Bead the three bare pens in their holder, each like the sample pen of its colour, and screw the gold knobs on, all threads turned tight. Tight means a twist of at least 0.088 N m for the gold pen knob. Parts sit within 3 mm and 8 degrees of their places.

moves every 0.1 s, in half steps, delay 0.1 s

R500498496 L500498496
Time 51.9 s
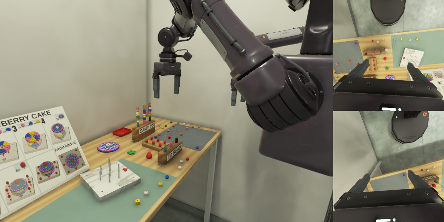C516 R593559500500600500435500424110e664473479 L502540450500600500435500424110e515465374

R502496496 L500496496
R502488498e496488502 L502490496e500492504
R502480498e494478503 L502480496e498482504
R500470496e494470503 L500470496e501474506
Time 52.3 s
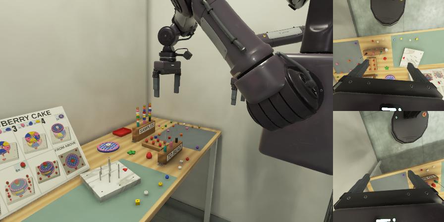C516 R593556500500600500435500424110e664470479 L503538450500600500435500424110e515463374

R500462496e494464503 L500464496e501468506
R502454498e494458501 L502456496e503460506
R502448498e496454498 L502448498e506456505
R500450496e496454498 L500450498e505458506
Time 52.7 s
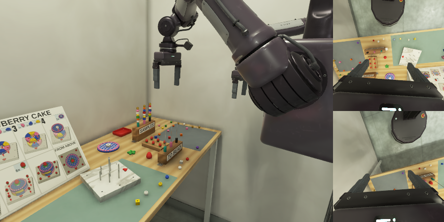C516 R593547500500600500435500424110e664462478 L502528450500600500435500424110e516454374

R500456496e494456501 L500456496e501462506
R500460496e494458503 L500460496e501462506
R500458496e494458503 L500460496e501462506
R500456496e496458502 L502458496e501462506
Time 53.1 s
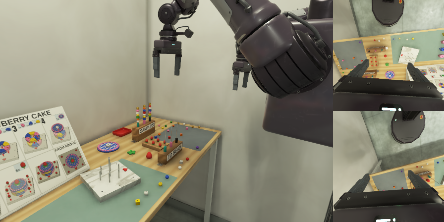C516 R593537500500600500435500424110e664452478 L502519450500600500435500424110e516445374

R502460498e496460502 L502460496e500462504
R502460498e494460503 L502460496e503462506
R502460496e494460503 L502460496e501464506
R500460496e494460503 L500462498e501464506
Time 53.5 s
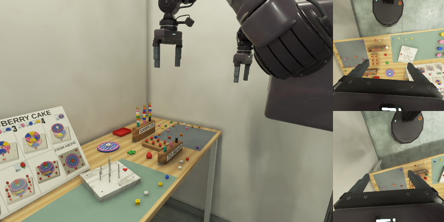C516 R593528500500600500435500424110e664443478 L503510450500600500435500424110e516436374

R500458496e494458503 L500460496e501462506
R500456496e494456503 L500456496e503460506
R502456496e494456503 L500456496e501460506
R502458496e494456503 L502458496e501460506
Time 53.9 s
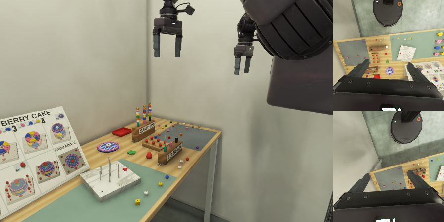C516 R593519500500600500435500424110e664434478 L502500450500600500435500424110e516427374

R502458498e494458503 L502460496e501462506
R500460498e494458503 L500460496e501462506
R500458496e494458503 L500460496e501462506
R502458496e494458503 L502460496e501462506
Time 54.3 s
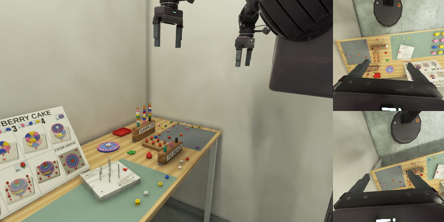C516 R593510500500600500435500424110e664425478 L502492450500600500435500424110e516418374

R502458496e494458503 L502458496e501462506
R502456496e494458503 L502456496e503460506
R500458496e494458503 L500458496e501462506
R500464496e492460505 L500466496e497466506
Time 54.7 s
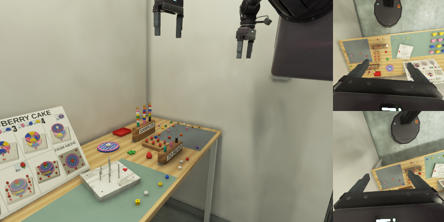C516 R593502500500600500435500424110e664418478 L502483450500600500435500424110e516411374

R500474496e493466507 L500476496e494470505
R500484496e494478505 L502486496e498482504
hold
hold
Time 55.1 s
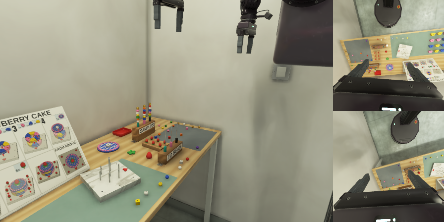C516 R593498500500600500435500424110e664411479 L502479450500600500435500424110e515404374

L500496496
hold
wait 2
R500500498
R498502498500498502500
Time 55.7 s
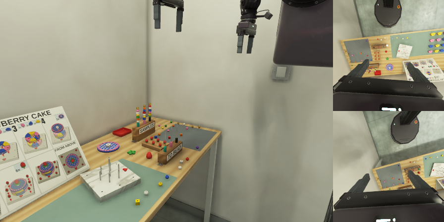C516 R593497500500600500435500424110e664411479 L502479450500600500435500424110e515404374

R494506499501496506500
R490510501501494508500
R486514503499494510500e506524520
R482518504499492512500e508532523
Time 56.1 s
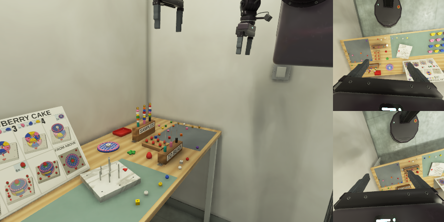C516 R591500501496600500438497422110e666415481 L502479450500600500435500424110e515404374

R478522506501490514500e510536523
R474526506501490516500e512542523
R470528505502490520500e514548523
R468530505502490522500e516554523
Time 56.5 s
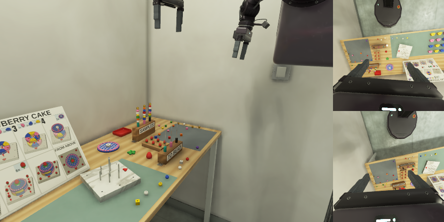C516 R586506503484599499444490418110e669425486 L502479450500600500435500424110e515404374

R466532503502492522500e514562523
R462534503504492524500e514568521
R458536504504492526500e516576519
R456536504504494528500e515580513
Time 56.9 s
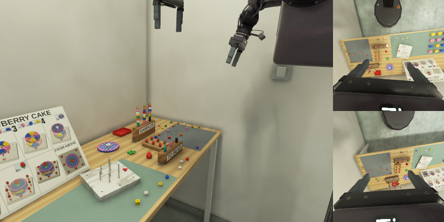C516 R577513505467594499453482414110e673441491 L502479450500600500435500424110e515404374

R456536502506498528500e515582507
R458536502506500526500e512586505
R458536500506502526500e508594495
R460536499506506526500e509596489
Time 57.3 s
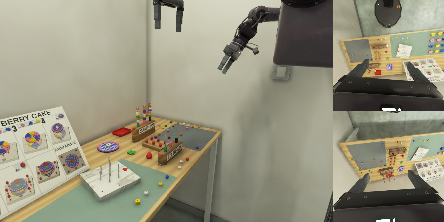C516 R567522506449586501458476412110e676461491 L502479450500600500435500424110e515404374

R460534497508510523500e505596484
R466538497508512521500e502600474
R467536495506514520500e499602466
R471538492505516516500e493600460
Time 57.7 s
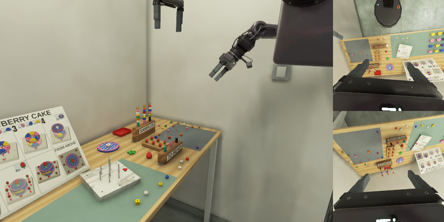C516 R558531506435575510456473414110e677483485 L502479450500600500435500424110e515404374

R473538490505518514500e488596455
R477538490503522510500e483594447
R483540493501524506500e479588442
R488544497500526504500e474582436
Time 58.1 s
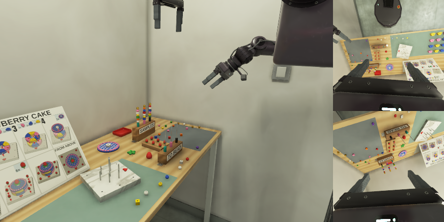C516 R552540505431569522446471421110e674504474 L502479450500600500435500424110e515404374

R496546498500530498500e472576432
R504550500497534492500e466568433
R512556499495534488500e464562431
R521562492490534483500e462554431
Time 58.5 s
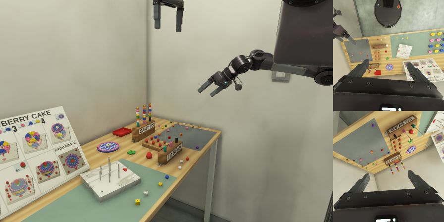C516 R552551506440572536428472436110e668519458 L502479450500600500435500424110e515404374

R529566483486534479500e458546433
R532566471484532477500e458540435
R532566457480528474500e456534438
R531560445476524474500e457526442
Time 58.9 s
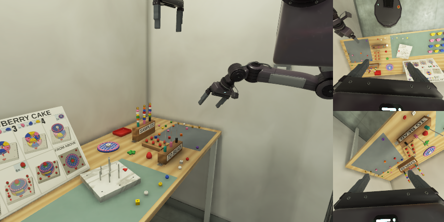C516 R558567501463584539411479459110e659528442 L502479450500600500435500424110e515404374

R529554437474520476500e459520445
R524544432474516476500e460516451
R520536428474512478500
R516530428474508482500
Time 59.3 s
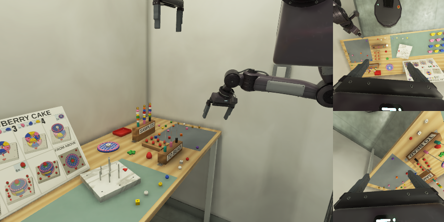C516 R563577489482595526404489475110e653531433 L502479450500600500435500424110e515404374

R514522435475506484500
R511516441479506486500
R506510451483504489500
R505506461485502493500
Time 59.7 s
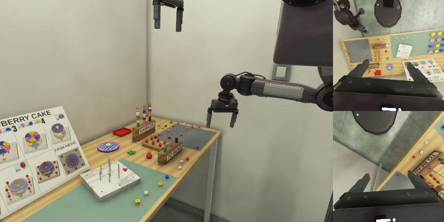C516 R566583474497600507402498482110e646532423 L502479450500600500435500424110e515404374

R503504470490502495500
R502502482494502497500
hold
R502498498
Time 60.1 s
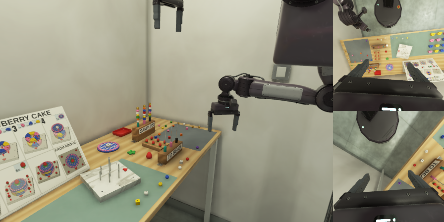C516 R567584468500600500401500483110e644532421 L502479450500600500435500424110e515404374

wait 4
R502498498
hold
R502498498
hold
hold
hold
L502504500502502500500
L505514506502508500500
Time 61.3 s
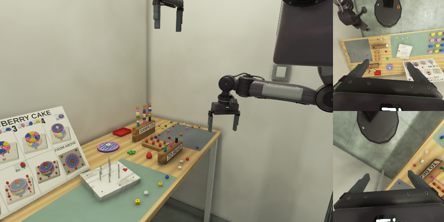C516 R567584468500600500401500483110e644532421 L502479450500600500435500424110e515404374

L507524513504512498500e481522512
L508532521508516497500e471532513
L508540525510520497500e465540511
L513546531512524497500e463548513
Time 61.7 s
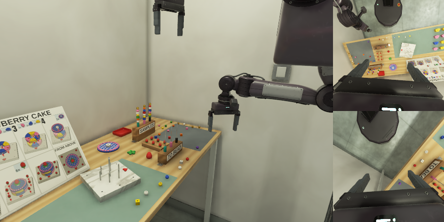C516 R567584468500600500401500483110e644532421 L503485454502600504427504432110e509410376

Re501500508 L515550537516526497500e459556514
L516554541518526496500e457564512
L514556543522524498500e455572508
L512554545524522498500e454582504
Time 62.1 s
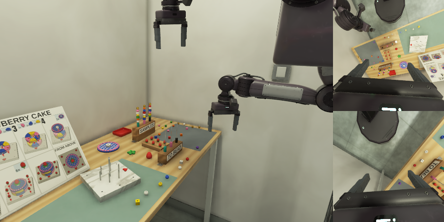C516 R567584468500600500401500483110e645532421 L506497463506599515415513448110e499424378

L508550543526520498500e458586500
L502550542528516500500e461590493
L493546539528510502500e467592491
L483544532526504504500e473594486
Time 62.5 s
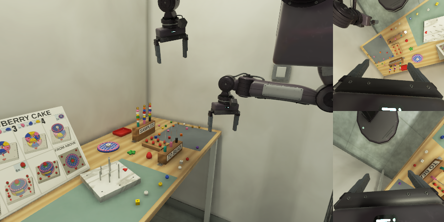C516 R567584468500600500401500483110e645532421 L507509474510594533409522464110e491443376

L472542525525500506500e478592480
L463542517523496508500e484590477
L454542506519492508500e490588475
L449542496515488509500e496582474
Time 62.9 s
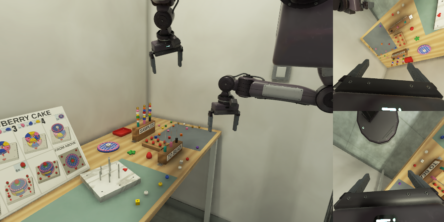C516 R567584468500600500401500483110e645532421 L500519479505587549409524467110e487463371

L447542489511486511500e500570472
L446540483507486511500e502558472
L450536478503486510500e504552472
L456534476501488510500e506546477
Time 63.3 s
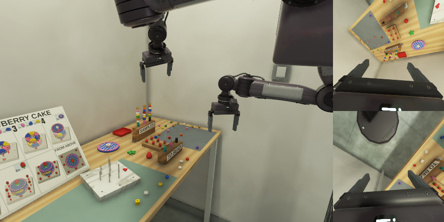C516 R567584468500600500401500483110e645532421 L487528476493584555411519460110e487477364

L464528475501490508500e506538479
L472520478501492506500e505526486
L483514485498494504500e503516492
L493506493e502506500
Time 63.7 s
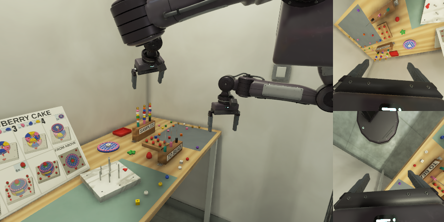C516 R567584468500600500401500483110e645532421 L479534472485583554413514453110e488483360

Le502504502
L502498500500500502500
hold
hold
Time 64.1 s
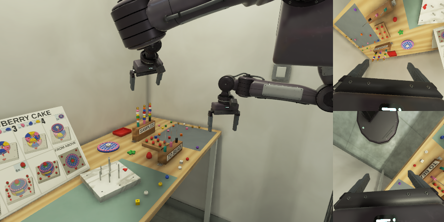C516 R567584468500600500401500483110e645532421 L478535471484583553413513453110e488484360

hold
hold
L504496498
L506496497
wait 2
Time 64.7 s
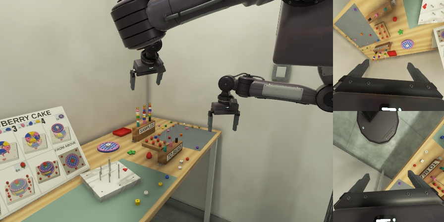C516 R567584468500600500401500483110e645532421 L479534471484583553413513453110e488484360

hold
L504498500
L508498505504500500500
L515500515506500501500e508520505
L520500524508500503500e513530509
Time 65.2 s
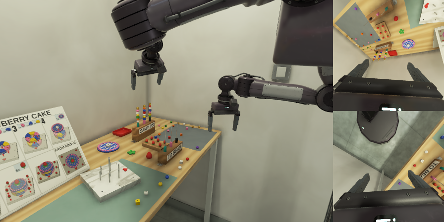C516 R567584468500600500401500483110e645532421 L480534473483582555413514453110e489486360

L527500532512500503500e519538512
L529498534516496503500e525546510
L531498533516494503500e531554505
L527498530516490503500e537560505
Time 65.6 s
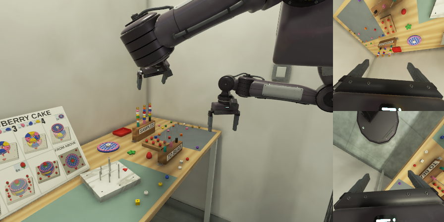C516 R567584468500600500401500483110e645532421 L486535480481575563414517453110e494496362

L522500522516484501500e544566502
L515504509514478499500e554570497
L503512494510472495500e562570495
L494522476503468492500e568570492
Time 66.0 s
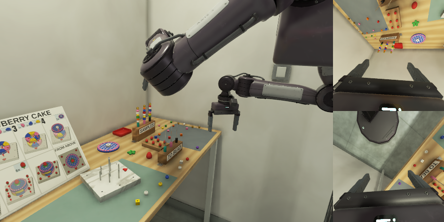C516 R567584468500600500401500483110e645532421 L489536483471569566423524441110e506511361

L486536455497464488500e575566487
L484552435490460483500e579560481
L485566415484458479500e582554479
L491578398480460476500e584548475
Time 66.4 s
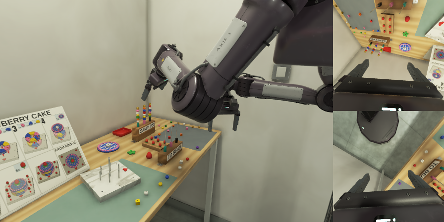C516 R567584468500600500401500483110e645532421 L485547469463578551447527420110e524525357

L502586383475462472500e582538473
L513588376471464470500e580530473
L525586373471466468500
L537580376473470466500
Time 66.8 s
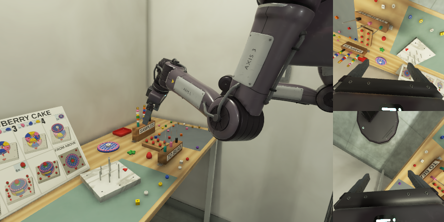C516 R567584468500600500401500483110e645532421 L488567443473593524477518404110e543533350

L542568386475474468500
L543556398477478472500
L541544414482484475500e541502482
L537532435486488481500e529500485
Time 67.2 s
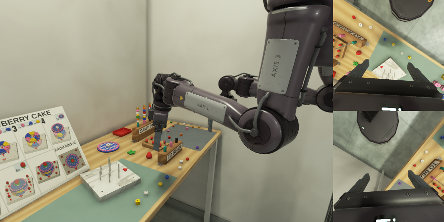C516 R567584468500600500401500483110e645532421 L497581419493600505497505400110e557534346

L528520455489492487500e517500492
L514508477493494493500e506500499
hold
L502500500500500500500
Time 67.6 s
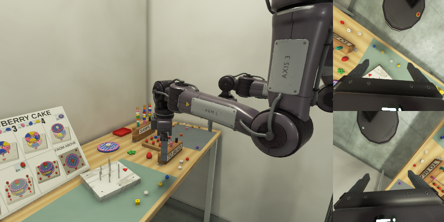C516 R567584468500600500401500483110e645532421 L501584413500600500502500400110e560534345

hold
hold
R518504519500502500460
R532510541500504500460 L500498498
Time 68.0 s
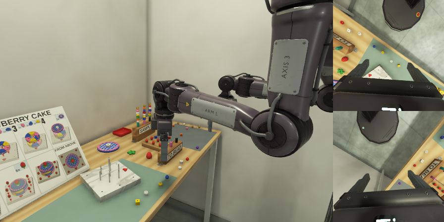C516 R568584470500600500401500483110e645532421 L501584413500600500501500400110e560534345

R541514557500508500460
R548514566500512500500
R543512560500510500460
R534510545502506500460
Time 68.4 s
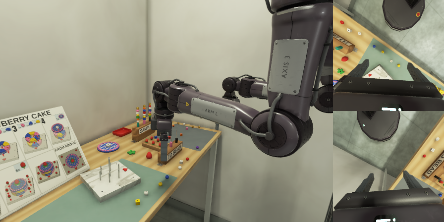C516 R578587484500600499400500490070e641532419 L501584413500600500501500400110e560534345

R520506524502504500460
R507500507500502498473
hold
R502498498502500500500
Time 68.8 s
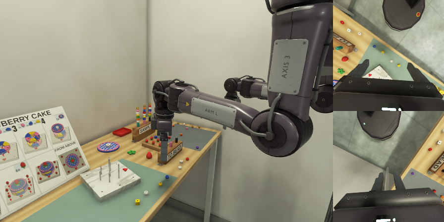C516 R580588487500600499400500492028e640533420 L501584413500600500501500400110e560534345

R502500498
hold
hold
B504496504
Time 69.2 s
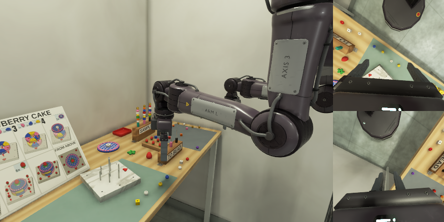C516 R580588487500600500400500492028e641533419 L501584413500600500501500400110e560534345

B510489512
R500500502 B518482521
B525476529
B531469536
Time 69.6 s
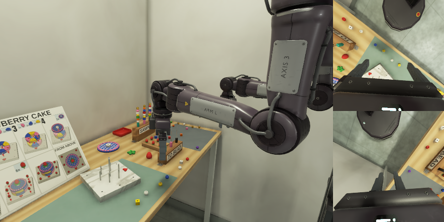C516 R573588495500600501401500486028e637533432 L498583416500600500507500400110e560534352

B536464542
B541461548
B545458552
B547456554
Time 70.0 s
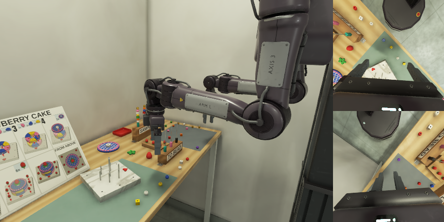C516 R553588514500600500404500472028e626533460 L490583425500600500522500402110e562534370

B548455554
B547455554
B546456553
B543459550
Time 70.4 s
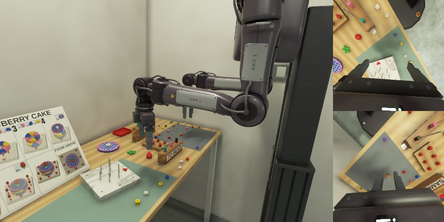C516 R526588532500600500410500456028e607533491 L480584434500600500538500407110e560534392

B539463546
B534467540
B529472533
B522478526
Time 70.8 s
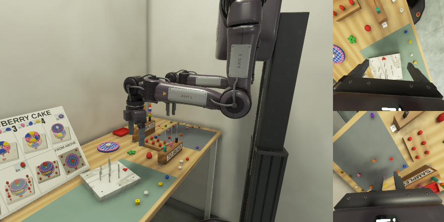C516 R505588542500600500416500445028e591533511 L471584439500600500549500413110e556534407

B515485518
B508492509
hold
hold
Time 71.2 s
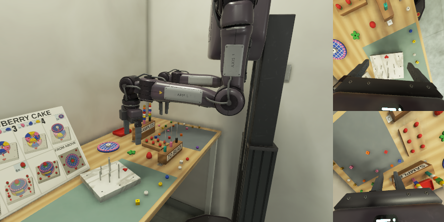C516 R499588544500600500418500442028e586533517 L468584440500600500552500415110e555534411

hold
hold
hold
hold
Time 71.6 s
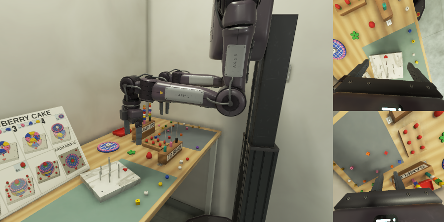C516 R499588543500600500418500442028e585533517 L468584440500600500552500415110e554534411

hold
hold
hold
R509508531502508502500 L535514505500500500460
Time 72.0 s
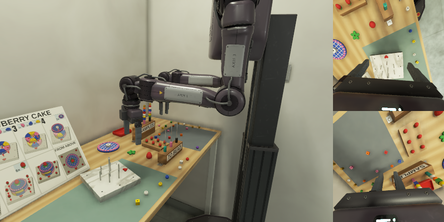C516 R499588544500600500418500442028e585533517 L468584440500600500552500415110e554534411

R516520565502518502500 L567530514500500500460
R520526589504528504500 L592538520500500500460
R523530600506536503500 L604542523
R525532606508540503500 L608546523500502500460
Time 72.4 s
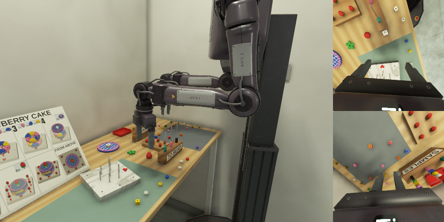C516 R503594562499600503408500460028e583533517 L487592444500600500552500415084e567532403

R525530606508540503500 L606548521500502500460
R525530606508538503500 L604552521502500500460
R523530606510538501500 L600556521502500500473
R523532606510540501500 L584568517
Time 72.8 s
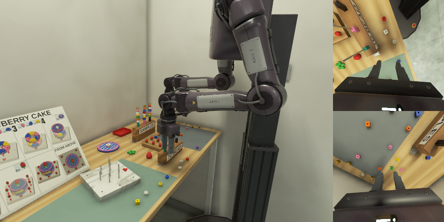C516 R508601586499600510401500489028e577534523 L510604449500600500552500414028e575527390

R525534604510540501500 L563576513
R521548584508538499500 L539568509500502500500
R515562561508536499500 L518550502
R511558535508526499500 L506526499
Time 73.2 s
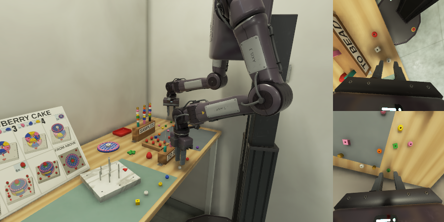C516 R512613605503599515402500519028e569533533 L519618451500600500551500414028e574527389

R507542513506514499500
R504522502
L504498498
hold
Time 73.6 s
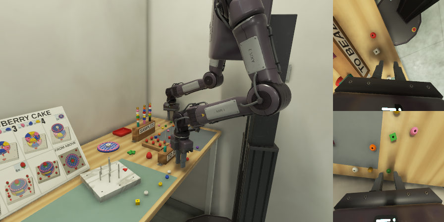C516 R513619607504598517403500525028e567533535 L519619451500600500551500414028e574527390

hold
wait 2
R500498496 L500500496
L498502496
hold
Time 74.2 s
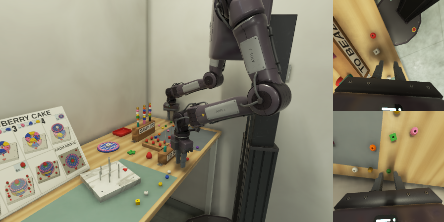C516 R513619607504598517403500525028e567533534 L519619451500600500551500414028e574528390

hold
hold
L497472494
L489444487
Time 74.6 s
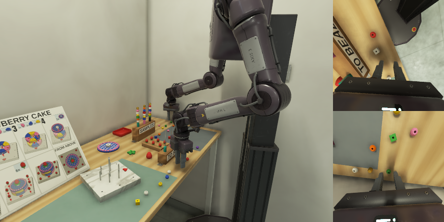C516 R513619607504598517403500525028e567533534 L518617451500600500551500414028e575527389

L470444473
L453462462
L455506464
L468546473
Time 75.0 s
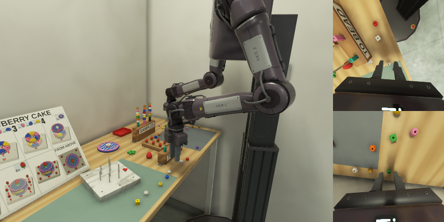C516 R513619607504598517403500525028e567533534 L510610444500600500551500414028e578527391

R500498500 L481552484e481510514
L491538493
L499520494
hold
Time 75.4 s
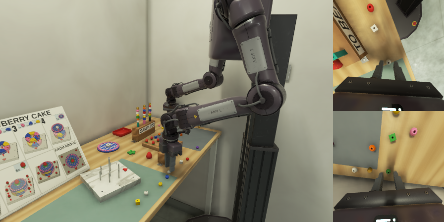C516 R512619607504598517403500525028e567533535 L507619442500600500551500414028e575528393

hold
hold
L500512500
L500524500
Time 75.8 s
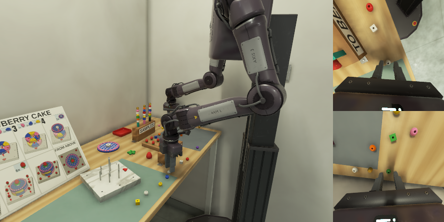C516 R513619607504598517403500525028e567533535 L507620442500600500551500414028e574529394

L500520498
L502508498500500500485
L502502498
hold
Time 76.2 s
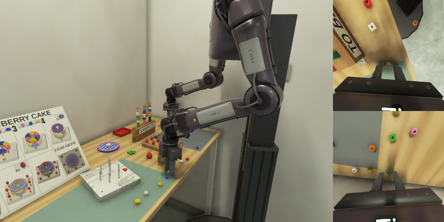C516 R513619607504598517403500525028e567533535 L507623442500600500551500414028e573529394

hold
hold
hold
L502494500
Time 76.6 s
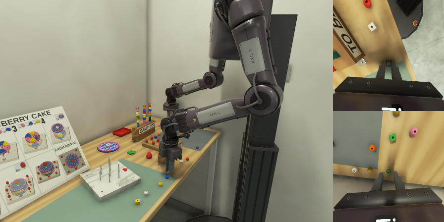C516 R513619607504598517403500525028e567533535 L507623442500600500551500414015e573529394

L501464508502508500500
L497430516502518500500
L494404527500528500500
L493390539500536500500
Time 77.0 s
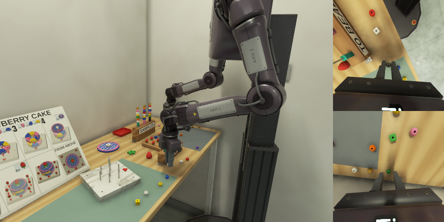C516 R513619607504598517403500525028e567533535 L506609446500600501539500408015e574528392

L490386547500540500500
L491390553500540500500
L489402557500540500500
L489420557498538500500
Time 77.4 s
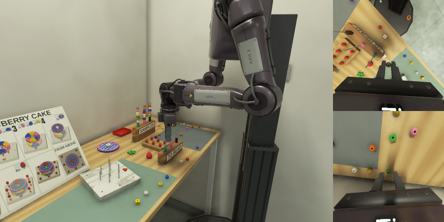C516 R513619607504598517403500525028e567533535 L504586458500600501510501400015e570530396

L490452551500538500500
L493478539500536500492
L496492526500526500492
L497496514500514500492
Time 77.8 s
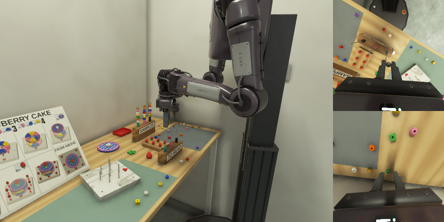C516 R513619607504598517403500525028e567533535 L502579467500600500484500401015e564533403

L501498506
hold
L502500498502500500500
hold
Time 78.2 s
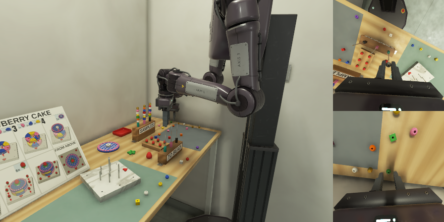C516 R513619607504598517403500525028e567533534 L502579468500600500482500402015e564533404

L502498498500500500500
hold
L502500498
hold
hold
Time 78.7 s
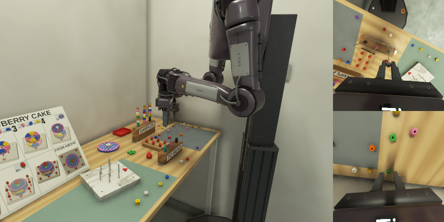C516 R513619607504598517403500525028e567533535 L502579468500600500482500402014e564533404

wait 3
R500512498 L502512498
R500524498 L504524498
R500518498 L504522498
R500506500 L502514498
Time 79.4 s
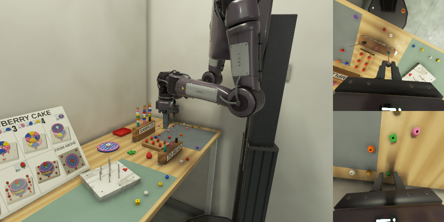C516 R512623607504598517403500525028e565533536 L502582469500600500482500402014e564533403

L502510496
L502508496
hold
hold
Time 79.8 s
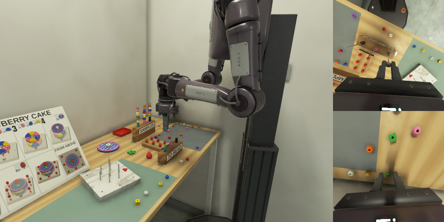C516 R512623607504598517403500525028e565532536 L502584468500600500482500402014e563533402

hold
L500526500
L502552498
L502568496
L502570498
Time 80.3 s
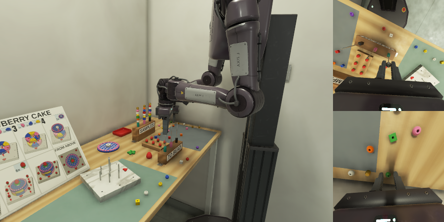C516 R512623607504598517403500525028e565532536 L502592468500600500482500402014e561533401

L502556498
L502536498
L504516498
L502504498
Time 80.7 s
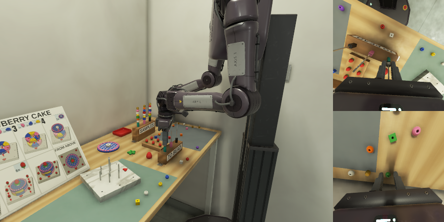C516 R512623607504598517403500525028e565532536 L502603468500600500482500402014e559533400

hold
hold
R502498498500500500485 L502498498500500500514
hold
hold
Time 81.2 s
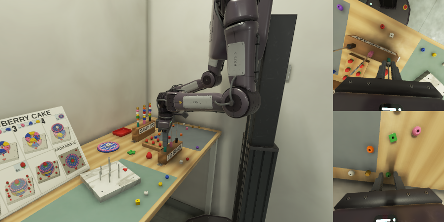C516 R512623607504598517403500525028e565532536 L502603468500600500482500402014e559533400

hold
hold
hold
R502492496 L502496498
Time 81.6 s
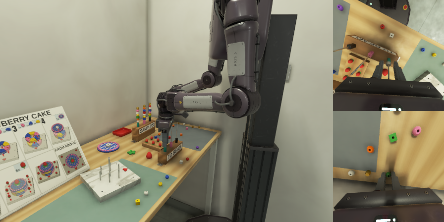C516 R512623607504598517403500525015e565532536 L502603468500600500482500402028e559533400

R501462488 L502476498
R502432474 L502450498
R505420443 L502422498500496500500
R507422415 L500400496500490500500
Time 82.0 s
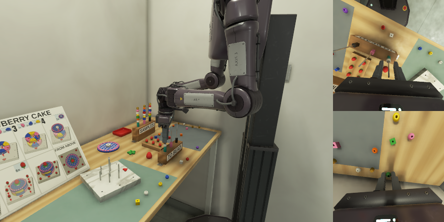C516 R512611601504598517403500525015e573534530 L502593468500600500483500401028e562533400

R507438393 L493392491500482500500
R506458381 L480402480500478500500e513502533
R505466377 L452442456500476500500
R505468377 L428490430500476498500
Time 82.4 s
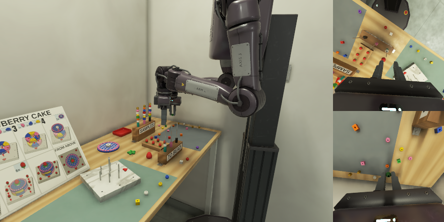C516 R514600576504598517403499525015e589532523 L496573463499600501499501400028e565533406

R505468377 L425526416500478498500
R505466375 L434546413498478500500
R507466373 L446554408498480502500
R509468375e513480575 L456556403500484502500
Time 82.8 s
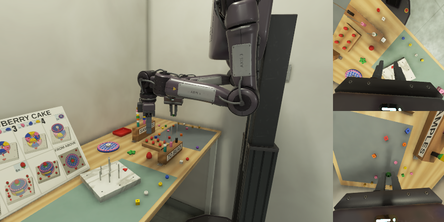C516 R514592549504598518403499525015e599527535 L481582444501600500515500401028e564533409

R509468377 L465556401500490502500
R507466377 L475556400
R507466375 L487558395
R507468377498502500500 L497556394
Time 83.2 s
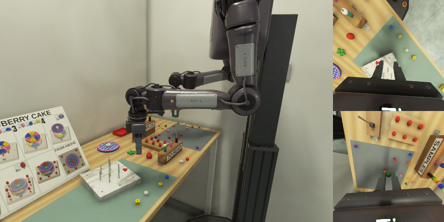C516 R516586525504598518403499525015e595525549 L476593425500600501519501402028e564533410

R508470389 L507554395
R508472401 L517554398
R506480425 L520564412
R504488451500500500492 L518572432
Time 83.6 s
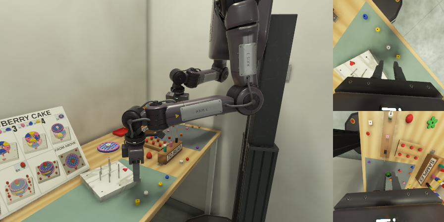C516 R517579500504598517403499526015e577527553 L478608400500600501519501402028e565533409

R503492470498500500492 L513562463
R502494482498500498492 L505546488
L502524500
L502506502
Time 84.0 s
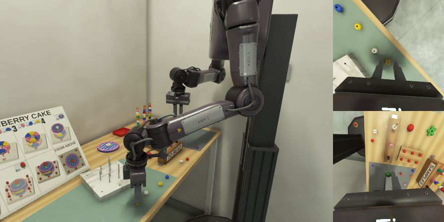C516 R517578496505598517403500526014e575528551 L479619395500600501519501402028e563533406

R502500500
R502500500
hold
hold
hold
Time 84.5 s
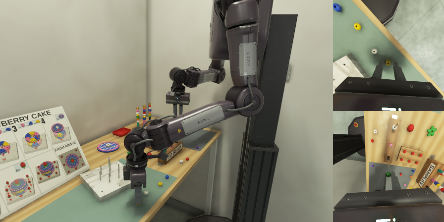C516 R517578496505598517403500526014e575528551 L480619395500600500519500402028e563533406

hold
hold
R504500502 L502498504
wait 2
R502498502
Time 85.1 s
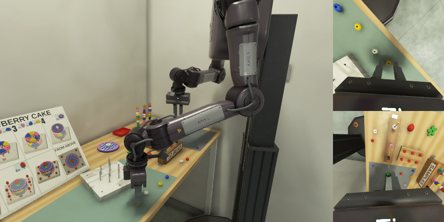C516 R518578496505598517403500525014e575528551 L480619396500600500519500402028e563533406

hold
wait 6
R498512498
R496524496500500502500
R498522496
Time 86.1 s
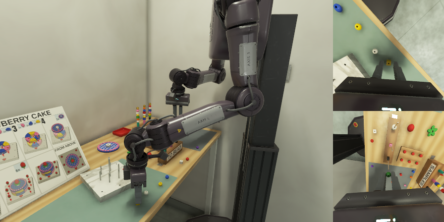C516 R517581495504598517403500525014e575528550 L480619396500600500519500402028e563533406

R500516498
R502512500
R504508502
hold
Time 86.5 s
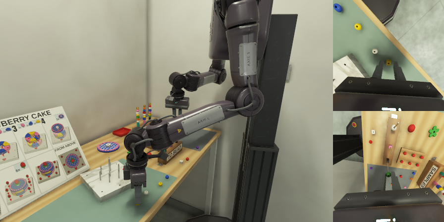C516 R517584495504598517403500525014e576529550 L480619395500600500519500402028e563533406

hold
hold
R502526500
R502554500
R502566500
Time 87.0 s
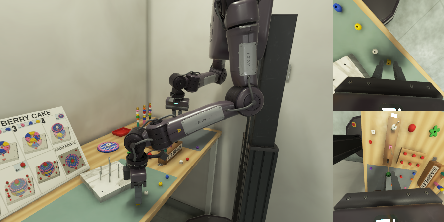C516 R517588495504598517403500526014e577529547 L480619396500600500519500402028e563533406

R502570500
R502556500
R502536500
R502516500
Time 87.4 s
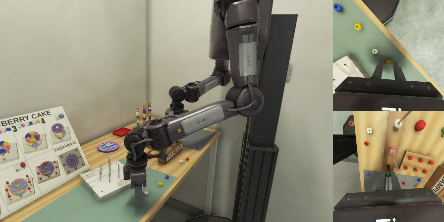C516 R517602495504598517403500526014e581531541 L480619395500600500519500402028e563533406

L500498502
hold
hold
R502500502500500500514
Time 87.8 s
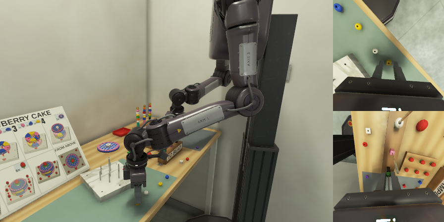C516 R517603495504598517403500525014e581531541 L479619396500600500519500402028e563533406

hold
hold
hold
R502494500
R502474500
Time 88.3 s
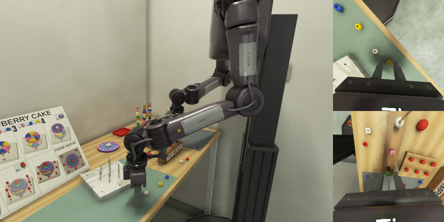C516 R517603495504598517403500525028e581531541 L479619396500600500519500402028e563533406

R502450502
R500422502498496500500
R503406508498490500500
R514430541496484500500
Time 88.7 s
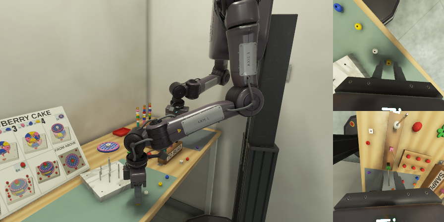C516 R517590495503599516403499523028e578529549 L479619396500600500519500402028e563533406

R519470579494482501500
R517508599494480501500
R505534606494480501500
R485546608494480501500
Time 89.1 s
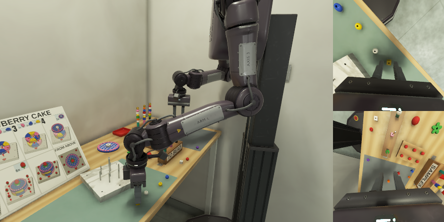C516 R519585513501599511400500509028e598525547 L480619396500600500519500402028e563533406

R469550605496480500500
R452552596496480500500
R435552586496478500500
R420548571494478501500
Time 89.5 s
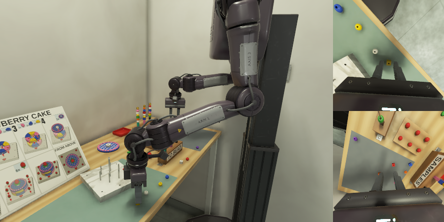C516 R511596535500600507400500494028e596530522 L479619395500600500519501402028e563533406

R413548560494480499500
R431564538494480499500
R457578518494482501500e432508498
R482570506496488502500
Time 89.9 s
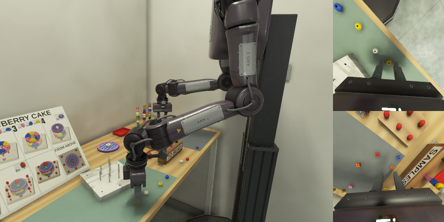C516 R494610546501600501402501478028e576534518 L479619396500600500519500402028e563533406

R496552498498492502500
R502528496
R502508500
hold
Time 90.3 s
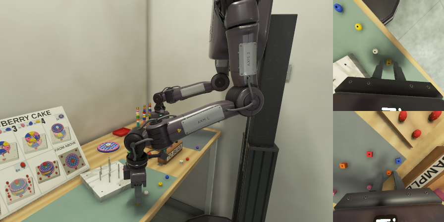C516 R493619546500600500404500473028e574534518 L480619396500600500519500402028e563533406

hold
hold
hold
R502514498
R500526498
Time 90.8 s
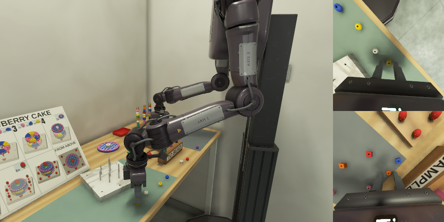C516 R493621546500600500404500473028e573534518 L479619396500600500519500402028e563533406

R500518498
R502508500500500500485
R502502500
hold
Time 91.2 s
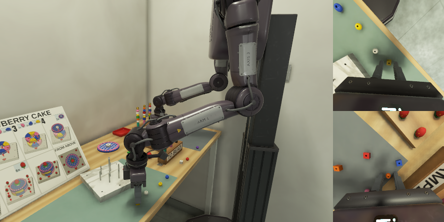C516 R492623546500600500404500473028e572534519 L479619396500600500519500402028e563533406

hold
hold
hold
R502492500
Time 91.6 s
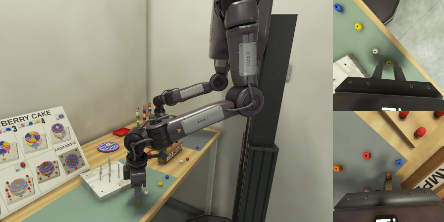C516 R492623546500600500404500473015e572534519 L479619396500600500519500402028e563533406

R502462500500494500500
R502430500500490500500
R502402502500484500500
R504386496500478500500
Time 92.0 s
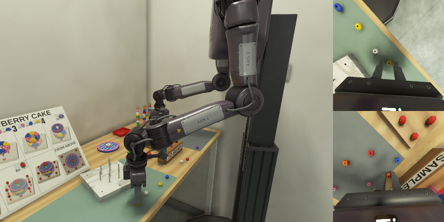C516 R492609546500600500406500466015e577534519 L479619396500600500519500402028e563533406

R506392475500476500500
R508410449500478498500
R511442415500478498500
R515468390498476498500
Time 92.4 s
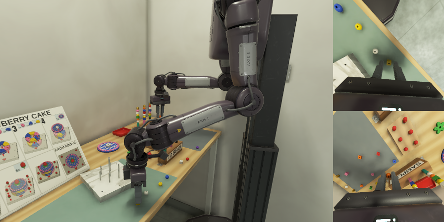C516 R493590535499600501413500450015e583533521 L479619396500600500519500402028e563533406

R518478378498476498500
R515478376500476500500
R516480378500476500500
R516480380498478500500
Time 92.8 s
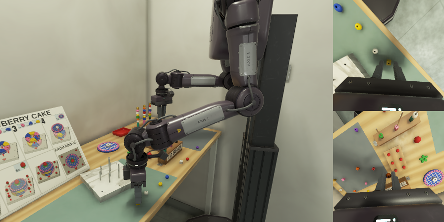C516 R497585508500600501424500435015e585533526 L479619396500600500519500402028e563533406

R516480378498478500500
R514480380498476500500
R515480390498476500500
R514482402498476500500
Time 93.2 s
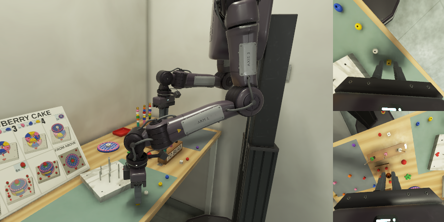C516 R500581482500600500437500422015e578534527 L479619396500600500519500402028e563533406

R510488429500478500500
R506490453500480500492
R506494471498484500492
R505496484498492500492
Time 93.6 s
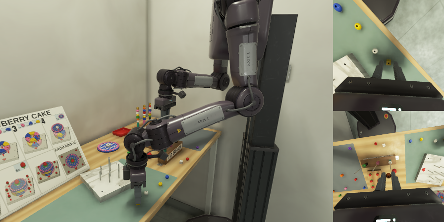C516 R501579470500600501449500414015e573534525 L479619395500600500519500402028e563533406

R503498494
hold
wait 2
R502500502500498500500
hold
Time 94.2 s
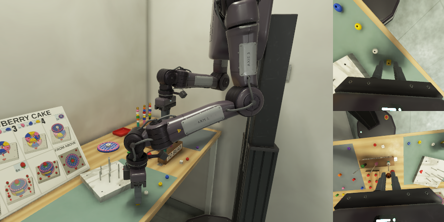C516 R501579469500600500451500413014e573534524 L479619396500600500519500402028e563533406

R502498502
hold
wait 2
R504512500
R506524499
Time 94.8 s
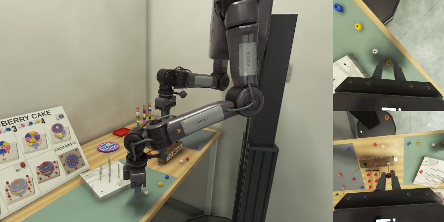C516 R501580469500600500451500413014e573534524 L479619396500600500519500402028e563533406

R506524499
R504524500
R504538502
R502552502
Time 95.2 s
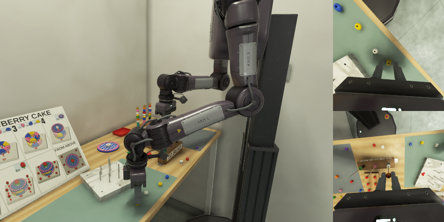C516 R502587468500600500451500413014e573534524 L479619396500600500519500402028e563533406

R502556502
R502550502
R502542502
R502530502
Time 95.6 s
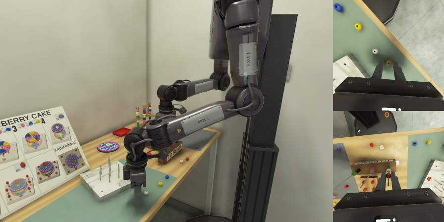C516 R502598468500600500451500413014e573534523 L479619396500600500519500402028e563533406

R502516502
hold
hold
hold
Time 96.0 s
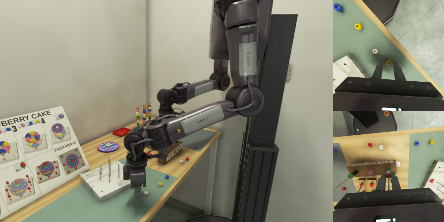C516 R502601468500600500451500413014e573534523 L479619396500600500519500402028e563533406

hold
hold
R502498502500500500514
hold
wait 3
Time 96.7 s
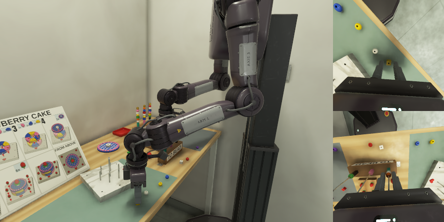C516 R502601468500600500451500413028e573534523 L479619396500600500519500402028e563533406

hold
R502486502
R502464502
R502436502500504500500
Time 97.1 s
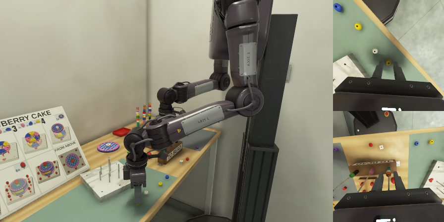C516 R502597468500600500451500413028e574534524 L479619396500600500519500402028e563533406

R502408502500510500500
R502404518500514500500
R502422550500520500500e519500510
R503452584500526500500
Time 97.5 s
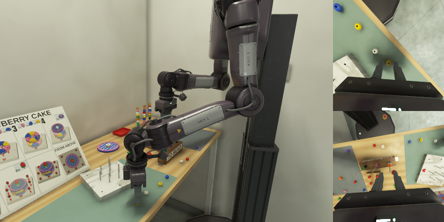C516 R502578473499600500442500419028e575534526 L479619395500600501519501402028e563533406

R503484610500526498500
R503504622500526498500
R503514624502526500500
R503516622502526502500
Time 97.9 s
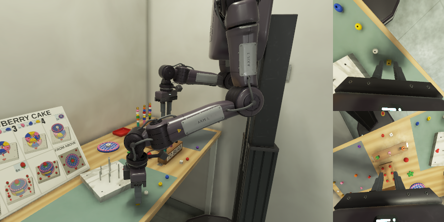C516 R502576495500600499428500431028e584533528 L479619396500600500519500402028e563533406

R503518622500526500500
R503518622500526500500
R505518622502526500500
R503518624502526500500
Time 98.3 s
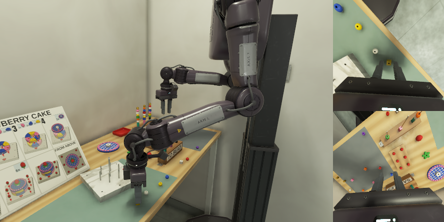C516 R502581526500600499414500448028e592531522 L479619396500600500519500402028e563533406

R503520624502526500500
R503520622502526500500
R503518622502526500500
R502528616502526500500
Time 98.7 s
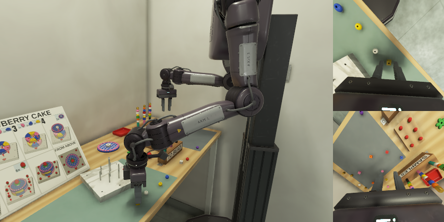C516 R502585553500600500406500466028e585533517 L479619396500600500519500402028e563533406

R501548606500526500500
R502568596500526502500
R501586584502526502500
R502594572502526500500
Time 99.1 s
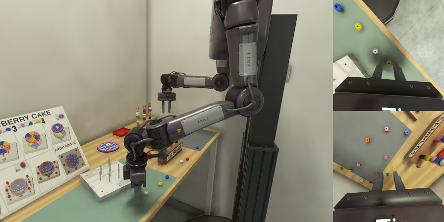C516 R502599574500600499401500486028e573534519 L479619396500600500519500402028e563533406

R502594566502524500500
R502582548502520500500
R500564524502514502500
R501542506
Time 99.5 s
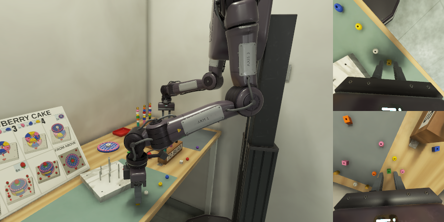C516 R503617585500600499400500501028e563534524 L479619396500600500519500402028e563533406

hold
R502502498500500500500
R502500498
hold
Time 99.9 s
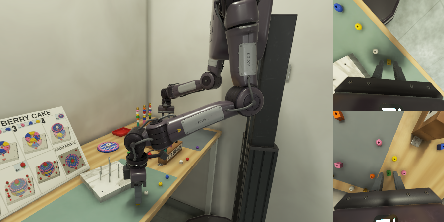C516 R503619585500600500400500502028e562534525 L480619396500600500519500402028e564533406

R500506500500498500500
R500520498500494500500
R502522498
R502512500502498500500
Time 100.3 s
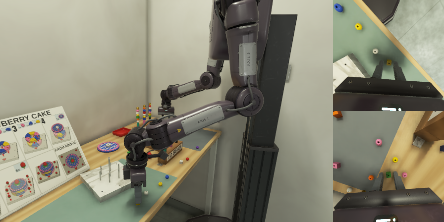C516 R502623585500600499400500499028e561533526 L479619396500600500519500402028e563533406

R502504500502498500472
R502500498
hold
hold
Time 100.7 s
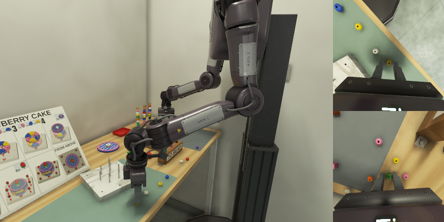C516 R502623585501600500400501498014e561533526 L479619396500600500519500402028e563533406

hold
hold
R501480494500498502500
R501450486500492502500
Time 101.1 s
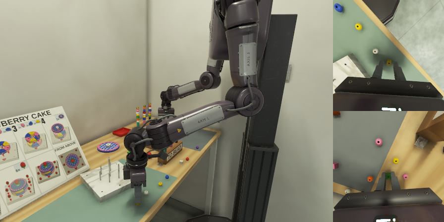C516 R502623585500600500400500498013e561533526 L479619396500600500519500402028e563533406

R501428466500484500500
R503420438498478498500
R503430413498476498500
R501450396500474500500
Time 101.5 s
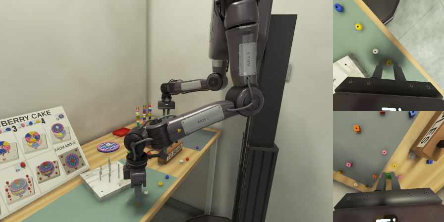C516 R502606572500600500401500483013e573534518 L480619396500600500519500402028e563533406

R498464386500474500500
R500468384498474500500
R500470386498474500500
R500470386500474500500
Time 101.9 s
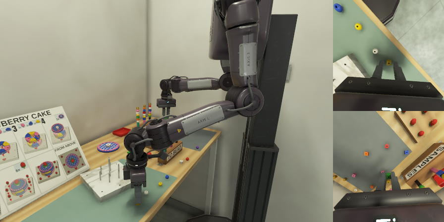C516 R502598547499600501407500463013e586532516 L479619396500600500519500402028e563533406

R500468386500474498500
R500468386498474498500
R500468386498474500500
R500468384498474500500
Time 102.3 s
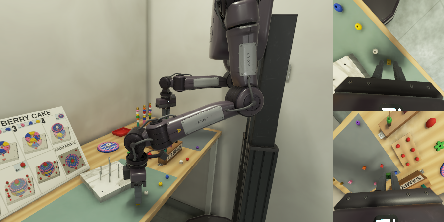C516 R502591521500600501416500446013e591531524 L479619396500600500519500402028e563533406

R500468386498474500500
R500468386498474500500e468506519
R498468386498474500500e457508508
R498468386500474500500e448508497
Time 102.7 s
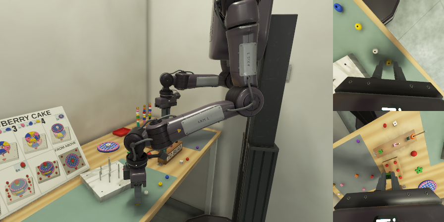C516 R502584495500600500429500430013e585533530 L479619396500600500519500402028e563533406

R499472392500474500500e447508487
R500478404498474500500
R499486424498474500500
R502492448500476500500
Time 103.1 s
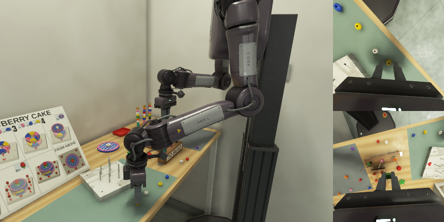C516 R501579474500600500444500417013e574534527 L479619395500600500519500402028e563533406

R501494468500480500500
R502496480498486500500
R503498490
hold
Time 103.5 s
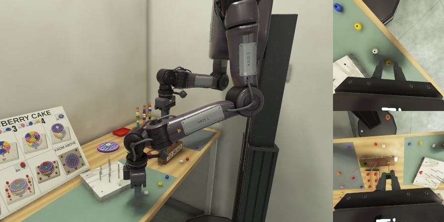C516 R501579469500600500453500411013e572534524 L479619396500600500519500402028e563533406

R500498502500500500500
hold
hold
R502500502
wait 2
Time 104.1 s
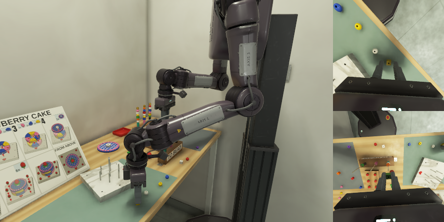C516 R501579469500600500454500411013e572534524 L479619396500600500519500402028e563533406

R506512499 L502512500500496500500
R510524497 L500524500500492500500
R508524499 L500518502
R504524502 L502508502
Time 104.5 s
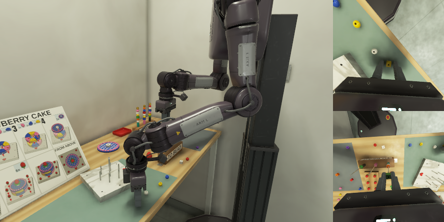C516 R502583468500600500454500411013e573534524 L479623396500600501523501403028e562533405

R504548502
R504568502
R502558502
R502536502
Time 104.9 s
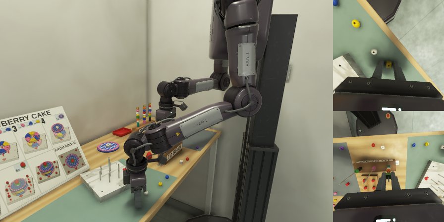C516 R502595468500600500453500412013e574534523 L479623395500600501523501403028e562533405

R502518502
hold
hold
hold
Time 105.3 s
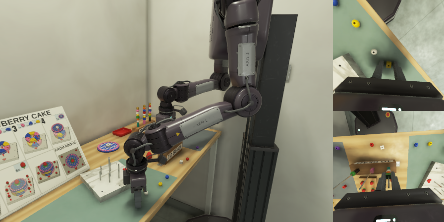C516 R502597468500600500453500411013e574534523 L479623395500600501523501403028e562533405

R502498502500500500515 L502498502498500500472
hold
L502498500500500500500
hold
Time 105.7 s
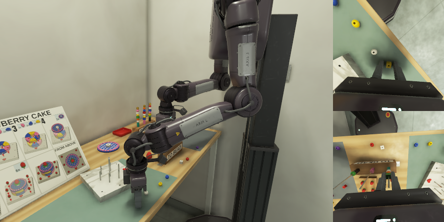C516 R502597468500600500453500411023e574534523 L479623395500600500523500403028e562533405

hold
hold
hold
hold
R502496502
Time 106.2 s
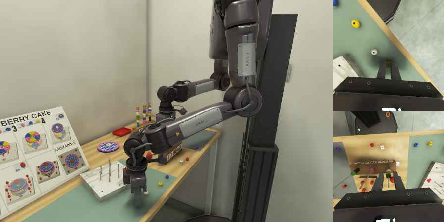C516 R502597468500600500453500411028e574534523 L479623395500600500523500403013e562533405

R502476502
R502450502 L502492504
R502422504500510500500 L505464512500504500500
R501406512500522500500 L510434523500508500500
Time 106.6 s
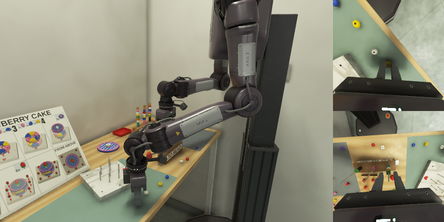C516 R502587468500600500451500413028e573534525 L479620396500600500522500402013e563533406

R498428552500534500500 L520418546500514500500
R494462595500542500500 L528418574500518500500
R492482615500546500500 L536428593498518500500
R492488619500548500500 L541442605500518500500
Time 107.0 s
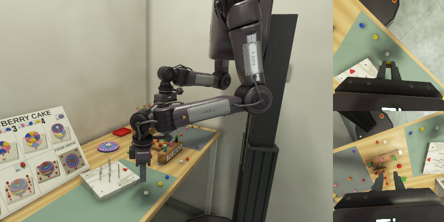C516 R501576486500600499427499431028e578533530 L485603411499600499510499400013e574531408

R490492619502548500500 L541448605502520498500
R490492617502546500500 L539448605502520498500
R488492617500546500500 L539450607500518500500
R490492617500548500500 L541450607500520500500
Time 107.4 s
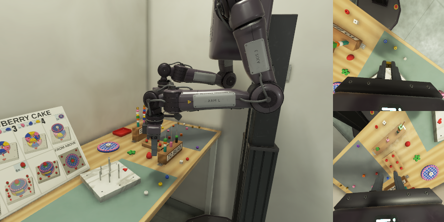C516 R498574512500600499408499462028e585532531 L493591434500600499495499400013e577529401

R490492617502548500500 L541450605502520498500
R490492619502546500500 L541450607502518498500e470510505
R490492619502546500500 L542460611500518500500e459514512
R490494619502548500500 L542472613500520500500e451514518
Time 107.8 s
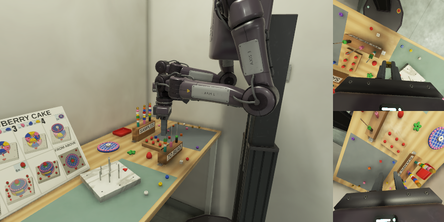C516 R496572538500600499400500497028e583533530 L502581458500600499481499402013e570531399

R488498619502548500500 L544484613502520500500e450514530
R490508613500546500500 L544494613502520500500e451514542
R493536601500546500500 L541498605500520500500e454510550
R493568587502546500500 L536498591500518498500e464504551
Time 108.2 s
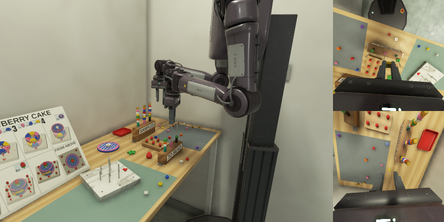C516 R493575564500600499406500533028e573534530 L511579483499600499466499406013e559534407

R495584579502546500500 L528498566502518498500
R494588575502548500500 L518498543502518500500
R494590571502548500500 L512498525502512500500
R495594561502546500500 L509498513502506500500
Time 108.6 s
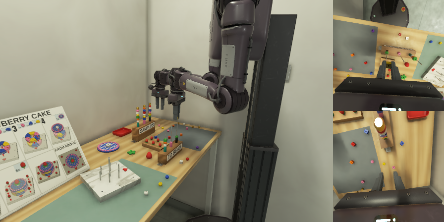C516 R491595582500600499424501565028e560533527 L516579494500600499455500411013e555534414

R497600536502546500500
R499600512502542500500
R500580498502530500500
R499552494502516502500
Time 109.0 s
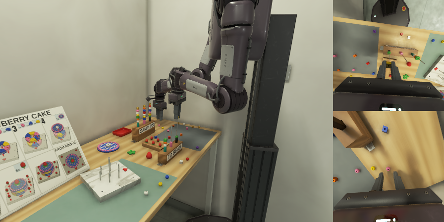C516 R491614587501600499445502584028e548530526 L516579495500600500454500411013e555534414

R500526496502506502500 L502500498
hold
hold
hold
hold
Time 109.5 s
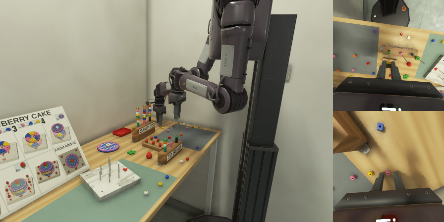C516 R491619587500600500449500586028e545529526 L516579495500600500454500411013e555534414

hold
R502498496
R501498494 L501500494
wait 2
L502498498
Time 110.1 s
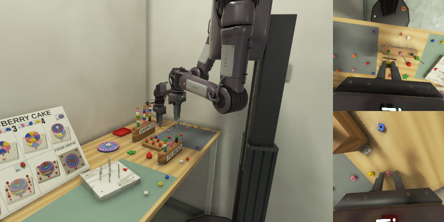C516 R491619586500600500449500586028e545529526 L516579495500600500454500411013e555534414

hold
L502500498
R502510498 L506510495
R502522498 L508522495
R502518498 L504524496
R500506498 L502524496
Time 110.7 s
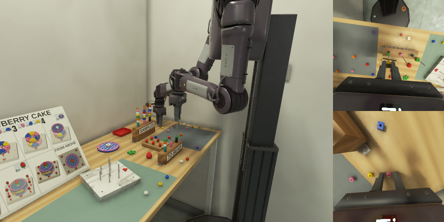C516 R491623586500600500449500586028e543528527 L517582495500600500454500411013e554534413

L502538498
R502498498 L502552498
L502556498
L502552498
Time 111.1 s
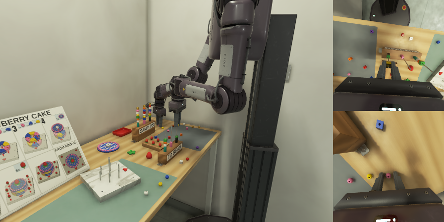C516 R491623586500600500449500586028e543528527 L517592494500600500454500411013e552534412

L502540498
L504530498
L502516498
L502504498
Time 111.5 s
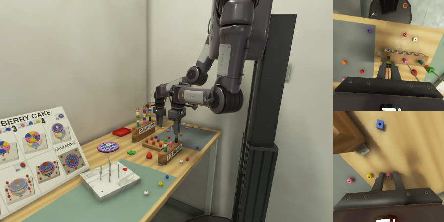C516 R490623586500600500449500586028e543528527 L517600494500600500454500411013e550534411

hold
hold
R502498498502500500485 L500498498500500500515
Re504502504
R502498498500500500500
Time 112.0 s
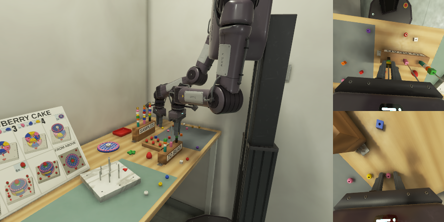C516 R491623586500600500449500586028e544529527 L517601495500600500454500411013e550534411

hold
L502500498
hold
R500492498500498500500 L502496496
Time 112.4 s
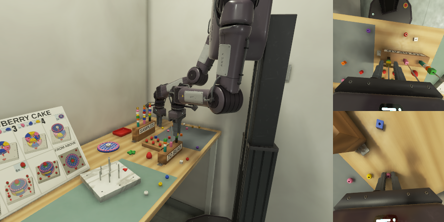C516 R491623586500600500449500586015e544529527 L517601495500600500454500411028e550534411

R502462498500488500500 L502476496
R504426496500476500500 L502450498
R503400492500462500500 L504422500500496500500
R507388483500450500500 L504402496500490500500
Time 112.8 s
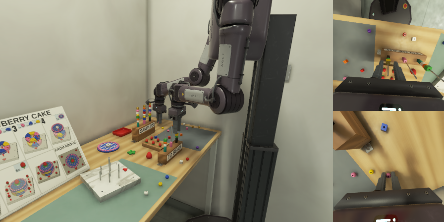C516 R490612586500600500438500579015e551531526 L517593494500600500455500411028e553534411

R516402450500444500500 L496402480500484500500
R525424414500442500500 L490416459498480500500
R529440393500444498500 L483452423498478500500
R530448387500444498500 L475484394500478500500e546494448
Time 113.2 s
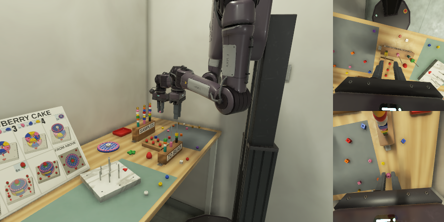C516 R494593573500600501411499546015e571534524 L515573488500600500466500406028e559534408

R532462383498444500500 L472498384500478500500e556488447
R534472383498444500500 L472502384498478500500e556484453
R534478383500444498500 L472510388498478500500
R534480383500444498500 L475524394498478500500
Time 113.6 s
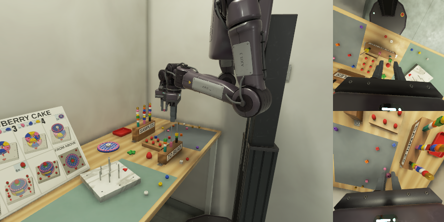C516 R501585547500600501400500505015e588532524 L509573463500600500483500401028e572530398

R534478383498442500500 L478550406500478502500
R534478383498442500500 L479576418500478502500
R534478381498444500500e525488536 L481588423498478500500
R532480383500444500500e509492539 L482588425498476500500
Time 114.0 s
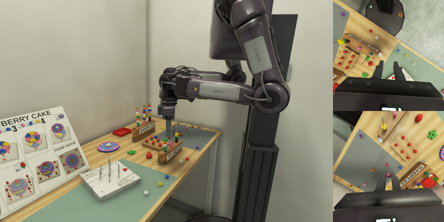C516 R509580522500600501407500463015e597529532 L504586443500600500500500400028e581527396

R531482393500444498500e495496535 L481586423500476502500
R528488407498444498500e486500525 L482586425500478502500
R520496432498446500500e489502509 L484584435498480502500
R512504455498448500493e494502499 L487580447498480502500
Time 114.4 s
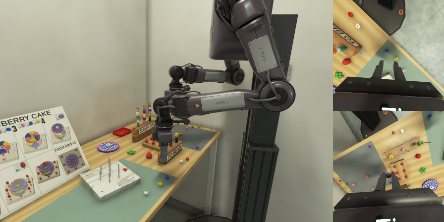C516 R515577500500600501431501427015e595528538 L499605426500600500517500402028e582527400

R508510473498462500493e499502494 L493566466500486502500
R507510485500480500493e501500494 L499548488500492500500
R506506495500492500500e502500496 L502524500
L502506502
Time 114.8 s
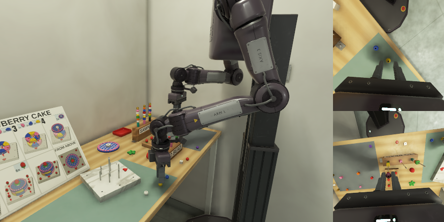C516 R516579494500600501450501413014e595528538 L498619420501600500526500404028e578529401

hold
R502498500 L502498500
hold
hold
hold
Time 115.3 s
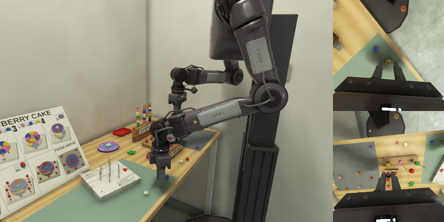C516 R516579494500600500451500413014e595528538 L498619421500600500526500404028e578529400

hold
hold
R502500504 L502500504
hold
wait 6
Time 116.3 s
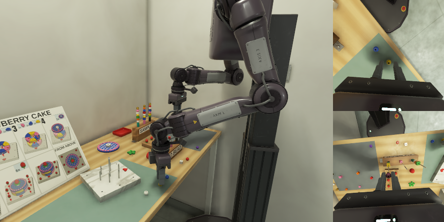C516 R516579495500600500451500413014e595528538 L498619421500600500526500404028e578529400

L502498500
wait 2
R504512498 L500512500
R506522495 L500524500
R506524497 L502520500
R504526500 L502510500
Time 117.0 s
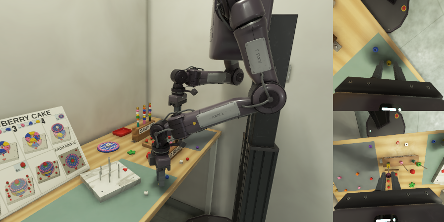C516 R517582494500600500451500413014e596528538 L498622421500600500526500404028e577529400

R502548500
R502568500
R502558502
R502536500
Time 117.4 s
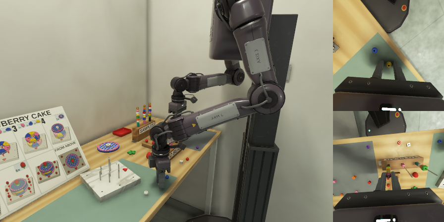C516 R517592494500600500451501413014e596529536 L498623421500600500526500404028e576529400

R502518500
hold
hold
hold
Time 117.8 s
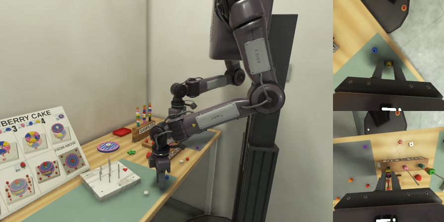C516 R517597494500600500451500413014e596529534 L498623421500600500526500404028e577529400

R502498500500500500514 L502498500500500502485
hold
hold
hold
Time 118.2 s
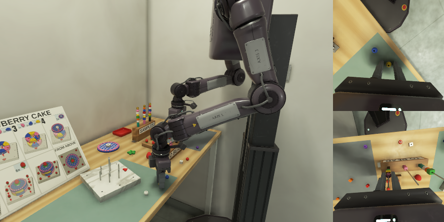C516 R517597494500600500451500413028e596529534 L498623421499600500526500404021e577529400

hold
hold
R502488500
R502464500
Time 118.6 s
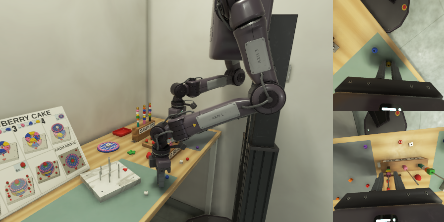C516 R517597494500600500451500413028e596529534 L498623421499600500526500404015e577529400

R502444502500510500500
R502434502500528500500
R487438509500550500500 L503482506500502500500
R460452522500570500500 L503448516500506500500
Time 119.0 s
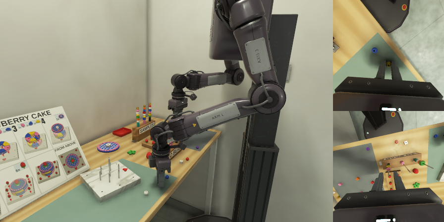C516 R515583495500600500433500426028e595529538 L498622421499600500526500403015e577529400

R443468533500582500500 L505422536500512500500
R437480542500586500500 L505412560500516500500
R436482546500586500500 L507410580500520498500
R438484548500584500500 L508414590500520498500
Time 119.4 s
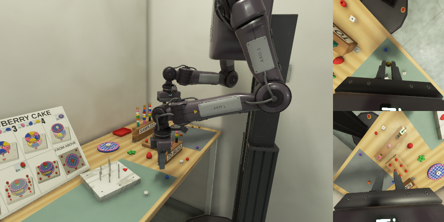C516 R501577504500600500402500482028e584532535 L499603434500600500514500401015e579528397

R440486551500584500500 L508416594500520500500
R443484555500584500500 L510418593500522500500
R445482557500586502500 L510424591500522500500
R449484559502586502500 L507436586500520500500
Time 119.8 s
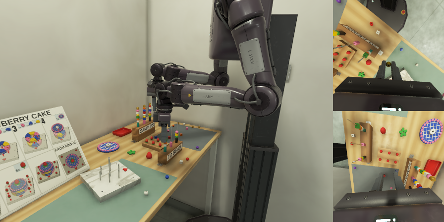C516 R488574516500600499411500546028e572533534 L500585454499600500498500400015e570530396

R453484562502584500500 L506454572502520500500
R456484566500584500500 L507476554502520500500
R460486568500586500500 L505490538500516500492
R464488567500584500500 L504496522500510500492
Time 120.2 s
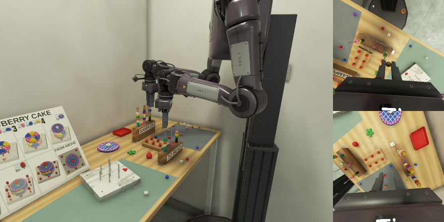C516 R477571531500600499459501591028e561532538 L501579467499600500484500401015e563533401

R466492571502574502500 L503498510502504500492
R470496573502560500500
R474498574500540500500 L504498500500500500500
R478498576
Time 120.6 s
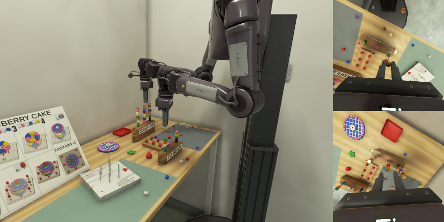C516 R470570547500600499505501600028e552529540 L501579469499600500482500402014e562533401

R482508572
R486526565
R491544555
R495560541
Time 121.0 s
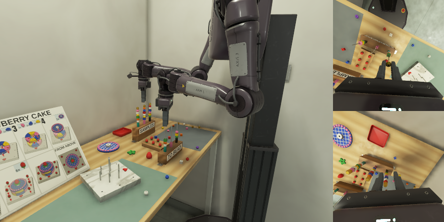C516 R466576562500600499505501600028e546528537 L501579469499600500482500402014e562533401

R497570532
R498574528
R498576520
R501578510
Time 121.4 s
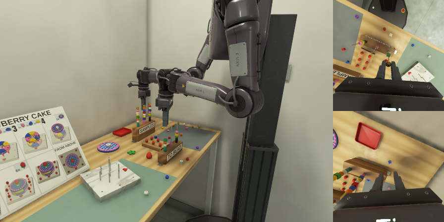C516 R465593569500600499505501600028e540527528 L501579469499600500482500402014e562533401

R502578502
R502580500e479490492
R502574498
R500560498502500502500
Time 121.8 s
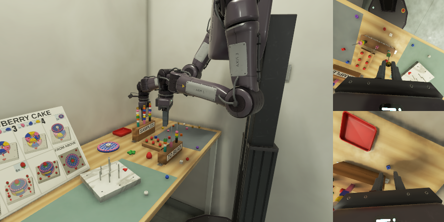C516 R465611570501600499505501600028e535525526 L501579468499600500482500402014e562533401

R500546498
R502534498
R504520498
R502506500
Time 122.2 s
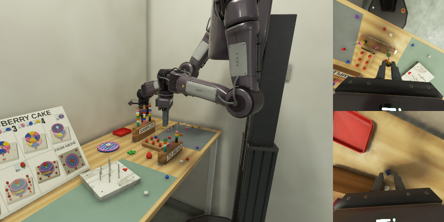C516 R465619569500600500505500600028e532523528 L501579469499600500482500402014e562533401

hold
hold
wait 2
L500500498
R504496496
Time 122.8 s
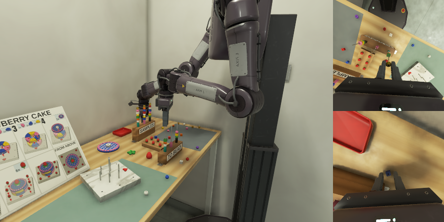C516 R465619570500600500505500600028e532523528 L501579468499600500482500402014e562533401

hold
hold
hold
hold
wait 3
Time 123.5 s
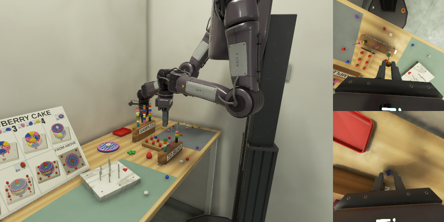C516 R465619569500600500505500600028e532523527 L501579468499600500482500402014e562533401

hold
R500512500 L506512497
R500524500 L506524497
R500518500500498500500 L504524498
L502522500
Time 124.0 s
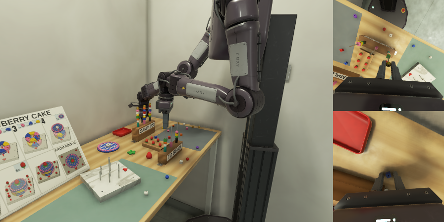C516 R465623569500600500504500600028e529521530 L502583468499600500482500402014e562533400

L504536498
R504498498 L504548498
L502542498
L500532498
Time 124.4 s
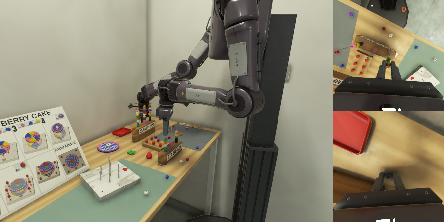C516 R465623569500600500504500600028e529521530 L502592468500600500482500402014e561533400

L502516498
L502504498
hold
hold
R502498498500500500472 L502498498500500500514
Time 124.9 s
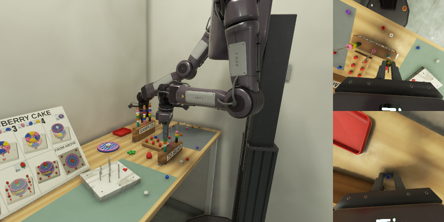C516 R465623570500600500504500600028e529521530 L502594468499600500482500402014e561533399

hold
hold
hold
hold
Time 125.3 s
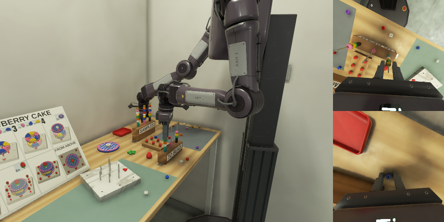C516 R465623570500600500504500600020e529521530 L502594468500600500482500402028e561533399

hold
hold
hold
R504492498 L502496500
R504470500 L502476500
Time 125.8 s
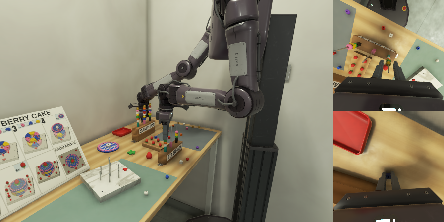C516 R465623570500600500504500600013e530521530 L502594468500600500482500402028e561533399

R504444500 L502452498
R502418498 L503426494500494500500
R502404498e529518491 L507412485500488500500e517500513
R502398496 L518438452500480500500e539490487
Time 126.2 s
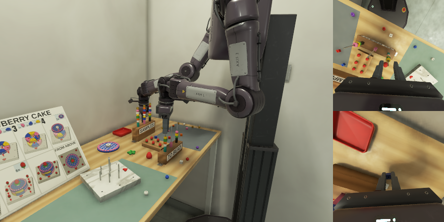C516 R465609570499600500504500600013e536525525 L502581468499600500485500401028e564532400

R499400490 L531478415500474500500
R481416464 L537510398500472498500
R466438433 L537530396500470498500
R459452419 L535542399498470500500
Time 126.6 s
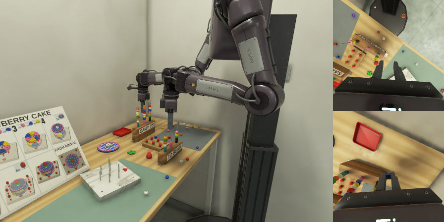C516 R462590564500600500504500600013e538526528 L509578450500600501505501400028e580525390

R457458415 L534544405498474500500
R461458415 L531538417500482500500
R467458415 L527528435500490502500
R472460414 L515514465
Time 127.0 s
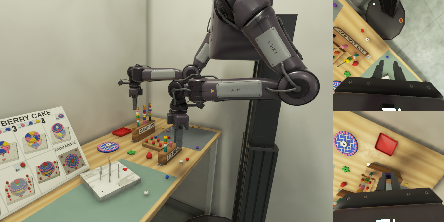C516 R453580545500600500504500600013e533524526 L516587430500600501522501402028e597515390

R478466410 L505504490
R486484403500498500500
R493496398500492500500
R507502399500468500500
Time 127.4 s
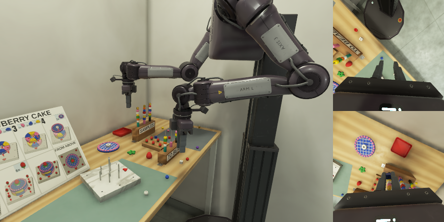C516 R448575524500600500503500600013e530522521 L516588427500600500523500403028e598515390

R524502402500442500500
R542504410498426500500
R557504417498416500500
R570504430498414500500
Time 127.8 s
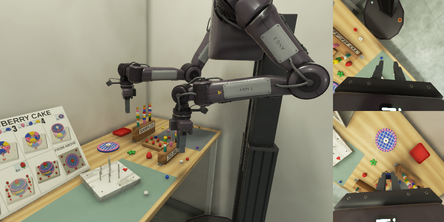C516 R454576503500600501457500591013e538526518 L517588427500600500523500403028e598515390

R579504439498414500500e569530514
R588504448498414500500e574528520
R593504458500414500500e572522524
R597504465500414500500
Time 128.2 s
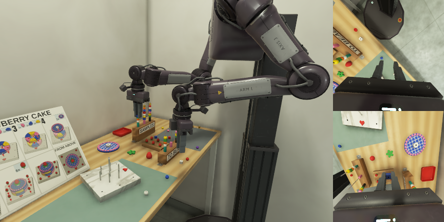C516 R472577489499600500410499544013e554532523 L517588427500600500523500403028e597515390

R598504471500414498500
R598504477500416498500
R597502484500416498500
R581502489500414500500
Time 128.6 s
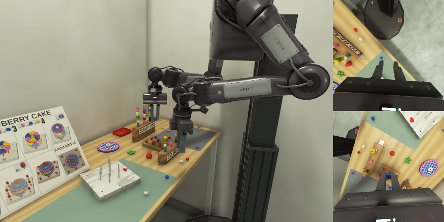C516 R494578483500600500402500479013e570534531 L517588427500600500523500403028e597515390

R562502493500414500500
R544502494500416498500
R530500497500422498500
R520500498500444500500
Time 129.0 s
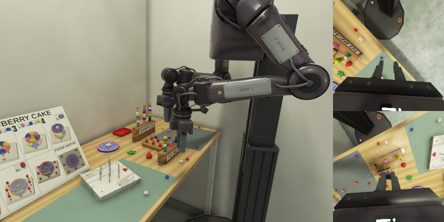C516 R506579482500600500436500423013e580533533 L517588427500600500523500403028e597515390

R514500499500470500500
R508498499500488500500
hold
hold
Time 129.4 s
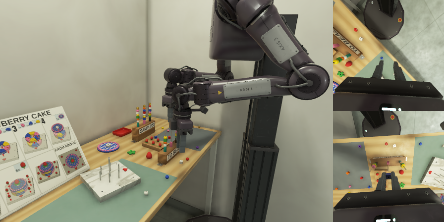C516 R509578481500600500454500411013e581533534 L517588427500600500523500403028e597515390

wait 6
R502500502
L502500502
R504500502
hold
hold
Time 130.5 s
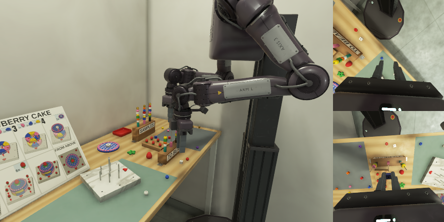C516 R509579482500600500453500412013e581532534 L517588427500600500523500403028e597515390

R506512499
R510524499
R508526499
R504524500
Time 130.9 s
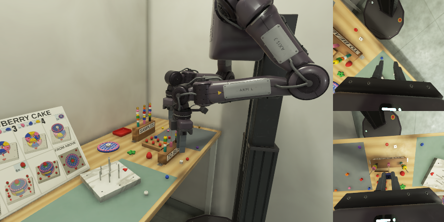C516 R510583481500600500453500412013e583532534 L517588427500600500523500403028e597515390

R502536500
R500554500
R502568500
R502570500
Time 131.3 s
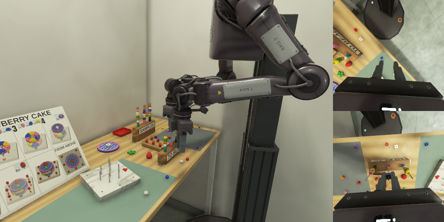C516 R510595481500600500453500412013e584532531 L517588427500600500523500403028e597515390

R502556502
R502536500
R502516502
hold
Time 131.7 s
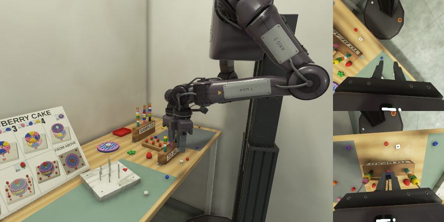C516 R510604481500600500453500412013e585533528 L517588427500600500523500403028e597515390

hold
hold
R502500500500500500515
hold
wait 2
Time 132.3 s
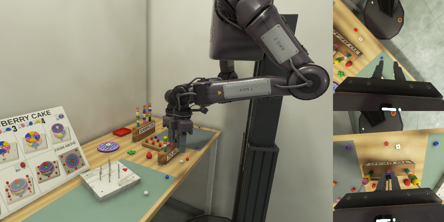C516 R510604481500600500453500412016e585533528 L517588427500600500523500403028e597515390

hold
hold
R502486500
R502464500
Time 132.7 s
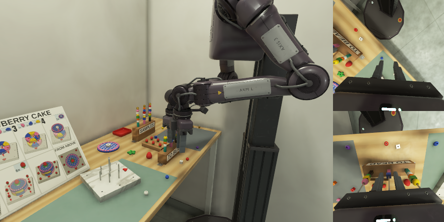C516 R510602481500600500453500412028e585533528 L517588427500600500523500403028e597515390

R502436502500506500500
R502410502500520500500
R501394506500538500500
R499392514500554500500
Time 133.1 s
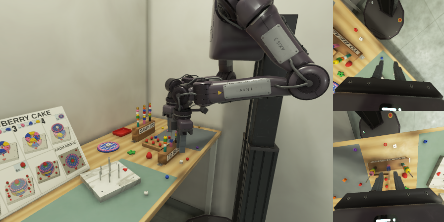C516 R510584482500600500440500420028e582532534 L517588427500600500523500403028e597515390

R496416543500562500500 L504508518500504500500
R491460583500566498500 L508524545500512500500
R487494609500566498500 L510538571500524500500
R486508618502566500500 L514548587500536500500
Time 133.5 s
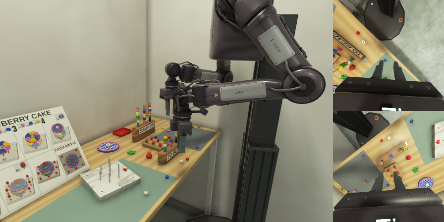C516 R508573498500600499409500457028e584531540 L518593436500600500513500401028e588519383

R484512620502566500500 L514554595500542500500
R484516620502566500500 L514556597500542500500
R486520618502562500500 L514560589500542500500
R486520618502556500500 L512570573502542500500
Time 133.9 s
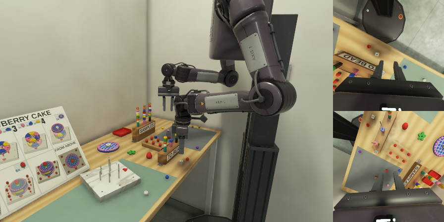C516 R504576524500600500400500505028e589531536 L520607456500600499481499402028e568527384

R486520618502542502500 L510568549502534500500
R486520618502520502500 L506554526502522500500
R488520615502506500500 L505534510
R488518613 L502514504502504500500
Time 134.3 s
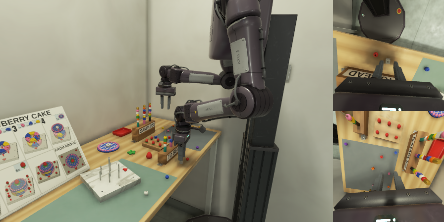C516 R501580546500600500403500525028e586532530 L521618463500600499464499407028e561530389

R488528611 L500502502
R487548602
R491572579
R496594551
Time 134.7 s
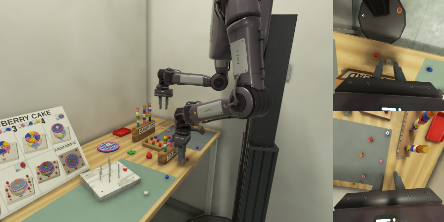C516 R497591571500600500403500525028e571534524 L521619464500600500463500407028e561531390

R500608526
R501608506
R502592498
R502568496
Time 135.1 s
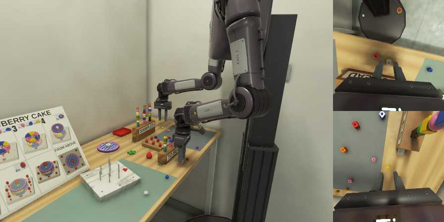C516 R497614575500600500403500525028e560533518 L521619464500600500463500407028e561531390

R502542496
hold
R502502498
hold
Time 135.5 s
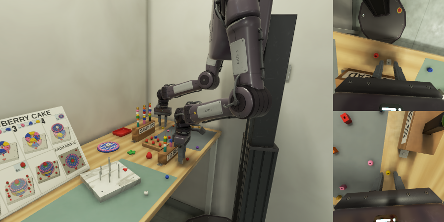C516 R497619575500600500403500525028e558533518 L521619464500600500463500407028e561531390

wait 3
R500498498
hold
hold
R502498498
hold
L502502498
L502514498500498500500
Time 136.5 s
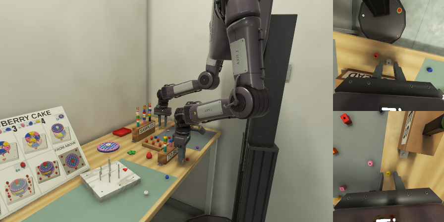C516 R497619574500600500403500525028e558533518 L521619464500600500463500407028e561531390

L502524498
L500518498
L502508498500500500472
hold
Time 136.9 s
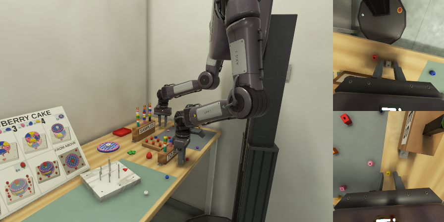C516 R497619574500600500403500525028e558533518 L521623463500600500464500407028e561531391

L502500500
hold
hold
hold
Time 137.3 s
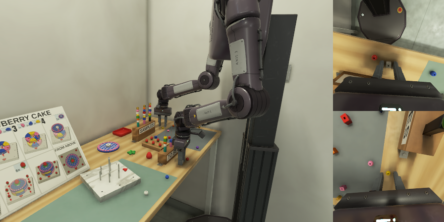C516 R497619574500600500403500525028e558533518 L521623464500600499464499407014e561531391

hold
hold
L502492498502498500500
L496462500502482500500
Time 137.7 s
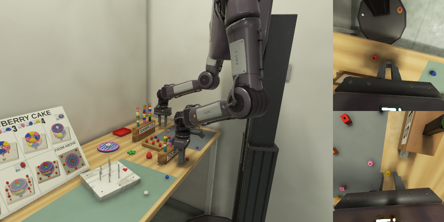C516 R497619574500600500403500525028e558533518 L521623464500600500465500406013e561531391

L492428501500464500500
L486400503498444500500
L482384502498428500500
L476378504500420500500
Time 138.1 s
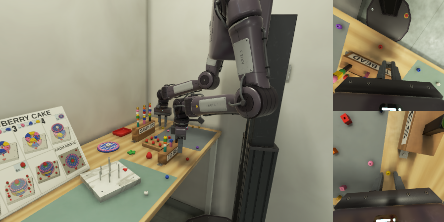C516 R497619574500600500403500525028e558533518 L518602464500600500505500400013e566530390

L466382507500420500500
L457400508498420500500
L451424510498420498500
L453458510500420498500e463512531
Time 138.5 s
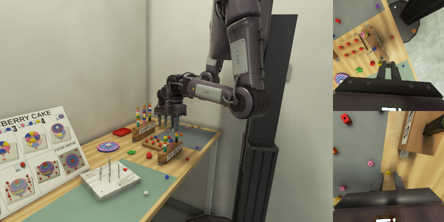C516 R497619574500600500403500525028e558533518 L509580466500600500562500421013e558531392

L461486509500426500500e472508526
L474498504500448502500e479504518
L484500501500472502500e487502511
Le495502508
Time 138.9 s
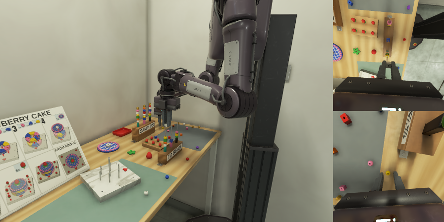C516 R497619575500600500403500525028e558533518 L502579468500600500588500453013e554533396

L498500498500498500500
hold
hold
hold
hold
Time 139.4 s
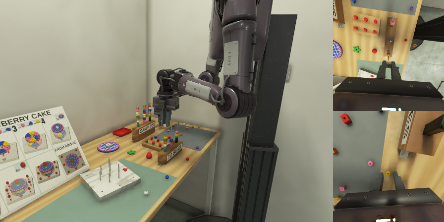C516 R497619574500600500403500525028e558533518 L502579468500600500589500454013e554533396

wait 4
L504498498
hold
hold
hold
R502512498 L502512502
R502524498 L504524504
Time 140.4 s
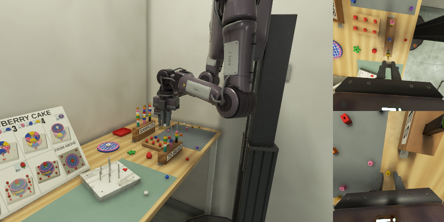C516 R497619574500600500403500525028e558533518 L502579468500600500589500454013e554533396

R502518498 L504526502
R502506498 L502524500
L502534500
L504546498
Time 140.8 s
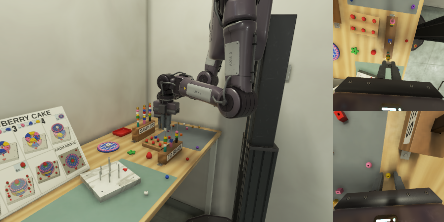C516 R497623574500600500403500525028e556533518 L502584468501600500589500454013e556533398

L502532498
hold
hold
hold
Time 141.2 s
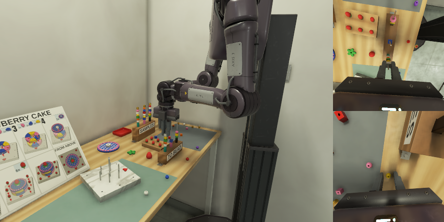C516 R497623574500600500403500525028e556533518 L502591468500600500589500454013e558533400

hold
R502498500500500500485 L502498498500500500515
hold
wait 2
L502500498
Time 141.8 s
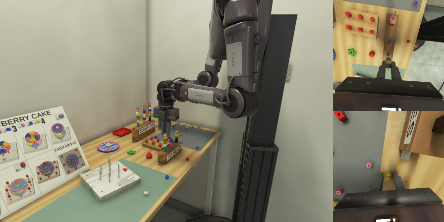C516 R497623574500600500403500525028e556533518 L502591468501600500589499454027e558533399

hold
hold
hold
R502494498 L502494500
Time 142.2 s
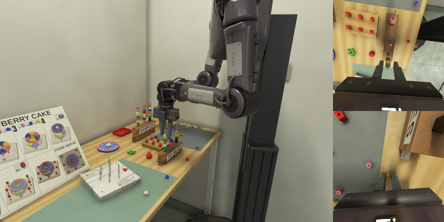C516 R497623574500600500403500525015e556533518 L502591468501600500589500454028e558533399

R503466492500492500500 L502476500
R504434482500484500500 L499458492
R504408472500476500500 L493462462500508502500
R505394461500468500500 L484478431500516500500
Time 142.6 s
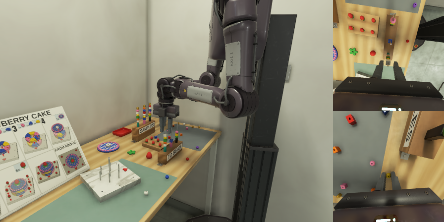C516 R497613572500600500401500517015e564534517 L502585467500600500588500453028e557532396

R508394449500466500500 L478508412500526500500
R509404437498466500500 L475536402500534500500
R513434415498464498500 L475550400500536500500
R515466394500464498500 L473550400500536500500
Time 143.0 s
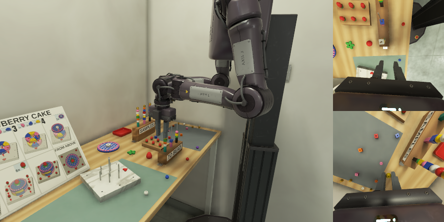C516 R499592560499600500400499491015e580534521 L496589447500600500576500435028e571530397

R516480384500464500500 L473550398498538502500
R516480382498464500500 L473550398498538502500
R516480382498466500500 L473552398500536500500
R516482382500466500500 L474552404500536500500
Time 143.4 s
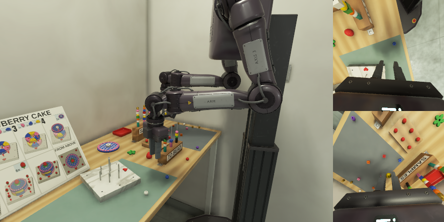C516 R502587534500600500407500464015e590532526 L490600424500600500554500416028e577530408

R516482384500464500500e509494535 L479562422500536502500
R516482384498464500500 L485570439498534502500
R516480382498466500500 L491562463498524500500
R516480384498466500500 L496546482500514500500
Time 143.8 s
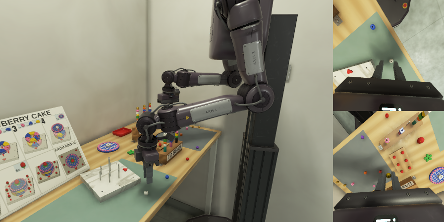C516 R506583508500600500419500441015e590531535 L486615408500600500531500405028e571532410

R513482396498464500500 L499524494
R513486413500464500500
R509490437500466500500
R506492457498468500492
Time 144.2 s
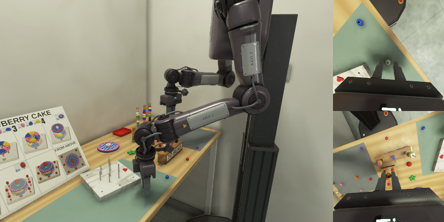C516 R508580489500600501436500423015e583532537 L485619407500600500527500404028e570532409

R504494474498476500492
R503496484500488500492
hold
R502500500498498500500
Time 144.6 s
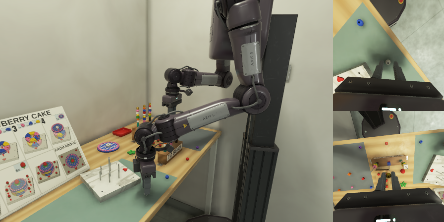C516 R509578482500600500450500413014e580532535 L485619407500600500527500404028e570532409

R502500502
R502498500500500500500
hold
L502500500
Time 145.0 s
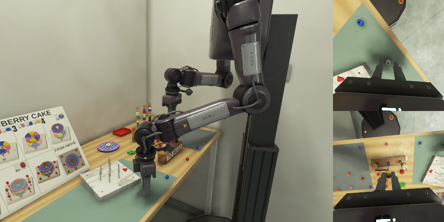C516 R509578482500600500451500413014e580532535 L485619407500600500527500404028e570532409

hold
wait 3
L502498502
R502500502 L502498504
hold
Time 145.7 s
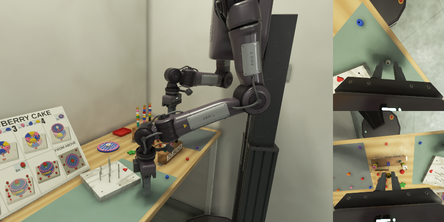C516 R509579482500600500451500413014e580532535 L486619407500600500527500404028e570532409

hold
hold
R506512499 L500512502
R508524499 L500524504
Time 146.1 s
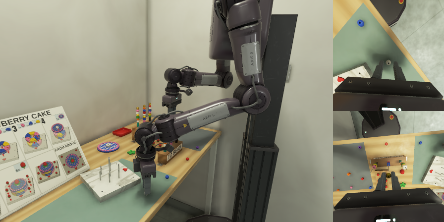C516 R509580482500600500451500413014e581532535 L485620408500600500527500404028e570532409

R506524499 L502520502e491502489
R502522500 L502508502e495500490
R502538500
R502552500
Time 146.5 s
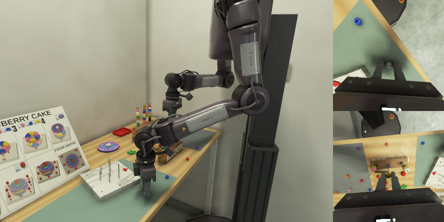C516 R510587481500600500451500413014e583532533 L485623408500600500527500404028e568532408

R502556502
R502550502
R504542500
R502532500
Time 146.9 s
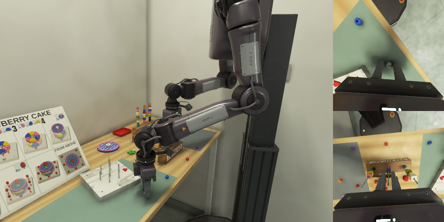C516 R510598482500600500451500413014e585532529 L485623408500600500527500404028e568532408

R502516500
R502504502
hold
R502498502
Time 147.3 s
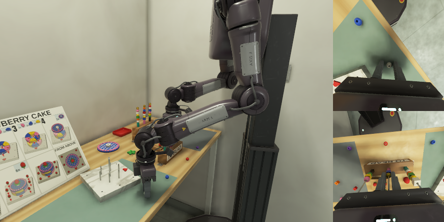C516 R510601482500600500451500413014e585532528 L485623408500600500527500404028e568532408

R502498500500500500514 L500500500500500502485
hold
hold
hold
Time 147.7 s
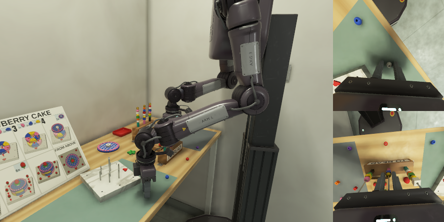C516 R510600481500600500451500413028e585532528 L485623408500600500527500404028e568532408

hold
hold
R502496502
R502476502
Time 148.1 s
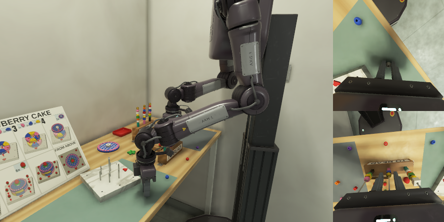C516 R510600482500600500451500413028e585532529 L485623408500600500527500404015e568532408

R502454502
R502446500
R502444500
R502442502 L502498500
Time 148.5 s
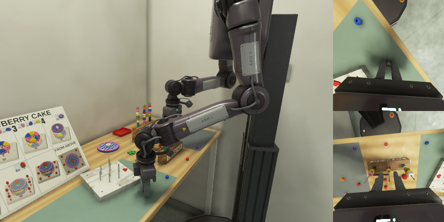C516 R510589482500600500451500413028e583532533 L485623408500600500527500404015e568532408

R500440504
R500448518
R501462534
R502480550
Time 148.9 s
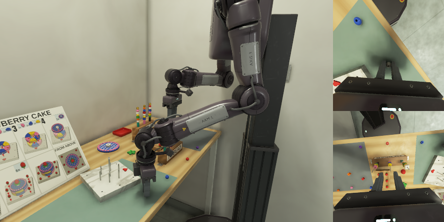C516 R509578485500600500451500413028e583532536 L485623408500600500527500404015e569532408

R501496560 L502492504
R501508562 L505464512498504500500
R501518558 L510434523498510500500
R502530552 L518418545500516500500
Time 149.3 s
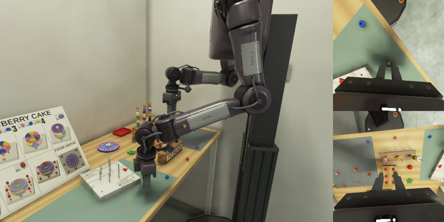C516 R509579499500600499451500413028e591530535 L486616410499600499523500403015e572531407

R502538548 L524416570500520498500
R500540548502492500500 L530424590500520498500
R498540548502478502500 L533434600500520500500
R500542546500452502500 L533438602500522500500
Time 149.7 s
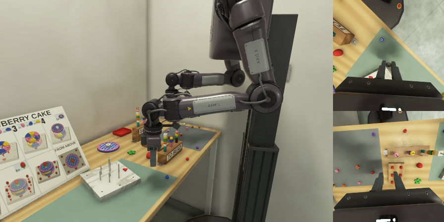C516 R509588509500600500458500409028e596529529 L492599429499600499508499400015e577529402

R502542546500428500500 L535440603502522500500
R500540546502416500500 L535440603502520500500
R500540546502412500500 L533440604500520498500
R500540548500412500500 L533446608500522498500
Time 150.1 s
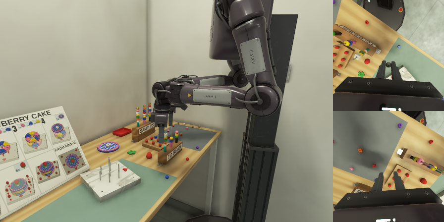C516 R509598520501600500518500402028e598529523 L499586452500600499492499400015e570530396

R500540548500414502500 L536458609502522500500
R500542544500414502500 L535474603502522500500
R502544542500414500500 L532488592500522500500
R501544534500414500500 L524494568500520500500
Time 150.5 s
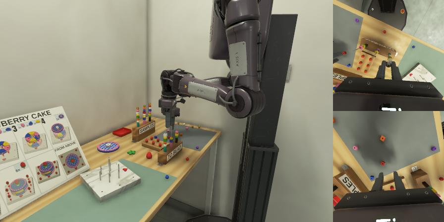C516 R508608530500600500575500434028e595530524 L506579474499600499475499403015e559533401

R500542526500412500500 L516496545502518498492
R501536516500414500500 L510498527502514498492
R503530508500422500500 L505498516502508500492
R502524504500446502500 L505498506
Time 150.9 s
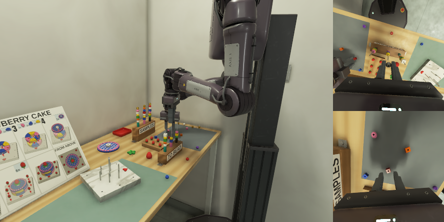C516 R508616534501600500600500494028e590530537 L509579482500600500465500406014e556534405

R500518502500470502500
R502510498500486500500
hold
hold
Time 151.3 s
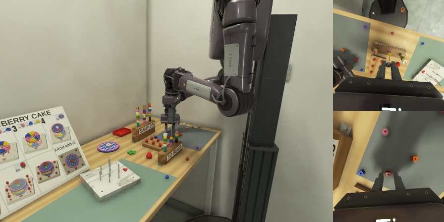C516 R508619535500600500600500509028e588530541 L509579482500600500465500406014e556534405

hold
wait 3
R500498496 L502500496
hold
hold
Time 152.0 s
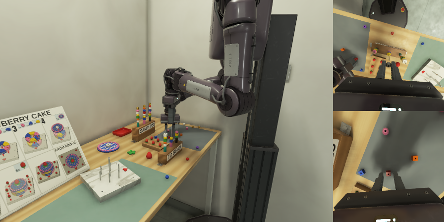C516 R508619534500600500600500508028e588530541 L509579482500600500465500406014e557534405

hold
L503510494
L505522492
L505524494
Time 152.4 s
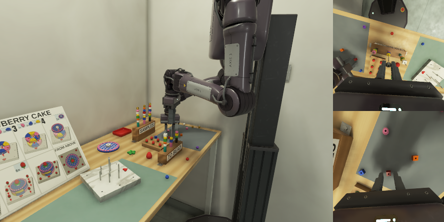C516 R508619534500600500600500508028e588530541 L509582481500600500465500406014e557534404

L504526496
L502548498
L500568500
L500558500
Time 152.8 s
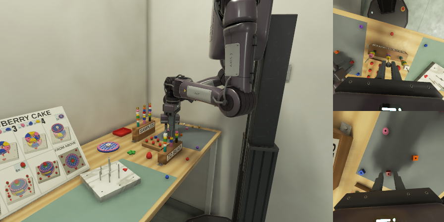C516 R508619534500600500600500508028e588530541 L509592481500600500465500406014e556534404

L502536498
L502516498
L502504498
hold
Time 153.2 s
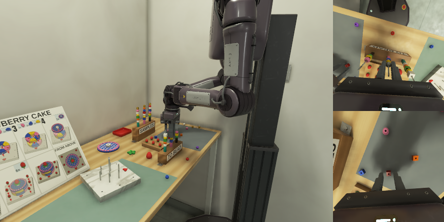C516 R508619534500600500600500508028e588530541 L509597481500600500465500406014e556534404

hold
hold
L502500498500500500514
hold
L502498498
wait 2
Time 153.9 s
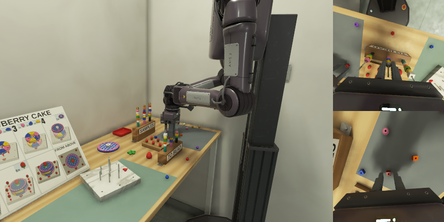C516 R508619534500600500600500508028e588530541 L509597481500600500465500406024e556534404

hold
L502486498
L502464498
R502498498500502500500 L502440498500496500500
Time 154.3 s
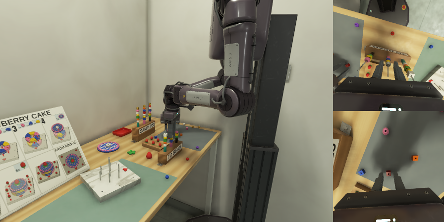C516 R508619534500600500600500508028e588530541 L509595481500600500465500406028e556534403

L502416498498490500500
L504420476500482500500
L509448437500474500500
L514482404500468500500
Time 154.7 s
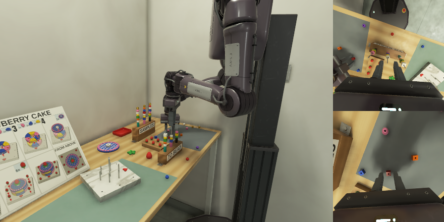C516 R508619535500600500600500507028e588530540 L510579477500600500475500403028e560533399

L517508392500466500500e562474430
L517522392498468500500e569468438
L515526394498468500500
L515528394500468500500
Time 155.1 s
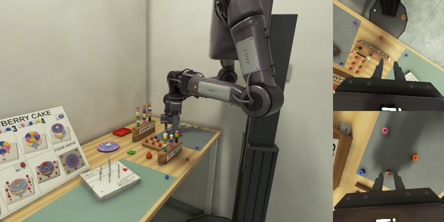C516 R508619534500600500600500507028e588530540 L513581454500600500500500400028e575526385

L515528396500468502500
L514524406500474502500
L511520419498484500500
R500500500 L509514443498492500500
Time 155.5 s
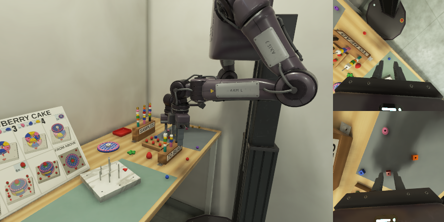C516 R508619534500600500600500507028e588530540 L516587432500600501521501402028e595516388

L504506474
hold
hold
hold
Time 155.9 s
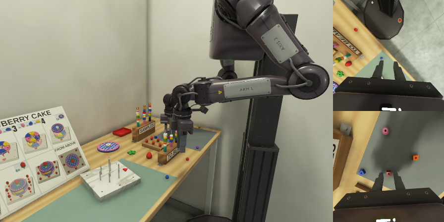C516 R508619534500600500600500507028e588530540 L517588427500600500523500403028e597515390

hold
hold
R504498502 L504500502
hold
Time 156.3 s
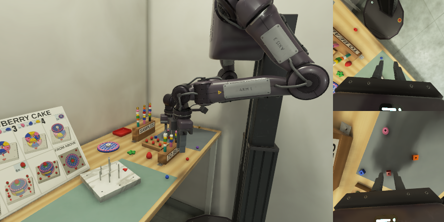C516 R508619534500600500600500508028e588530540 L517588427500600500523500403028e597515389

R502500500
hold
hold
R502498500500492500500
R502498498500484500500
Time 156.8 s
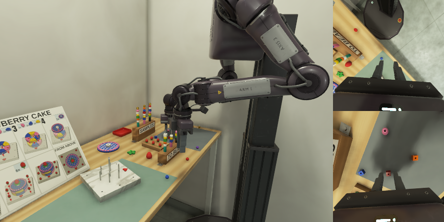C516 R508619535500600500600500508028e588530541 L517588427500600500523500403028e597515389

hold
hold
R502498500500504500500
R502498498500508500500
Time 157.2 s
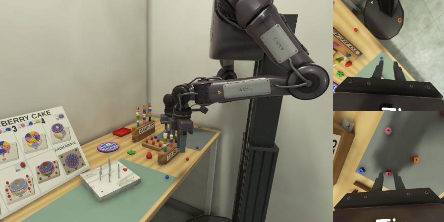C516 R508619534500600500599500514028e587530541 L517588427500600500523500403028e597515389

R502500498
hold
hold
hold
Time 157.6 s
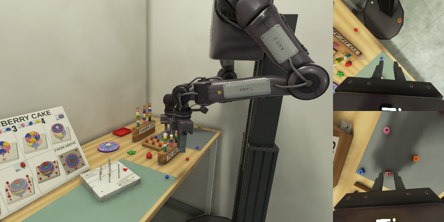C516 R508619534500600500599500511028e588530541 L517588427500600500523500403028e597515389

R502512500500506502500
R502524502500512502500
R502518502
R500506498500504500472
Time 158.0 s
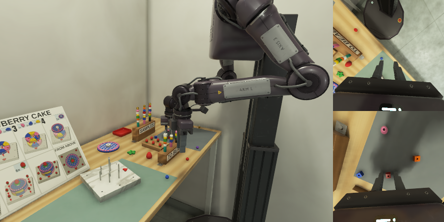C516 R508623535500600500600500506028e587530542 L517588427500600500523500403028e597515389

R502502498
hold
R502498500
hold
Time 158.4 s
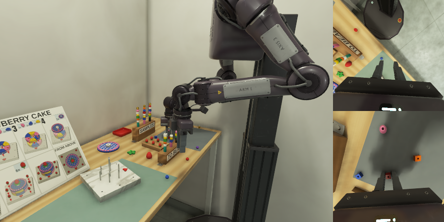C516 R508623534500600500600500505014e587530541 L517588427500600500523500403028e597515389

hold
R500494498500502500500
R501468488496516500500
R502440476492536501500
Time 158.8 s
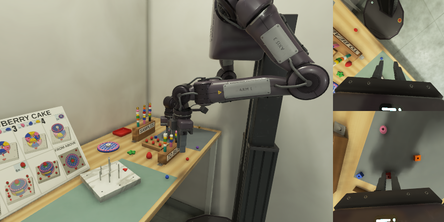C516 R508620534500600499600500500013e588530539 L517588427500600500523500403028e597515389

R502422456488558503500e536506403
R502414434486574503500e540500382
R503416421486580505500
R499420418487582507500
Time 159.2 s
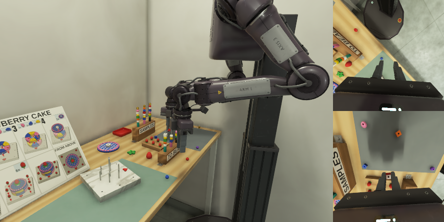C516 R508602520493599490587501450013e597529517 L517588427500600500523500403028e597515389

R497420418491584507500
R497422418494584505500
R499434416496578502500
R499446416498574502500
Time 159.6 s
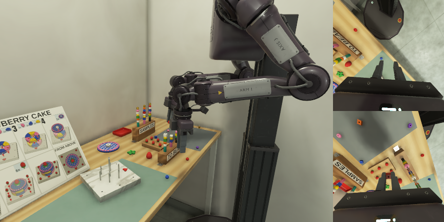C516 R507587504484598492546501411013e605526522 L517588427500600500523500403028e597515389

R501458420498576500500
R504472425496580498500
R505484439497578488500
R508492455494572474500
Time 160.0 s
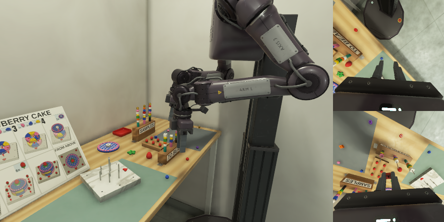C516 R508579487485599503481500402013e580529547 L517588427500600500523500403028e597515389

R511494465490554475500
R510496477492532483500
R503498490497516492500
hold
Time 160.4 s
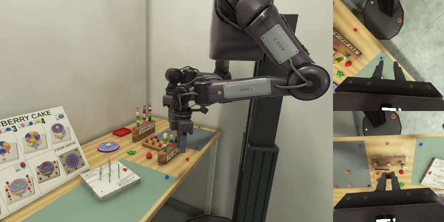C516 R509579481500600500454500411013e579532537 L517588427500600500523500403028e597515389

R500500502
hold
hold
hold
hold
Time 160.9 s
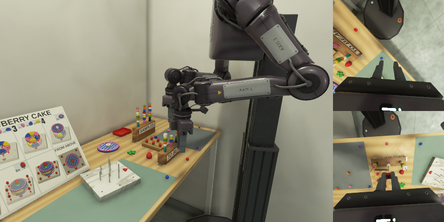C516 R509579481500600500454500411013e578532536 L517588427500600500523500403028e597515389

hold
hold
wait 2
R500500502
hold
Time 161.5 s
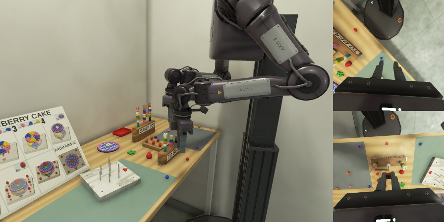C516 R509579482500600500454500411013e578532536 L517588427500600500523500403028e597515389

hold
R506510499
R508522499
R506524499
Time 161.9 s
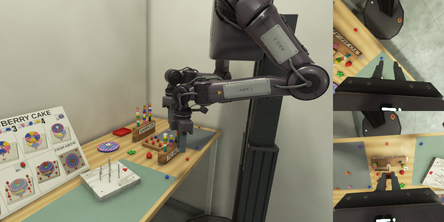C516 R509581482500600500454500411013e579532536 L517588427500600500523500403028e597515389

R504524500
R502534500
R502546500
R502544500
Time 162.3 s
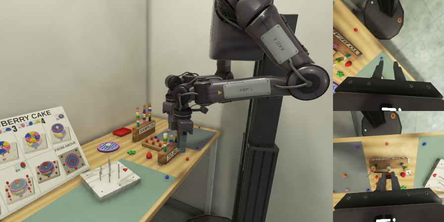C516 R509588481500600500454500411013e581533534 L517588427500600500523500403028e597515389

R502532500
R502516500
hold
hold
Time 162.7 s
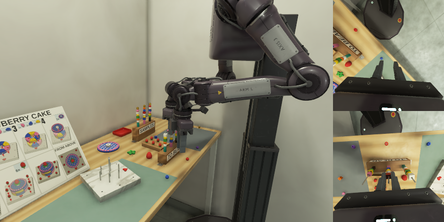C516 R509594481500600500454500411013e583533531 L517588427500600500523500403028e597515389

hold
R502498502500500500515
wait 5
R502500500
hold
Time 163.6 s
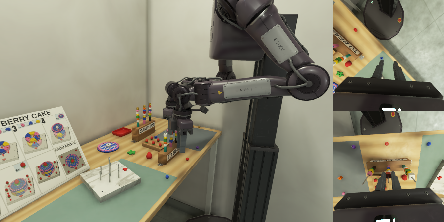C516 R509594481500600500454500411028e583533531 L517588427500600500523500403028e597515389

hold
hold
R502486500 L494514505500502500500
R502464502 L483540510500508500500
R489450509500504500500 L471564515500514500500
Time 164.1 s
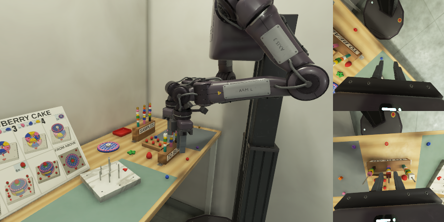C516 R510592481500600500454500411028e582533533 L516591428500600500522500402028e595517390

R462446523500510500500 L464582519500518500500
R438468544500516500500 L462586519500520502500
R423508561500524500500 L465582517500520502500
R425538579500528500500 L475570512500516500500
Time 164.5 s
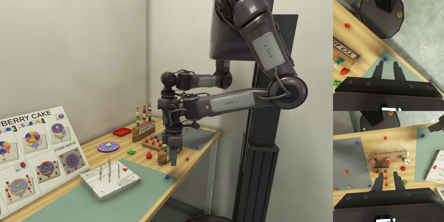C516 R499584489500600500445500416028e577534529 L508609431500600499508499400028e583525394

R434546592500530500500 L487550507500510500500
R453548602500530500500 L496530504502506502500
R471548611500530502500
R490546615502530502500
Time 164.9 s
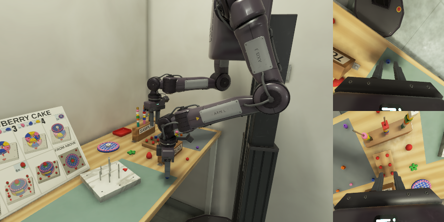C516 R485594509500600499428500431028e573534521 L504619433500600500500500400028e579528396

R508544618502530500500
R515556601502530502500
R516578569502528502500
R511582537500524500500
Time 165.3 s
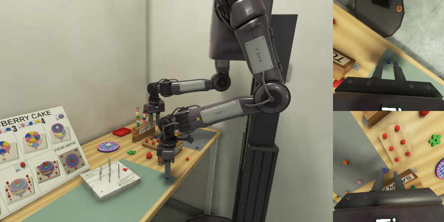C516 R486606532500600500414500450028e572534516 L505619433500600500500500400028e579528396

R505568514500516500500
R502542502502506502500
R504516500502502502500 L502500500
hold
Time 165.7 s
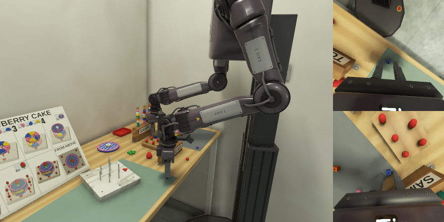C516 R487619536500600500409500458028e568534513 L504619433500600500501500400028e579528396

hold
hold
R502514498
R502526496500498500500
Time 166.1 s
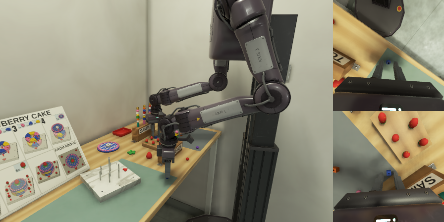C516 R487619536500600500409500458028e568534512 L505619433500600500501500400028e579528396

R502520498
R500506500500500500472
R502500500
hold
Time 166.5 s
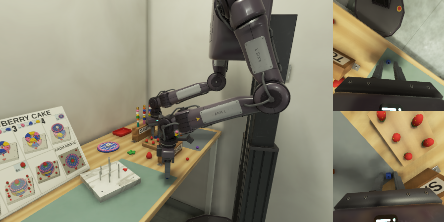C516 R487623535500600500409500458028e567534512 L504619433500600500501500400028e579528396

hold
hold
R502500500
R502494500500498500500
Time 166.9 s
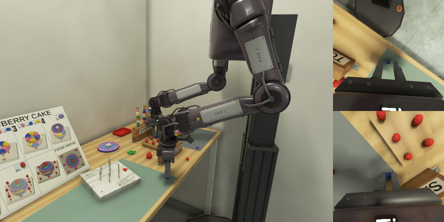C516 R487623535500600500409500458013e567534512 L505619433500600500501500400028e579528396

R502468502500494500500
R502436500500490500500
R507410491500482500500
R516402481500476500500
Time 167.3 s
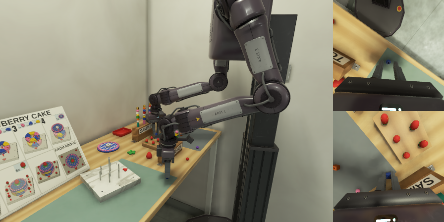C516 R488613535500600500412500452013e573534515 L504619433500600500501500400028e579528396

R534416453500474500500
R552434427500476500500
R561442416500476500500
R561444416500474498500
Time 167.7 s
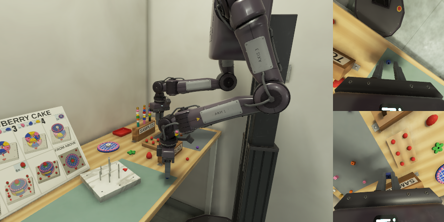C516 R496596523499600501423500437013e587533523 L505619433500600500501500400028e579528396

R561446416500474498500
R559448419498474498500
R554454425498474498500
R545462436500476498500
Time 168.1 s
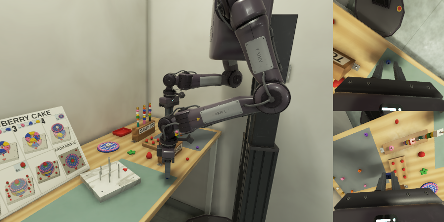C516 R509584505500600500437500422013e592530537 L505619433500600500501500400028e579528396

R534474453500476500500
R523484470498476500500
R516492481498484500500
R511496485500492500500
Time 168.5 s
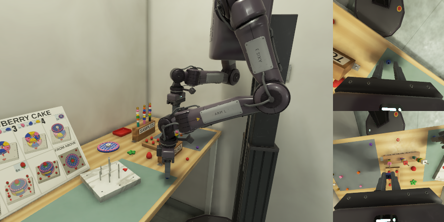C516 R515579496500600500451500413013e592529541 L505619433500600500501500400028e579528396

R505498494500496500500
hold
hold
R502498500
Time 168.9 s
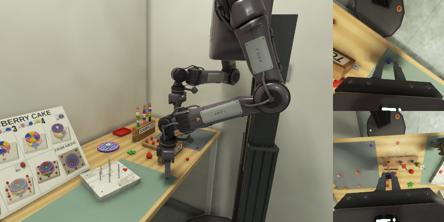C516 R516579495500600500454500411013e592529542 L505619433500600500501500400028e579528396

hold
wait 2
R504512500 L502512500
R508524497 L502524502
R506524497 L502520502
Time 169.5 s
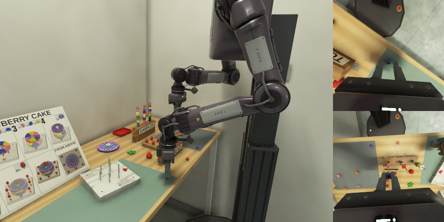C516 R517581495500600500454500411013e593529541 L505621433500600500501500400028e578528397

R502522500 L502508500
R502536500
R502548500
R502544500
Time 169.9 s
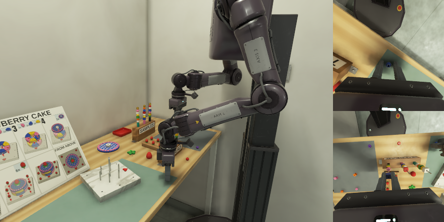C516 R517588494500600500454500411013e595529537 L505623433500600500501500400028e578528397

R502532500 L502500500
R502516500
R502504500
hold
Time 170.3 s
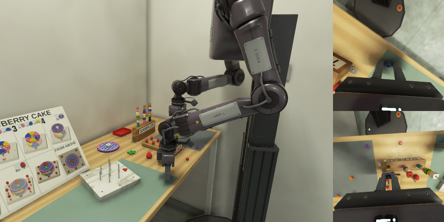C516 R517594494500600500454500411013e596529535 L505623433500600500501500400028e578528397

hold
hold
R502498500500500500515 L500498500498500500485
hold
L502500500
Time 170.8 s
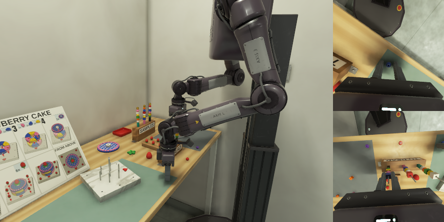C516 R517594494500600500454500411013e596529535 L505623433500600499500499400028e577528396

hold
hold
hold
R502496500 L502494502
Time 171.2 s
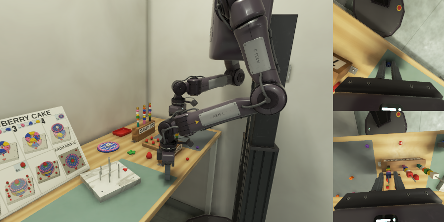C516 R517594494500600500454500411028e596529535 L505623433500600499501499400015e577528396

R502476500 L503468508
R502452500 L504440518500502500500
R502422500500510500500 L503420538500506500500
R503406510502524500500 L507410558500508500500
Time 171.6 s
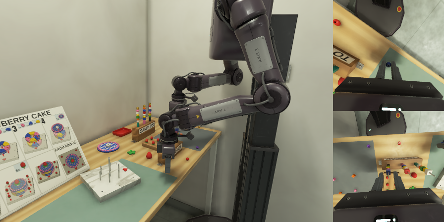C516 R517584494500600500451500413028e593529540 L505612438500600500498500400015e579527394

R500428548500536500500 L506408566500508500500
R499464586500546498500 L506410568500508498500
R501502604500550498500 L508410568500506498500
R501528610500550500500 L508412570500506500500
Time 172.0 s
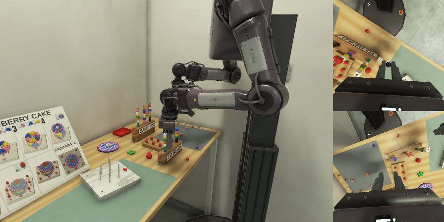C516 R516574507500600500429500429028e594527545 L506594451500600499493499400015e574528391

R502544612502552500500 L509428580500508500500
R501550610502550500500 L508450588500508500500
R501552610502544500500 L508472588500508500500
R501552610502536500500 L507488578502508498500
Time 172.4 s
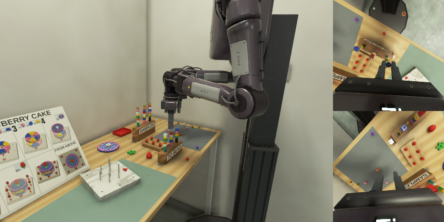C516 R516583532500600499408500460028e602527529 L507580469499600499488499401015e561532395

R502550612502522500500 L507496558502508498500
R505550610 L507496538502506500492
R505550608 L504498522500504500492
R505550606 L503498512500502500492
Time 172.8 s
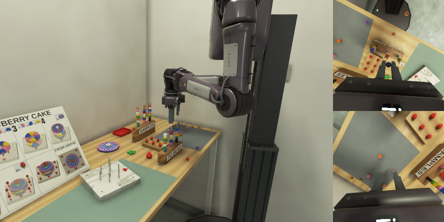C516 R516596559500600499404500473028e588532510 L508579481500600499482499402015e554534404

R503550606
R503554604
R502564590 L502500500
R502570568
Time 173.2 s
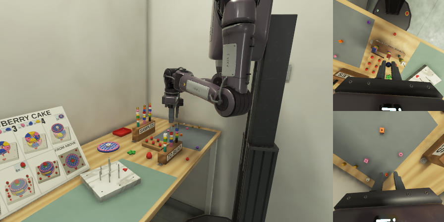C516 R515608582500600499404500473028e570534514 L508579482500600499482499402014e554534405

R503564536
R503550510
R504528498
hold
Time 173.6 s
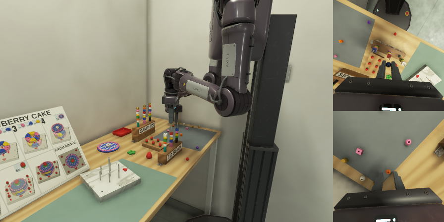C516 R515619587500600500404500473028e564534518 L508579482500600499482499402014e554534404

hold
hold
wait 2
R502498496
L500498496
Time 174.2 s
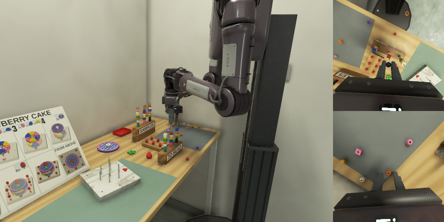C516 R516619587500600500404500473028e564534517 L508579482500600499482499402014e554534405

hold
hold
hold
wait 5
R500512498 L506512495
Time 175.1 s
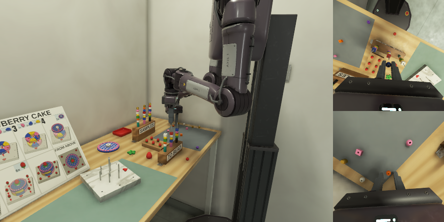C516 R516619586500600500404500473028e564534517 L508579482500600499482499402014e554534405

R500524498 L509524493
R500518498 L508524495
R502506500 L504524498
L502536498
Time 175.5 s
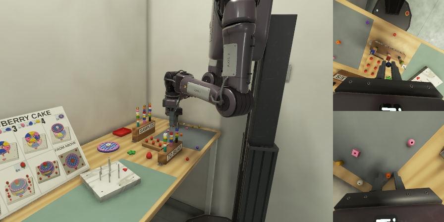C516 R515623586500600500404500473028e562534518 L509583481500600499482499402014e555534404

R502500498 L502546498
L502530498
hold
hold
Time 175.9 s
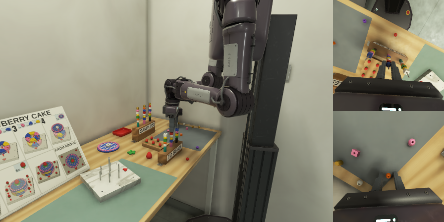C516 R516623587500600500404500473028e562534518 L509591481500600499482499402014e555534404

hold
R502498498500500500485 L502500498502502500514
hold
hold
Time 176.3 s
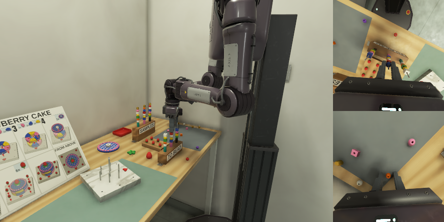C516 R516623586500600500404500473028e562534518 L509591481500600500481500402014e556534404

hold
hold
hold
R497478494 L502486498
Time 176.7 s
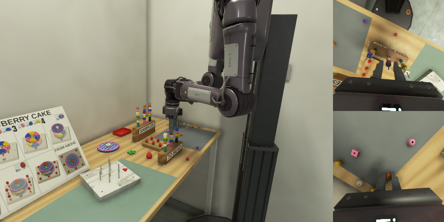C516 R516623586500600500404500473015e562534518 L509591481500600500481500402028e556534404

R493446485500496500500 L502464498
R485426463500494500500 L501438494500496500500
R472420436500492500500 L503416490500492500500
R462430413500490500500 L507426465500488500500
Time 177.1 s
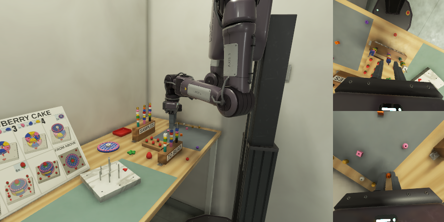C516 R513611581500600500405500470015e570534514 L509581481500600500483500401028e555534403

R459450397500488500500 L510462425500482500500e532490449
R462462387500488500500 L515490396500478500500e554480429
R468464382500490500500 L516504388500476500500e564470426
R474464384500490500500 L517518392498476500500e569464434
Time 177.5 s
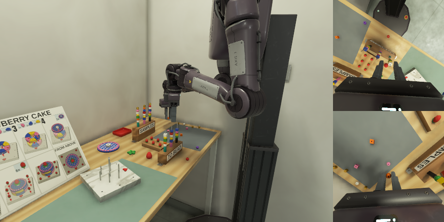C516 R504600558500600501408500462015e580533515 L512573464500600501498501400028e566529389

R478466383498490500500 L515534398498478500500
R486468383498490500500 L514544404498478500500
R492466382498488500500 L512548407500478502500
R500466382498488500500 L510546411500482502500
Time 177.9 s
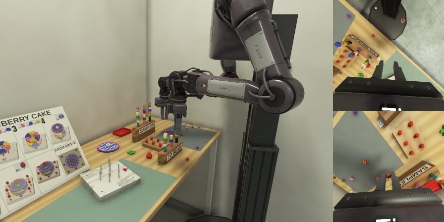C516 R500593532500600501411500455015e585533524 L515581441500600501515501401028e586520383

R508464383498490500500 L511538423498488500500
R514464384500490500500 L509526447498494500500
R520466384500490500500 L504512478
R525468389498490500500
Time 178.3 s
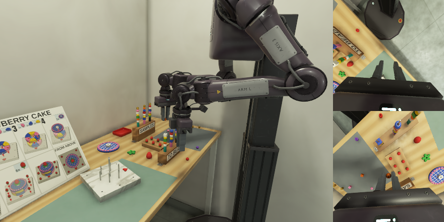C516 R502585506500600501415501447015e580532537 L517588427500600501523501403028e597515391

R526470401498488500500
R523476422498488500500 L502500500
R517484446498490500500
R513490465500492500492
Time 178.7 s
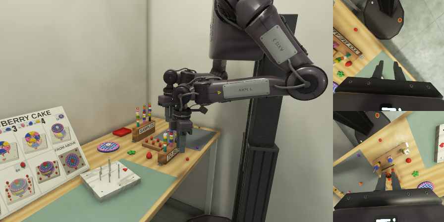C516 R508580486500600500420500440015e573532540 L516588427500600500523500403028e597515390

R508494479500494500492
R503496490498498500492
hold
R502498500
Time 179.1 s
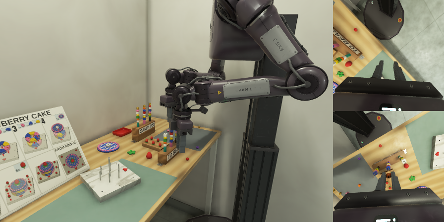C516 R509579482500600500422500438014e572532539 L516588427500600500523500403028e597515390

hold
hold
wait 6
L504498502
hold
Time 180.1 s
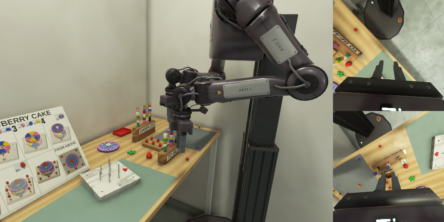C516 R509579482500600500422500438014e572532539 L517588427500600500523500403028e597515390

hold
hold
R506512497
R508524495
R506524497 L502500500
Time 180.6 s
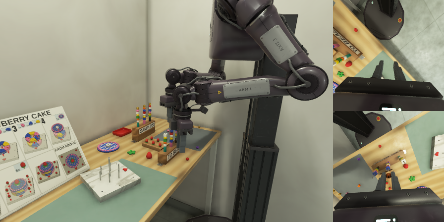C516 R509581481500600500422500438014e573532538 L517588427500600500523500403028e597515390

R502522500
R502524500
R502524502
R504514502
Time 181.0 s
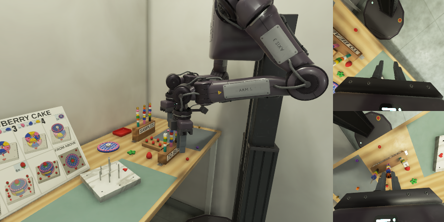C516 R509586481500600500422500438014e576533534 L517588427500600500523500403028e597515390

R502504502
R502500500
hold
hold
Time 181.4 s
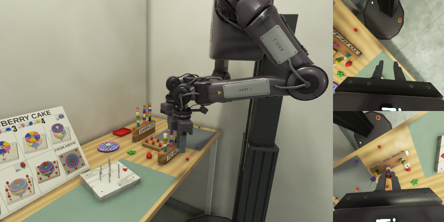C516 R510588481500600500422500438014e577533534 L517588427500600500523500403028e597515390

R502498500500500500514
hold
hold
hold
hold
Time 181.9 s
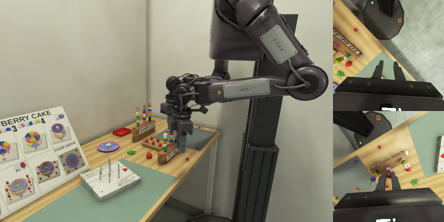C516 R510588481500600500422500438024e577533534 L517588427500600500523500403028e597515390

hold
R502496502
R502476502
R497460506
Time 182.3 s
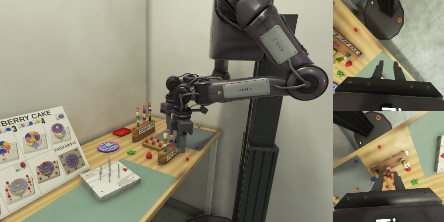C516 R510585481500600500422500438028e575533535 L517588427500600500523500403028e597515390

R465472533
R433492562
R418508575
R415518580
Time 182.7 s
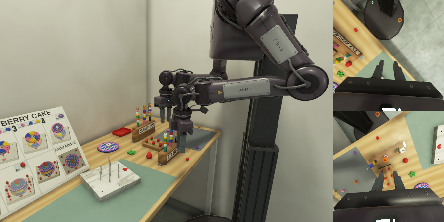C516 R499582490500600500422500438028e573533535 L517588427500600500523500403028e597515390

R415520580
R417518579
R426516571
R439514557
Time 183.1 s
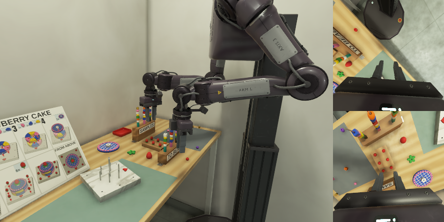C516 R478587509501600499422500438028e564534524 L517588427500600500523500403028e597515390

R465506533
hold
hold
hold
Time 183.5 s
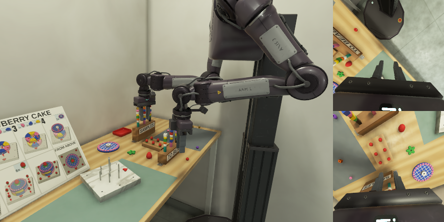C516 R474588514500600500422500438028e561533522 L517588427500600500523500403028e597515390

R502500500
hold
R500500502
R500500502
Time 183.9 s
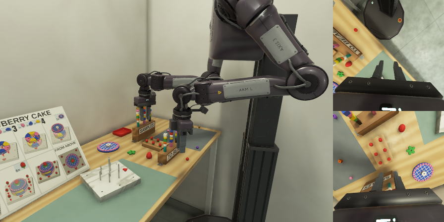C516 R474588514500600500422500438028e561533522 L517588427500600500523500403028e597515390

hold
hold
B500501499
B502507493
B506517482
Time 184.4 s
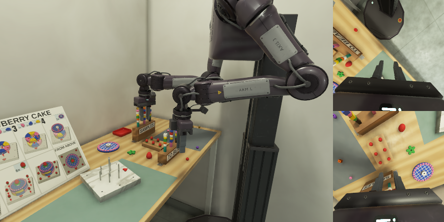C516 R474588514500600500421500438028e560533521 L516588427500600500523500403028e596515389

B510529470
B513540460
B516548452
B518552447
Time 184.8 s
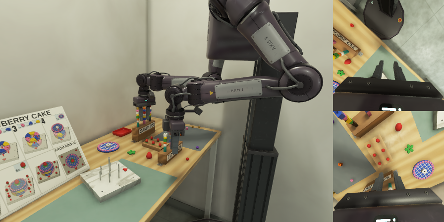C516 R472588511500600500415500447028e558533508 L506588421500600500512500401028e579515373

B518553446
R502500504 B517551448
B516545453
B513537461
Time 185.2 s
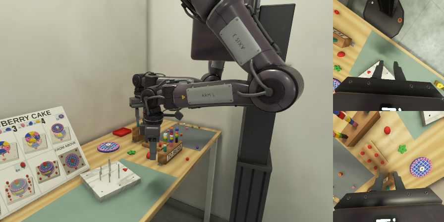C516 R468588506500600500408500461028e554533490 L487589411500600501496501400028e551515353

B509527471
B505516483
hold
hold
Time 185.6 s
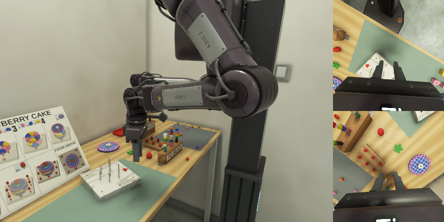C516 R466588505500600500405500468028e552533484 L477589409500600500488501401028e540515346

hold
hold
hold
hold
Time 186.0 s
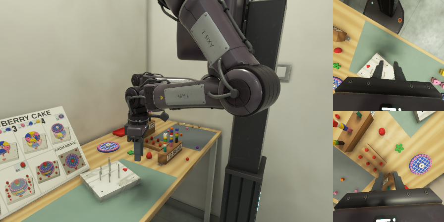C516 R467588506500600500405500468028e552533484 L479588410500600500489500401028e542515347

hold
hold
hold
hold
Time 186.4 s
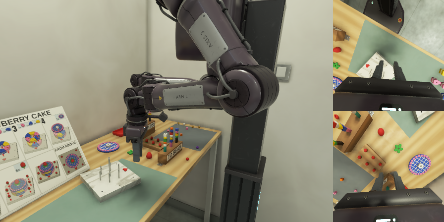C516 R467588505500600500405500468028e552533484 L478588409500600500489500401028e541515347

R525500532504508502500
R548504564510516503500
R566506585516526505500
R573506596520532504500
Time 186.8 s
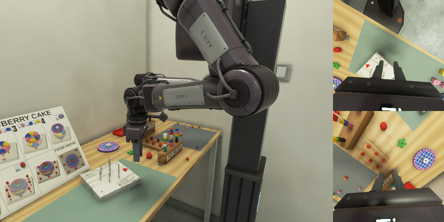C516 R473589515499600505403500476028e559534486 L478588409500600500489500401028e541515347

R577506602522534502500
R577506602522536502500
R575510600522536500500
R575516598522534498500
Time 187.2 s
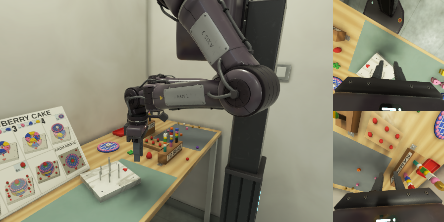C516 R490591538500598522400499503028e569533490 L478588410500600500489500401028e541515347

R577520598522530496500
R577524596518524496500
R575526596510514497500
R574526592
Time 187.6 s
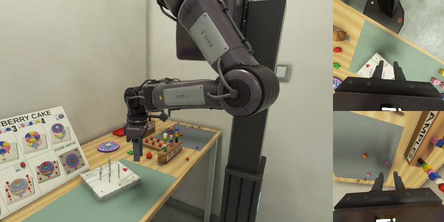C516 R507596560508594534403500524028e570533489 L478588410500600500489500401028e541515347

R574526590
R572526590
R572528590
R570530590
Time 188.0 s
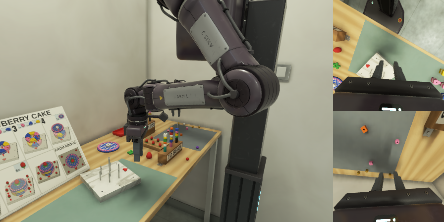C516 R523602581509593534403500525028e565533490 L478588410500600500489500401028e541515347

R559546577
R545560558
R527560534
R509546513
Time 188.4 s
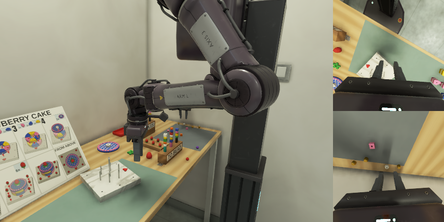C516 R536614597509593534403500525028e560532499 L478588410500600500489500401028e541515347

R500524500
R500506496
hold
hold
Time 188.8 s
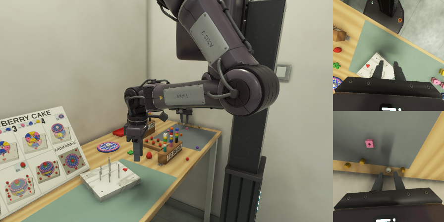C516 R536619598509593535403500525028e559531501 L478588410500600500489500401028e542515347

hold
hold
R500496498
hold
R500496496
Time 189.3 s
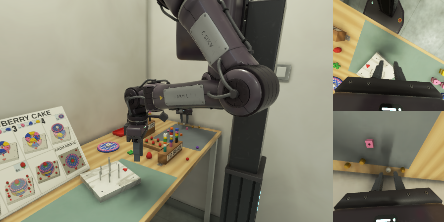C516 R536619598509593534403500525028e559531501 L478588410500600500489500401028e541515347

hold
hold
hold
R500512498
R500524498
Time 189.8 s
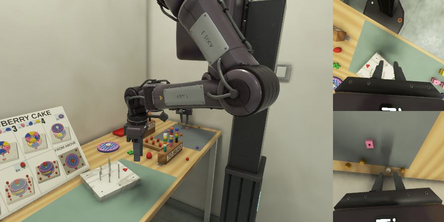C516 R536618598509593534403500525028e559531501 L478588410500600500489500401028e541515347

R500518498
R500506498500500500485
hold
R502498498
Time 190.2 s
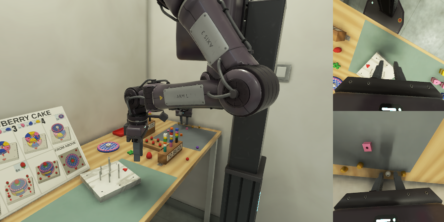C516 R536623598509594534403500525028e558531503 L478588410500600500489500401028e541515347

hold
R500492496
R499466490
R498436476
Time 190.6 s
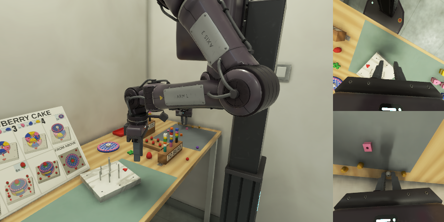C516 R536621597509593534403500525015e559531500 L478588410500600500489500401028e541515347

R494422450
R487420425
R484436403e554506427
R483456391
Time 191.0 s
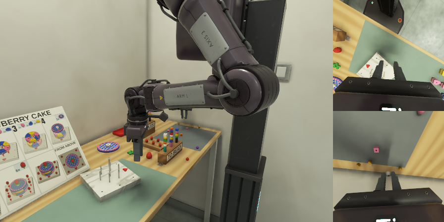C516 R533605585509593535403500525015e568534485 L478588410500600500489500401028e541515347

R482464387500502500500
R480466385
R480466387
R480464387500496500500
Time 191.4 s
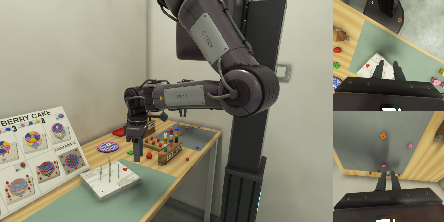C516 R529596560509593535403500525015e583531476 L478588410500600500489500401028e541515347

R480464385500482500500
R480466385498466498500
R478468385498450498500e579458529
R476466384500436500500e575454528
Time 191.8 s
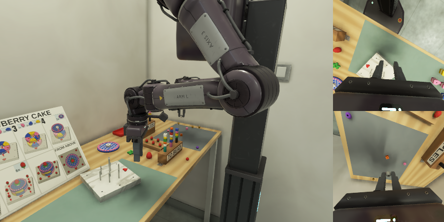C516 R524588536502593536400500507015e601523481 L478588410500600500489500401028e541515347

R474464384500428500500e562456539
R474466386500428500500e543460557
R477472394498428500500e532462549
R478478410498428500500e527466530
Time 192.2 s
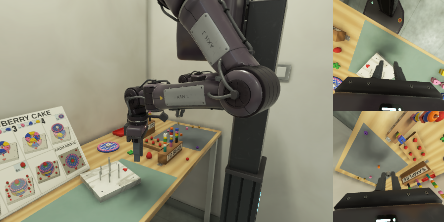C516 R519581511483593533411500455015e611514492 L479588409500600500489500401028e541515347

R482484431500430500500e536466499
R488490451500434500492
R495496466500454500492
R498498478498474500492
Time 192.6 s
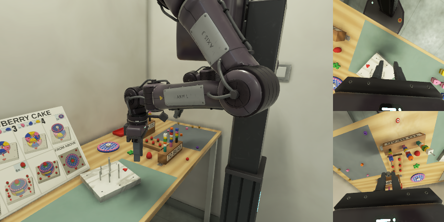C516 R515578497470593521444500417015e618508491 L478588410500600500489500401028e541515347

R497498490498488500500
R500500496
hold
hold
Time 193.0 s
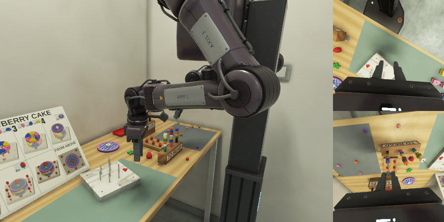C516 R515578495469593517451500413014e619507489 L478588410500600500489500401028e541515347

hold
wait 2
R504512498
R506522497
R506522497
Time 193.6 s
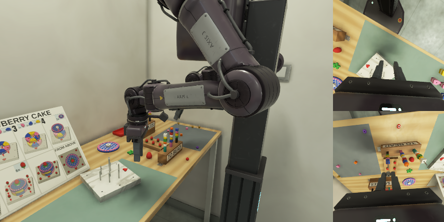C516 R516581495469593517451500413014e619507489 L478588410500600500489500401028e541515347

R502514498
R502510498
R500508498
hold
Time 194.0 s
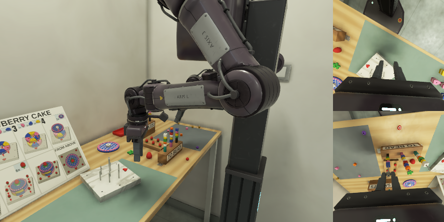C516 R516583495469593517451500413014e619507488 L479588409500600500489500401028e541515347

R500502500
hold
hold
R500522500
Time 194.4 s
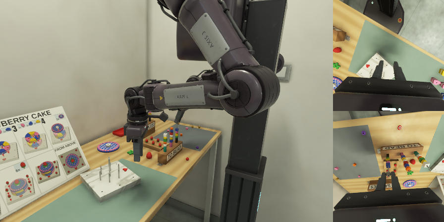C516 R516584495469593517451500413014e619507488 L479588410500600500489500401028e541515347

R500544500
R498532500
hold
hold
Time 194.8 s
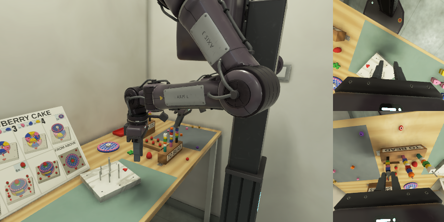C516 R516590495469593517451500413014e617509486 L478588410500600500489500401028e541515347

hold
R502498498500500500514
hold
hold
R500500500
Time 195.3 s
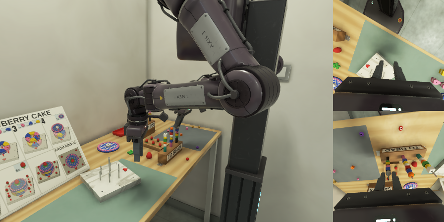C516 R516590495469593517451500413028e618509486 L479588409500600500489500401028e541515347

hold
hold
R500488500
R500464500
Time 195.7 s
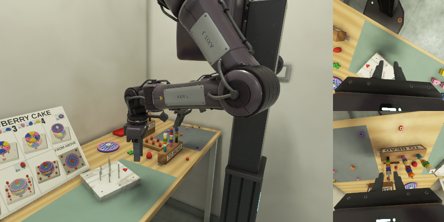C516 R516589495469593517451500413028e618509486 L478588410500600500489500401028e541515347

R505442492502500500500
R510426479
R518446458
R532494433
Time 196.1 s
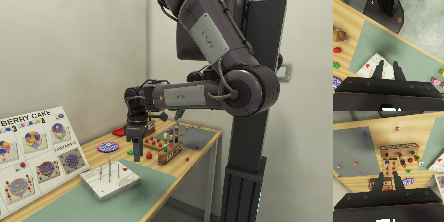C516 R518576490468593518451500413028e619506495 L479588410500600500489500401028e541515347

R536546433
R526584450500500498500
R519604460495492490500
R519610464488482479500
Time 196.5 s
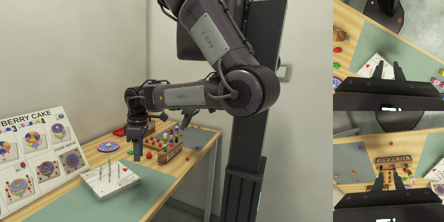C516 R524592478471594516453501412028e617509492 L479588409500600500489500401028e541515347

R521608468483476469500
R522602472483470461500
R518586478487472463500
R511562487492482477500
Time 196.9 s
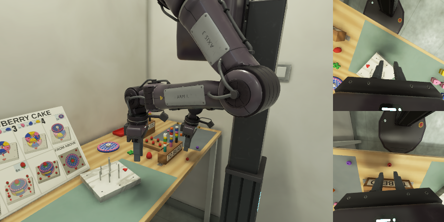C516 R529614472495600502471501404028e609517486 L479588410500600500489500401028e541515347

R505536494495492488500
R504514498
hold
hold
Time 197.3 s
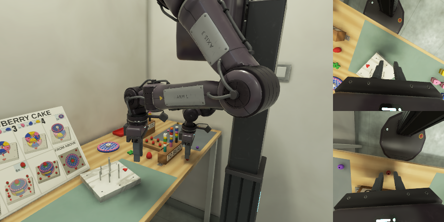C516 R529619471500600500475500403028e607519483 L478588409500600500489500401028e541515347

hold
hold
R500512500
R502524500
R502520500
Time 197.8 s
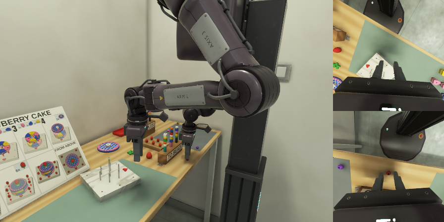C516 R529621471500600500475500403028e606520482 L478588409500600500489500401028e541515347

R500508500500500500485
R500502500
hold
hold
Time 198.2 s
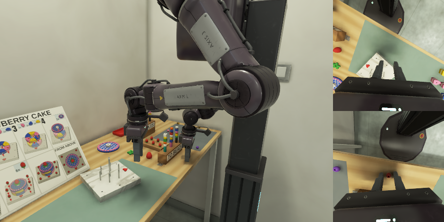C516 R529623471500600500475500403028e605520482 L478588409500600500489500401028e541515347

hold
hold
hold
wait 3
R500494500
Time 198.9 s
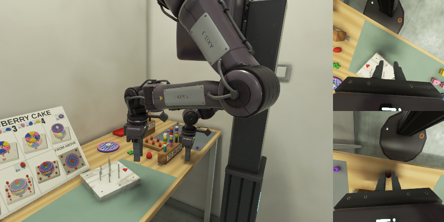C516 R529623471500600500475500403015e605520482 L478588409500600500489500401028e541515347

R495464508500502500500
R490430519500506500500
R483406532500510500500
R477394540500514500500
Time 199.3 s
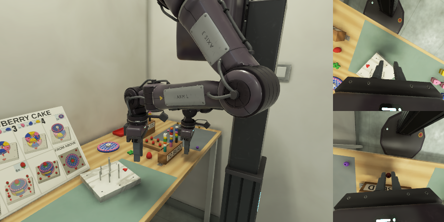C516 R527610475500600500470500404015e609517482 L478588409500600500489500401028e541515347

R476386544500514500500
R474388546500514498500
R472400549500514498500
R474418548502514500500
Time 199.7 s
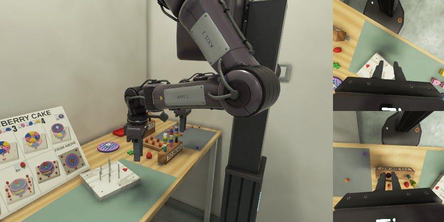C516 R521586485500600500460500408015e610517473 L479588409500600500489500401028e541515347

R476450544502516500500
R479480536500514500493
R486494527500510500493
R493496517500506500493
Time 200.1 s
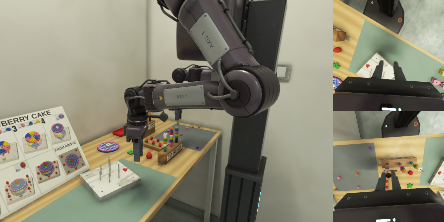C516 R517579494500600500451500413015e604520469 L478588410500600500489500401028e541515347

R497498506
hold
hold
hold
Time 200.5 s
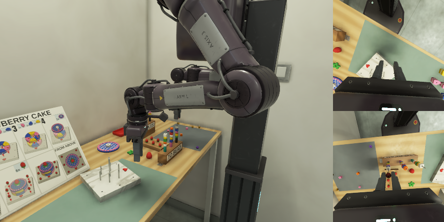C516 R516579494500600500450500413014e603521468 L478588409500600500489500401028e541515347

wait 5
R502500502
hold
hold
hold
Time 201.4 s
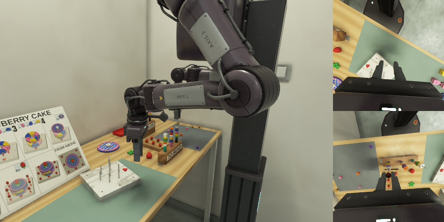C516 R516579495500600500450500413014e603521468 L478588409500600500489500401028e541515347

R502512500
R502524500
R500524500
R500522500
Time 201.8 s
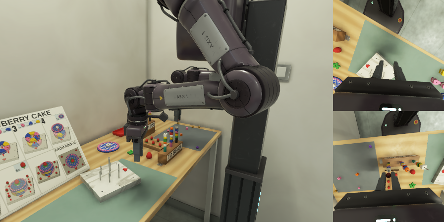C516 R516583495500600500450500413014e602521468 L478588409500600500489500401028e541515347

R502524500
R502524500
R502516498
hold
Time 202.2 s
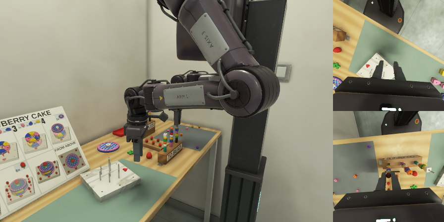C516 R516588495500600500451500413014e602521467 L478588409500600500489500401028e541515347

hold
R500498500
R500498500500500500514
hold
hold
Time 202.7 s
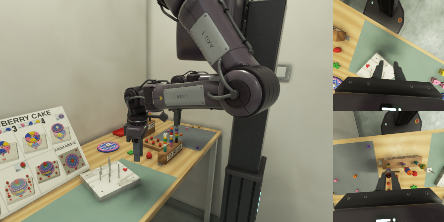C516 R516588495500600500451500413014e602521467 L478588409500600500489500401028e541515347

R502500500
hold
hold
R500496500
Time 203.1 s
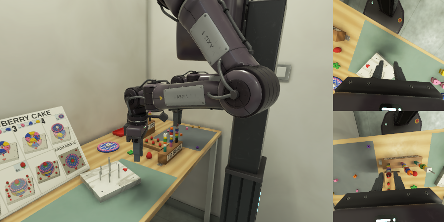C516 R517588495500600500451500413028e602521467 L478588409500600500489500401028e541515347

R500476500
R501458506
R494468547502504500500
R487490587500510500500
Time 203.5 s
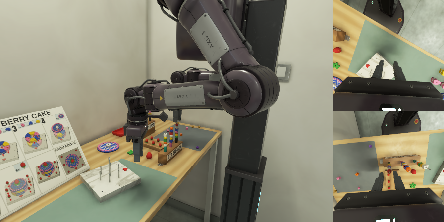C516 R516581499500600501449500414028e600522466 L479588409500600500489500401028e541515347

R485518604500518500500
R483542606500522498500
R483552610500524500500
R485552610502524500500
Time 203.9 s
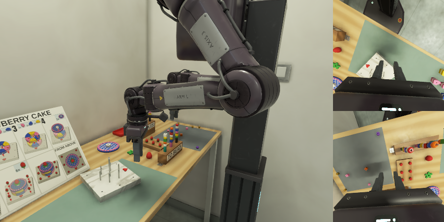C516 R512589523500600499437499423028e580530464 L478588409500600500489500401028e541515347

R487552608502524500500
R487552609502524500500
R485552608502524500500
R485552606502522500500
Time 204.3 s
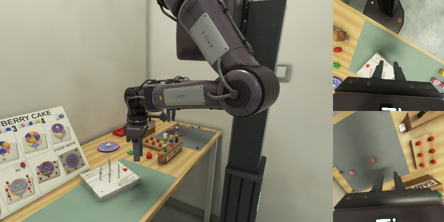C516 R509601546501600499424500435028e564534477 L478588410500600500489500401028e541515347

R490562589502522502500
R492572571504522502500
R496564543504516500500
R500548520502510500500
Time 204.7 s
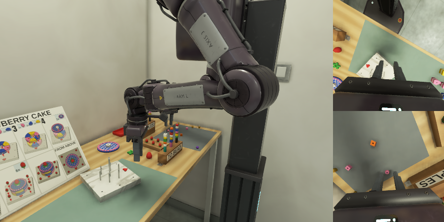C516 R506616562500600499415500447028e553533489 L478588410500600500489500401028e541515347

R503524506
hold
R502500498
hold
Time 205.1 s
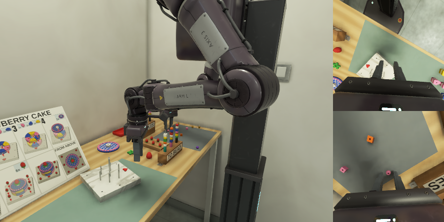C516 R506619563500600500414500449028e552533491 L478588410500600500489500401028e541515347

R502502500
R502512500
R502522500
R502518498
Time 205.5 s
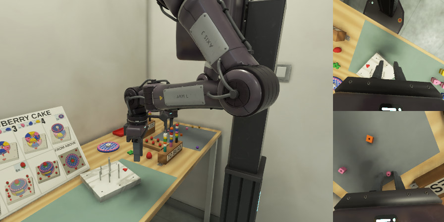C516 R506622563500600500414500449028e551532492 L478588410500600500489500401028e541515347

R500508498500500500485
hold
R502498500
hold
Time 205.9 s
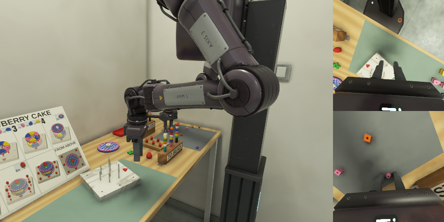C516 R506623563500600500414500449015e551532493 L478588410500600500489500401028e541515347

hold
hold
R502492496
R501464488
R498434474
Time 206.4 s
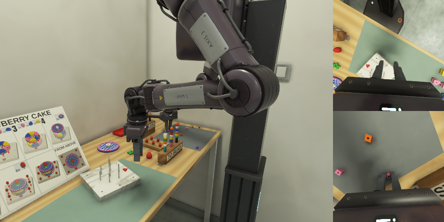C516 R507622562500600500414500449015e552533491 L478588410500600500489500401028e541515347

R497420446
R497418420
R495432398500500500500
R494448386
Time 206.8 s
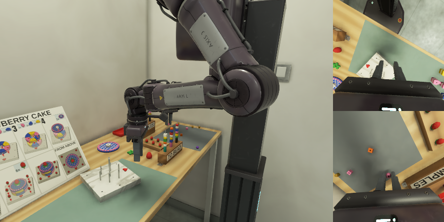C516 R506607552500600500414500449015e559534481 L478588410500600500489500401028e541515347

R496456382
R494456382
R494456382
R496458382
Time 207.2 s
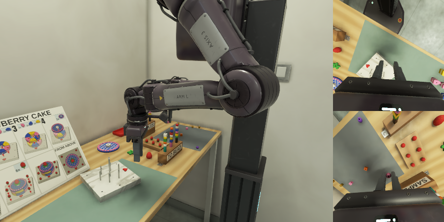C516 R504595524500600501414500449015e578532470 L478588409500600500489500401028e541515347

R494458384
R494456382
R494456382
R496460382
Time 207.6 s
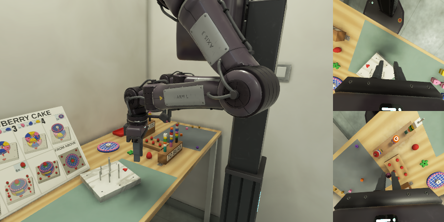C516 R503585498500600501414500449015e590528480 L478588409500600500489500401028e541515347

R497470390
R498482402
R498492426
R500496450498500500493
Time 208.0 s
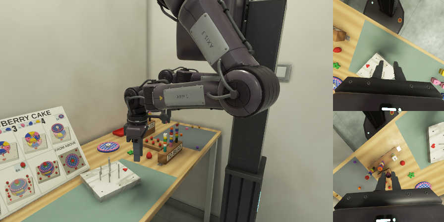C516 R502579475500600501414501449015e588528493 L478588410500600500489500401028e541515347

R501498468498500500493
R502498480500500500493
R501498490
hold
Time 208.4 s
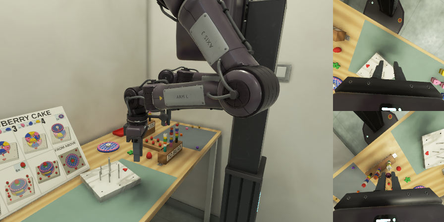C516 R502579469500600501414500449014e586529495 L478588409500600500489500401028e541515347

hold
hold
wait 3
R502512498
R504524496
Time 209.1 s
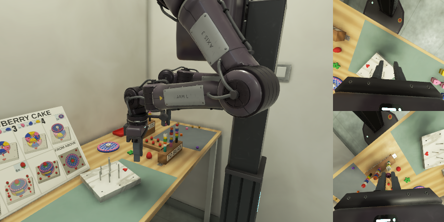C516 R502580469500600500414501449014e586529494 L478588409500600500489500401028e541515347

R504524496
R502520498
R502524500
R500524500
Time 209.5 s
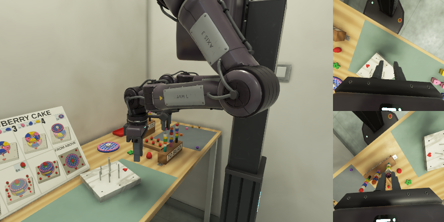C516 R502586468500600500414501449014e587529491 L478588409500600500489500401028e541515347

R502516500
hold
hold
hold
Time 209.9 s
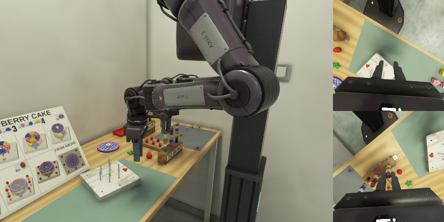C516 R502588468500600500414500449014e588529490 L478588409500600500489500401028e541515347

hold
hold
hold
R502498500500500500514
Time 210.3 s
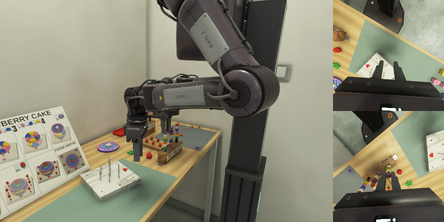C516 R502588468500600500414500449014e588529490 L478588409500600500489500401028e541515347

hold
hold
hold
R500500498
hold
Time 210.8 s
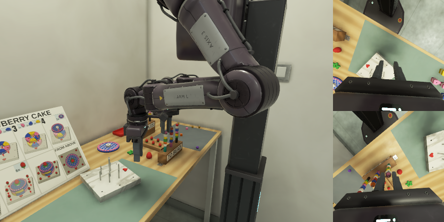C516 R502588468500600500414501449028e588529490 L478588409500600500489500401028e541515347

R502494500
R502474500
R507458509500504502500
R526468548504516504500
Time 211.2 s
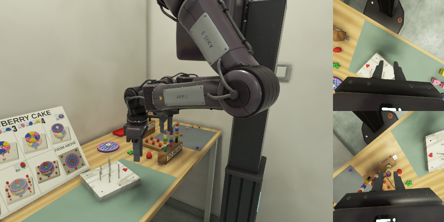C516 R502584469500600500414500450028e588528493 L478588409500600500489500401028e541515347

R546486588508534503500
R553494608512552505500
R558498611518564504500
R558502613520570502500
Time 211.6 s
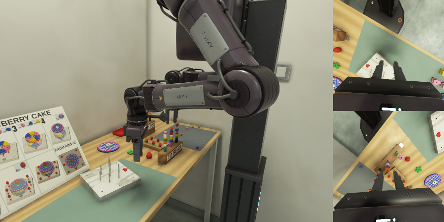C516 R512581488498600508402500478028e600521498 L478588410500600500489500401028e541515347

R558508613520572500500
R560520609522572496500
R560530609521572492500
R559534607519570490500
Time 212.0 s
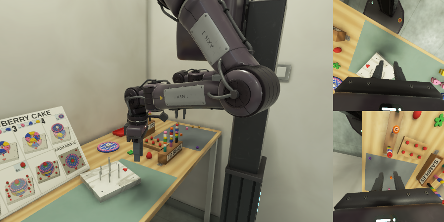C516 R524584513508597522405500532028e604518500 L479588410500600500489500401028e541515347

R559534605517564490500
R557534605513546493500
R555534604508526495500
R557534601504512498500
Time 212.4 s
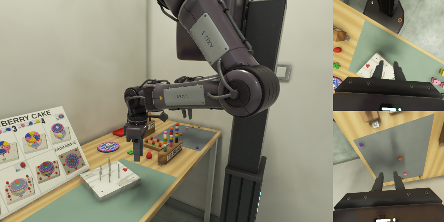C516 R537591537523594526426500568028e600523491 L478588410500600500489500401028e541515347

R557534601
R557536601
R555536602
R553536602
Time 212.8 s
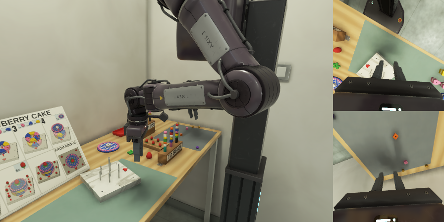C516 R549599560525593525429500570028e586530479 L478588409500600500489500401028e541515347

R551540598
R543556583
R534566563
R517562535
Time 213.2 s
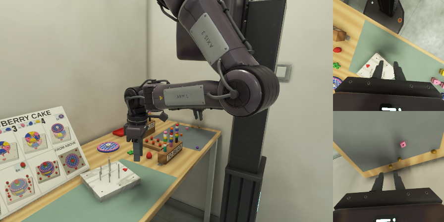C516 R559608578525593525429500570028e576533484 L478588410500600500489500401028e541515347

R505548514
R500524500
R498504498500500500500
hold
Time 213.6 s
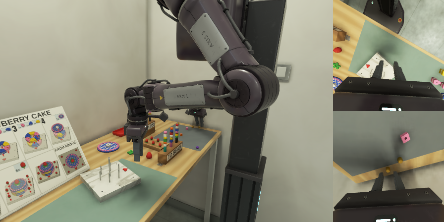C516 R562619584525593526429500570028e570533490 L478588410500600500489500401028e541515347

hold
R500512496
R500524496
R500518498
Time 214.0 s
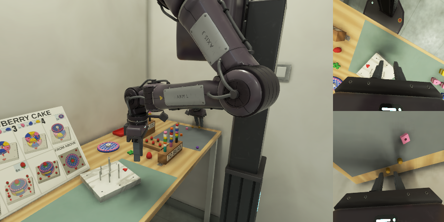C516 R561621583525593525429500570028e569533491 L478588410500600500489500401028e541515347

R500506498500500500472
R500500498
hold
hold
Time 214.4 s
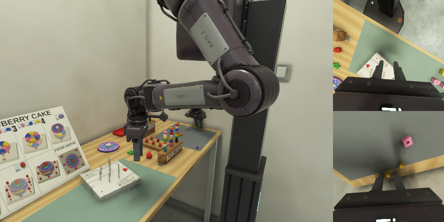C516 R561623583525593525429500570028e569533491 L478588410500600500489500401028e541515347

hold
hold
R500494496
R493466493502496500500
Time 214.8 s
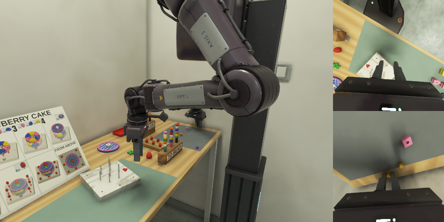C516 R561623583525593525429500570013e569533491 L478588410500600500489500401028e541515347

R485436483502490500500e533500467
R465422463500486500500e543496458
R447424444498482500500e543494458
R432440430498482500500e543492466
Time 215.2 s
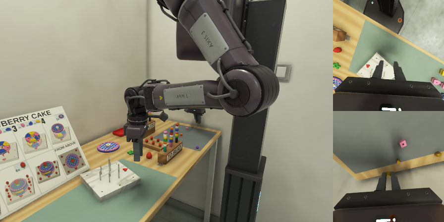C516 R555609578523593528423500564013e577532483 L479588410500600500489500401028e541515347

R423460418500482500500
R422470412500480500500
R424470410500480500500
R430470408500480500500
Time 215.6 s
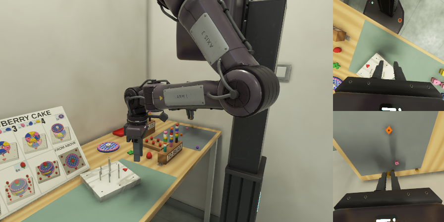C516 R539600560518593531414500552013e588529481 L478588410500600500489500401028e541515347

R433470403498480500500
R435468399498480500500
R439470399498482500500
R443470397498482500500
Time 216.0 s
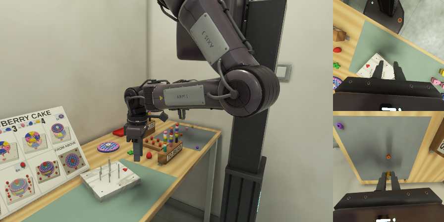C516 R524593539513593534407500538013e595524497 L478588410500600500489500401028e541515347

R447468394498480500500
R455470394500480500500e457470604
R458470391500480500500
R464468387498482500500
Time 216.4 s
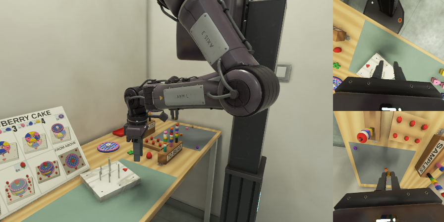C516 R514587519509593535403499525013e589519516 L478588410500600500489500401028e541515347

R468470386498482500500
R470472386500480500500
R474476386500480500500
R479482393498482500500
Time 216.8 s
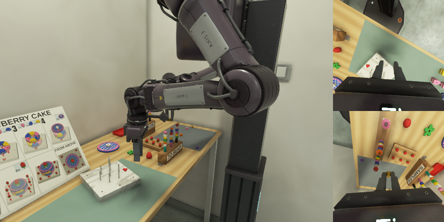C516 R506580491503593536400500509013e567518526 L478588410500600500489500401028e541515347

R484490409498482500500
R488494433500480500500
R494496456500482500500
R498498474500488500500
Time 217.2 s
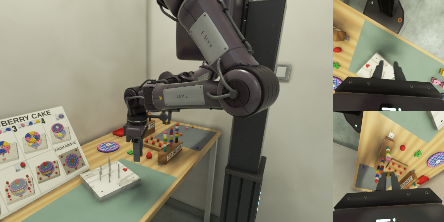C516 R502578473498593536400500494013e557521522 L478588409500600500489500401028e541515347

R499500484500492500500
R499498492
hold
hold
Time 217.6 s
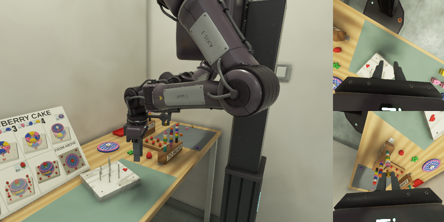C516 R502578470496593536401500489013e556521521 L478588409500600500489500401028e541515347

R502500500
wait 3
R504512496
R503524492
R501522492
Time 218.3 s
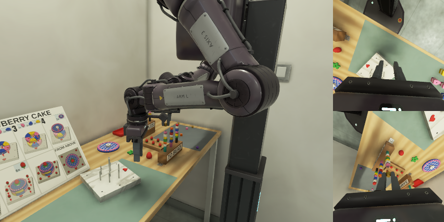C516 R502580470496593536401500489013e556522520 L478588410500600500489500401028e541515347

R502514498
R502510500
R502508500
hold
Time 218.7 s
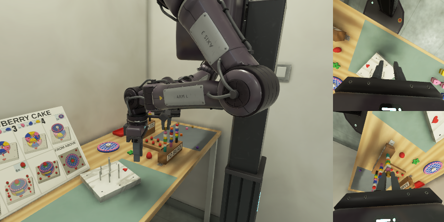C516 R502584469496593536401500489013e557523519 L478588409500600500489500401028e541515347

hold
hold
R502500500500516500500
R504500500500532500500
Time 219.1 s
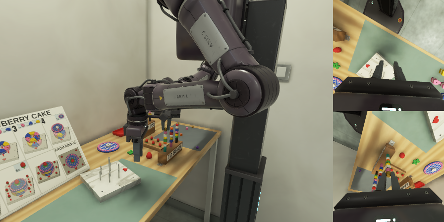C516 R502584469498593536400500494013e556523519 L478588410500600500489500401028e541515347

R504502498500536500500
R504502498500532500510
R504500500500520500500
hold
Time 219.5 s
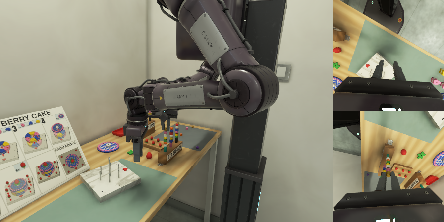C516 R502584469506593536401500517013e556525516 L478588409500600500489500401028e541515347

hold
hold
R502500500
R502500500498500500500
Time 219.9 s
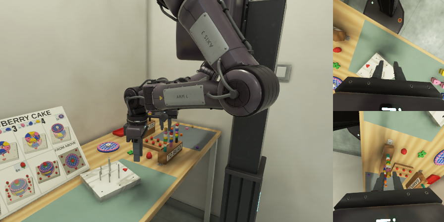C516 R502584469506593536401500517023e556525515 L478588409500600500489500401028e541515347

R500500498486500503500
R500500496474500506500
R502502498468500507500
R502502496468500507500
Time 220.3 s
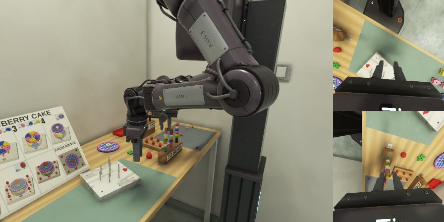C516 R502584468503598519401500517023e568527511 L478588409500600500489500401028e541515347

R502500496470500507500
R500500496472500506500
R502502498484500503500
hold
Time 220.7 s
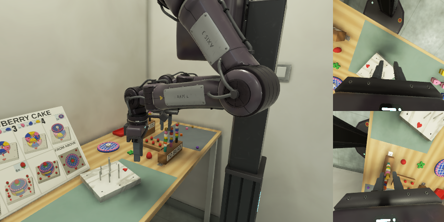C516 R502585468500600500402500517023e584529495 L478588409500600500489500401028e541515347

hold
hold
R500500504
R500500504500492500500
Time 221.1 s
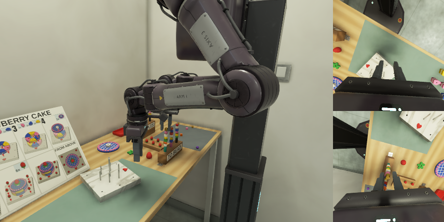C516 R502585468500600500402500517023e584529495 L478588410500600500489500401028e541515347

R502498502500454500500
R502498500500414500500
R502500498500396500500
R502500500500394500500
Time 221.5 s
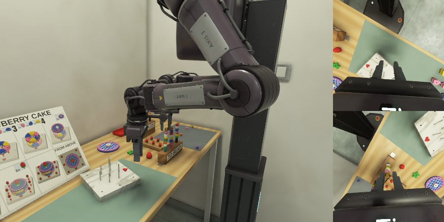C516 R502585469500600500407500463023e587529492 L478588409500600500489500401028e541515347

R502500500500394500500
R502500500500392500500
R502498500500392500500
R502498500500394500500
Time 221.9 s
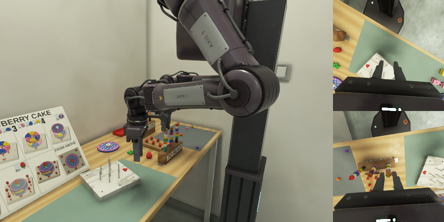C516 R502585469500600500465500406023e590528488 L478588409500600500489500401028e541515347

R502500500500394502500
R502500500500394500500
R500498500500394500500
R502500500500394500500
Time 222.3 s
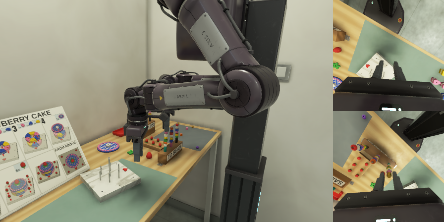C516 R502585469500600500545500411023e591528484 L478588409500600500489500401028e541515347

R502500498500394500500
R500498500500394500500
R500498500500394500500
R502500500500394500500
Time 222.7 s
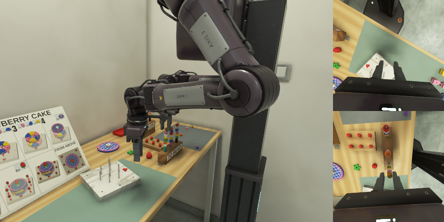C516 R502584469500600500596500473023e590529479 L478588409500600500489500401028e541515347

R502500500500394500500
R502500500500392500500
R502500500500392500500
R502498500500394500500
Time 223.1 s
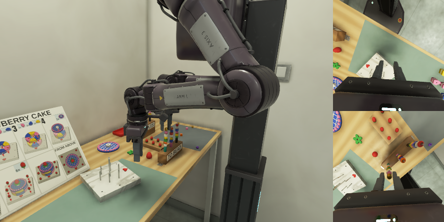C516 R502585469500600500585500553023e587529474 L478588409500600500489500401028e541515347

R502498500500394500500
R502500500500394500500
R502500500500394500500
R502500498500394500500e486502479
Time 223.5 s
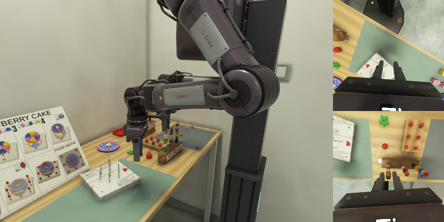C516 R502585469500600500518500598023e584530468 L478588409500600500489500401028e541515347

R502500498500394500500e491500487
R502500500500394500500e493500489
R500498502500394500500e491500485
R500498500500400500500e481498471
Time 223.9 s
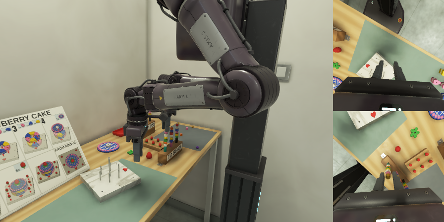C516 R502585469500600500441500580023e582530465 L478588409500600500489500401028e541515347

R502500500500438500500
R502500500500480500500
hold
R502498500500500500486
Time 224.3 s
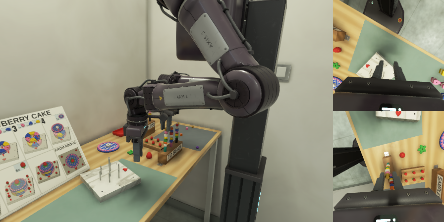C516 R502585469500600500421500561023e580530463 L478588409500600500489500401028e541515347

hold
R502500500
hold
hold
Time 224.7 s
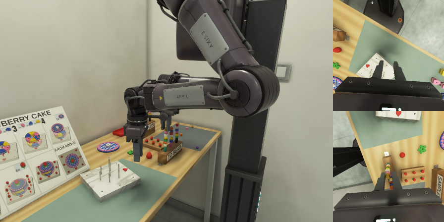C516 R502585469500600500421500561013e580530463 L478588409500600500489500401028e541515347

hold
hold
R502498500500500500495
R502498500500500500504
hold
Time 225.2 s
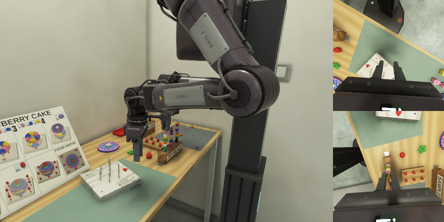C516 R502584469500600500421500561013e580530462 L478588409500600500489500401028e541515347

R502500500
hold
hold
hold
R502498500500546500500e516500521
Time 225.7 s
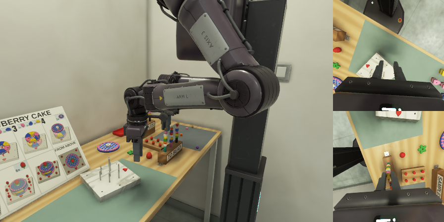C516 R502585469500600500421500561013e580530463 L478588409500600500489500401028e541515347

R502498500500590500500
R502500500500602502500
R502500500500604502500
R502498502500604500500
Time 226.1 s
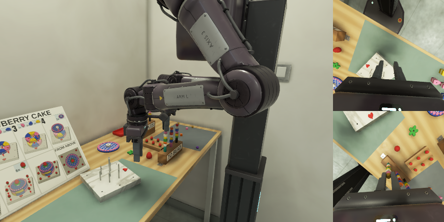C516 R502585468500600500483500599013e584530469 L478588409500600500489500401028e541515347

R502498502500604500500
R500498500502602502500
R502500500502602502500
R502500502500604500500
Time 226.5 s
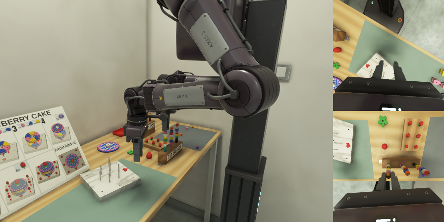C516 R502585468500600500559500581013e588529475 L478588409500600500489500401028e541515347

R502498502500604500500
R502498500500604500500
R502498500502604500500
R502500500502602500500
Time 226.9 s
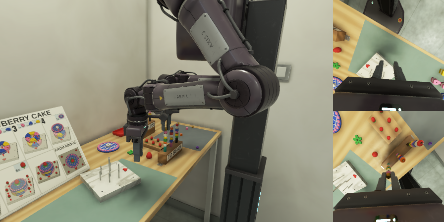C516 R502585468500600500599500513013e590528480 L478588409500600500489500401028e541515347

R500500500500602500500
R502500500500604500500
R502498500500604500500
R500498500500604500500
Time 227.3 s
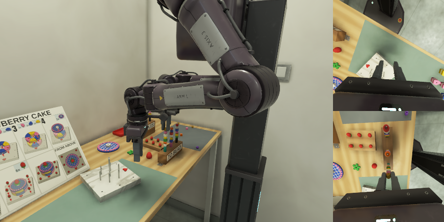C516 R502585469500600500584500446013e591528483 L478588409500600500489500401028e541515347

R500498500500604500500
R502498500500604500500
R502498500500602502500
R500498500502602502500
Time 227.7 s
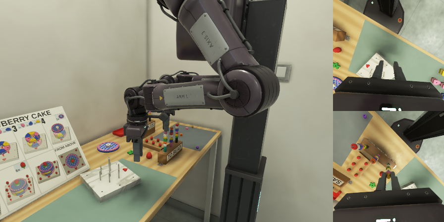C516 R502585468500600499509499400013e590528488 L478588409500600500489500401028e541515347

R500500500502604500500
R500500502500604500500
R502500502500604500500
R502500500500604500500
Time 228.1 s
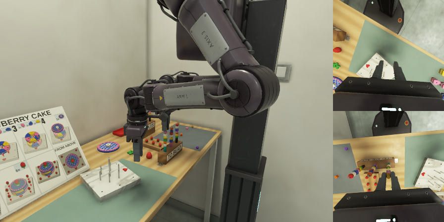C516 R502585469500600500435500424013e587529492 L478588409500600500489500401028e541515347

R502500500500602500500
R502500500500602500500
R502498500500604500500
R502498500500604500500
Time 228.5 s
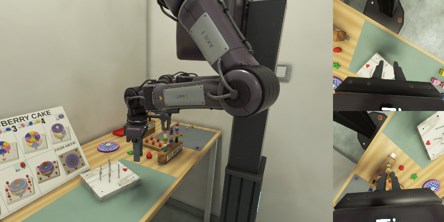C516 R502585469500600500400500495013e583529495 L478588409500600500489500401028e541515347

R500498500500604500500
R500500500500602500500
R502500500500602500500
R502498500502604500500e479500516
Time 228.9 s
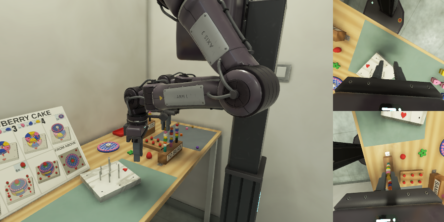C516 R502585469500600499427500568013e578530498 L478588409500600500489500401028e541515347

R500498500502596500510
R502500500500560500509
R502500500
hold
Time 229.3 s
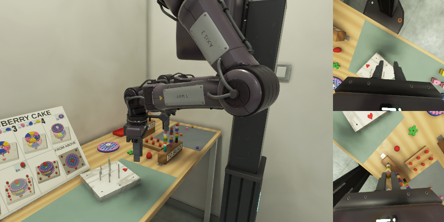C516 R502585469500600500466501594023e575530500 L478588409500600500489500401028e541515347

hold
hold
hold
hold
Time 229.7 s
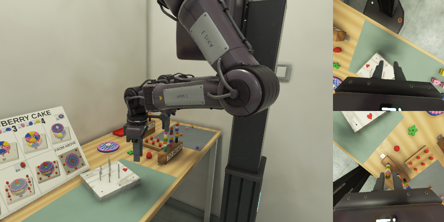C516 R502585469500600500465500594022e575530500 L478588409500600500489500401028e541515347

hold
hold
R502498500500456500500
R502498500500412500500
R502500500500398500500
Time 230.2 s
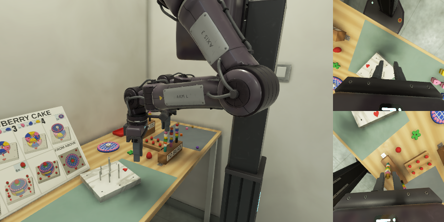C516 R502584469500600500436500577022e578530499 L478588410500600500489500401028e541515347

R502500498500398502500
R502498498500398502500
R502498500500398500500
R502500500500398500500
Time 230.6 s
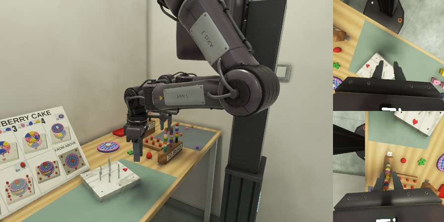C516 R502584469500600500400500508022e583529495 L478588409500600500489500401028e541515348

R502500500500396500500
R502498500500398500500
R502498500500398500500
R502500500500398500500
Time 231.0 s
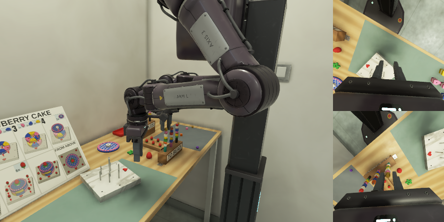C516 R502584469500600500425500434022e587528492 L478588409500600500489500401028e541515348

R502500500500398500500
R502500500500398500500
R502500498500398500500
R500498498500398500500
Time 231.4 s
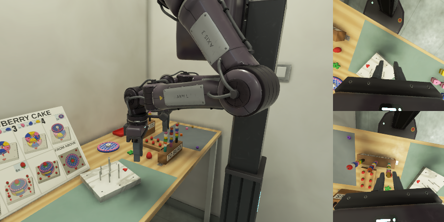C516 R502585469500600500494500400022e590528488 L478588409500600500489500401028e541515347

R500498500500398500500
R502500500500398500500
R502500500500398500500
R502500500500396500500
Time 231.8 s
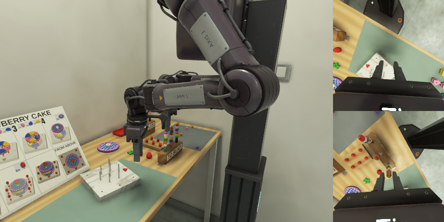C516 R502585469500600500567500426022e591528484 L478588409500600500489500401028e541515347

R502498500500398500500
R502498500500398500500
R500500500500398500500
R502500500500398500500
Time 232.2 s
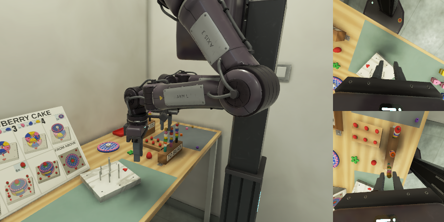C516 R502585469500600500600500496022e590528479 L478588409500600500489500401028e541515347

R502500500500398500500
R502500500500398500500
R502498500500398500500
R502498500500398500500
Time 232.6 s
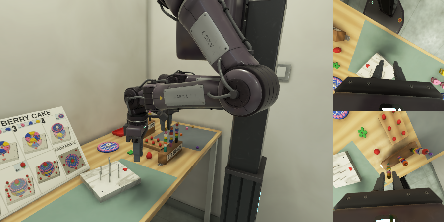C516 R502584469500600500572500569022e588529474 L478588409500600500489500401028e541515347

R502500498500398500500
R500500500500398500500
R500500500500398500500
R502498500500398500500e486502475
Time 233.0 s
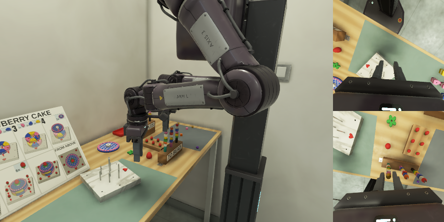C516 R502585469500600500501500600022e583530468 L478588409500600500489500401028e541515347

R502498500500398500500
R502500500500396500500e493500489
R502500498500404500500
R502500500500442500500
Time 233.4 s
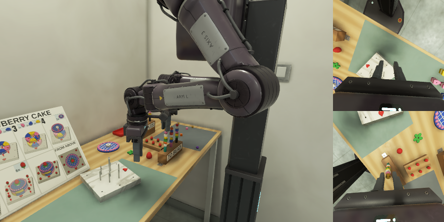C516 R502585468500600500431500572022e581530465 L478588409500600500489500401028e541515347

R502500500500480500500
R502498500
R502498500500502500487
R502500500500502500500
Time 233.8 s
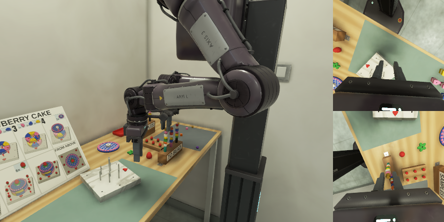C516 R502584469500600500425500566022e581530464 L478588409500600500489500401028e541515347

R502500500
hold
hold
hold
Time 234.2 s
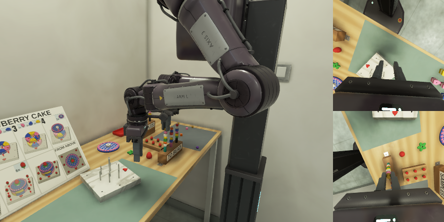C516 R502585469500600500425500566013e581530464 L478588409500600500489500401028e541515347

R502498500500500500495
R502498500500500500504
hold
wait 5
R502500500500544500500
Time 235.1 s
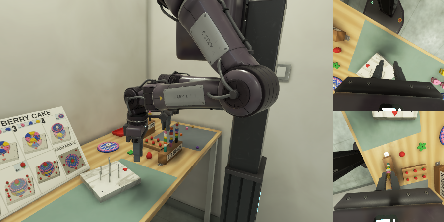C516 R502584469500600500425500566013e581530464 L478588409500600500489500401028e541515347

R502500500500590500500
R502500502500604500500
R502500502500602502500
R502498500502602502500
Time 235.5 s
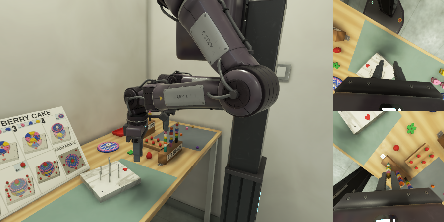C516 R502585469500600500489500599013e585530469 L478588409500600500489500401028e541515347

R502498500502604500500
R500498502500604500500
R500500500500604500500
R502500500502604500500
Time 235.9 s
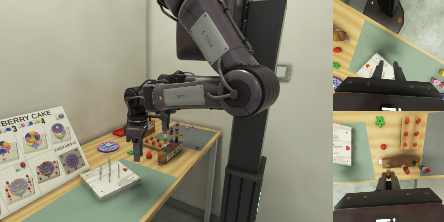C516 R502585468501600499564500576013e588529474 L478588409500600500489500401028e541515347

R502498502502604502500
R502498502500604502500
R502498500500604500500
R502498500500602500500
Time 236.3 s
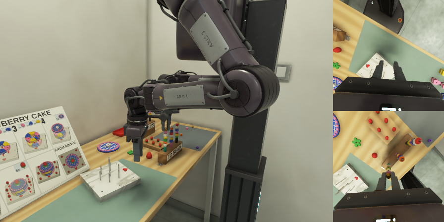C516 R502585469500600500600500506013e591528480 L478588409500600500489500401028e541515347

R500498500500602500500
R500500500500604500500
R500500500500604500500
R502498500500604500500
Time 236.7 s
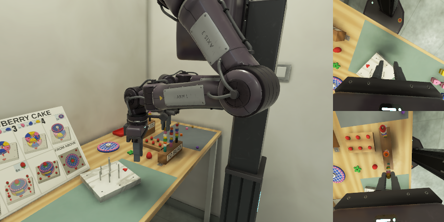C516 R502585469500600500574500432013e591528484 L478588409500600500489500401028e541515347

R502498500500604500500
R500498500500602500500
R500500500502602500500
R500500500502604500500
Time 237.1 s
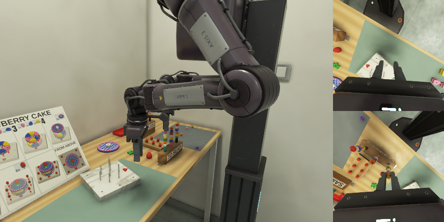C516 R502585469500600500503500400013e589528488 L478588409500600500489500401028e541515347

R502500500500604502500
R502500500500604502500e484502525
R502498500500602500500
R500498502500602500500
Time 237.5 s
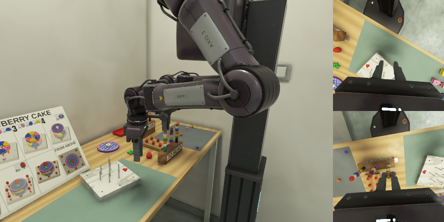C516 R502585468500600500430500429013e586529493 L478588409500600500489500401028e541515347

R500500500500604500500
R502500500500604500500
R502498500500604500500
R502498500500604500500
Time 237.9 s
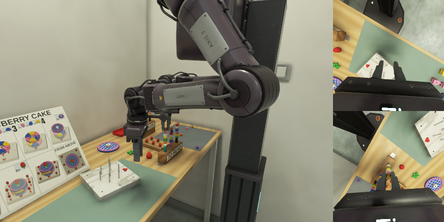C516 R502585469500600500400500502013e582530496 L478588409500600500489500401028e541515347

R502500500500602500500
R502500500500602500500
R500500500500604500500e479502514
R500498500500604500500e489500509
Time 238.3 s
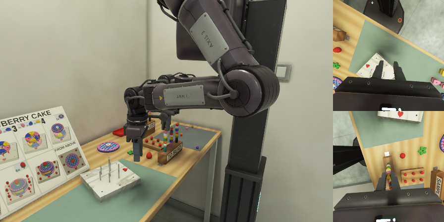C516 R502585469500600500432500573013e576530500 L478588409500600500489500401028e541515347

R502498500500596500510e498500504
R502498500500560500509
hold
hold
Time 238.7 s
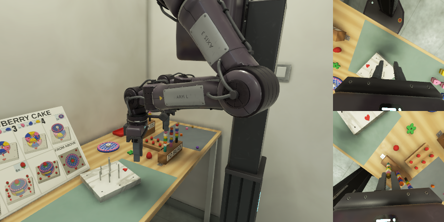C516 R502584469500600499472501596013e576530500 L478588409500600500489500401028e541515347

R502500500
hold
hold
hold
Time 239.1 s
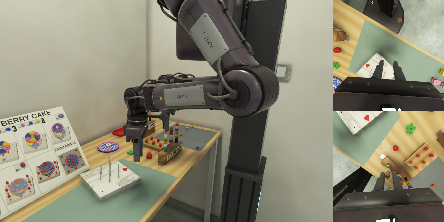C516 R502585469500600500472500596022e576530500 L478588409500600500489500401028e541515347

R502498500502456500500
R502498500502412500500
R502500500500400500500
R502500498498400500500
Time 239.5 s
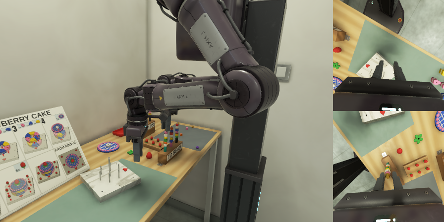C516 R502585469501600500427500568022e579530498 L478588410500600500489500401028e541515347

R502498498500398502500
R502498500500398502500
R502500500500398500500
R500500500500398500500
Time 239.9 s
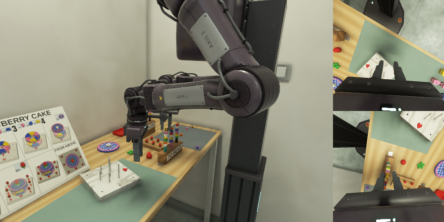C516 R502585469500600500400500506022e584529496 L478588409500600500489500401028e541515347

R500498500500398500500
R502498500500398500500
R502500500500400500500
R502500500500400500500
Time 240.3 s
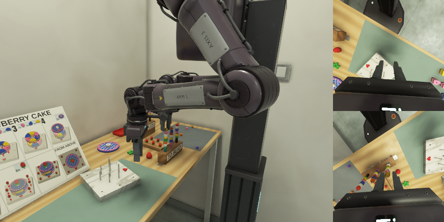C516 R502585469500600500432500426022e588529491 L478588409500600500489500401028e541515347

R502498500500398500500
R502498498500398500500
R502500500500398500500
R502500500500398500500
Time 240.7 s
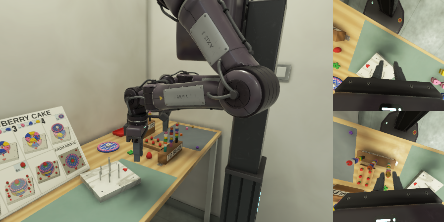C516 R502585469500600500505500400022e590528487 L478588409500600500489500401028e541515347

R500500498500400500500
R500500500500400500500
R502500500500398500500
R502498500500398500500
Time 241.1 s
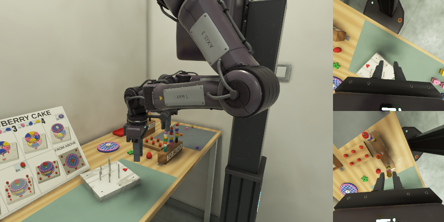C516 R502585469500600500574500433022e591528482 L478588409500600500489500401028e541515347

R502498500500398500500
R502500500500398500500
R502500500500400500500
R502500500500400500500
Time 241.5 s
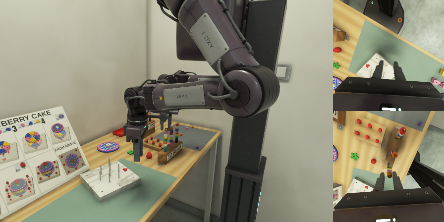C516 R502585469500600500600500506022e589529478 L478588409500600500489500401028e541515347

R502500500500398500500
R502498500500398500500
R502498498500398500500
R502500498500400500500
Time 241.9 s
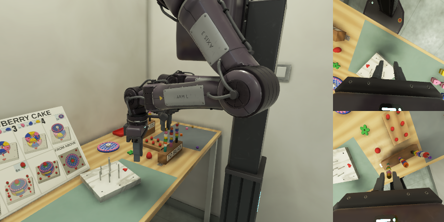C516 R502584468500600500566500575022e587530472 L478588409500600500489500401028e541515347

R500500500500400500500
R500500502500398500500
R502498500500398500500
R502498500500398500500e491500485
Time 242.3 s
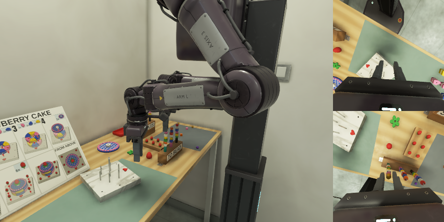C516 R502584469500600500493500600022e583530467 L478588409500600500489500401028e541515347

R502500500500398500500e495498494
R502500500500406500500e495500492
R502500500500442500500
hold
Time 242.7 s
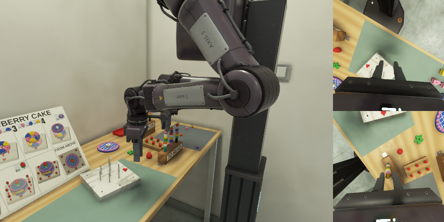C516 R502585469500600500435500576022e582530465 L478588409500600500489500401028e541516347

hold
R502498500500500500487
hold
hold
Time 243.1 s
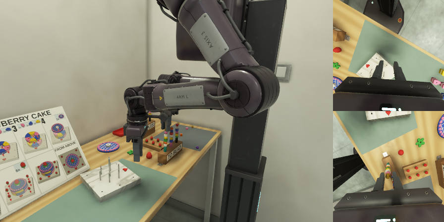C516 R502584469500600500434500575022e582530465 L478588409500600500489500401028e541516347

hold
hold
hold
hold
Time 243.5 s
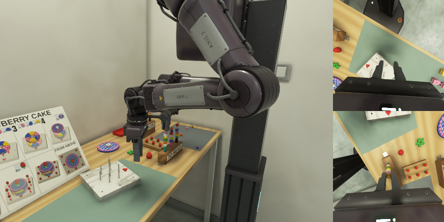C516 R502584469500600500434500575013e582530465 L478588409500600500489500401028e541516347

hold
R502500500500546500495
R502500500500590500504
R502500500500602500500
R502500500500602500500
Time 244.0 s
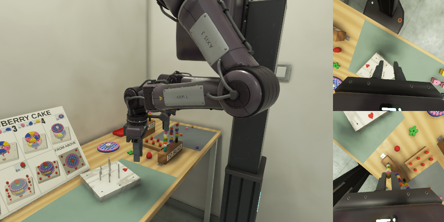C516 R502584469501600500482500598013e584530469 L478588409500600500489500401028e541516347

R502500500500604502500
R502500500500604502500
R502500502500602500500
R500500500500602500500
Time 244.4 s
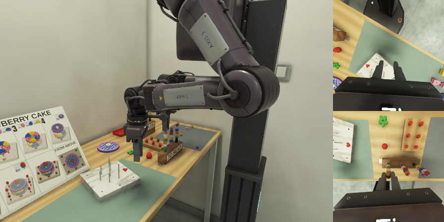C516 R502585469500600500558500581013e588529474 L478588409500600500489500401028e541516347

R500500500500604500500
R502500502502604500500
R502500500502602500500
R502500500500602500500
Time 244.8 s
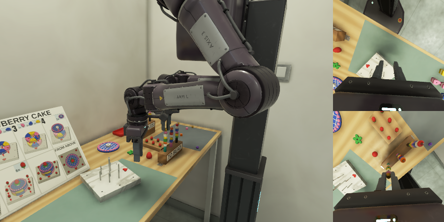C516 R502585469500600500597500524013e590529478 L478588409500600500489500401028e541516347

R502500500500604500500
R502498500500604500500
R500498500500602500500
R500500500500602500500
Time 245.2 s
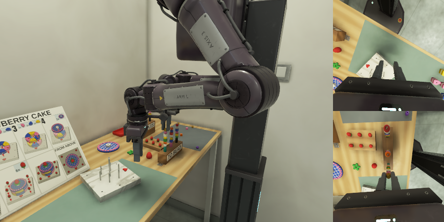C516 R502585469500600499579499439013e591528483 L478588409500600500489500401028e541516347

R500500500502604500500
R500498500502604500500
R500498500500602502500
R500498500500602502500
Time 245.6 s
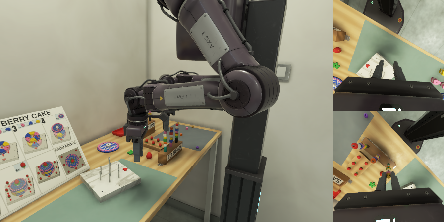C516 R502585469500600500511500401013e590528488 L478588409500600500489500401028e541516347

R502498500500604500500
R502500500500604500500
R502500500500602500500
R502500500500602500500
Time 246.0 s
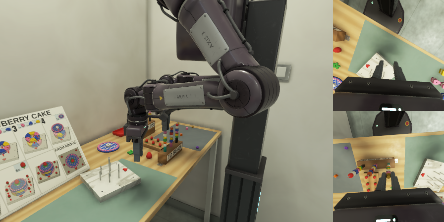C516 R502585469500600500436500423013e587529492 L478588409500600500489500401028e541515347

R502498500500602500500e474502524
R500498500500602500500
R500498500500604500500
R502500500500604500500
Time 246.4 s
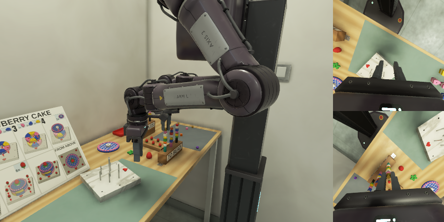C516 R502585469500600500400500492013e582529496 L478588409500600500489500401028e541515347

R502500500500604500500
R502500500500604500500
R502500502500604500500
R502498502500604500500e487500511
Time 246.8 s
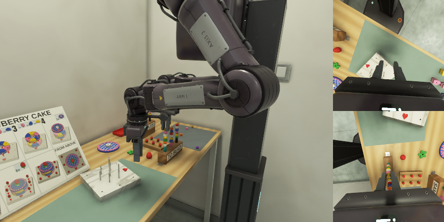C516 R502585469500600500425500566013e577530499 L478588409500600500489500401028e541515347

R502498500500604500500e496500504
R502498500500596500500e500500502
R500500500500560500500
R500500500500520500500
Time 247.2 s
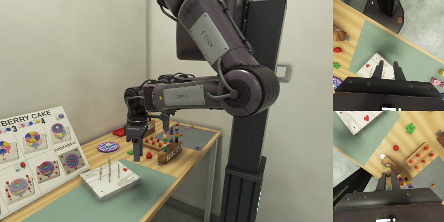C516 R502585469500600500480500598013e576530500 L478588409500600500489500401028e541515347

hold
hold
R502500500500502500515
hold
hold
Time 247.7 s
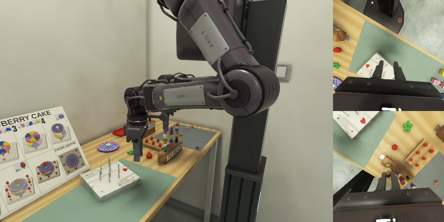C516 R502585469500600499481501598013e576530500 L478588409500600500489500401028e541515347

hold
hold
R502498500
R502486500
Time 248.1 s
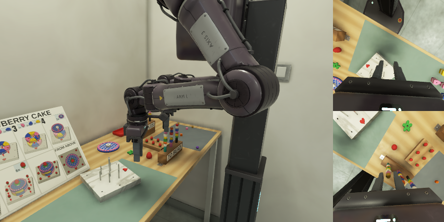C516 R502585469500600500482500598028e576530500 L478588409500600500489500401028e541515347

R502464500
R498464524502496500500
R490486569502492500500
R487506602500488498500
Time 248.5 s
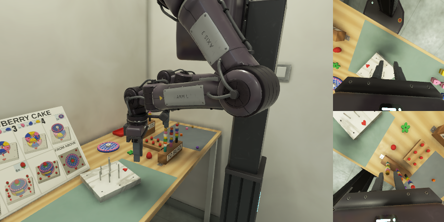C516 R501579473500600501480499598028e575528506 L478588409500600500489500401028e541515347

R492518611500484496500
R494524615502480496500
R498526615504478496500
R502526614504478496500
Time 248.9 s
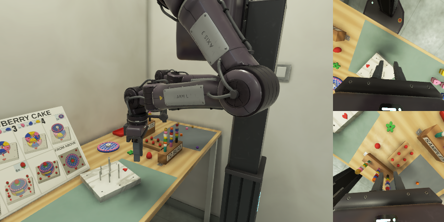C516 R499583498503600501467500594028e577531497 L478588410500600500489500401028e541515347

R504526616502478496500
R508526616502480496500
R514526613504480498500
R518526615504478498500
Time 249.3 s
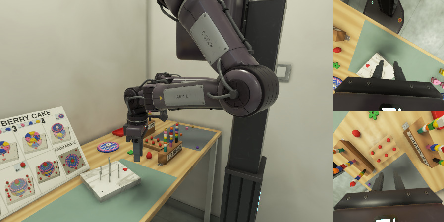C516 R499589524506600502453501588028e571533489 L478588410500600500489500401028e541515347

R520528615504478496500
R524526612506478495500
R528526612506478497500
R532526612504478498500
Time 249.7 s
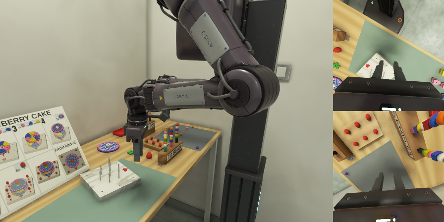C516 R504595549508600506439501579028e560534489 L478588410500600500489500401028e541515347

R536526609504478498500
R540524609504480498500
R543524607504480498500
R545524606506478497500
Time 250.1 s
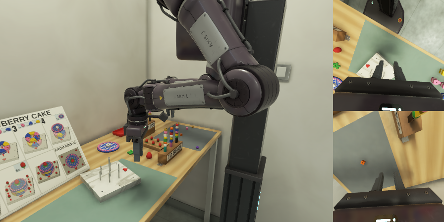C516 R512601574509599508427501568028e552531497 L478588410500600500489500401028e541515347

R549524604506478497500
R546534594506478497500
R541554577506478499500
R528562550504482500500
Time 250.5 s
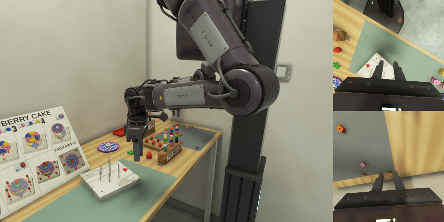C516 R522609596510599513417501555028e548526511 L478588410500600500489500401028e542515347

R512554525502490500500
R503536508502494500500
hold
R502500496
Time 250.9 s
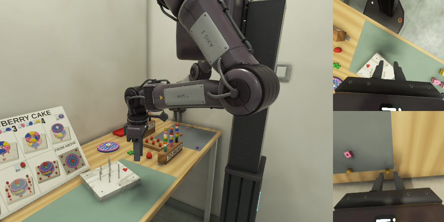C516 R525619602509599514413501549028e546522518 L478588410500600500489500401028e542515347

hold
hold
hold
hold
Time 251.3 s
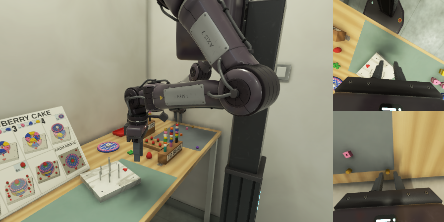C516 R525619601509599515413500549028e546522518 L478588410500600500489500401028e542515347

R500496496
hold
hold
hold
R504510496
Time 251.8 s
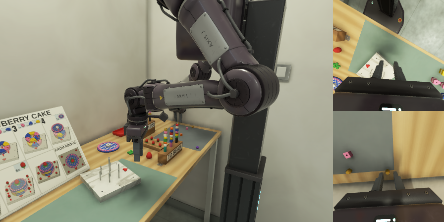C516 R525619601509599515413500549028e546522518 L478588410500600500489500401028e542515347

R504522496
R502516498
R500506498502500502472
hold
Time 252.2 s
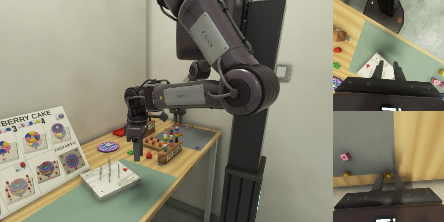C516 R525623601509598515413500549028e545520520 L478588410500600500489500401028e541515347

R502498496500500500500
R502496498
hold
hold
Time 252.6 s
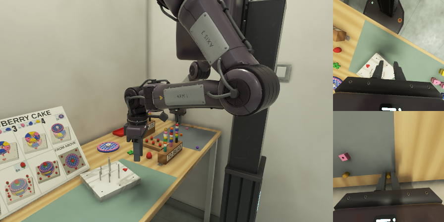C516 R525623601508598515413500549013e545520521 L478588410500600500489500401028e542515347

R500492496
R499468490500494500500
R500444482500490500500
R499432462500486500500
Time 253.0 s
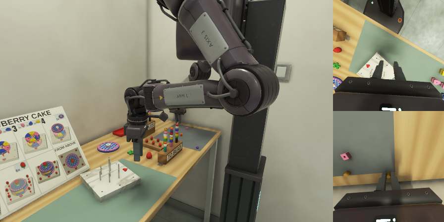C516 R525619600508598515411500546013e548525513 L478588410500600500489500401028e542515347

R497430438500482500500
R495436418500478500500
R491450400500476500500
R490462386500474498500
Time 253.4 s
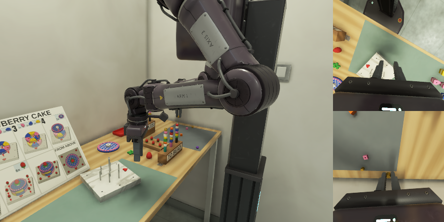C516 R524604586505598517406499533013e559533493 L478588410500600500489500401028e541515347

R490466382500472498500
R490466382498474500500
R490466380498474500500
R490468380498474500500
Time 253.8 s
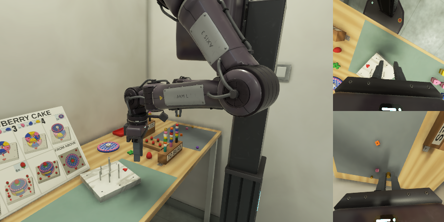C516 R522596560502598518401500513013e573533475 L478588410500600500489500401028e541515347

R490468380500474500500
R492466382500472500500
R492466382498472500500
R490468382498474500500
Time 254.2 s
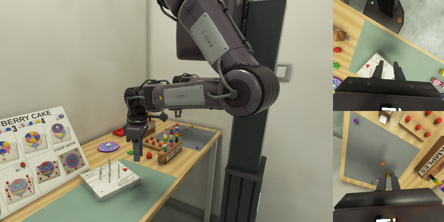C516 R520589534499598518400500492013e592527468 L478588409500600500489500401028e541515347

R488468383500474500500
R488468387500472500500
R491472394498472500500
R494478412498474500500
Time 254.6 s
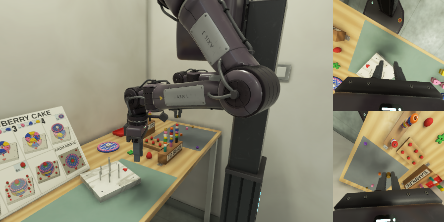C516 R517582509495598518404500472013e607518488 L479588409500600500489500401028e541515347

R496486436498474500500
R496492458498478498500
R498494472498486500500
R501496484500492500500
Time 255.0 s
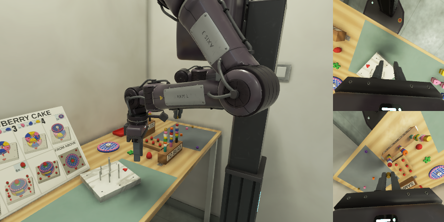C516 R516579497492598516410500456013e608516498 L478588410500600500489500401028e541515347

hold
hold
R500500500
hold
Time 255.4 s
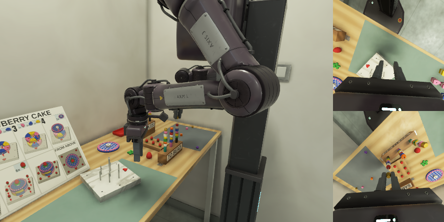C516 R516579496492598516411500454013e608515499 L478588410500600500489500401028e541515347

hold
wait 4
R500500500
hold
hold
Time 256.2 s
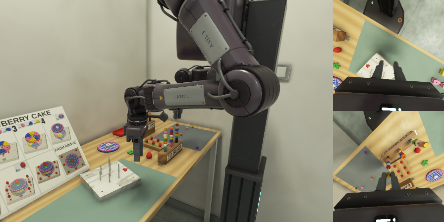C516 R516579496492598516411500454013e608516499 L478588410500600500489500401028e541515347

R503512494
R505522492
R503520494
R502514496
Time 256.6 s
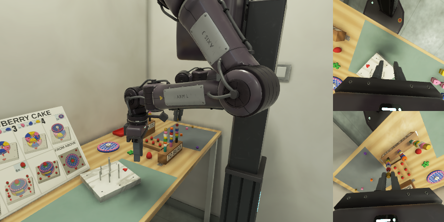C516 R517582495492598516411500454013e608516498 L478588410500600500489500401028e541515347

R502510498
R500508498
hold
R500500500
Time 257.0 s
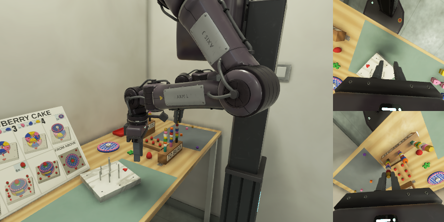C516 R516584494492598516411500454013e607516497 L478588409500600500489500401028e541515347

hold
hold
R502500500500514500500
R502500500500530500500
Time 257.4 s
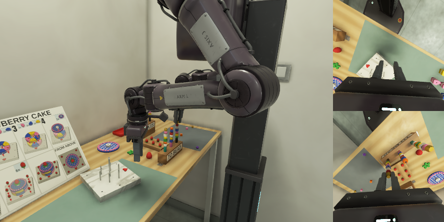C516 R517584495493598516409500458013e607516497 L478588409500600500489500401028e541515347

R502500500500536500500
R502500500500534500510
R502500500500520500509
hold
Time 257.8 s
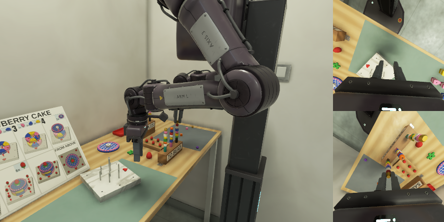C516 R517584495496598517402500480017e604517502 L478588410500600500489500401028e541515347

hold
R500498498498500500500
R498498496490500499500
R498500496484500495500
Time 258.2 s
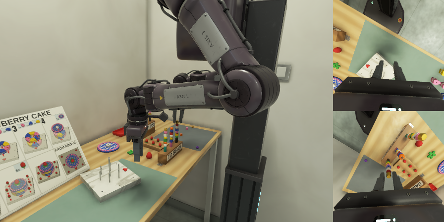C516 R516584495496599513402499480022e605519495 L478588410500600500489500401028e541515347

R502502498479500494500
R504500498480500496500
hold
R502500500498500500500
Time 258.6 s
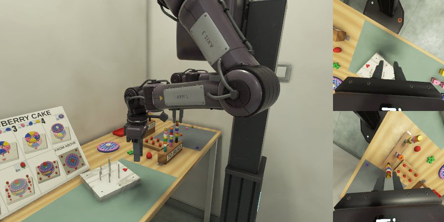C516 R517584494500600500402500480022e603522475 L478588409500600500489500401028e541515347

hold
hold
hold
R500500500500494500500
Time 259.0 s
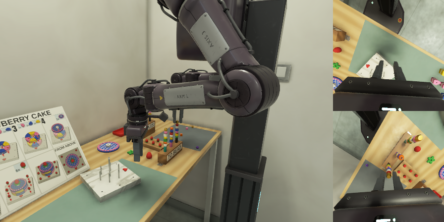C516 R517584494500600500402500480022e603522474 L478588410500600500489500401028e541515347

R500500500500456498500
R502500500500416498500
R502500500500400500500
R502500500500398502500
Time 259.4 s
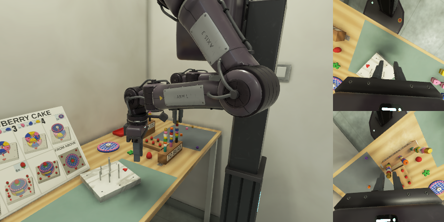C516 R517585494500600500426500433022e603521471 L478588409500600500489500401028e541515347

R500498500500398500500
R500498500500398500500
R502500500500398500500
R502500498500398500500
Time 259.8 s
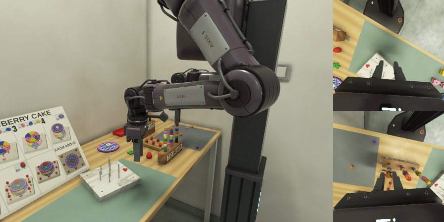C516 R517585495500600500496500400022e602521467 L478588409500600500489500401028e541515347

R500498498500398500500
R500498500500398500500
R502500500500398500500
R502500500500398500500
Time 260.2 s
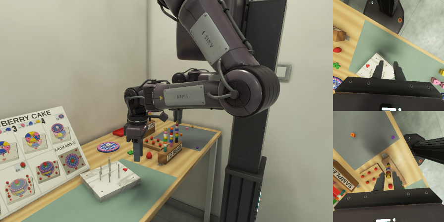C516 R517584494500600500569500427022e600521463 L478588409500600500489500401028e541515347

R500500500500398500500
R500500500500398500500
R502500500500398500500
R502500500500398500500
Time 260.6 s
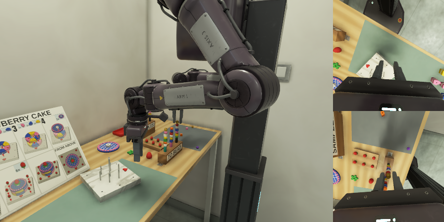C516 R517585495500600500600500498022e596523460 L478588409500600500489500401028e541515347

R500498498500398500500
R500498500500398500500
R500500500500398500500
R502500498500398500500
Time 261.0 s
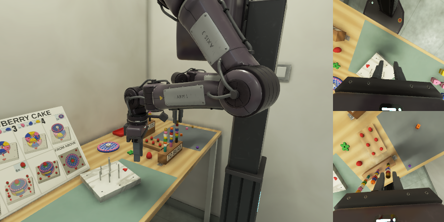C516 R517585494500600500571500570022e591525458 L478588409500600500489500401028e541515347

R502500500500398500500e477506488
R502500500500398500500e485504491
R500500500500398500500e485502491
R500498500500406500500e490502495
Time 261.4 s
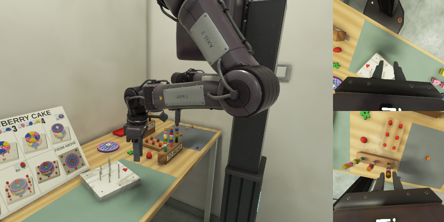C516 R517585494500600500500500600022e587526456 L478588409500600500489500401028e541515347

R502498500500442500500
hold
hold
R502500498500500500487
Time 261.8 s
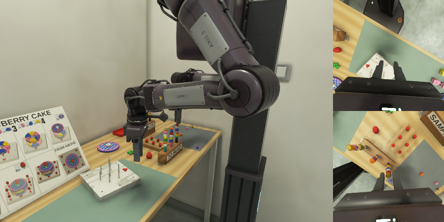C516 R517584495500600500474500597022e586526455 L478588409500600500489500401028e541515347

hold
hold
R500500500
hold
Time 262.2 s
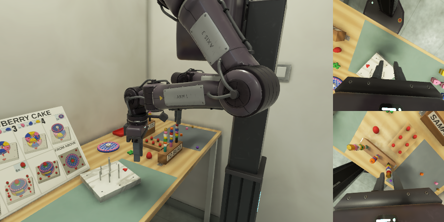C516 R517585494500600500474500597013e586526456 L478588409500600500489500401028e541515347

hold
hold
R502500500500500500495
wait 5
R502500502
hold
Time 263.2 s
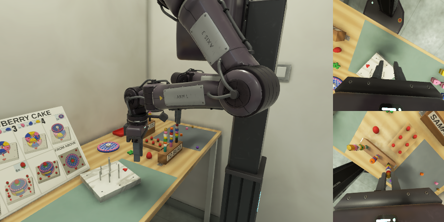C516 R517585494500600500474500597013e586526456 L478588409500600500489500401028e541515347

R502500500
hold
R502500500500508500500
R502500500500546500500
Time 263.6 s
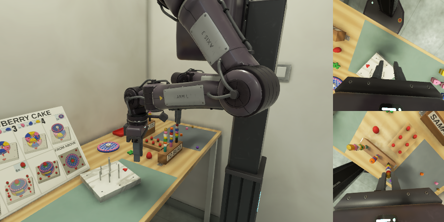C516 R517585494500600500475500597013e586526455 L478588409500600500489500401028e541515347

R502500500500584500500
R502500500500600500500
R502500500500604500500
R502500502500604500500
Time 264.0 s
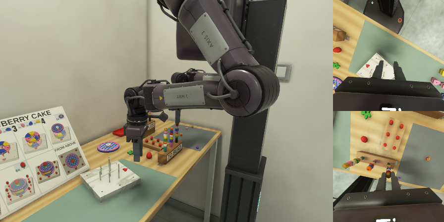C516 R517585494500600500537500593013e592524458 L478588409500600500489500401028e541515347

R502500502500604500500
R502500500502604500500
R500500500502602498500
R502500502500602500500
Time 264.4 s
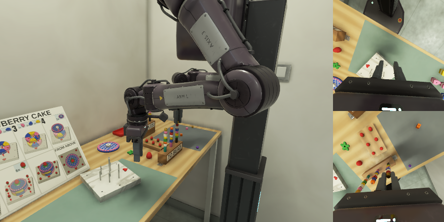C516 R517585494500600500593500537013e597522461 L478588409500600500489500401028e541515347

R502500502500604500500
R502500500500604500500
R502500500500604500500
R502500500500604500500
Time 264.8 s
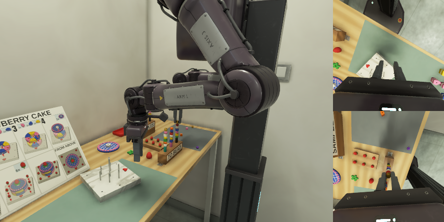C516 R517585494500600500591500459013e601521463 L478588409500600500489500401028e541515347

R500500500500604500500
R500500500500602498500
R500500500500602500500
R502500500500604500500
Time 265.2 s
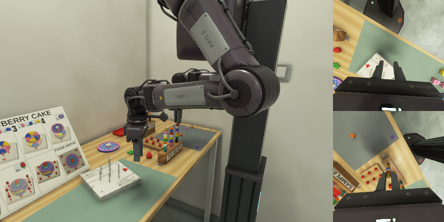C516 R517585494500600500534500406013e603521467 L478588409500600500489500401028e541515347

R502500500500604500500
R500500500500604500500e501506532
R500500500500602500500
R502498502500602500500
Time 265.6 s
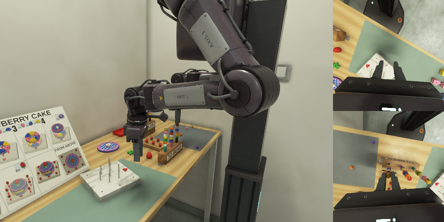C516 R517585494499600500464500407013e603521470 L478588409500600500489500401028e541515347

R502498502500604500500
R502500500500604498500
R502500500500604498500
R502500500502604500500
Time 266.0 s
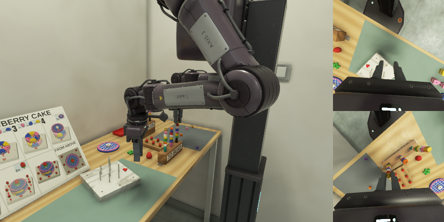C516 R517585494500600500405500470013e601523476 L478588409500600500489500401028e541515347

R500500500502602500500
R502500500500602500500
R502498500500604500500
R500498500500604500500
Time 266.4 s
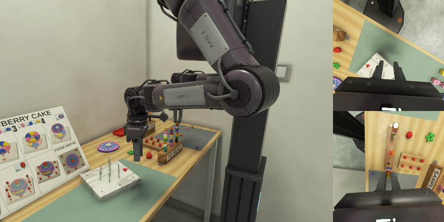C516 R517585494500600500412500548013e598525482 L478588409500600500489500401028e541515347

R502500500500604500500e489504517
R502500500500604500500e498500504
R502500500500604500500e502500500
R502500500500602500500e502500500
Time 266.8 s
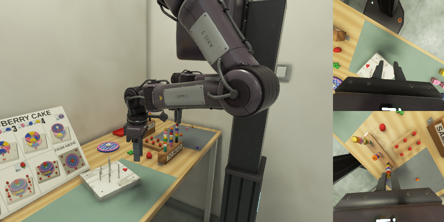C516 R517585494500600500474500597013e597525484 L478588409500600500489500401028e541515347

R502500500500596500510e502498498
R500500500502560500509
R502500500502520500500
hold
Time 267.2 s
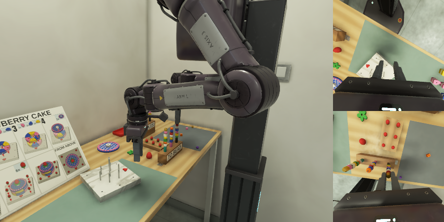C516 R517585494500600500530500596023e597525485 L478588409500600500489500401028e541515347

R500498500
hold
hold
hold
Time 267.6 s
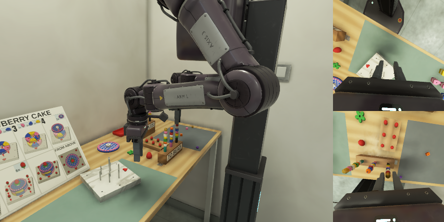C516 R517585495500600500530500596022e597525485 L478588410500600500489500401028e541515347

R502500500500456500500
R502500500500410500500
R502498498500396500500
R502498498500396500500
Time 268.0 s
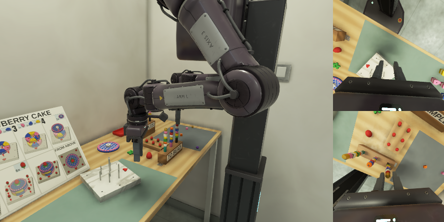C516 R517585495500600500476500597022e599524481 L478588410500600500489500401028e541515347

R502500500500396500500
R500500500500396500500
R500498498500398500500
R502498498500398500500
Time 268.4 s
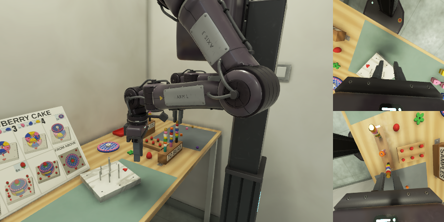C516 R517585494500600500413500550022e602523477 L478588409500600500489500401028e541515347

R502500500500396500500
R502500500500396500500
R500500500500396500500
R500500500498396500500
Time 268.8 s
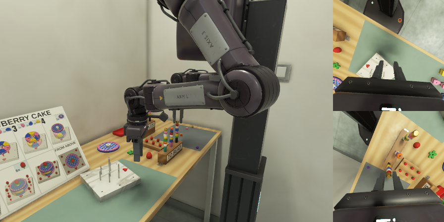C516 R517585495500600501404500472022e603521472 L478588409500600500489500401028e541515347

R502498500500396500500
R502498498500396500500
R502500500500398500500
R500500500500398500500
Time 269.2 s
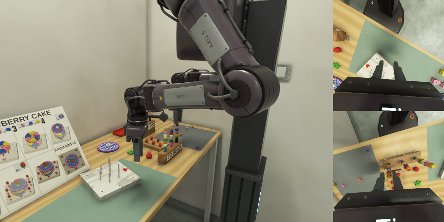C516 R517585495500600500454500411022e603521467 L478588409500600500489500401028e541515347

R500500500500396500500
R500500500500396500500
R500498500500396500500
R500498498500396500500
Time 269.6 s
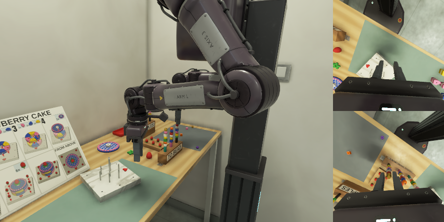C516 R517585495500600500532500405022e600521463 L478588409500600500489500401028e541515347

R502500498500396500500
R502500500500398500500
R502500500500398500500
R500500500500396500500e473510488
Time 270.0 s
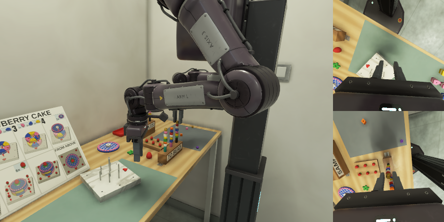C516 R517585494500600500586500449022e598522461 L478588409500600500489500401028e541515347

R500500500500396500500
R502498500500396500500
R502500500500398500500
R502500500500398500500
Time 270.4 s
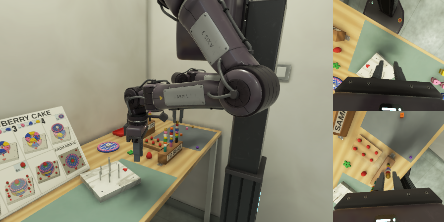C516 R517585495500600500593500536022e591524458 L478588409500600500489500401028e541515347

R500498498500396500500e477508490
R500500498500396500500e490504495
R502500500500396500500e498502498
R502498500500396500500e496500498
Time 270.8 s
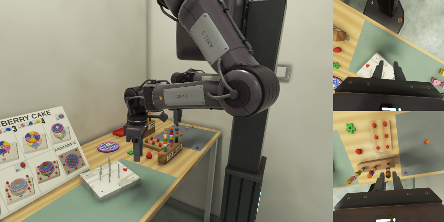C516 R517585494500600500538500592022e588525456 L478588409500600500489500401028e541515347

R502498500500396500500e492502497
R500500500500404500500e494502497
R500500500500442500500
R502500500500480500500
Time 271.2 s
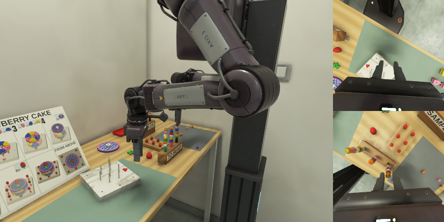C516 R517585495500600500475500597022e587526456 L478588409500600500489500401028e541515347

hold
R502500500500500500487
hold
hold
hold
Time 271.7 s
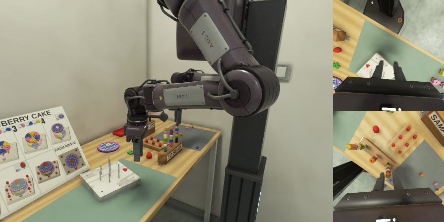C516 R517585495500600500473500596013e586526456 L478588409500600500489500401028e541515347

hold
hold
R502498498500544500495
R502498498500590500504
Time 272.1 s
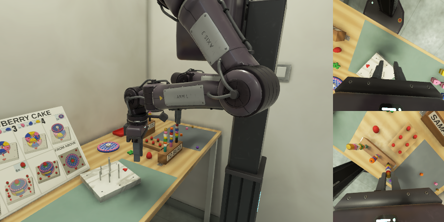C516 R517585494500600500487500599013e587525456 L478588409500600500489500401028e541515347

R502500500500604500500
R502500500500604502500
R500498500500604502500
R500498502500604500500
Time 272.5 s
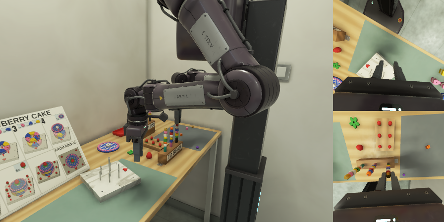C516 R517585494500600500562500578013e593524458 L478588409500600500489500401028e541515347

R500498500500604500500
R500498500502602500500
R502498500502602500500
R502498502500604500500
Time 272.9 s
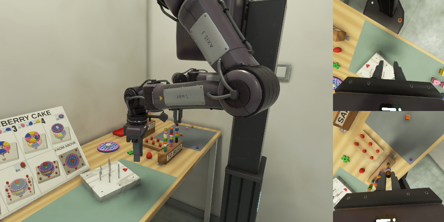C516 R517585494500600500600500510013e598522461 L478588409500600500489500401028e541515347

R502498502500604500500
R502498500502604500500
R502498500502604500500
R502500500500602500500
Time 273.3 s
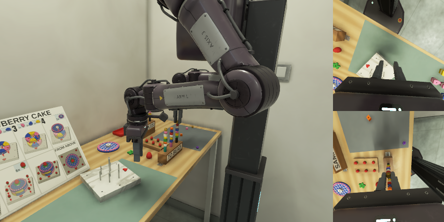C516 R517585494500600500576500434013e601521465 L478588409500600500489500401028e541515347

R500500500500602500500
R500500500500604500500
R500498500500604500500
R500498500500604500500
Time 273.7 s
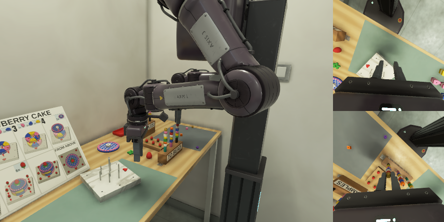C516 R517585494500600500505500400013e603521468 L478588409500600500489500401028e541515347

R502500502500602500500
R502500500500604500500
R502500500502604500500
R502500500502602500500
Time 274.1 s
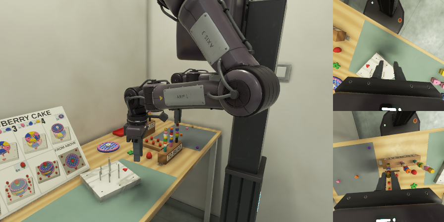C516 R517585494500600500432500427013e603521472 L478588409500600500489500401028e541515347

R500500500500602500500e491510531
R502500500500604500500
R502498500500604500500
R500498500500604500500
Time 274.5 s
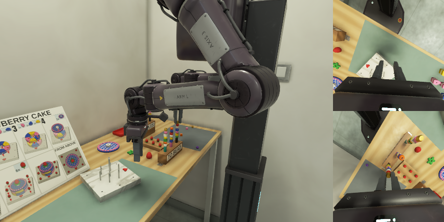C516 R517585494500600500400500498013e601523477 L478588410500600500489500401028e541515347

R500498500500604500500
R502500502500602500500
R502500500500604500500
R502500498500604500500e488504525
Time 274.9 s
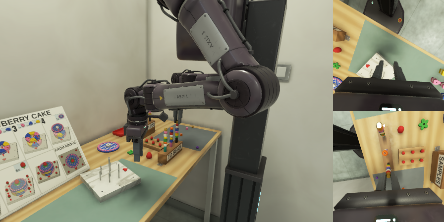C516 R517585494500600500430500571013e597525483 L478588409500600500489500401028e541515347

R500500500500602500500e495500512
R500500500500604500500e500500504
R502500500500604500500e502498500
R502498500500596500510e502498496
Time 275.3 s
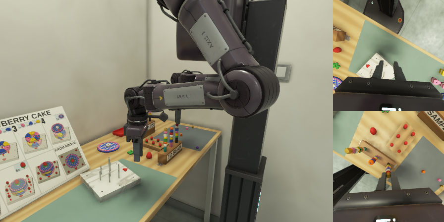C516 R517585494500600500502500600013e597526484 L478588409500600500489500401028e541516347

R502498500502560500509
R502500500502520500500
hold
hold
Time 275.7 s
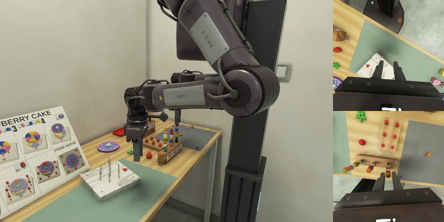C516 R517585494500600500528500596023e597525484 L478588409500600500489500401028e541515347

R500498500
hold
hold
hold
R502500500500456500500
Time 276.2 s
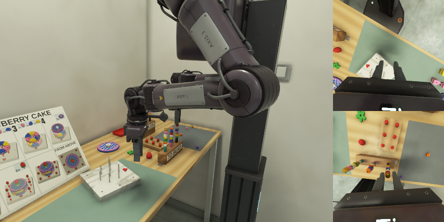C516 R517585495500600500528500596022e597525485 L478588410500600500489500401028e541515347

R502500500500410500500
R502498498500396500500
R502498498500396500500
R502500500500396500500
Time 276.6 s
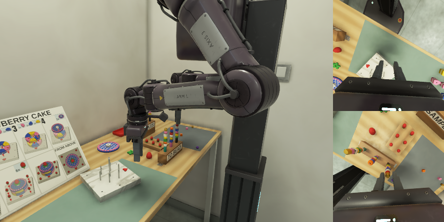C516 R517585494500600500465500594022e600524480 L478588409500600500489500401028e541515347

R500500500500396500500
R500498500500398500500
R502498500500398500500
R500500498500396500500
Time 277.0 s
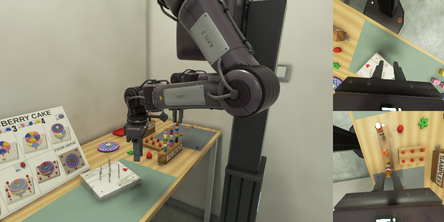C516 R517585495500600500408500540022e602522475 L478588409500600500489500401028e541515347

R502500498500396500500
R502500500498396500500
R502500500498396500500
R500498500500396500500
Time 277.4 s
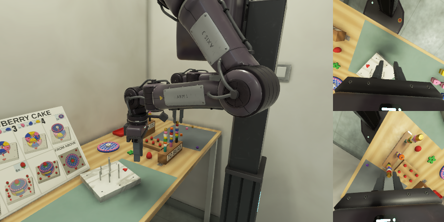C516 R517585495500600500408500461022e603521469 L478588410500600500489500401028e541515347

R500498500500398500500
R502500500500398500500
R502500498500396500500
R500500498500396500500
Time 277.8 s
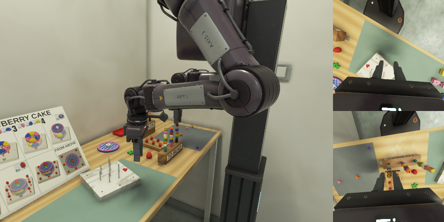C516 R517585495500600500464500407022e602521466 L478588409500600500489500401028e541515347

R500500500500396500500
R500498500500396500500
R502498500500396500500
R502500500500396500500
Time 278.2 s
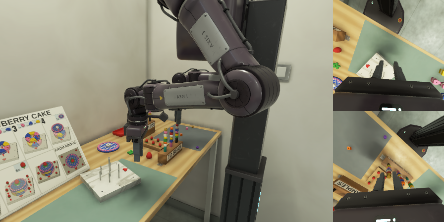C516 R517585494500600500534500406022e600521464 L478588409500600500489500401028e541515347

R500500500500398500500e476510482
R500500500500398500500
R500500500500396500500
R502500498500396500500
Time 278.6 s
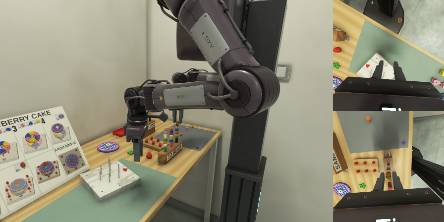C516 R517585495500600500591500459022e596523460 L478588409500600500489500401028e541516347

R502498498500396500500
R502498500500396500500
R502500500500396500500
R500500500500396500500e477506492
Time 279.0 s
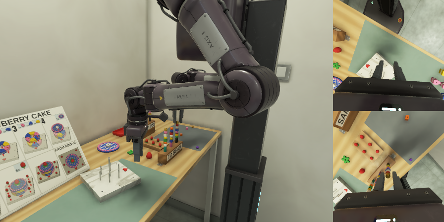C516 R517585494500600500588500547022e589525457 L478588409500600500489500401028e541515347

R500500500500398500500e488502497
R500500500500398500500e496500498
R502500500500396500500e500500498
R502500500500394500500e494502497
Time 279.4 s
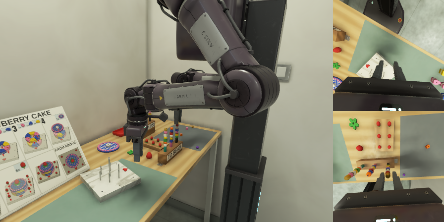C516 R517585495500600500528500596022e588525456 L478588409500600500489500401028e541515347

R502498500500402500500e492502497
R500498498500440500500
R502500498
R502500500
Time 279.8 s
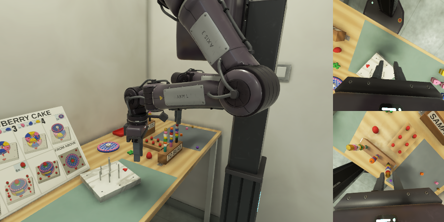C516 R517585494500600500471500596022e586526456 L478588409500600500489500401028e541515347

R502500500500500500487
hold
hold
hold
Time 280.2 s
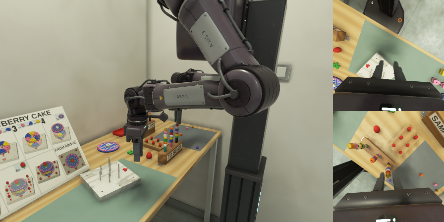C516 R517585494500600500471500596015e586526456 L478588409500600500489500401028e541515347

hold
hold
R502498500500500500495
R502498500500500500504
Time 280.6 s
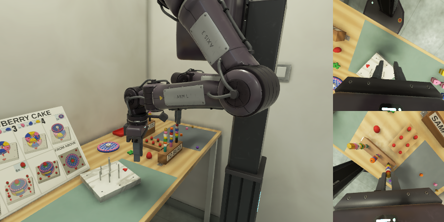C516 R517585495500600500471500596013e586526455 L478588409500600500489500401028e541515347

hold
hold
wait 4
R500500500500546500500
R500500500500590500500
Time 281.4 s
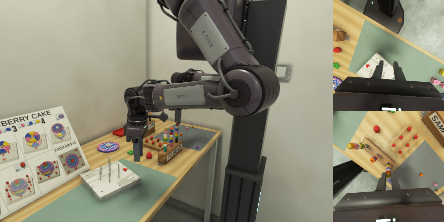C516 R517585495500600500476500597013e586526455 L478588409500600500489500401028e541515347

R502500500500604500500
R502500500500604500500
R502498500502604500500
R502498500502602500500
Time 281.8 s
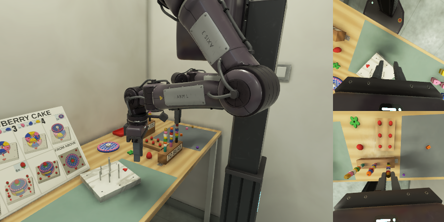C516 R517585494500600500561500579013e593524459 L478588409500600500489500401028e541515347

R502498500500602500500
R500498502500604500500
R500498500502604500500
R502498500502604500500
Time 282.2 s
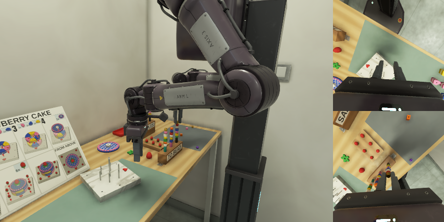C516 R517585494500600500599500511013e598522461 L478588409500600500489500401028e541515347

R502500502502602500500
R502500502500602500500
R502500500500604500500
R502498500500604500500
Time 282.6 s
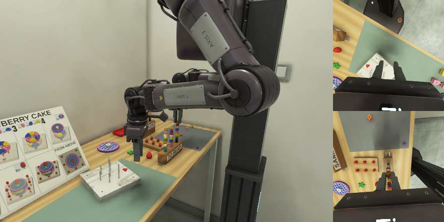C516 R517585494500600500577500436013e601521464 L478588409500600500489500401028e541515347

R502498500500604500500
R500498500500604500500
R500498500502602500500
R500500500500602500500
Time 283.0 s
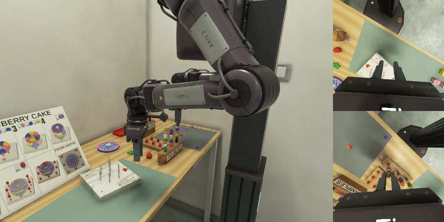C516 R517585494500600500507500400013e603521468 L478588409500600500489500401028e541515347

R502500500500604500500
R502500500500604500500
R500500500500602500500e497508530
R500498500500604500500
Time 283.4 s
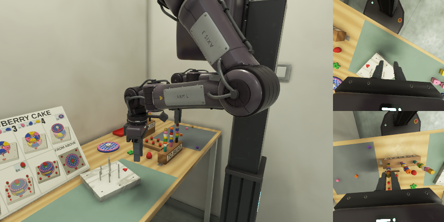C516 R517585494500600500433499426013e602522472 L478588409500600500489500401028e541515347

R502498500502604500500
R502500500500604500500
R502500500500604500500
R500500500500604500500
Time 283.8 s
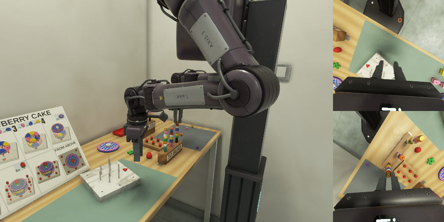C516 R517585494500600500400500497013e601523477 L478588410500600500489500401028e541515347

R500500500500602500500
R502500500500602500500
R502498500500604500500
R500498500500604500500e490504521
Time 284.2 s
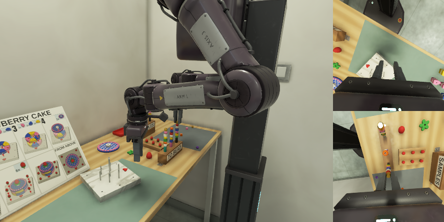C516 R517585494500600500428500570013e597525483 L478588409500600500489500401028e541515347

R500498500500604500500e495502510
R502500500500606500500e498500504
R502500498500604500500e500500500
R500500500500596500500e500500500
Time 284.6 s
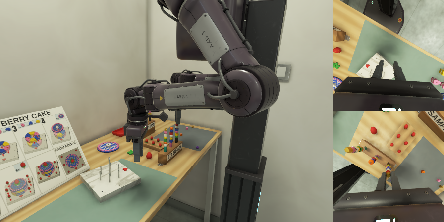C516 R517585494500600500500500600013e597525485 L478588409500600500489500401028e541515347

R500500500500560500500
R502498500502522500500
hold
hold
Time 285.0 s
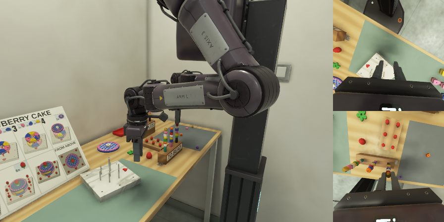C516 R517585494500600500527500596013e597525486 L478588410500600500489500401028e541515347

hold
hold
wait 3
R500498502500500500515
hold
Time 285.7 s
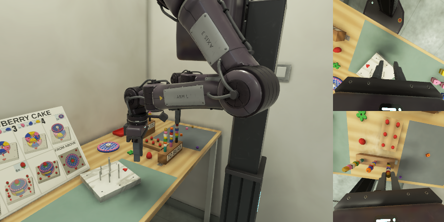C516 R517585494500600500526500596013e597525486 L478588409500600500489500401028e541515347

R502498500
R502498500
hold
hold
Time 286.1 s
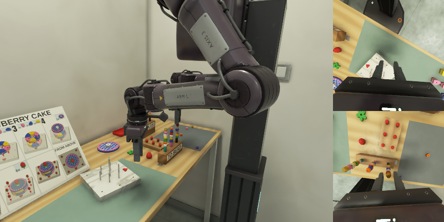C516 R517584495500600500526500596028e596525486 L478588410500600500489500401028e541515347

R500486498
R500464498500500502500
R510464523500496500500
R526488566498490498500
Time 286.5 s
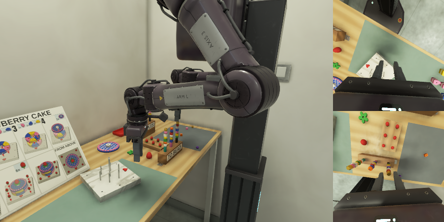C516 R518579497500600501525499597028e598524494 L478588409500600500489500401028e541515347

R536512593498480496500
R541528599499470494500
R541536603501466494500
R541538605501464494500
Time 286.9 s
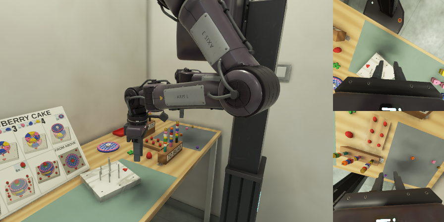C516 R525584519503600500506500600028e594527478 L479588409500600500489500401028e541515347

R543540605501464494500
R543540605501464494500
R541538603501464494500
R541538603503464494500
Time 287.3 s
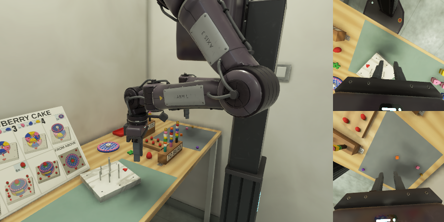C516 R534593542508600501478501598028e579532473 L478588410500600500489500401028e541515347

R539538603503462494500
R539538603503462494500
R539538605506464495500
R539538605506464495500
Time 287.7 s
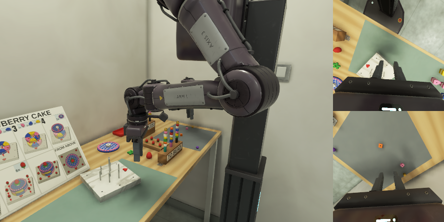C516 R542600562511599505455501589028e568534478 L478588410500600500489500401028e541515347

R534546595506464495500
R529560578506464495500
R518564551504470498500
R508554525504482498500
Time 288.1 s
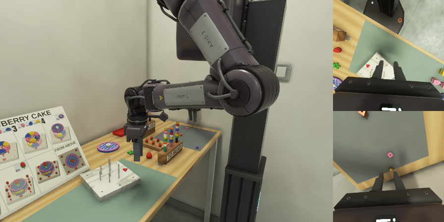C516 R549614582512599510432501573028e559533493 L478588410500600500489500401028e541515347

R501536508504492500500
R498514500502496500500
R500500498
hold
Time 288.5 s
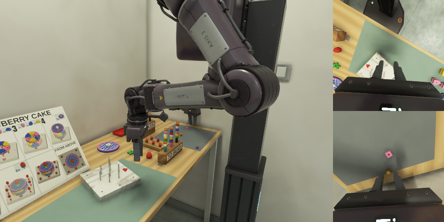C516 R550619584512598512429500570028e558533495 L478588410500600500489500401028e541515347

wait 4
R500498496
hold
hold
hold
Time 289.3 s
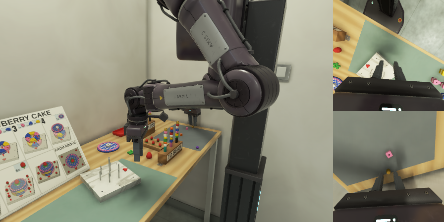C516 R549619584512598512429500570028e558533495 L478588410500600500489500401028e541515347

R500512498
R500524496
R500518498
R502506500502500500472
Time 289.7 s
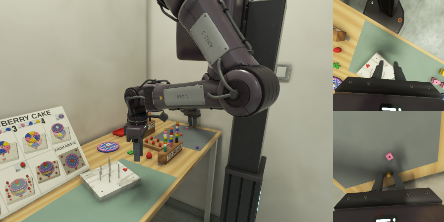C516 R549623583512599512429500570028e557532496 L478588410500600500489500401028e541515347

R502500500
hold
hold
hold
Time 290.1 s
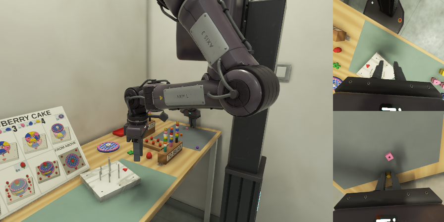C516 R549623584512598513429500570013e557532496 L478588410500600500489500401028e541515347

hold
R500492496
R497464488500494500500
R492434475500486500500
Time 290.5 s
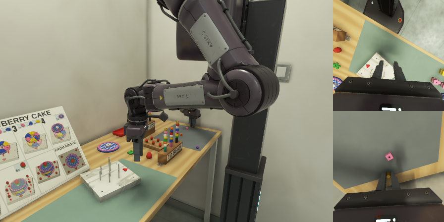C516 R549620583512598513427500569013e558533494 L478588410500600500489500401028e541515347

R482420449500478500500e540508434
R471418424500474500500e551504421
R463434403498472500500e553498417
R459450393498470500500
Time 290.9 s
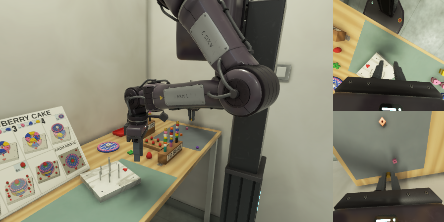C516 R543603568509598515416500554013e569534477 L479588410500600500489500401028e541515347

R456458389500470500500
R456458389500470500500
R456458389498470500500
R456458389498470500500
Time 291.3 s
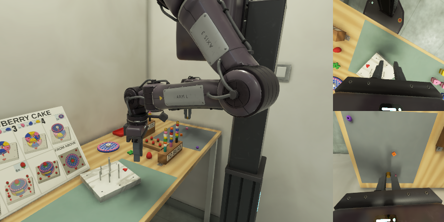C516 R533594544506598517406500533013e585529465 L478588410500600500489500401028e541515347

R456458389498470500500
R456458389498470500500
R454458388498470500500
R454460388498470500500
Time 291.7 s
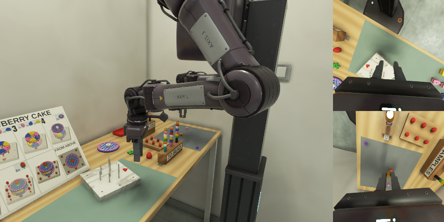C516 R523584519502598518401500511013e604521478 L479588409500600500489500401028e541515347

R454464386498470500500
R456472385498470500500
R460484391498470500500
R465494403498470500500
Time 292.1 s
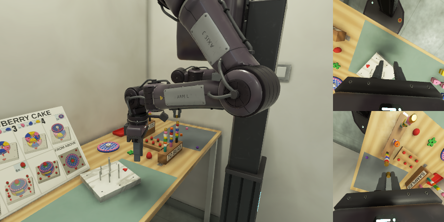C516 R514578495498598518401500489013e599518508 L478588410500600500489500401028e541515347

R474500428498472500500
R484504451498474500500
R491504469500480500500
R494502480500488500500
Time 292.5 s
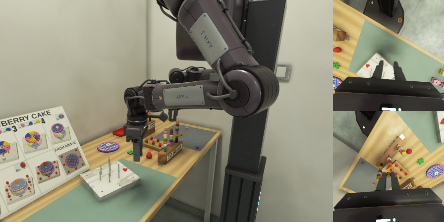C516 R509579483495598517405500470013e592519513 L478588409500600500489500401028e541515347

R497500492
hold
hold
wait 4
R502512496
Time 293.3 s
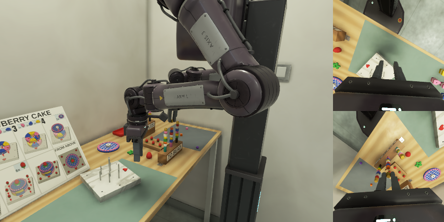C516 R509579483495598516405500468013e592520512 L478588410500600500489500401028e541515347

R503522494
R503520494
R502514498
R502510500
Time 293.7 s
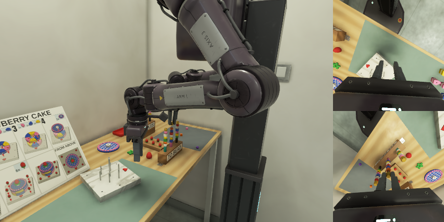C516 R509583482494598517405500468013e592520511 L478588410500600500489500401028e541515347

R502508498
hold
hold
hold
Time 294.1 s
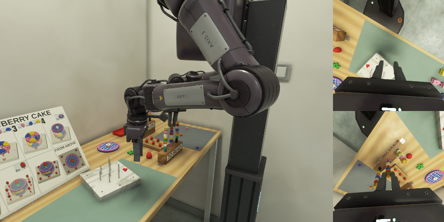C516 R509584482494598517405500468013e592521511 L478588410500600500489500401028e541515347

hold
R502500500500514500500
R502500500500530500500
R502500500500536500500
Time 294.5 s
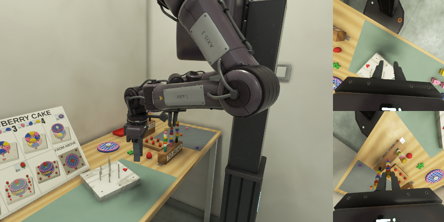C516 R509584482496598517403500476013e590521511 L478588410500600500489500401028e541515347

R502500500500534500510
R502500498500520500509
R502500498500506500500
hold
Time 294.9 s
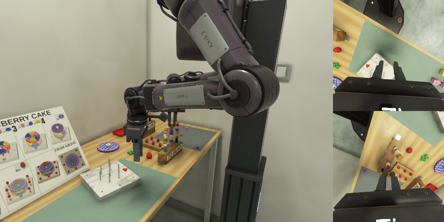C516 R509584482499598518400500495018e588522512 L478588410500600500489500401028e541515347

R500500498498500500500
R500500496490500501500
R500500496482500500500
R502500496478500498500
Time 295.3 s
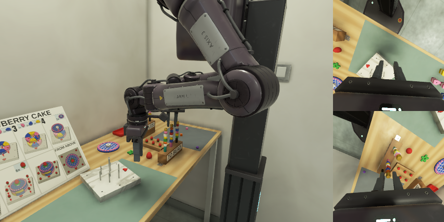C516 R509584481499599512400500495022e593524501 L478588410500600500489500401028e541515347

R504500496480500500500
R504500498490500501500
R502500502498500500500
R500500504
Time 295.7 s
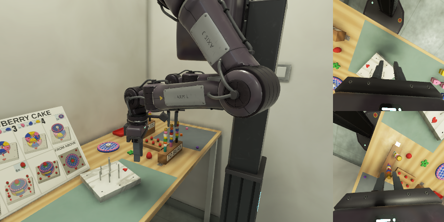C516 R510584481500600500400500495022e597525486 L478588409500600500489500401028e541515347

hold
hold
hold
hold
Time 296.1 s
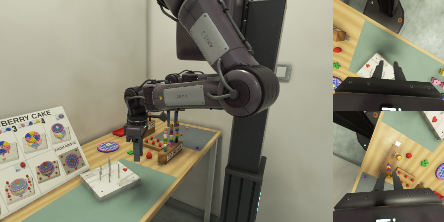C516 R510585481500600500400500495022e597525487 L478588410500600500489500401028e541515347

R500500500500492500500
R500500502500454500500
R502498500500414500500
R502498498500396500500
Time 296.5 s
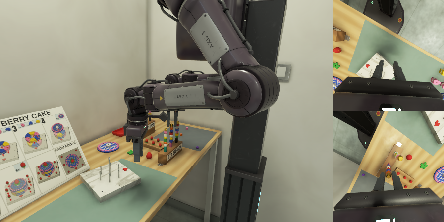C516 R509585481500600500404500471022e598524485 L478588410500600500489500401028e541515347

R502500500500394500500
R502500500500394500500
R500500498500394500500
R500500500500392500500
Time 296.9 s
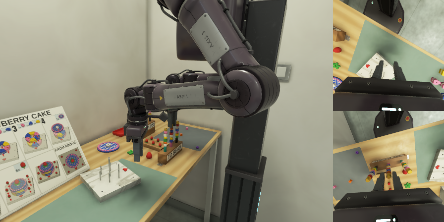C516 R509584481500600500456500410022e600524480 L478588409500600500489500401028e541515347

R502500500500392500500
R502498500500394500500
R502498500500394500500
R502500500502394500500
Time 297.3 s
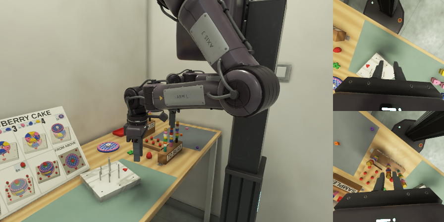C516 R509584481500600500537500407022e599524475 L478588409500600500489500401028e541515347

R502500500500394500500
R500500500500394500500
R500500498500394500500
R500498500500394500500
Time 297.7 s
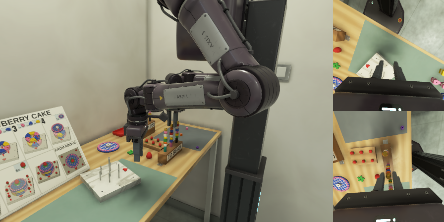C516 R510585481500600500594500465022e596525472 L478588409500600500489500401028e541515347

R500498500500394500500
R502500500500394500500
R502500500500394500500
R502500500500394500500
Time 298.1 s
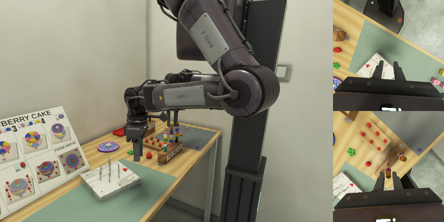C516 R509585481500600500589500545022e592526467 L478588409500600500489500401028e541515347

R502500498500394500500
R500498498500394500500
R500498500500394500500e487502489
R502500500500392500500e498500498
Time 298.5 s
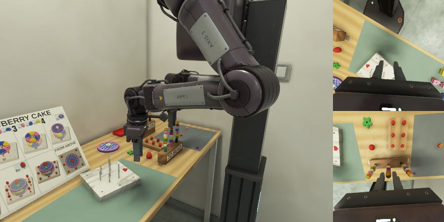C516 R509584481500600500528500596022e588527463 L478588409500600500489500401028e541515347

R504500500500394500500e496500496
R502500500500400500500e494502495
R500500500500406500500
R500498500500434500500e478502478
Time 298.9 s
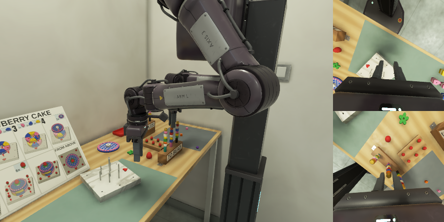C516 R510585481500600500451500587022e586528462 L478588409500600500489500401028e541515347

R500498500500474500500
R502500500
R504500500500500500487
hold
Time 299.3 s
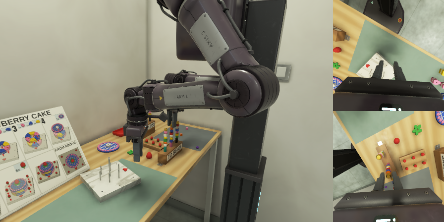C516 R509584481500600500434500575022e584528460 L478588409500600500489500401028e541515347

hold
hold
hold
hold
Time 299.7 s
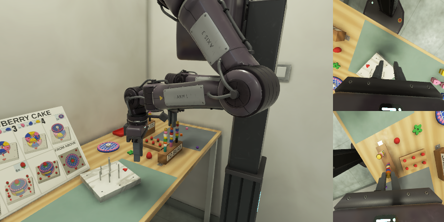C516 R509584481500600500434500575013e585528460 L478588409500600500489500401028e541515347

R500500500500546500495e517498517
R500500500500590500504
R502500500500602500500
R502500500500604502500
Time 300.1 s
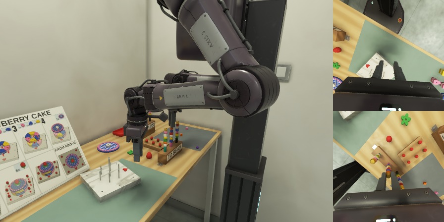C516 R509585481500600500482500598013e589527463 L478588409500600500489500401028e541515347

R502500500500604502500
R502500500500604500500
R500500500500604500500
R502498500502604500500
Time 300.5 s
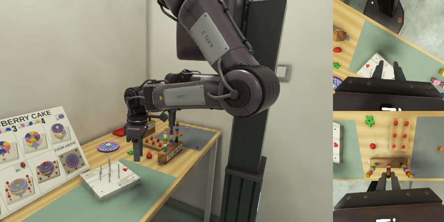C516 R509585481500600500559500581013e594526468 L478588409500600500489500401028e541515347

R502498500502604500500
R502500502500602500500
R502500502500604500500
R502498500500604500500
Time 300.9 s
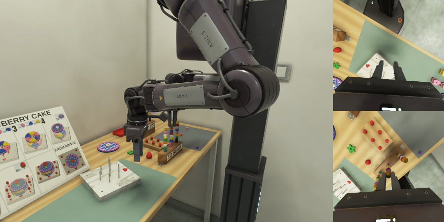C516 R509585481500600500599500513013e598525473 L478588409500600500489500401028e541515347

R502498500500602500500
R502498500500604500500
R502500500500604500500
R500500500500604498500
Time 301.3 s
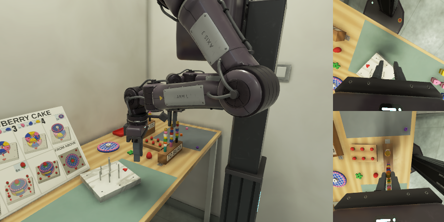C516 R509585481499600500584500446013e599524476 L478588409500600500489500401028e541515347

R502498500500604498500
R502498500500602500500
R502498500500602500500
R502498500500604500500
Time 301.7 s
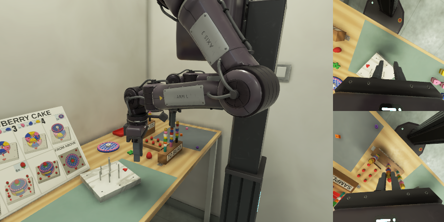C516 R509585481500600500510500400013e600524481 L478588409500600500489500401028e541515347

R502500500500604500500
R500500500500604500500
R500500498500604498500
R502500500500602500500
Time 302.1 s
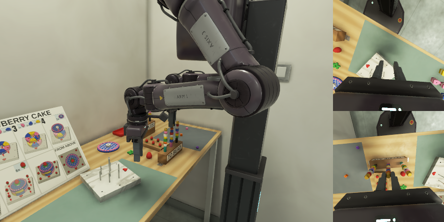C516 R509585481500600500435500424013e598525485 L478588409500600500489500401028e541515347

R502498500500602500500
R502498498500604500500
R500498500500604500500
R502500500500602500500
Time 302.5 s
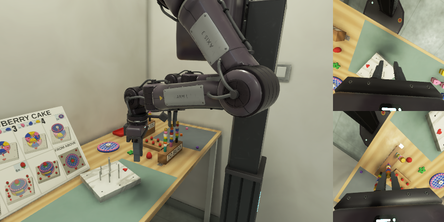C516 R509585481500600500400500494013e595526489 L478588410500600500489500401028e541515347

R502500498500604500500
R502500500500604500500
R502498500500604500500
R500498500500604500500
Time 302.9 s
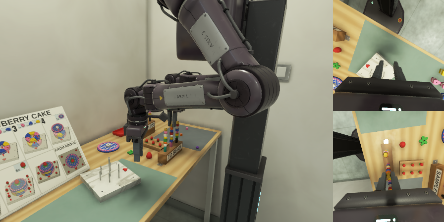C516 R510585481500600500427500568013e590527494 L478588409500600500489500401028e541515347

R500500500500604500500e485502515
R502500500500596500510e498500504
R502498500500558500509
R502498498500520500500e502500498
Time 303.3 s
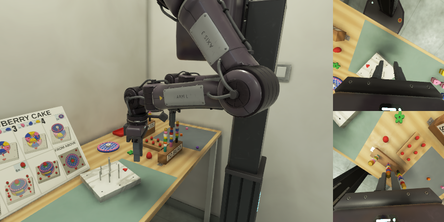C516 R509585481500600500483500599013e588527496 L478588409500600500489500401028e541515347

hold
hold
hold
hold
hold
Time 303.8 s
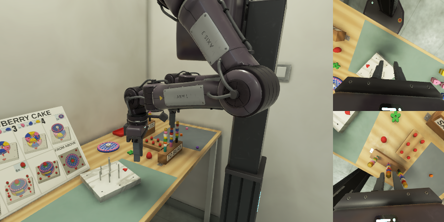C516 R509584481500600500485500599022e589527496 L478588409500600500489500401028e541515347

R500500500500456500500
R502500500500412500500
R502500500500398500500
R502498500500398500500
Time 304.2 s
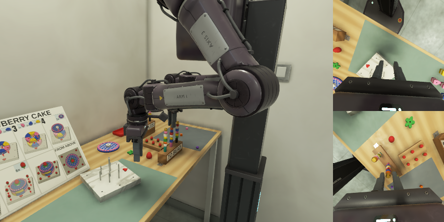C516 R509585481500600500437500577022e592527492 L478588410500600500489500401028e541515347

R502498500500398500500
R500500500500398502500
R502500498500398502500
R502498498500398500500
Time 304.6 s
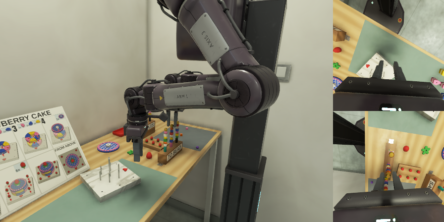C516 R509585481500600500400500509022e596525488 L478588410500600500489500401028e541515347

R500498500500398500500
R502500500500398500500
R502500500500400500500
R500500498500400500500
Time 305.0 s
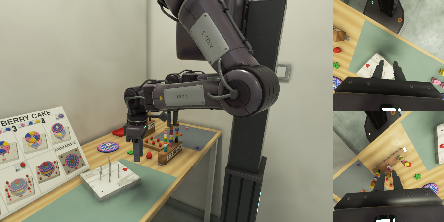C516 R509585481500600500423500436022e599524484 L478588409500600500489500401028e541515347

R500498498500398500500
R502498500500398500500
R502500500500400500500
R502500500500400500500
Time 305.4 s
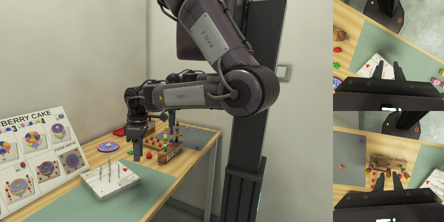C516 R509584481500600500492500400022e600524480 L478588409500600500489500401028e541515347

R502500500500398500500
R502500500500398500500
R500500500500398500500
R500500500500400500500
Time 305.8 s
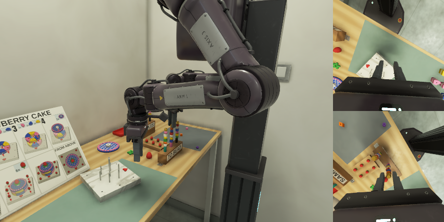C516 R509585481500600500557500418022e599524476 L478588409500600500489500401028e541515347

R502498500500400500500
R502498500500398500500
R500500498500398500500
R500500498500400500500
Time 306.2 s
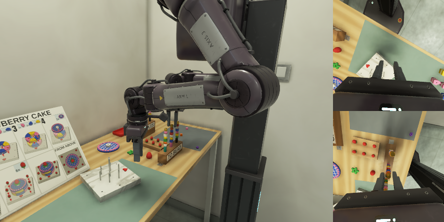C516 R509585481500600500600500493022e596525471 L478588409500600500489500401028e541515347

R502498500500400500500
R502498500500398500500
R502500500500398500500
R502500500500398500500
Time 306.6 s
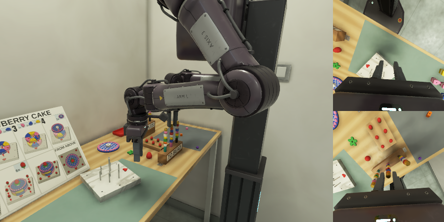C516 R510585481500600500575500566022e592526467 L478588409500600500489500401028e541515347

R500500500500398500500
R500500500500400500500
R502500500500400500500e485502485
R502498498500398500500e495500492
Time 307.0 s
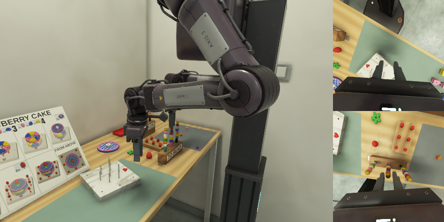C516 R509585481500600500506500600022e588527463 L478588409500600500489500401028e541515347

R502498500500398500500e498500496
R502500500500406500500
R500500500500442500500e493502493
hold
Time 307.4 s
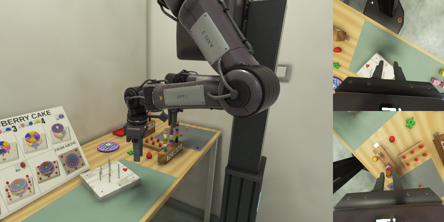C516 R509585481500600500445500584022e586528462 L478588409500600500489500401028e541515347

hold
R502500500500500500487
hold
hold
R502498500
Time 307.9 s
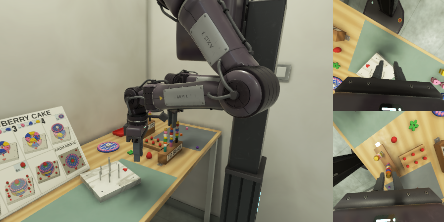C516 R509585481500600500444500583022e587528462 L478588409500600500489500401028e541516347

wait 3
R502500500500500500495
R502500500500500500504
hold
hold
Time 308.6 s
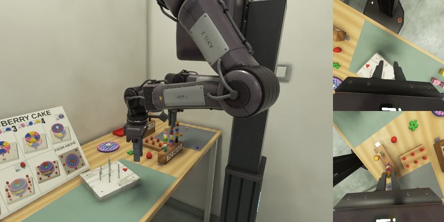C516 R509585481500600500444500583013e587528462 L478588409500600500489500401028e541516347

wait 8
R502500500500546500500
R502500500500590500500
R502500500500602500500
R502500500500604500500
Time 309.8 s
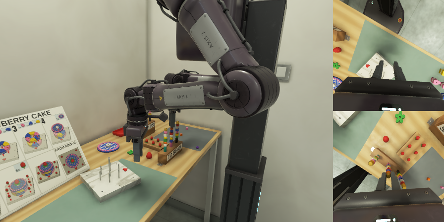C516 R509585481500600500485500599013e589527464 L478588409500600500489500401028e541516347

R502500502500604500500
R502500500500604502500
R502500500502604500500
R502500500502602500500
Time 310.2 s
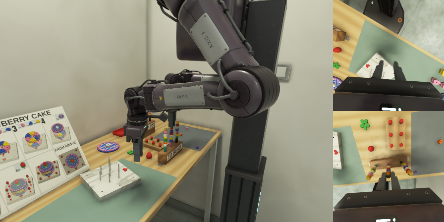C516 R509585481500600500569500573013e595526469 L478588409500600500489500401028e541516347

R502498502500604500500
R502498502500604500500
R502498500502602500500
R502498500502604500500
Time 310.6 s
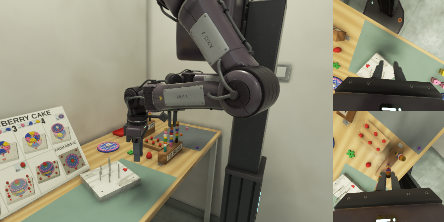C516 R509585481500600500600500501013e598525474 L478588409500600500489500401028e541516347

R502500502500604500500
R502500500500604500500
R502500498500604500500
R500498500500602500500
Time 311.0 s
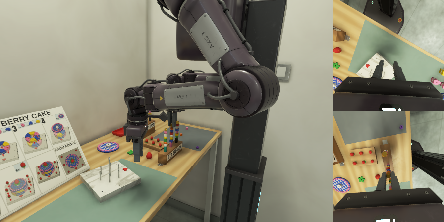C516 R510585481500600500570500428013e600524478 L478588409500600500489500401028e541516347

R500498500500602500500
R500498500500604500500
R502500500500604500500
R502500500502604500500
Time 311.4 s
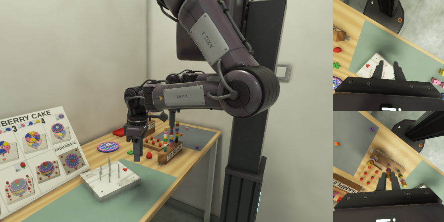C516 R509585481500600500497500400013e599524481 L478588409500600500489500401028e541516347

R502500500502604500500
R502498500500604500500
R500498500500602500500
R500498500500602500500
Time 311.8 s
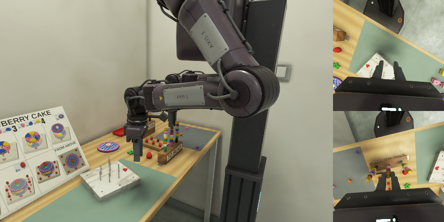C516 R509585481500600500426500433013e597525486 L478588409500600500489500401028e541516347

R502500500502604500500
R502500500502604500500
R502500502500604500500e478506524
R502498500500604500500
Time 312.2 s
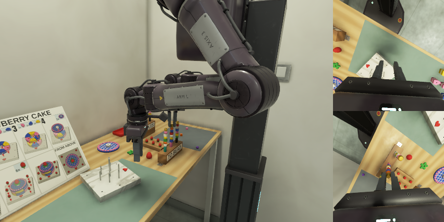C516 R509585481500600500400500507013e593526491 L478588409500600500489500401028e541515347

R502498500500602500500
R502500500500602500500
R500500500500604500500
R502500500502604500500e491500513
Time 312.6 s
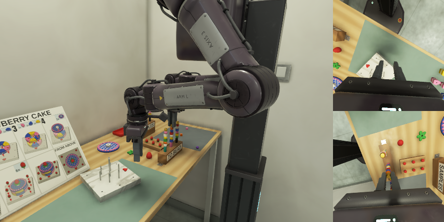C516 R509585481500600500436500577013e589528495 L478588409500600500489500401028e541515347

R502498500500604500500e502498500
R502498500500596500510e498500502
R500498500500560500509
hold
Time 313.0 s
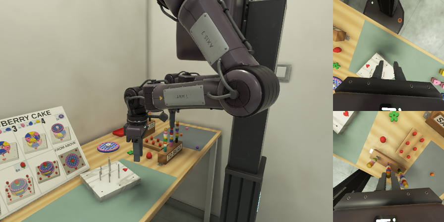C516 R509585482500600500496500600018e588527496 L478588409500600500489500401028e541515347

hold
R502500498502500500500
hold
hold
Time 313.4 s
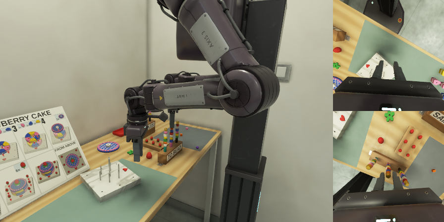C516 R509585481500600500497500600022e588527497 L478588410500600500489500401028e541515347

hold
hold
R502498500500454500500
R502498500500410500500
R502500500500396500500
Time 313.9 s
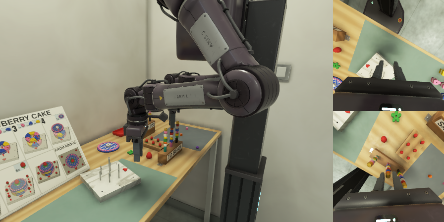C516 R509585482500600501464500593022e590527495 L478588410500600500489500401028e541515347

R502500500500394500500
R502498498498394500500
R502498498498396500500
R502500500500396500500
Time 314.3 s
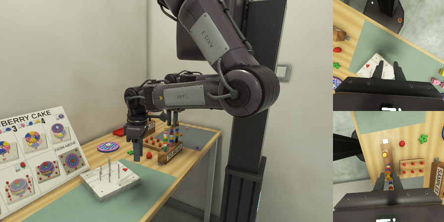C516 R510584481500600500411500546022e594526491 L478588409500600500489500401028e541515347

R500500500500396502500
R500500500500396502500
R502500498500394500500
R502498498500394500500
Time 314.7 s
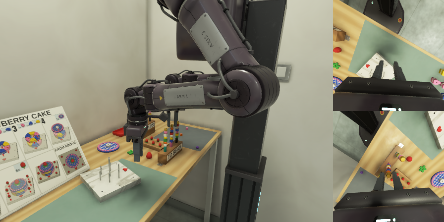C516 R509585481500600500409500458022e598525485 L478588409500600500489500401028e541515347

R502498500500396500500
R500500500500396500500
R502500500500396500500
R502500500500396500500
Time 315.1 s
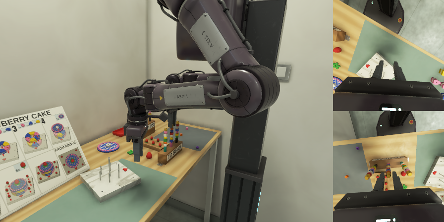C516 R510585481500600500468500405022e600524481 L478588409500600500489500401028e541515347

R502500500500396500500
R502500500500396500500
R500498500500396500500
R500498498500396500500
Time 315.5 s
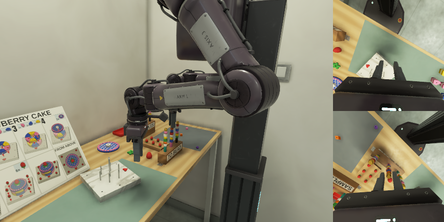C516 R510585482500600500547500412022e599524476 L478588409500600500489500401028e541515347

R502500500502394500500
R502500500500394500500
R500500500500396500500
R500500498500396500500
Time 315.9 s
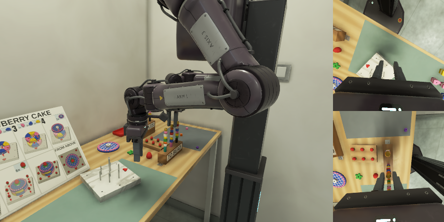C516 R510585481500600500593500464022e598525473 L478588410500600500489500401028e541515347

R500498500500396500500
R500498500500396500500
R502500500500396500500
R502500500500396500500
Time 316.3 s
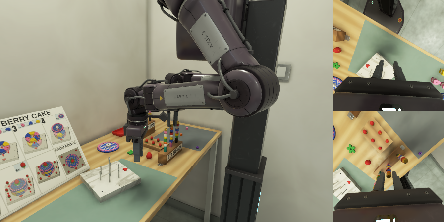C516 R509585481500600500585500552022e593526468 L478588409500600500489500401028e541515347

R502500500500396500500
R502498500500396500500
R502498498500394500500e478504478
R502500498500394500500e489502489
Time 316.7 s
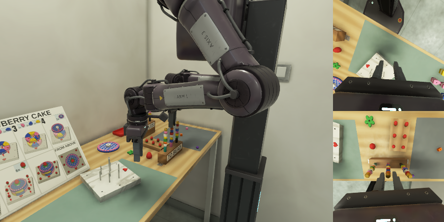C516 R510584481500600500521500598022e588527464 L478588409500600500489500401028e541515347

R502500500500396498500e491502493
R502500502500396498500e491502493
R500500500500402500500
R500498500500440502500
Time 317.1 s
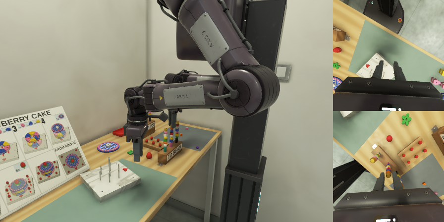C516 R510585481500600500445500584022e586528462 L478588409500600500489500401028e541515347

R500498500500480500500
hold
R502500500500502500487
hold
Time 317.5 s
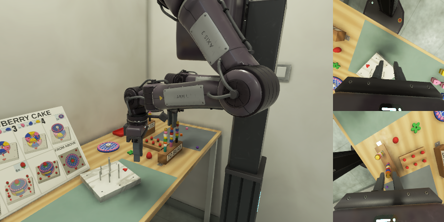C516 R509585482500600500438500579022e585528461 L478588409500600500489500401028e541515347

hold
hold
hold
hold
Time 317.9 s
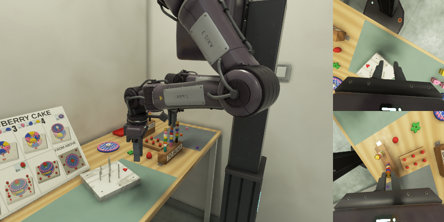C516 R509585482500600500438500579013e586528461 L478588409500600500489500401028e541515347

hold
R502500500500500500495
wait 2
R502500500500544500500
R502500500500588500500
R502500500500602500500
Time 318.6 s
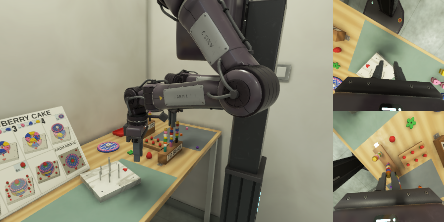C516 R509585481500600500468500595013e588527463 L478588409500600500489500401028e541515347

R502500500500604502500
R502500500500604502500
R502498500500604500500
R500498500500604500500
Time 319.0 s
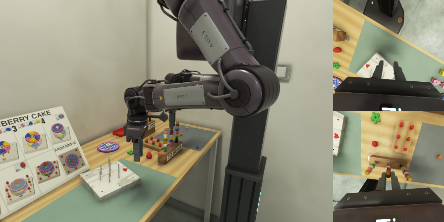C516 R510585481500600500546500589013e593526467 L478588409500600500489500401028e541515347

R500498500502604500500
R502500500502604500500
R502500500500602500500
R502498502500604500500
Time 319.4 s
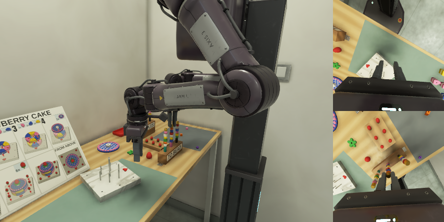C516 R509585481500600500596500528013e597525471 L478588409500600500489500401028e541515347

R502498502502604500500
R502498500502604500500
R500498500500602500500
R500498500500602500500
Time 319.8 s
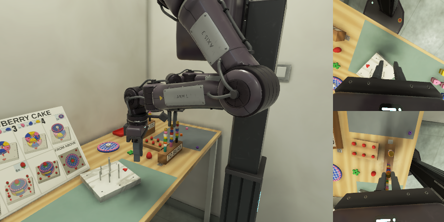C516 R509585481500600500587500451013e599524476 L478588409500600500489500401028e541515347

R502498500500604500500
R502500500502604500500
R502500500502604500500
R502500502500602500500
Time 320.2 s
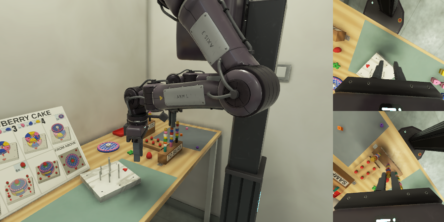C516 R510585481500600500525500403013e600524481 L478588409500600500489500401028e541515347

R500498500500604500500
R500498500502604500500
R500500500502602500500
R502500500500604502500e488506525
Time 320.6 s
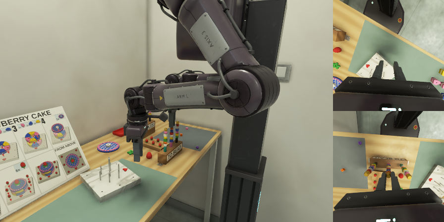C516 R509585481500600500447500415013e598524485 L478588409500600500489500401028e541515347

R502500502500604502500
R502498500500604500500
R500498500500602500500
R500498500500602500500
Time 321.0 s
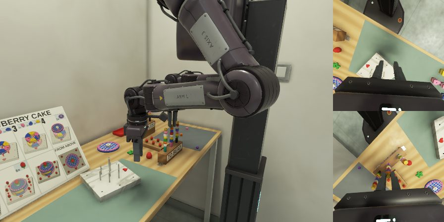C516 R509585481500600500402500479013e595526489 L478588410500600500489500401028e541515347

R502498500500604500500
R502498500500606500500
R502498500500604500500
R502498500500604500500
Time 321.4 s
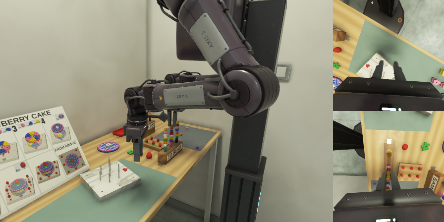C516 R509585482500600500417500556013e590527494 L478588409500600500489500401028e541515347

R502500500500604500500e485502517
R502500498500604500504e495500508
R502500500500598500500e502498500
R500500500500560500500e504498496
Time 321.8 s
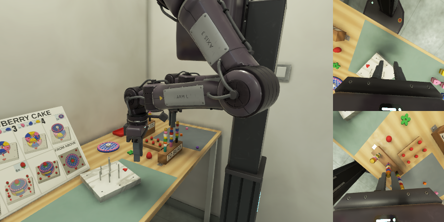C516 R510585481500600500480500598014e589527496 L478588410500600500489500401028e541515347

R500500500500522500500
hold
hold
hold
hold
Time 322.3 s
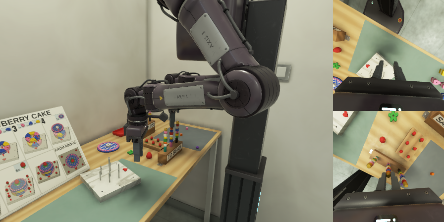C516 R510585481500600500489500599013e589527495 L478588409500600500489500401028e541515347

R502498500502500500515
hold
hold
hold
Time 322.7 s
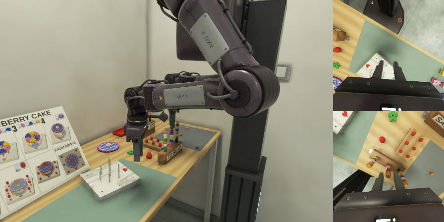C516 R510585482500600501489500599028e588527497 L478588410500600500489500401028e541515347

R500488498
R500466498
R483460515
R452472544
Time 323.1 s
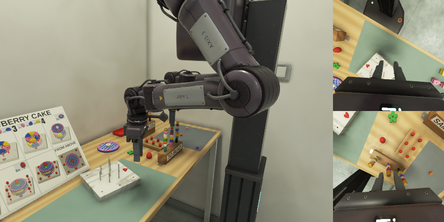C516 R509580482500600501489499599028e586526504 L478588409500600500489500401028e541515347

R427484563498500500517
R418488569
R423488565
R435488556
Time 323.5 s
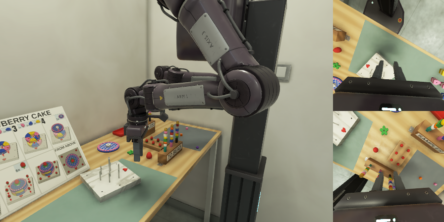C516 R493576496500600500489500599028e572530501 L478588410500600500489500401028e541515347

R457492540
R483496517
hold
hold
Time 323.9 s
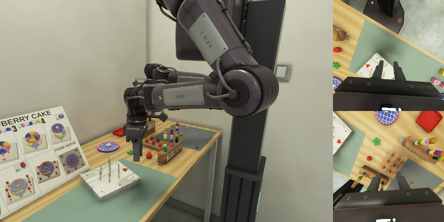C516 R485575503500600500489500599045e566531501 L478588410500600500489500401028e541515347

hold
hold
hold
hold
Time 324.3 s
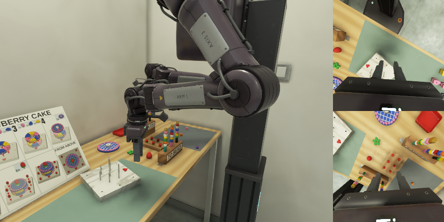C516 R485575503500600500489500599045e567531501 L478588409500600500489500401028e541515347

hold
hold
hold
hold
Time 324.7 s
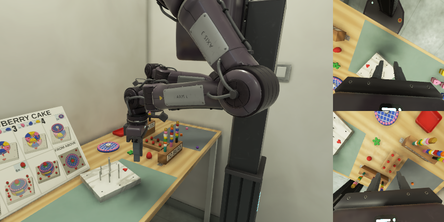C516 R485575503500600500489500599045e567531501 L478588410500600500489500401028e541515347

hold
hold
hold
hold
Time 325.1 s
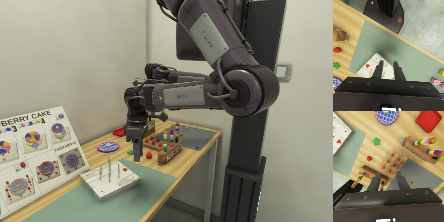C516 R485575503500600500489500599045e567531501 L478588410500600500489500401028e541515347

done
